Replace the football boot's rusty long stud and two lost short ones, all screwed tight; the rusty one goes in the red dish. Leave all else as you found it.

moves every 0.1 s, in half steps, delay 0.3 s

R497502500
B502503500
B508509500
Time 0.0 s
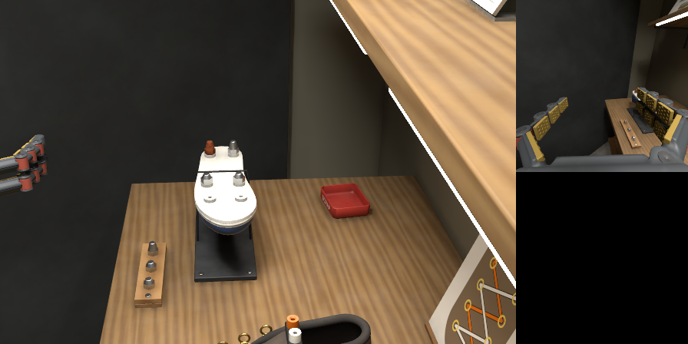C527 R411601462510511599599496490132e392491398

B516518500
B523526500
B529532500
R501502504 B533537500
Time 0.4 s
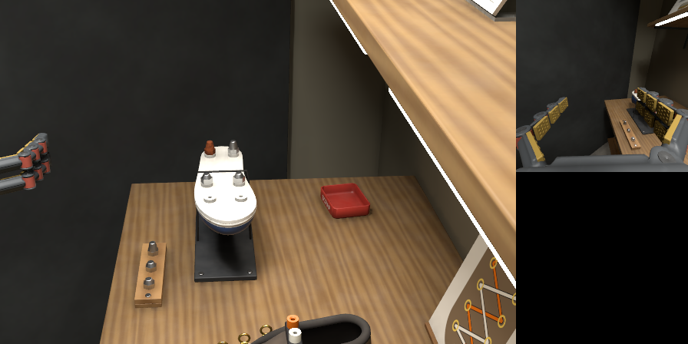C527 R412601463510511599599496490132e394491399

B535540501
B534540501
B532537500
B528532500
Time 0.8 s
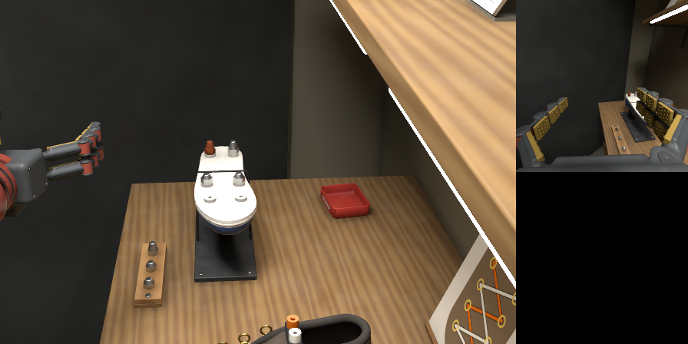C527 R430601474510511599599496490132e408491409

B523525500
B515517500
B507508500
hold
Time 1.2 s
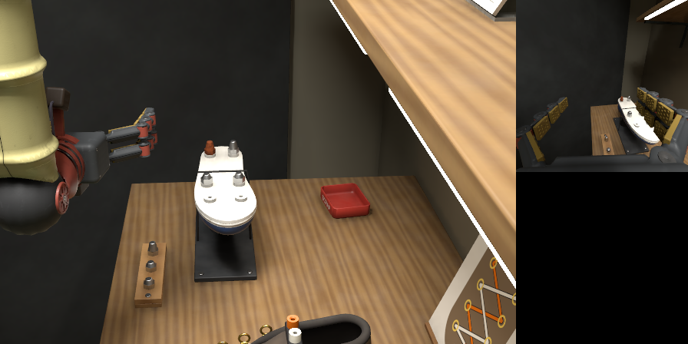C527 R445601486510512599599496491132e425491421

hold
hold
hold
hold
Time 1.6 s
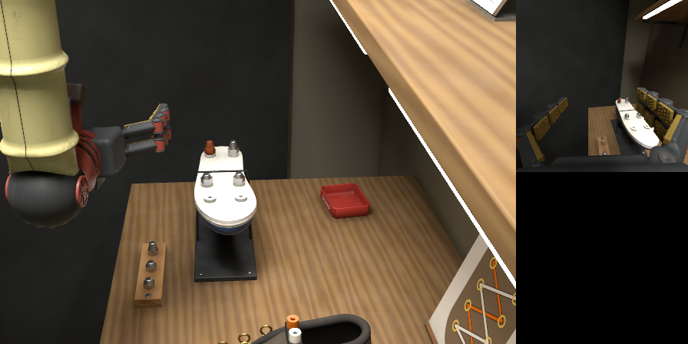C527 R448601489510511599599496491132e429490424

hold
hold
R506506513490502503460
R521510529475504506460
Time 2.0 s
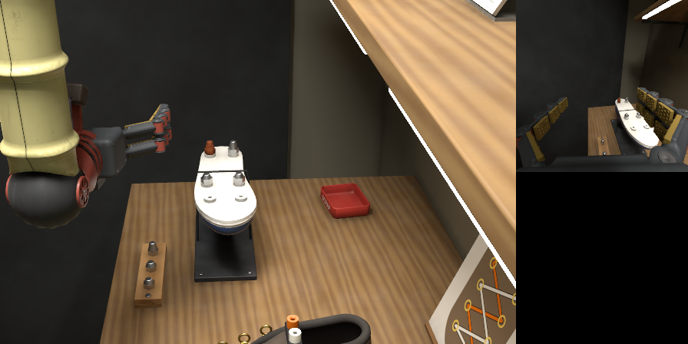C527 R449601489510511599599496491132e429491424

R538516549458504510460
R546522561446506514500
R550524567439508514460
R550524567437508515460
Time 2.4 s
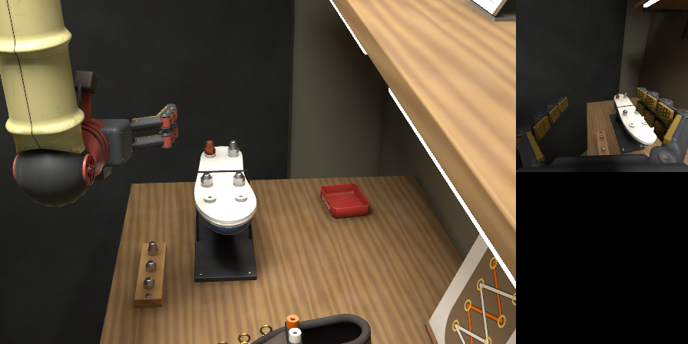C527 R452603493511523597599498489131e428486428

R549522566437508515460
R548520561439508514460
R539518555445508509460
R530518550453508509460
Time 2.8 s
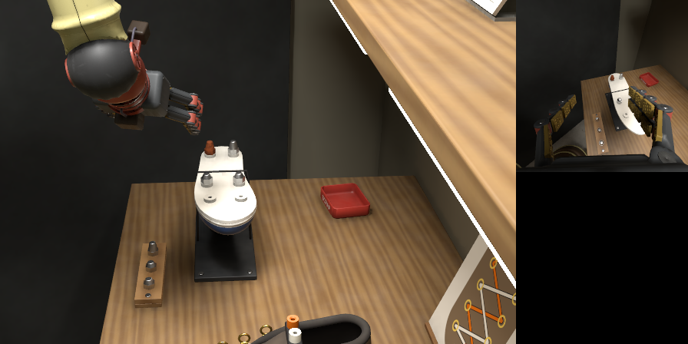C527 R461607505510558581599503486107e419470450

R524518547457508508460
R524520554461508508460
R522522563466508507464
R517526566467510506500
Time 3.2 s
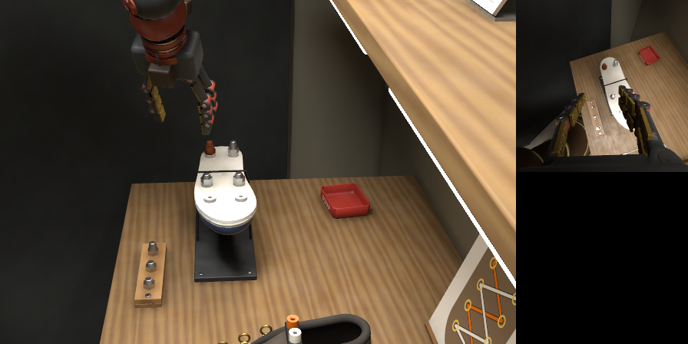C527 R470612519506587548597506478065e414463469

R510526566467510506500
R506526567467510506500
R505536563468510503500
R505550555471510504500
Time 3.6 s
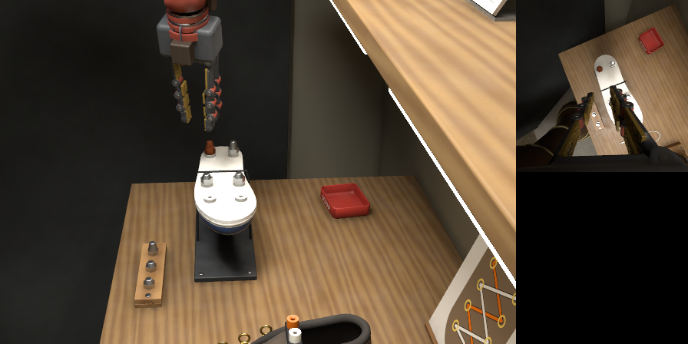C527 R475617532503597524596504471029e417466485

R502552538480508502500
R502542516
R498524501
R497510495
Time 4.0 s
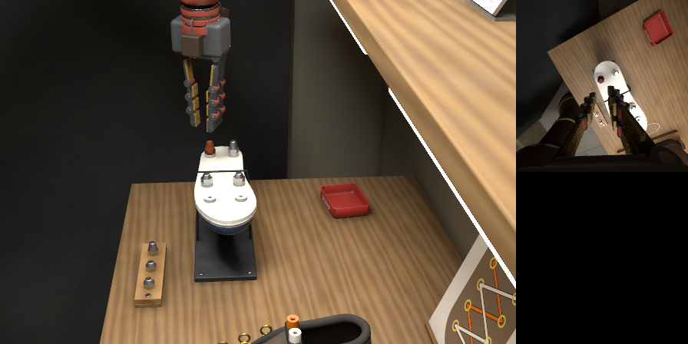C527 R477625546500600502593501464025e420476502

R496502498
hold
hold
hold
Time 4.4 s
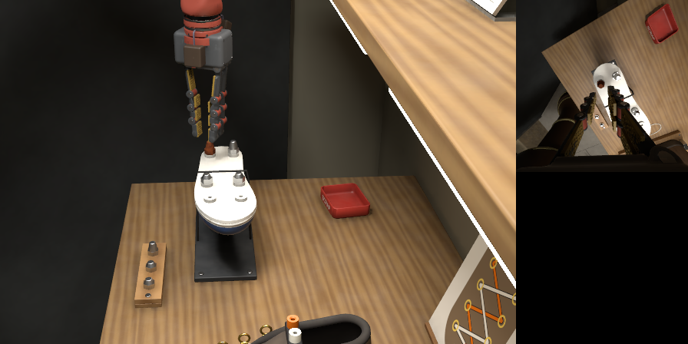C527 R477630547500600500593500463025e423481506

hold
hold
hold
R495500496
hold
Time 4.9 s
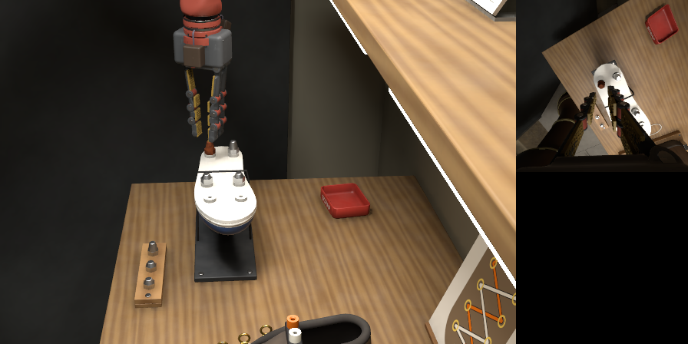C527 R477630547500600500593500463025e423481506

hold
R497502500
R499504506500506500500
R502508513500512500500
R503512515500514500500
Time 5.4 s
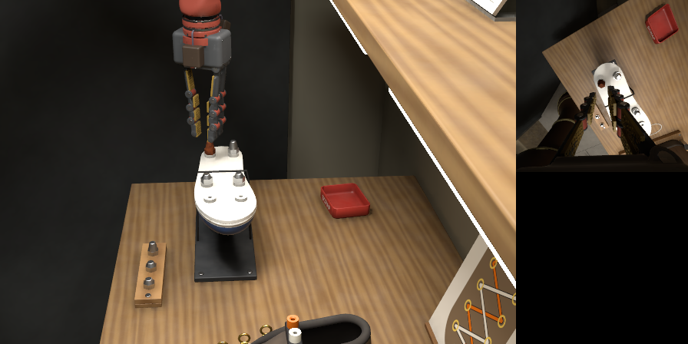C527 R477630547500600500593500463025e422481506

R501516512500512500500
R500518507500508500500
R501520504502504499500
R498524501502502499500
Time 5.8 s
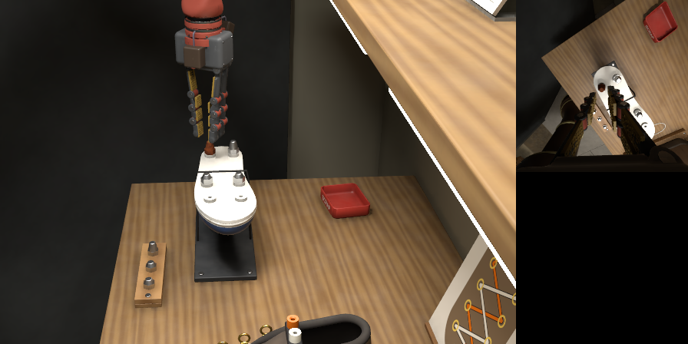C527 R477631549500600500590500457025e423483508

R496528498
R496526498
R499518498
R499510498
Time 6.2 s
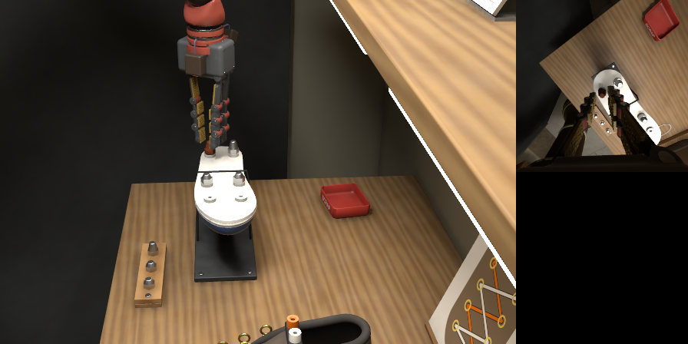C527 R478635550500600500589500454025e425486509

R499506498500500500475
hold
hold
hold
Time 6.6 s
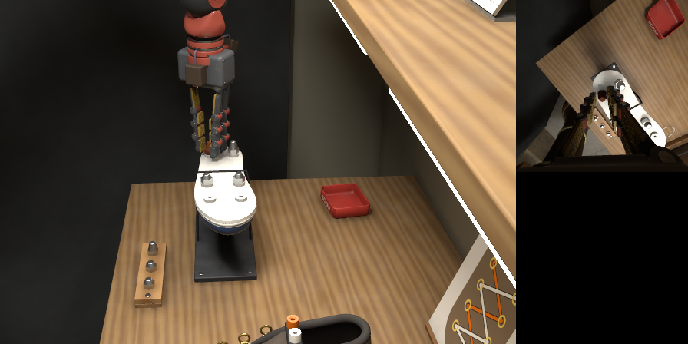C527 R478640550500600500589500453025e426489510

R496500498
hold
hold
hold
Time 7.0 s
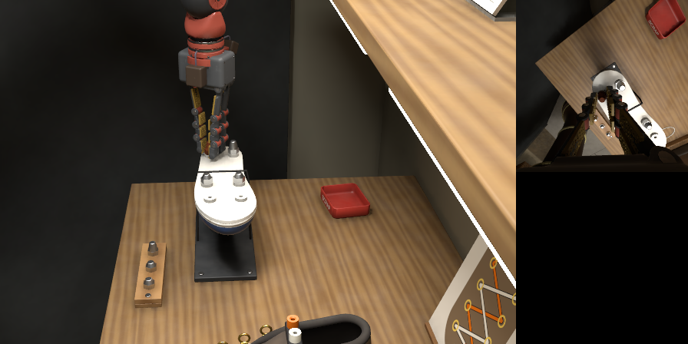C527 R478640550500600500589500453018e426489510

R496500498500498500500
R496500498500488500500
R496500498500476500500
R496500498500456500500
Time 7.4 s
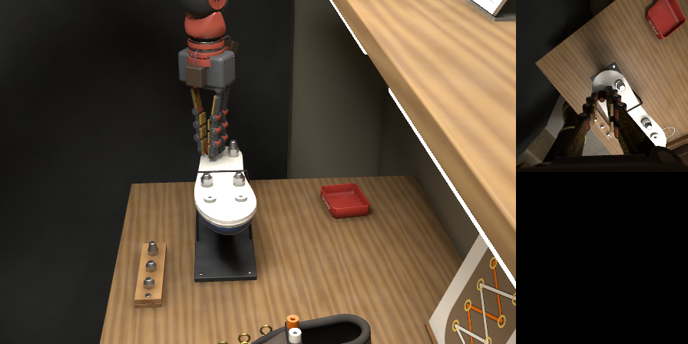C527 R478640550500600500588500453017e426489510

R496500498500438500500
R496500498500414500500
R494500499500396500500
R494500499500386500500
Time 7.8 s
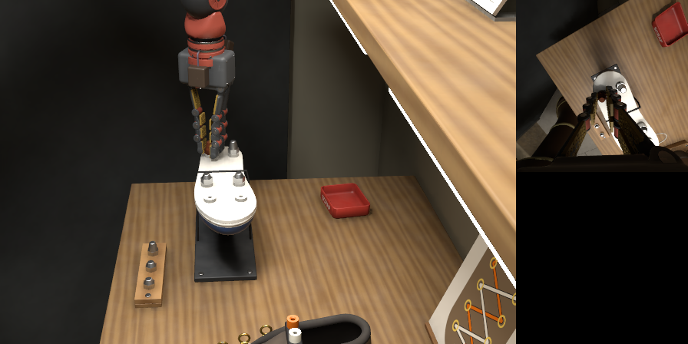C527 R478640550500600500595500469017e426489510

R494500499500384500500
R494500499500384500500
R494500499500384500500
R493500497500384500500
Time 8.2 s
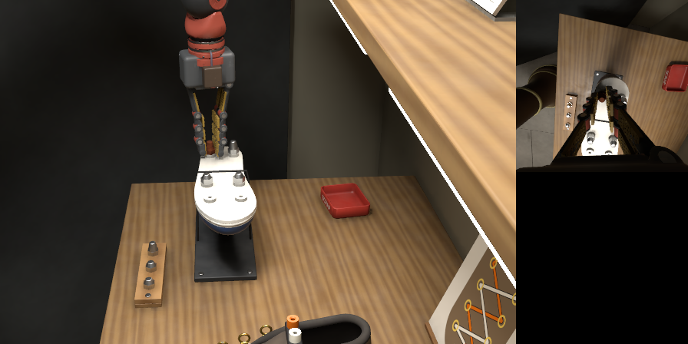C527 R478640550500600500593500538017e426489510

R493500497500386500500
R493500497500386500500
R493500497500384500500
R493500497500384500500
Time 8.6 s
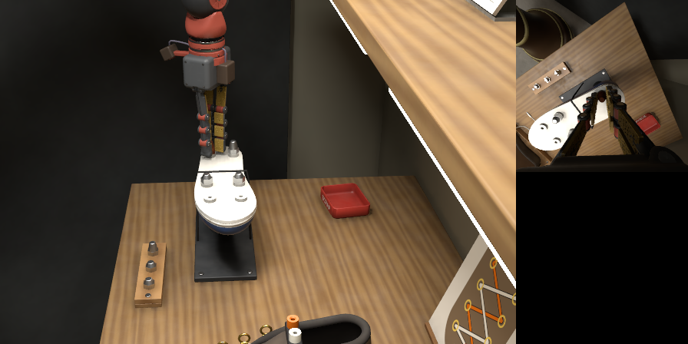C527 R478640551500600500534500594017e426489510

R492500496498384501500
R492500496498384501500
R494500495500384500500
R494500495500386500500
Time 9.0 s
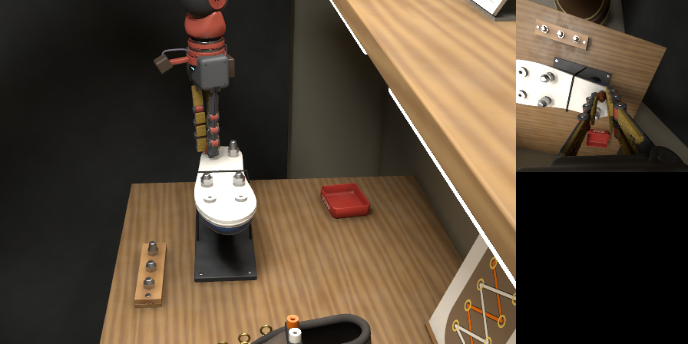C527 R478640551500600501453500588017e426489510

R494500495497386500500
R494500495497384500500
R494500495497384500500
R494500495499384498500
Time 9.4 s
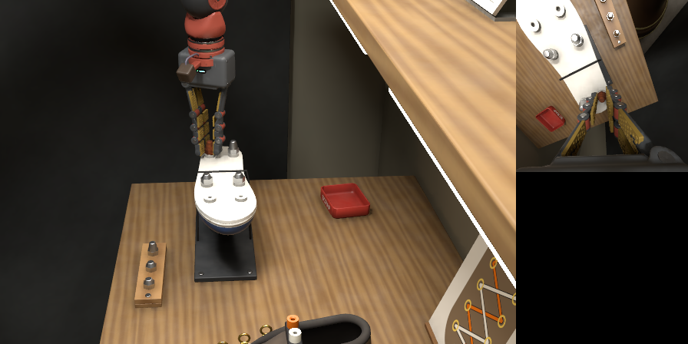C527 R478640551500600501403500525017e426489510

R497500495499384498500
R497500495498386501500
R497500495497386500500
R497500495499384498500
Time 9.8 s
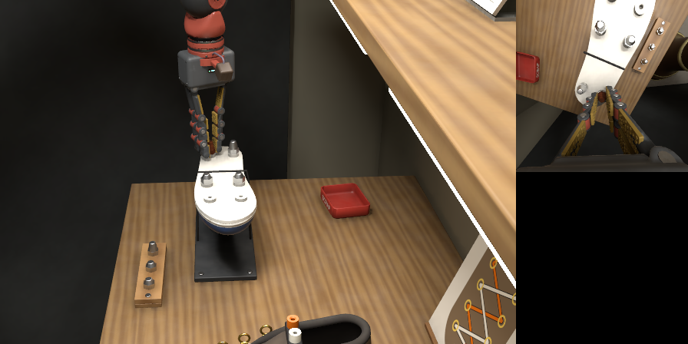C527 R478640551500600500411500454017e426489510

R497500495500388500500
R498500497500404500500
R498500497499426498500
R498500497500456500500
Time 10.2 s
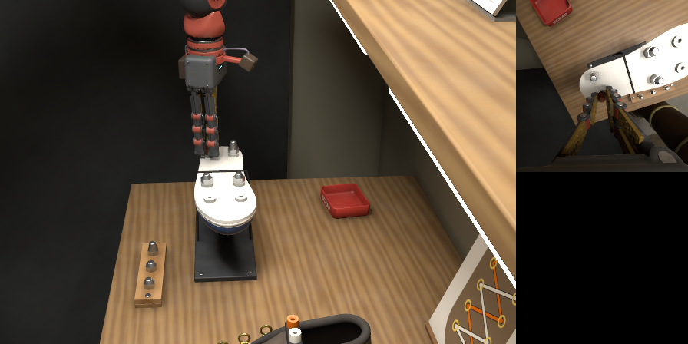C527 R478640551500600500485500401017e426489510

R498500497500484500500
hold
hold
R496500498500500500510
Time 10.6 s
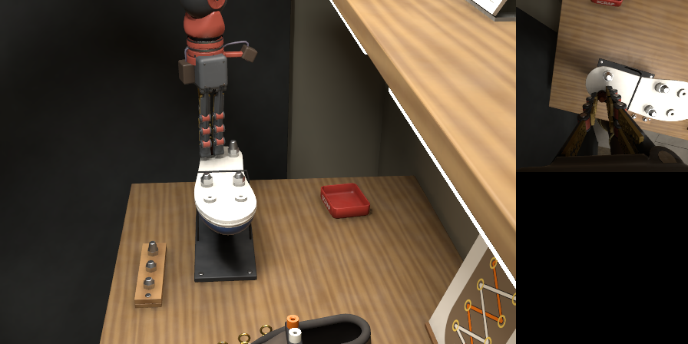C527 R478640551500600500538500407017e426490510

R496500498500500500508
hold
hold
hold
hold
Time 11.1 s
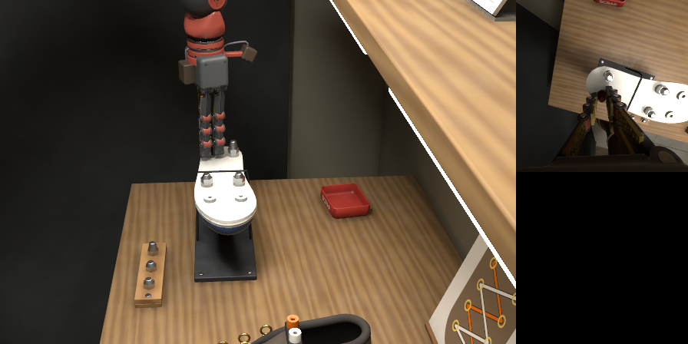C527 R478640551500600501539501408017e426489510

R500496500500520500500
R499492498500552500500
R499490498500582500500
R496492498500602500500
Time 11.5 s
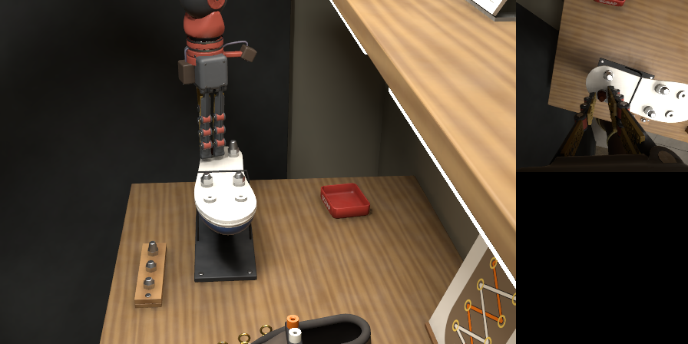C527 R477640550500600500538500407025e426489510

R497494500500612500500
R497498500500614500500
R499500498500614500500
R498500497500614500500
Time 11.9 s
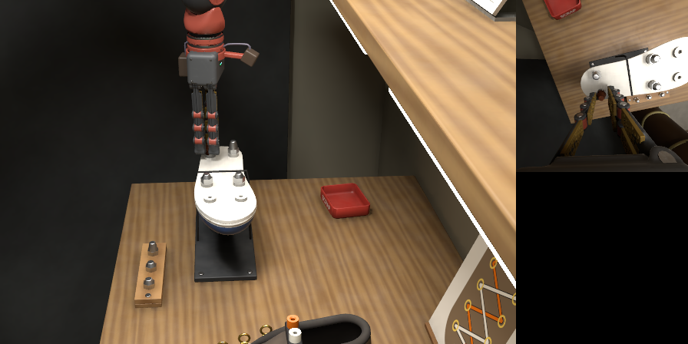C527 R478638550500600500476500403025e425489509

R498500497500616500500
R496500498500616500500
R497500500500614500500
R497500500500614500500
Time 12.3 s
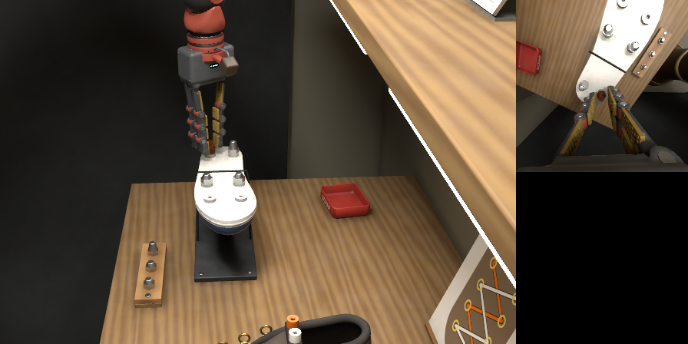C527 R478638550500600500412500453025e425488509

R499500498500614500500
R499500498500614500500
R499500498500614500500
R496500498500616500500
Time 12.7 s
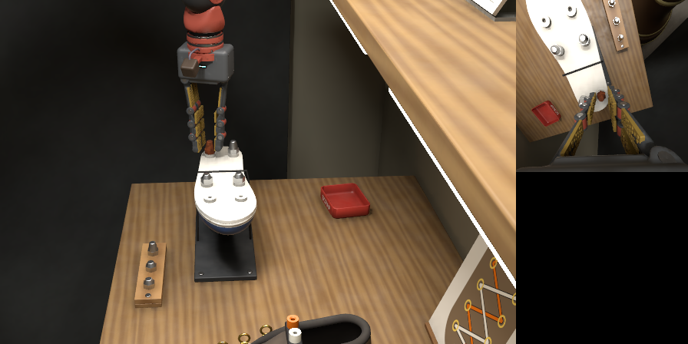C527 R478638550500600500406500534025e425488509

R496500498502616499500
R496500498502614499500
R499500498500614500500
R500500500500614500500
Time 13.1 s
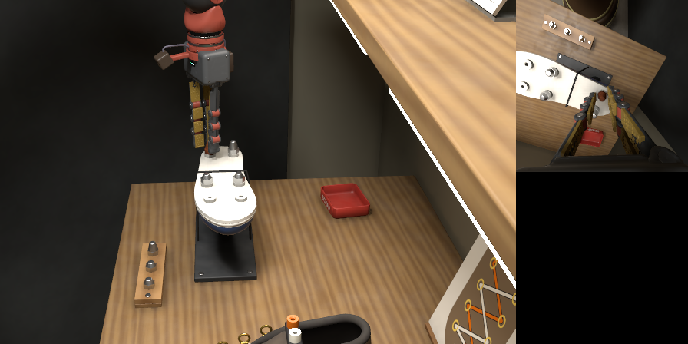C527 R478638550500600500463500593025e425489509

R497500500500614500500
R496500498500614500500
R496502498502614499500
R496506498502614499500
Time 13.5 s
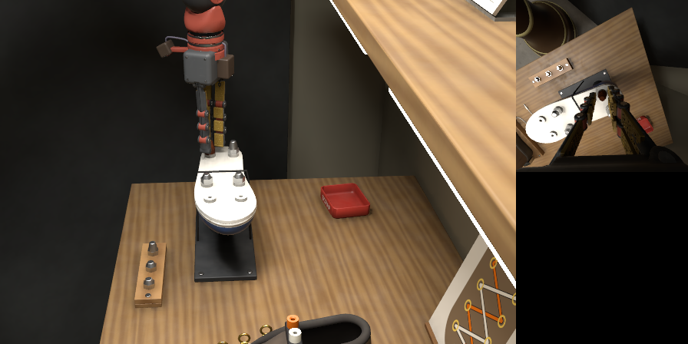C527 R478638551500600500544500590025e424489509

R496508498500608500500
R499510498500598500500
R499510498500570500500
R499504498502534499500
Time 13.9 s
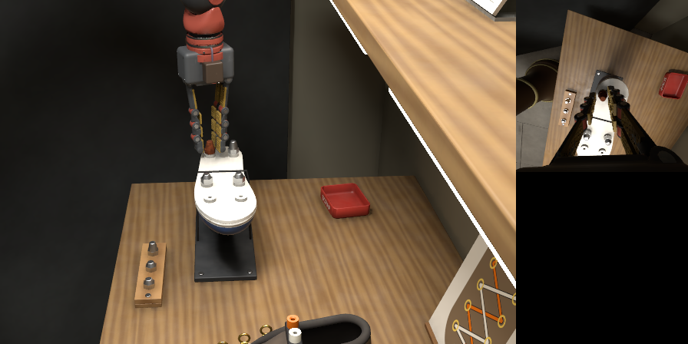C527 R478638550500600500596500529025e424489509

hold
Re506498508
hold
hold
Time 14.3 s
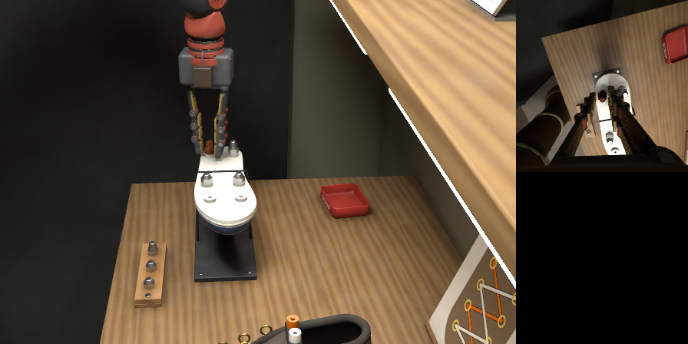C527 R478640550500600500599500487025e425490509

R496502498
R496500498500500500489
R497500500
R498500501500498500500
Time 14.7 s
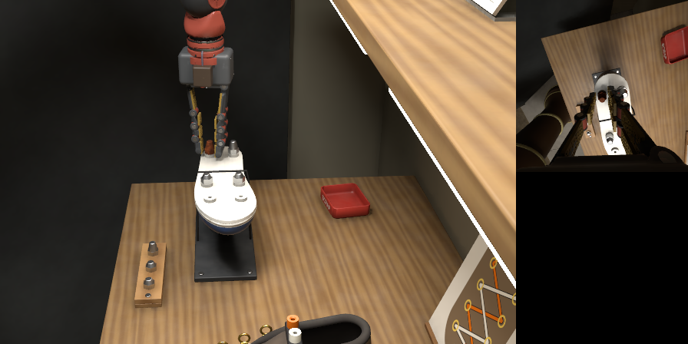C527 R478640551500600500599500488025e425490510

hold
R496500498500498500500
R496500498500496500500
R498500497500484500500
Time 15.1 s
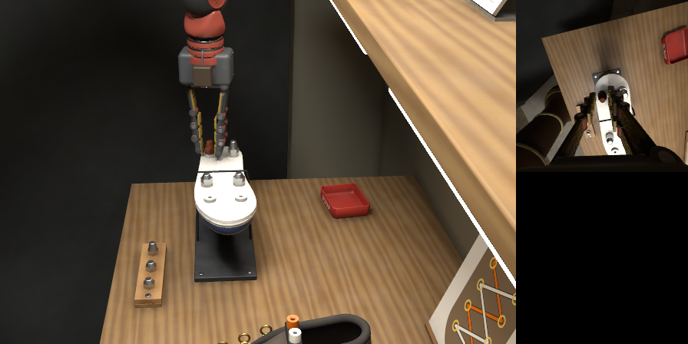C527 R478640551500600500599500488025e425490510

R499500498500462500500
R496502498500434500500
R494500499500406500500
R494500499500388500496
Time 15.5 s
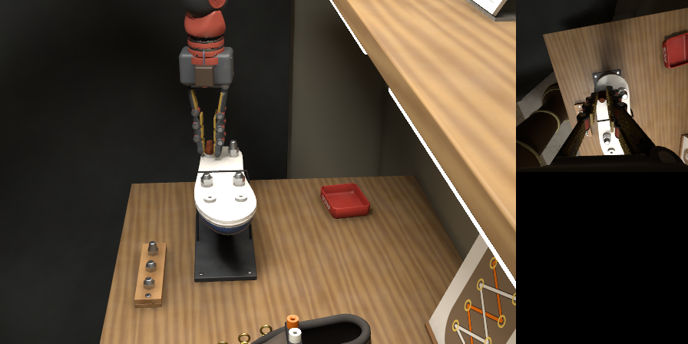C527 R478640551500600500600500497018e425490510

R494500499500382500500
R494500499500382500500
R494500499500382500500
R496500498500382500500
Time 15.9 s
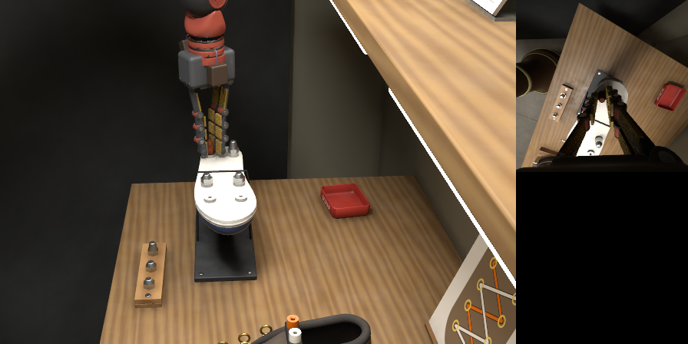C527 R478640551500600500578500562017e425490510

R496500498500382500500
R496500498500382500500
R494500499500382500500
R494500499499382498500
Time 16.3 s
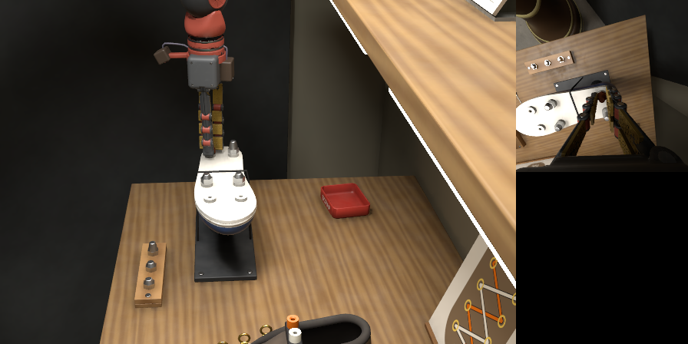C527 R478640551500600500504500600017e425490510

R494500499499382498500
R496500498498382501500
R496500498498382501500
R496500498500382500500
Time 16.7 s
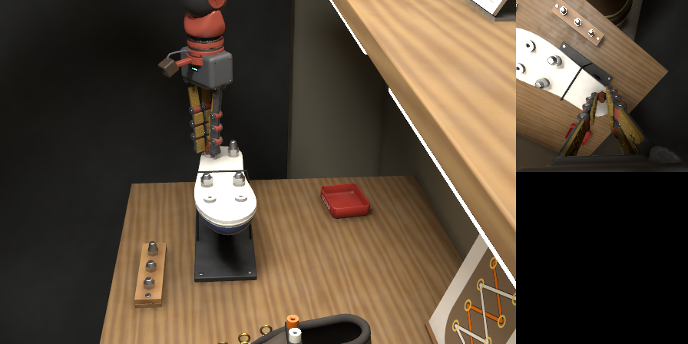C527 R478640551501600500427500568017e425490509

R496500498500382500500
R496500498499382498500
R496500498499382498500
R496500498500382500500
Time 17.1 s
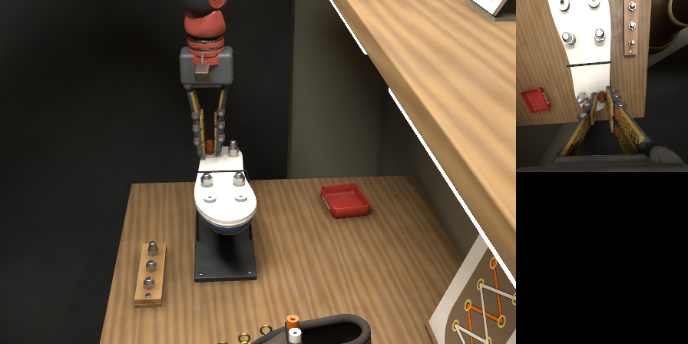C527 R478639551500600501401500489017e425490509

R496500498500382500500
R496500498500382500500
R496500498499382498500
R496500498499392498500
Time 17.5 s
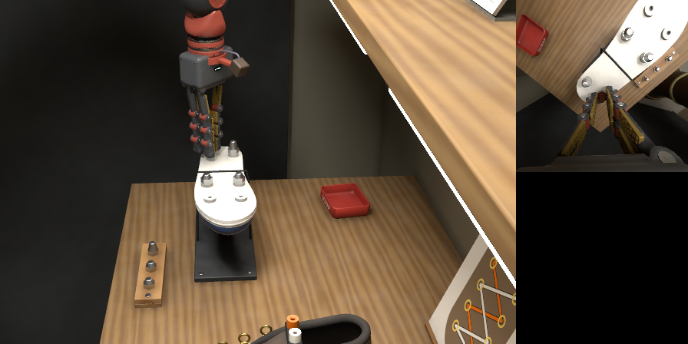C527 R478639551500600500444500417017e425490509

R496500498500412500500
R496500498500442500510
R496500498500474500507
hold
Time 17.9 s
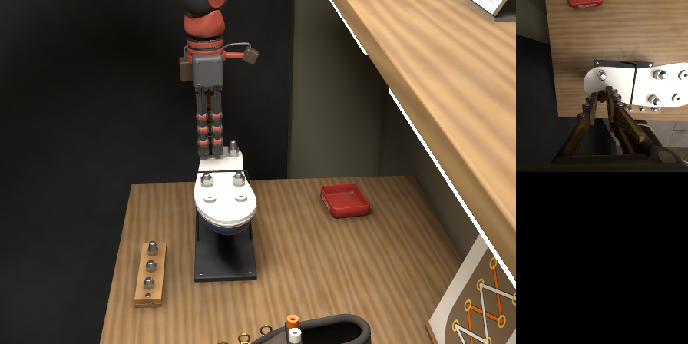C527 R478639551501600500521500402017e424490509

hold
hold
R499502498500500500500
R499498498500518500500
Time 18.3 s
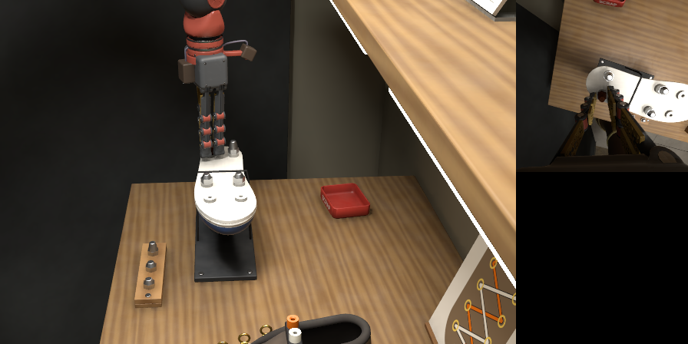C527 R477639551500600500539500408027e424490509

R497494500500552500500
R497490500500584500500
R496490498500602500500
R499492498500612500500
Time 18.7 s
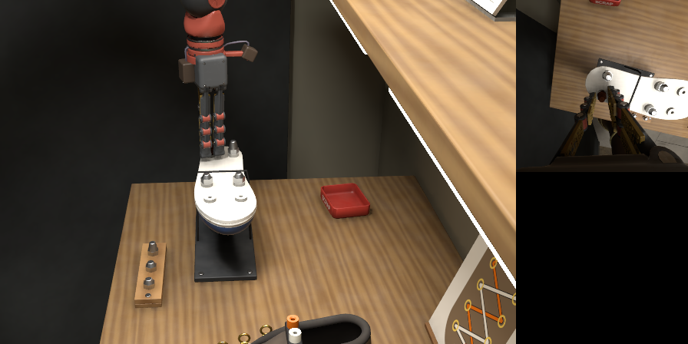C527 R478639551500600500530500404024e425490509

R499498498500614500500
R497500500500614500500
R497500500500614500500
R497500500502614499500
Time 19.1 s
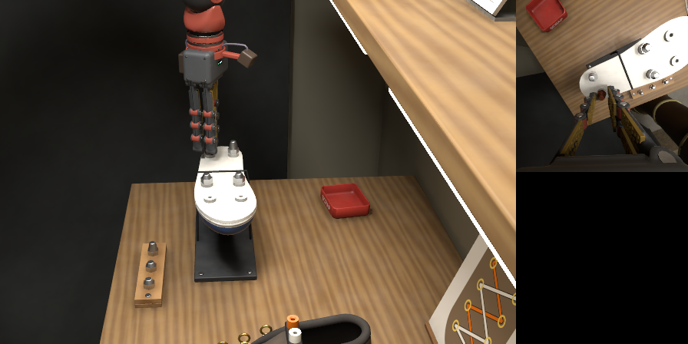C527 R478637551500600500456500410024e424489509

R498500497502614499500
R498500497500616500500
R498500497500616500500
R497502500500614500500
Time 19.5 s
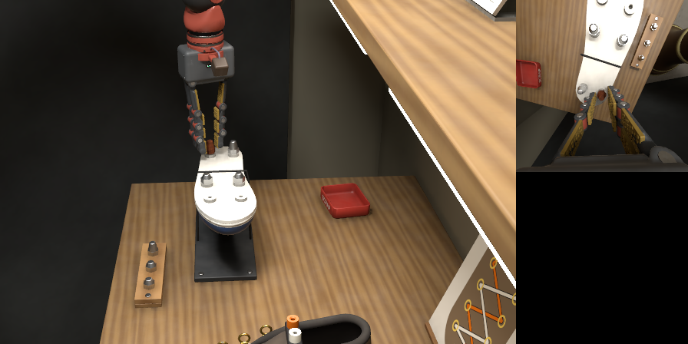C527 R478638551500600500404500472024e424489509

R497500500500614500500
R497500500500614500500
R498500497500614500500
R498500497502614499500
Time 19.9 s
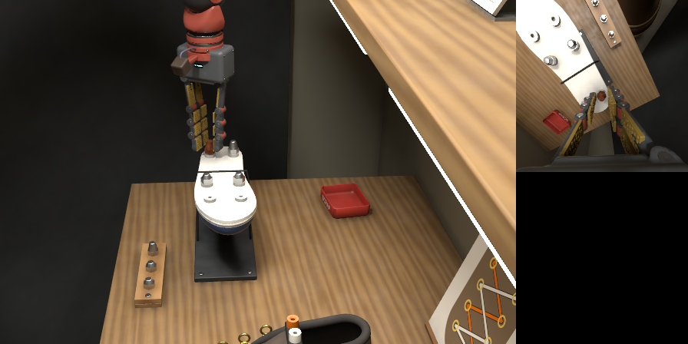C527 R478638551500600500415500553024e424489509

R499500498502616499500
R497500500501616502500
R496500498501614502500
R496502498500614500500
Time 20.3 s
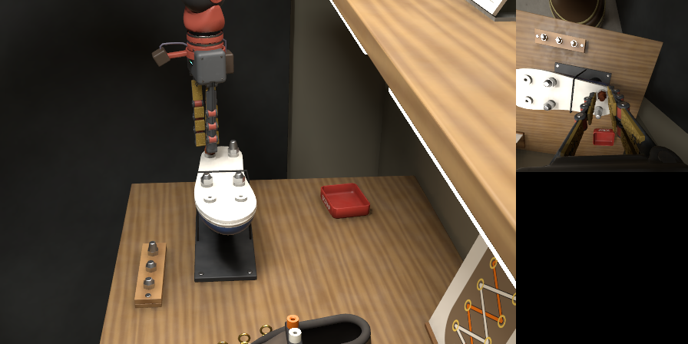C527 R478637551500600500472500596024e423489509

R496500498500614500500
R497502500500614500500
R499504498502614499500
R497508500502608499500
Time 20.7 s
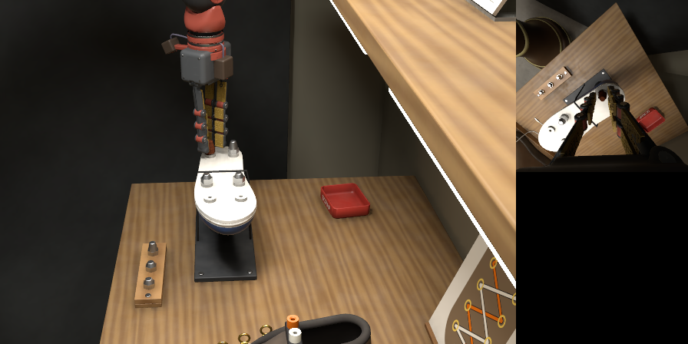C527 R478638551500600500561500579024e424490508

R497510500500598500500
R497508500500570500500
R499504498500534500500
hold
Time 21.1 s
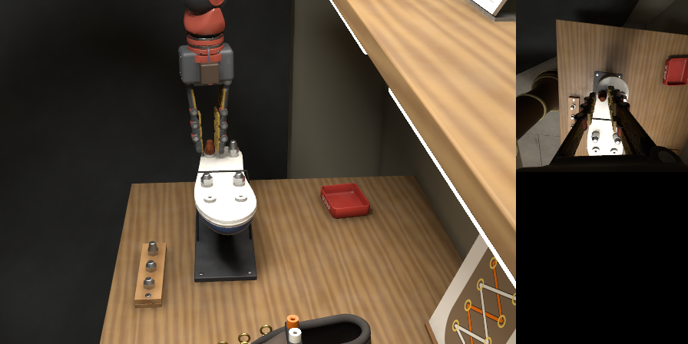C527 R478638551500600500598500519024e424490508

hold
hold
R497502500499498498489
R499502498
hold
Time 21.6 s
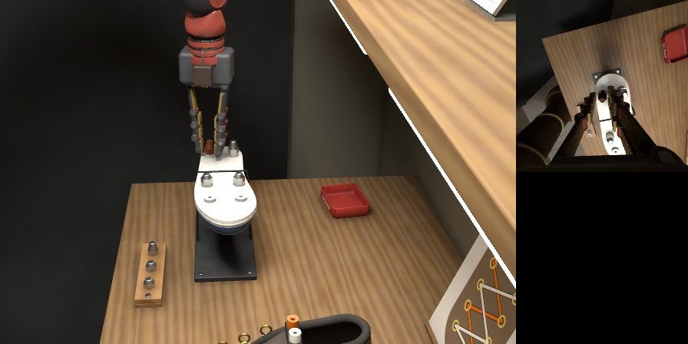C527 R478639551500600500599500487024e424491509

R498498497502498499500
R498500497502496499500
R496500498500492500500
R497500500498474501500
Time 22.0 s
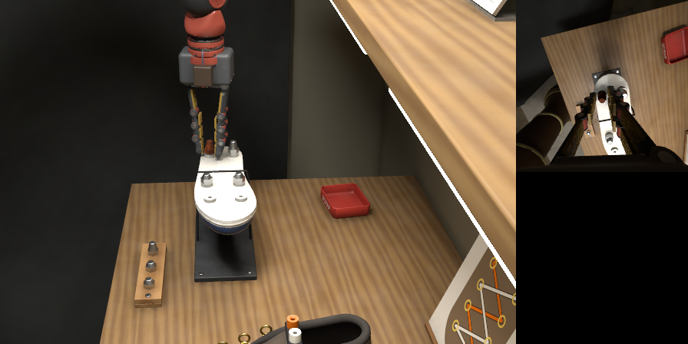C527 R478640551500600500599500488021e424491509

R496500498500450500500
R496500498500420500500
R496500498500396500500
R496500498500384500500
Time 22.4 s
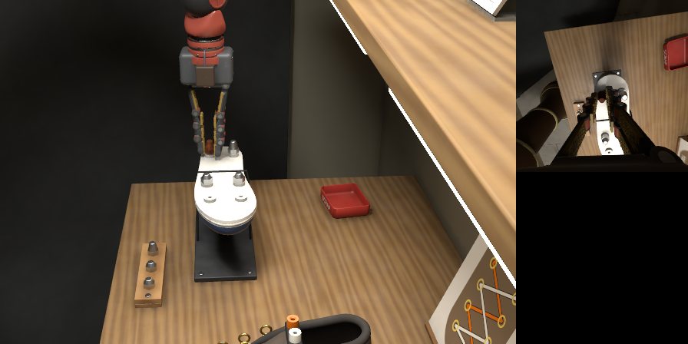C527 R478640551500600500600500502017e424491509

R496500498500382500500
R496500498498382501500
R496500498498382501500
R496500498500382500500
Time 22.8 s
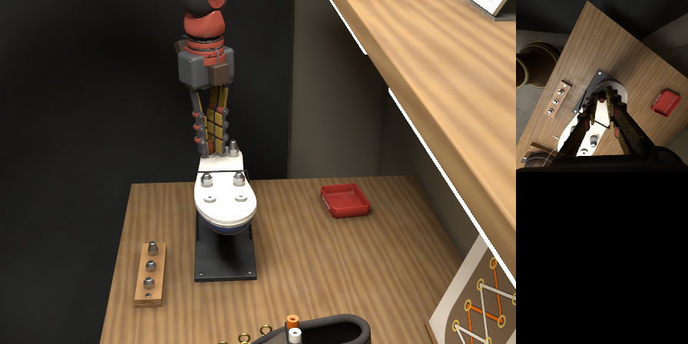C527 R478640551501600500572499570017e424491509

R496500498500382500500
R496500498499382498500
R496500498499382498500
R496500498498382501500
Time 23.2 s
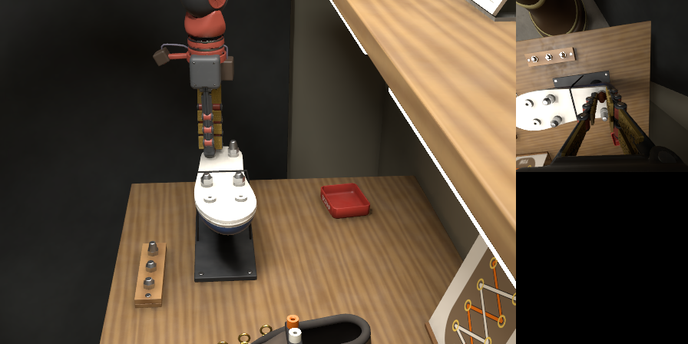C527 R478640551500600501494499600017e424491509

R496500498498382501500
R496500498499382498500
R496500498499380498500
R496500498500380500500
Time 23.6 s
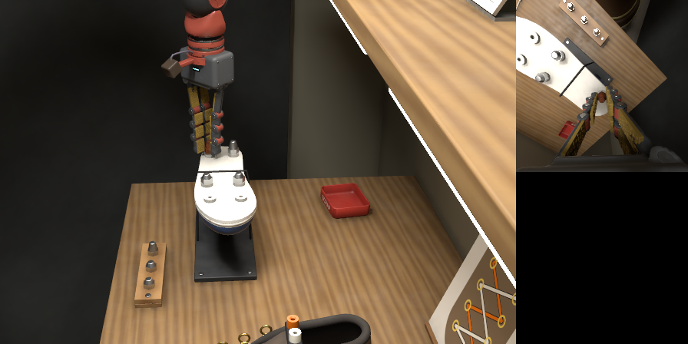C527 R478639551500600500420500560017e424491509

R498500497498382501500
R496500498499382498500
R496500498499382498500
R496500498500382500500
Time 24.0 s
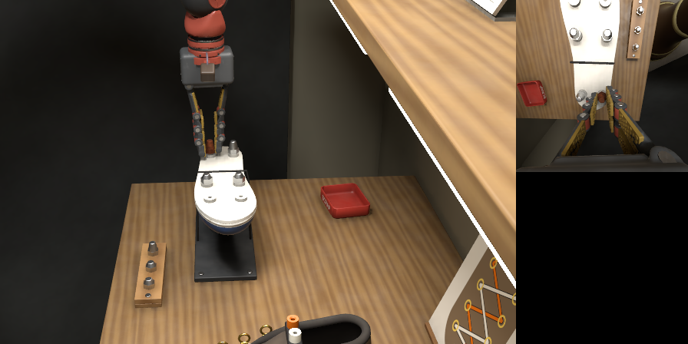C527 R478639551500600501403500478017e424491508

R496500498500382500500
R496500498500382500500
R496500498499386498500
R496500498500402500500
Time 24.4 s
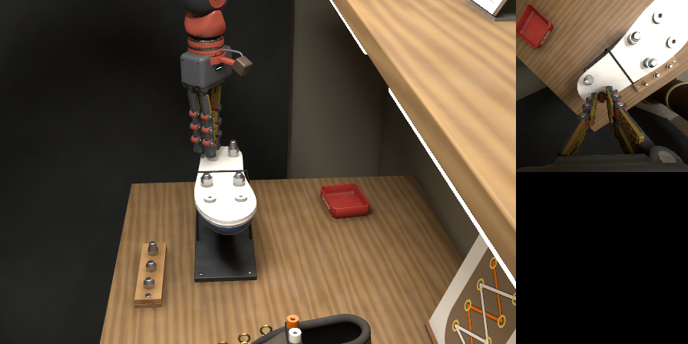C527 R478639551500600500453500411017e424491508

R497500500500426500510
R496500498500458500507
hold
R499500498
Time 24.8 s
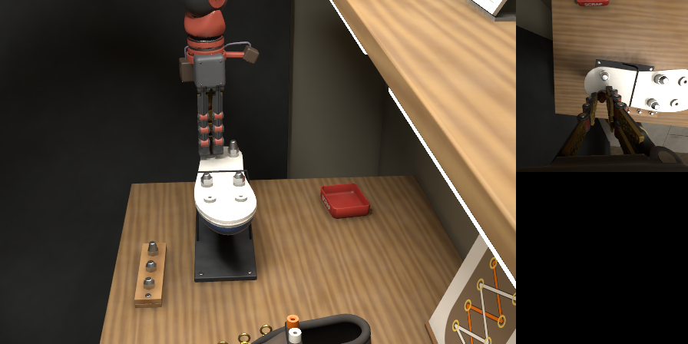C527 R478639551500600500528500404017e424491508

R500500500500506500500
R499496498500536500500
R499490498500570500500
R499488498500594500500
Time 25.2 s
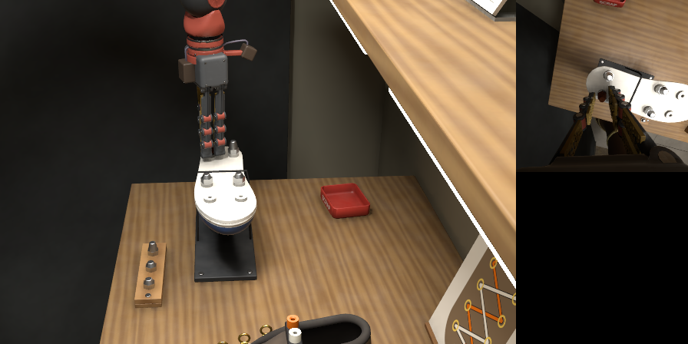C527 R478639551500600500539500408026e423491508

R497492500500608500500
R497498500500614500500
R497500500500614500500
R498500497500614500500
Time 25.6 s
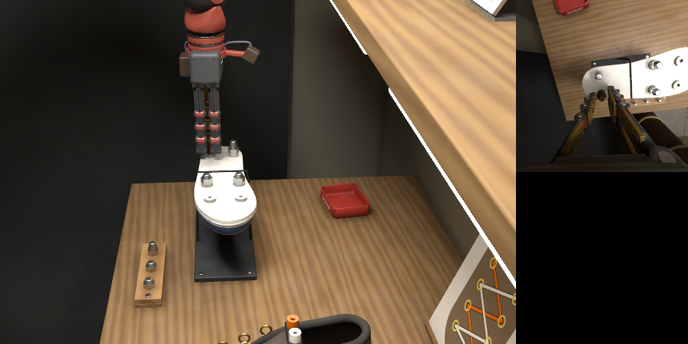C527 R478638551500600500486500401024e423490508

R498500497500614500500
R498500497500614500500
R497500500500614500500
R497500500500616500500
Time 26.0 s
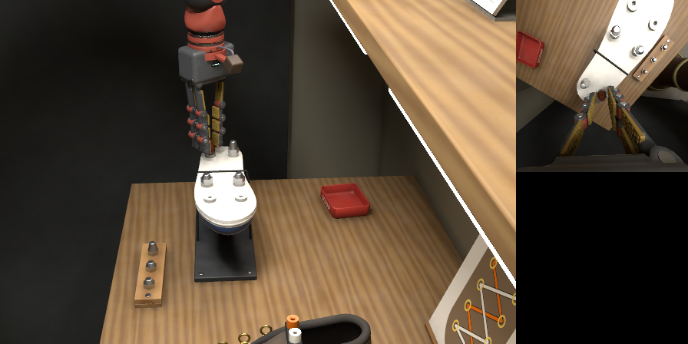C527 R478637551500600500424500435024e423490508

R497500500500616500500
R499500498500614500500
R499500498502614499500
R496500498502614499500
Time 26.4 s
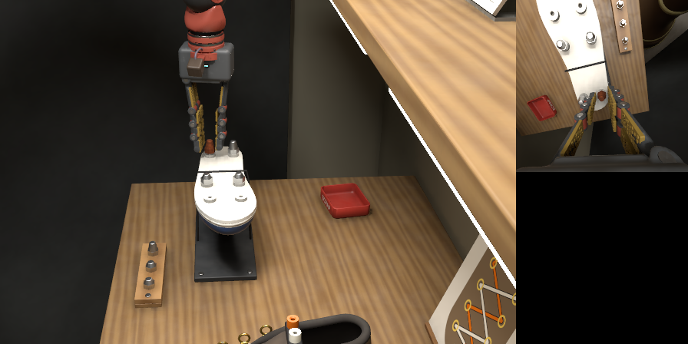C527 R478637551500600500403500524024e423490508

R496500498500614500500
R497498500500614500500
R499500498500614500500
R498500497500616500500
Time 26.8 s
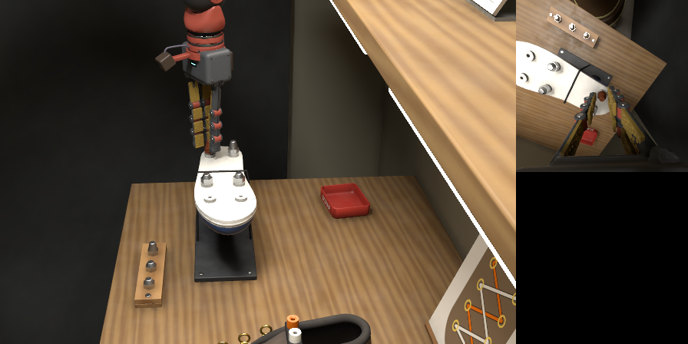C527 R478637551500600500453500588024e423490508

R498500497500616500500
R497500500502614499500
R497500500502614499500
R496504498500614500500
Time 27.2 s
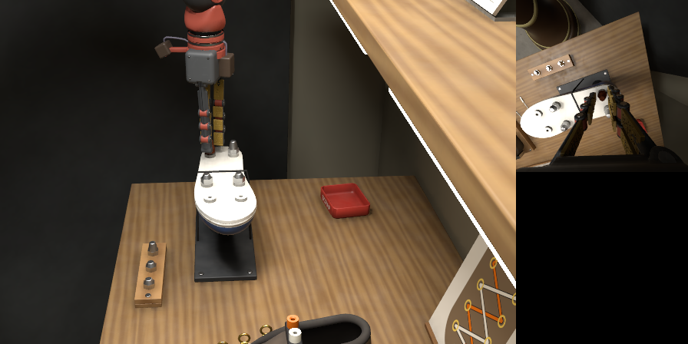C527 R478637551500600500534500594024e423491508

R496508498500612500500
R496510498500602500500
R497510500502586499500
R499506498502552499500
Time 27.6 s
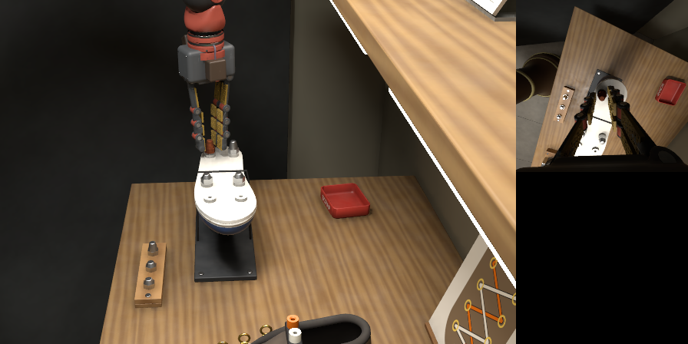C527 R478638551500600500593500538024e423491508

R499502498500520500500
hold
R497500500
hold
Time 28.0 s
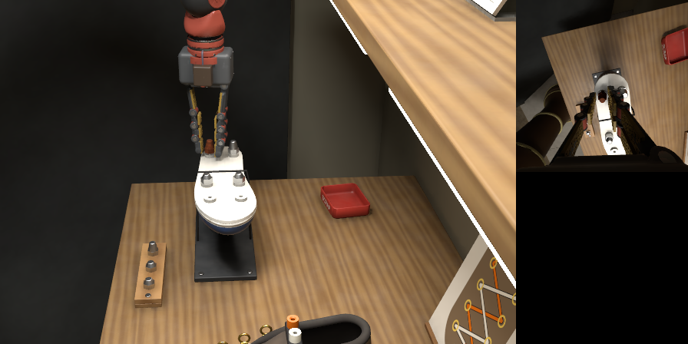C527 R478639550500600500599500488024e423492508

hold
R498500497502500499489
Re510496507
R497500500500498500500
hold
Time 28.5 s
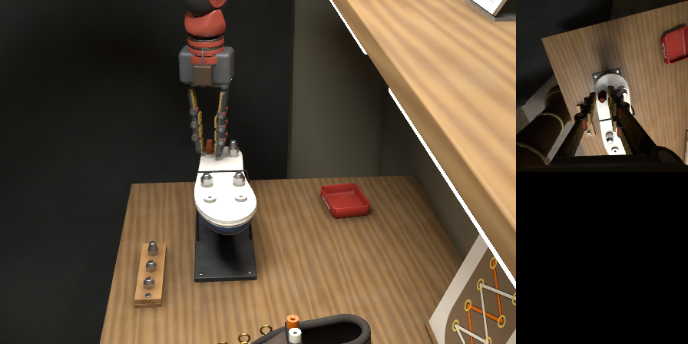C527 R478639551500600500599500487024e423492508

R497502500500496500500
R496500498500492500500
R496500498500474500500
R496500498500450500500
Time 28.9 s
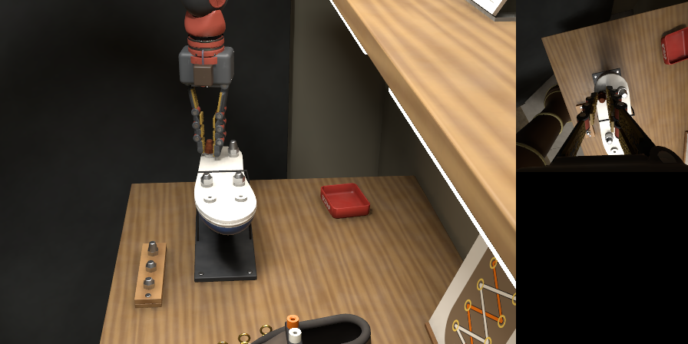C527 R478639551500600500599500488018e424491509

R496500498500418500500
R496500498500396500500
R496500498500384500500
R496500498500382500500
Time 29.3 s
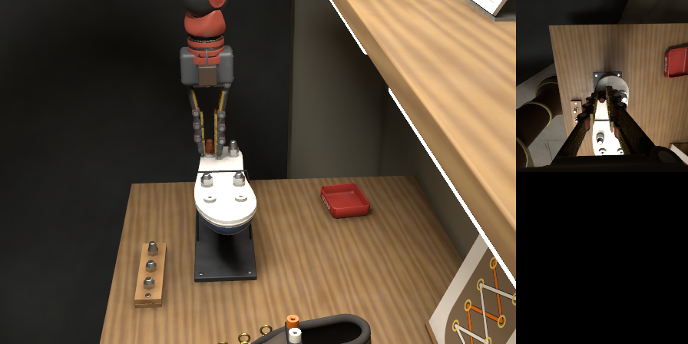C527 R478639551500600500599500515017e424491509

R496500498500382500500
R496500498500382500500
R496500498500382500500
R496500498499382498500
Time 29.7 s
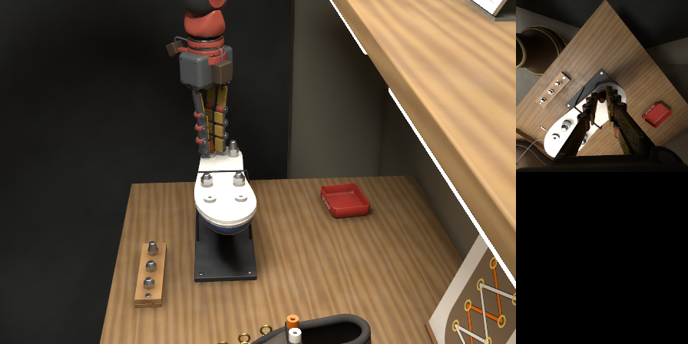C527 R478639551500600500555500584017e423491508

R496500498499382498500
R496500498498382501500
R496500498498382501500
R496500498500382500500
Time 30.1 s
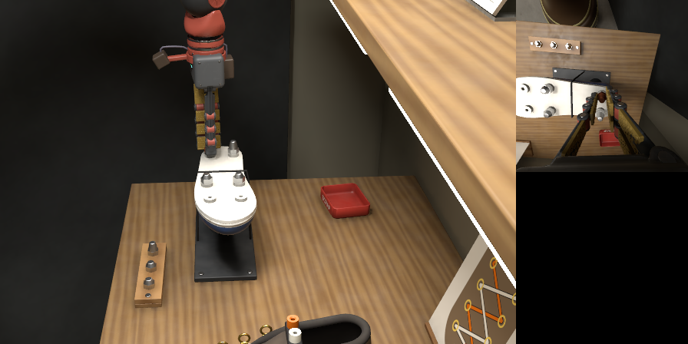C527 R478639551501600500472500596017e423491508

R496500498500382500500
R496500498499382498500
R496500498499382498500
R496500498500382500500
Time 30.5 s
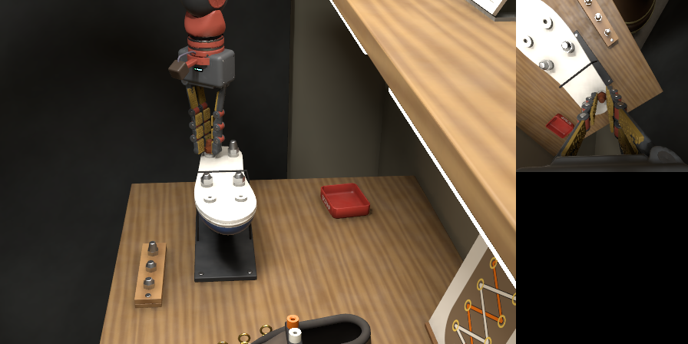C527 R478639551500600501409500541017e423491508

R496500498500382500500
R496500498499382498500
R496500498499382498500
R496500498500382500500
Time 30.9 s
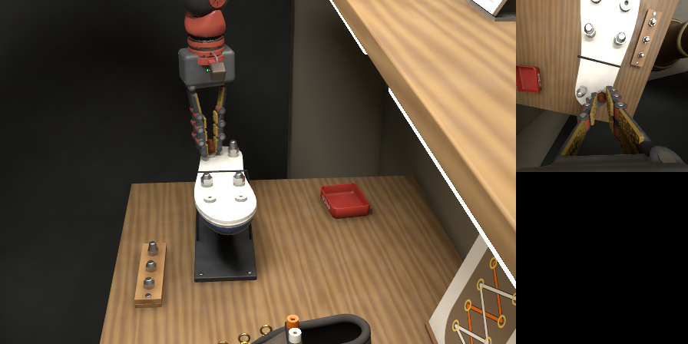C527 R478639551500600501409500458017e423492508

R496500498500382500500
R496500498499384498500
R496500498499402498500
R496500498500426500510
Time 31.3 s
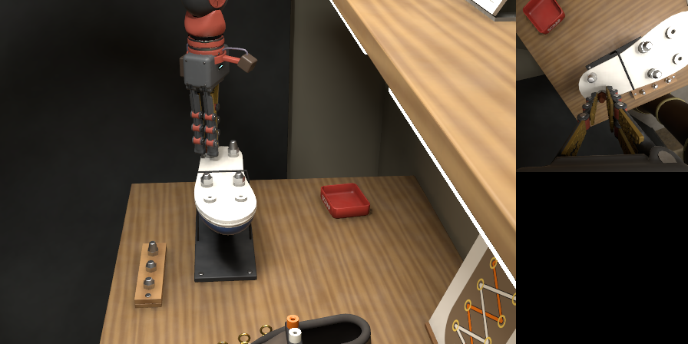C527 R478639551500600500463500407017e423492508

R496500498500458500507
hold
hold
hold
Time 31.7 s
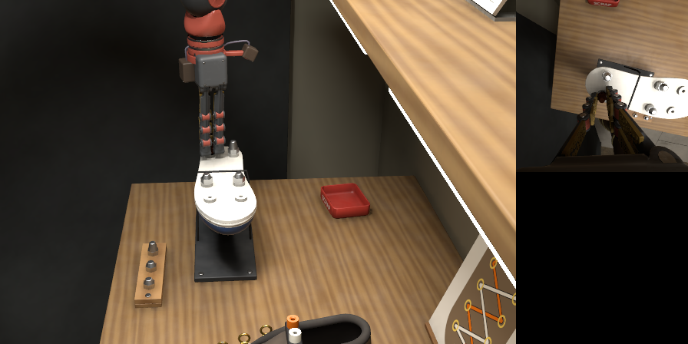C527 R478639551500600500536500407017e423492508

R500500500500500500500
R499498498500506500500
R499494498500536500500
R499490498500568500500
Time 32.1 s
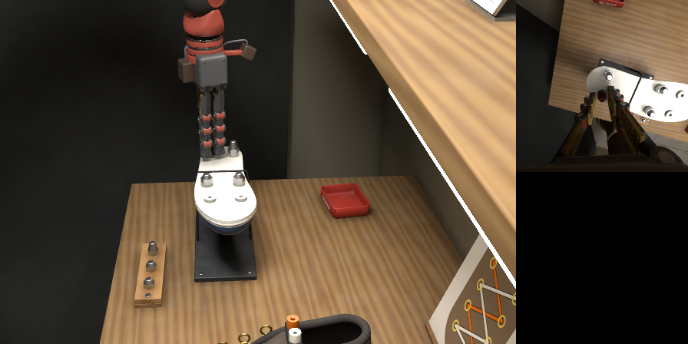C527 R478639551500600500539500408024e423492508

R499490498500594500500
R497492500500608500500
R496496498500614500500
R496500498500614500500
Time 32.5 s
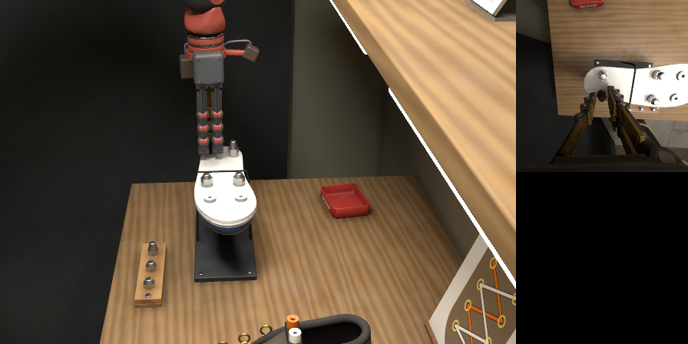C527 R478638551500600500506500400024e423491508

R498502497500614500500
R499500498500614500500
R497500500502614499500
R497500500502614499500
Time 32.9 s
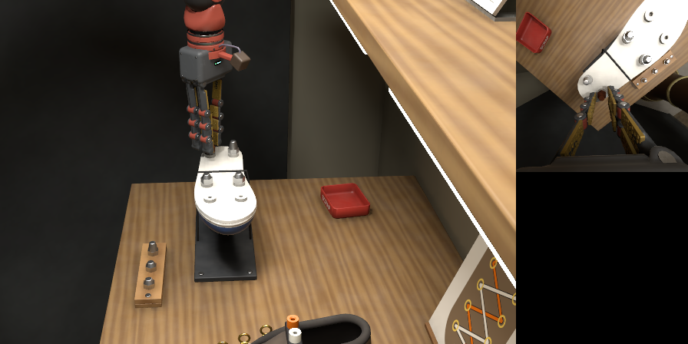C527 R478637551500600500431500428024e422490508

R496500498500616500500
R499500498500616500500
R499500498500614500500
R499500498500614500500
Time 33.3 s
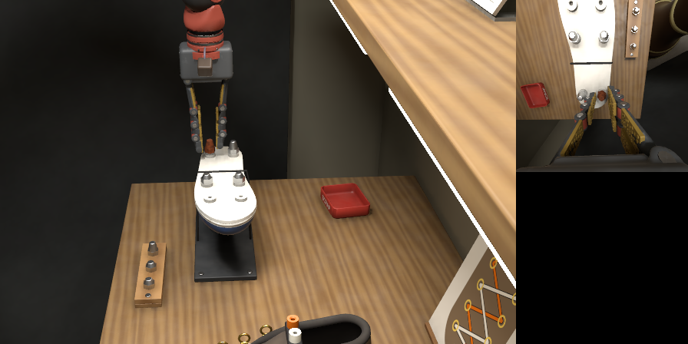C527 R478637551500600500400500503024e422490507

R496500498500614500500
R496500498502614499500
R497500500502614499500
R499500498500614500500
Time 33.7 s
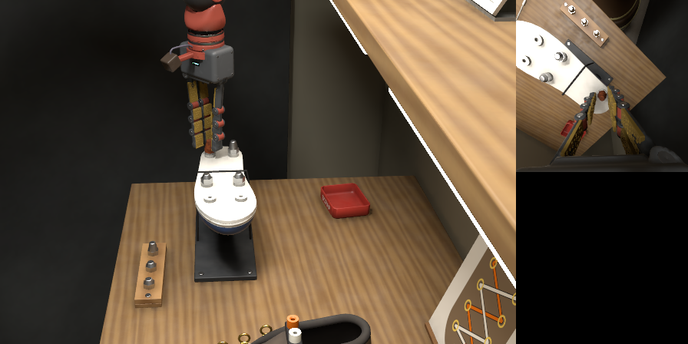C527 R478637551500600500436500576024e422491508

R499500498501616502500
R499500498502616499500
R496500498502614499500
R494502499500614500500
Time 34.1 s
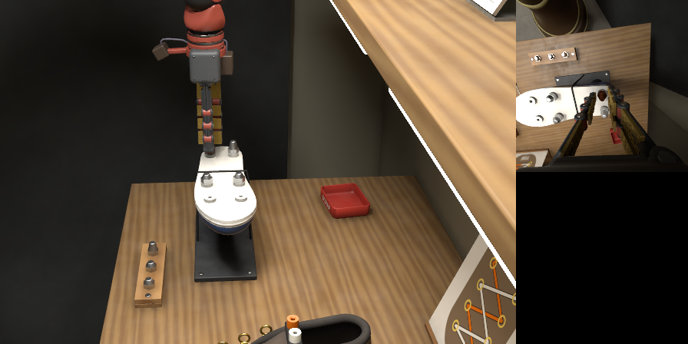C527 R478637551500600500503500600024e422491508

R497504500500614500500
R499506498500612500500
R498510497500604500500
R496510498502588499500
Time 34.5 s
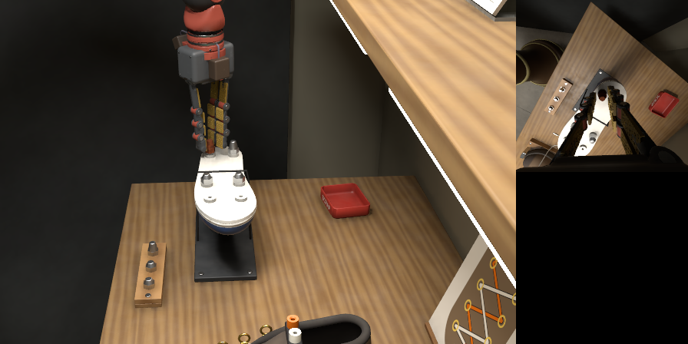C527 R478637551500600500583500556024e422491507

R496508498502552499500
Re514496510
R497500500500502500500
hold
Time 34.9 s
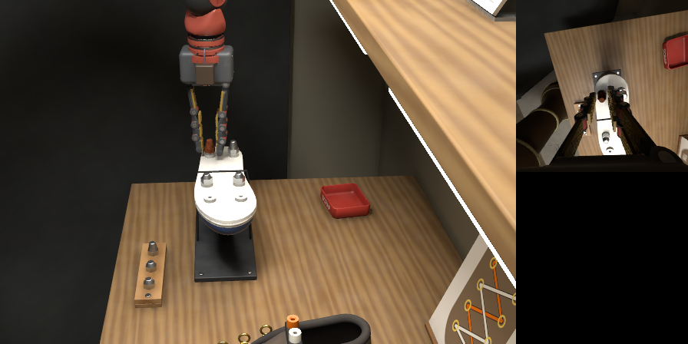C527 R478639551500600500600500490024e423492508

hold
R498500497500498500489
hold
hold
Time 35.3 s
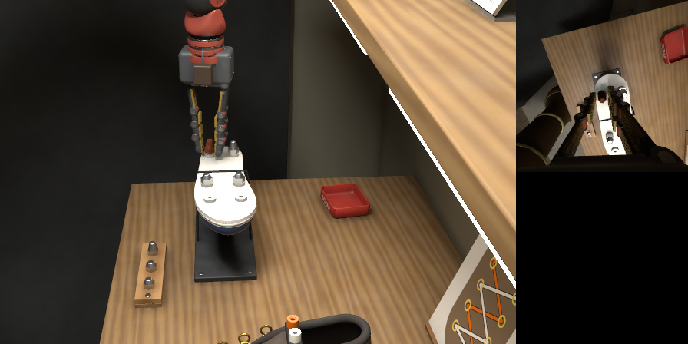C527 R478639551500600500599500487024e423491508

R497500500500498500500
R497500500500496500500
R497500500500492500500
R497500500500474500500
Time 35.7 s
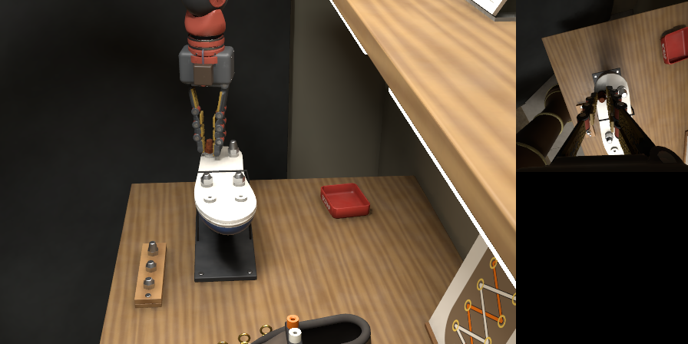C527 R478639551500600500599500488018e424491508

R497500500502450499500
R497500500500420500500
R497500500500396500500
R497500500500384500500
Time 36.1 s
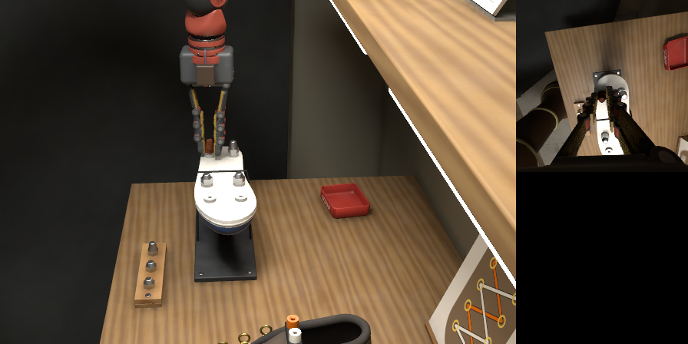C527 R478639551500600500600500502017e424492508

R496500498500382500500
R496500498500382500500
R496500498500382500500
R496500498500382500500
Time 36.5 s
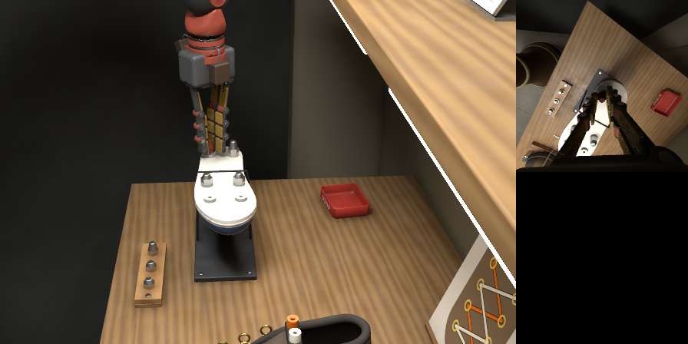C527 R478639551500600500572500570017e423492508

R496500498500382500500
R496500498500384500500
R496500498500384500500
R496500498500382500500
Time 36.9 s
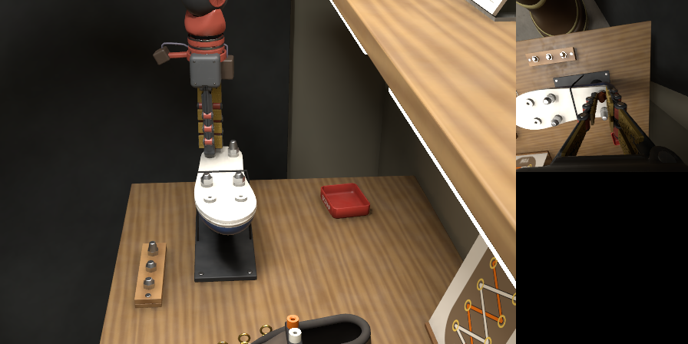C527 R478639551500600500493500600017e423491508

R496500498500382500500
R496500498499382498500
R496500498499382498500
R496500498500382500500
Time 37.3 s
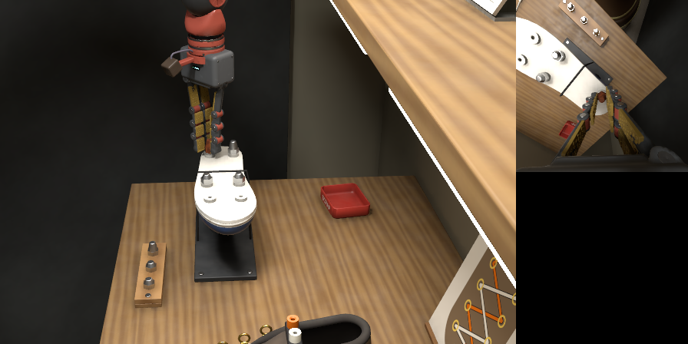C527 R478639551500600500427500569017e423491508

R498500497500382500500
R498500497499382498500
R498500497499382498500
R498498497499382498500
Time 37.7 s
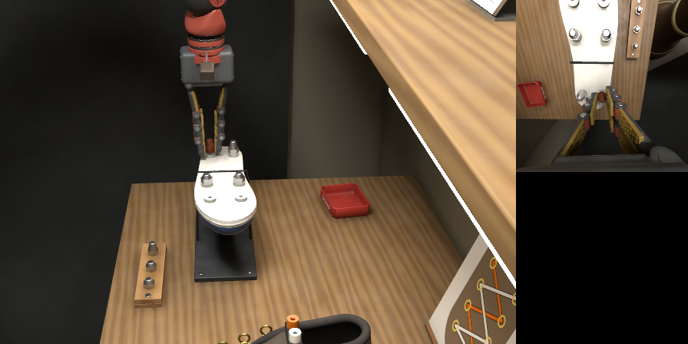C527 R478639551500600501401500490017e423492508

R499496498500386500500
R499496498500404500500
R499496498500426500500
R497498500499458498500
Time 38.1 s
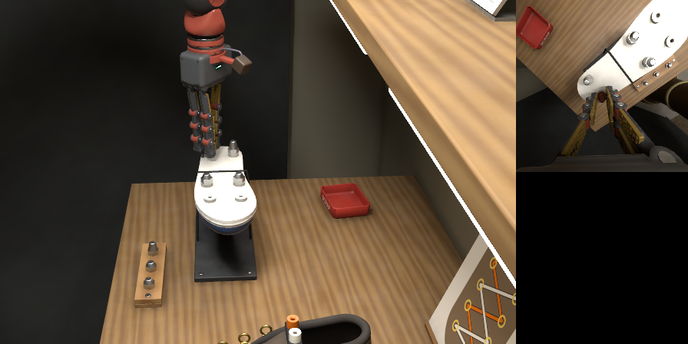C527 R478639551500600500452500412017e423491508

R497498500
R496500498500498500500
hold
hold
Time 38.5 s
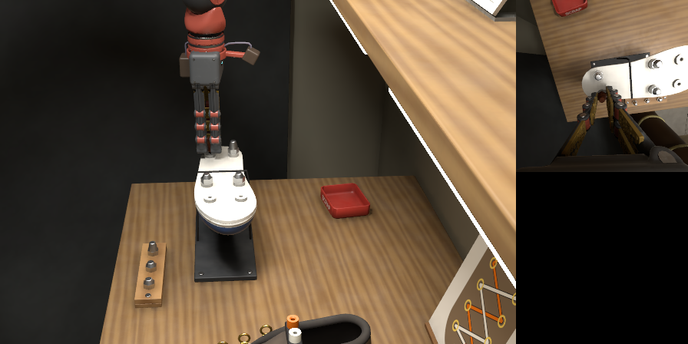C527 R478638551500600500495500400017e423491508

R497484500
R501466502
R521448505500498493500
R543448509500494486500
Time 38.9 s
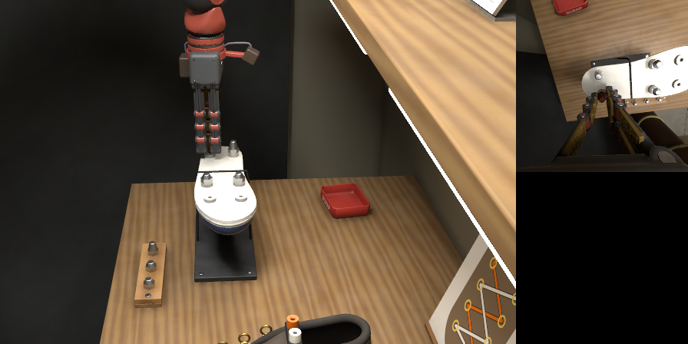C527 R478638550500600500495500400017e423491508

R573464517498490477500
R592488523498488470500
R602504526497486465500
R605506526498484462500
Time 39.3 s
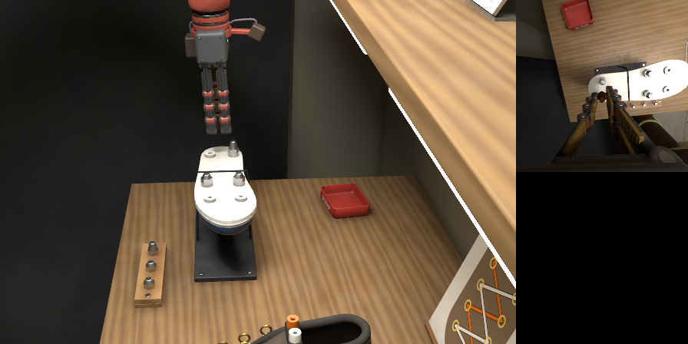C527 R484628552507600500498500400017e420486506

R601514524498484462500
R596524525498486462500
R592540526498488470500
R586552525497490478500
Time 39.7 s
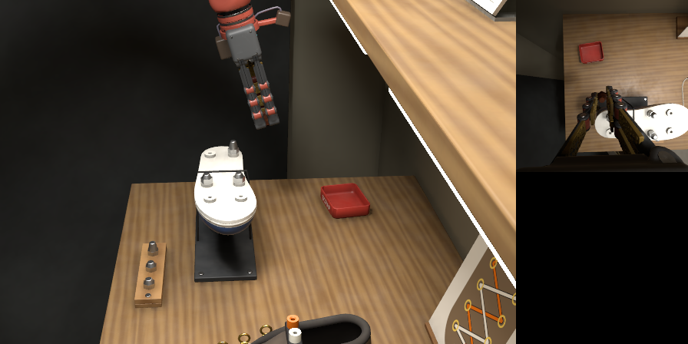C527 R507628558530595500509498400017e423492509

R577568519496492483500
R570578516497492485500
R564582514498492487500
R559582514496494488500
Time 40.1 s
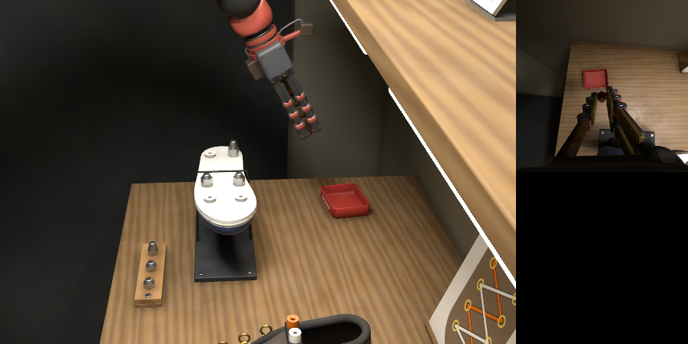C527 R526637563546589501516493402017e430506513

R552578515496494488500
R545570512497494490500
R532550507499496491500
R521532505500498493500
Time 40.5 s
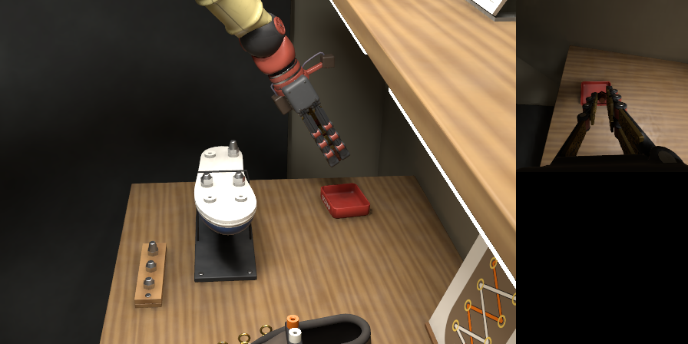C527 R540654567552585500520488403017e437527517

R508516501
hold
hold
hold
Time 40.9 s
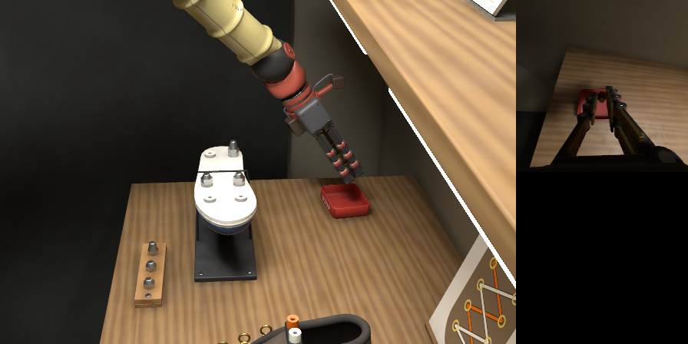C527 R547664569556583500521486403017e440543518

hold
R492516503500498500500
R489532505498496501500e504528509
R489544505e509536509
R495540503
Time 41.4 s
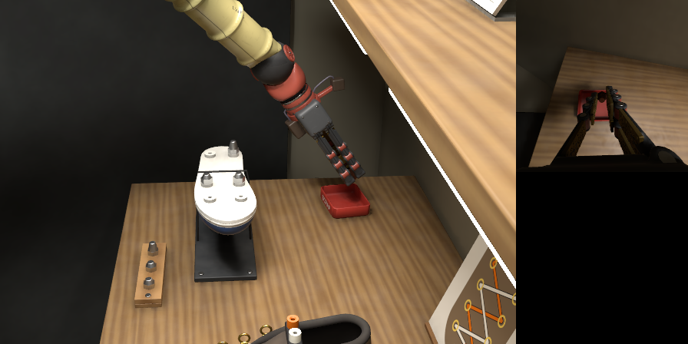C527 R547664569557582500521486403017e440545518

R494538499
R497526500502500499511
R496514498
R495506496
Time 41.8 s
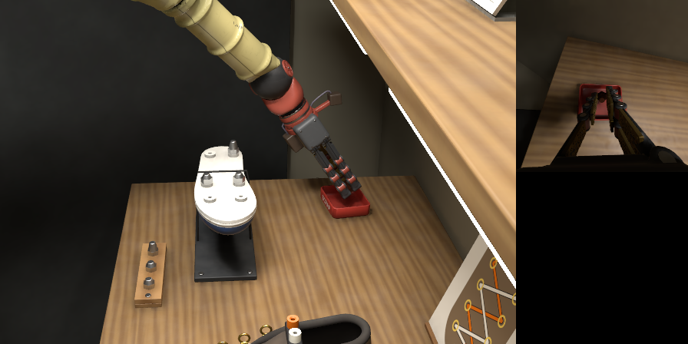C527 R546673570556583500523485404017e441550520

hold
hold
hold
hold
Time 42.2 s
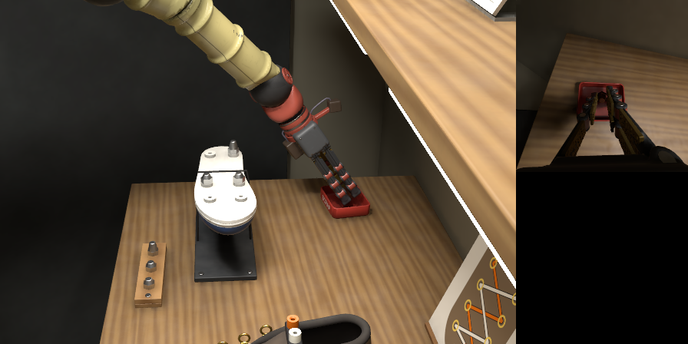C527 R546676570556583501523485404018e441554520

hold
hold
R489478498503504498500
R482454498507510500500
R474420499512518499500
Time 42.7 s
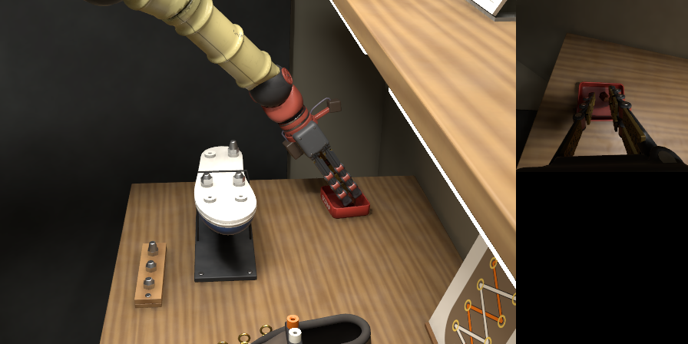C527 R546676570556583501523485404028e441554520

R465406493516524501500
R460396489517526503500
R458396483517528507500
R455398478517528510500
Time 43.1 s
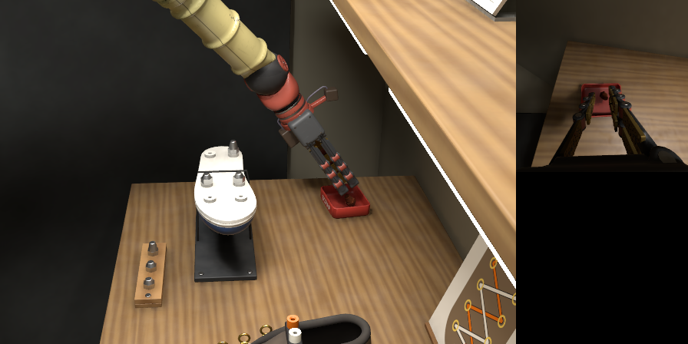C527 R543667570557582501516490402028e439544520

R450402471516528513500
R440410464516528513500
R431422458516530513500
R416442451514534517500
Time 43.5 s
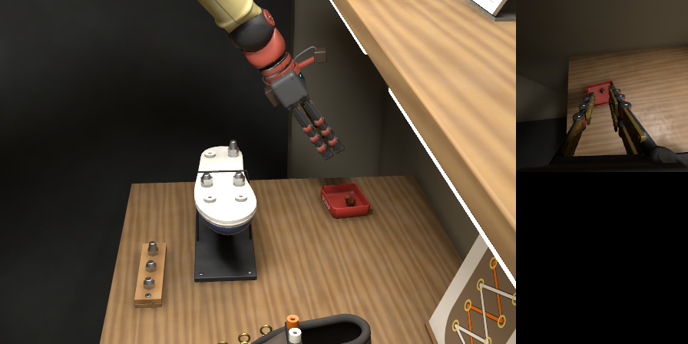C527 R535645568554584502497504400028e434520517

R407462446513540518500
R402482442510540517500
R400494441510538517500
R398500440510536517500
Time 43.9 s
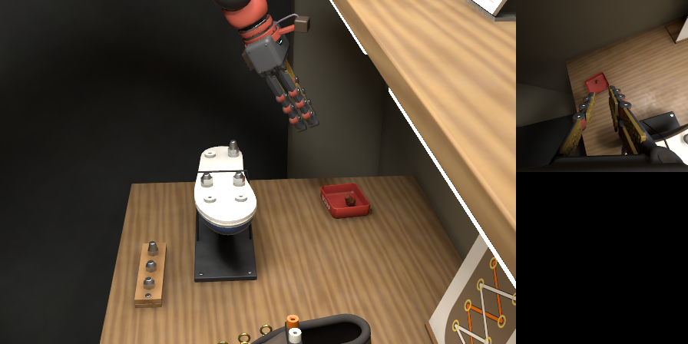C527 R521629560547588501475515404028e426498510

R398502440508536519500
R397502438507536517500
R398504440509536516500
R397502441509536516500
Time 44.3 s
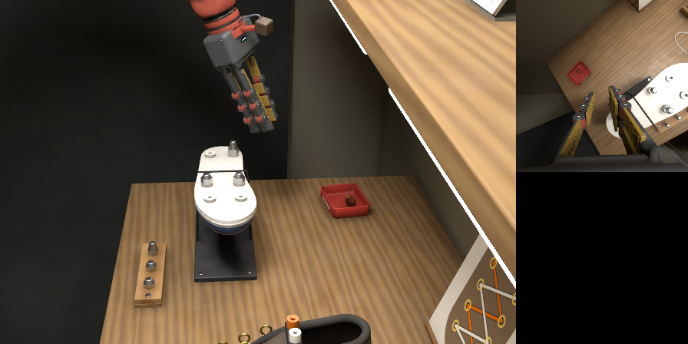C527 R501626548536593498449518416028e418486505

R397502441510536517500
R398502440510536517500
R398508440508536519500
R402520445509540520500
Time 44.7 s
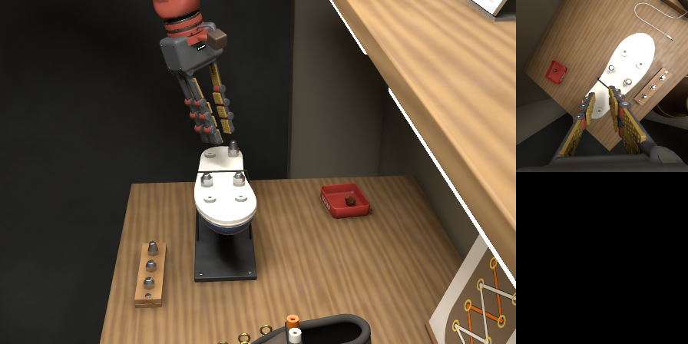C527 R480626536526597496427517433028e411478499

R411540450511544519500
R435570460507542517500
R460596475502536513500
R487610492501532509500
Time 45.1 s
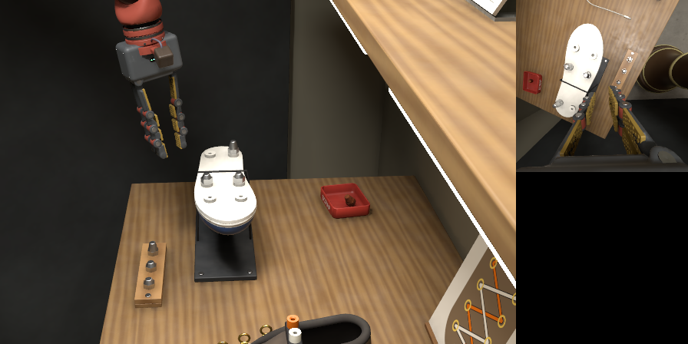C527 R460627524513599499411511456028e406471492

R500610500500528507500
R504602502502522506500
R503592500502514503500
R500568500
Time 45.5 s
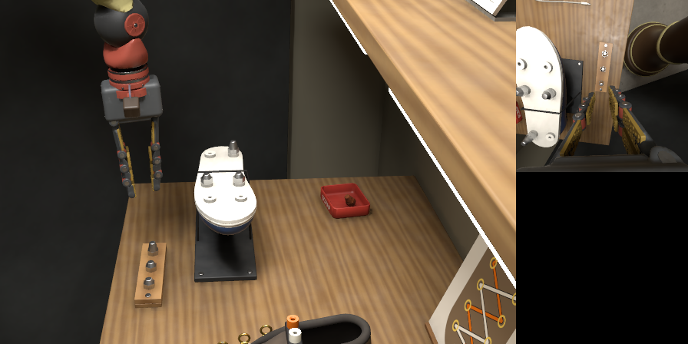C527 R451646519504600500402504482028e414481496

R497542500502502499500
R497518500
R496508498
hold
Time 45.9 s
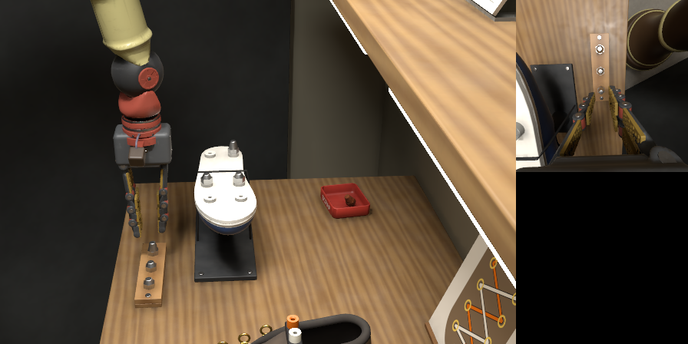C527 R452665519500600500400500494028e424497501

hold
hold
hold
hold
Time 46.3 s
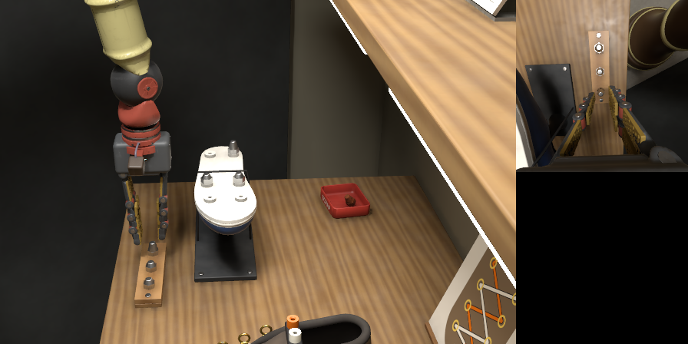C527 R452667519500600500400500494028e425499501

R500500500
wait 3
R498512501500502500500
R501522502498504501500
R501528502
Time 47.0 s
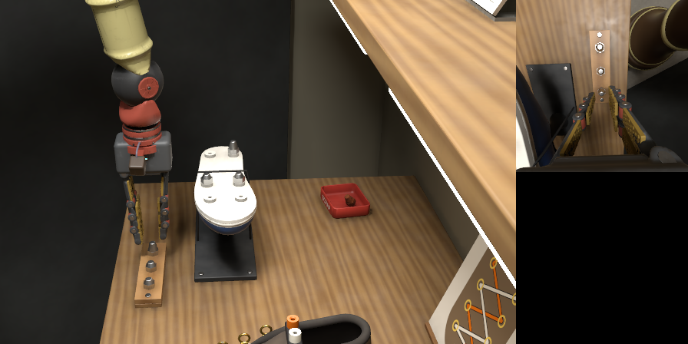C527 R452667520500600500400500494028e425499501

R500528500
R499526498
R498520497
R499512498
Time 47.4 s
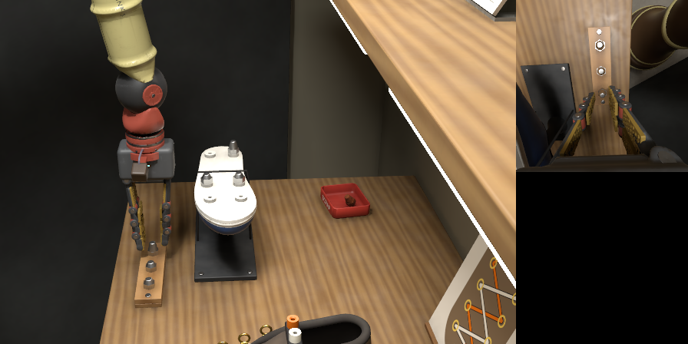C527 R453671520500600499400500496028e426503503

R497508500
hold
hold
hold
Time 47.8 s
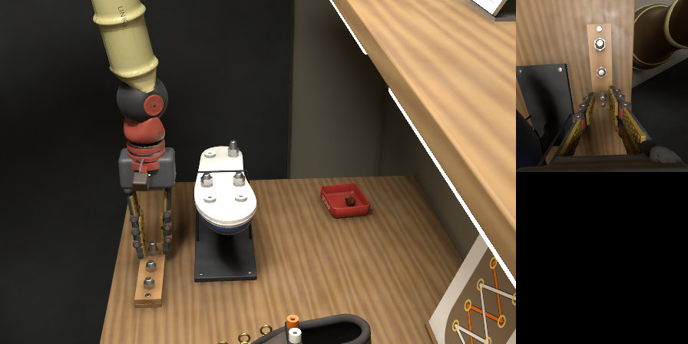C527 R453675520500600499400500496028e428507504

R499500498500500500485
hold
hold
hold
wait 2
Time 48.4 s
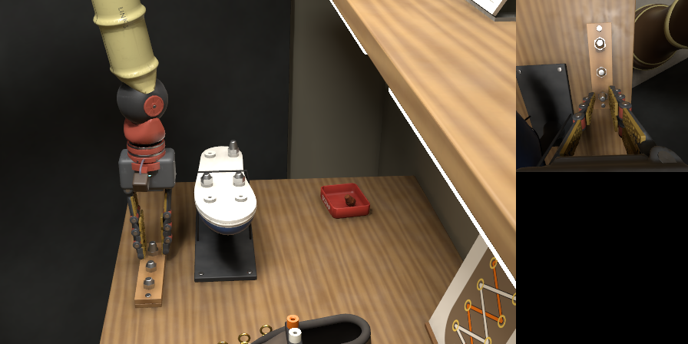C527 R453675520500600499400500496028e428507504

hold
hold
hold
hold
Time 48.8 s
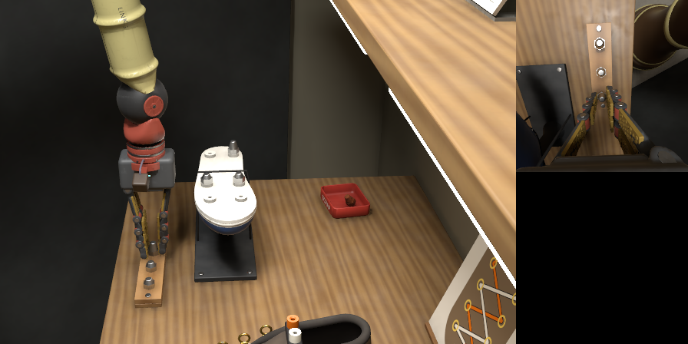C527 R453675520500600499400499496017e428507504

R497486500
R497470500
R499442498
R496420498
R497400500
R496394498500496500500
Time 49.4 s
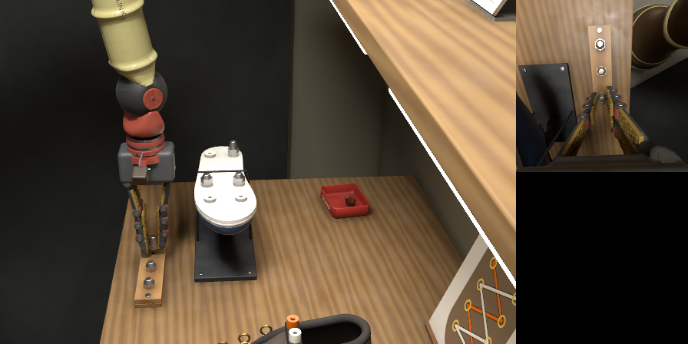C527 R453671520500600499400500496017e427504503

R498390497500472500500
R499390498498446501500
R506398508498422501500
R518414522498406501500
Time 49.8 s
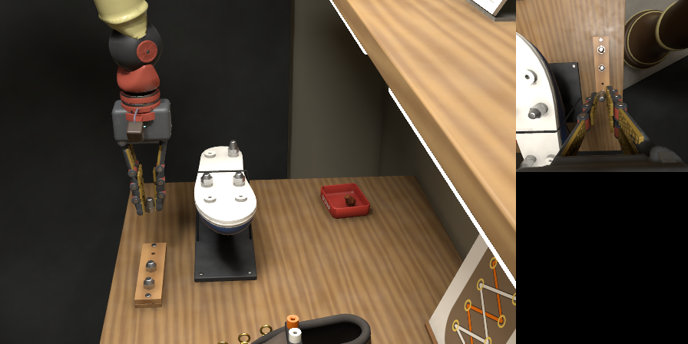C527 R453650520501600500400501493017e419488498

R529444538498400501500
R543472553498398501500
R553492565500398500500
R560500570500398500500
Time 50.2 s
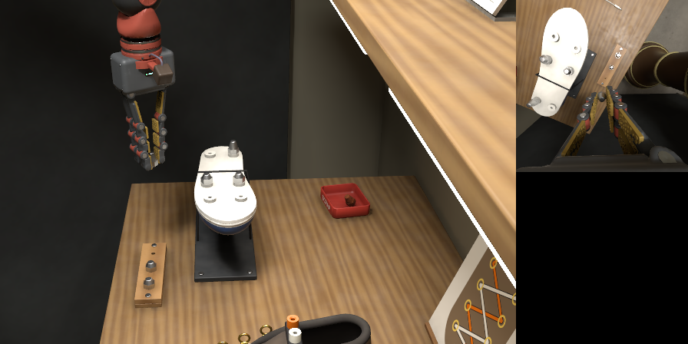C527 R455630523501600500421501439017e409474492

R563500575502402499500
R562502576502410499500
R551516565502428499500
R535530546502450499500
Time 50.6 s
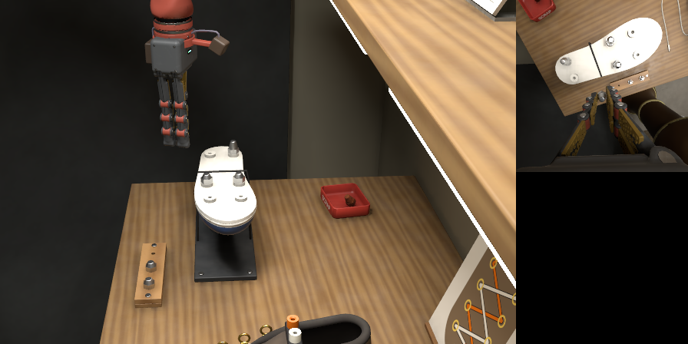C527 R467628538500600499484499401017e413477498

R518538522502474499500
R506532505
R498520497
R495508496502500499500
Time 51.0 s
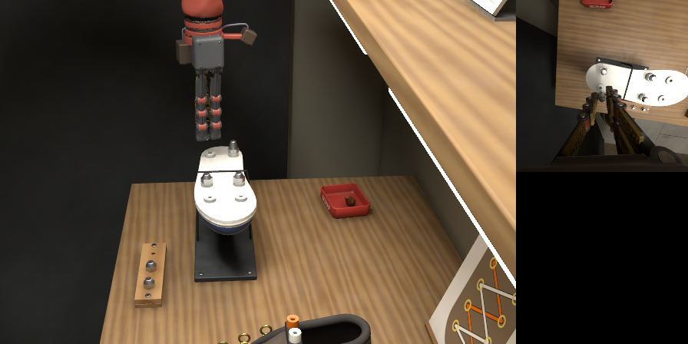C527 R477632550499600499530500405017e420487505

hold
hold
hold
R497504500
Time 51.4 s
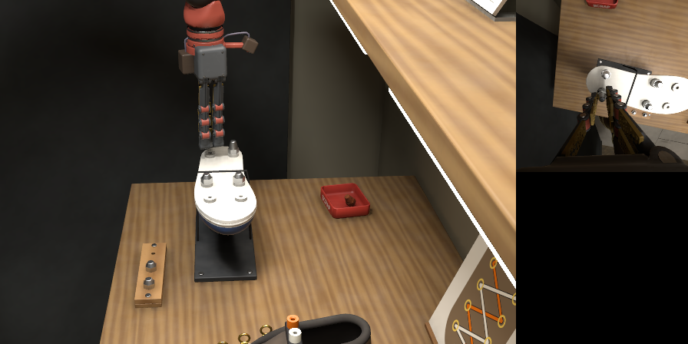C527 R478635550500600500532500405017e421490507

R497508500
R497512500
R497512500
R496510498
R496508498
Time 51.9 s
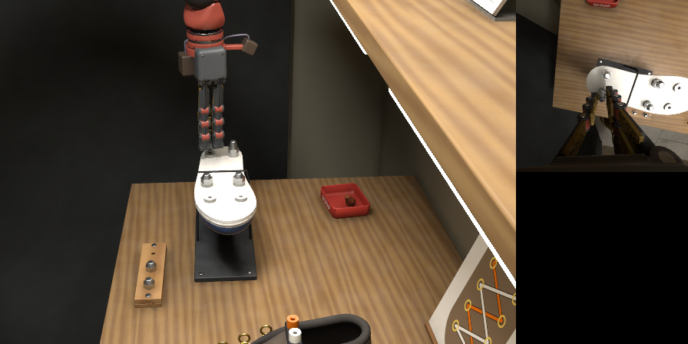C527 R478637551500600500532500405017e422490507

R496508498
R497506500
R496506498
R496508498500504500500
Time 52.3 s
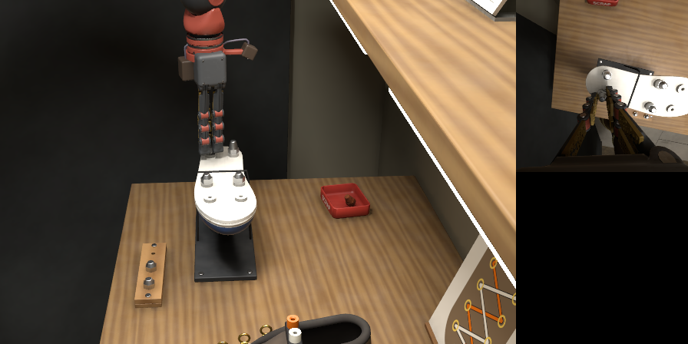C527 R478639551500600500532500405017e422492507

R497508500500520500500
R497508500500542500500
R497508500500574500500
R497508500500604500500
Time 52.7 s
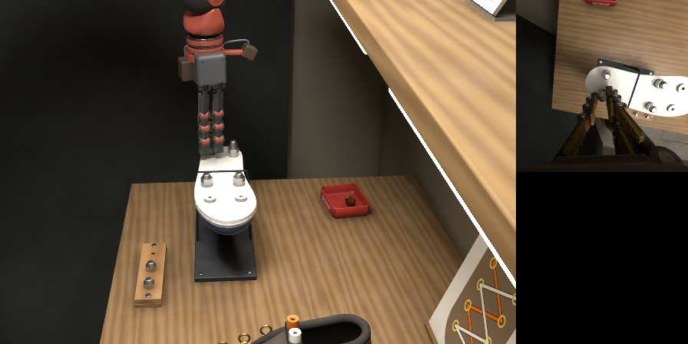C527 R478639551500600500529500404017e422492507

R497508500502618499500
R497508500503620500500
R497508500501620502500
R499508498501622502500
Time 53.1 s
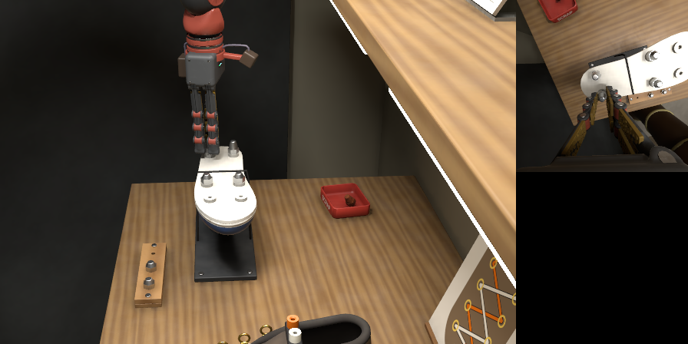C527 R478639551501600500470500404017e422492508

R498508497500622500500
R498508497502622499500
R498508497503620500500
R498508497503620500500
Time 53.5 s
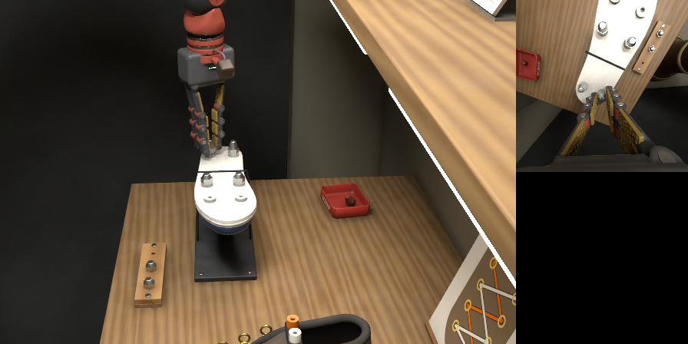C527 R478639551500600500408500461017e422492508

R498508497501622502500
R496508498501622502500
R495508496501622502500
R495508496500622500500
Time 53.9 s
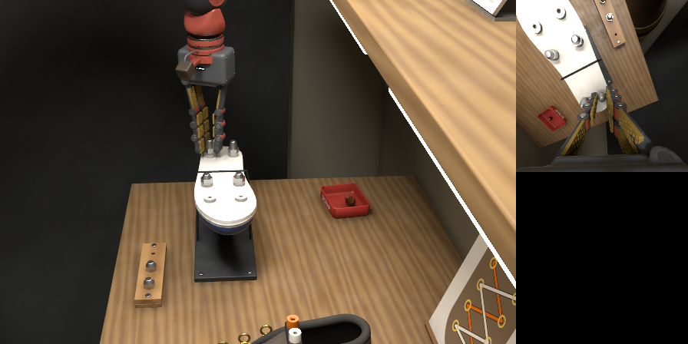C527 R478639551501600500411500546017e422492508

R495508496500620500500
R495508496502620499500
R495508496503622500500
R495508496503622500500
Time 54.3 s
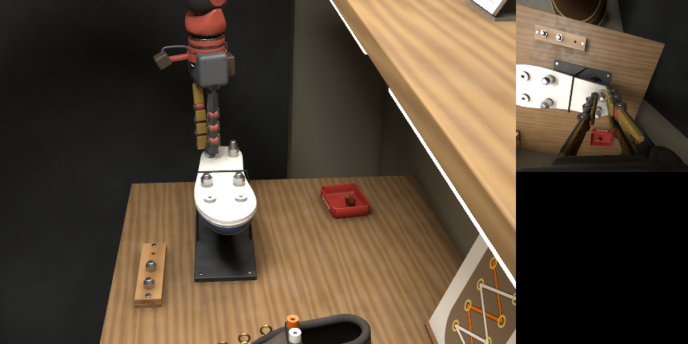C527 R478639551500600500479500598017e422493508

R493508497501622502500
R493508497500620500500
R494508499500620500500
R494508499500618500500
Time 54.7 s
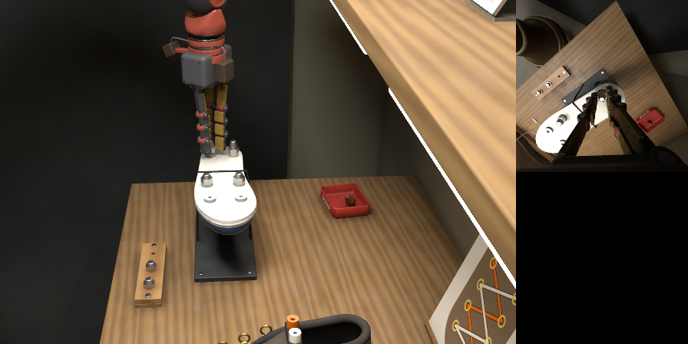C527 R478639550500600501552499585017e422493507

R494508499502600499500
R494508499502576499500
R494504499500544500500
R496500498
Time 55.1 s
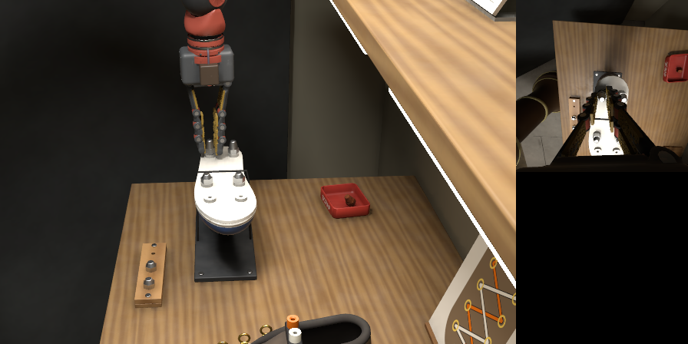C527 R478639550500600500600500506017e422493507

hold
hold
hold
R497496500
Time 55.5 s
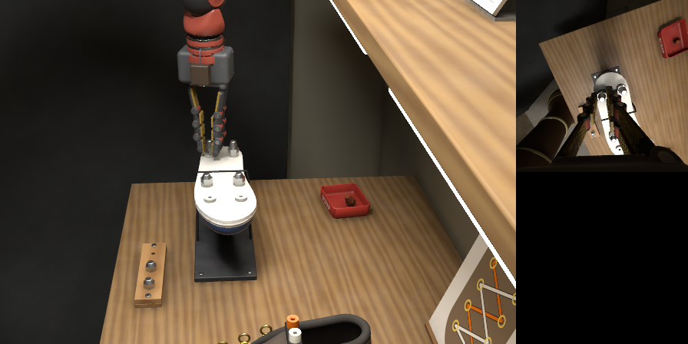C527 R478639550501600500598499480017e422492507

hold
R497494500
hold
hold
R496500498
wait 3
R497500500
hold
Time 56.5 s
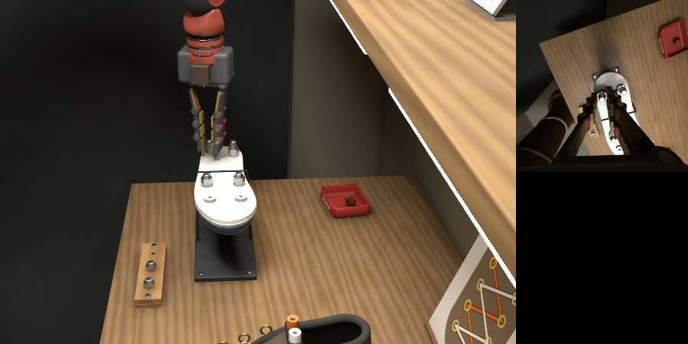C527 R478639550501600500598499480017e422492507

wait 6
R497500500500500500510
R497500500500500500507
hold
hold
hold
hold
R498500497500496500500
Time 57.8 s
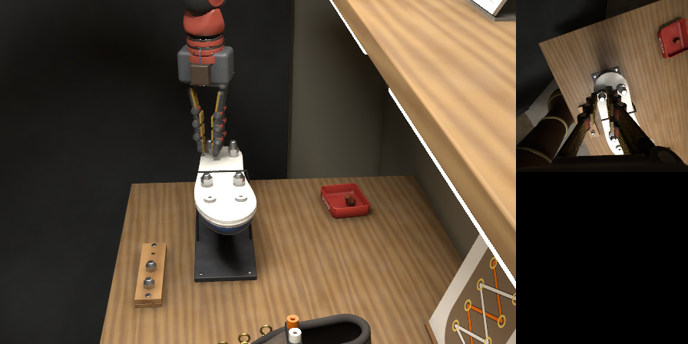C527 R478639550501600500598499480018e422492508

R498494497501468502500
R499490498501436502500
R497490500502408499500
R497494500499394498500
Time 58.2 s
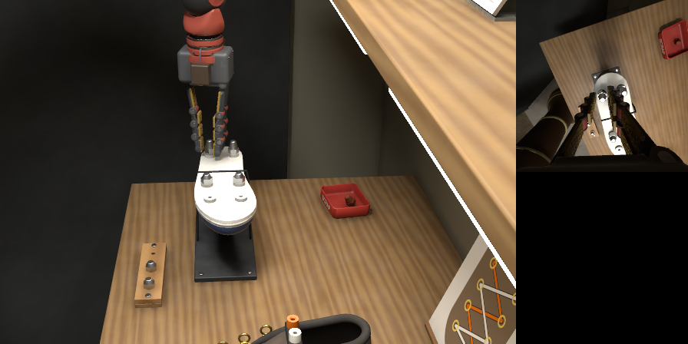C527 R478639551500600500599499483024e422492508

R497498500499386498500
R498500501500386500500
R499500498500386500500
R498500497500386500500
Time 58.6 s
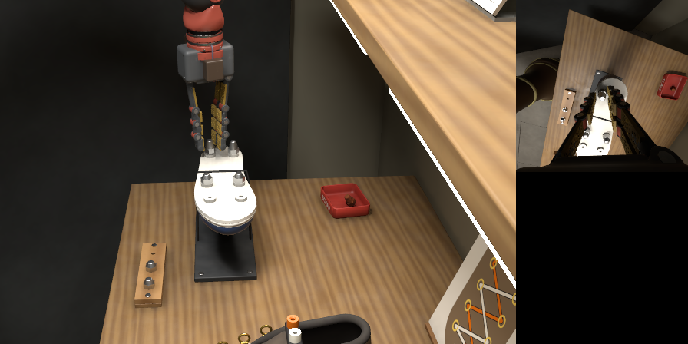C527 R478637550501600500592499540024e421491507

R498500497500384500500
R496500498499384498500
R497500500499386498500
R497500500499386498500
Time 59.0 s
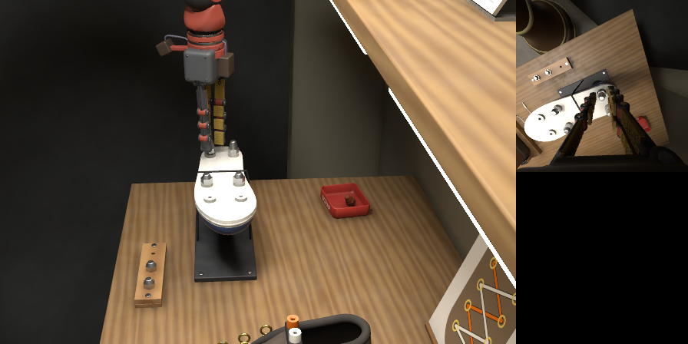C527 R478637551500600501532499595024e422491507

R499500498500386500500
R498500497500386500500
R498502497499386498500
R497500500499386498500
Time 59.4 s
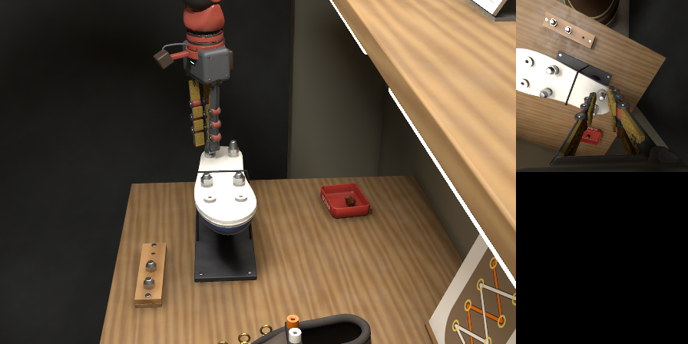C527 R478637551501600501442500581024e421491507

R496500501499384498500
R497500500499384498500
R498502497500386500500
R499500498500386500500
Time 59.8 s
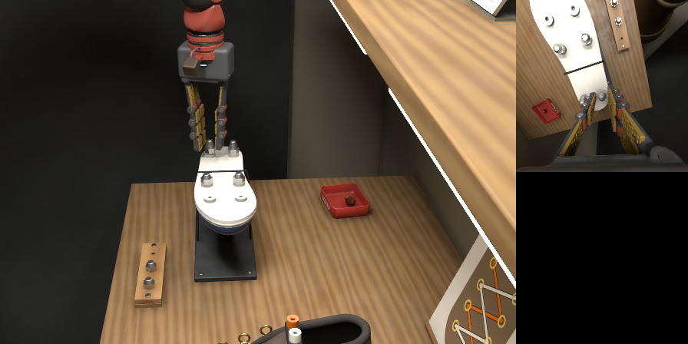C527 R478637551500600501401500511024e421491507

R499500498499386498500
R497500500499386498500
R496502498500386500500
R496506498500386500500
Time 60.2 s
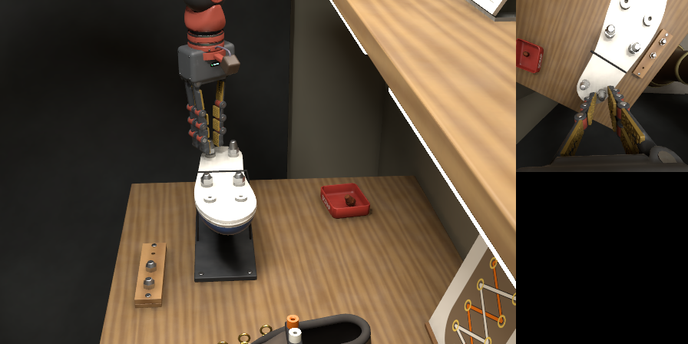C527 R478637551500600501425501433024e422491507

R496510498499396498500
R497512500499410498500
R497508500500444500500
hold
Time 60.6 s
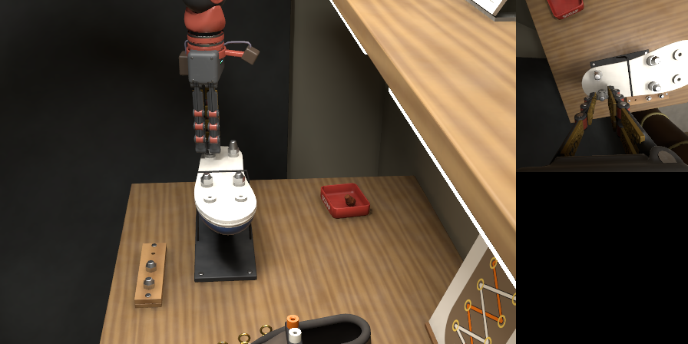C527 R478638551500600500498500400024e422492507

hold
hold
R498500497500500500500
hold
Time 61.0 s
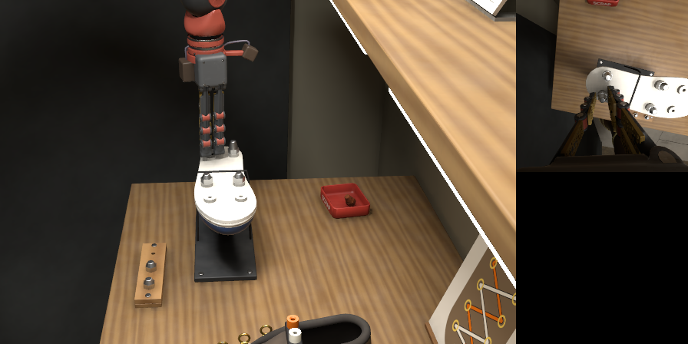C527 R478639551500600500531500405024e422493507

R499500498500500500489
hold
R498500497500502500500
hold
R496500498502502499500
R496500498500504500500
R498500497500514500500
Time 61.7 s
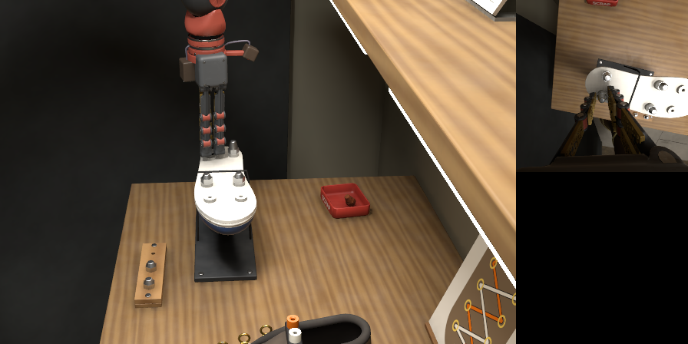C527 R478639551500600500531500405023e422493507

R498500497500536500500
R498500497500564500500
R498500497500592500500
R496500498500610500500
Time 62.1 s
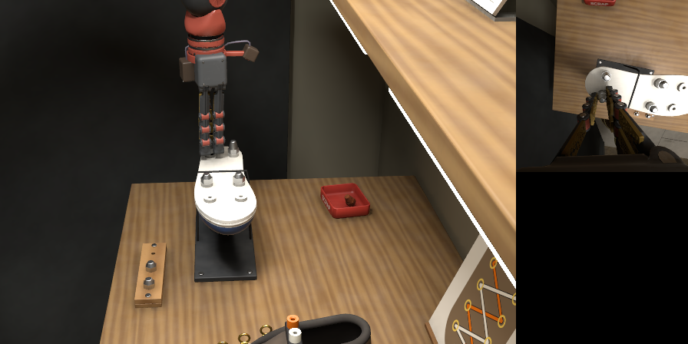C527 R478639551500600500526500404017e422493507

R498500497500616500500
R498500497500618500500
R498500497500618500500
R498500497502618499500
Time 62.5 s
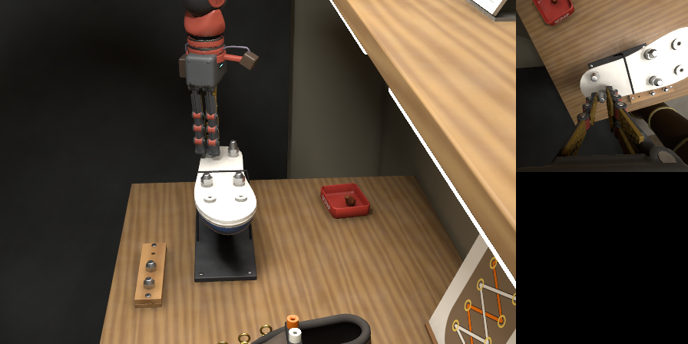C527 R478639551500600500466500406017e422493507

R498500497503618500500
R498500497501618502500
R498500497500618500500
R498500497500618500500
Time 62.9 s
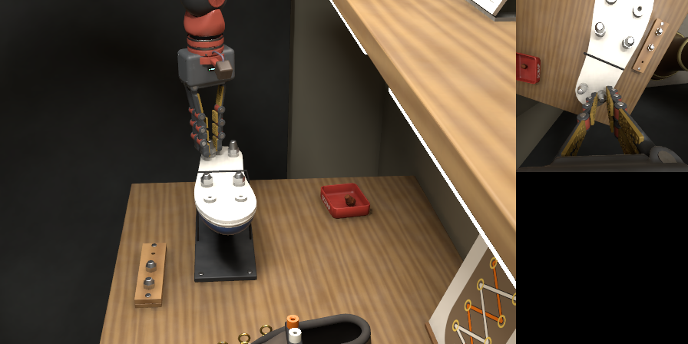C527 R478639551501600500407501464017e422493507

R498500497500618500500
R498500497500618500500
R498500497501618502500
R498500497503618500500
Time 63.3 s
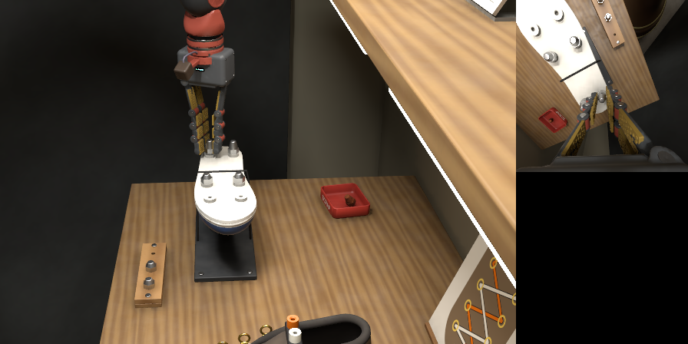C527 R478639551501600500407500538017e422493507

R498500497502620499500
R498500497500620500500
R498500497500618500500
R498500497500618500500
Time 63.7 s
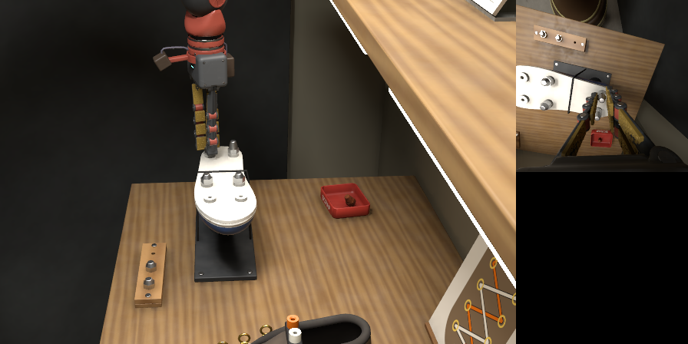C527 R478639551500600500479500598017e422493507

R498500497500618500500
R498500497502618499500
R498500497502618499500
R498500497501608502500
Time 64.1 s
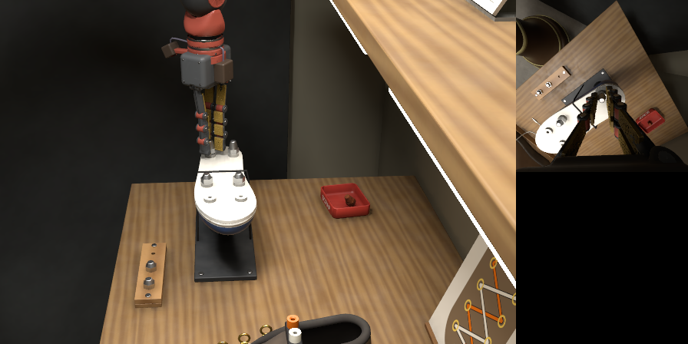C527 R478639551500600500561500579017e422493507

R498500497500590500500
R498500497500562500510
R498500497500530500507
hold
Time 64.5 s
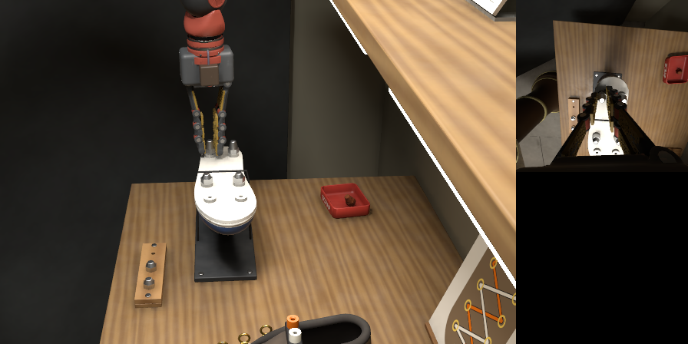C527 R478639551500600500600500508017e422493507

hold
hold
hold
R498498501500484500500
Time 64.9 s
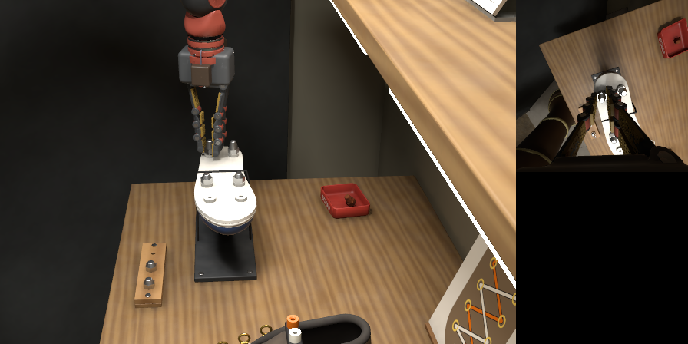C527 R478639551500600500598500479018e422493507

R497494500500450500500
R497490500500420500500
R496490498499400498500
R497492500499390498500
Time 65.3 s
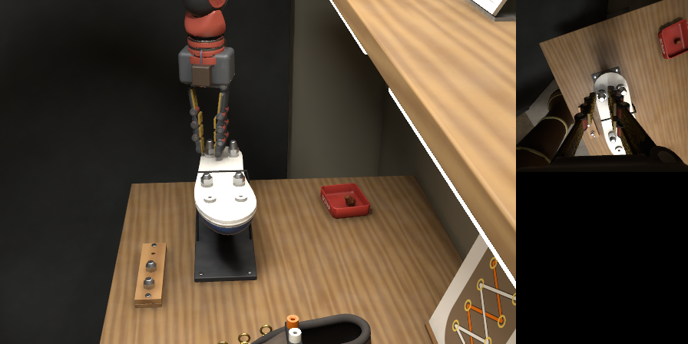C527 R478639550500600500599500483024e422493507

R497496500500386500500
R499500498500384500500
R498502497500384500500
R498500497500386500500
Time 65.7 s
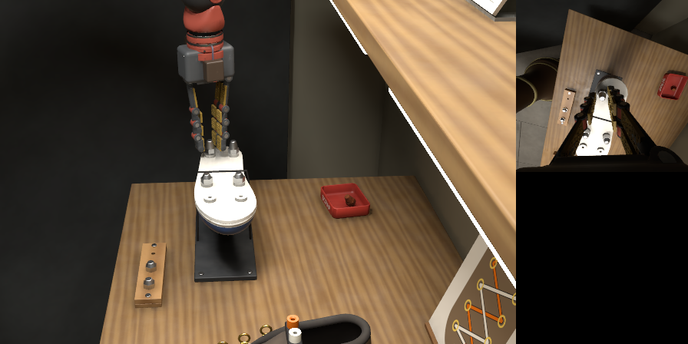C527 R478637551501600500587499549024e421492507

R499498498500386500500
R497500500499386498500
R497500500499386498500
R497500500500386500500
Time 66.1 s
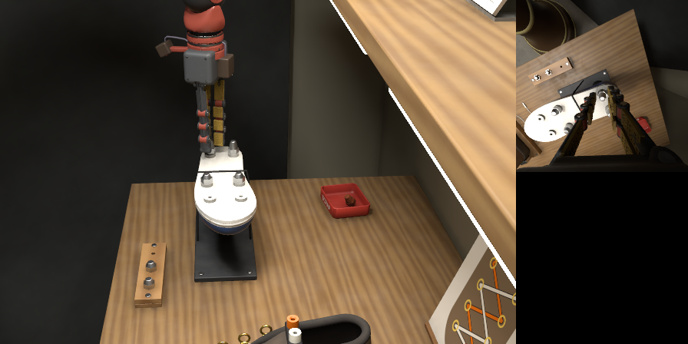C527 R478637550500600500521500598024e421492507

R499500498500386500500
R498502497499384498500
R498500497499384498500
R497500500500386500500
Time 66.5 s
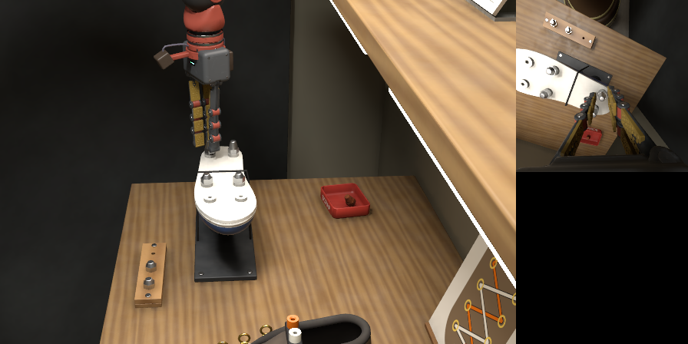C527 R478637551500600500442500581024e421492507

R497500500500386500500
R497500500499386498500
R497500500499386498500
R497500500500386500500
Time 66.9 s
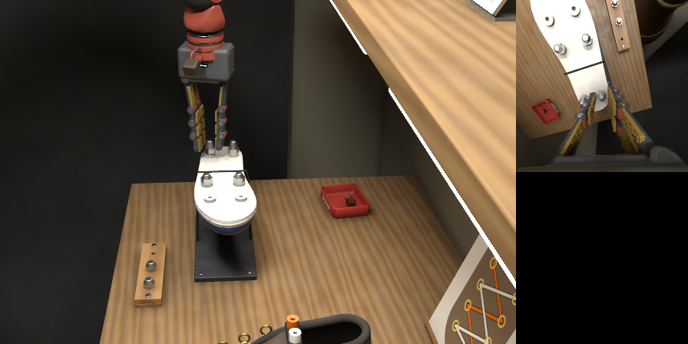C527 R478637550500600500402500521024e421492507

R498500497500386500500
R499500498500386500500
R499504498499384498500
R497508500499390498500
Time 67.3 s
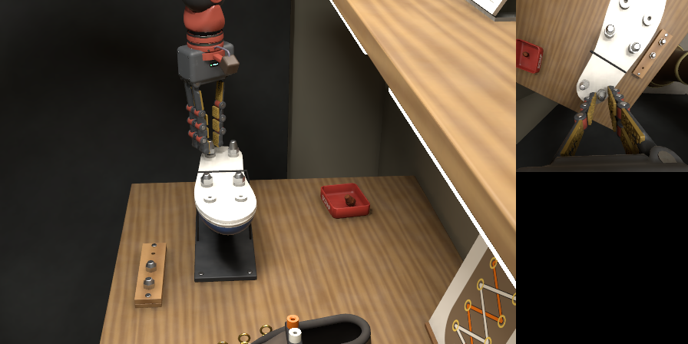C527 R478637551500600500425500434024e421492507

R496512498500402500500
R496510498500426500500
R498504497500462500500
hold
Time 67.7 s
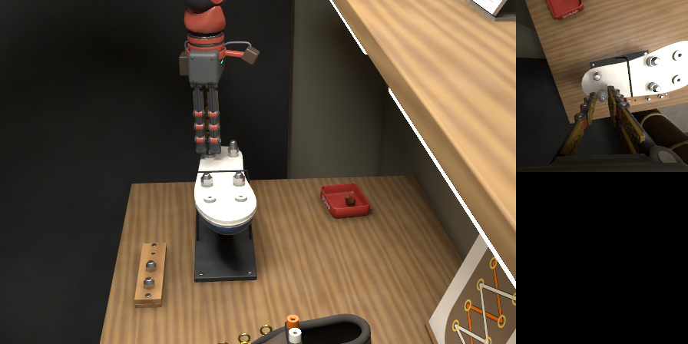C527 R478638551500600500498500400024e421492507

hold
hold
hold
hold
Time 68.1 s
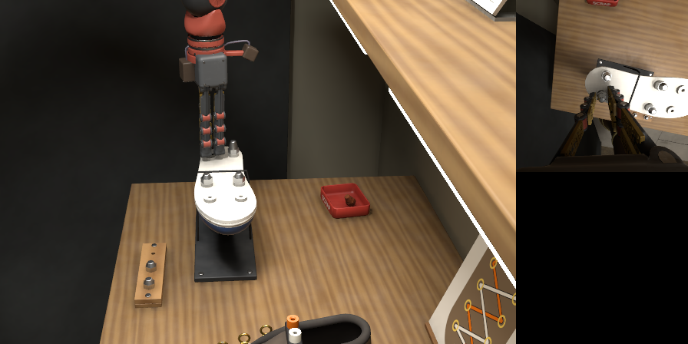C527 R478639550500600500532500405024e422493507

R496502498
hold
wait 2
R499500498502500499489
hold
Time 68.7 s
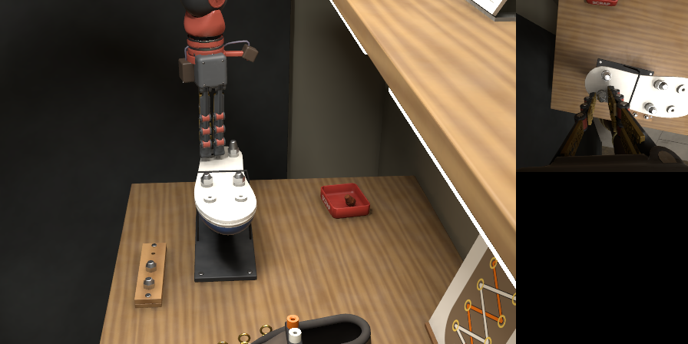C527 R478639550500600500531500405024e422493507

R496500498500502500500
hold
R497502500500504500500
R498500497500508500500
R498500497500526500500
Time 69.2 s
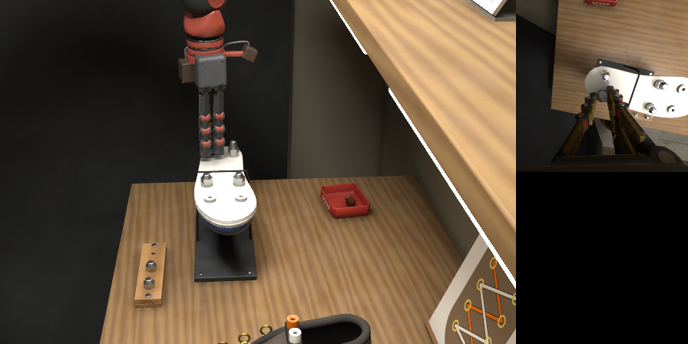C527 R478639550500600500531500405019e422493507

R498500497500550500500
R498500497500582500500
R498500497500606500500
R498500497500616500500
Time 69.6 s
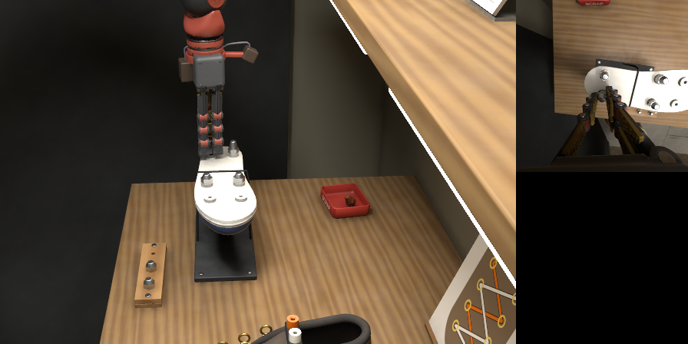C527 R478639551500600500518500402017e422493507

R499500496500618500500
R499502496501620502500
R498502494503620500500
R498502494500620500500
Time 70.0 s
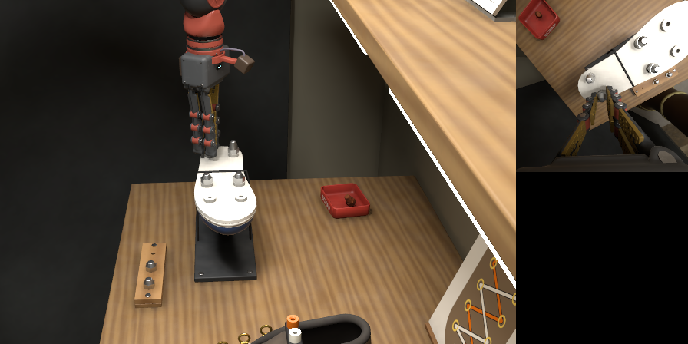C527 R478639551500600500446500416017e422493507

R497500495500618500500
R497502495500618500500
R497502495500620500500
R495502493498620501500
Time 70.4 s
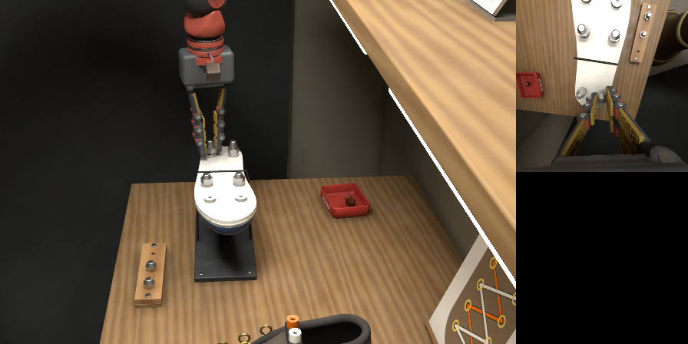C527 R478639551500600501401500487017e422493507

R495502493501620502500
R495502493501618502500
R494500495501618502500
R494500495500620503500
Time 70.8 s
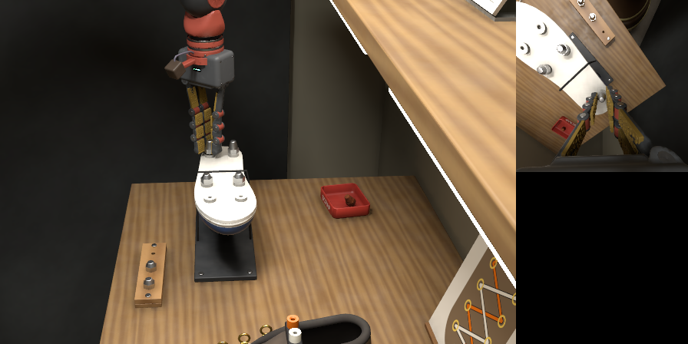C527 R478639551501600500426500567017e422493507

R495500496501620502500
R495502496501620502500
R495502496500620500500
R495502496500620500500
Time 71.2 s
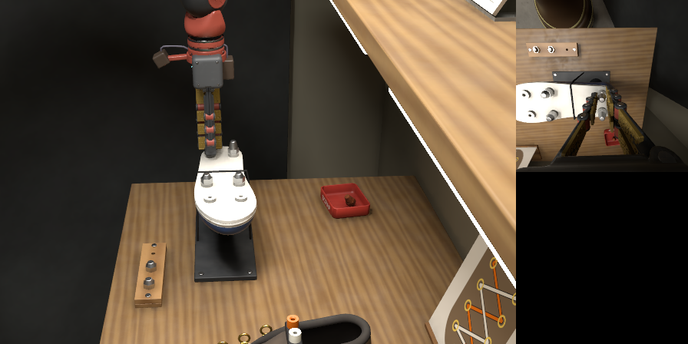C527 R478640551501600500503500600017e422493507

R495502496501618502500
R496502498501618502500
R496500498500614500500
R496500498500598500500
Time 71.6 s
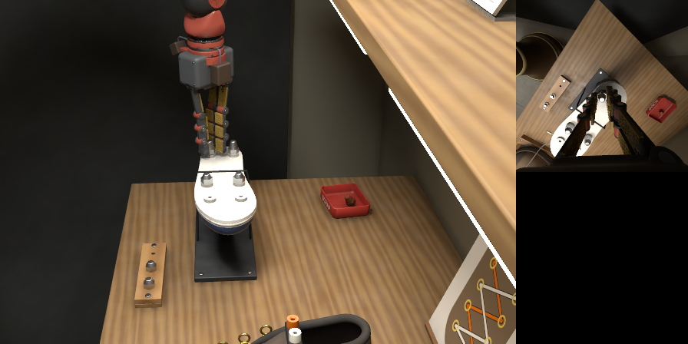C527 R478640550501600500578499563017e422493507

R496500498500574500510
R496500498500542500507
hold
hold
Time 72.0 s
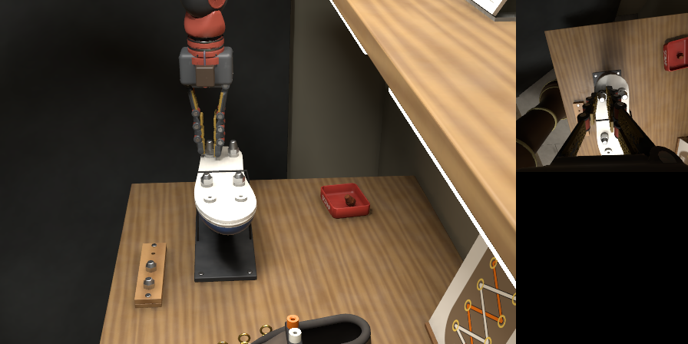C527 R478640550500600500600500491017e422493507

hold
hold
R497500500502494499500
R497496500500466500500
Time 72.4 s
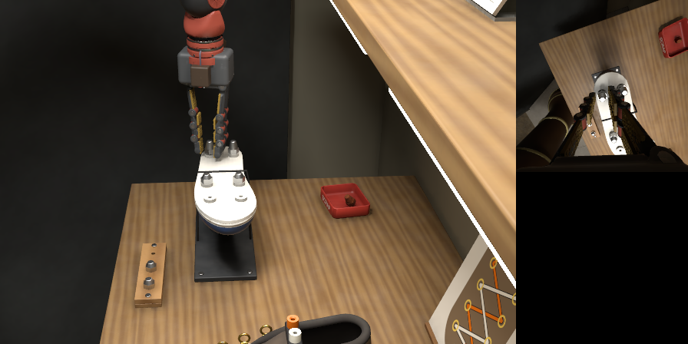C527 R478640550500600500598500480024e422493507

R499492498500432500500
R499490498500406500500
R498492497500392500500
R497494500499386498500
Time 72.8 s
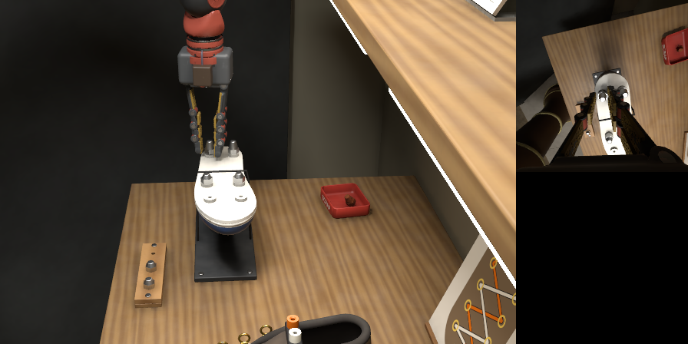C527 R478639550500600500600500496024e422493507

R497498500499386498500
R497500500500386500500
R499502498500386500500
R499500498500384500500
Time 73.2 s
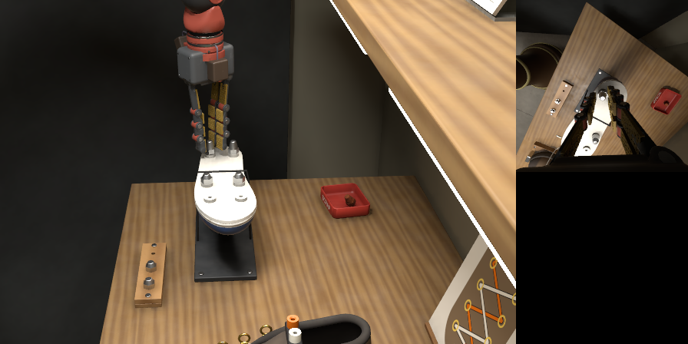C527 R478638550501600500573499568024e421492507

R498500497500384500500
R499500498499386498500
R497500500499386498500
R497500500500386500500
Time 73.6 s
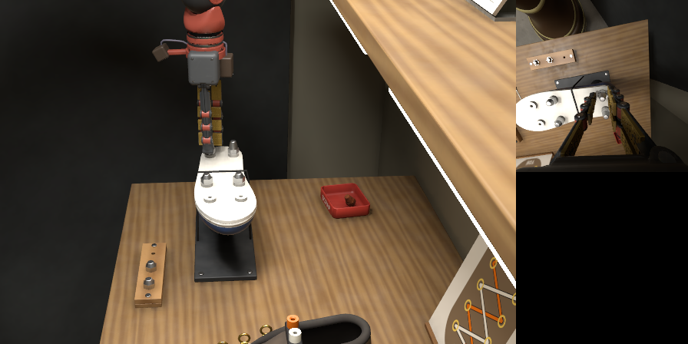C527 R478638550500600500498500600024e421492507

R496500498500386500500
R498500497499386498500
R497500500499386498500
R497500500500384500500
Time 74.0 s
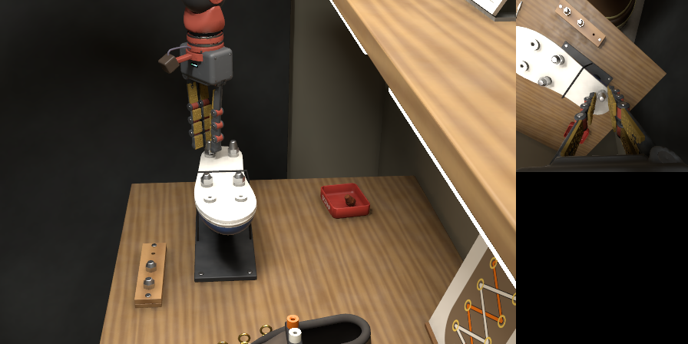C527 R478638551500600500432500573024e421492506

R497500500500384500500
R499500498499386498500
R499500498499386498500
R496500498500386500500
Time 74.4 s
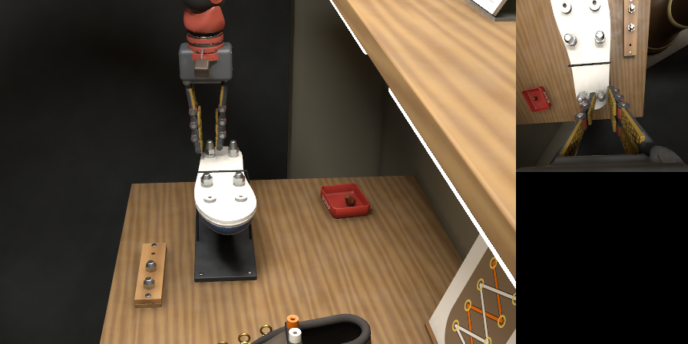C527 R478638550500600500400500498024e421492507

R496502498500386500500
R498504497499386498500
R499506498499388498500
R497508500500396500500
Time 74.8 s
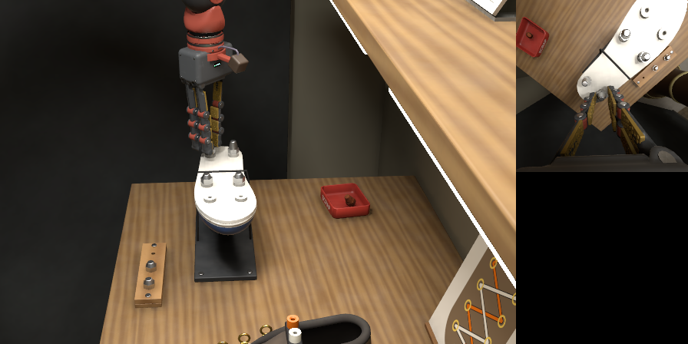C527 R478638550500600500442500418024e421492507

R497510500500412500500
R496508498500448500500
hold
hold
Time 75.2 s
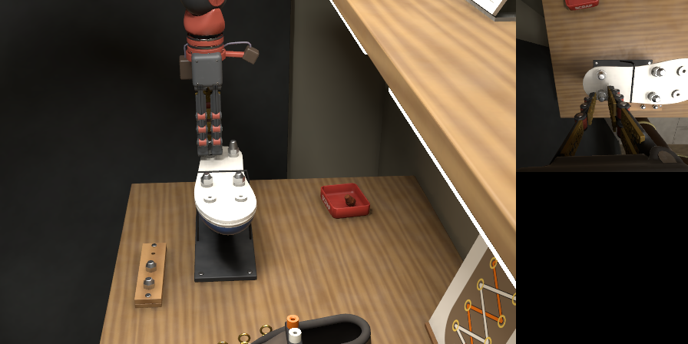C527 R478639551500600500517500401024e422493507

hold
R499500498500500500489
hold
R497500500500502500500
R497500500502504499500
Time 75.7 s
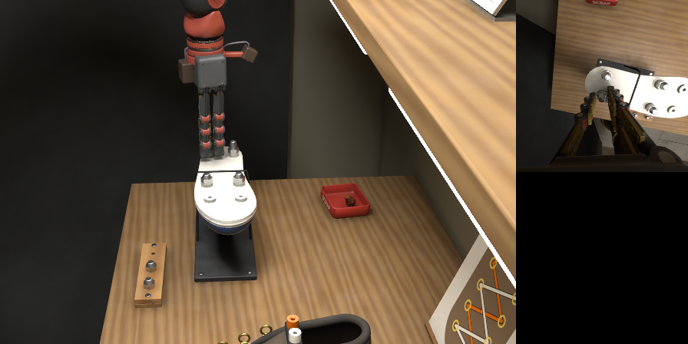C527 R478640550500600500531500405024e422493507

hold
R498500497500508500500
R499500498500526500500
R499500498500550500500
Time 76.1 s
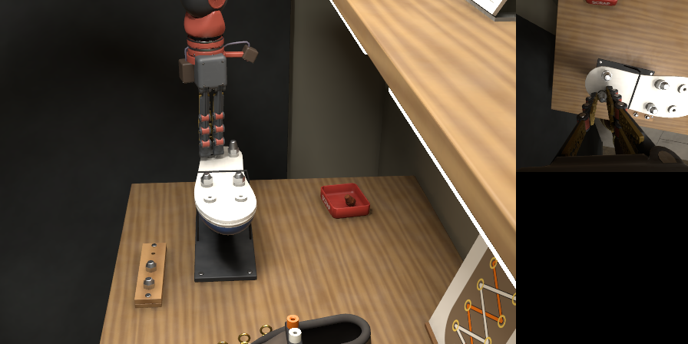C527 R478640551500600500531500405018e422493507

R499500498500580500500
R498500497500604500500
R498500497500616500500
R498500497500620500500
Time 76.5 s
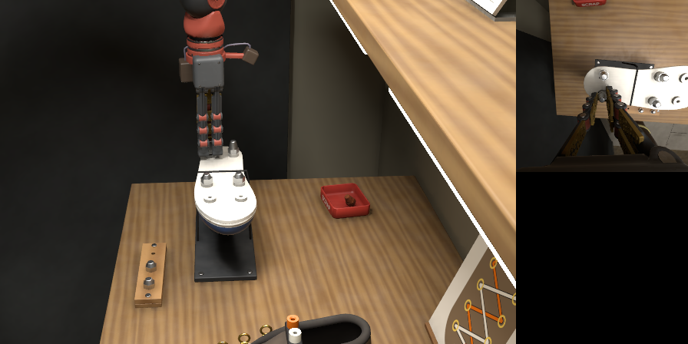C527 R478640551500600500512500401017e422493507

R498500497500620500500
R498500497502618499500
R497500495502618499500
R497500495501618502500
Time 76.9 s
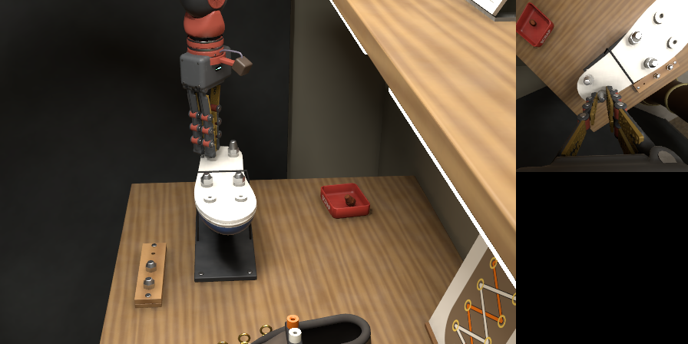C527 R478640551500600500436500423017e422494507

R497500495501618502500
R495500496500620500500
R495500496500620500500
R495500496501618502500
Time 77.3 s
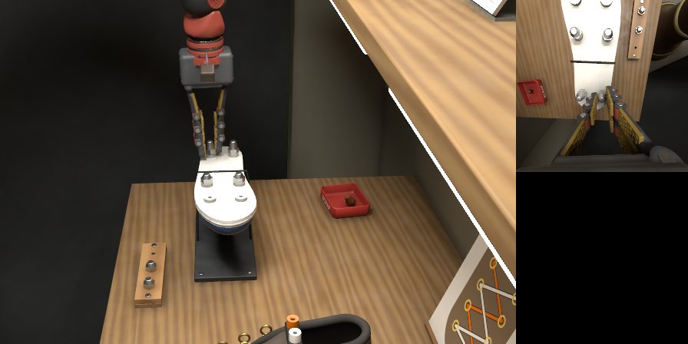C527 R478640551501600501400501498017e422493507

R495500496501618502500
R495500496501614502500
R495500496501588502500
R495500496501558502500
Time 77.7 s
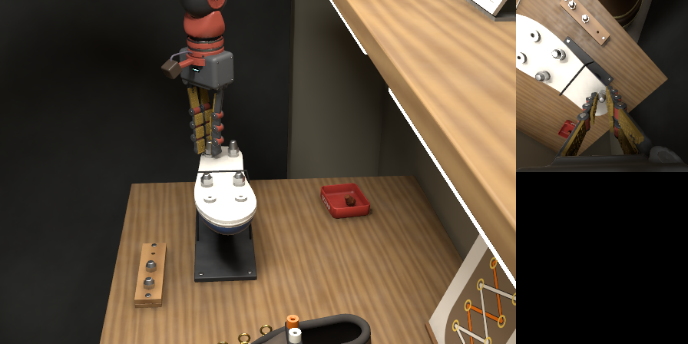C527 R478640551501600500433500575017e422493507

R493500497500542500500
R493500497500540500500
R493500497500538500500
R493500497501544502500
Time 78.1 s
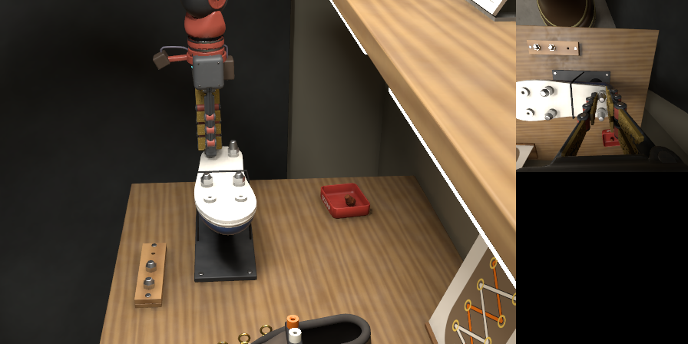C527 R478640551501600500492500600017e422494507

R493500497501570502500
R493500497501600502500
R494500499501616502500
R494500499501618502500
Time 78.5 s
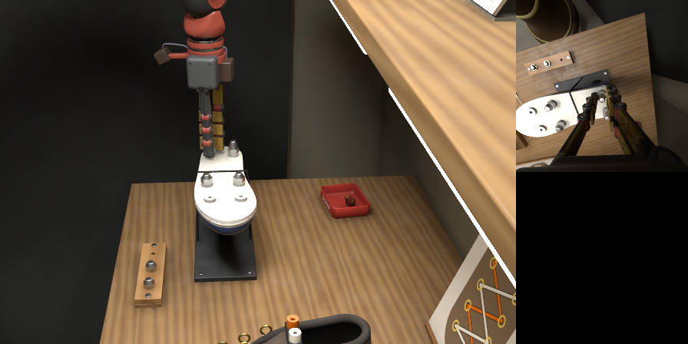C527 R478640551501600500522500598017e422493507

R494500499501618502500
R494500499500616500500
R494500499502598499500
R496500501502574499510
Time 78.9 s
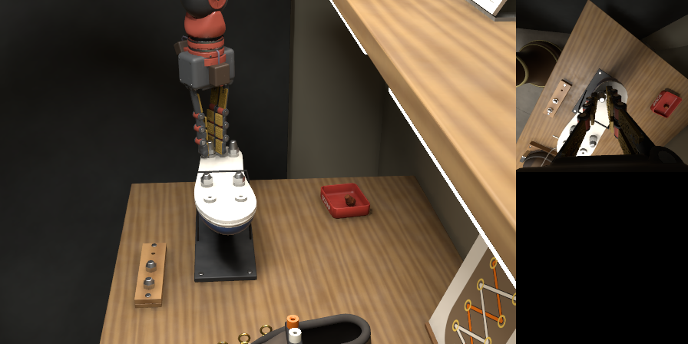C527 R478640550500600500578500563017e422494507

R497500500501542502507
Re506498505
R497500500500502500500
hold
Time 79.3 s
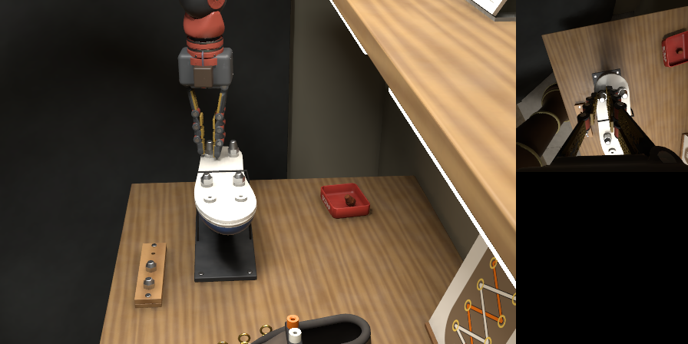C527 R478640550501600500599499486017e422494507

hold
R498498497502494499500
R498496497500466500500
R497492500500432500500
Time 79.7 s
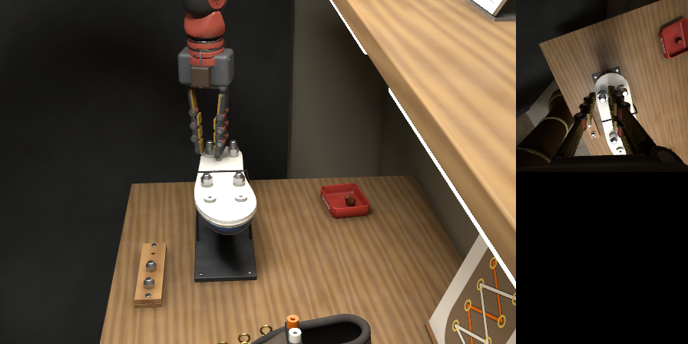C527 R478640551500600500598500480026e422493507

R498490501500406500500
R497492500499392498500
R496496498499386498500
R496498498500384500500
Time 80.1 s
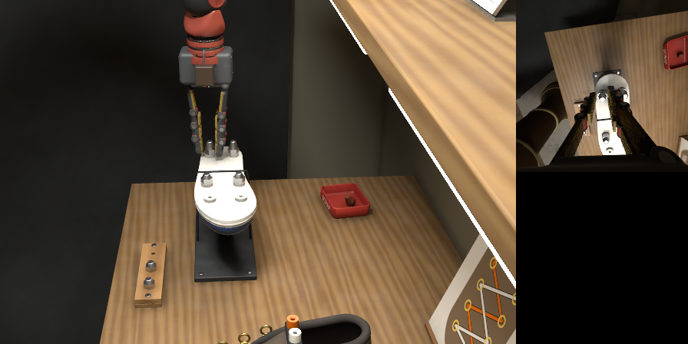C527 R478639550500600500600500496024e422493507

R499500498500386500500
R499500498500386500500
R499500498500386500500
R499500498499386498500
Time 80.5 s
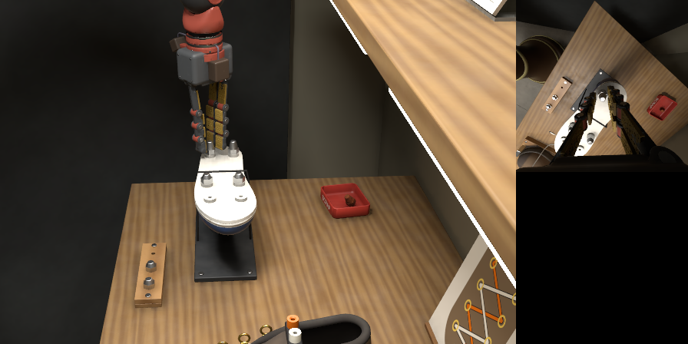C527 R477638551500600500566499575024e421492507

R499500498499386498500
R496500498499384498500
R496500498500384500500
R496500498500386500500
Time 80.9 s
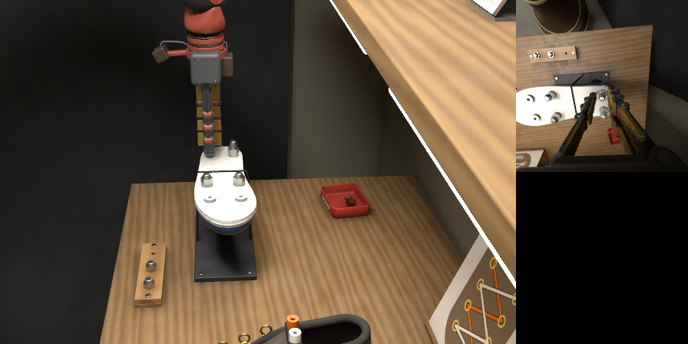C527 R478638551500600501499499600024e421492507

R499500498499386498500
R499500498499386498500
R497500500499386498500
R497500500500386500500
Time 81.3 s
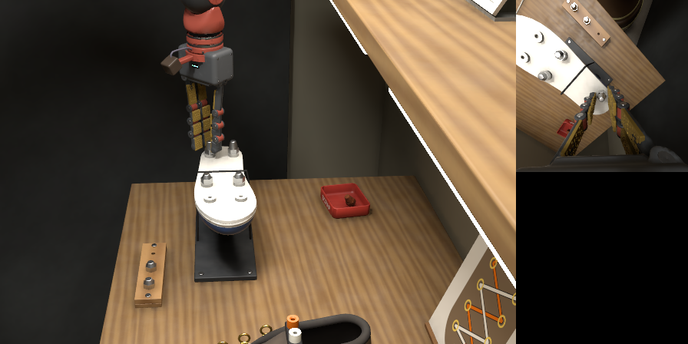C527 R478638550500600501425500566024e421492507

R497500500500386500500
R499500498499386498500
R498500497499384498500
R496500498499384498500
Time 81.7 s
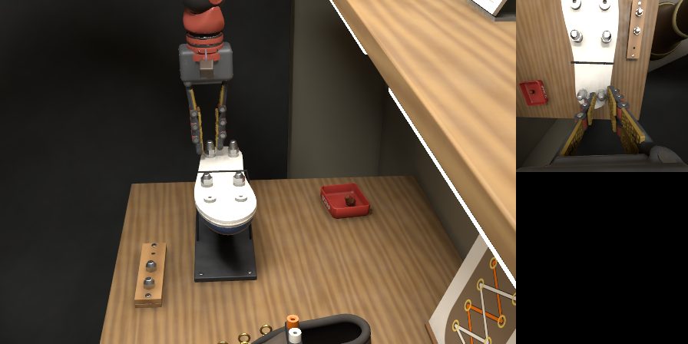C527 R478638551500600501402500478024e421492507

R497504500500386500500
R497506500500388500500
R499510498500398500500
R498510497499414498500
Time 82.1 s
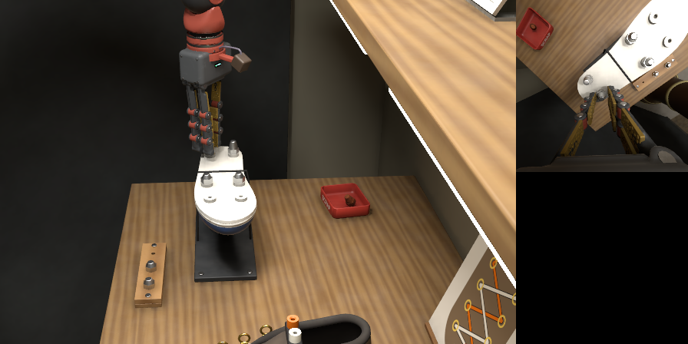C527 R478638550500600500443500418024e421492507

R496508498499448498500
R496502498500480500500
hold
hold
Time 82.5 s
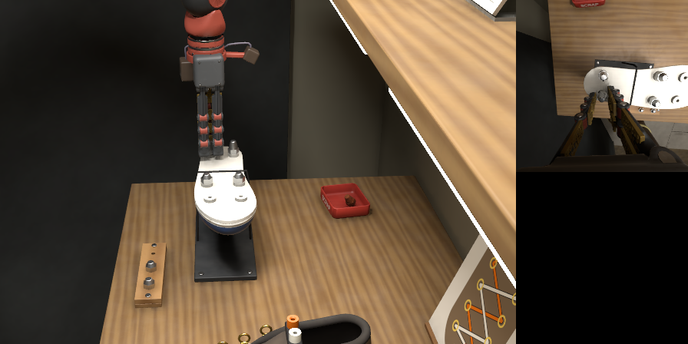C527 R478640551500600500523500403024e422493507

R497502500500502500476
hold
R496500501
R497500500502502499500
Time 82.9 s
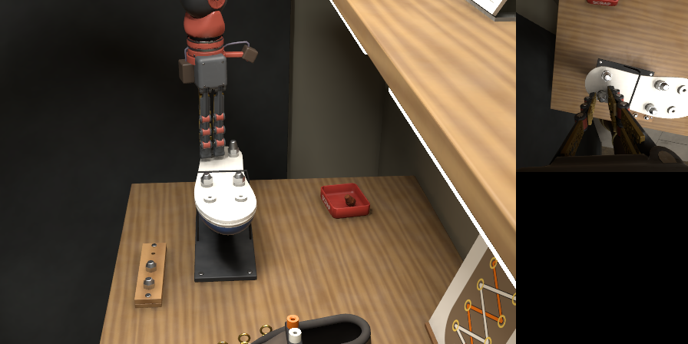C527 R478640550500600500532500405024e422493507

R497500500502504499500
R498500497500508500500
R497500500500526500500
R497500500500550500500
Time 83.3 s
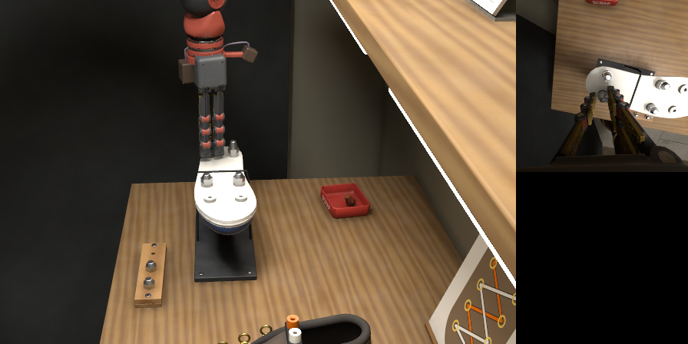C527 R478640551500600500531500405023e422493507

R497500500500578500500
R497500500500600500500
R497500500500610500500
R496500498500614500500
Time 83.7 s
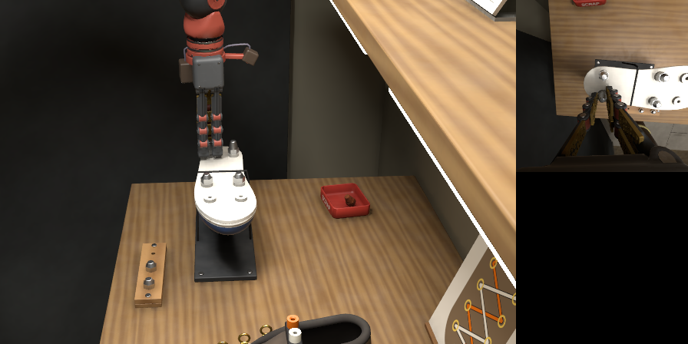C527 R478640551500600500511500401017e422494507

R496500498503614500500
R496500498503612500500
R496500498500612500500
R496500498500614500500
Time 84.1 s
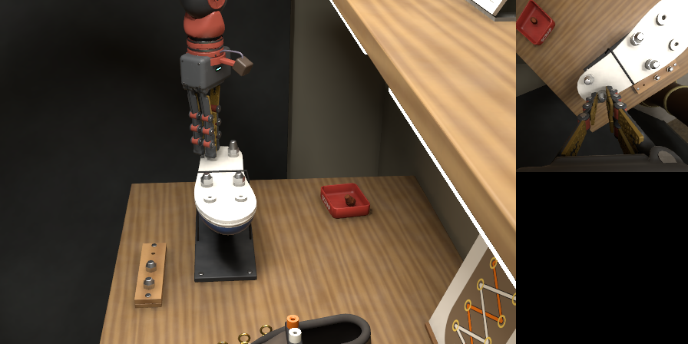C527 R478640551501600500439500421017e422494508

R495500496501614502500
R495500496501612502500
R495500496501612502500
R493500497501612502500
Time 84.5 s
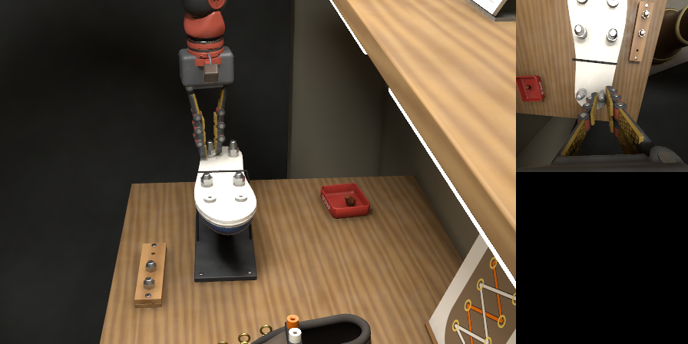C527 R478640551501600500400501491017e422494508

R493500497501614502500
R493500497501614502500
R493500497503612500500
R493500497503610500500
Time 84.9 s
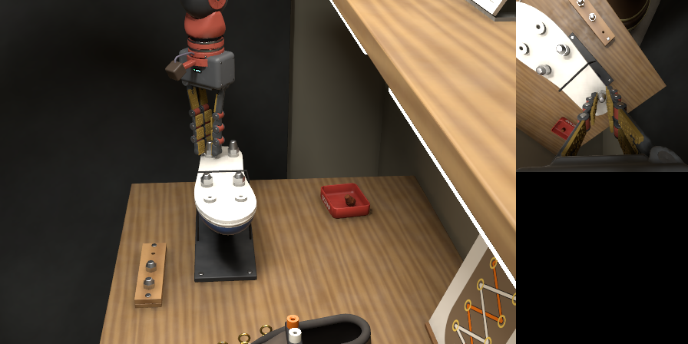C527 R478640551501600500426500567017e422494507

R494500499501600502500
R494500499501586502500
R494500499503570500500
R493500500503558500500
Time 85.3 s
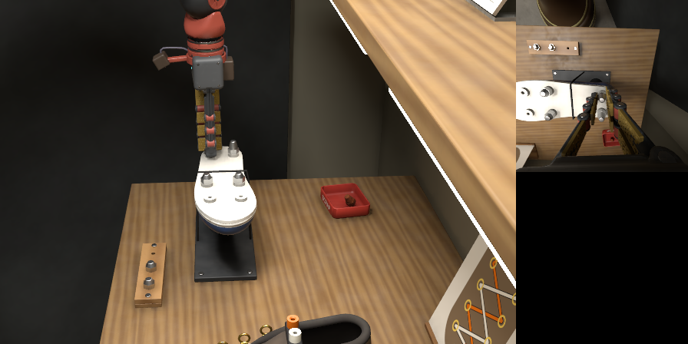C527 R478640551501600500498500600017e422494507

R493500500501546502500
R493500500500538500500
R493500500502528499500
R494500499503520500500
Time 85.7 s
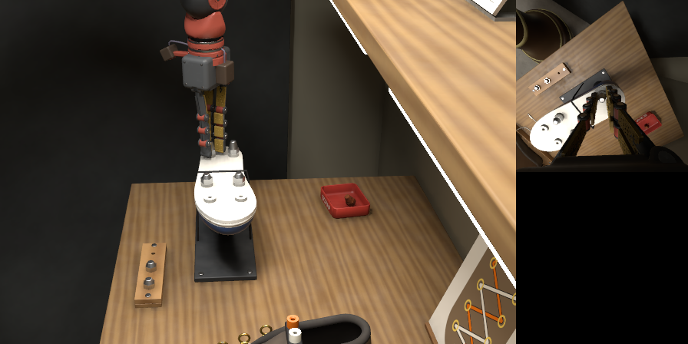C527 R478640551501600500550500587017e422494507

R496500501501512502500
R496500501501508502500
hold
hold
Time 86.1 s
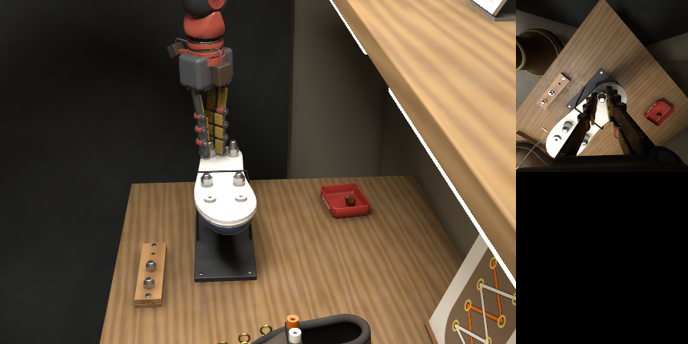C527 R478640550501600500567499574017e422494507

R497500500500500500500
hold
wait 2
R499500498
hold
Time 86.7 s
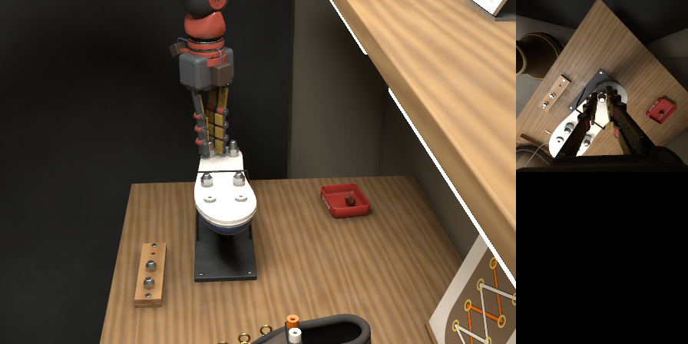C527 R478640550500600500570500572017e422494507

hold
hold
R497500500500500500510
R497500500500500500508
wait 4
R498500497
R496488498
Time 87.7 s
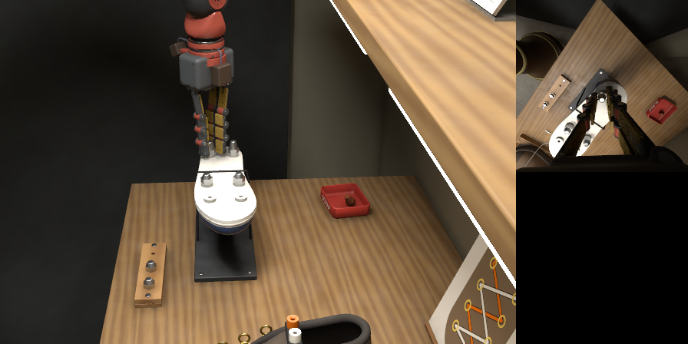C527 R478640551500600500570500572020e422494507

R494466499502500499500
R490450490502480499500
R481446474500446500500
R469462449498424501500
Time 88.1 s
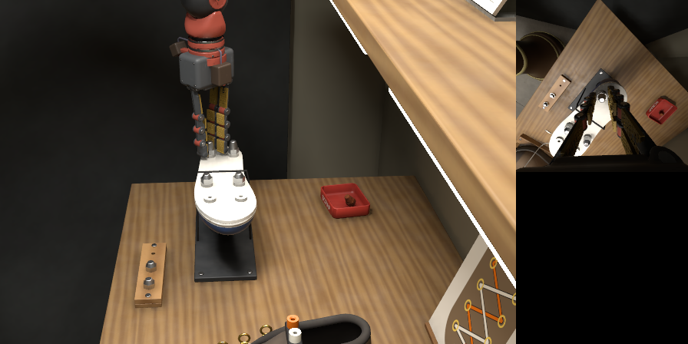C527 R478639551500600500570500572025e422493507

R455482426500420500504
R445498409500422500500
R442500404498422501500
R442502404498422501500
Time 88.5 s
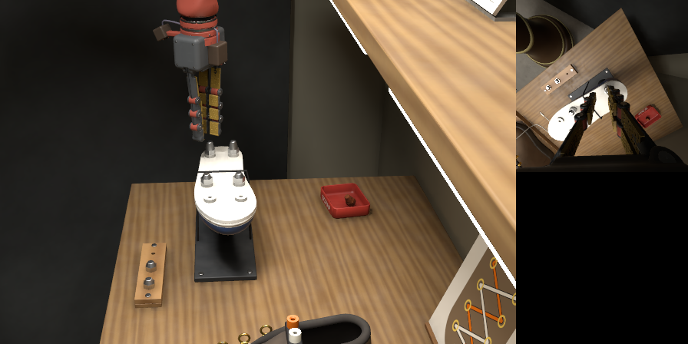C527 R475629545501600500543499590025e417484502

R443504406498424501500
R448516412497420500500
R452536421497412500500
R464562442498406501500
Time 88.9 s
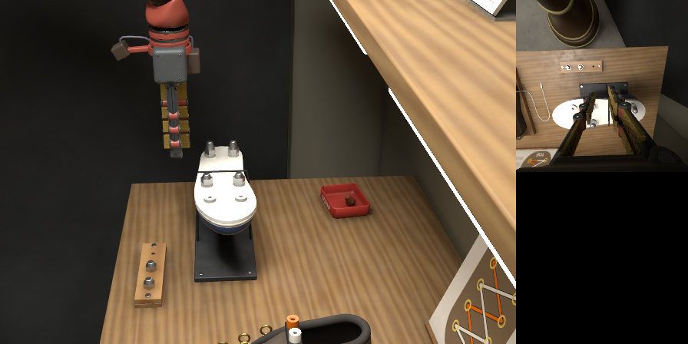C527 R463629526500600501487499599029e411476492

R478582466500404500500
R490596485499404498500
R494604495499406498500
R496602498499418498500
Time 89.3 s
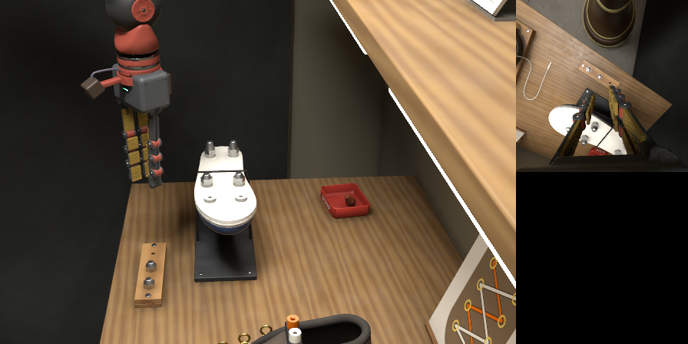C527 R455634511500600501438499578029e411475486

R496594498499436498500
R497572500500458497500
R497550500
R500526500
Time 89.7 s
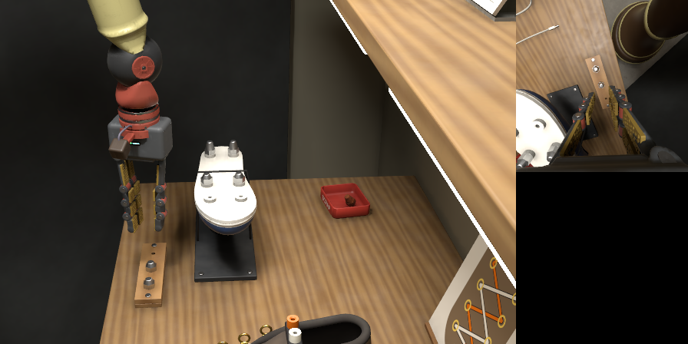C527 R453655508499600500402499521029e422491490

R497512500
hold
hold
hold
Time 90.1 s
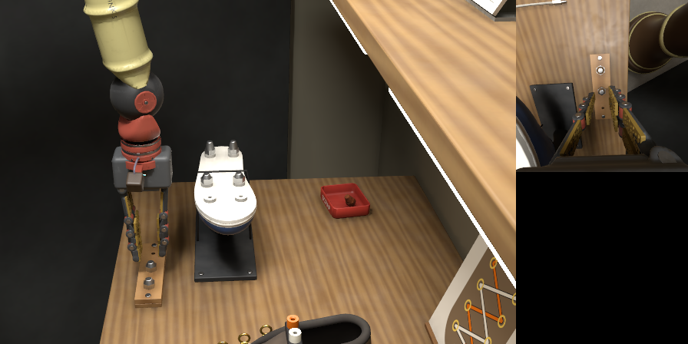C527 R453669508500600500400500497029e426500493

R500514497500498500500
R500526497
R498530497
R498526497
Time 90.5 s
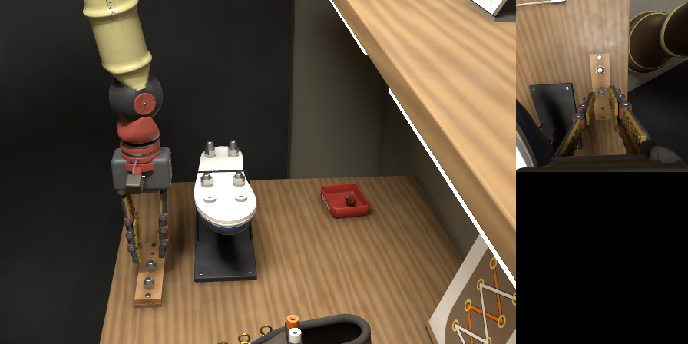C527 R453669508500600500400500497029e426501493

R499518498
hold
R497502500
R496502498500500500485
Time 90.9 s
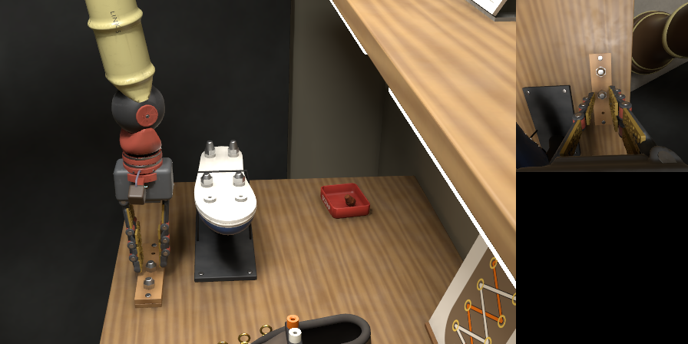C527 R453674508500600500400500496029e429505494

hold
hold
hold
hold
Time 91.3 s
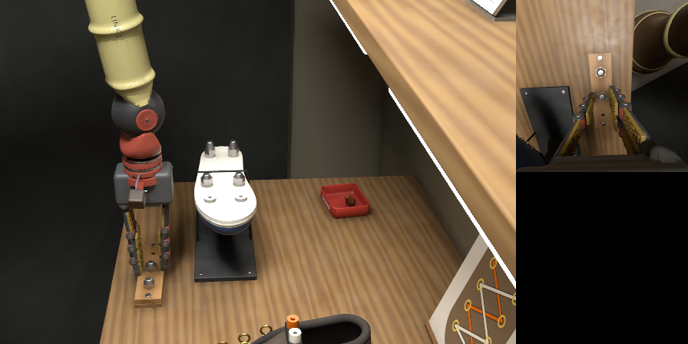C527 R453675508500600500400500496029e429506494

hold
hold
hold
R499500498500500500496
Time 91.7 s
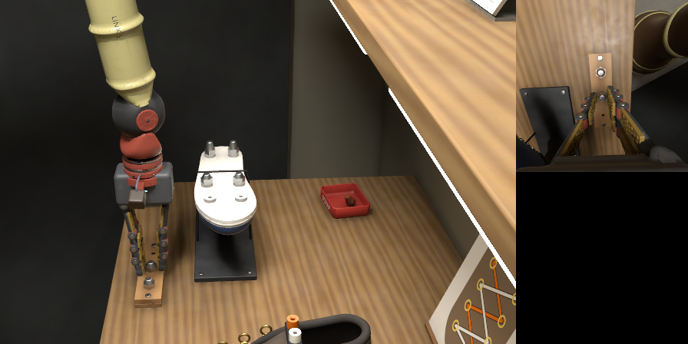C527 R453676508500600500400500496019e429506494

hold
hold
hold
R497488500
R497470500
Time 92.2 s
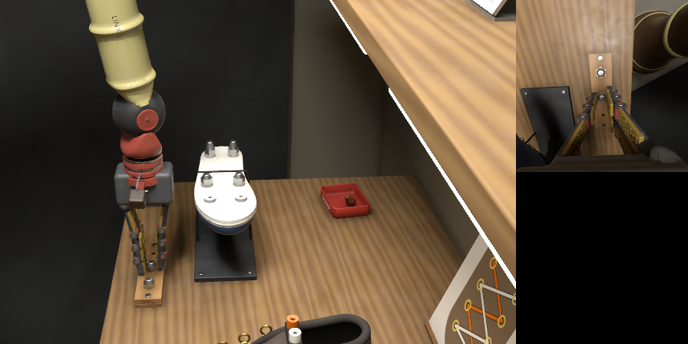C527 R453675508500600500400500496017e429506494

R497444500
R497424500
R499406498
R499396498498496501500
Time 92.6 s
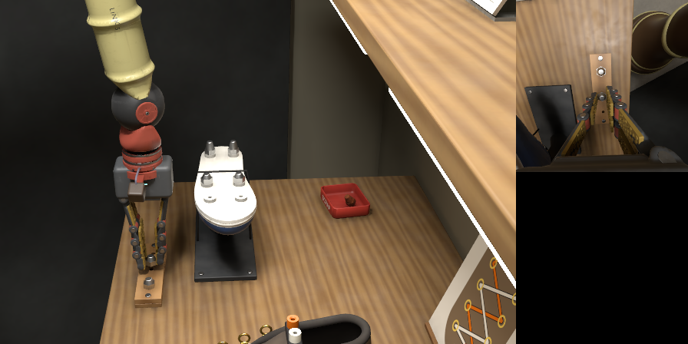C527 R453671508500600500400500496017e428504494

R497392500498480501500
R497392500498458501500
R504392499498438501500
R513400498498422501500
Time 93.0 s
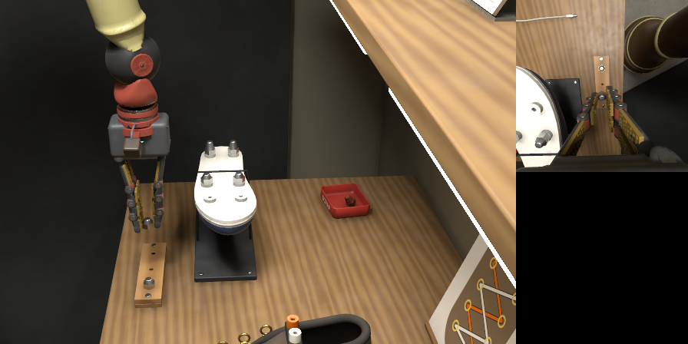C527 R453651508500600500400500493017e420488489

R530428498498410501500
R549458500498402501500
R564484501498400501500
R573496500500400500500
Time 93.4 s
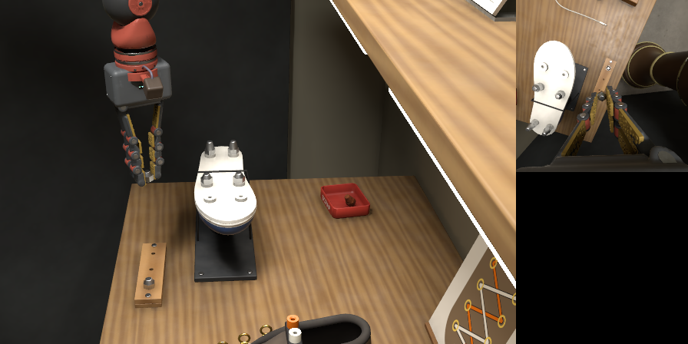C527 R455629508501600500415501448017e408472483

R576504500500404500500
R573508500500414497500
R552528500500442497500
R526544499500472497500
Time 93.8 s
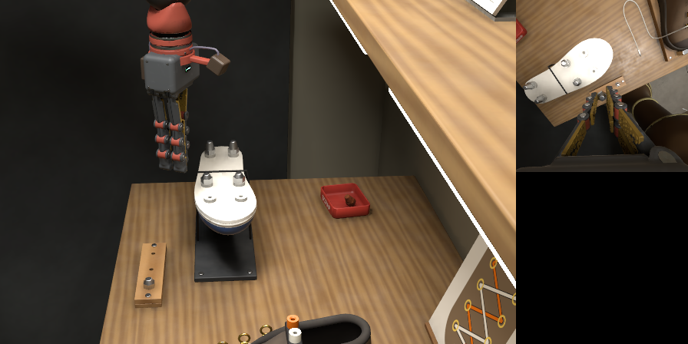C527 R469626508500600500471500404017e412473482

R508548497500490497500
R502536499
R497520500
R496508498
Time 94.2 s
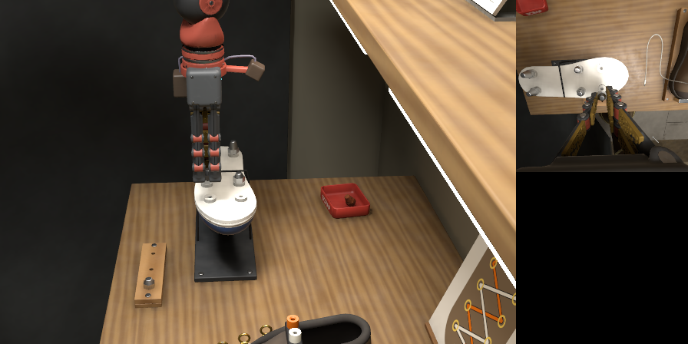C527 R479631508500600500506500400017e421479483

hold
hold
hold
R497504500
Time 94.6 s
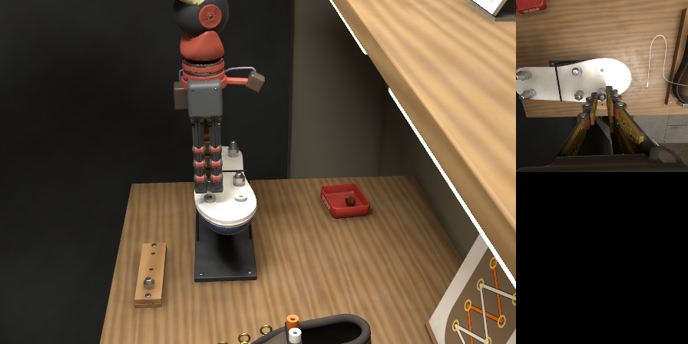C527 R479636508501600500507500400017e423482484

R496506498
R496510498
R496510498
R496510498
R496508498
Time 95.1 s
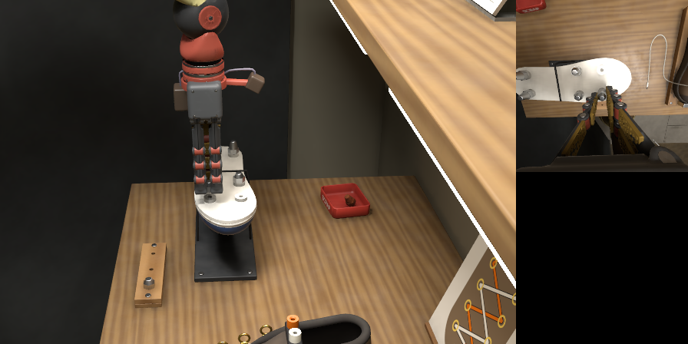C527 R479636508501600500507500400017e423483484

R496508498
R496506498
R496504498
R496506498500504500500
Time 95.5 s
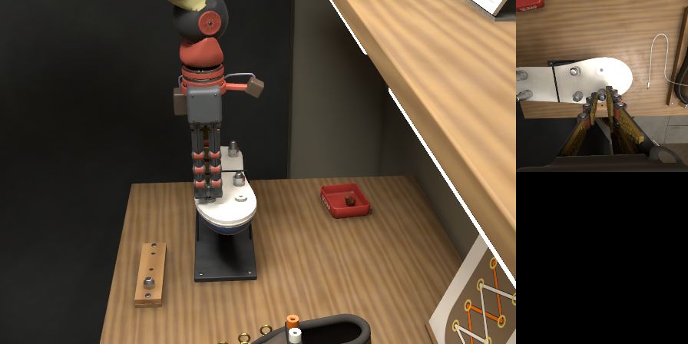C527 R479638508501600500507500400017e424484484

R497506500500520500500
R497506500500542500500
R497506500501574502500
R497506500501602502500
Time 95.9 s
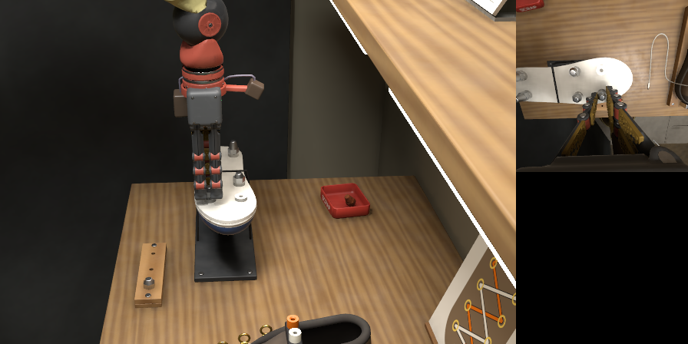C527 R479639508501600500506500400017e424484484

R497506500500618500500
R497506500500622500500
R499506498502622499500
R498506497503620500500
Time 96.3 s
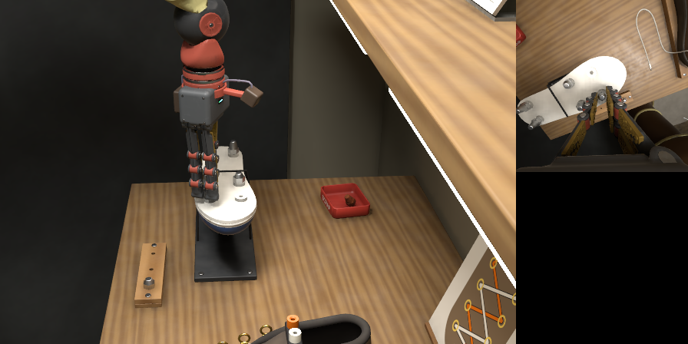C527 R479639509500600500458500409017e424485485

R498506497503620500500
R498506497501622502500
R498506497500622500500
R496506498500616500500
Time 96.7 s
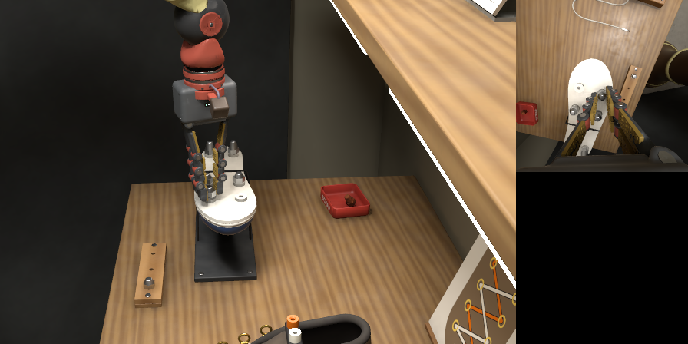C527 R480639509501600500407501464017e424485485

R495506496500588500500
R495506496500560500500
R495506496500544500500
R495506496500542500500
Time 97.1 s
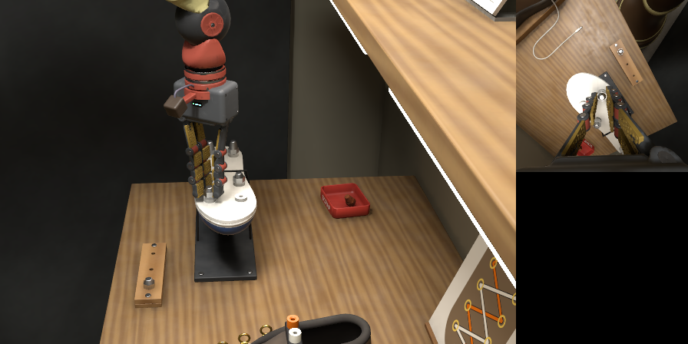C527 R480639509501600500418501557017e424485485

R495506496501540502500
R495506496501546502500
R495506496500574500500
R495506496500602500500
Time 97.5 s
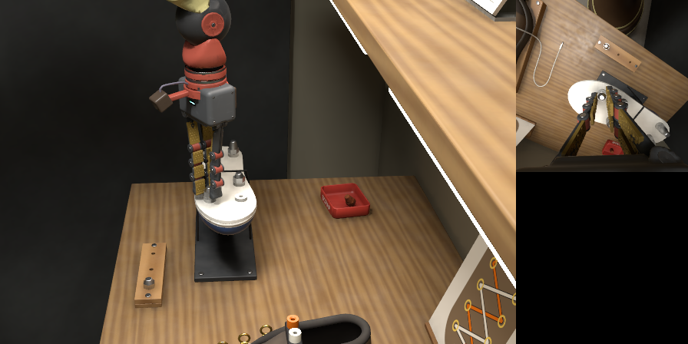C527 R480639509501600500445501583017e424485485

R495506496502616499500
R493506497502620499500
R493506497500622500500
R493506497501622502500
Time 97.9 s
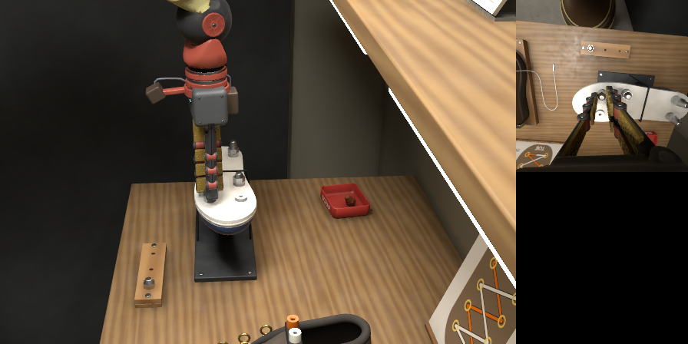C527 R480639508500600500493500600017e425485485

R493506497502622499500
R493506497502622499500
R494506499500620500500
R494506499501616502500
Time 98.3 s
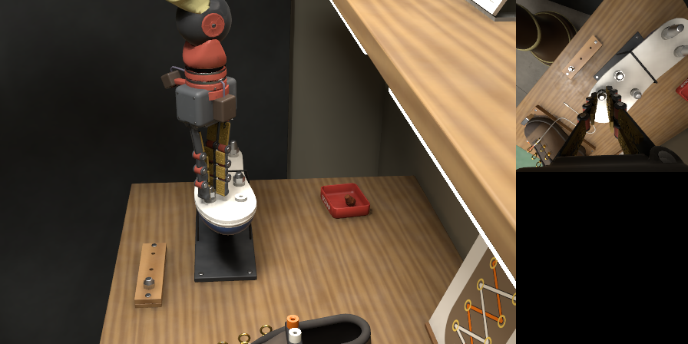C527 R480639508500600500572500570017e425485484

R494506499500600500500
R494506499502576499500
R494502499500544500500
R496498498
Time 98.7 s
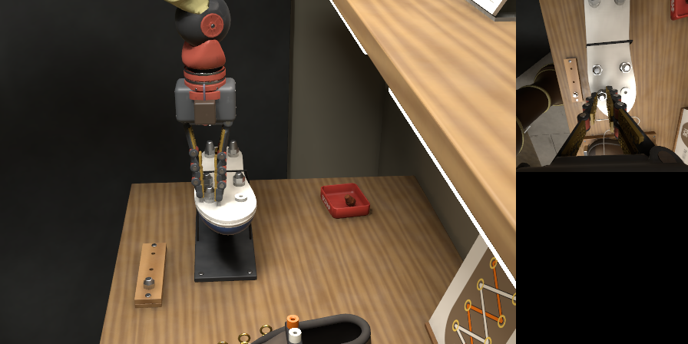C527 R480639508500600500600500491017e424485484

hold
hold
R496494498
hold
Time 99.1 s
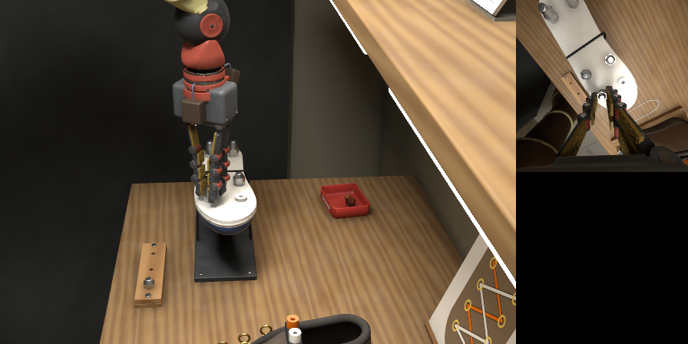C527 R480639508500600500590500456017e424485484

R497492500
hold
hold
R496500498
hold
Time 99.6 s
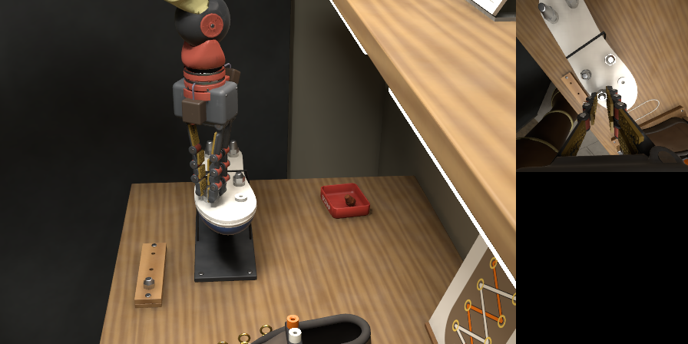C527 R480639508500600500590500456017e424485484

hold
hold
R499500498
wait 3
R497500500500500500510
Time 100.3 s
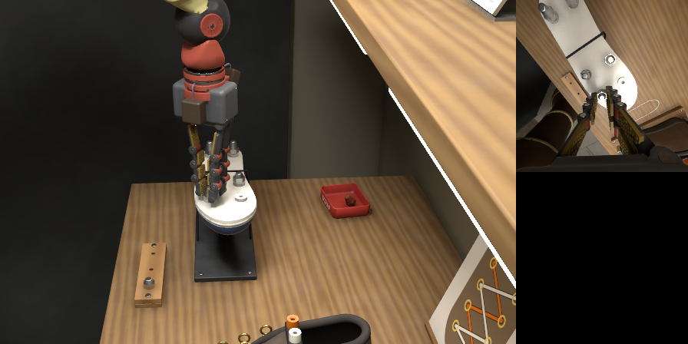C527 R480639508500600500590500456017e424485484

hold
hold
hold
hold
hold
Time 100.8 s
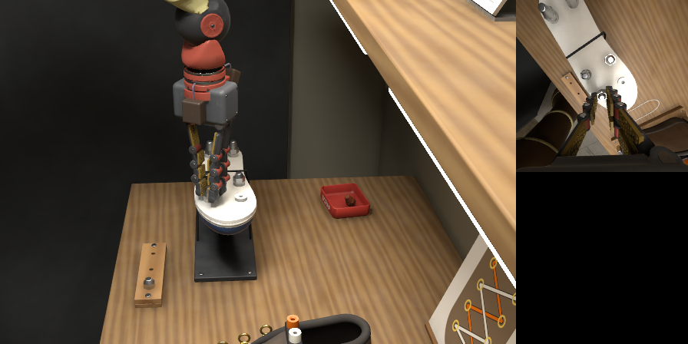C527 R480639508500600500590500456018e424485484

R498500497502492499500
R499498498500462500500
R497498500500428500500
R497500502500404500500
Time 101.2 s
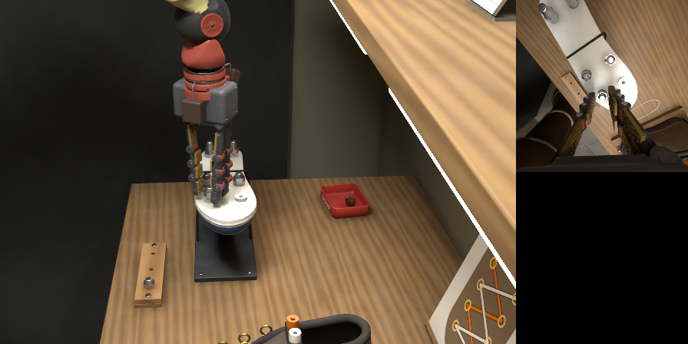C527 R480639508500600500590500456027e424485484

R497504500500392500500
R497504500500386500500
R499502498500386500500
R498500497500386500500
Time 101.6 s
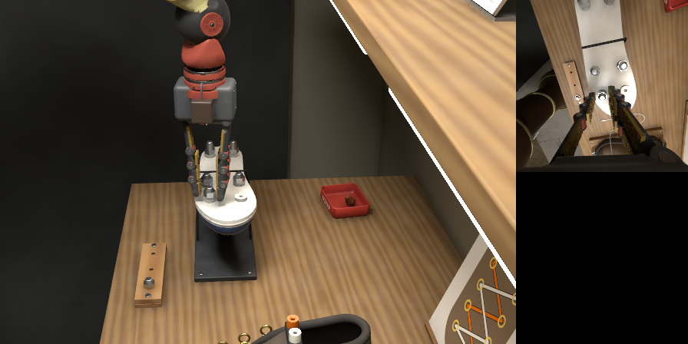C527 R480639508500600500600500500027e424485484

R498500497500386500500
R496500498500386500500
R497500500500386500500
R497500500500384500500
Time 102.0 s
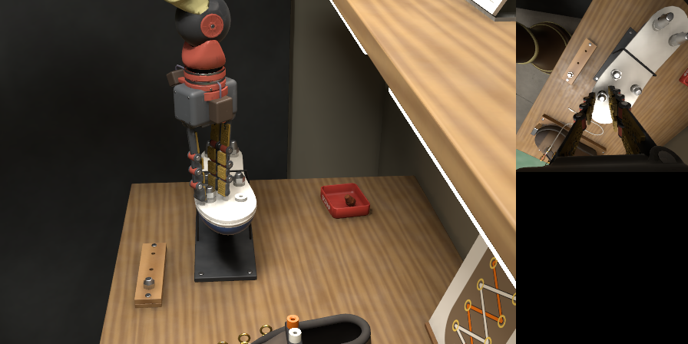C527 R480639508500600500567500574027e424485484

R497500500499384498500
R499500498499386498500
R499500498500386500500
R499500498500386500500
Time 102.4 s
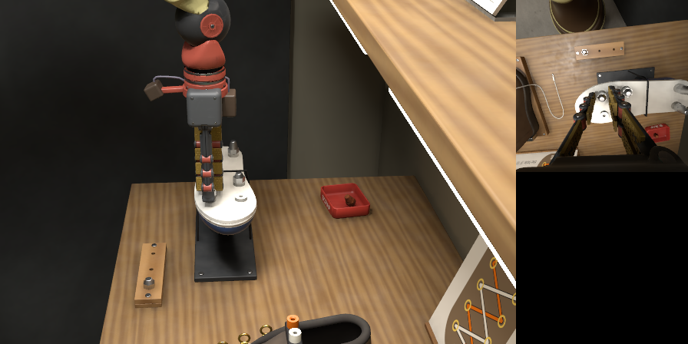C527 R480639508500600500490500600027e424485484

R496502498500386500500
R496502498500386500500
R497500500499386498500
R499500498499386498500
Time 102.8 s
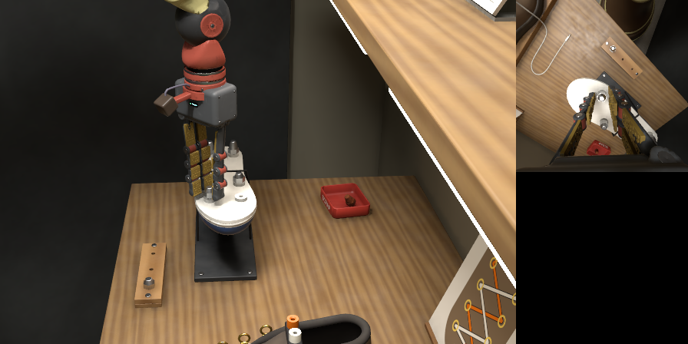C527 R480639508500600500419500559027e424485484

R497500500500384500500
R497500500500384500500
R499500498500386500500
R496500498499386498500
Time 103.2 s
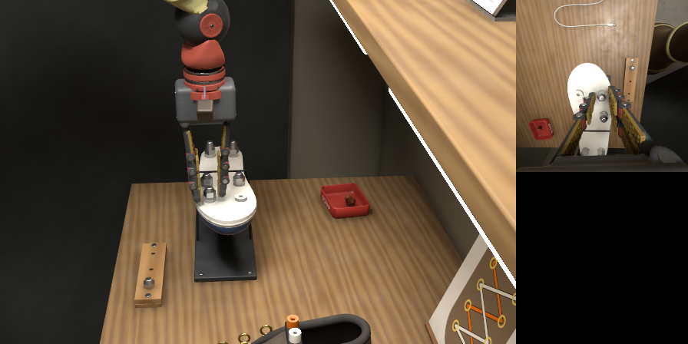C527 R480639508500600500402500480027e424485484

R496500498499388498500
R497500500500398500500
R499500498500416500500
R499502498500452500500
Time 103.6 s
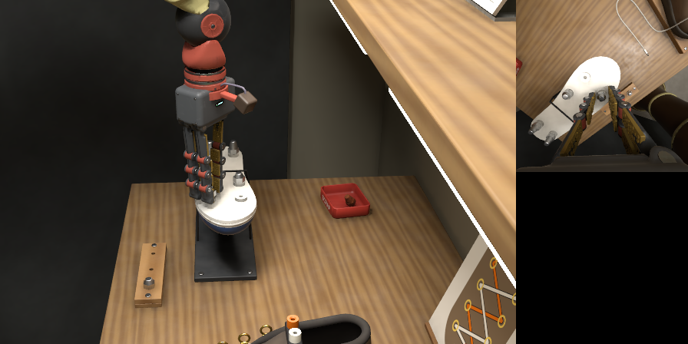C527 R480639508500600500441500419027e424485484

hold
R496500498500498500500
hold
hold
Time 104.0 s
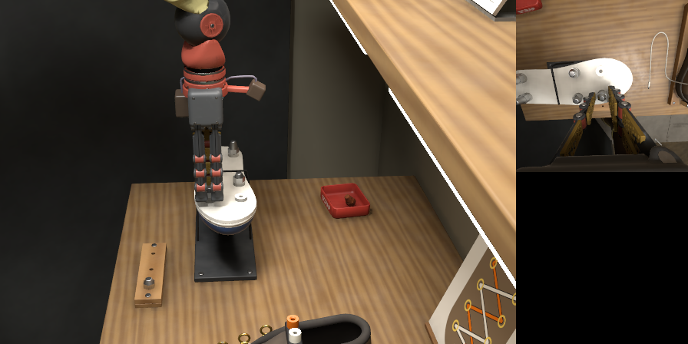C527 R480639508500600500506500400027e424485484

R499502498500502500486
hold
R499500498500502500500
hold
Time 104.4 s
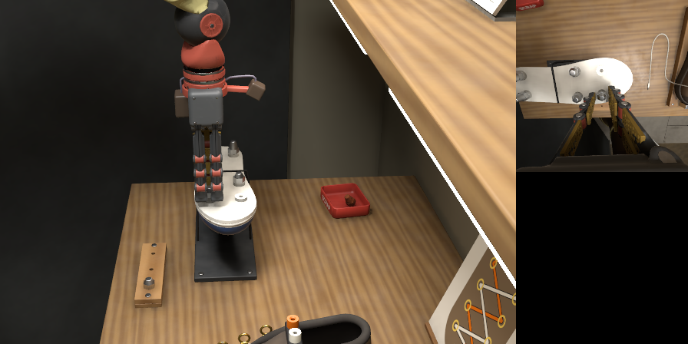C527 R480639508500600500507500400027e424485484

R497500500500504500500
R497500500500508500500
R497500500502526499500
R496500498502550499500
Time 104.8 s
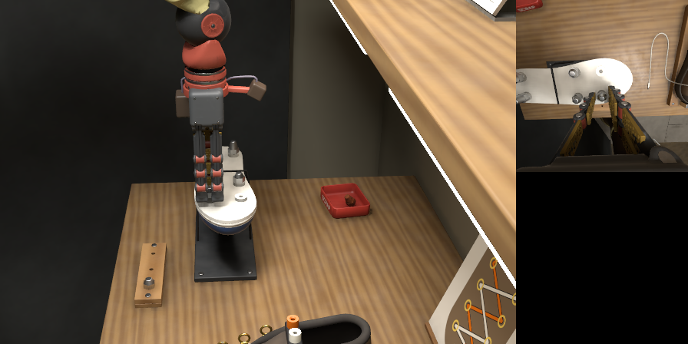C527 R480639508500600500506500400026e424485484

R497500500500580500500
R497500500500604500500
R496500498500616500500
R498500497500618500500
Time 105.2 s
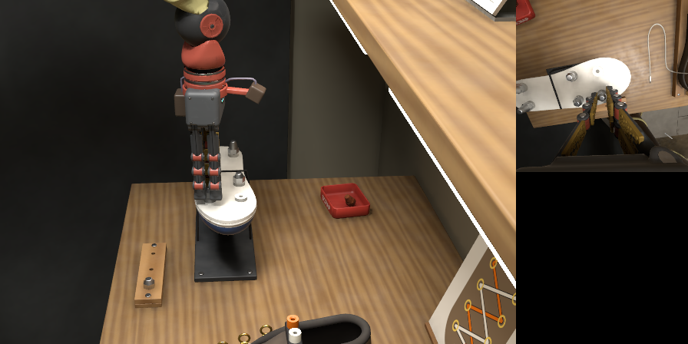C527 R480639508500600500486500401017e424485484

R498500497500618500500
R496500498502618499500
R496500498502618499500
R496500498500618500500
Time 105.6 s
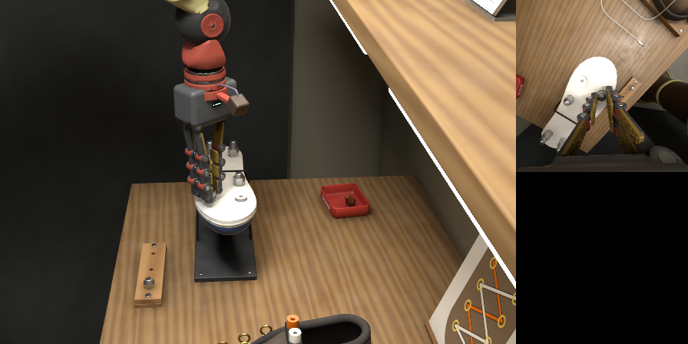C527 R480639508500600500419500441017e424485485

R496500498500618500500
R496500498500618500500
R495500496500618500500
R495500496500618500500
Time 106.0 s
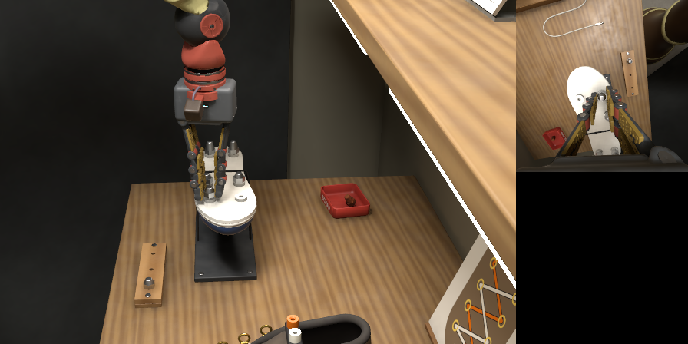C527 R480639508500600500403500523017e424485485

R495500496502620499500
R495500496502618499500
R496500498501618502500
R494500499501618502500
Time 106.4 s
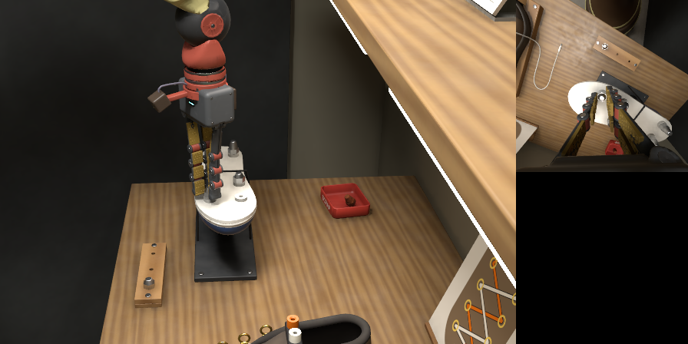C527 R480639508500600500454501589017e424485485

R494500499500618500500
R494500499502618499500
R494500499502618499500
R494500499502618499500
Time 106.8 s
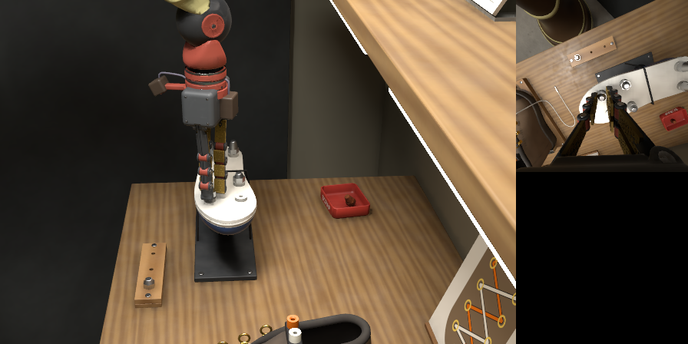C527 R480639508500600500538500593017e424485484

R494500499501618502500
R494500499501616502500
R494500499500598500500
R496500501500574500510
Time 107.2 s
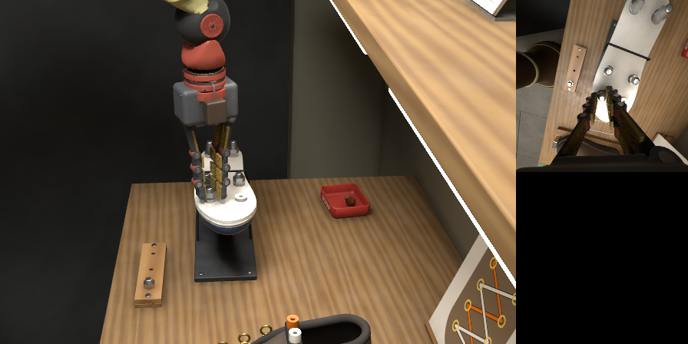C527 R480639508501600500595499531017e424485484

R497500500502540499500
R497500500502514499500
hold
hold
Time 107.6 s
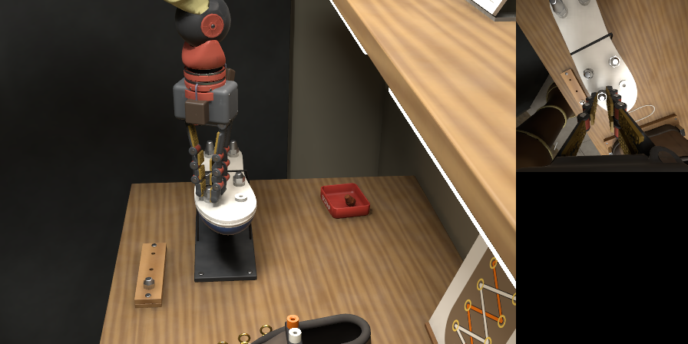C527 R480639508500600499592500462017e424485485

hold
hold
hold
R496502498500494500500
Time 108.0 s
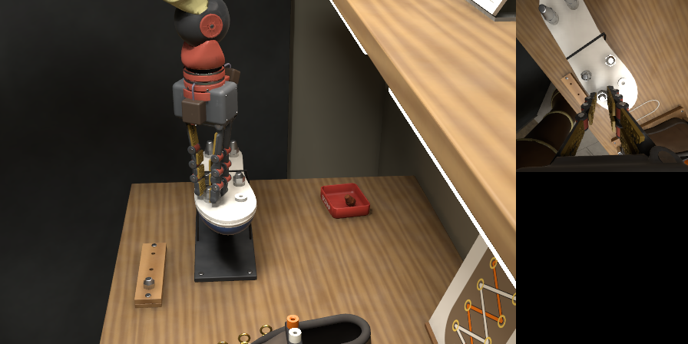C527 R480639508501600500590499456022e424485484

R496500498500466500500
R497500500500432500500
R499500498500406500500
R497502500500392500500
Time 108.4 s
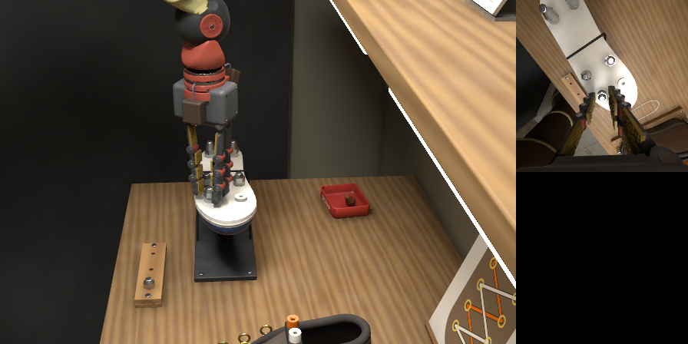C527 R480639508501600500590500457027e424485484

R496500498500386500500
R496500498500386500500
R498500497500386500500
R499500498499386498500
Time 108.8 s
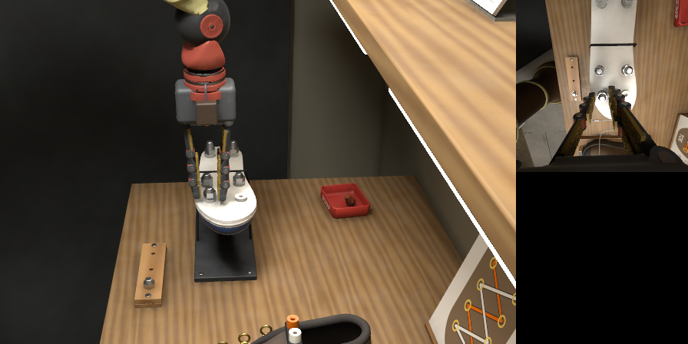C527 R480639508500600500600500508027e424485484

R499500498499386498500
R497500500498384501500
R497502500498384501500
R499502498500386500500
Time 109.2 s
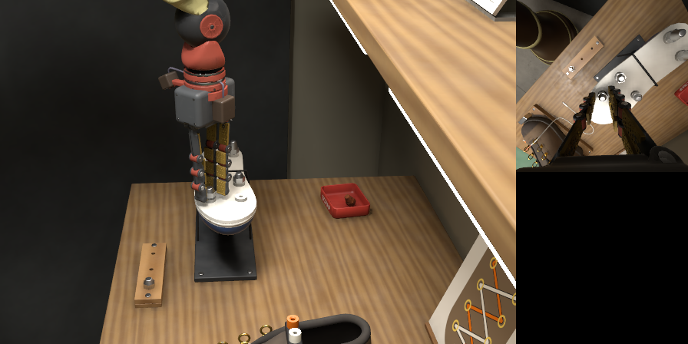C527 R480639508500600500553500585027e424485484

R498500497500386500500
R496500498500386500500
R497500500500386500500
R497500500500386500500
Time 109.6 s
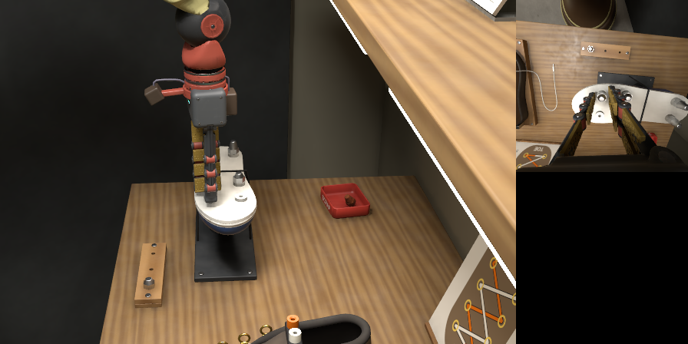C527 R480640508500600500472500596027e424485484

R499500498500386500500
R499500498500386500500
R499500498499384498500
R497500500499384498500
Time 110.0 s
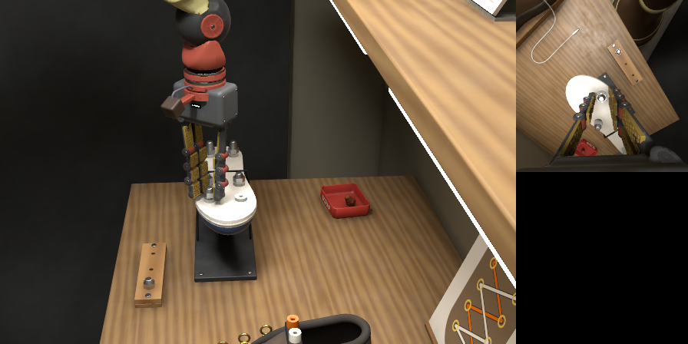C527 R480639508500600500410500543027e424485484

R496500498500386500500
R496500498500386500500
R499502498500386500500
R497502500500388500500
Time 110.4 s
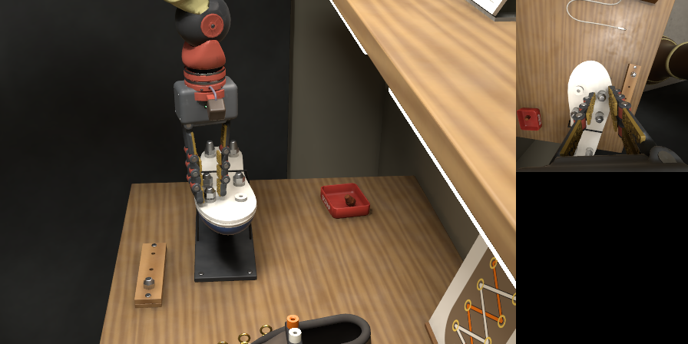C527 R480639508500600499408500461027e424485485

R497500500500398500500
R497498500500412500500
R499500498500448500500
R498502497500482500500
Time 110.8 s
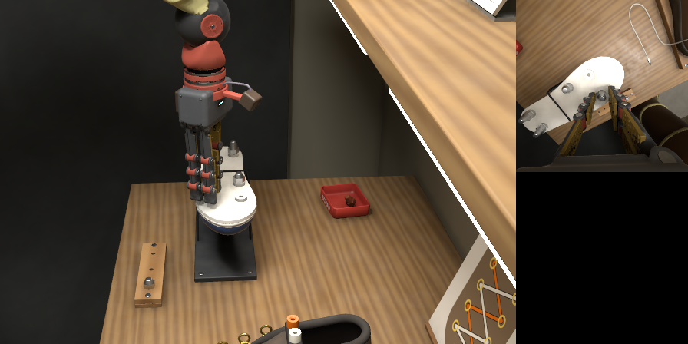C527 R480640508500600500466500406027e424485485

hold
hold
R497500500500500500486
hold
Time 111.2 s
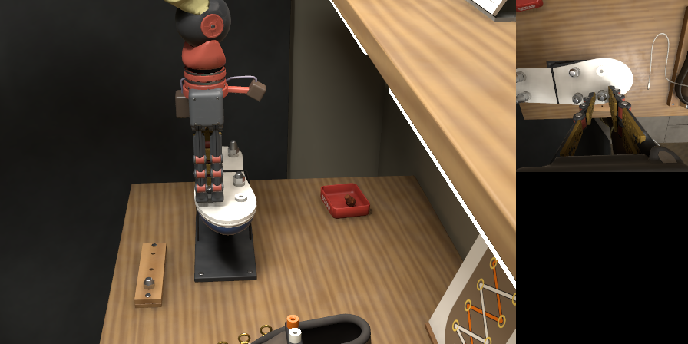C527 R480639508500600500507500400027e424485485

R497500500500502500500
hold
R499500498502504499500
R499500498502508499500
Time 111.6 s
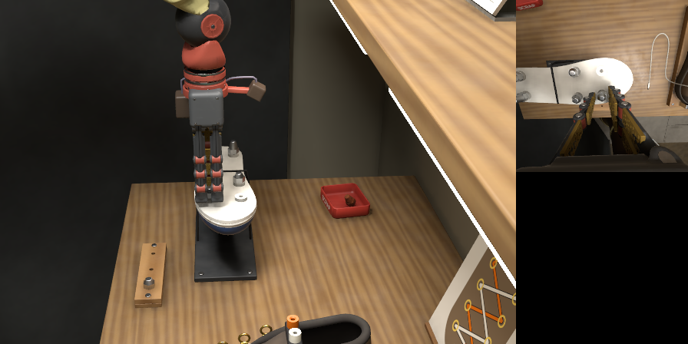C527 R480640508500600500507500400027e424485485

R496500498500526500500
R496500498500550500500
R496500498500582500500
R496500498500606500500
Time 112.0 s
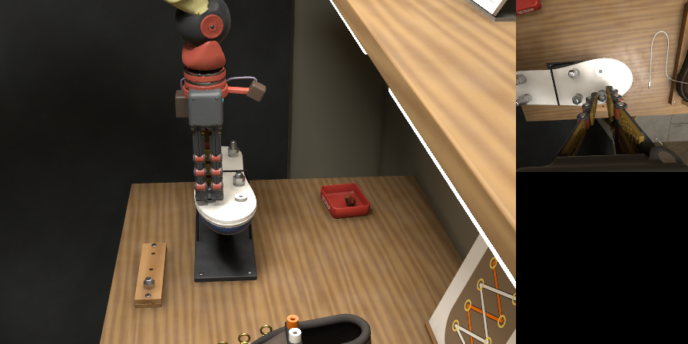C527 R480639508500600500503500400018e424485484

R496500498500616500500
R496500498500616500500
R496500498500618500500
R496500498502618499500
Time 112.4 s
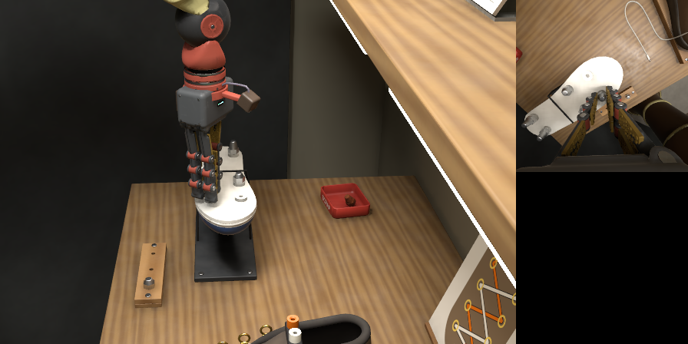C527 R480639508500600500442500419017e424485484

R496500498502618499500
R496500498500618500500
R496500498500618500500
R496500498500618500500
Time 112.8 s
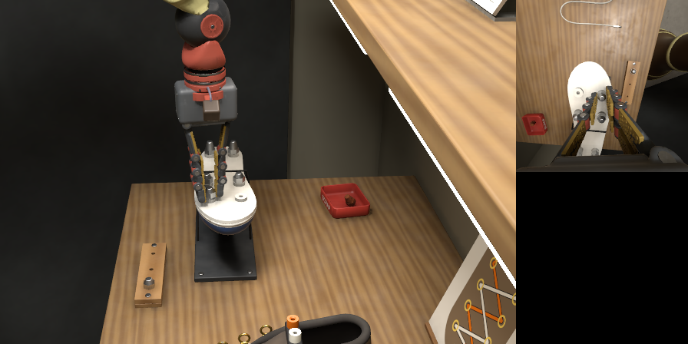C527 R480640508501600500400501491017e424485484

R496500498500618500500
R496500498502612499500
R496500498502586499500
R496500498501558502500
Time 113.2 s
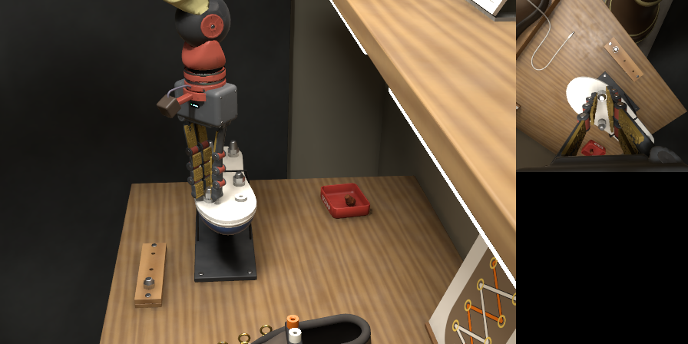C527 R480640508500600500428501570017e424485485

R496500498501542502500
R496500498500540500500
R496500498500540500500
R496500498500544500500
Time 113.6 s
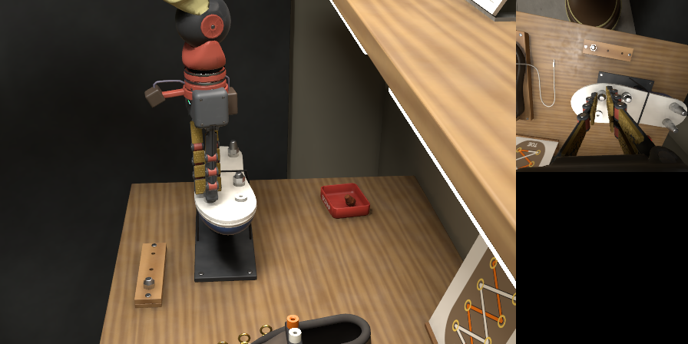C527 R480640508500600500477500597017e424485485

R496500498500570500500
R496500498500598500500
R496500498502614499500
R496500498502618499500
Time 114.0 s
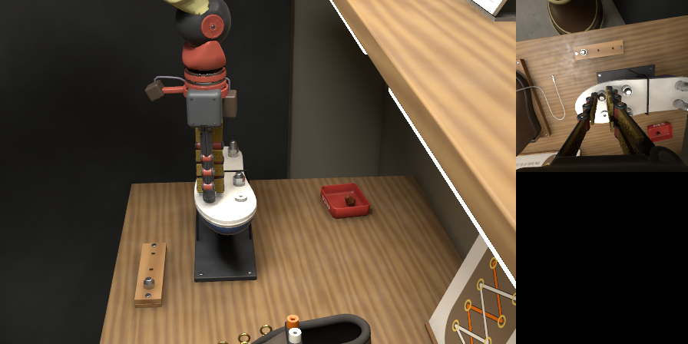C527 R480640508500600500510500599017e424485484

R496500498500618500500
R496500498500618500500
R496500498502618499500
R496500498502616499500
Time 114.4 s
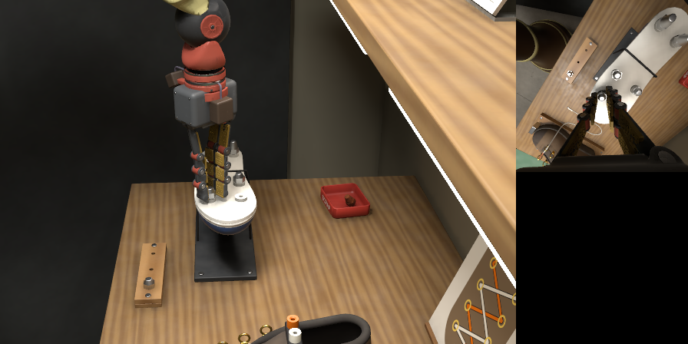C527 R480640508500600500580500560017e424485484

R496500498500598500500
R496500498500574500510
R496500498500542500500
hold
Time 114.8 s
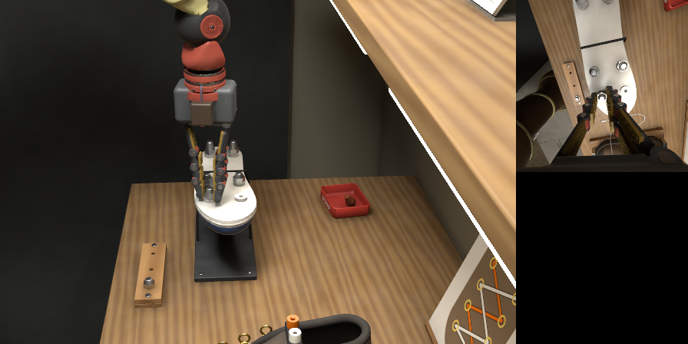C527 R480640508501600500598499480017e424485484

hold
hold
hold
R497500500500494500500
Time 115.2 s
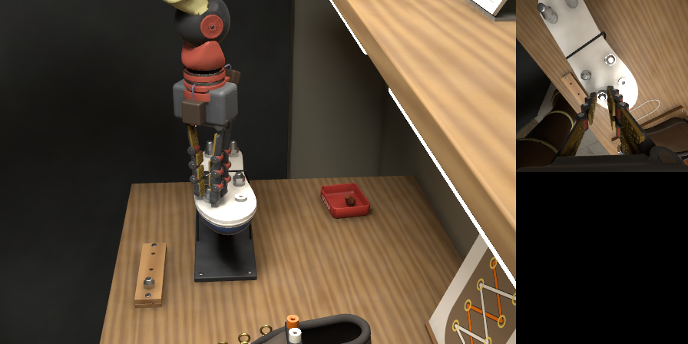C527 R480640508500600500590500456025e424485484

R497500500500464500500
R497500500500432500500
R499500498500406500500
R499500498500392500500
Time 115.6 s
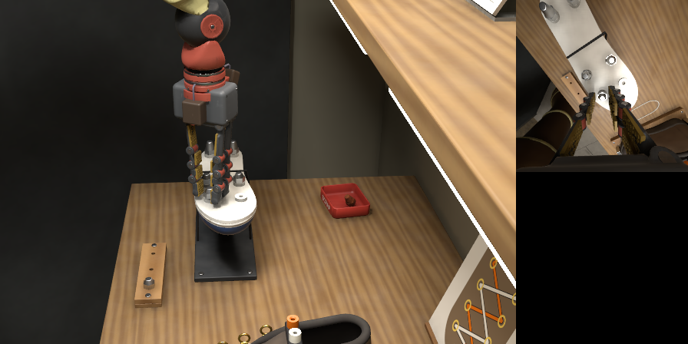C527 R480640508500600500592500460027e424485485

R499500498500386500500
R496502498500386500500
R496502498500386500500
R497500500500386500500
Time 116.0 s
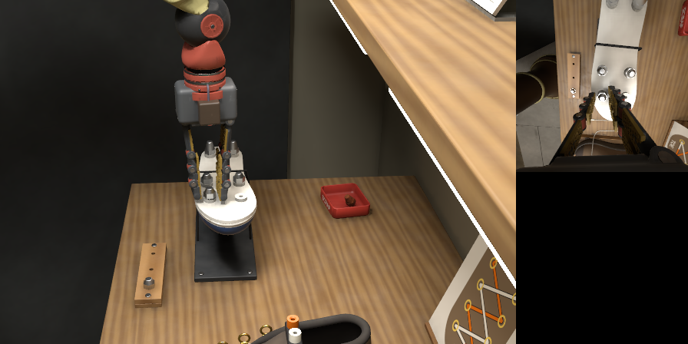C527 R480639508500600500596500528027e424485485

R499500498500386500500
R499500498500386500500
R498500497500384500500
R497500500500384500500
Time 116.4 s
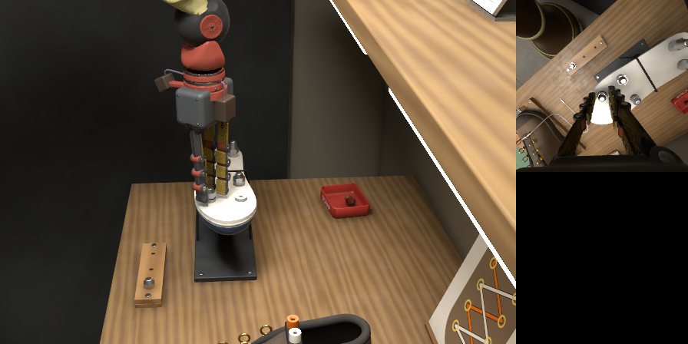C527 R480640508500600500543500590027e424485484

R497500500500386500500
R497500500499386498500
R498500497499386498500
R496502498498390501500
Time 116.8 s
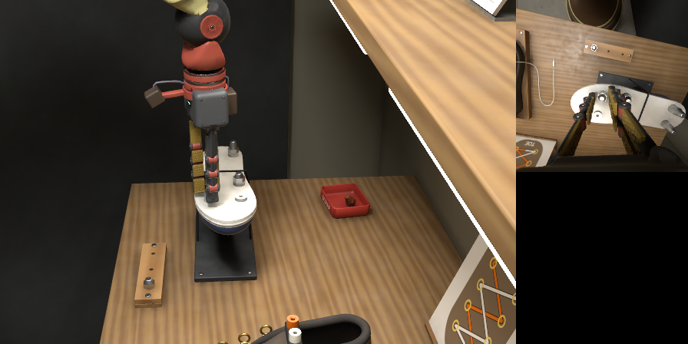C527 R480640508500600500471500596027e424485484

R497502500498416501500
R497500500500444500500
R499498498502460499500
R498500497502464499500
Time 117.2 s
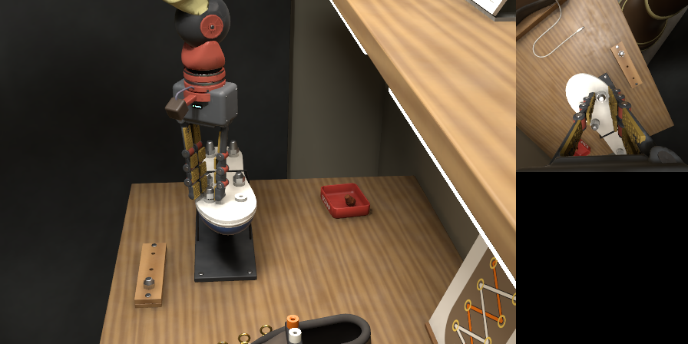C527 R479640508500600500407500537027e424485484

R499502498500464500500
R497502500500458500500
R497500500499430498500
R496500498499402498500
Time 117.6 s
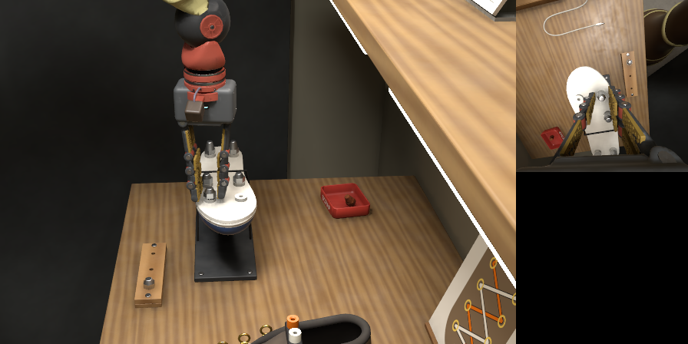C527 R480640508500600500400500507027e424485484

R496500498500390500500
R499500498500386500500
R499500498500386500500
R497500500500388500500
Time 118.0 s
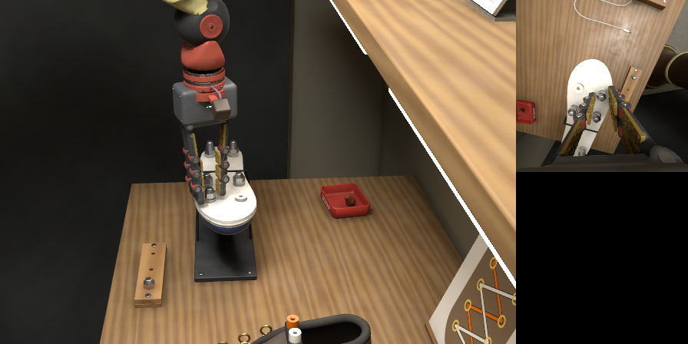C527 R480640508500600500412500452027e424485485

R497500500500396500500
R497500500500412500500
R496500498500448500500
hold
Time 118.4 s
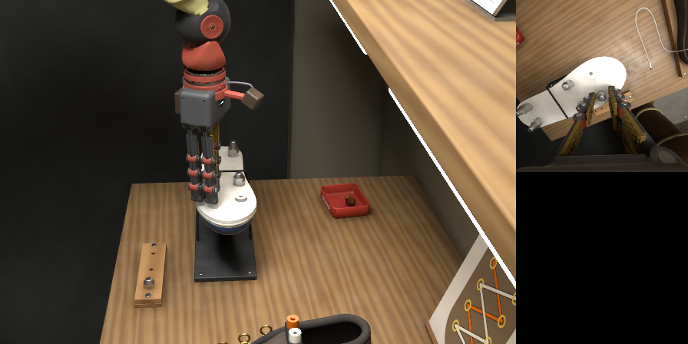C527 R480640508500600500475500403027e424485484

R499500498
hold
hold
hold
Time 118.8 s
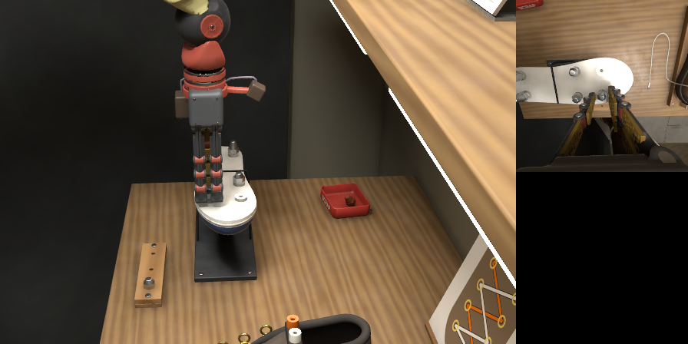C527 R479639508500600500507500400027e424485484

R499500498499500498486
hold
R497502500500502500500
hold
R498500497500502500500
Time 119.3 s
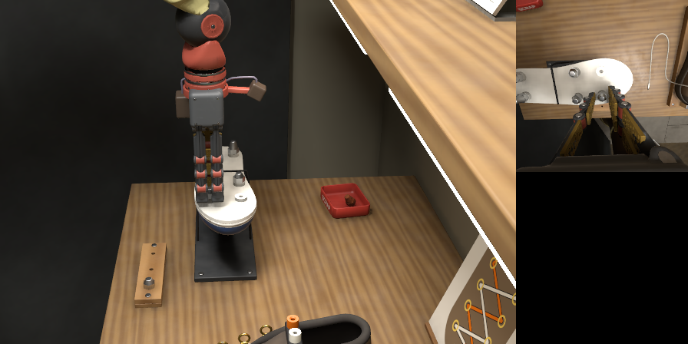C527 R480639508500600500507500400027e424485485

R499500498502508499500
R499498498502526499500
R499498498500550500500
R499498498500582500500
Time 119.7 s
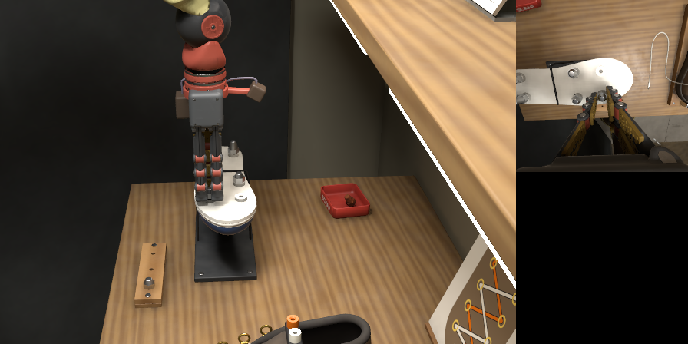C527 R480640508500600500505500400018e424486485

R499498498502606499500
R499498498502616499500
R499500498500618500500
R499498498500618500500
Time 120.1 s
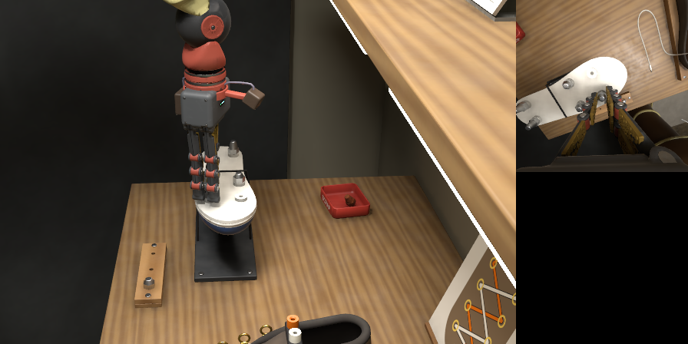C527 R480640508500600500460500408017e424486484

R499498498500618500500
R499498498500618500500
R498498497502618499500
R498500497502618499500
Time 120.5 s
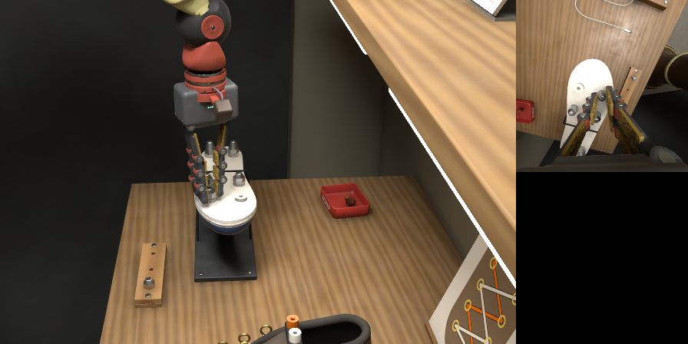C527 R480640508500600500405500470017e425486485

R498500497500618500500
R498500497500618500500
R496500498500618500500
R496500498500618500500
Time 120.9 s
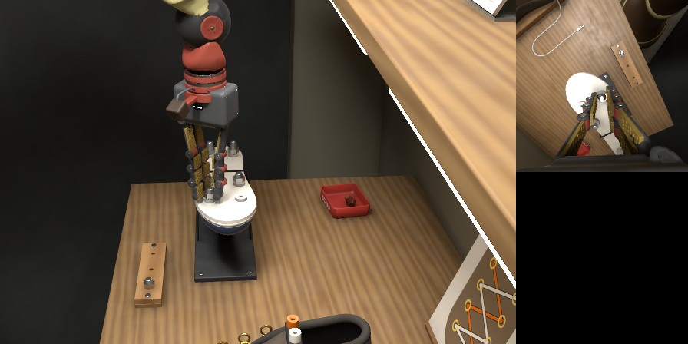C527 R480640508500600500415500553017e425485484

R496500498500618500500
R496500498500618500500
R496500498500612500500
R496500498500586500500
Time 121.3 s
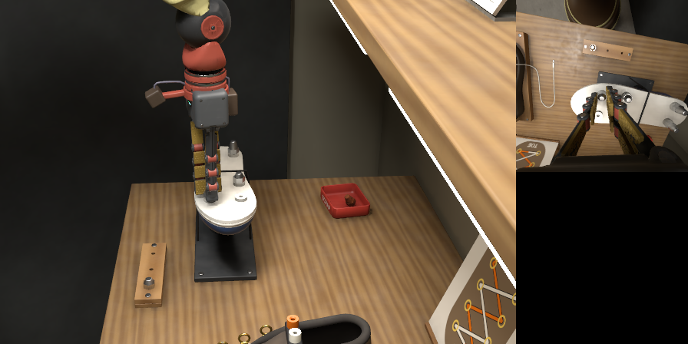C527 R480640508500600500485500599017e425486484

R496500498500558500500
R496500498500542500500
R497500500502538499500
R497500500502538499500
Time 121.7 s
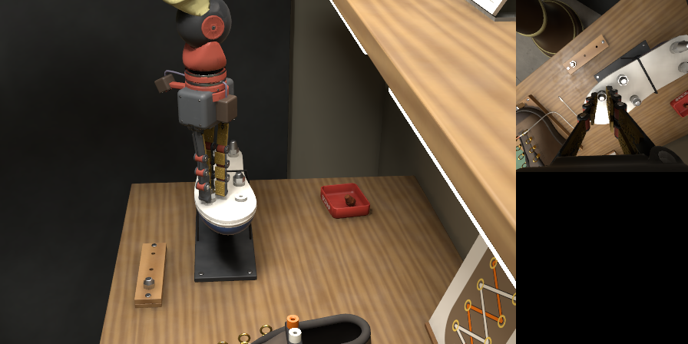C527 R480640508500600500553500585017e425486485

R497500500500544500500
R497500500500572500500
R497500500502600499500
R497500500502614499500
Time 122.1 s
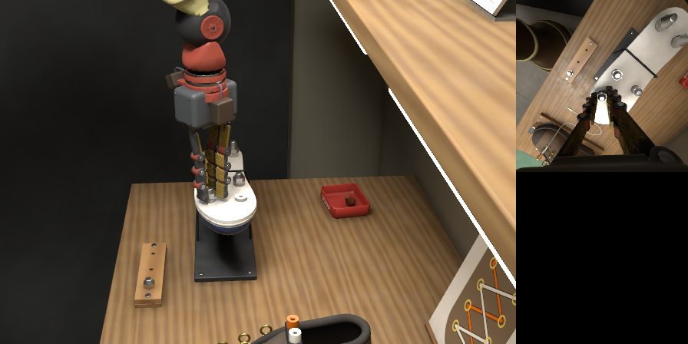C527 R480640508500600500573500569017e424486485

R497500500502614499500
R497500500502598499500
R497498500502574499510
R497498500500542500500
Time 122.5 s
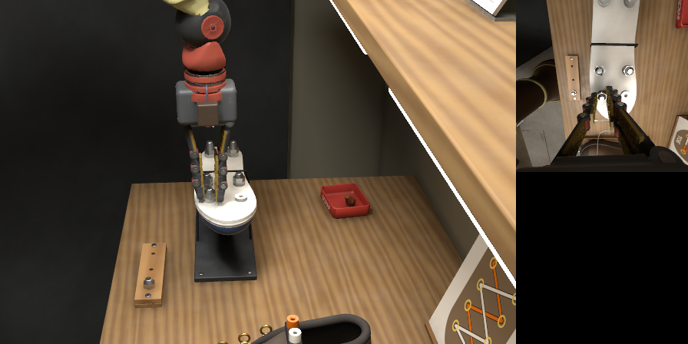C527 R480640508500600500599500510017e424486485

hold
hold
hold
hold
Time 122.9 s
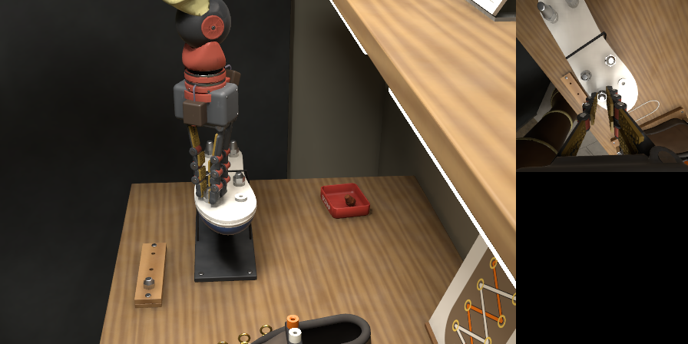C527 R480640508500600499590500456017e424486485

R499502498502494499500
R499502498502466499500
R498502497500432500500
R496500498498406501500
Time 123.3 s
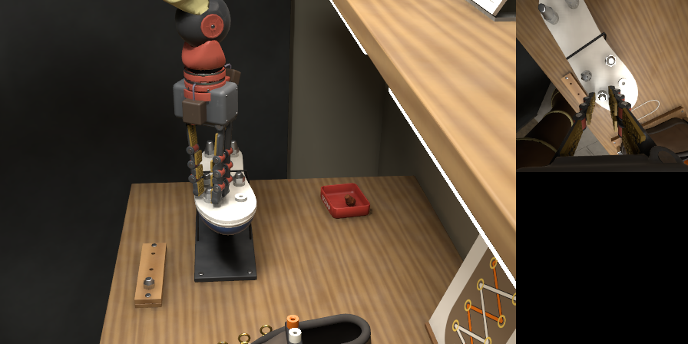C527 R480640508500600500590500456027e424485485

R497500500500392500500
R497500500500386500500
R498500497500386500500
R498500497500386500500
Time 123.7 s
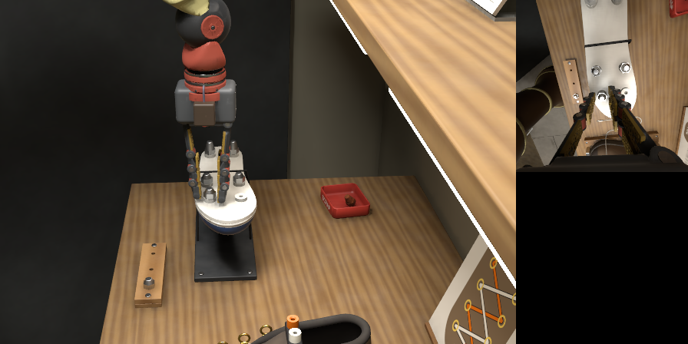C527 R480640508500600500600500508027e424486485

R499500498500386500500
R497502500500384500500
R497502500500384500500
R496500498499386498500
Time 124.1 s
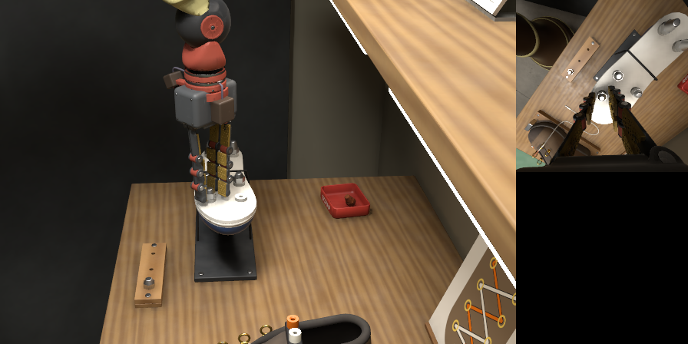C527 R480640508500600500561500579027e424485484

R499500498499386498500
R497500500500386500500
R497500500498386501500
R498500497500386500500
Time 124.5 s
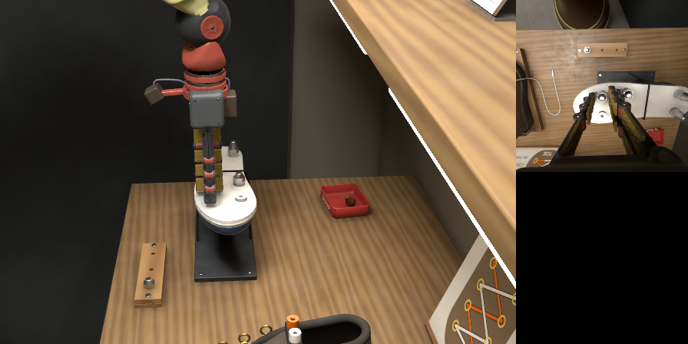C527 R480640508501600500482500598027e424486484

R499500498500386500500
R498500497500386500500
R497500500499384498500
R497500500499384498500
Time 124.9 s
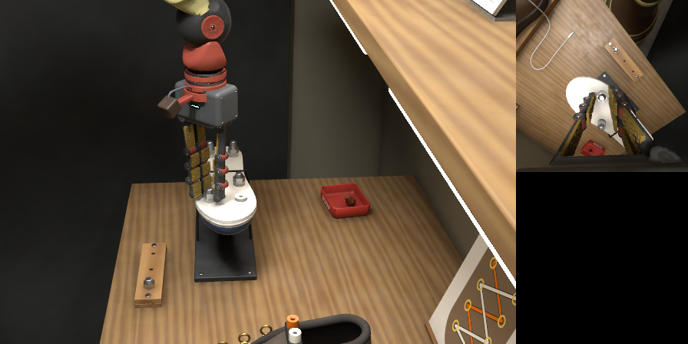C527 R480640508500600500415500552027e425486484

R497500500500386500500
R496502498500386500500
R499502498500386500500
R499500498500386500500
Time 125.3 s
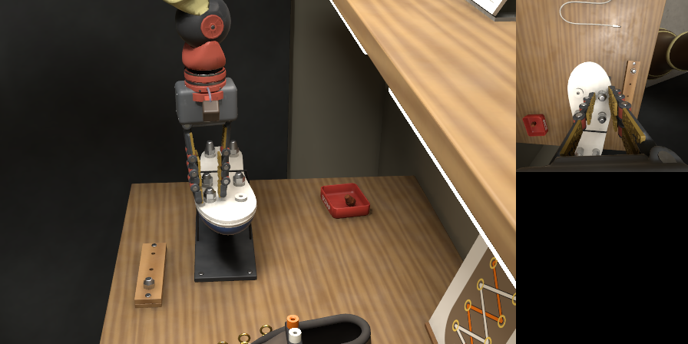C527 R480640508500600500404500471027e424485485

R497500500500388500500
R496500498500396500500
R497500500500412500500
R499500498500448500500
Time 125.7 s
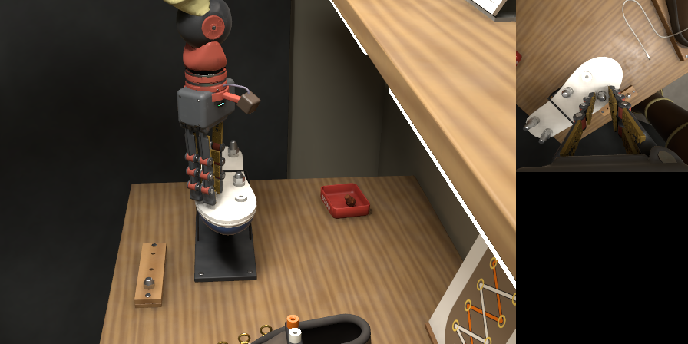C527 R480640508500600500457500410027e425486484

hold
hold
hold
R497500500502500499472
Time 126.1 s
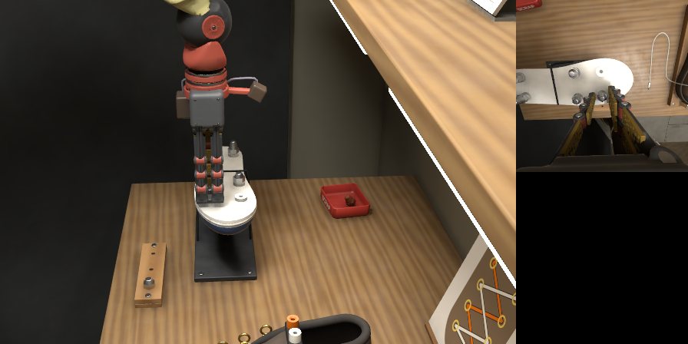C527 R480640508500600500507500400027e425486485

hold
R496500498500502500500
R496500498500504500500
R497500500499504498500
R499500498499508498500
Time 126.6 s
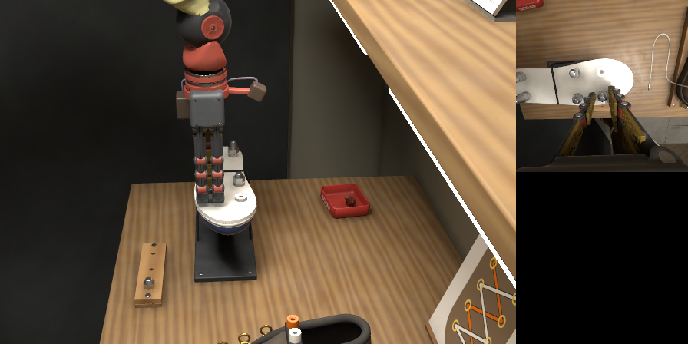C527 R480640508500600500507500400027e425486484

R496500498500526500500
R497500500500550500500
R497500500500578500500
R497500500502600499500
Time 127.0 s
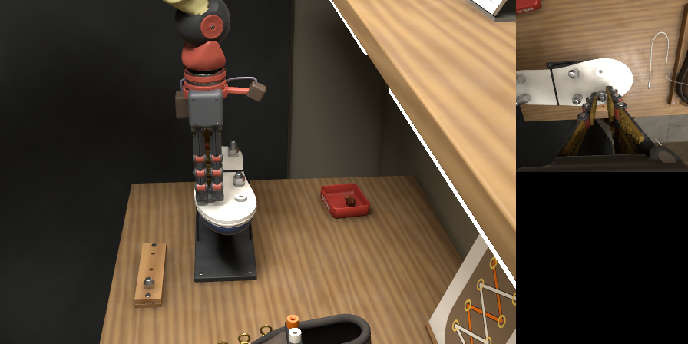C527 R480640508501600500504500400018e424485485

R497500500502610499500
R497500500502612499500
R499500498503614500500
R499500498502614499500
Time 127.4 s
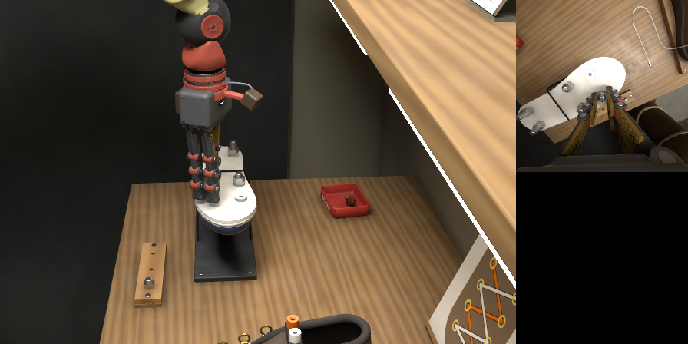C527 R480640508500600500452500412017e424485485

R497500500502612499500
R497500500502612499500
R497500500502614499500
R499500498502614499500
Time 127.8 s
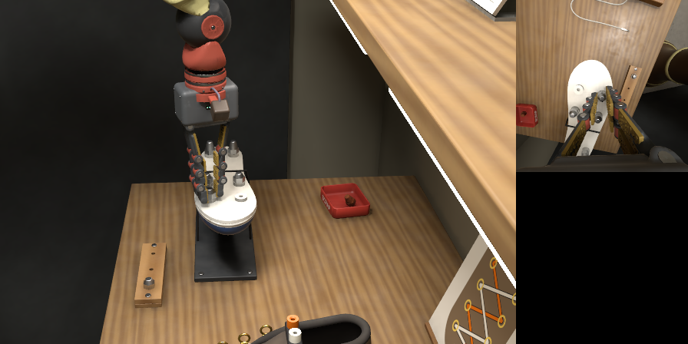C527 R480640508500600500403500475017e424486485

R499500498502612499500
R499500498502612499500
R499500498502612499500
R499500498502614499500
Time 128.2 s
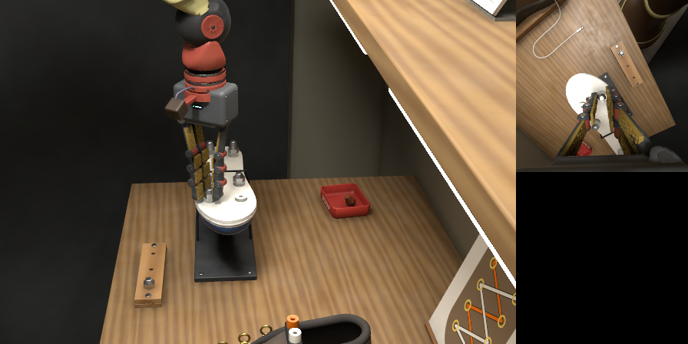C527 R480640508500600500416500554017e424486485

R499500498502614499500
R499500498502610499500
R499500498502600499500
R497500500502586499500
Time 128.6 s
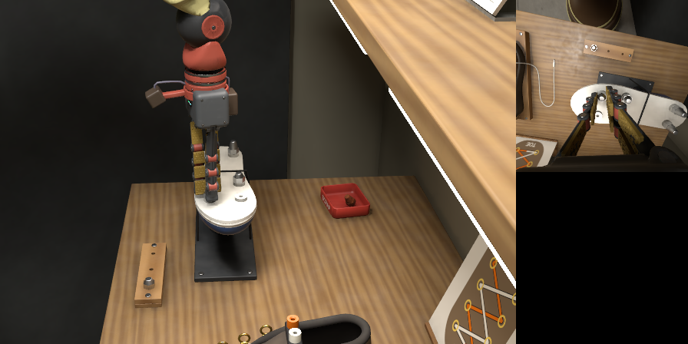C527 R480640508500600500483500599017e425486485

R497500500499570498500
R497500500499558498500
R499500498502546499500
R498500497502536499500
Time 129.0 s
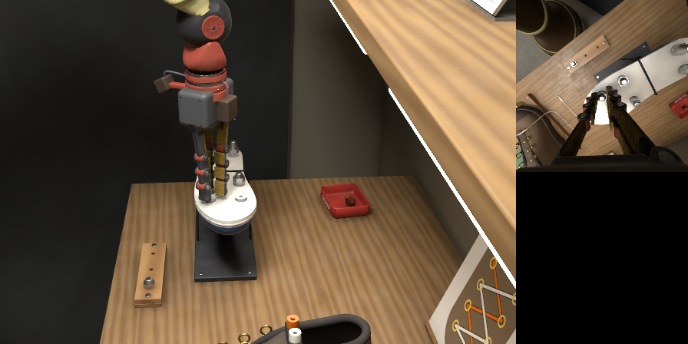C527 R480640508500600500553500585017e425486484

R498500497502528499500
R499500498500520500500
R497500500500514500500
hold
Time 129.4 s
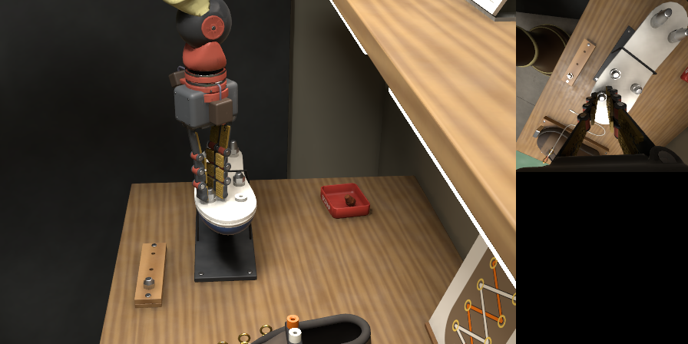C527 R480640508500600500579500561017e425486484

R497500500499506498500
hold
R497500500502504499500
hold
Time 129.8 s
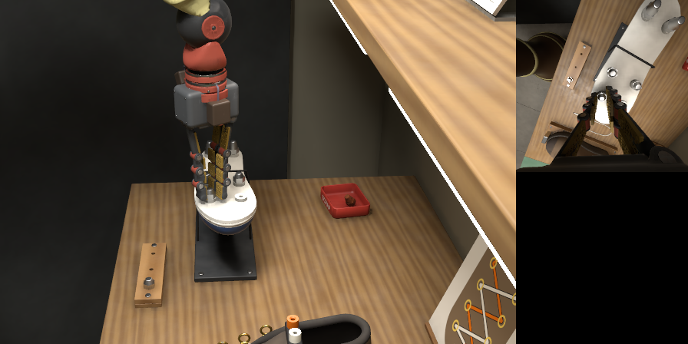C527 R480640508500600500584500554017e425486484

hold
R499500498500502500510
hold
hold
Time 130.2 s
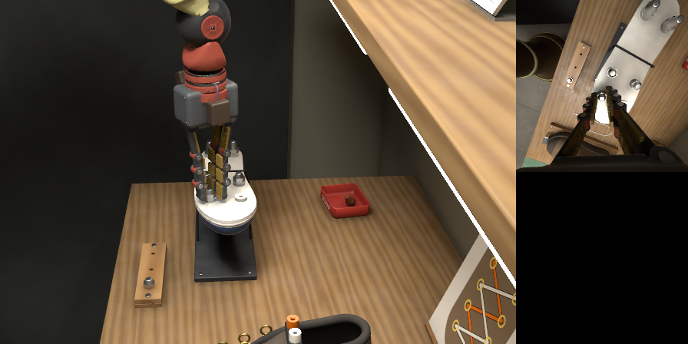C527 R480640508500600500585500553017e424486484

hold
hold
R496502498
hold
hold
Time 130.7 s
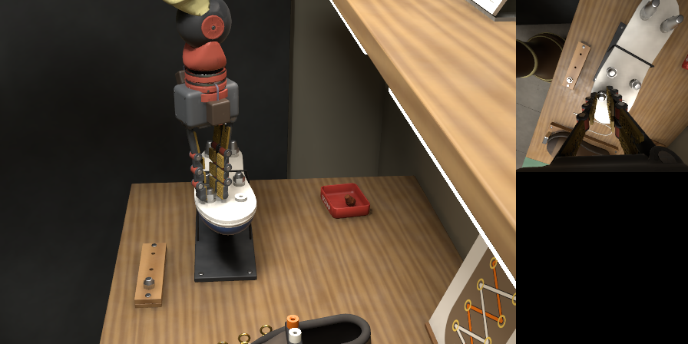C527 R480640508500600500585500553022e425486484

R497496500
R496480498
R496460498500496500500
R488448494500466500500
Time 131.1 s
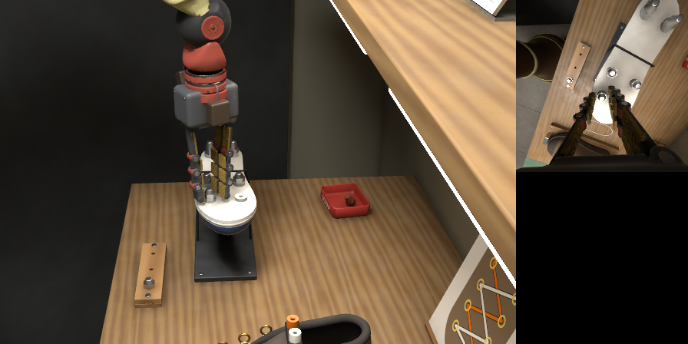C527 R480640508500600500585500552027e425486484

R479450491500434500500
R462470481500414500500
R446490472500406500500
R435502467498402501500
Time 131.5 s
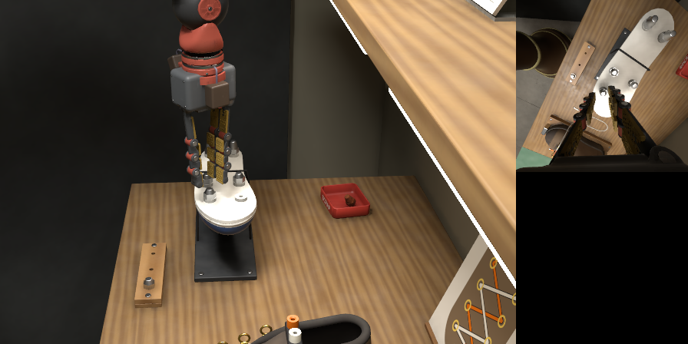C527 R479632508500600500576500565027e421481483

R435502467498400501500
R435502467498402501500
R439506470500402500500
R445526475500402500500
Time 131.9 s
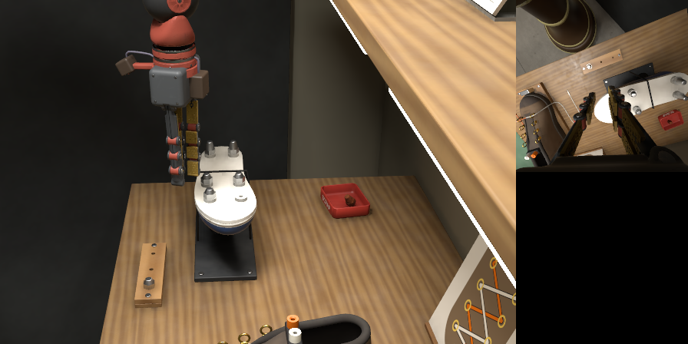C527 R468629502500600500517500599027e414474480

R459548480498402501500
R474572487498402501500
R485588493500402500500
R492602496500404500500
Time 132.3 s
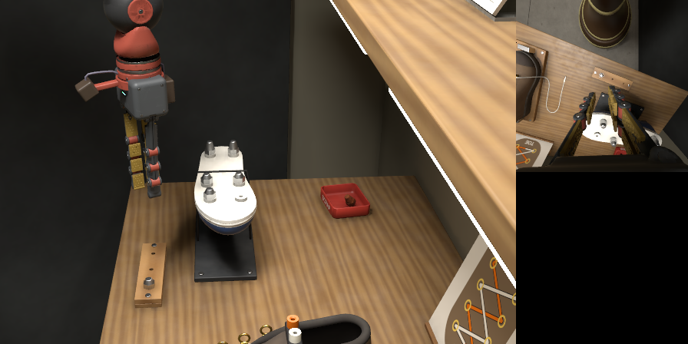C527 R456632496501600500448500585027e409472477

R496604498500410500500
R497598500500424500500
R497586500500444497500
R497564500500468497500
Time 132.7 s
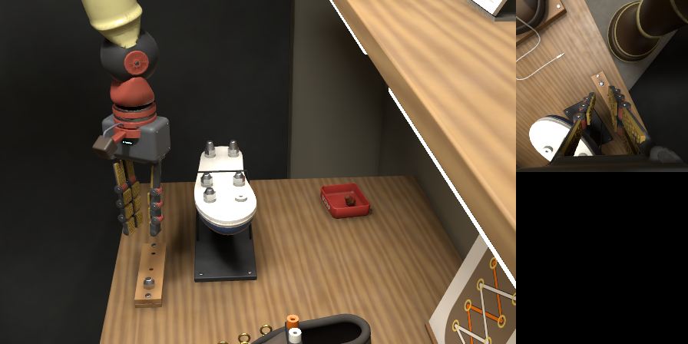C527 R454651495499600500405499531027e418483480

R499540498
R499518498
hold
hold
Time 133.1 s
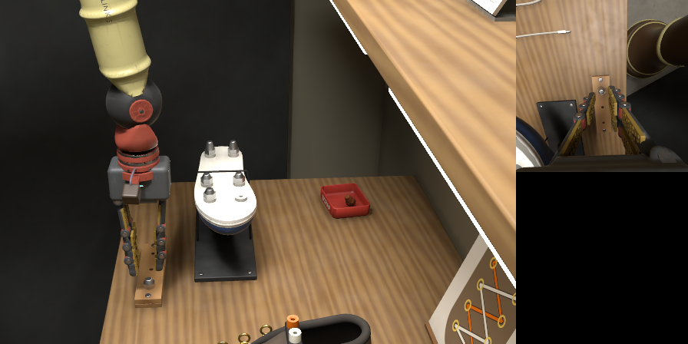C527 R454668495499600500400499496027e427498484

R497502500
hold
hold
R499512498502498499500
R500524497502496499500
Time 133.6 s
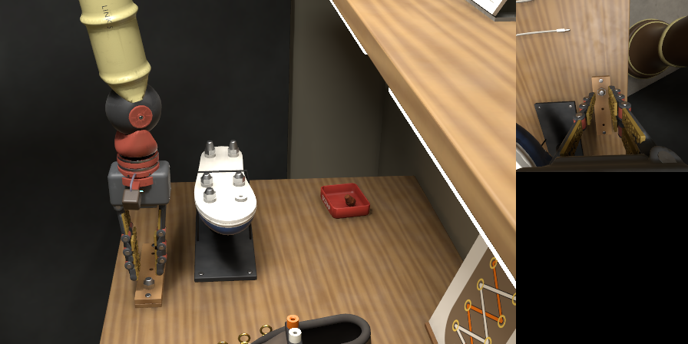C527 R454669495500600500400500497027e428500485

R499530498500496500500
R499526498
R499516498
R499508498
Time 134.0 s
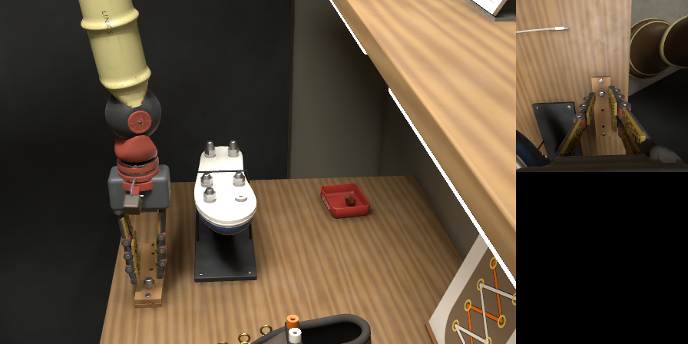C527 R454671495500600500400500496027e429502485

R497504500
R497502500
hold
R499500498500500500486
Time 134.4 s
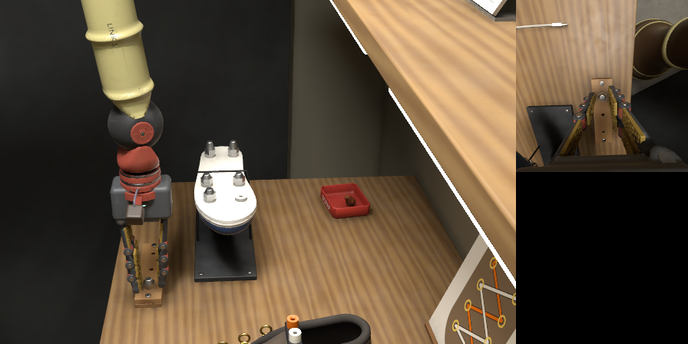C527 R454675495500600500400500494027e431505486

hold
hold
hold
hold
hold
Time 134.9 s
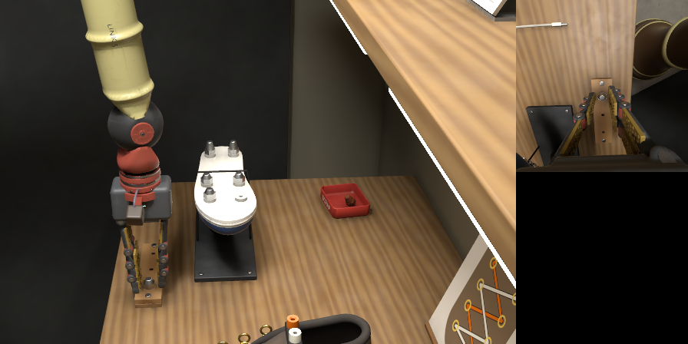C527 R454675495500600500400500494027e431506486

hold
hold
hold
hold
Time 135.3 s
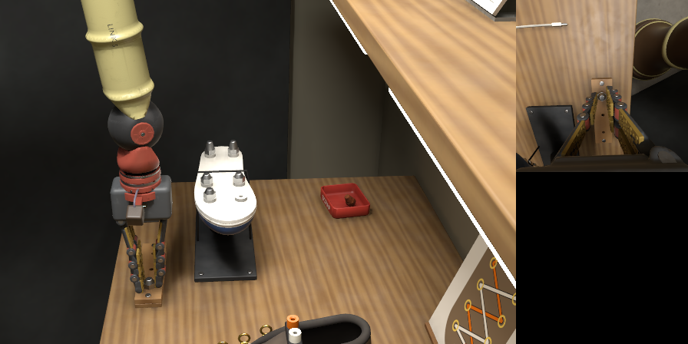C527 R454675495500600500400500494017e431506486

R497488500
R497472500
R497446500
R499424498
R499406498
R496398498500496500500
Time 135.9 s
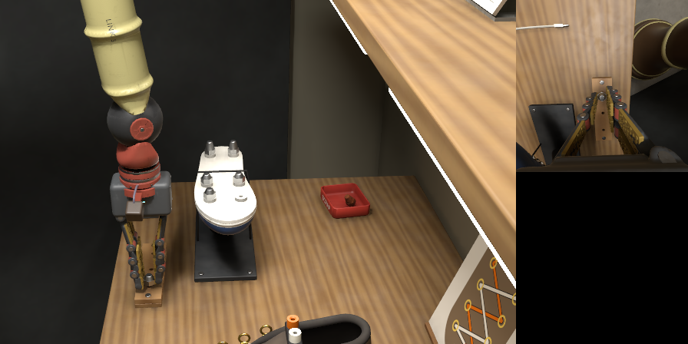C527 R454673495500600500400500494017e430503485

R496394498500480500500
R499392498498458501500
R510398503498436501500
R525408507498420501500
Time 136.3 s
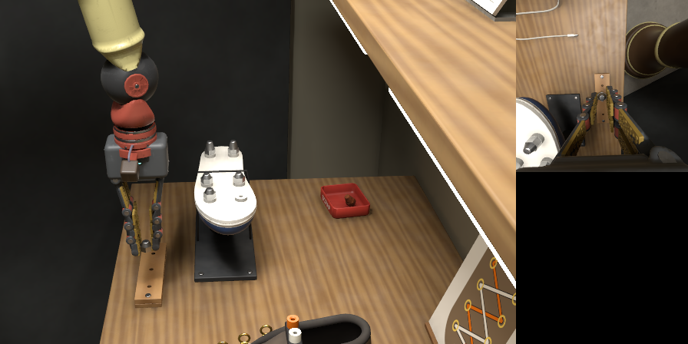C527 R454654495501600501400501493017e421487482

R550436516498410501500
R576466524498404501500
R592490530498406501500
R600498534500412500500
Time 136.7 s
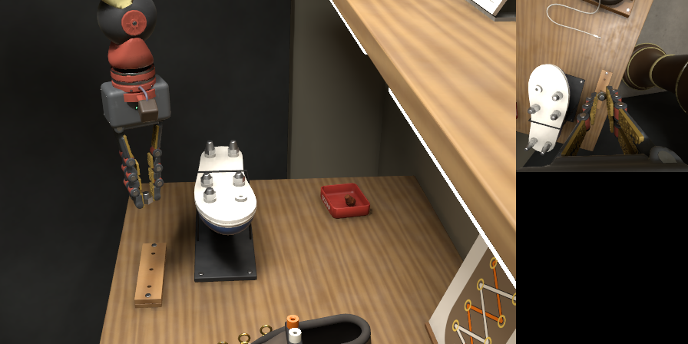C527 R456632496501600501412502453017e409472477

R599500533500420500500
R594502532500430497500
R575518526500446497500
R552532517500462497500
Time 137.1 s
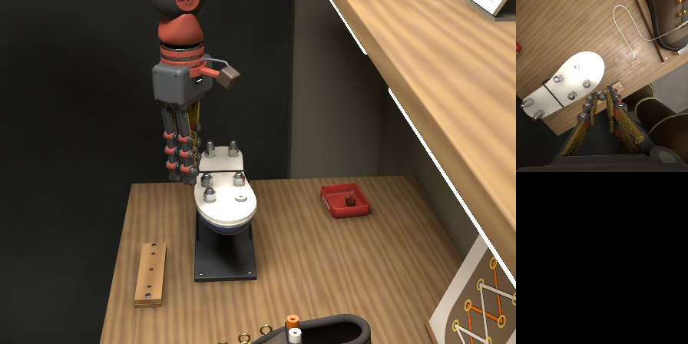C527 R475628503499600500460500408017e417476479

R523538508500480497500
R507532503
R496520498
R496508498502500499500
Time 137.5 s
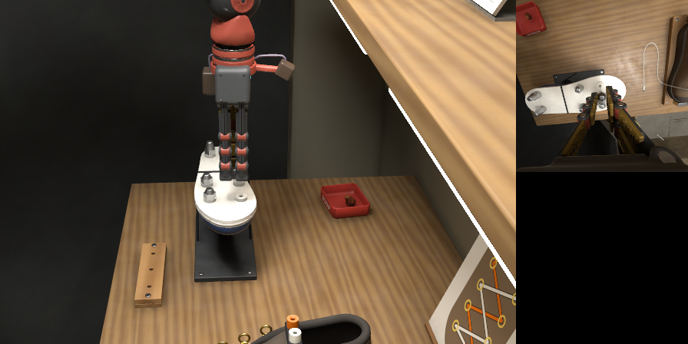C527 R491631508499600499501499400017e427485483

R499500498
hold
hold
hold
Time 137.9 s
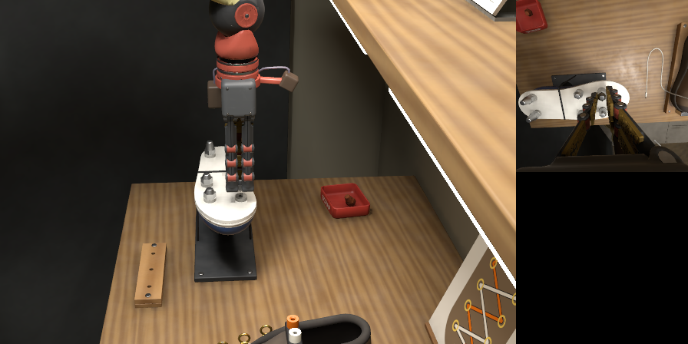C527 R492636509500600500504500400017e429488484

R497504500
R497508500
R497510500
R497510500
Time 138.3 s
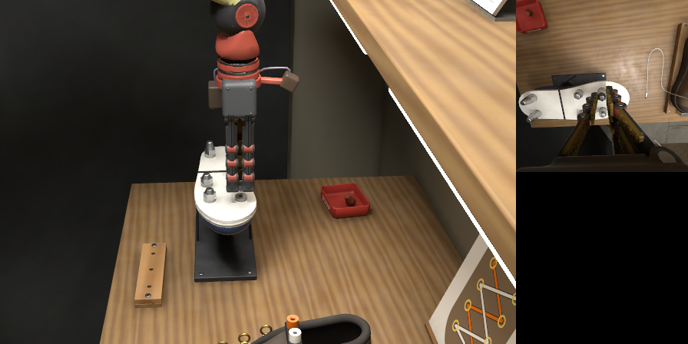C527 R493636509500600500504500400017e429488484

R496510498
R496508498
R498506497
R499506498
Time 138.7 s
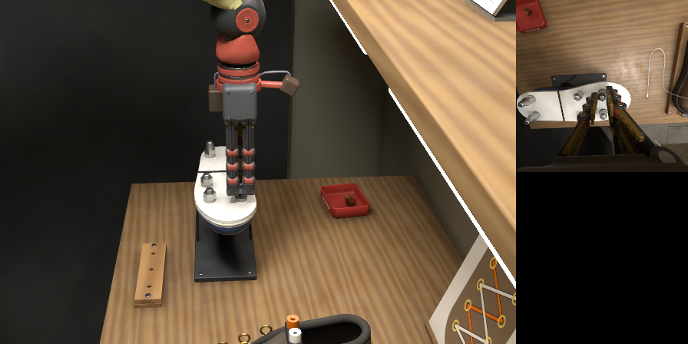C527 R493638509500600500504500400017e429489484

R497506500
R497506500500504500500
R497506500500520500500
R497506500500542500500
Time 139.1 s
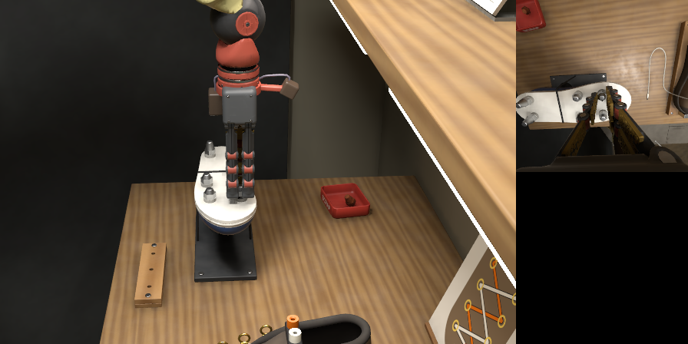C527 R493639509500600500504500400017e430490484

R497506500502574499500
R497506500502602499500
R498506501500618500500
R500506500500622500500
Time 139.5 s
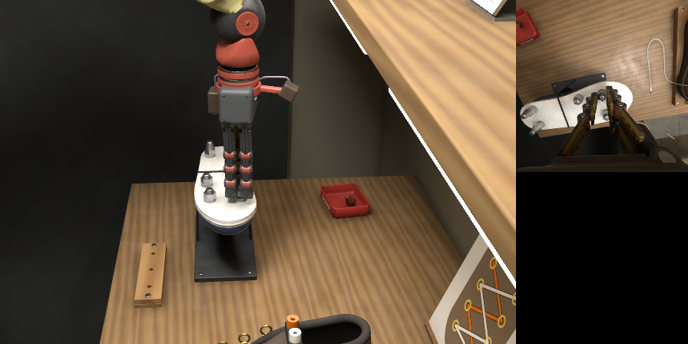C527 R493639509500600500483500402017e430490484

R500506500502622499500
R500506500502620499500
R500506500503620500500
R500506500503622500500
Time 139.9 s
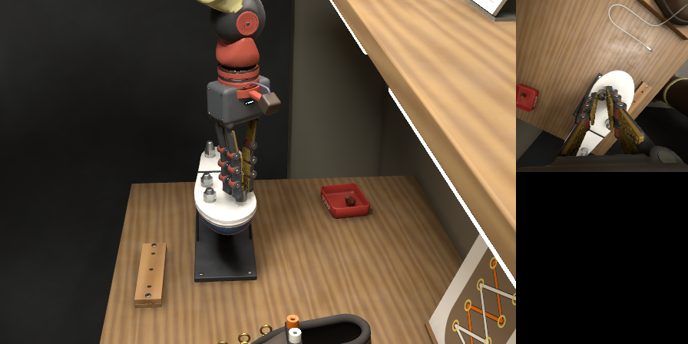C527 R493639509500600500415500447017e430490485

R499506498502622499500
R499506498500620500500
R499506498502620499500
R499506498502622499500
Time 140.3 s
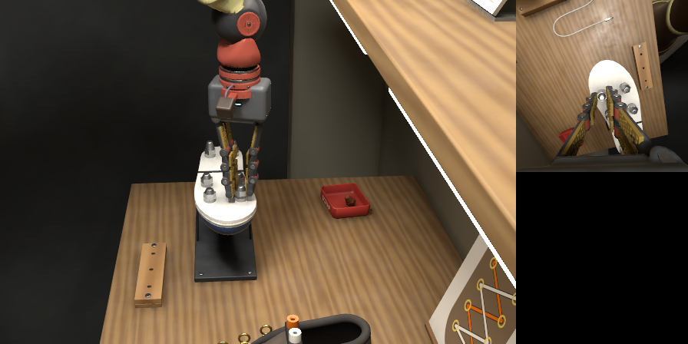C527 R493639509500600500405500532017e430490484

R499506498502622499500
R499506498502622499500
R499506498502620499500
R498506497502620499500
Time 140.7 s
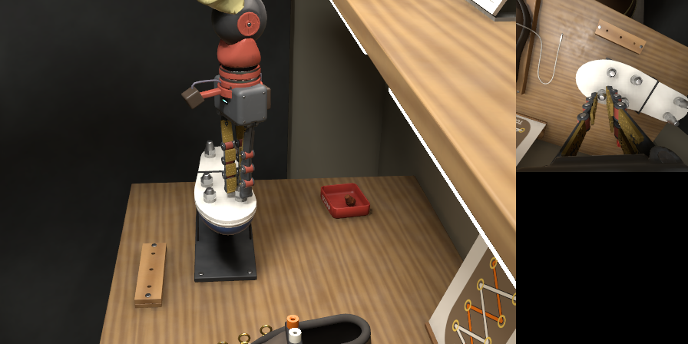C527 R493639509500600500463500593017e430490484

R498506497502622499500
R498506497502622499500
R498506497502622499500
R498506497502622499500
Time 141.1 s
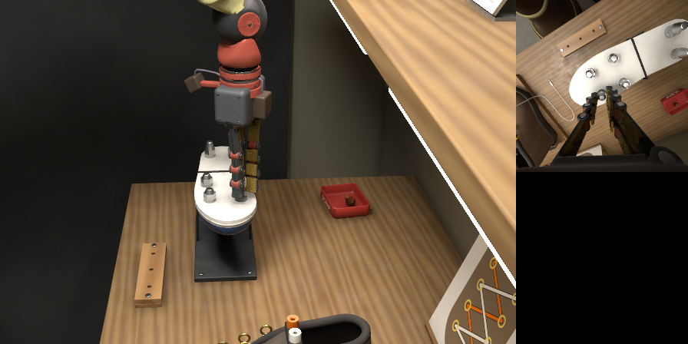C527 R493639509500600500548500588017e431490484

R496506498500620500500
R496506498500618500500
R497506500500600500500
R497506500500576500500
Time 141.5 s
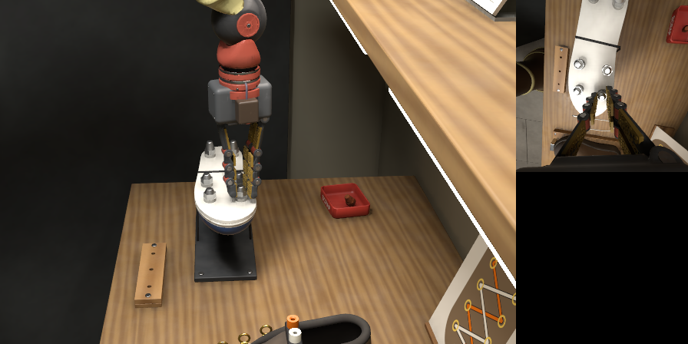C527 R493639509500600500598500519017e431490484

R499502498499542498500
R499498498499516498500
hold
hold
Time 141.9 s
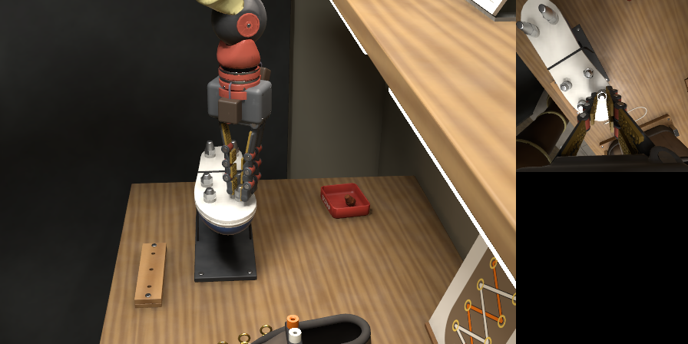C527 R493639509500600500590500456017e431490484

R499494498
R499492498
hold
R499492498502500499500
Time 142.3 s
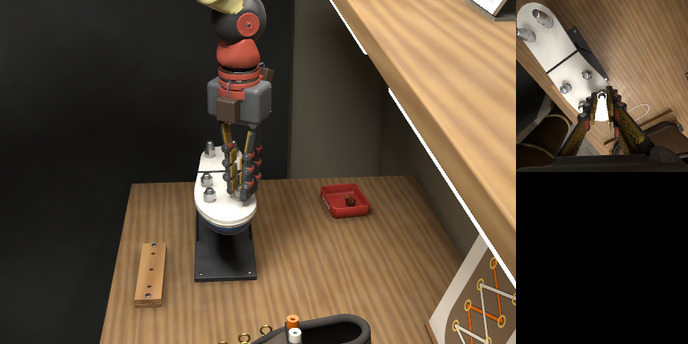C527 R493639509500600500589500454017e430490484

hold
hold
R496500498
hold
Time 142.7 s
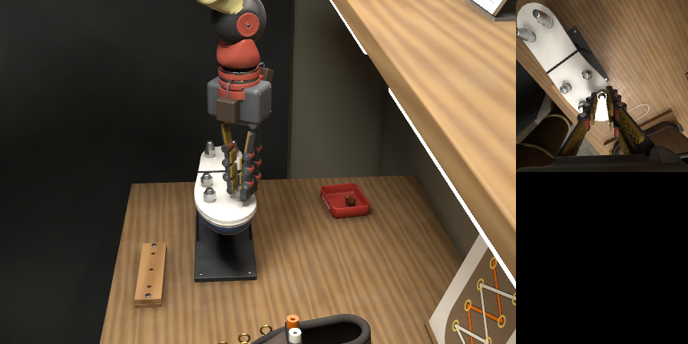C527 R493639509500600500589500454017e430490484

hold
hold
R497500500
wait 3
R497500500500500500510
hold
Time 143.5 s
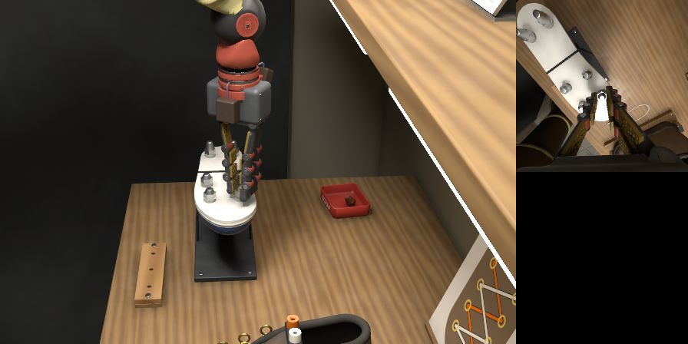C527 R493639509500600500589500454017e430490484

hold
hold
hold
hold
hold
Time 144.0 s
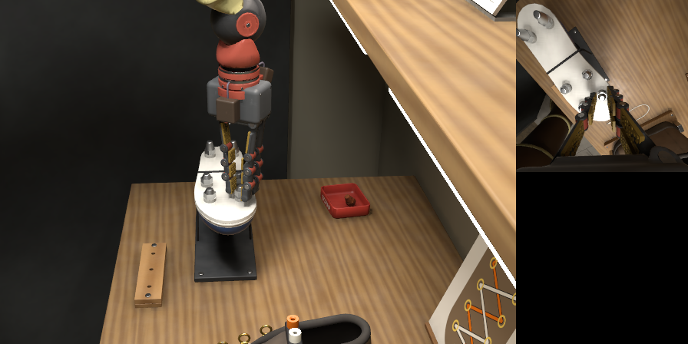C527 R493639509500600500589500454026e430490484

R498500497500478500500
R499498498500444500500
R499498498499414498500
R498502501499396498500
R496504501500388500500
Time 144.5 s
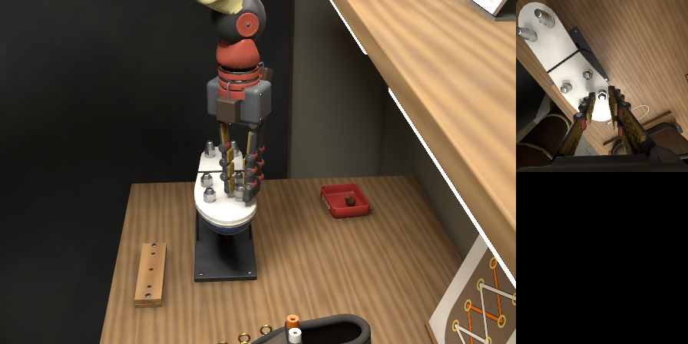C527 R493639509500600500591500459027e430490484

R497502500500386500500
R499500498500386500500
R499500498500386500500
R498500497500386500500
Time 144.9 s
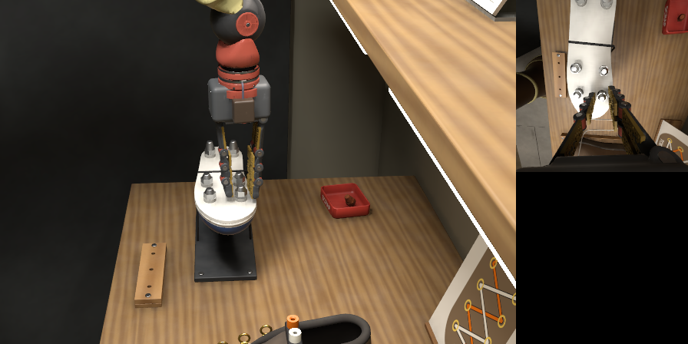C527 R493639509500600500596500528027e430490484

R496500498500386500500
R497500500500386500500
R497500500499386498500
R499500498499386498500
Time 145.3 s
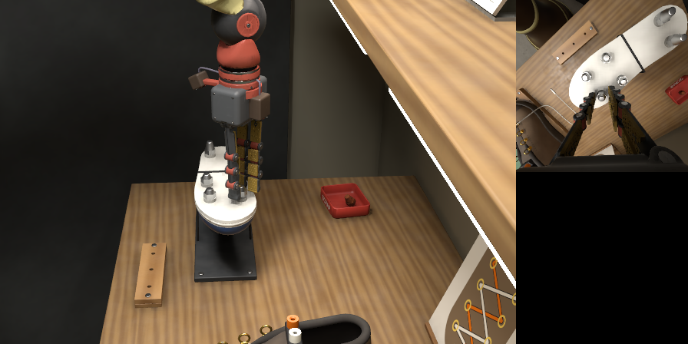C527 R493639509500600500544500590027e430490484

R496500498500386500500
R497502500500384500500
R499502498500384500500
R499500498499386498500
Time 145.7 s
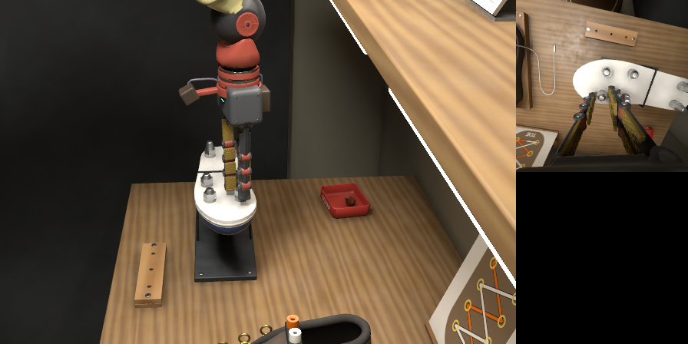C527 R493639509500600500463500593027e430490484

R498500497499386498500
R496500498500386500500
R497500500500386500500
R497500500500386500500
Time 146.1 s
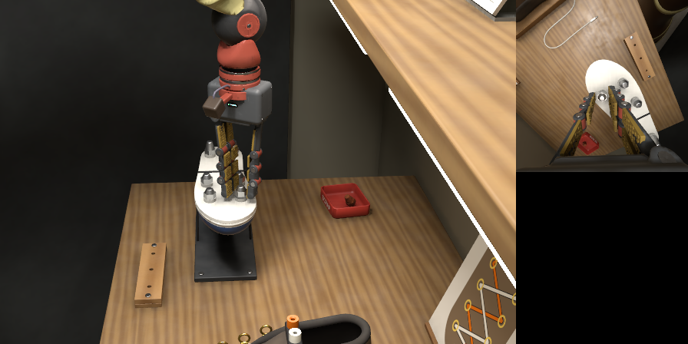C527 R493639509500600500406500534027e430490484

R497500500499386498500
R497500500499386498500
R497500500500384500500
R498500497500392500500
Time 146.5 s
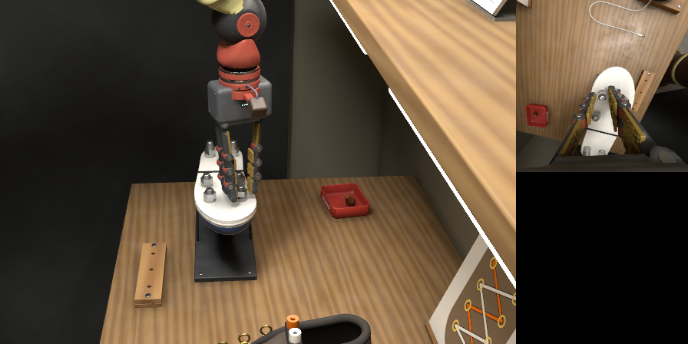C527 R493639509500600500412500453027e430490484

R498500497500404500500
R496500498500434500500
R497500500500470500500
hold
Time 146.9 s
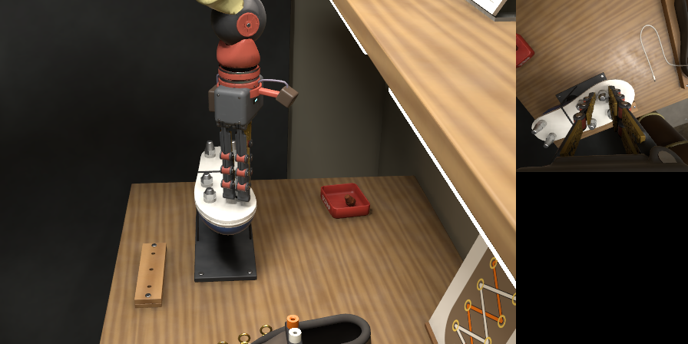C527 R493639509500600500474500403027e430490484

hold
R498500497500500500486
hold
R497500500500502500500
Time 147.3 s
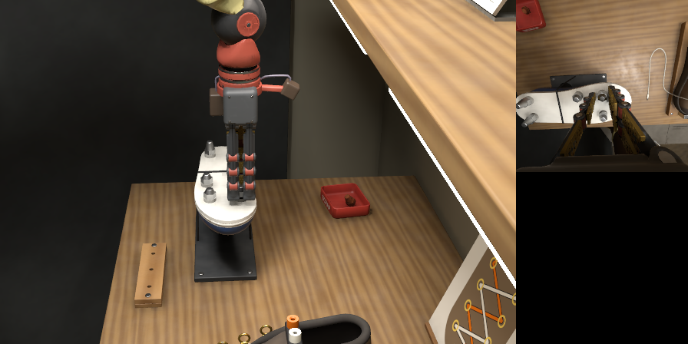C527 R493639509500600500504500400027e430490484

hold
R497502500502502499500
R497500500502504499500
R499500498500508500500
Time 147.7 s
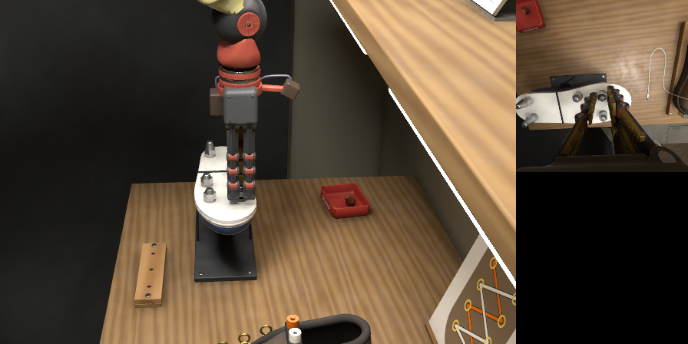C527 R493639509500600500504500400023e430490484

R497500500500526500500
R497500500500550500500
R497500500500582500500
R497500500502604499500
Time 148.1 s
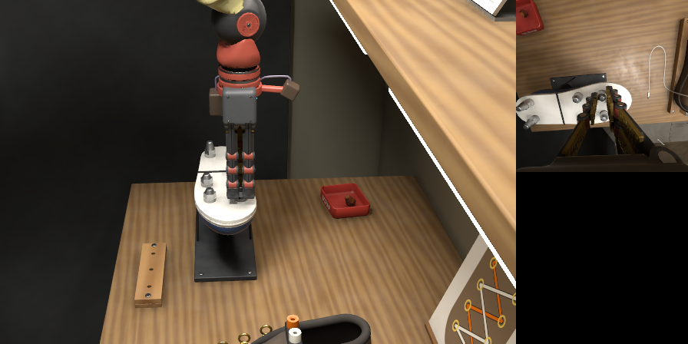C527 R493639509500600500499500400017e430490484

R499500498502616499500
R499500498500618500500
R499500498500618500500
R499500498502618499500
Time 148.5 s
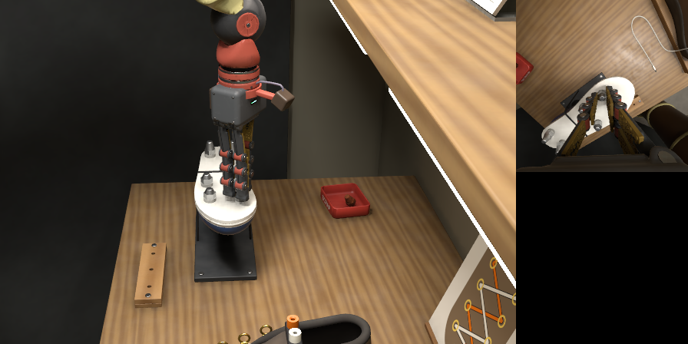C527 R493639509500600500440500420017e430490484

R497500500502618499500
R497500500500618500500
R497500500500618500500
R497500500502618499500
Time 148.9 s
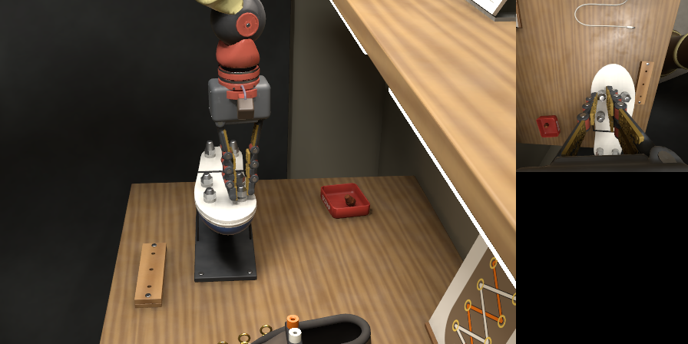C527 R493639509500600500400500494017e430490484

R497500500502618499500
R497500500502618499500
R497500500502618499500
R497500500502618499500
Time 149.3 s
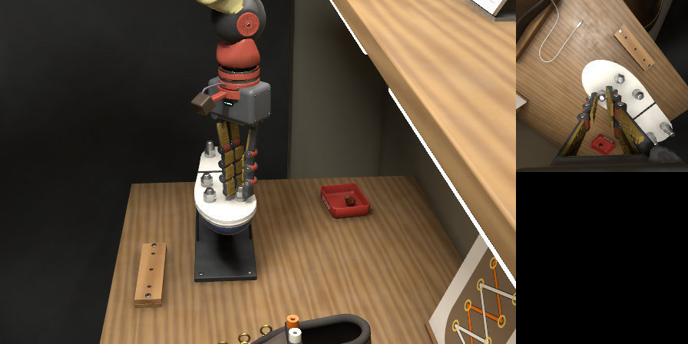C527 R493639509500600500430500572017e430490484

R497500500503618500500
R497500500503618500500
R497500500502618499500
R497500500502618499500
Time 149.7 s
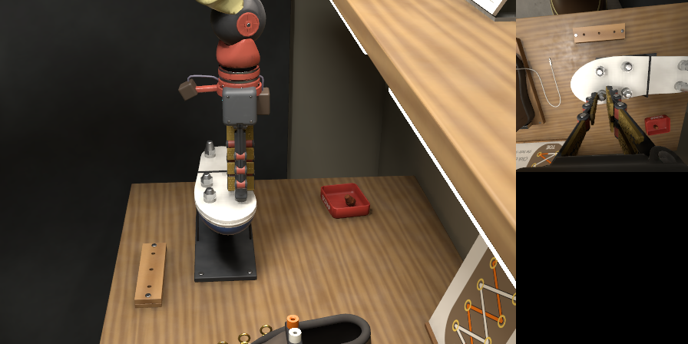C527 R493639509500600500509500600017e430490484

R497500500502618499500
R497500500502620499500
R497500500502618499500
R497500500502614499500
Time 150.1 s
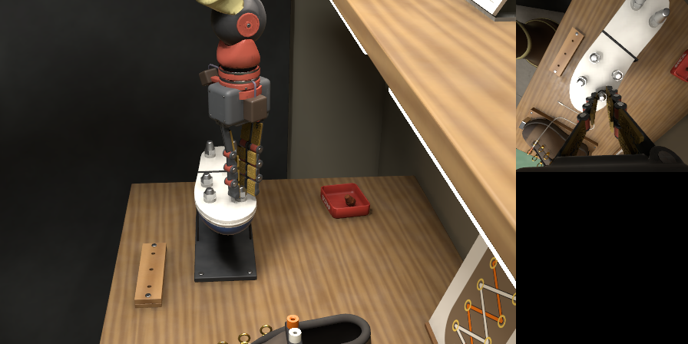C527 R493639509500600500582500558017e430490484

R497500500502598499500
R497500500502574499510
R497500500500542500500
hold
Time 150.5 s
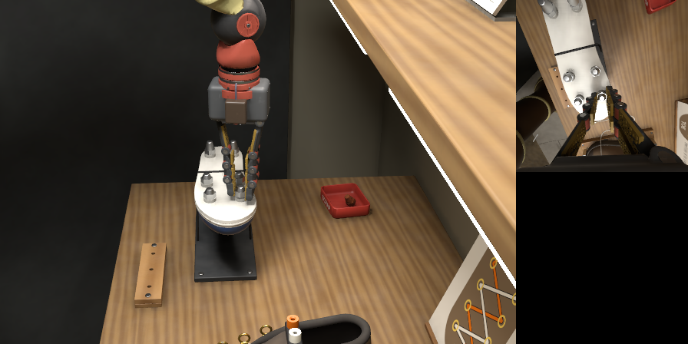C527 R493639509500600500598500478017e430490484

hold
R497500500502500499500
hold
hold
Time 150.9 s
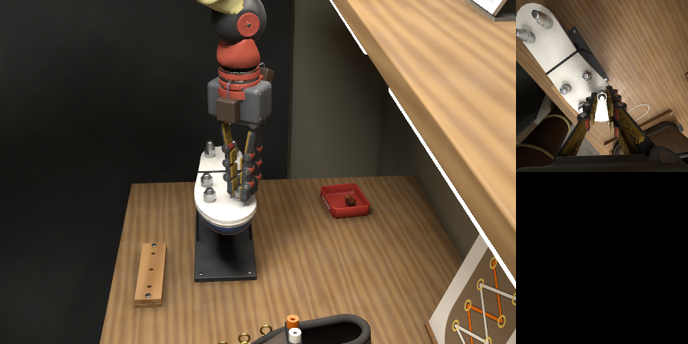C527 R493639509500600500588500453018e430490484

hold
R499502498500494500500
R499502498500464500500
R497500500500430500500
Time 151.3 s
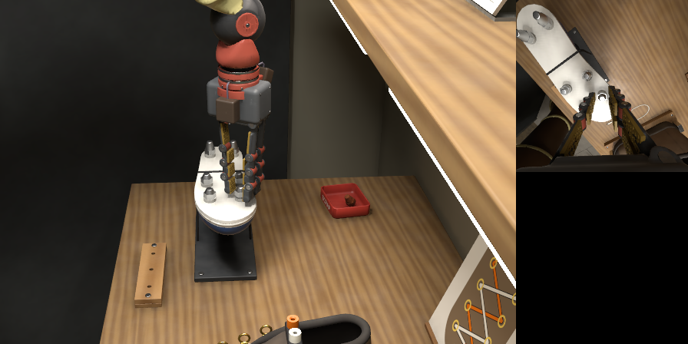C527 R493639509500600500588500453027e430490484

R496500498500406500500
R496500498500394500500
R496500498500388500500
R499500498500384500500
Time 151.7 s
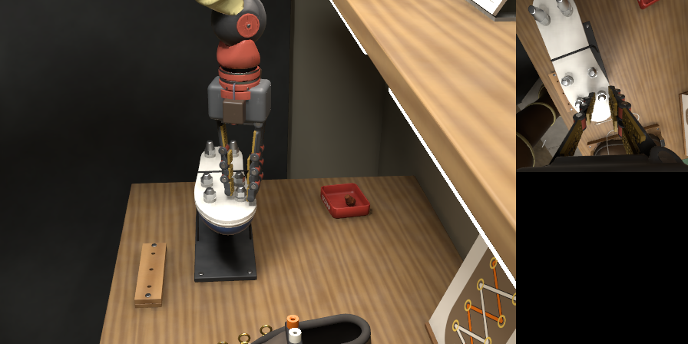C527 R493639509500600500599500486027e430490484

R499500498500384500500
R499500498499386498500
R496500498499386498500
R496500498500386500500
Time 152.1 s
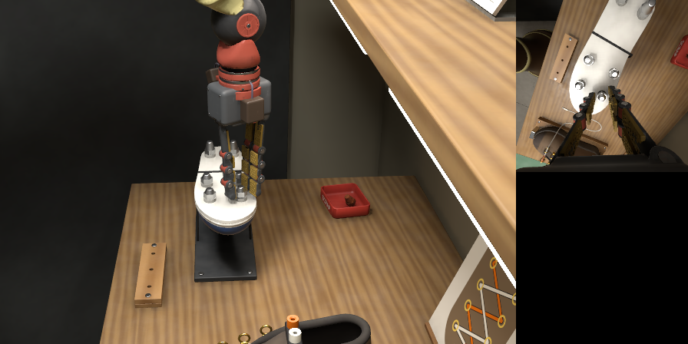C527 R493639509500600500578500563027e430490484

R497500500500386500500
R499500498500386500500
R497502500500384500500
R497502500500384500500
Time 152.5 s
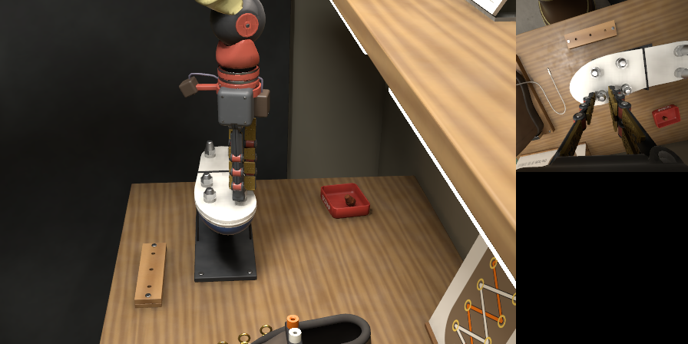C527 R493639509500600500506500600027e430490484

R497500500499386498500
R498498497499386498500
R498500497500386500500
R498502497500386500500
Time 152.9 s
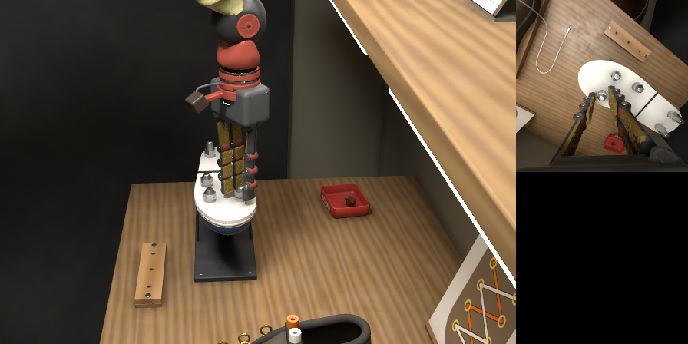C527 R493639509500600500429500571027e430490484

R497502500499386498500
R497500500499386498500
R497498500500386500500
R497500500500386500500
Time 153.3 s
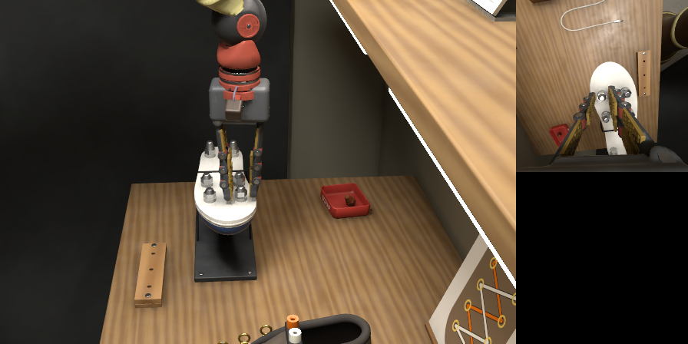C527 R493639509500600500400500495027e430490484

R499500498500384500500
R496500498500386500500
R498500497500398500500
R496500498499414498500
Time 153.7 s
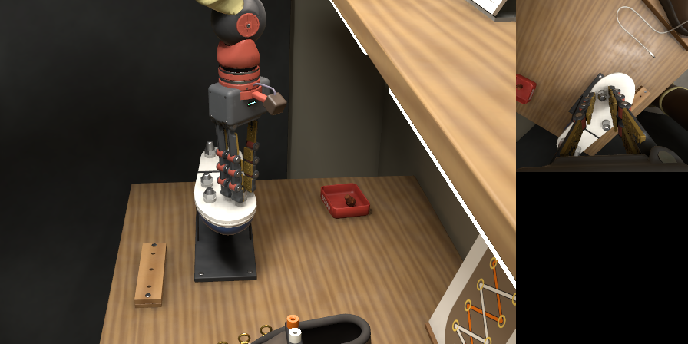C527 R493639509500600500437500423027e430490484

R497500500500448500500
R497500500500480500500
hold
hold
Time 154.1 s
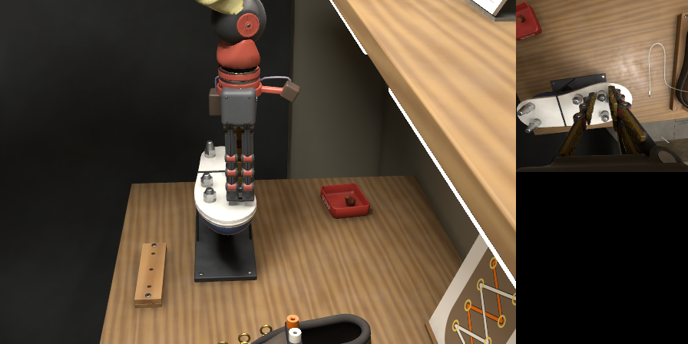C527 R493639509500600500501500400027e430490484

R497500500502502499486
hold
R498500497500502500500
R498500497500504500500
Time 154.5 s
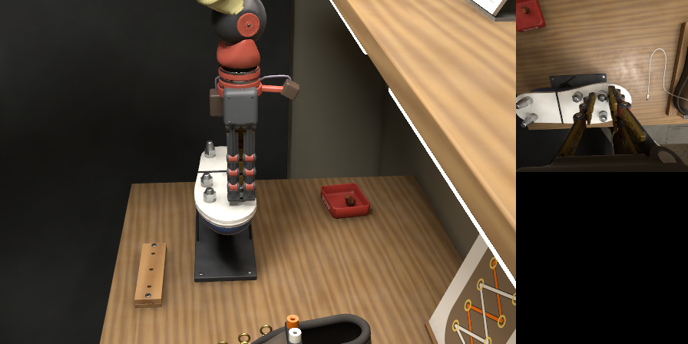C527 R493639509500600500504500400027e430490484

hold
R497502500500506500500
R497502500500526500500
R497500500500552500500
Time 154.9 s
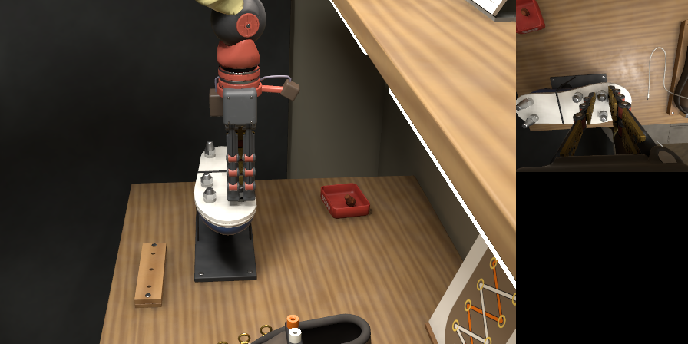C527 R493639509500600500503500400027e430490484

R497498500500582500500
R497498500500604500500
R499498498500614500500
R498498497502618499500
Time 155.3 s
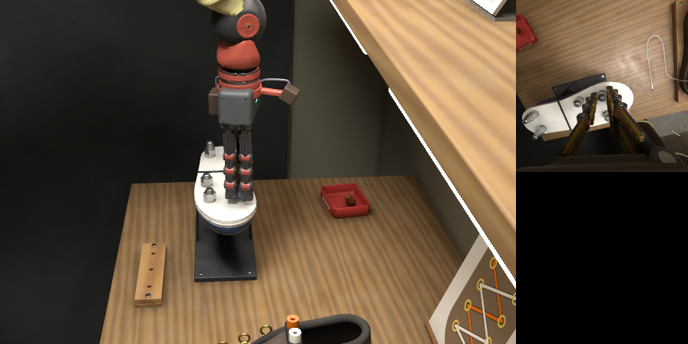C527 R493639509500600500476500403018e430490484

R498498497502618499500
R498498497500618500500
R498498497500618500500
R496498498500618500500
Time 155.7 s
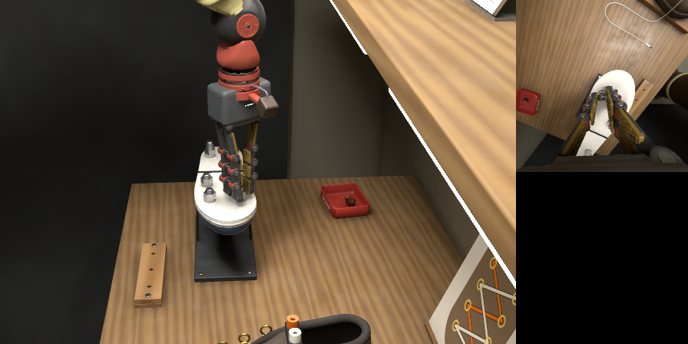C527 R493639509500600500412501453017e430490484

R496500498501618502500
R496500498501618502500
R496500498500618500500
R496500498500618500500
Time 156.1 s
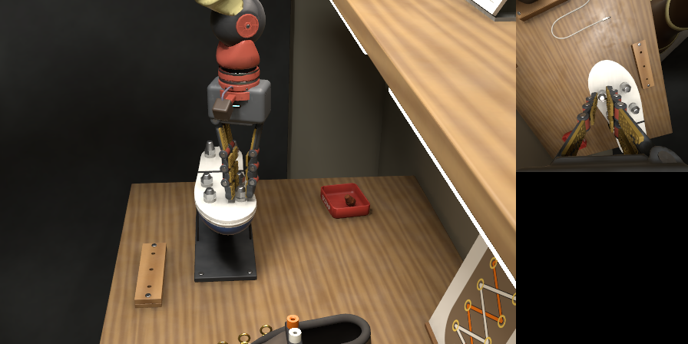C527 R493640509501600500407501536017e430490484

R496500498502618499500
R497500500502618499500
R497500500503618500500
R497500500503620500500
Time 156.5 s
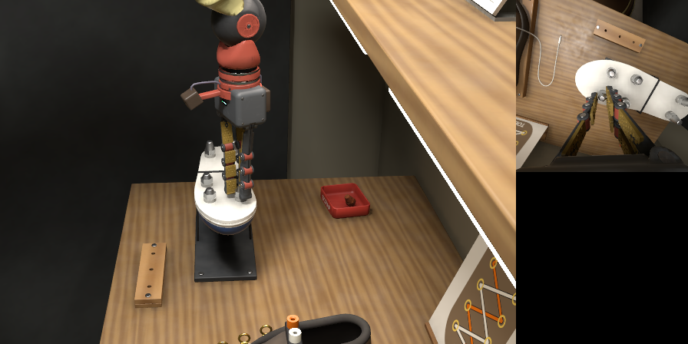C527 R493640509500600500467500594017e430490484

R497500500503620500500
R497500500500618500500
R497500500500618500500
R497500500502618499500
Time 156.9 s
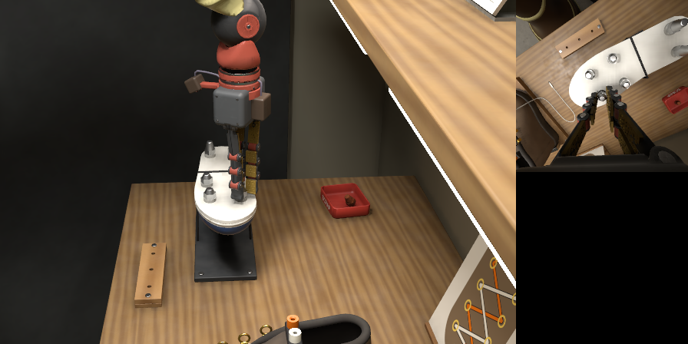C527 R493640509500600500550500586017e430490484

R498500501502618499500
R498500501502614499500
R498498501502598499500
R498498501502574499510
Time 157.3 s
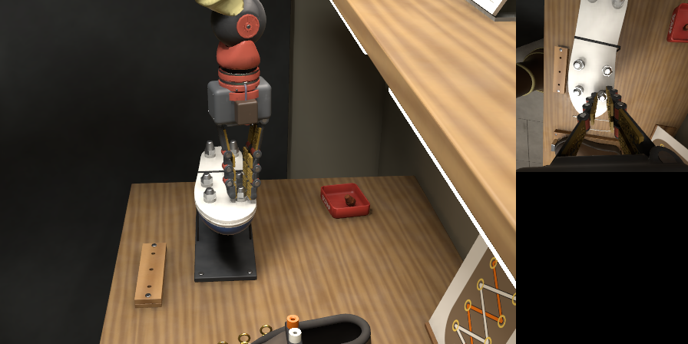C527 R493640509500600500598500518017e430490484

R500498500500542500500
hold
hold
hold
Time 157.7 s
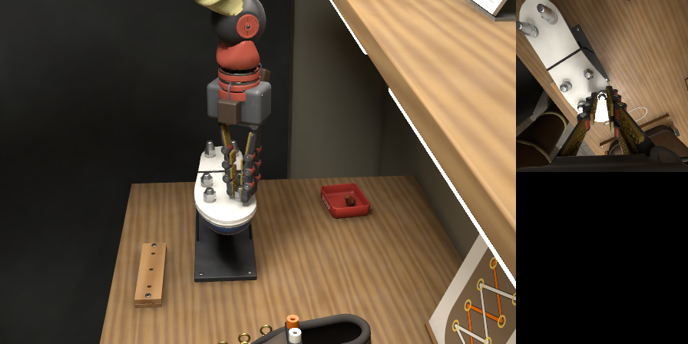C527 R493640509500600500590500456017e430490484

hold
R496502498502494499500
R496502498502464499500
R496500498500432500500
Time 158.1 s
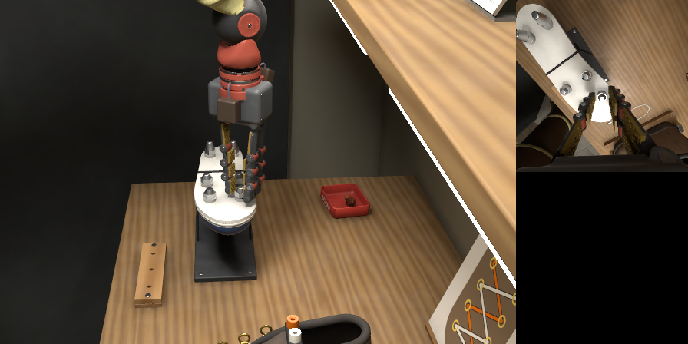C527 R493639509500600500588500453027e430490484

R497500500500406500500
R497500500500392500500
R498500497499386498500
R498500497499386498500
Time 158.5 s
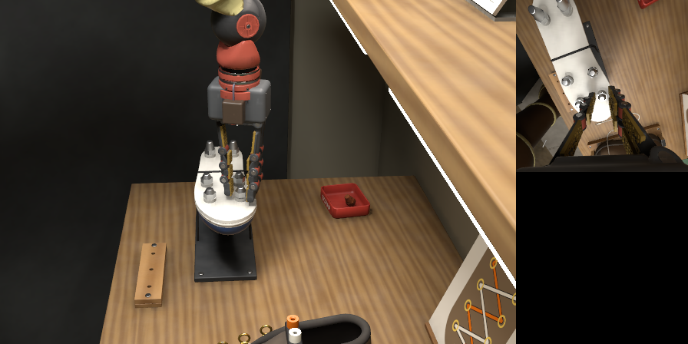C527 R493639509500600500599500485027e430490484

R496500498500386500500
R497502500500386500500
R499500498500386500500
R499500498500384500500
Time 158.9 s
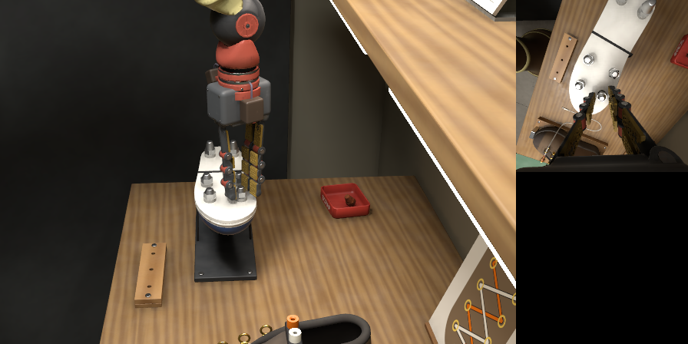C527 R493639509501600500578500563027e430490484

R499500498500384500500
R496502498499386498500
R496500498499386498500
R497500500500386500500
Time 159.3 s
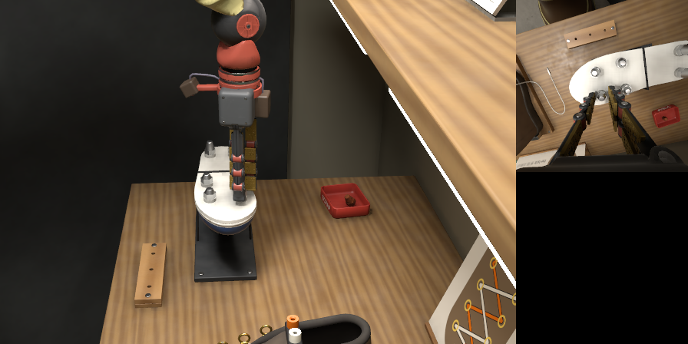C527 R493639509500600501505499600027e430490484

R497500500500386500500
R499500498499386498500
R499500498499386498500
R497500500500386500500
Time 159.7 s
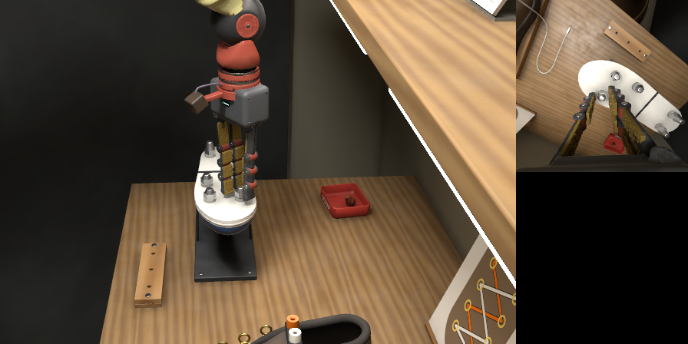C527 R493639509500600501430500571027e430490484

R496500498500384500500
R498500497499384498500
R496500498499386498500
R497500500500386500500
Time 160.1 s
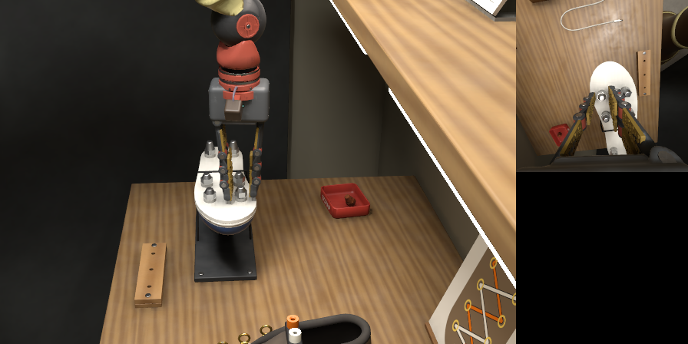C527 R493639509500600501400500495027e430490484

R497500500500386500500
R499502498500388500500
R497502500499398498500
R497500500499414498500
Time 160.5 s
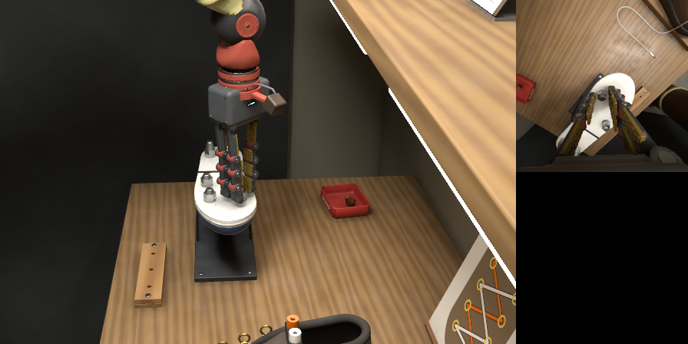C527 R493639509500600500437500422027e430490484

R496500498500448500500
R498500497500480500500
hold
hold
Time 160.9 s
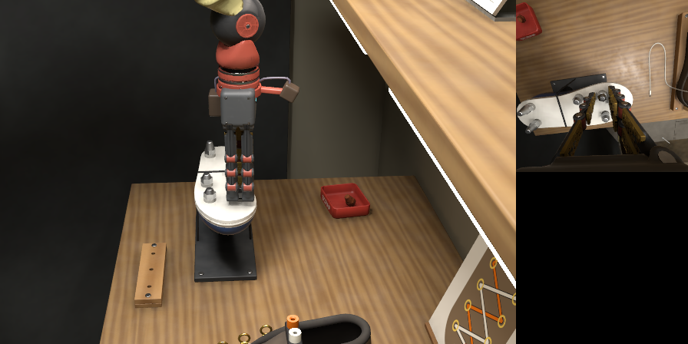C527 R493640509501600500495500400027e430490484

R497500500500502500486
hold
hold
R498500497500502500500
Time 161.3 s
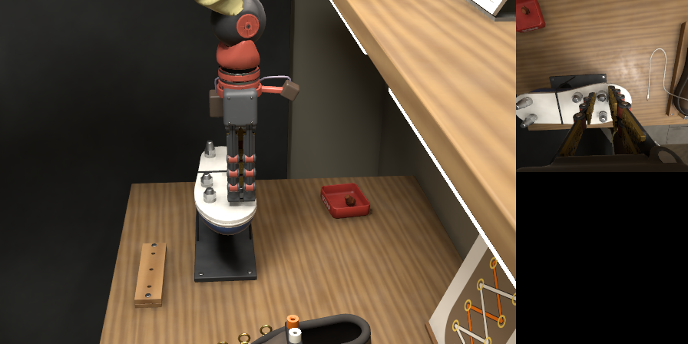C527 R493640509500600500504500400027e430490484

R498500497500504500500
R498500497500508500500
R498500497502526499500
R498500497502550499500
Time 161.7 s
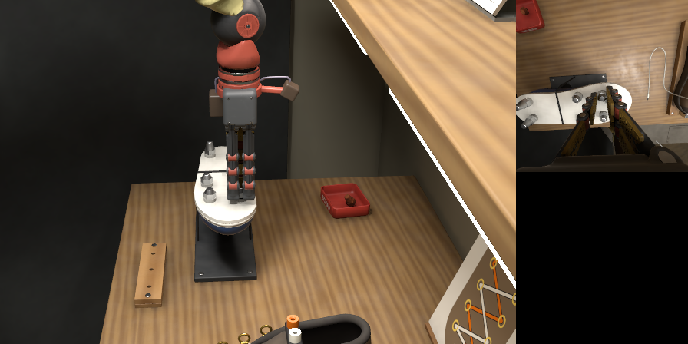C527 R493640509500600500503500400018e430490484

R498500497500582500500
R498500497500606500500
R498500497500616500500
R498500497500618500500
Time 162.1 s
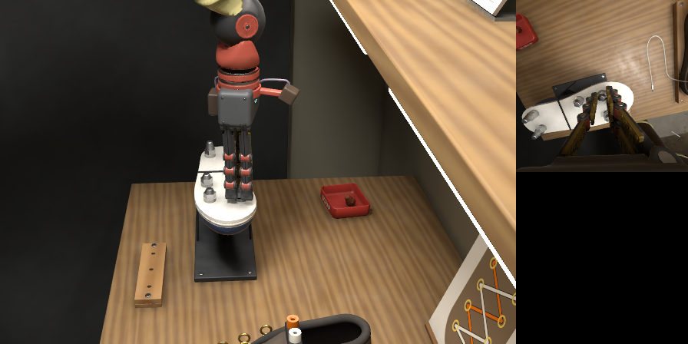C527 R493640509500600500477500403017e430490484

R498500497500620500500
R498500497500620500500
R498500497500620500500
R498500497500620500500
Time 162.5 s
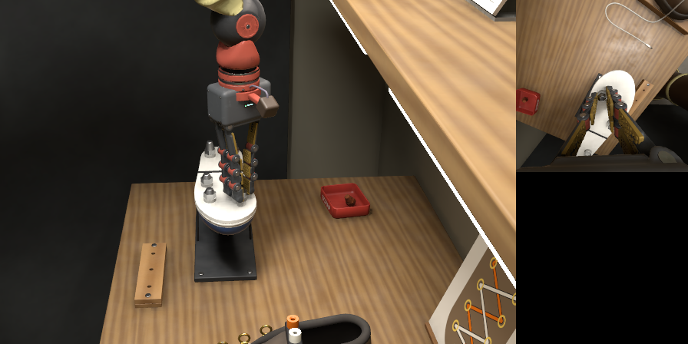C527 R493640509500600500412500452017e430490484

R496500498502620499500
R496500498502618499500
R496500498501618502500
R496500498501618502500
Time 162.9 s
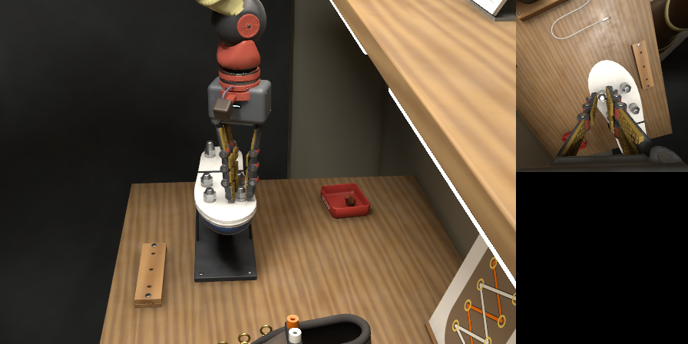C527 R493640509500600500407500536017e430490484

R496500498500618500500
R496500498502618499500
R496500498502618499500
R497500500502618499500
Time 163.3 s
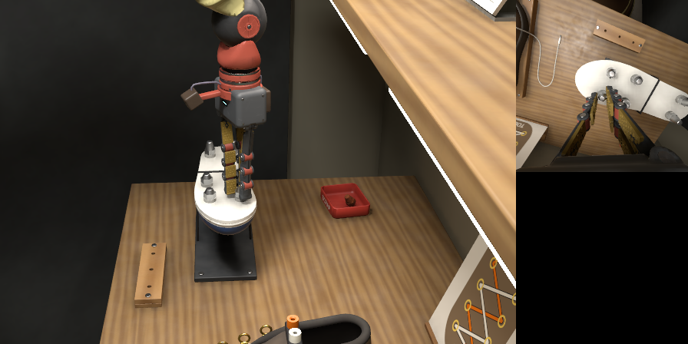C527 R493640509500600500457500590017e430490484

R497500500501618502500
R497500500503620500500
R497500500502620499500
R497500500500618500500
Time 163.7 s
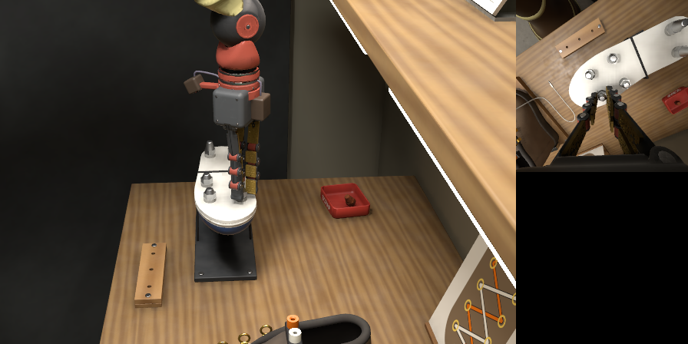C527 R493640509500600500550500587017e430490484

R497500500500618500500
R497500500502614499500
R499500498502596499500
R499500498500574500510
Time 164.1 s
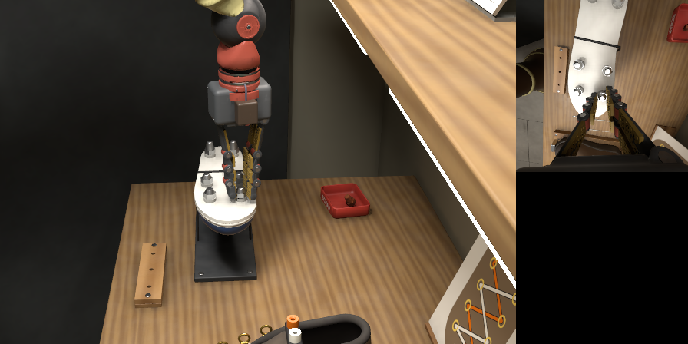C527 R493640509500600500596500529017e430491484

R499500498500542500500
hold
hold
hold
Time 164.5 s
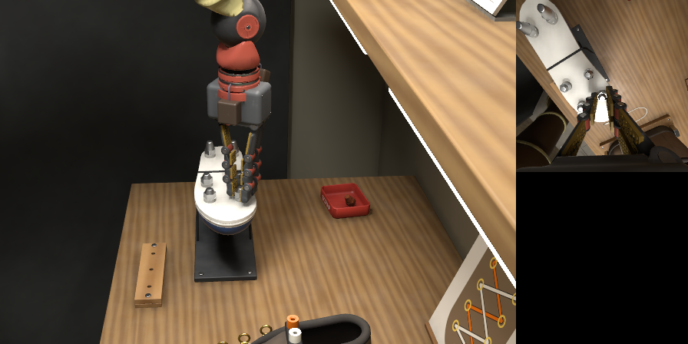C527 R493640509500600500590500456017e430491484

R497500500500500500500
hold
hold
R496500498500494500500
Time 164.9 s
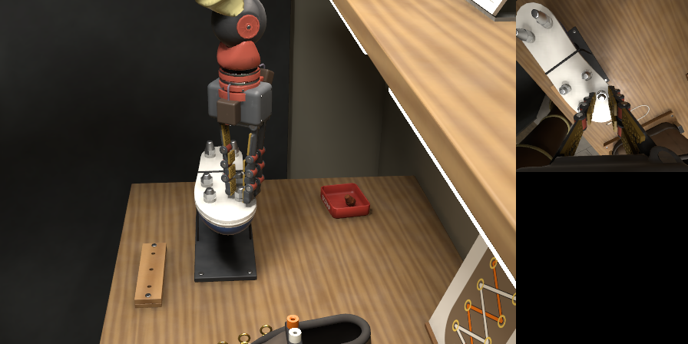C527 R493640509500600500589500454028e430490484

R498500497500466500500
R498500497500432500500
R499500498500406500500
R497500500499392498500
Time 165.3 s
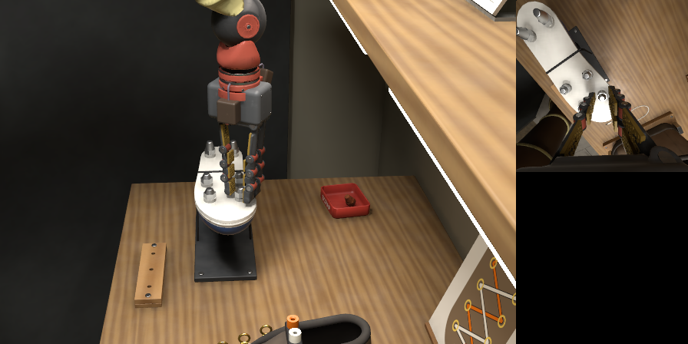C527 R493640509500600500590500457027e430490484

R497500500499386498500
R496500498500386500500
R498502497500386500500
R499502498500386500500
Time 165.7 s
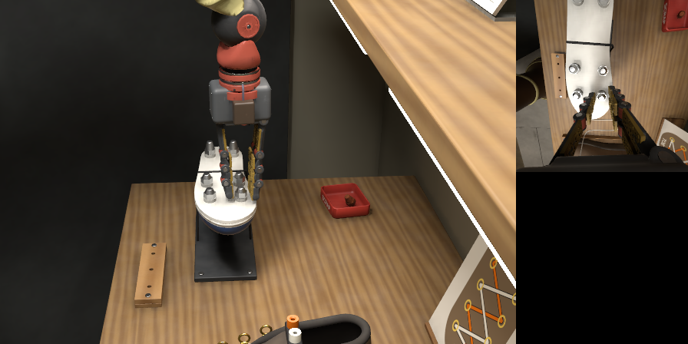C527 R493640509500600500599500515027e430490484

R497500500500386500500
R497500500500386500500
R496500498500384500500
R498500497500384500500
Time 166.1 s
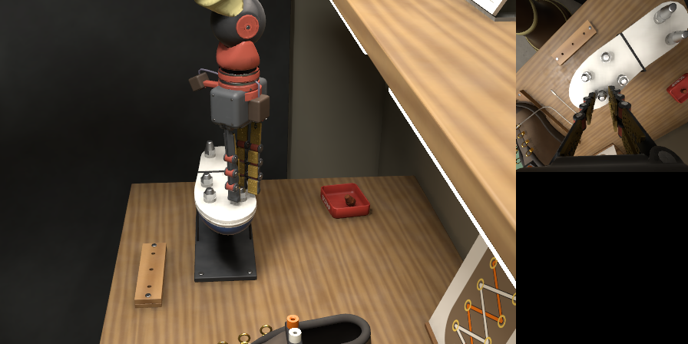C527 R493640509500600500546500589027e430490484

R499500498500386500500
R497500500499386498500
R497500500499386498500
R497500500500386500500
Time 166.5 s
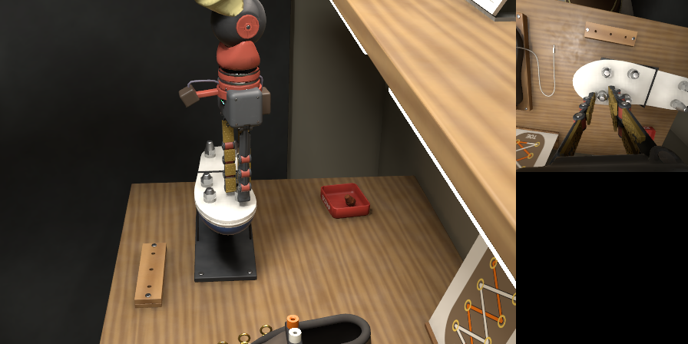C527 R493640509500600500464500593027e430490484

R499500498500386500500
R498502497500386500500
R496500498499386498500
R497500500499384498500
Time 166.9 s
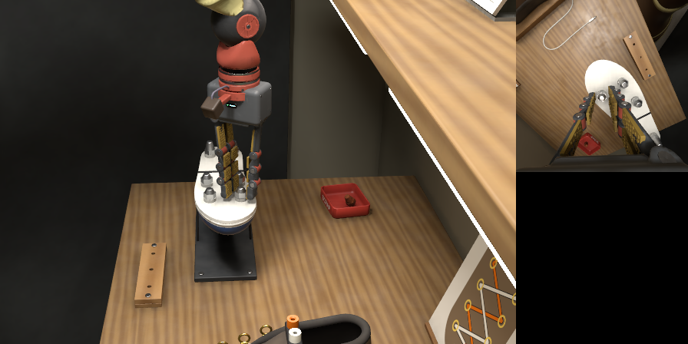C527 R493640509500600500407500536027e430490484

R497500500500384500500
R497500500500386500500
R499500498500386500500
R499500498500388500500
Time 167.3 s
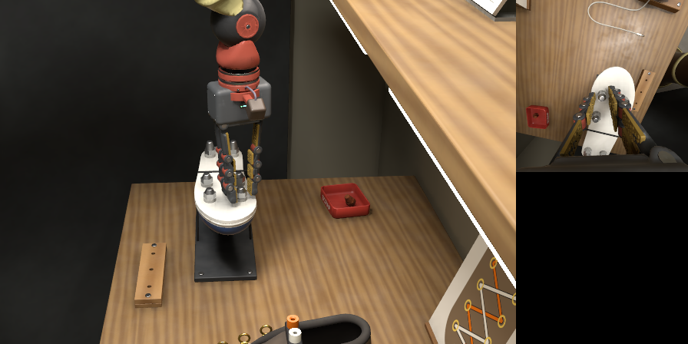C527 R493640509500600500411500454027e430490484

R496502498500398500500
R496500498499414498500
R496500498499448498500
R497500500500480500500
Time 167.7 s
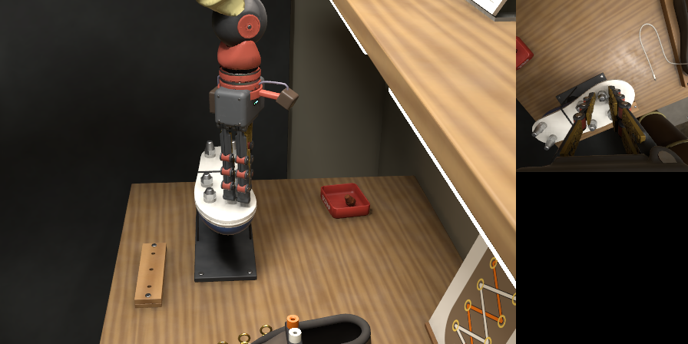C527 R493640509500600500472500404027e431491484

hold
R499500498
R498500497502502499472
hold
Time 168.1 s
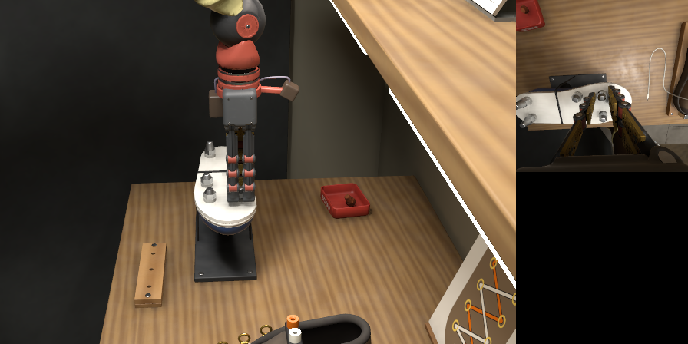C527 R493640509500600500505500400027e430490484

hold
R497500500500502500500
hold
R499500498500504500500
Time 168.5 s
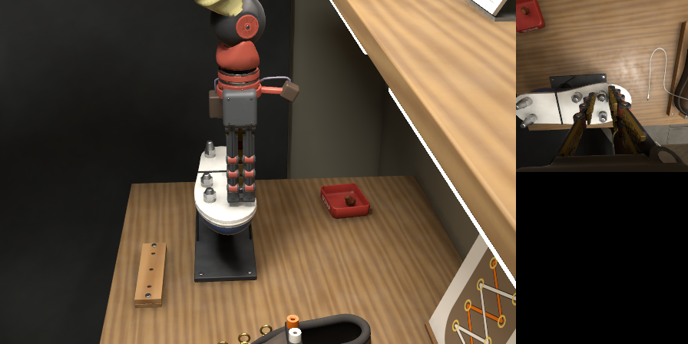C527 R493640509500600500504500400027e430490484

R498500497500508500500
R498500497500526500500
R498500497500550500500
R498500497500578500500
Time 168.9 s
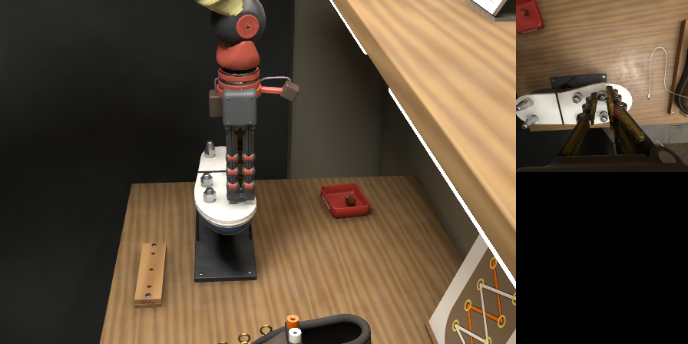C527 R493640509500600500501500400018e430490484

R498500497500600500500
R498500497500612500500
R498500497500614500500
R498500497500614500500
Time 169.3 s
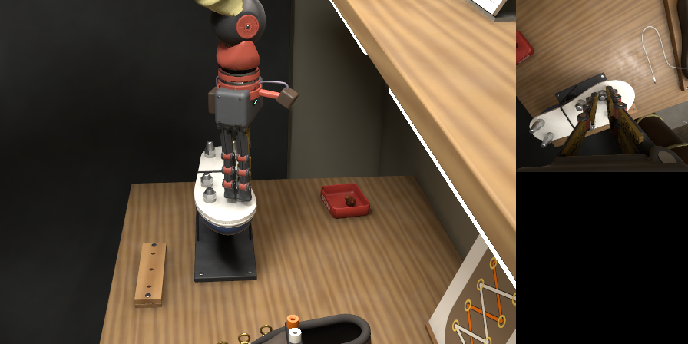C527 R493640509500600500460500408017e430490484

R498500497500614500500
R498500497500614500500
R496500498500614500500
R496500498502614499500
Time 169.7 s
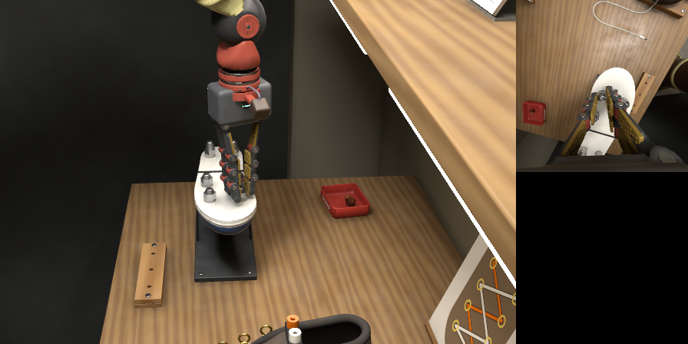C527 R493640509500600500405500467017e430490484

R496500498502614499500
R496500498500614500500
R496500498500612500500
R496500498502612499500
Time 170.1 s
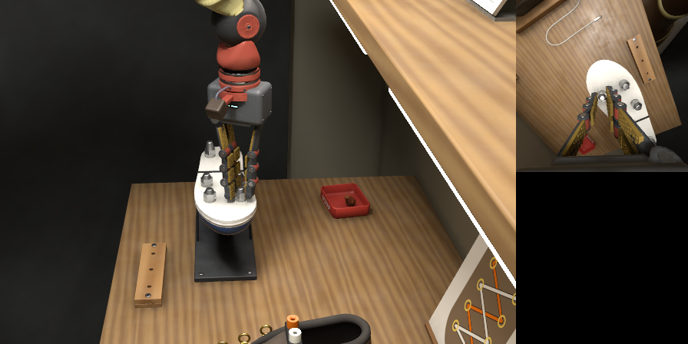C527 R493640509500600500412500548017e430490484

R496500498503614500500
R496500498503614500500
R497500500500610500500
R497500500500600500500
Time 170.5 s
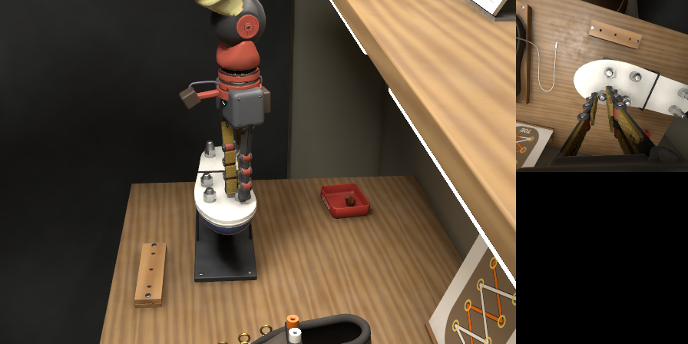C527 R493640509501600500465500594017e430490484

R497500500502586499500
R497500500502570499500
R497500500502558499500
R497500500502546499500
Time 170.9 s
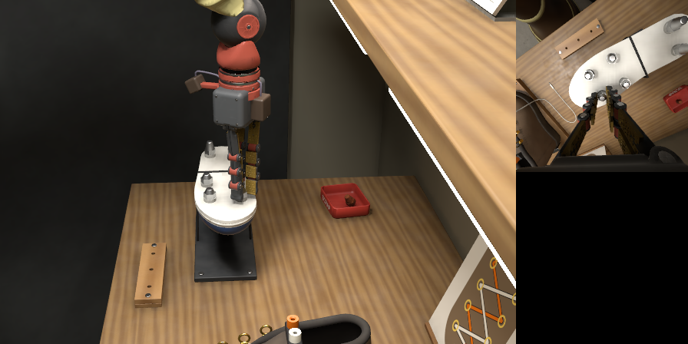C527 R493640509500600500542500591017e430491484

R497500500502536499500
R497500500502528499500
R497500500502520499500
R497500500502512499500
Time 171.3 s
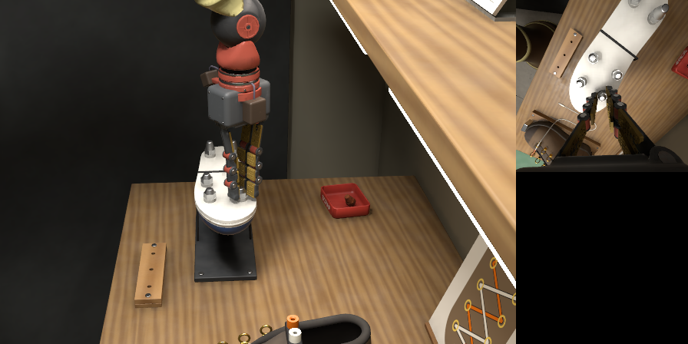C527 R493640509500600500579500561017e430491484

R497500500502508499500
hold
hold
R497500500500506500500
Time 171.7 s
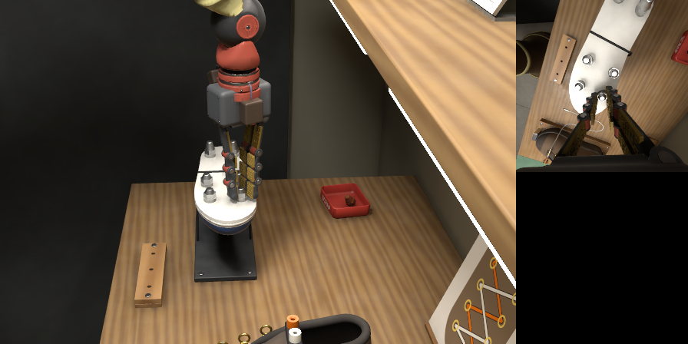C527 R493640509500600500586500551017e430490484

R497500500500510500500
R497500500502510499500
R497500500502508499500
hold
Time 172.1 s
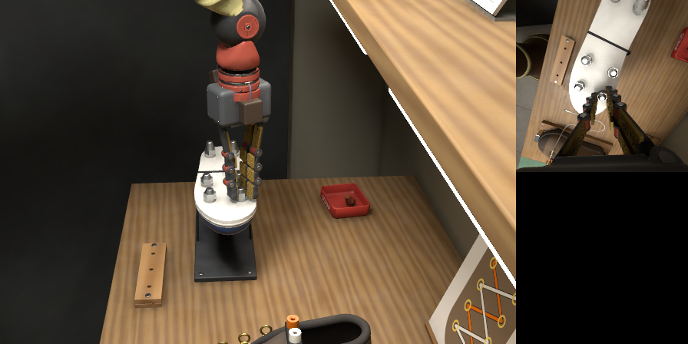C527 R493640509500600500588500548017e430491484

hold
R497500500500506500500
R497500500500510500500
R497500500502512499500
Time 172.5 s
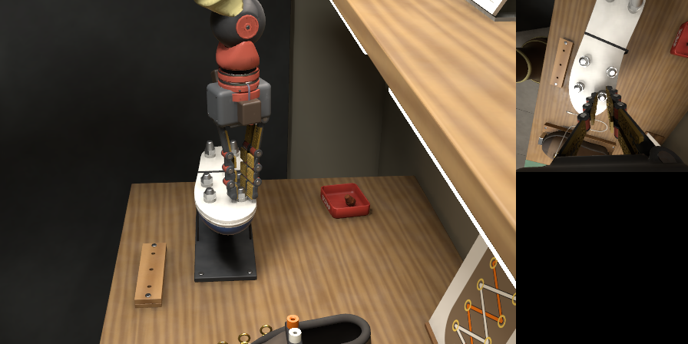C527 R493640509500600500590500544017e430490484

R497500500502510499500
hold
hold
R499500498500506500500
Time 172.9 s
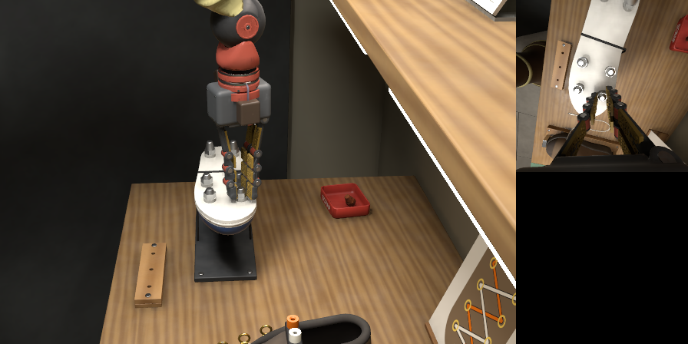C527 R493640509500600500592500538017e430490484

R499500498500510500500
R497500500502510499500
R497500500502510499500
hold
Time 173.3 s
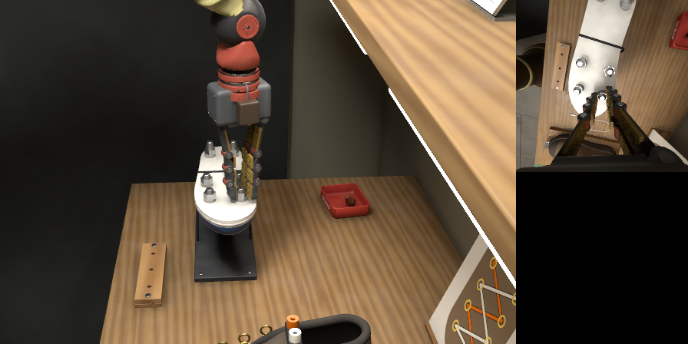C527 R493640509500600500594500535017e430491484

hold
R500500500500502500510
hold
hold
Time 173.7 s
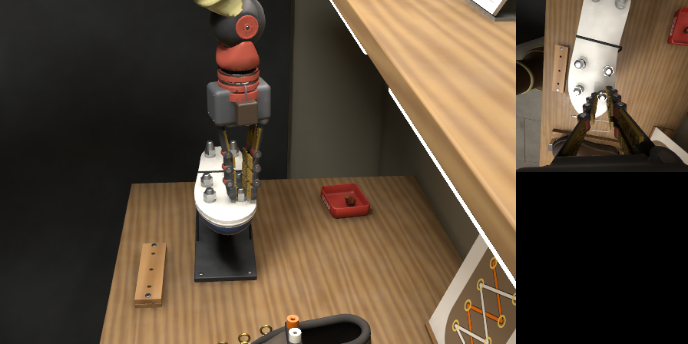C527 R493640509500600500595500531017e430490484

hold
hold
R497500500
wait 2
R498496497
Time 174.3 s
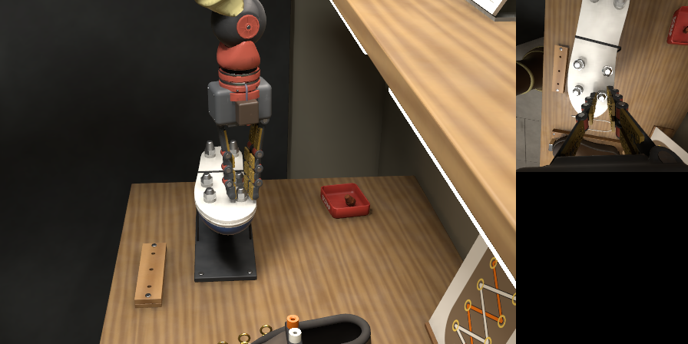C527 R493640509500600500595500531024e431491484

R498480497
R496460498
R490438497502500499500
R484424494507500495500
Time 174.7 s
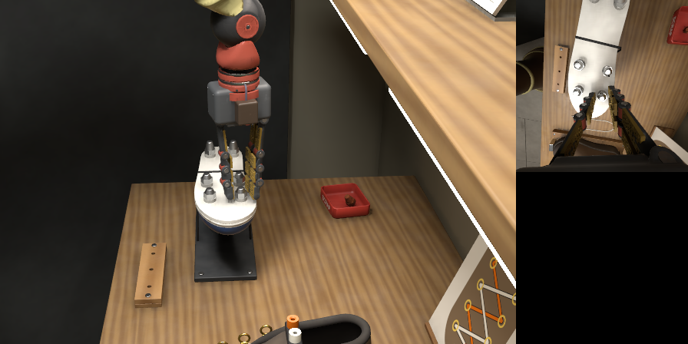C527 R493640509500600500595500531027e430490484

R471426491515500490500
R458438486522500482540
R450448481527500479540
R449446480528500478540
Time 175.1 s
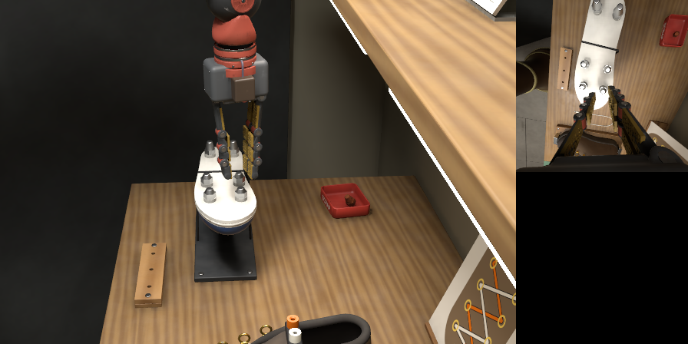C527 R492628509502600502595497530027e424482481

R447446481529500479540
R448446483527500479540e406468451
R454452484525500480540
R460458485522500482540e421488465
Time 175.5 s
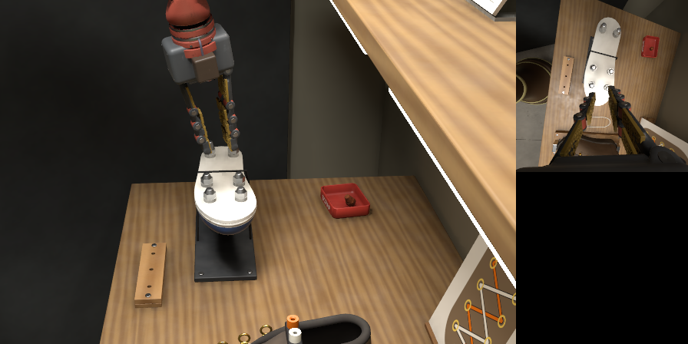C527 R482615505517597520593478528027e407468471

R470468489516500488540
R480480492510498493540
R490494497505498497540
R496498498502500499539
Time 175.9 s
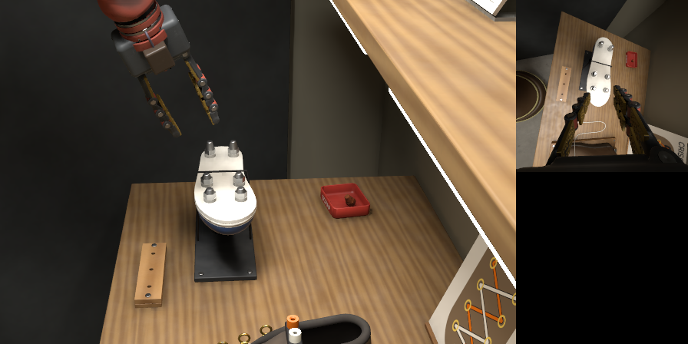C527 R473605502531588537589460522053e387464462

hold
R496502498
hold
hold
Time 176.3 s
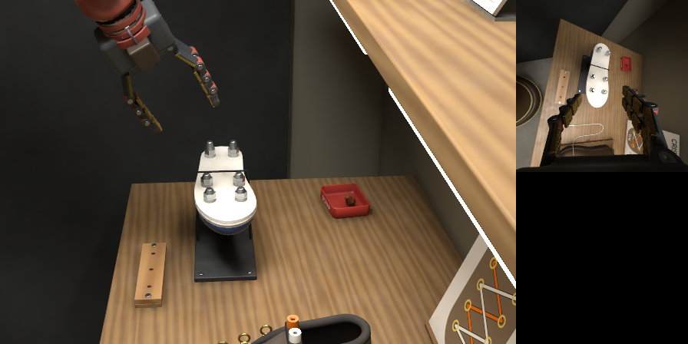C527 R470602501534585541587455521089e381464460

hold
hold
hold
hold
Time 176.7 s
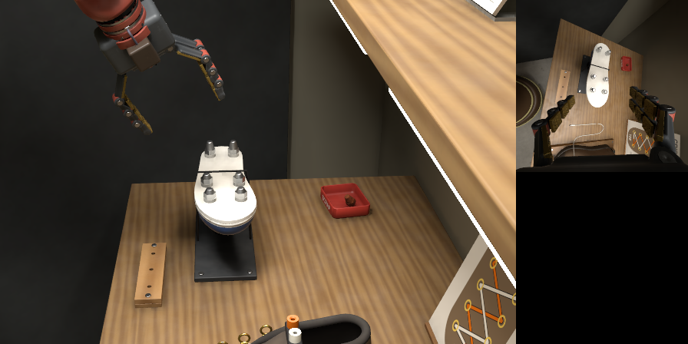C527 R470602501534585541587456521110e381464460

hold
hold
hold
hold
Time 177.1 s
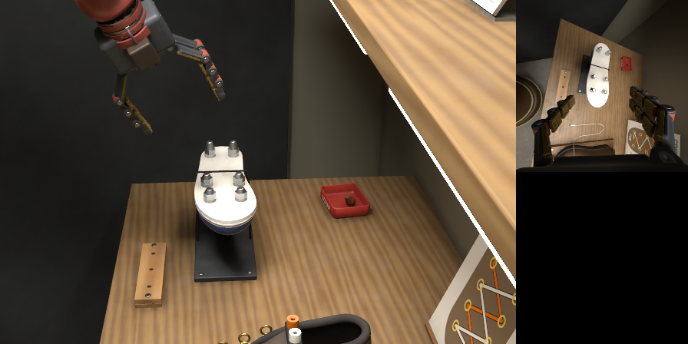C527 R470602501534585541587456521110e381464460

hold
hold
hold
hold
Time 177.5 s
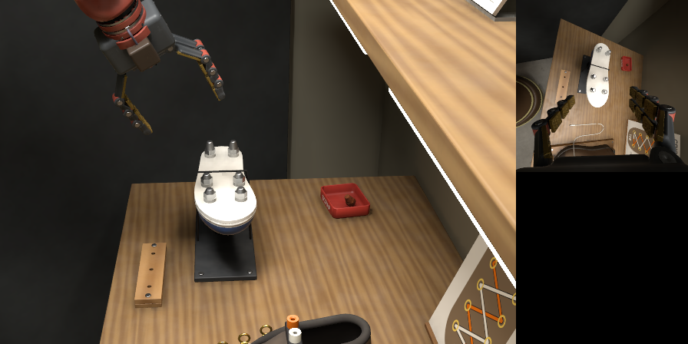C527 R470602501534585541587456521110e381464460

done
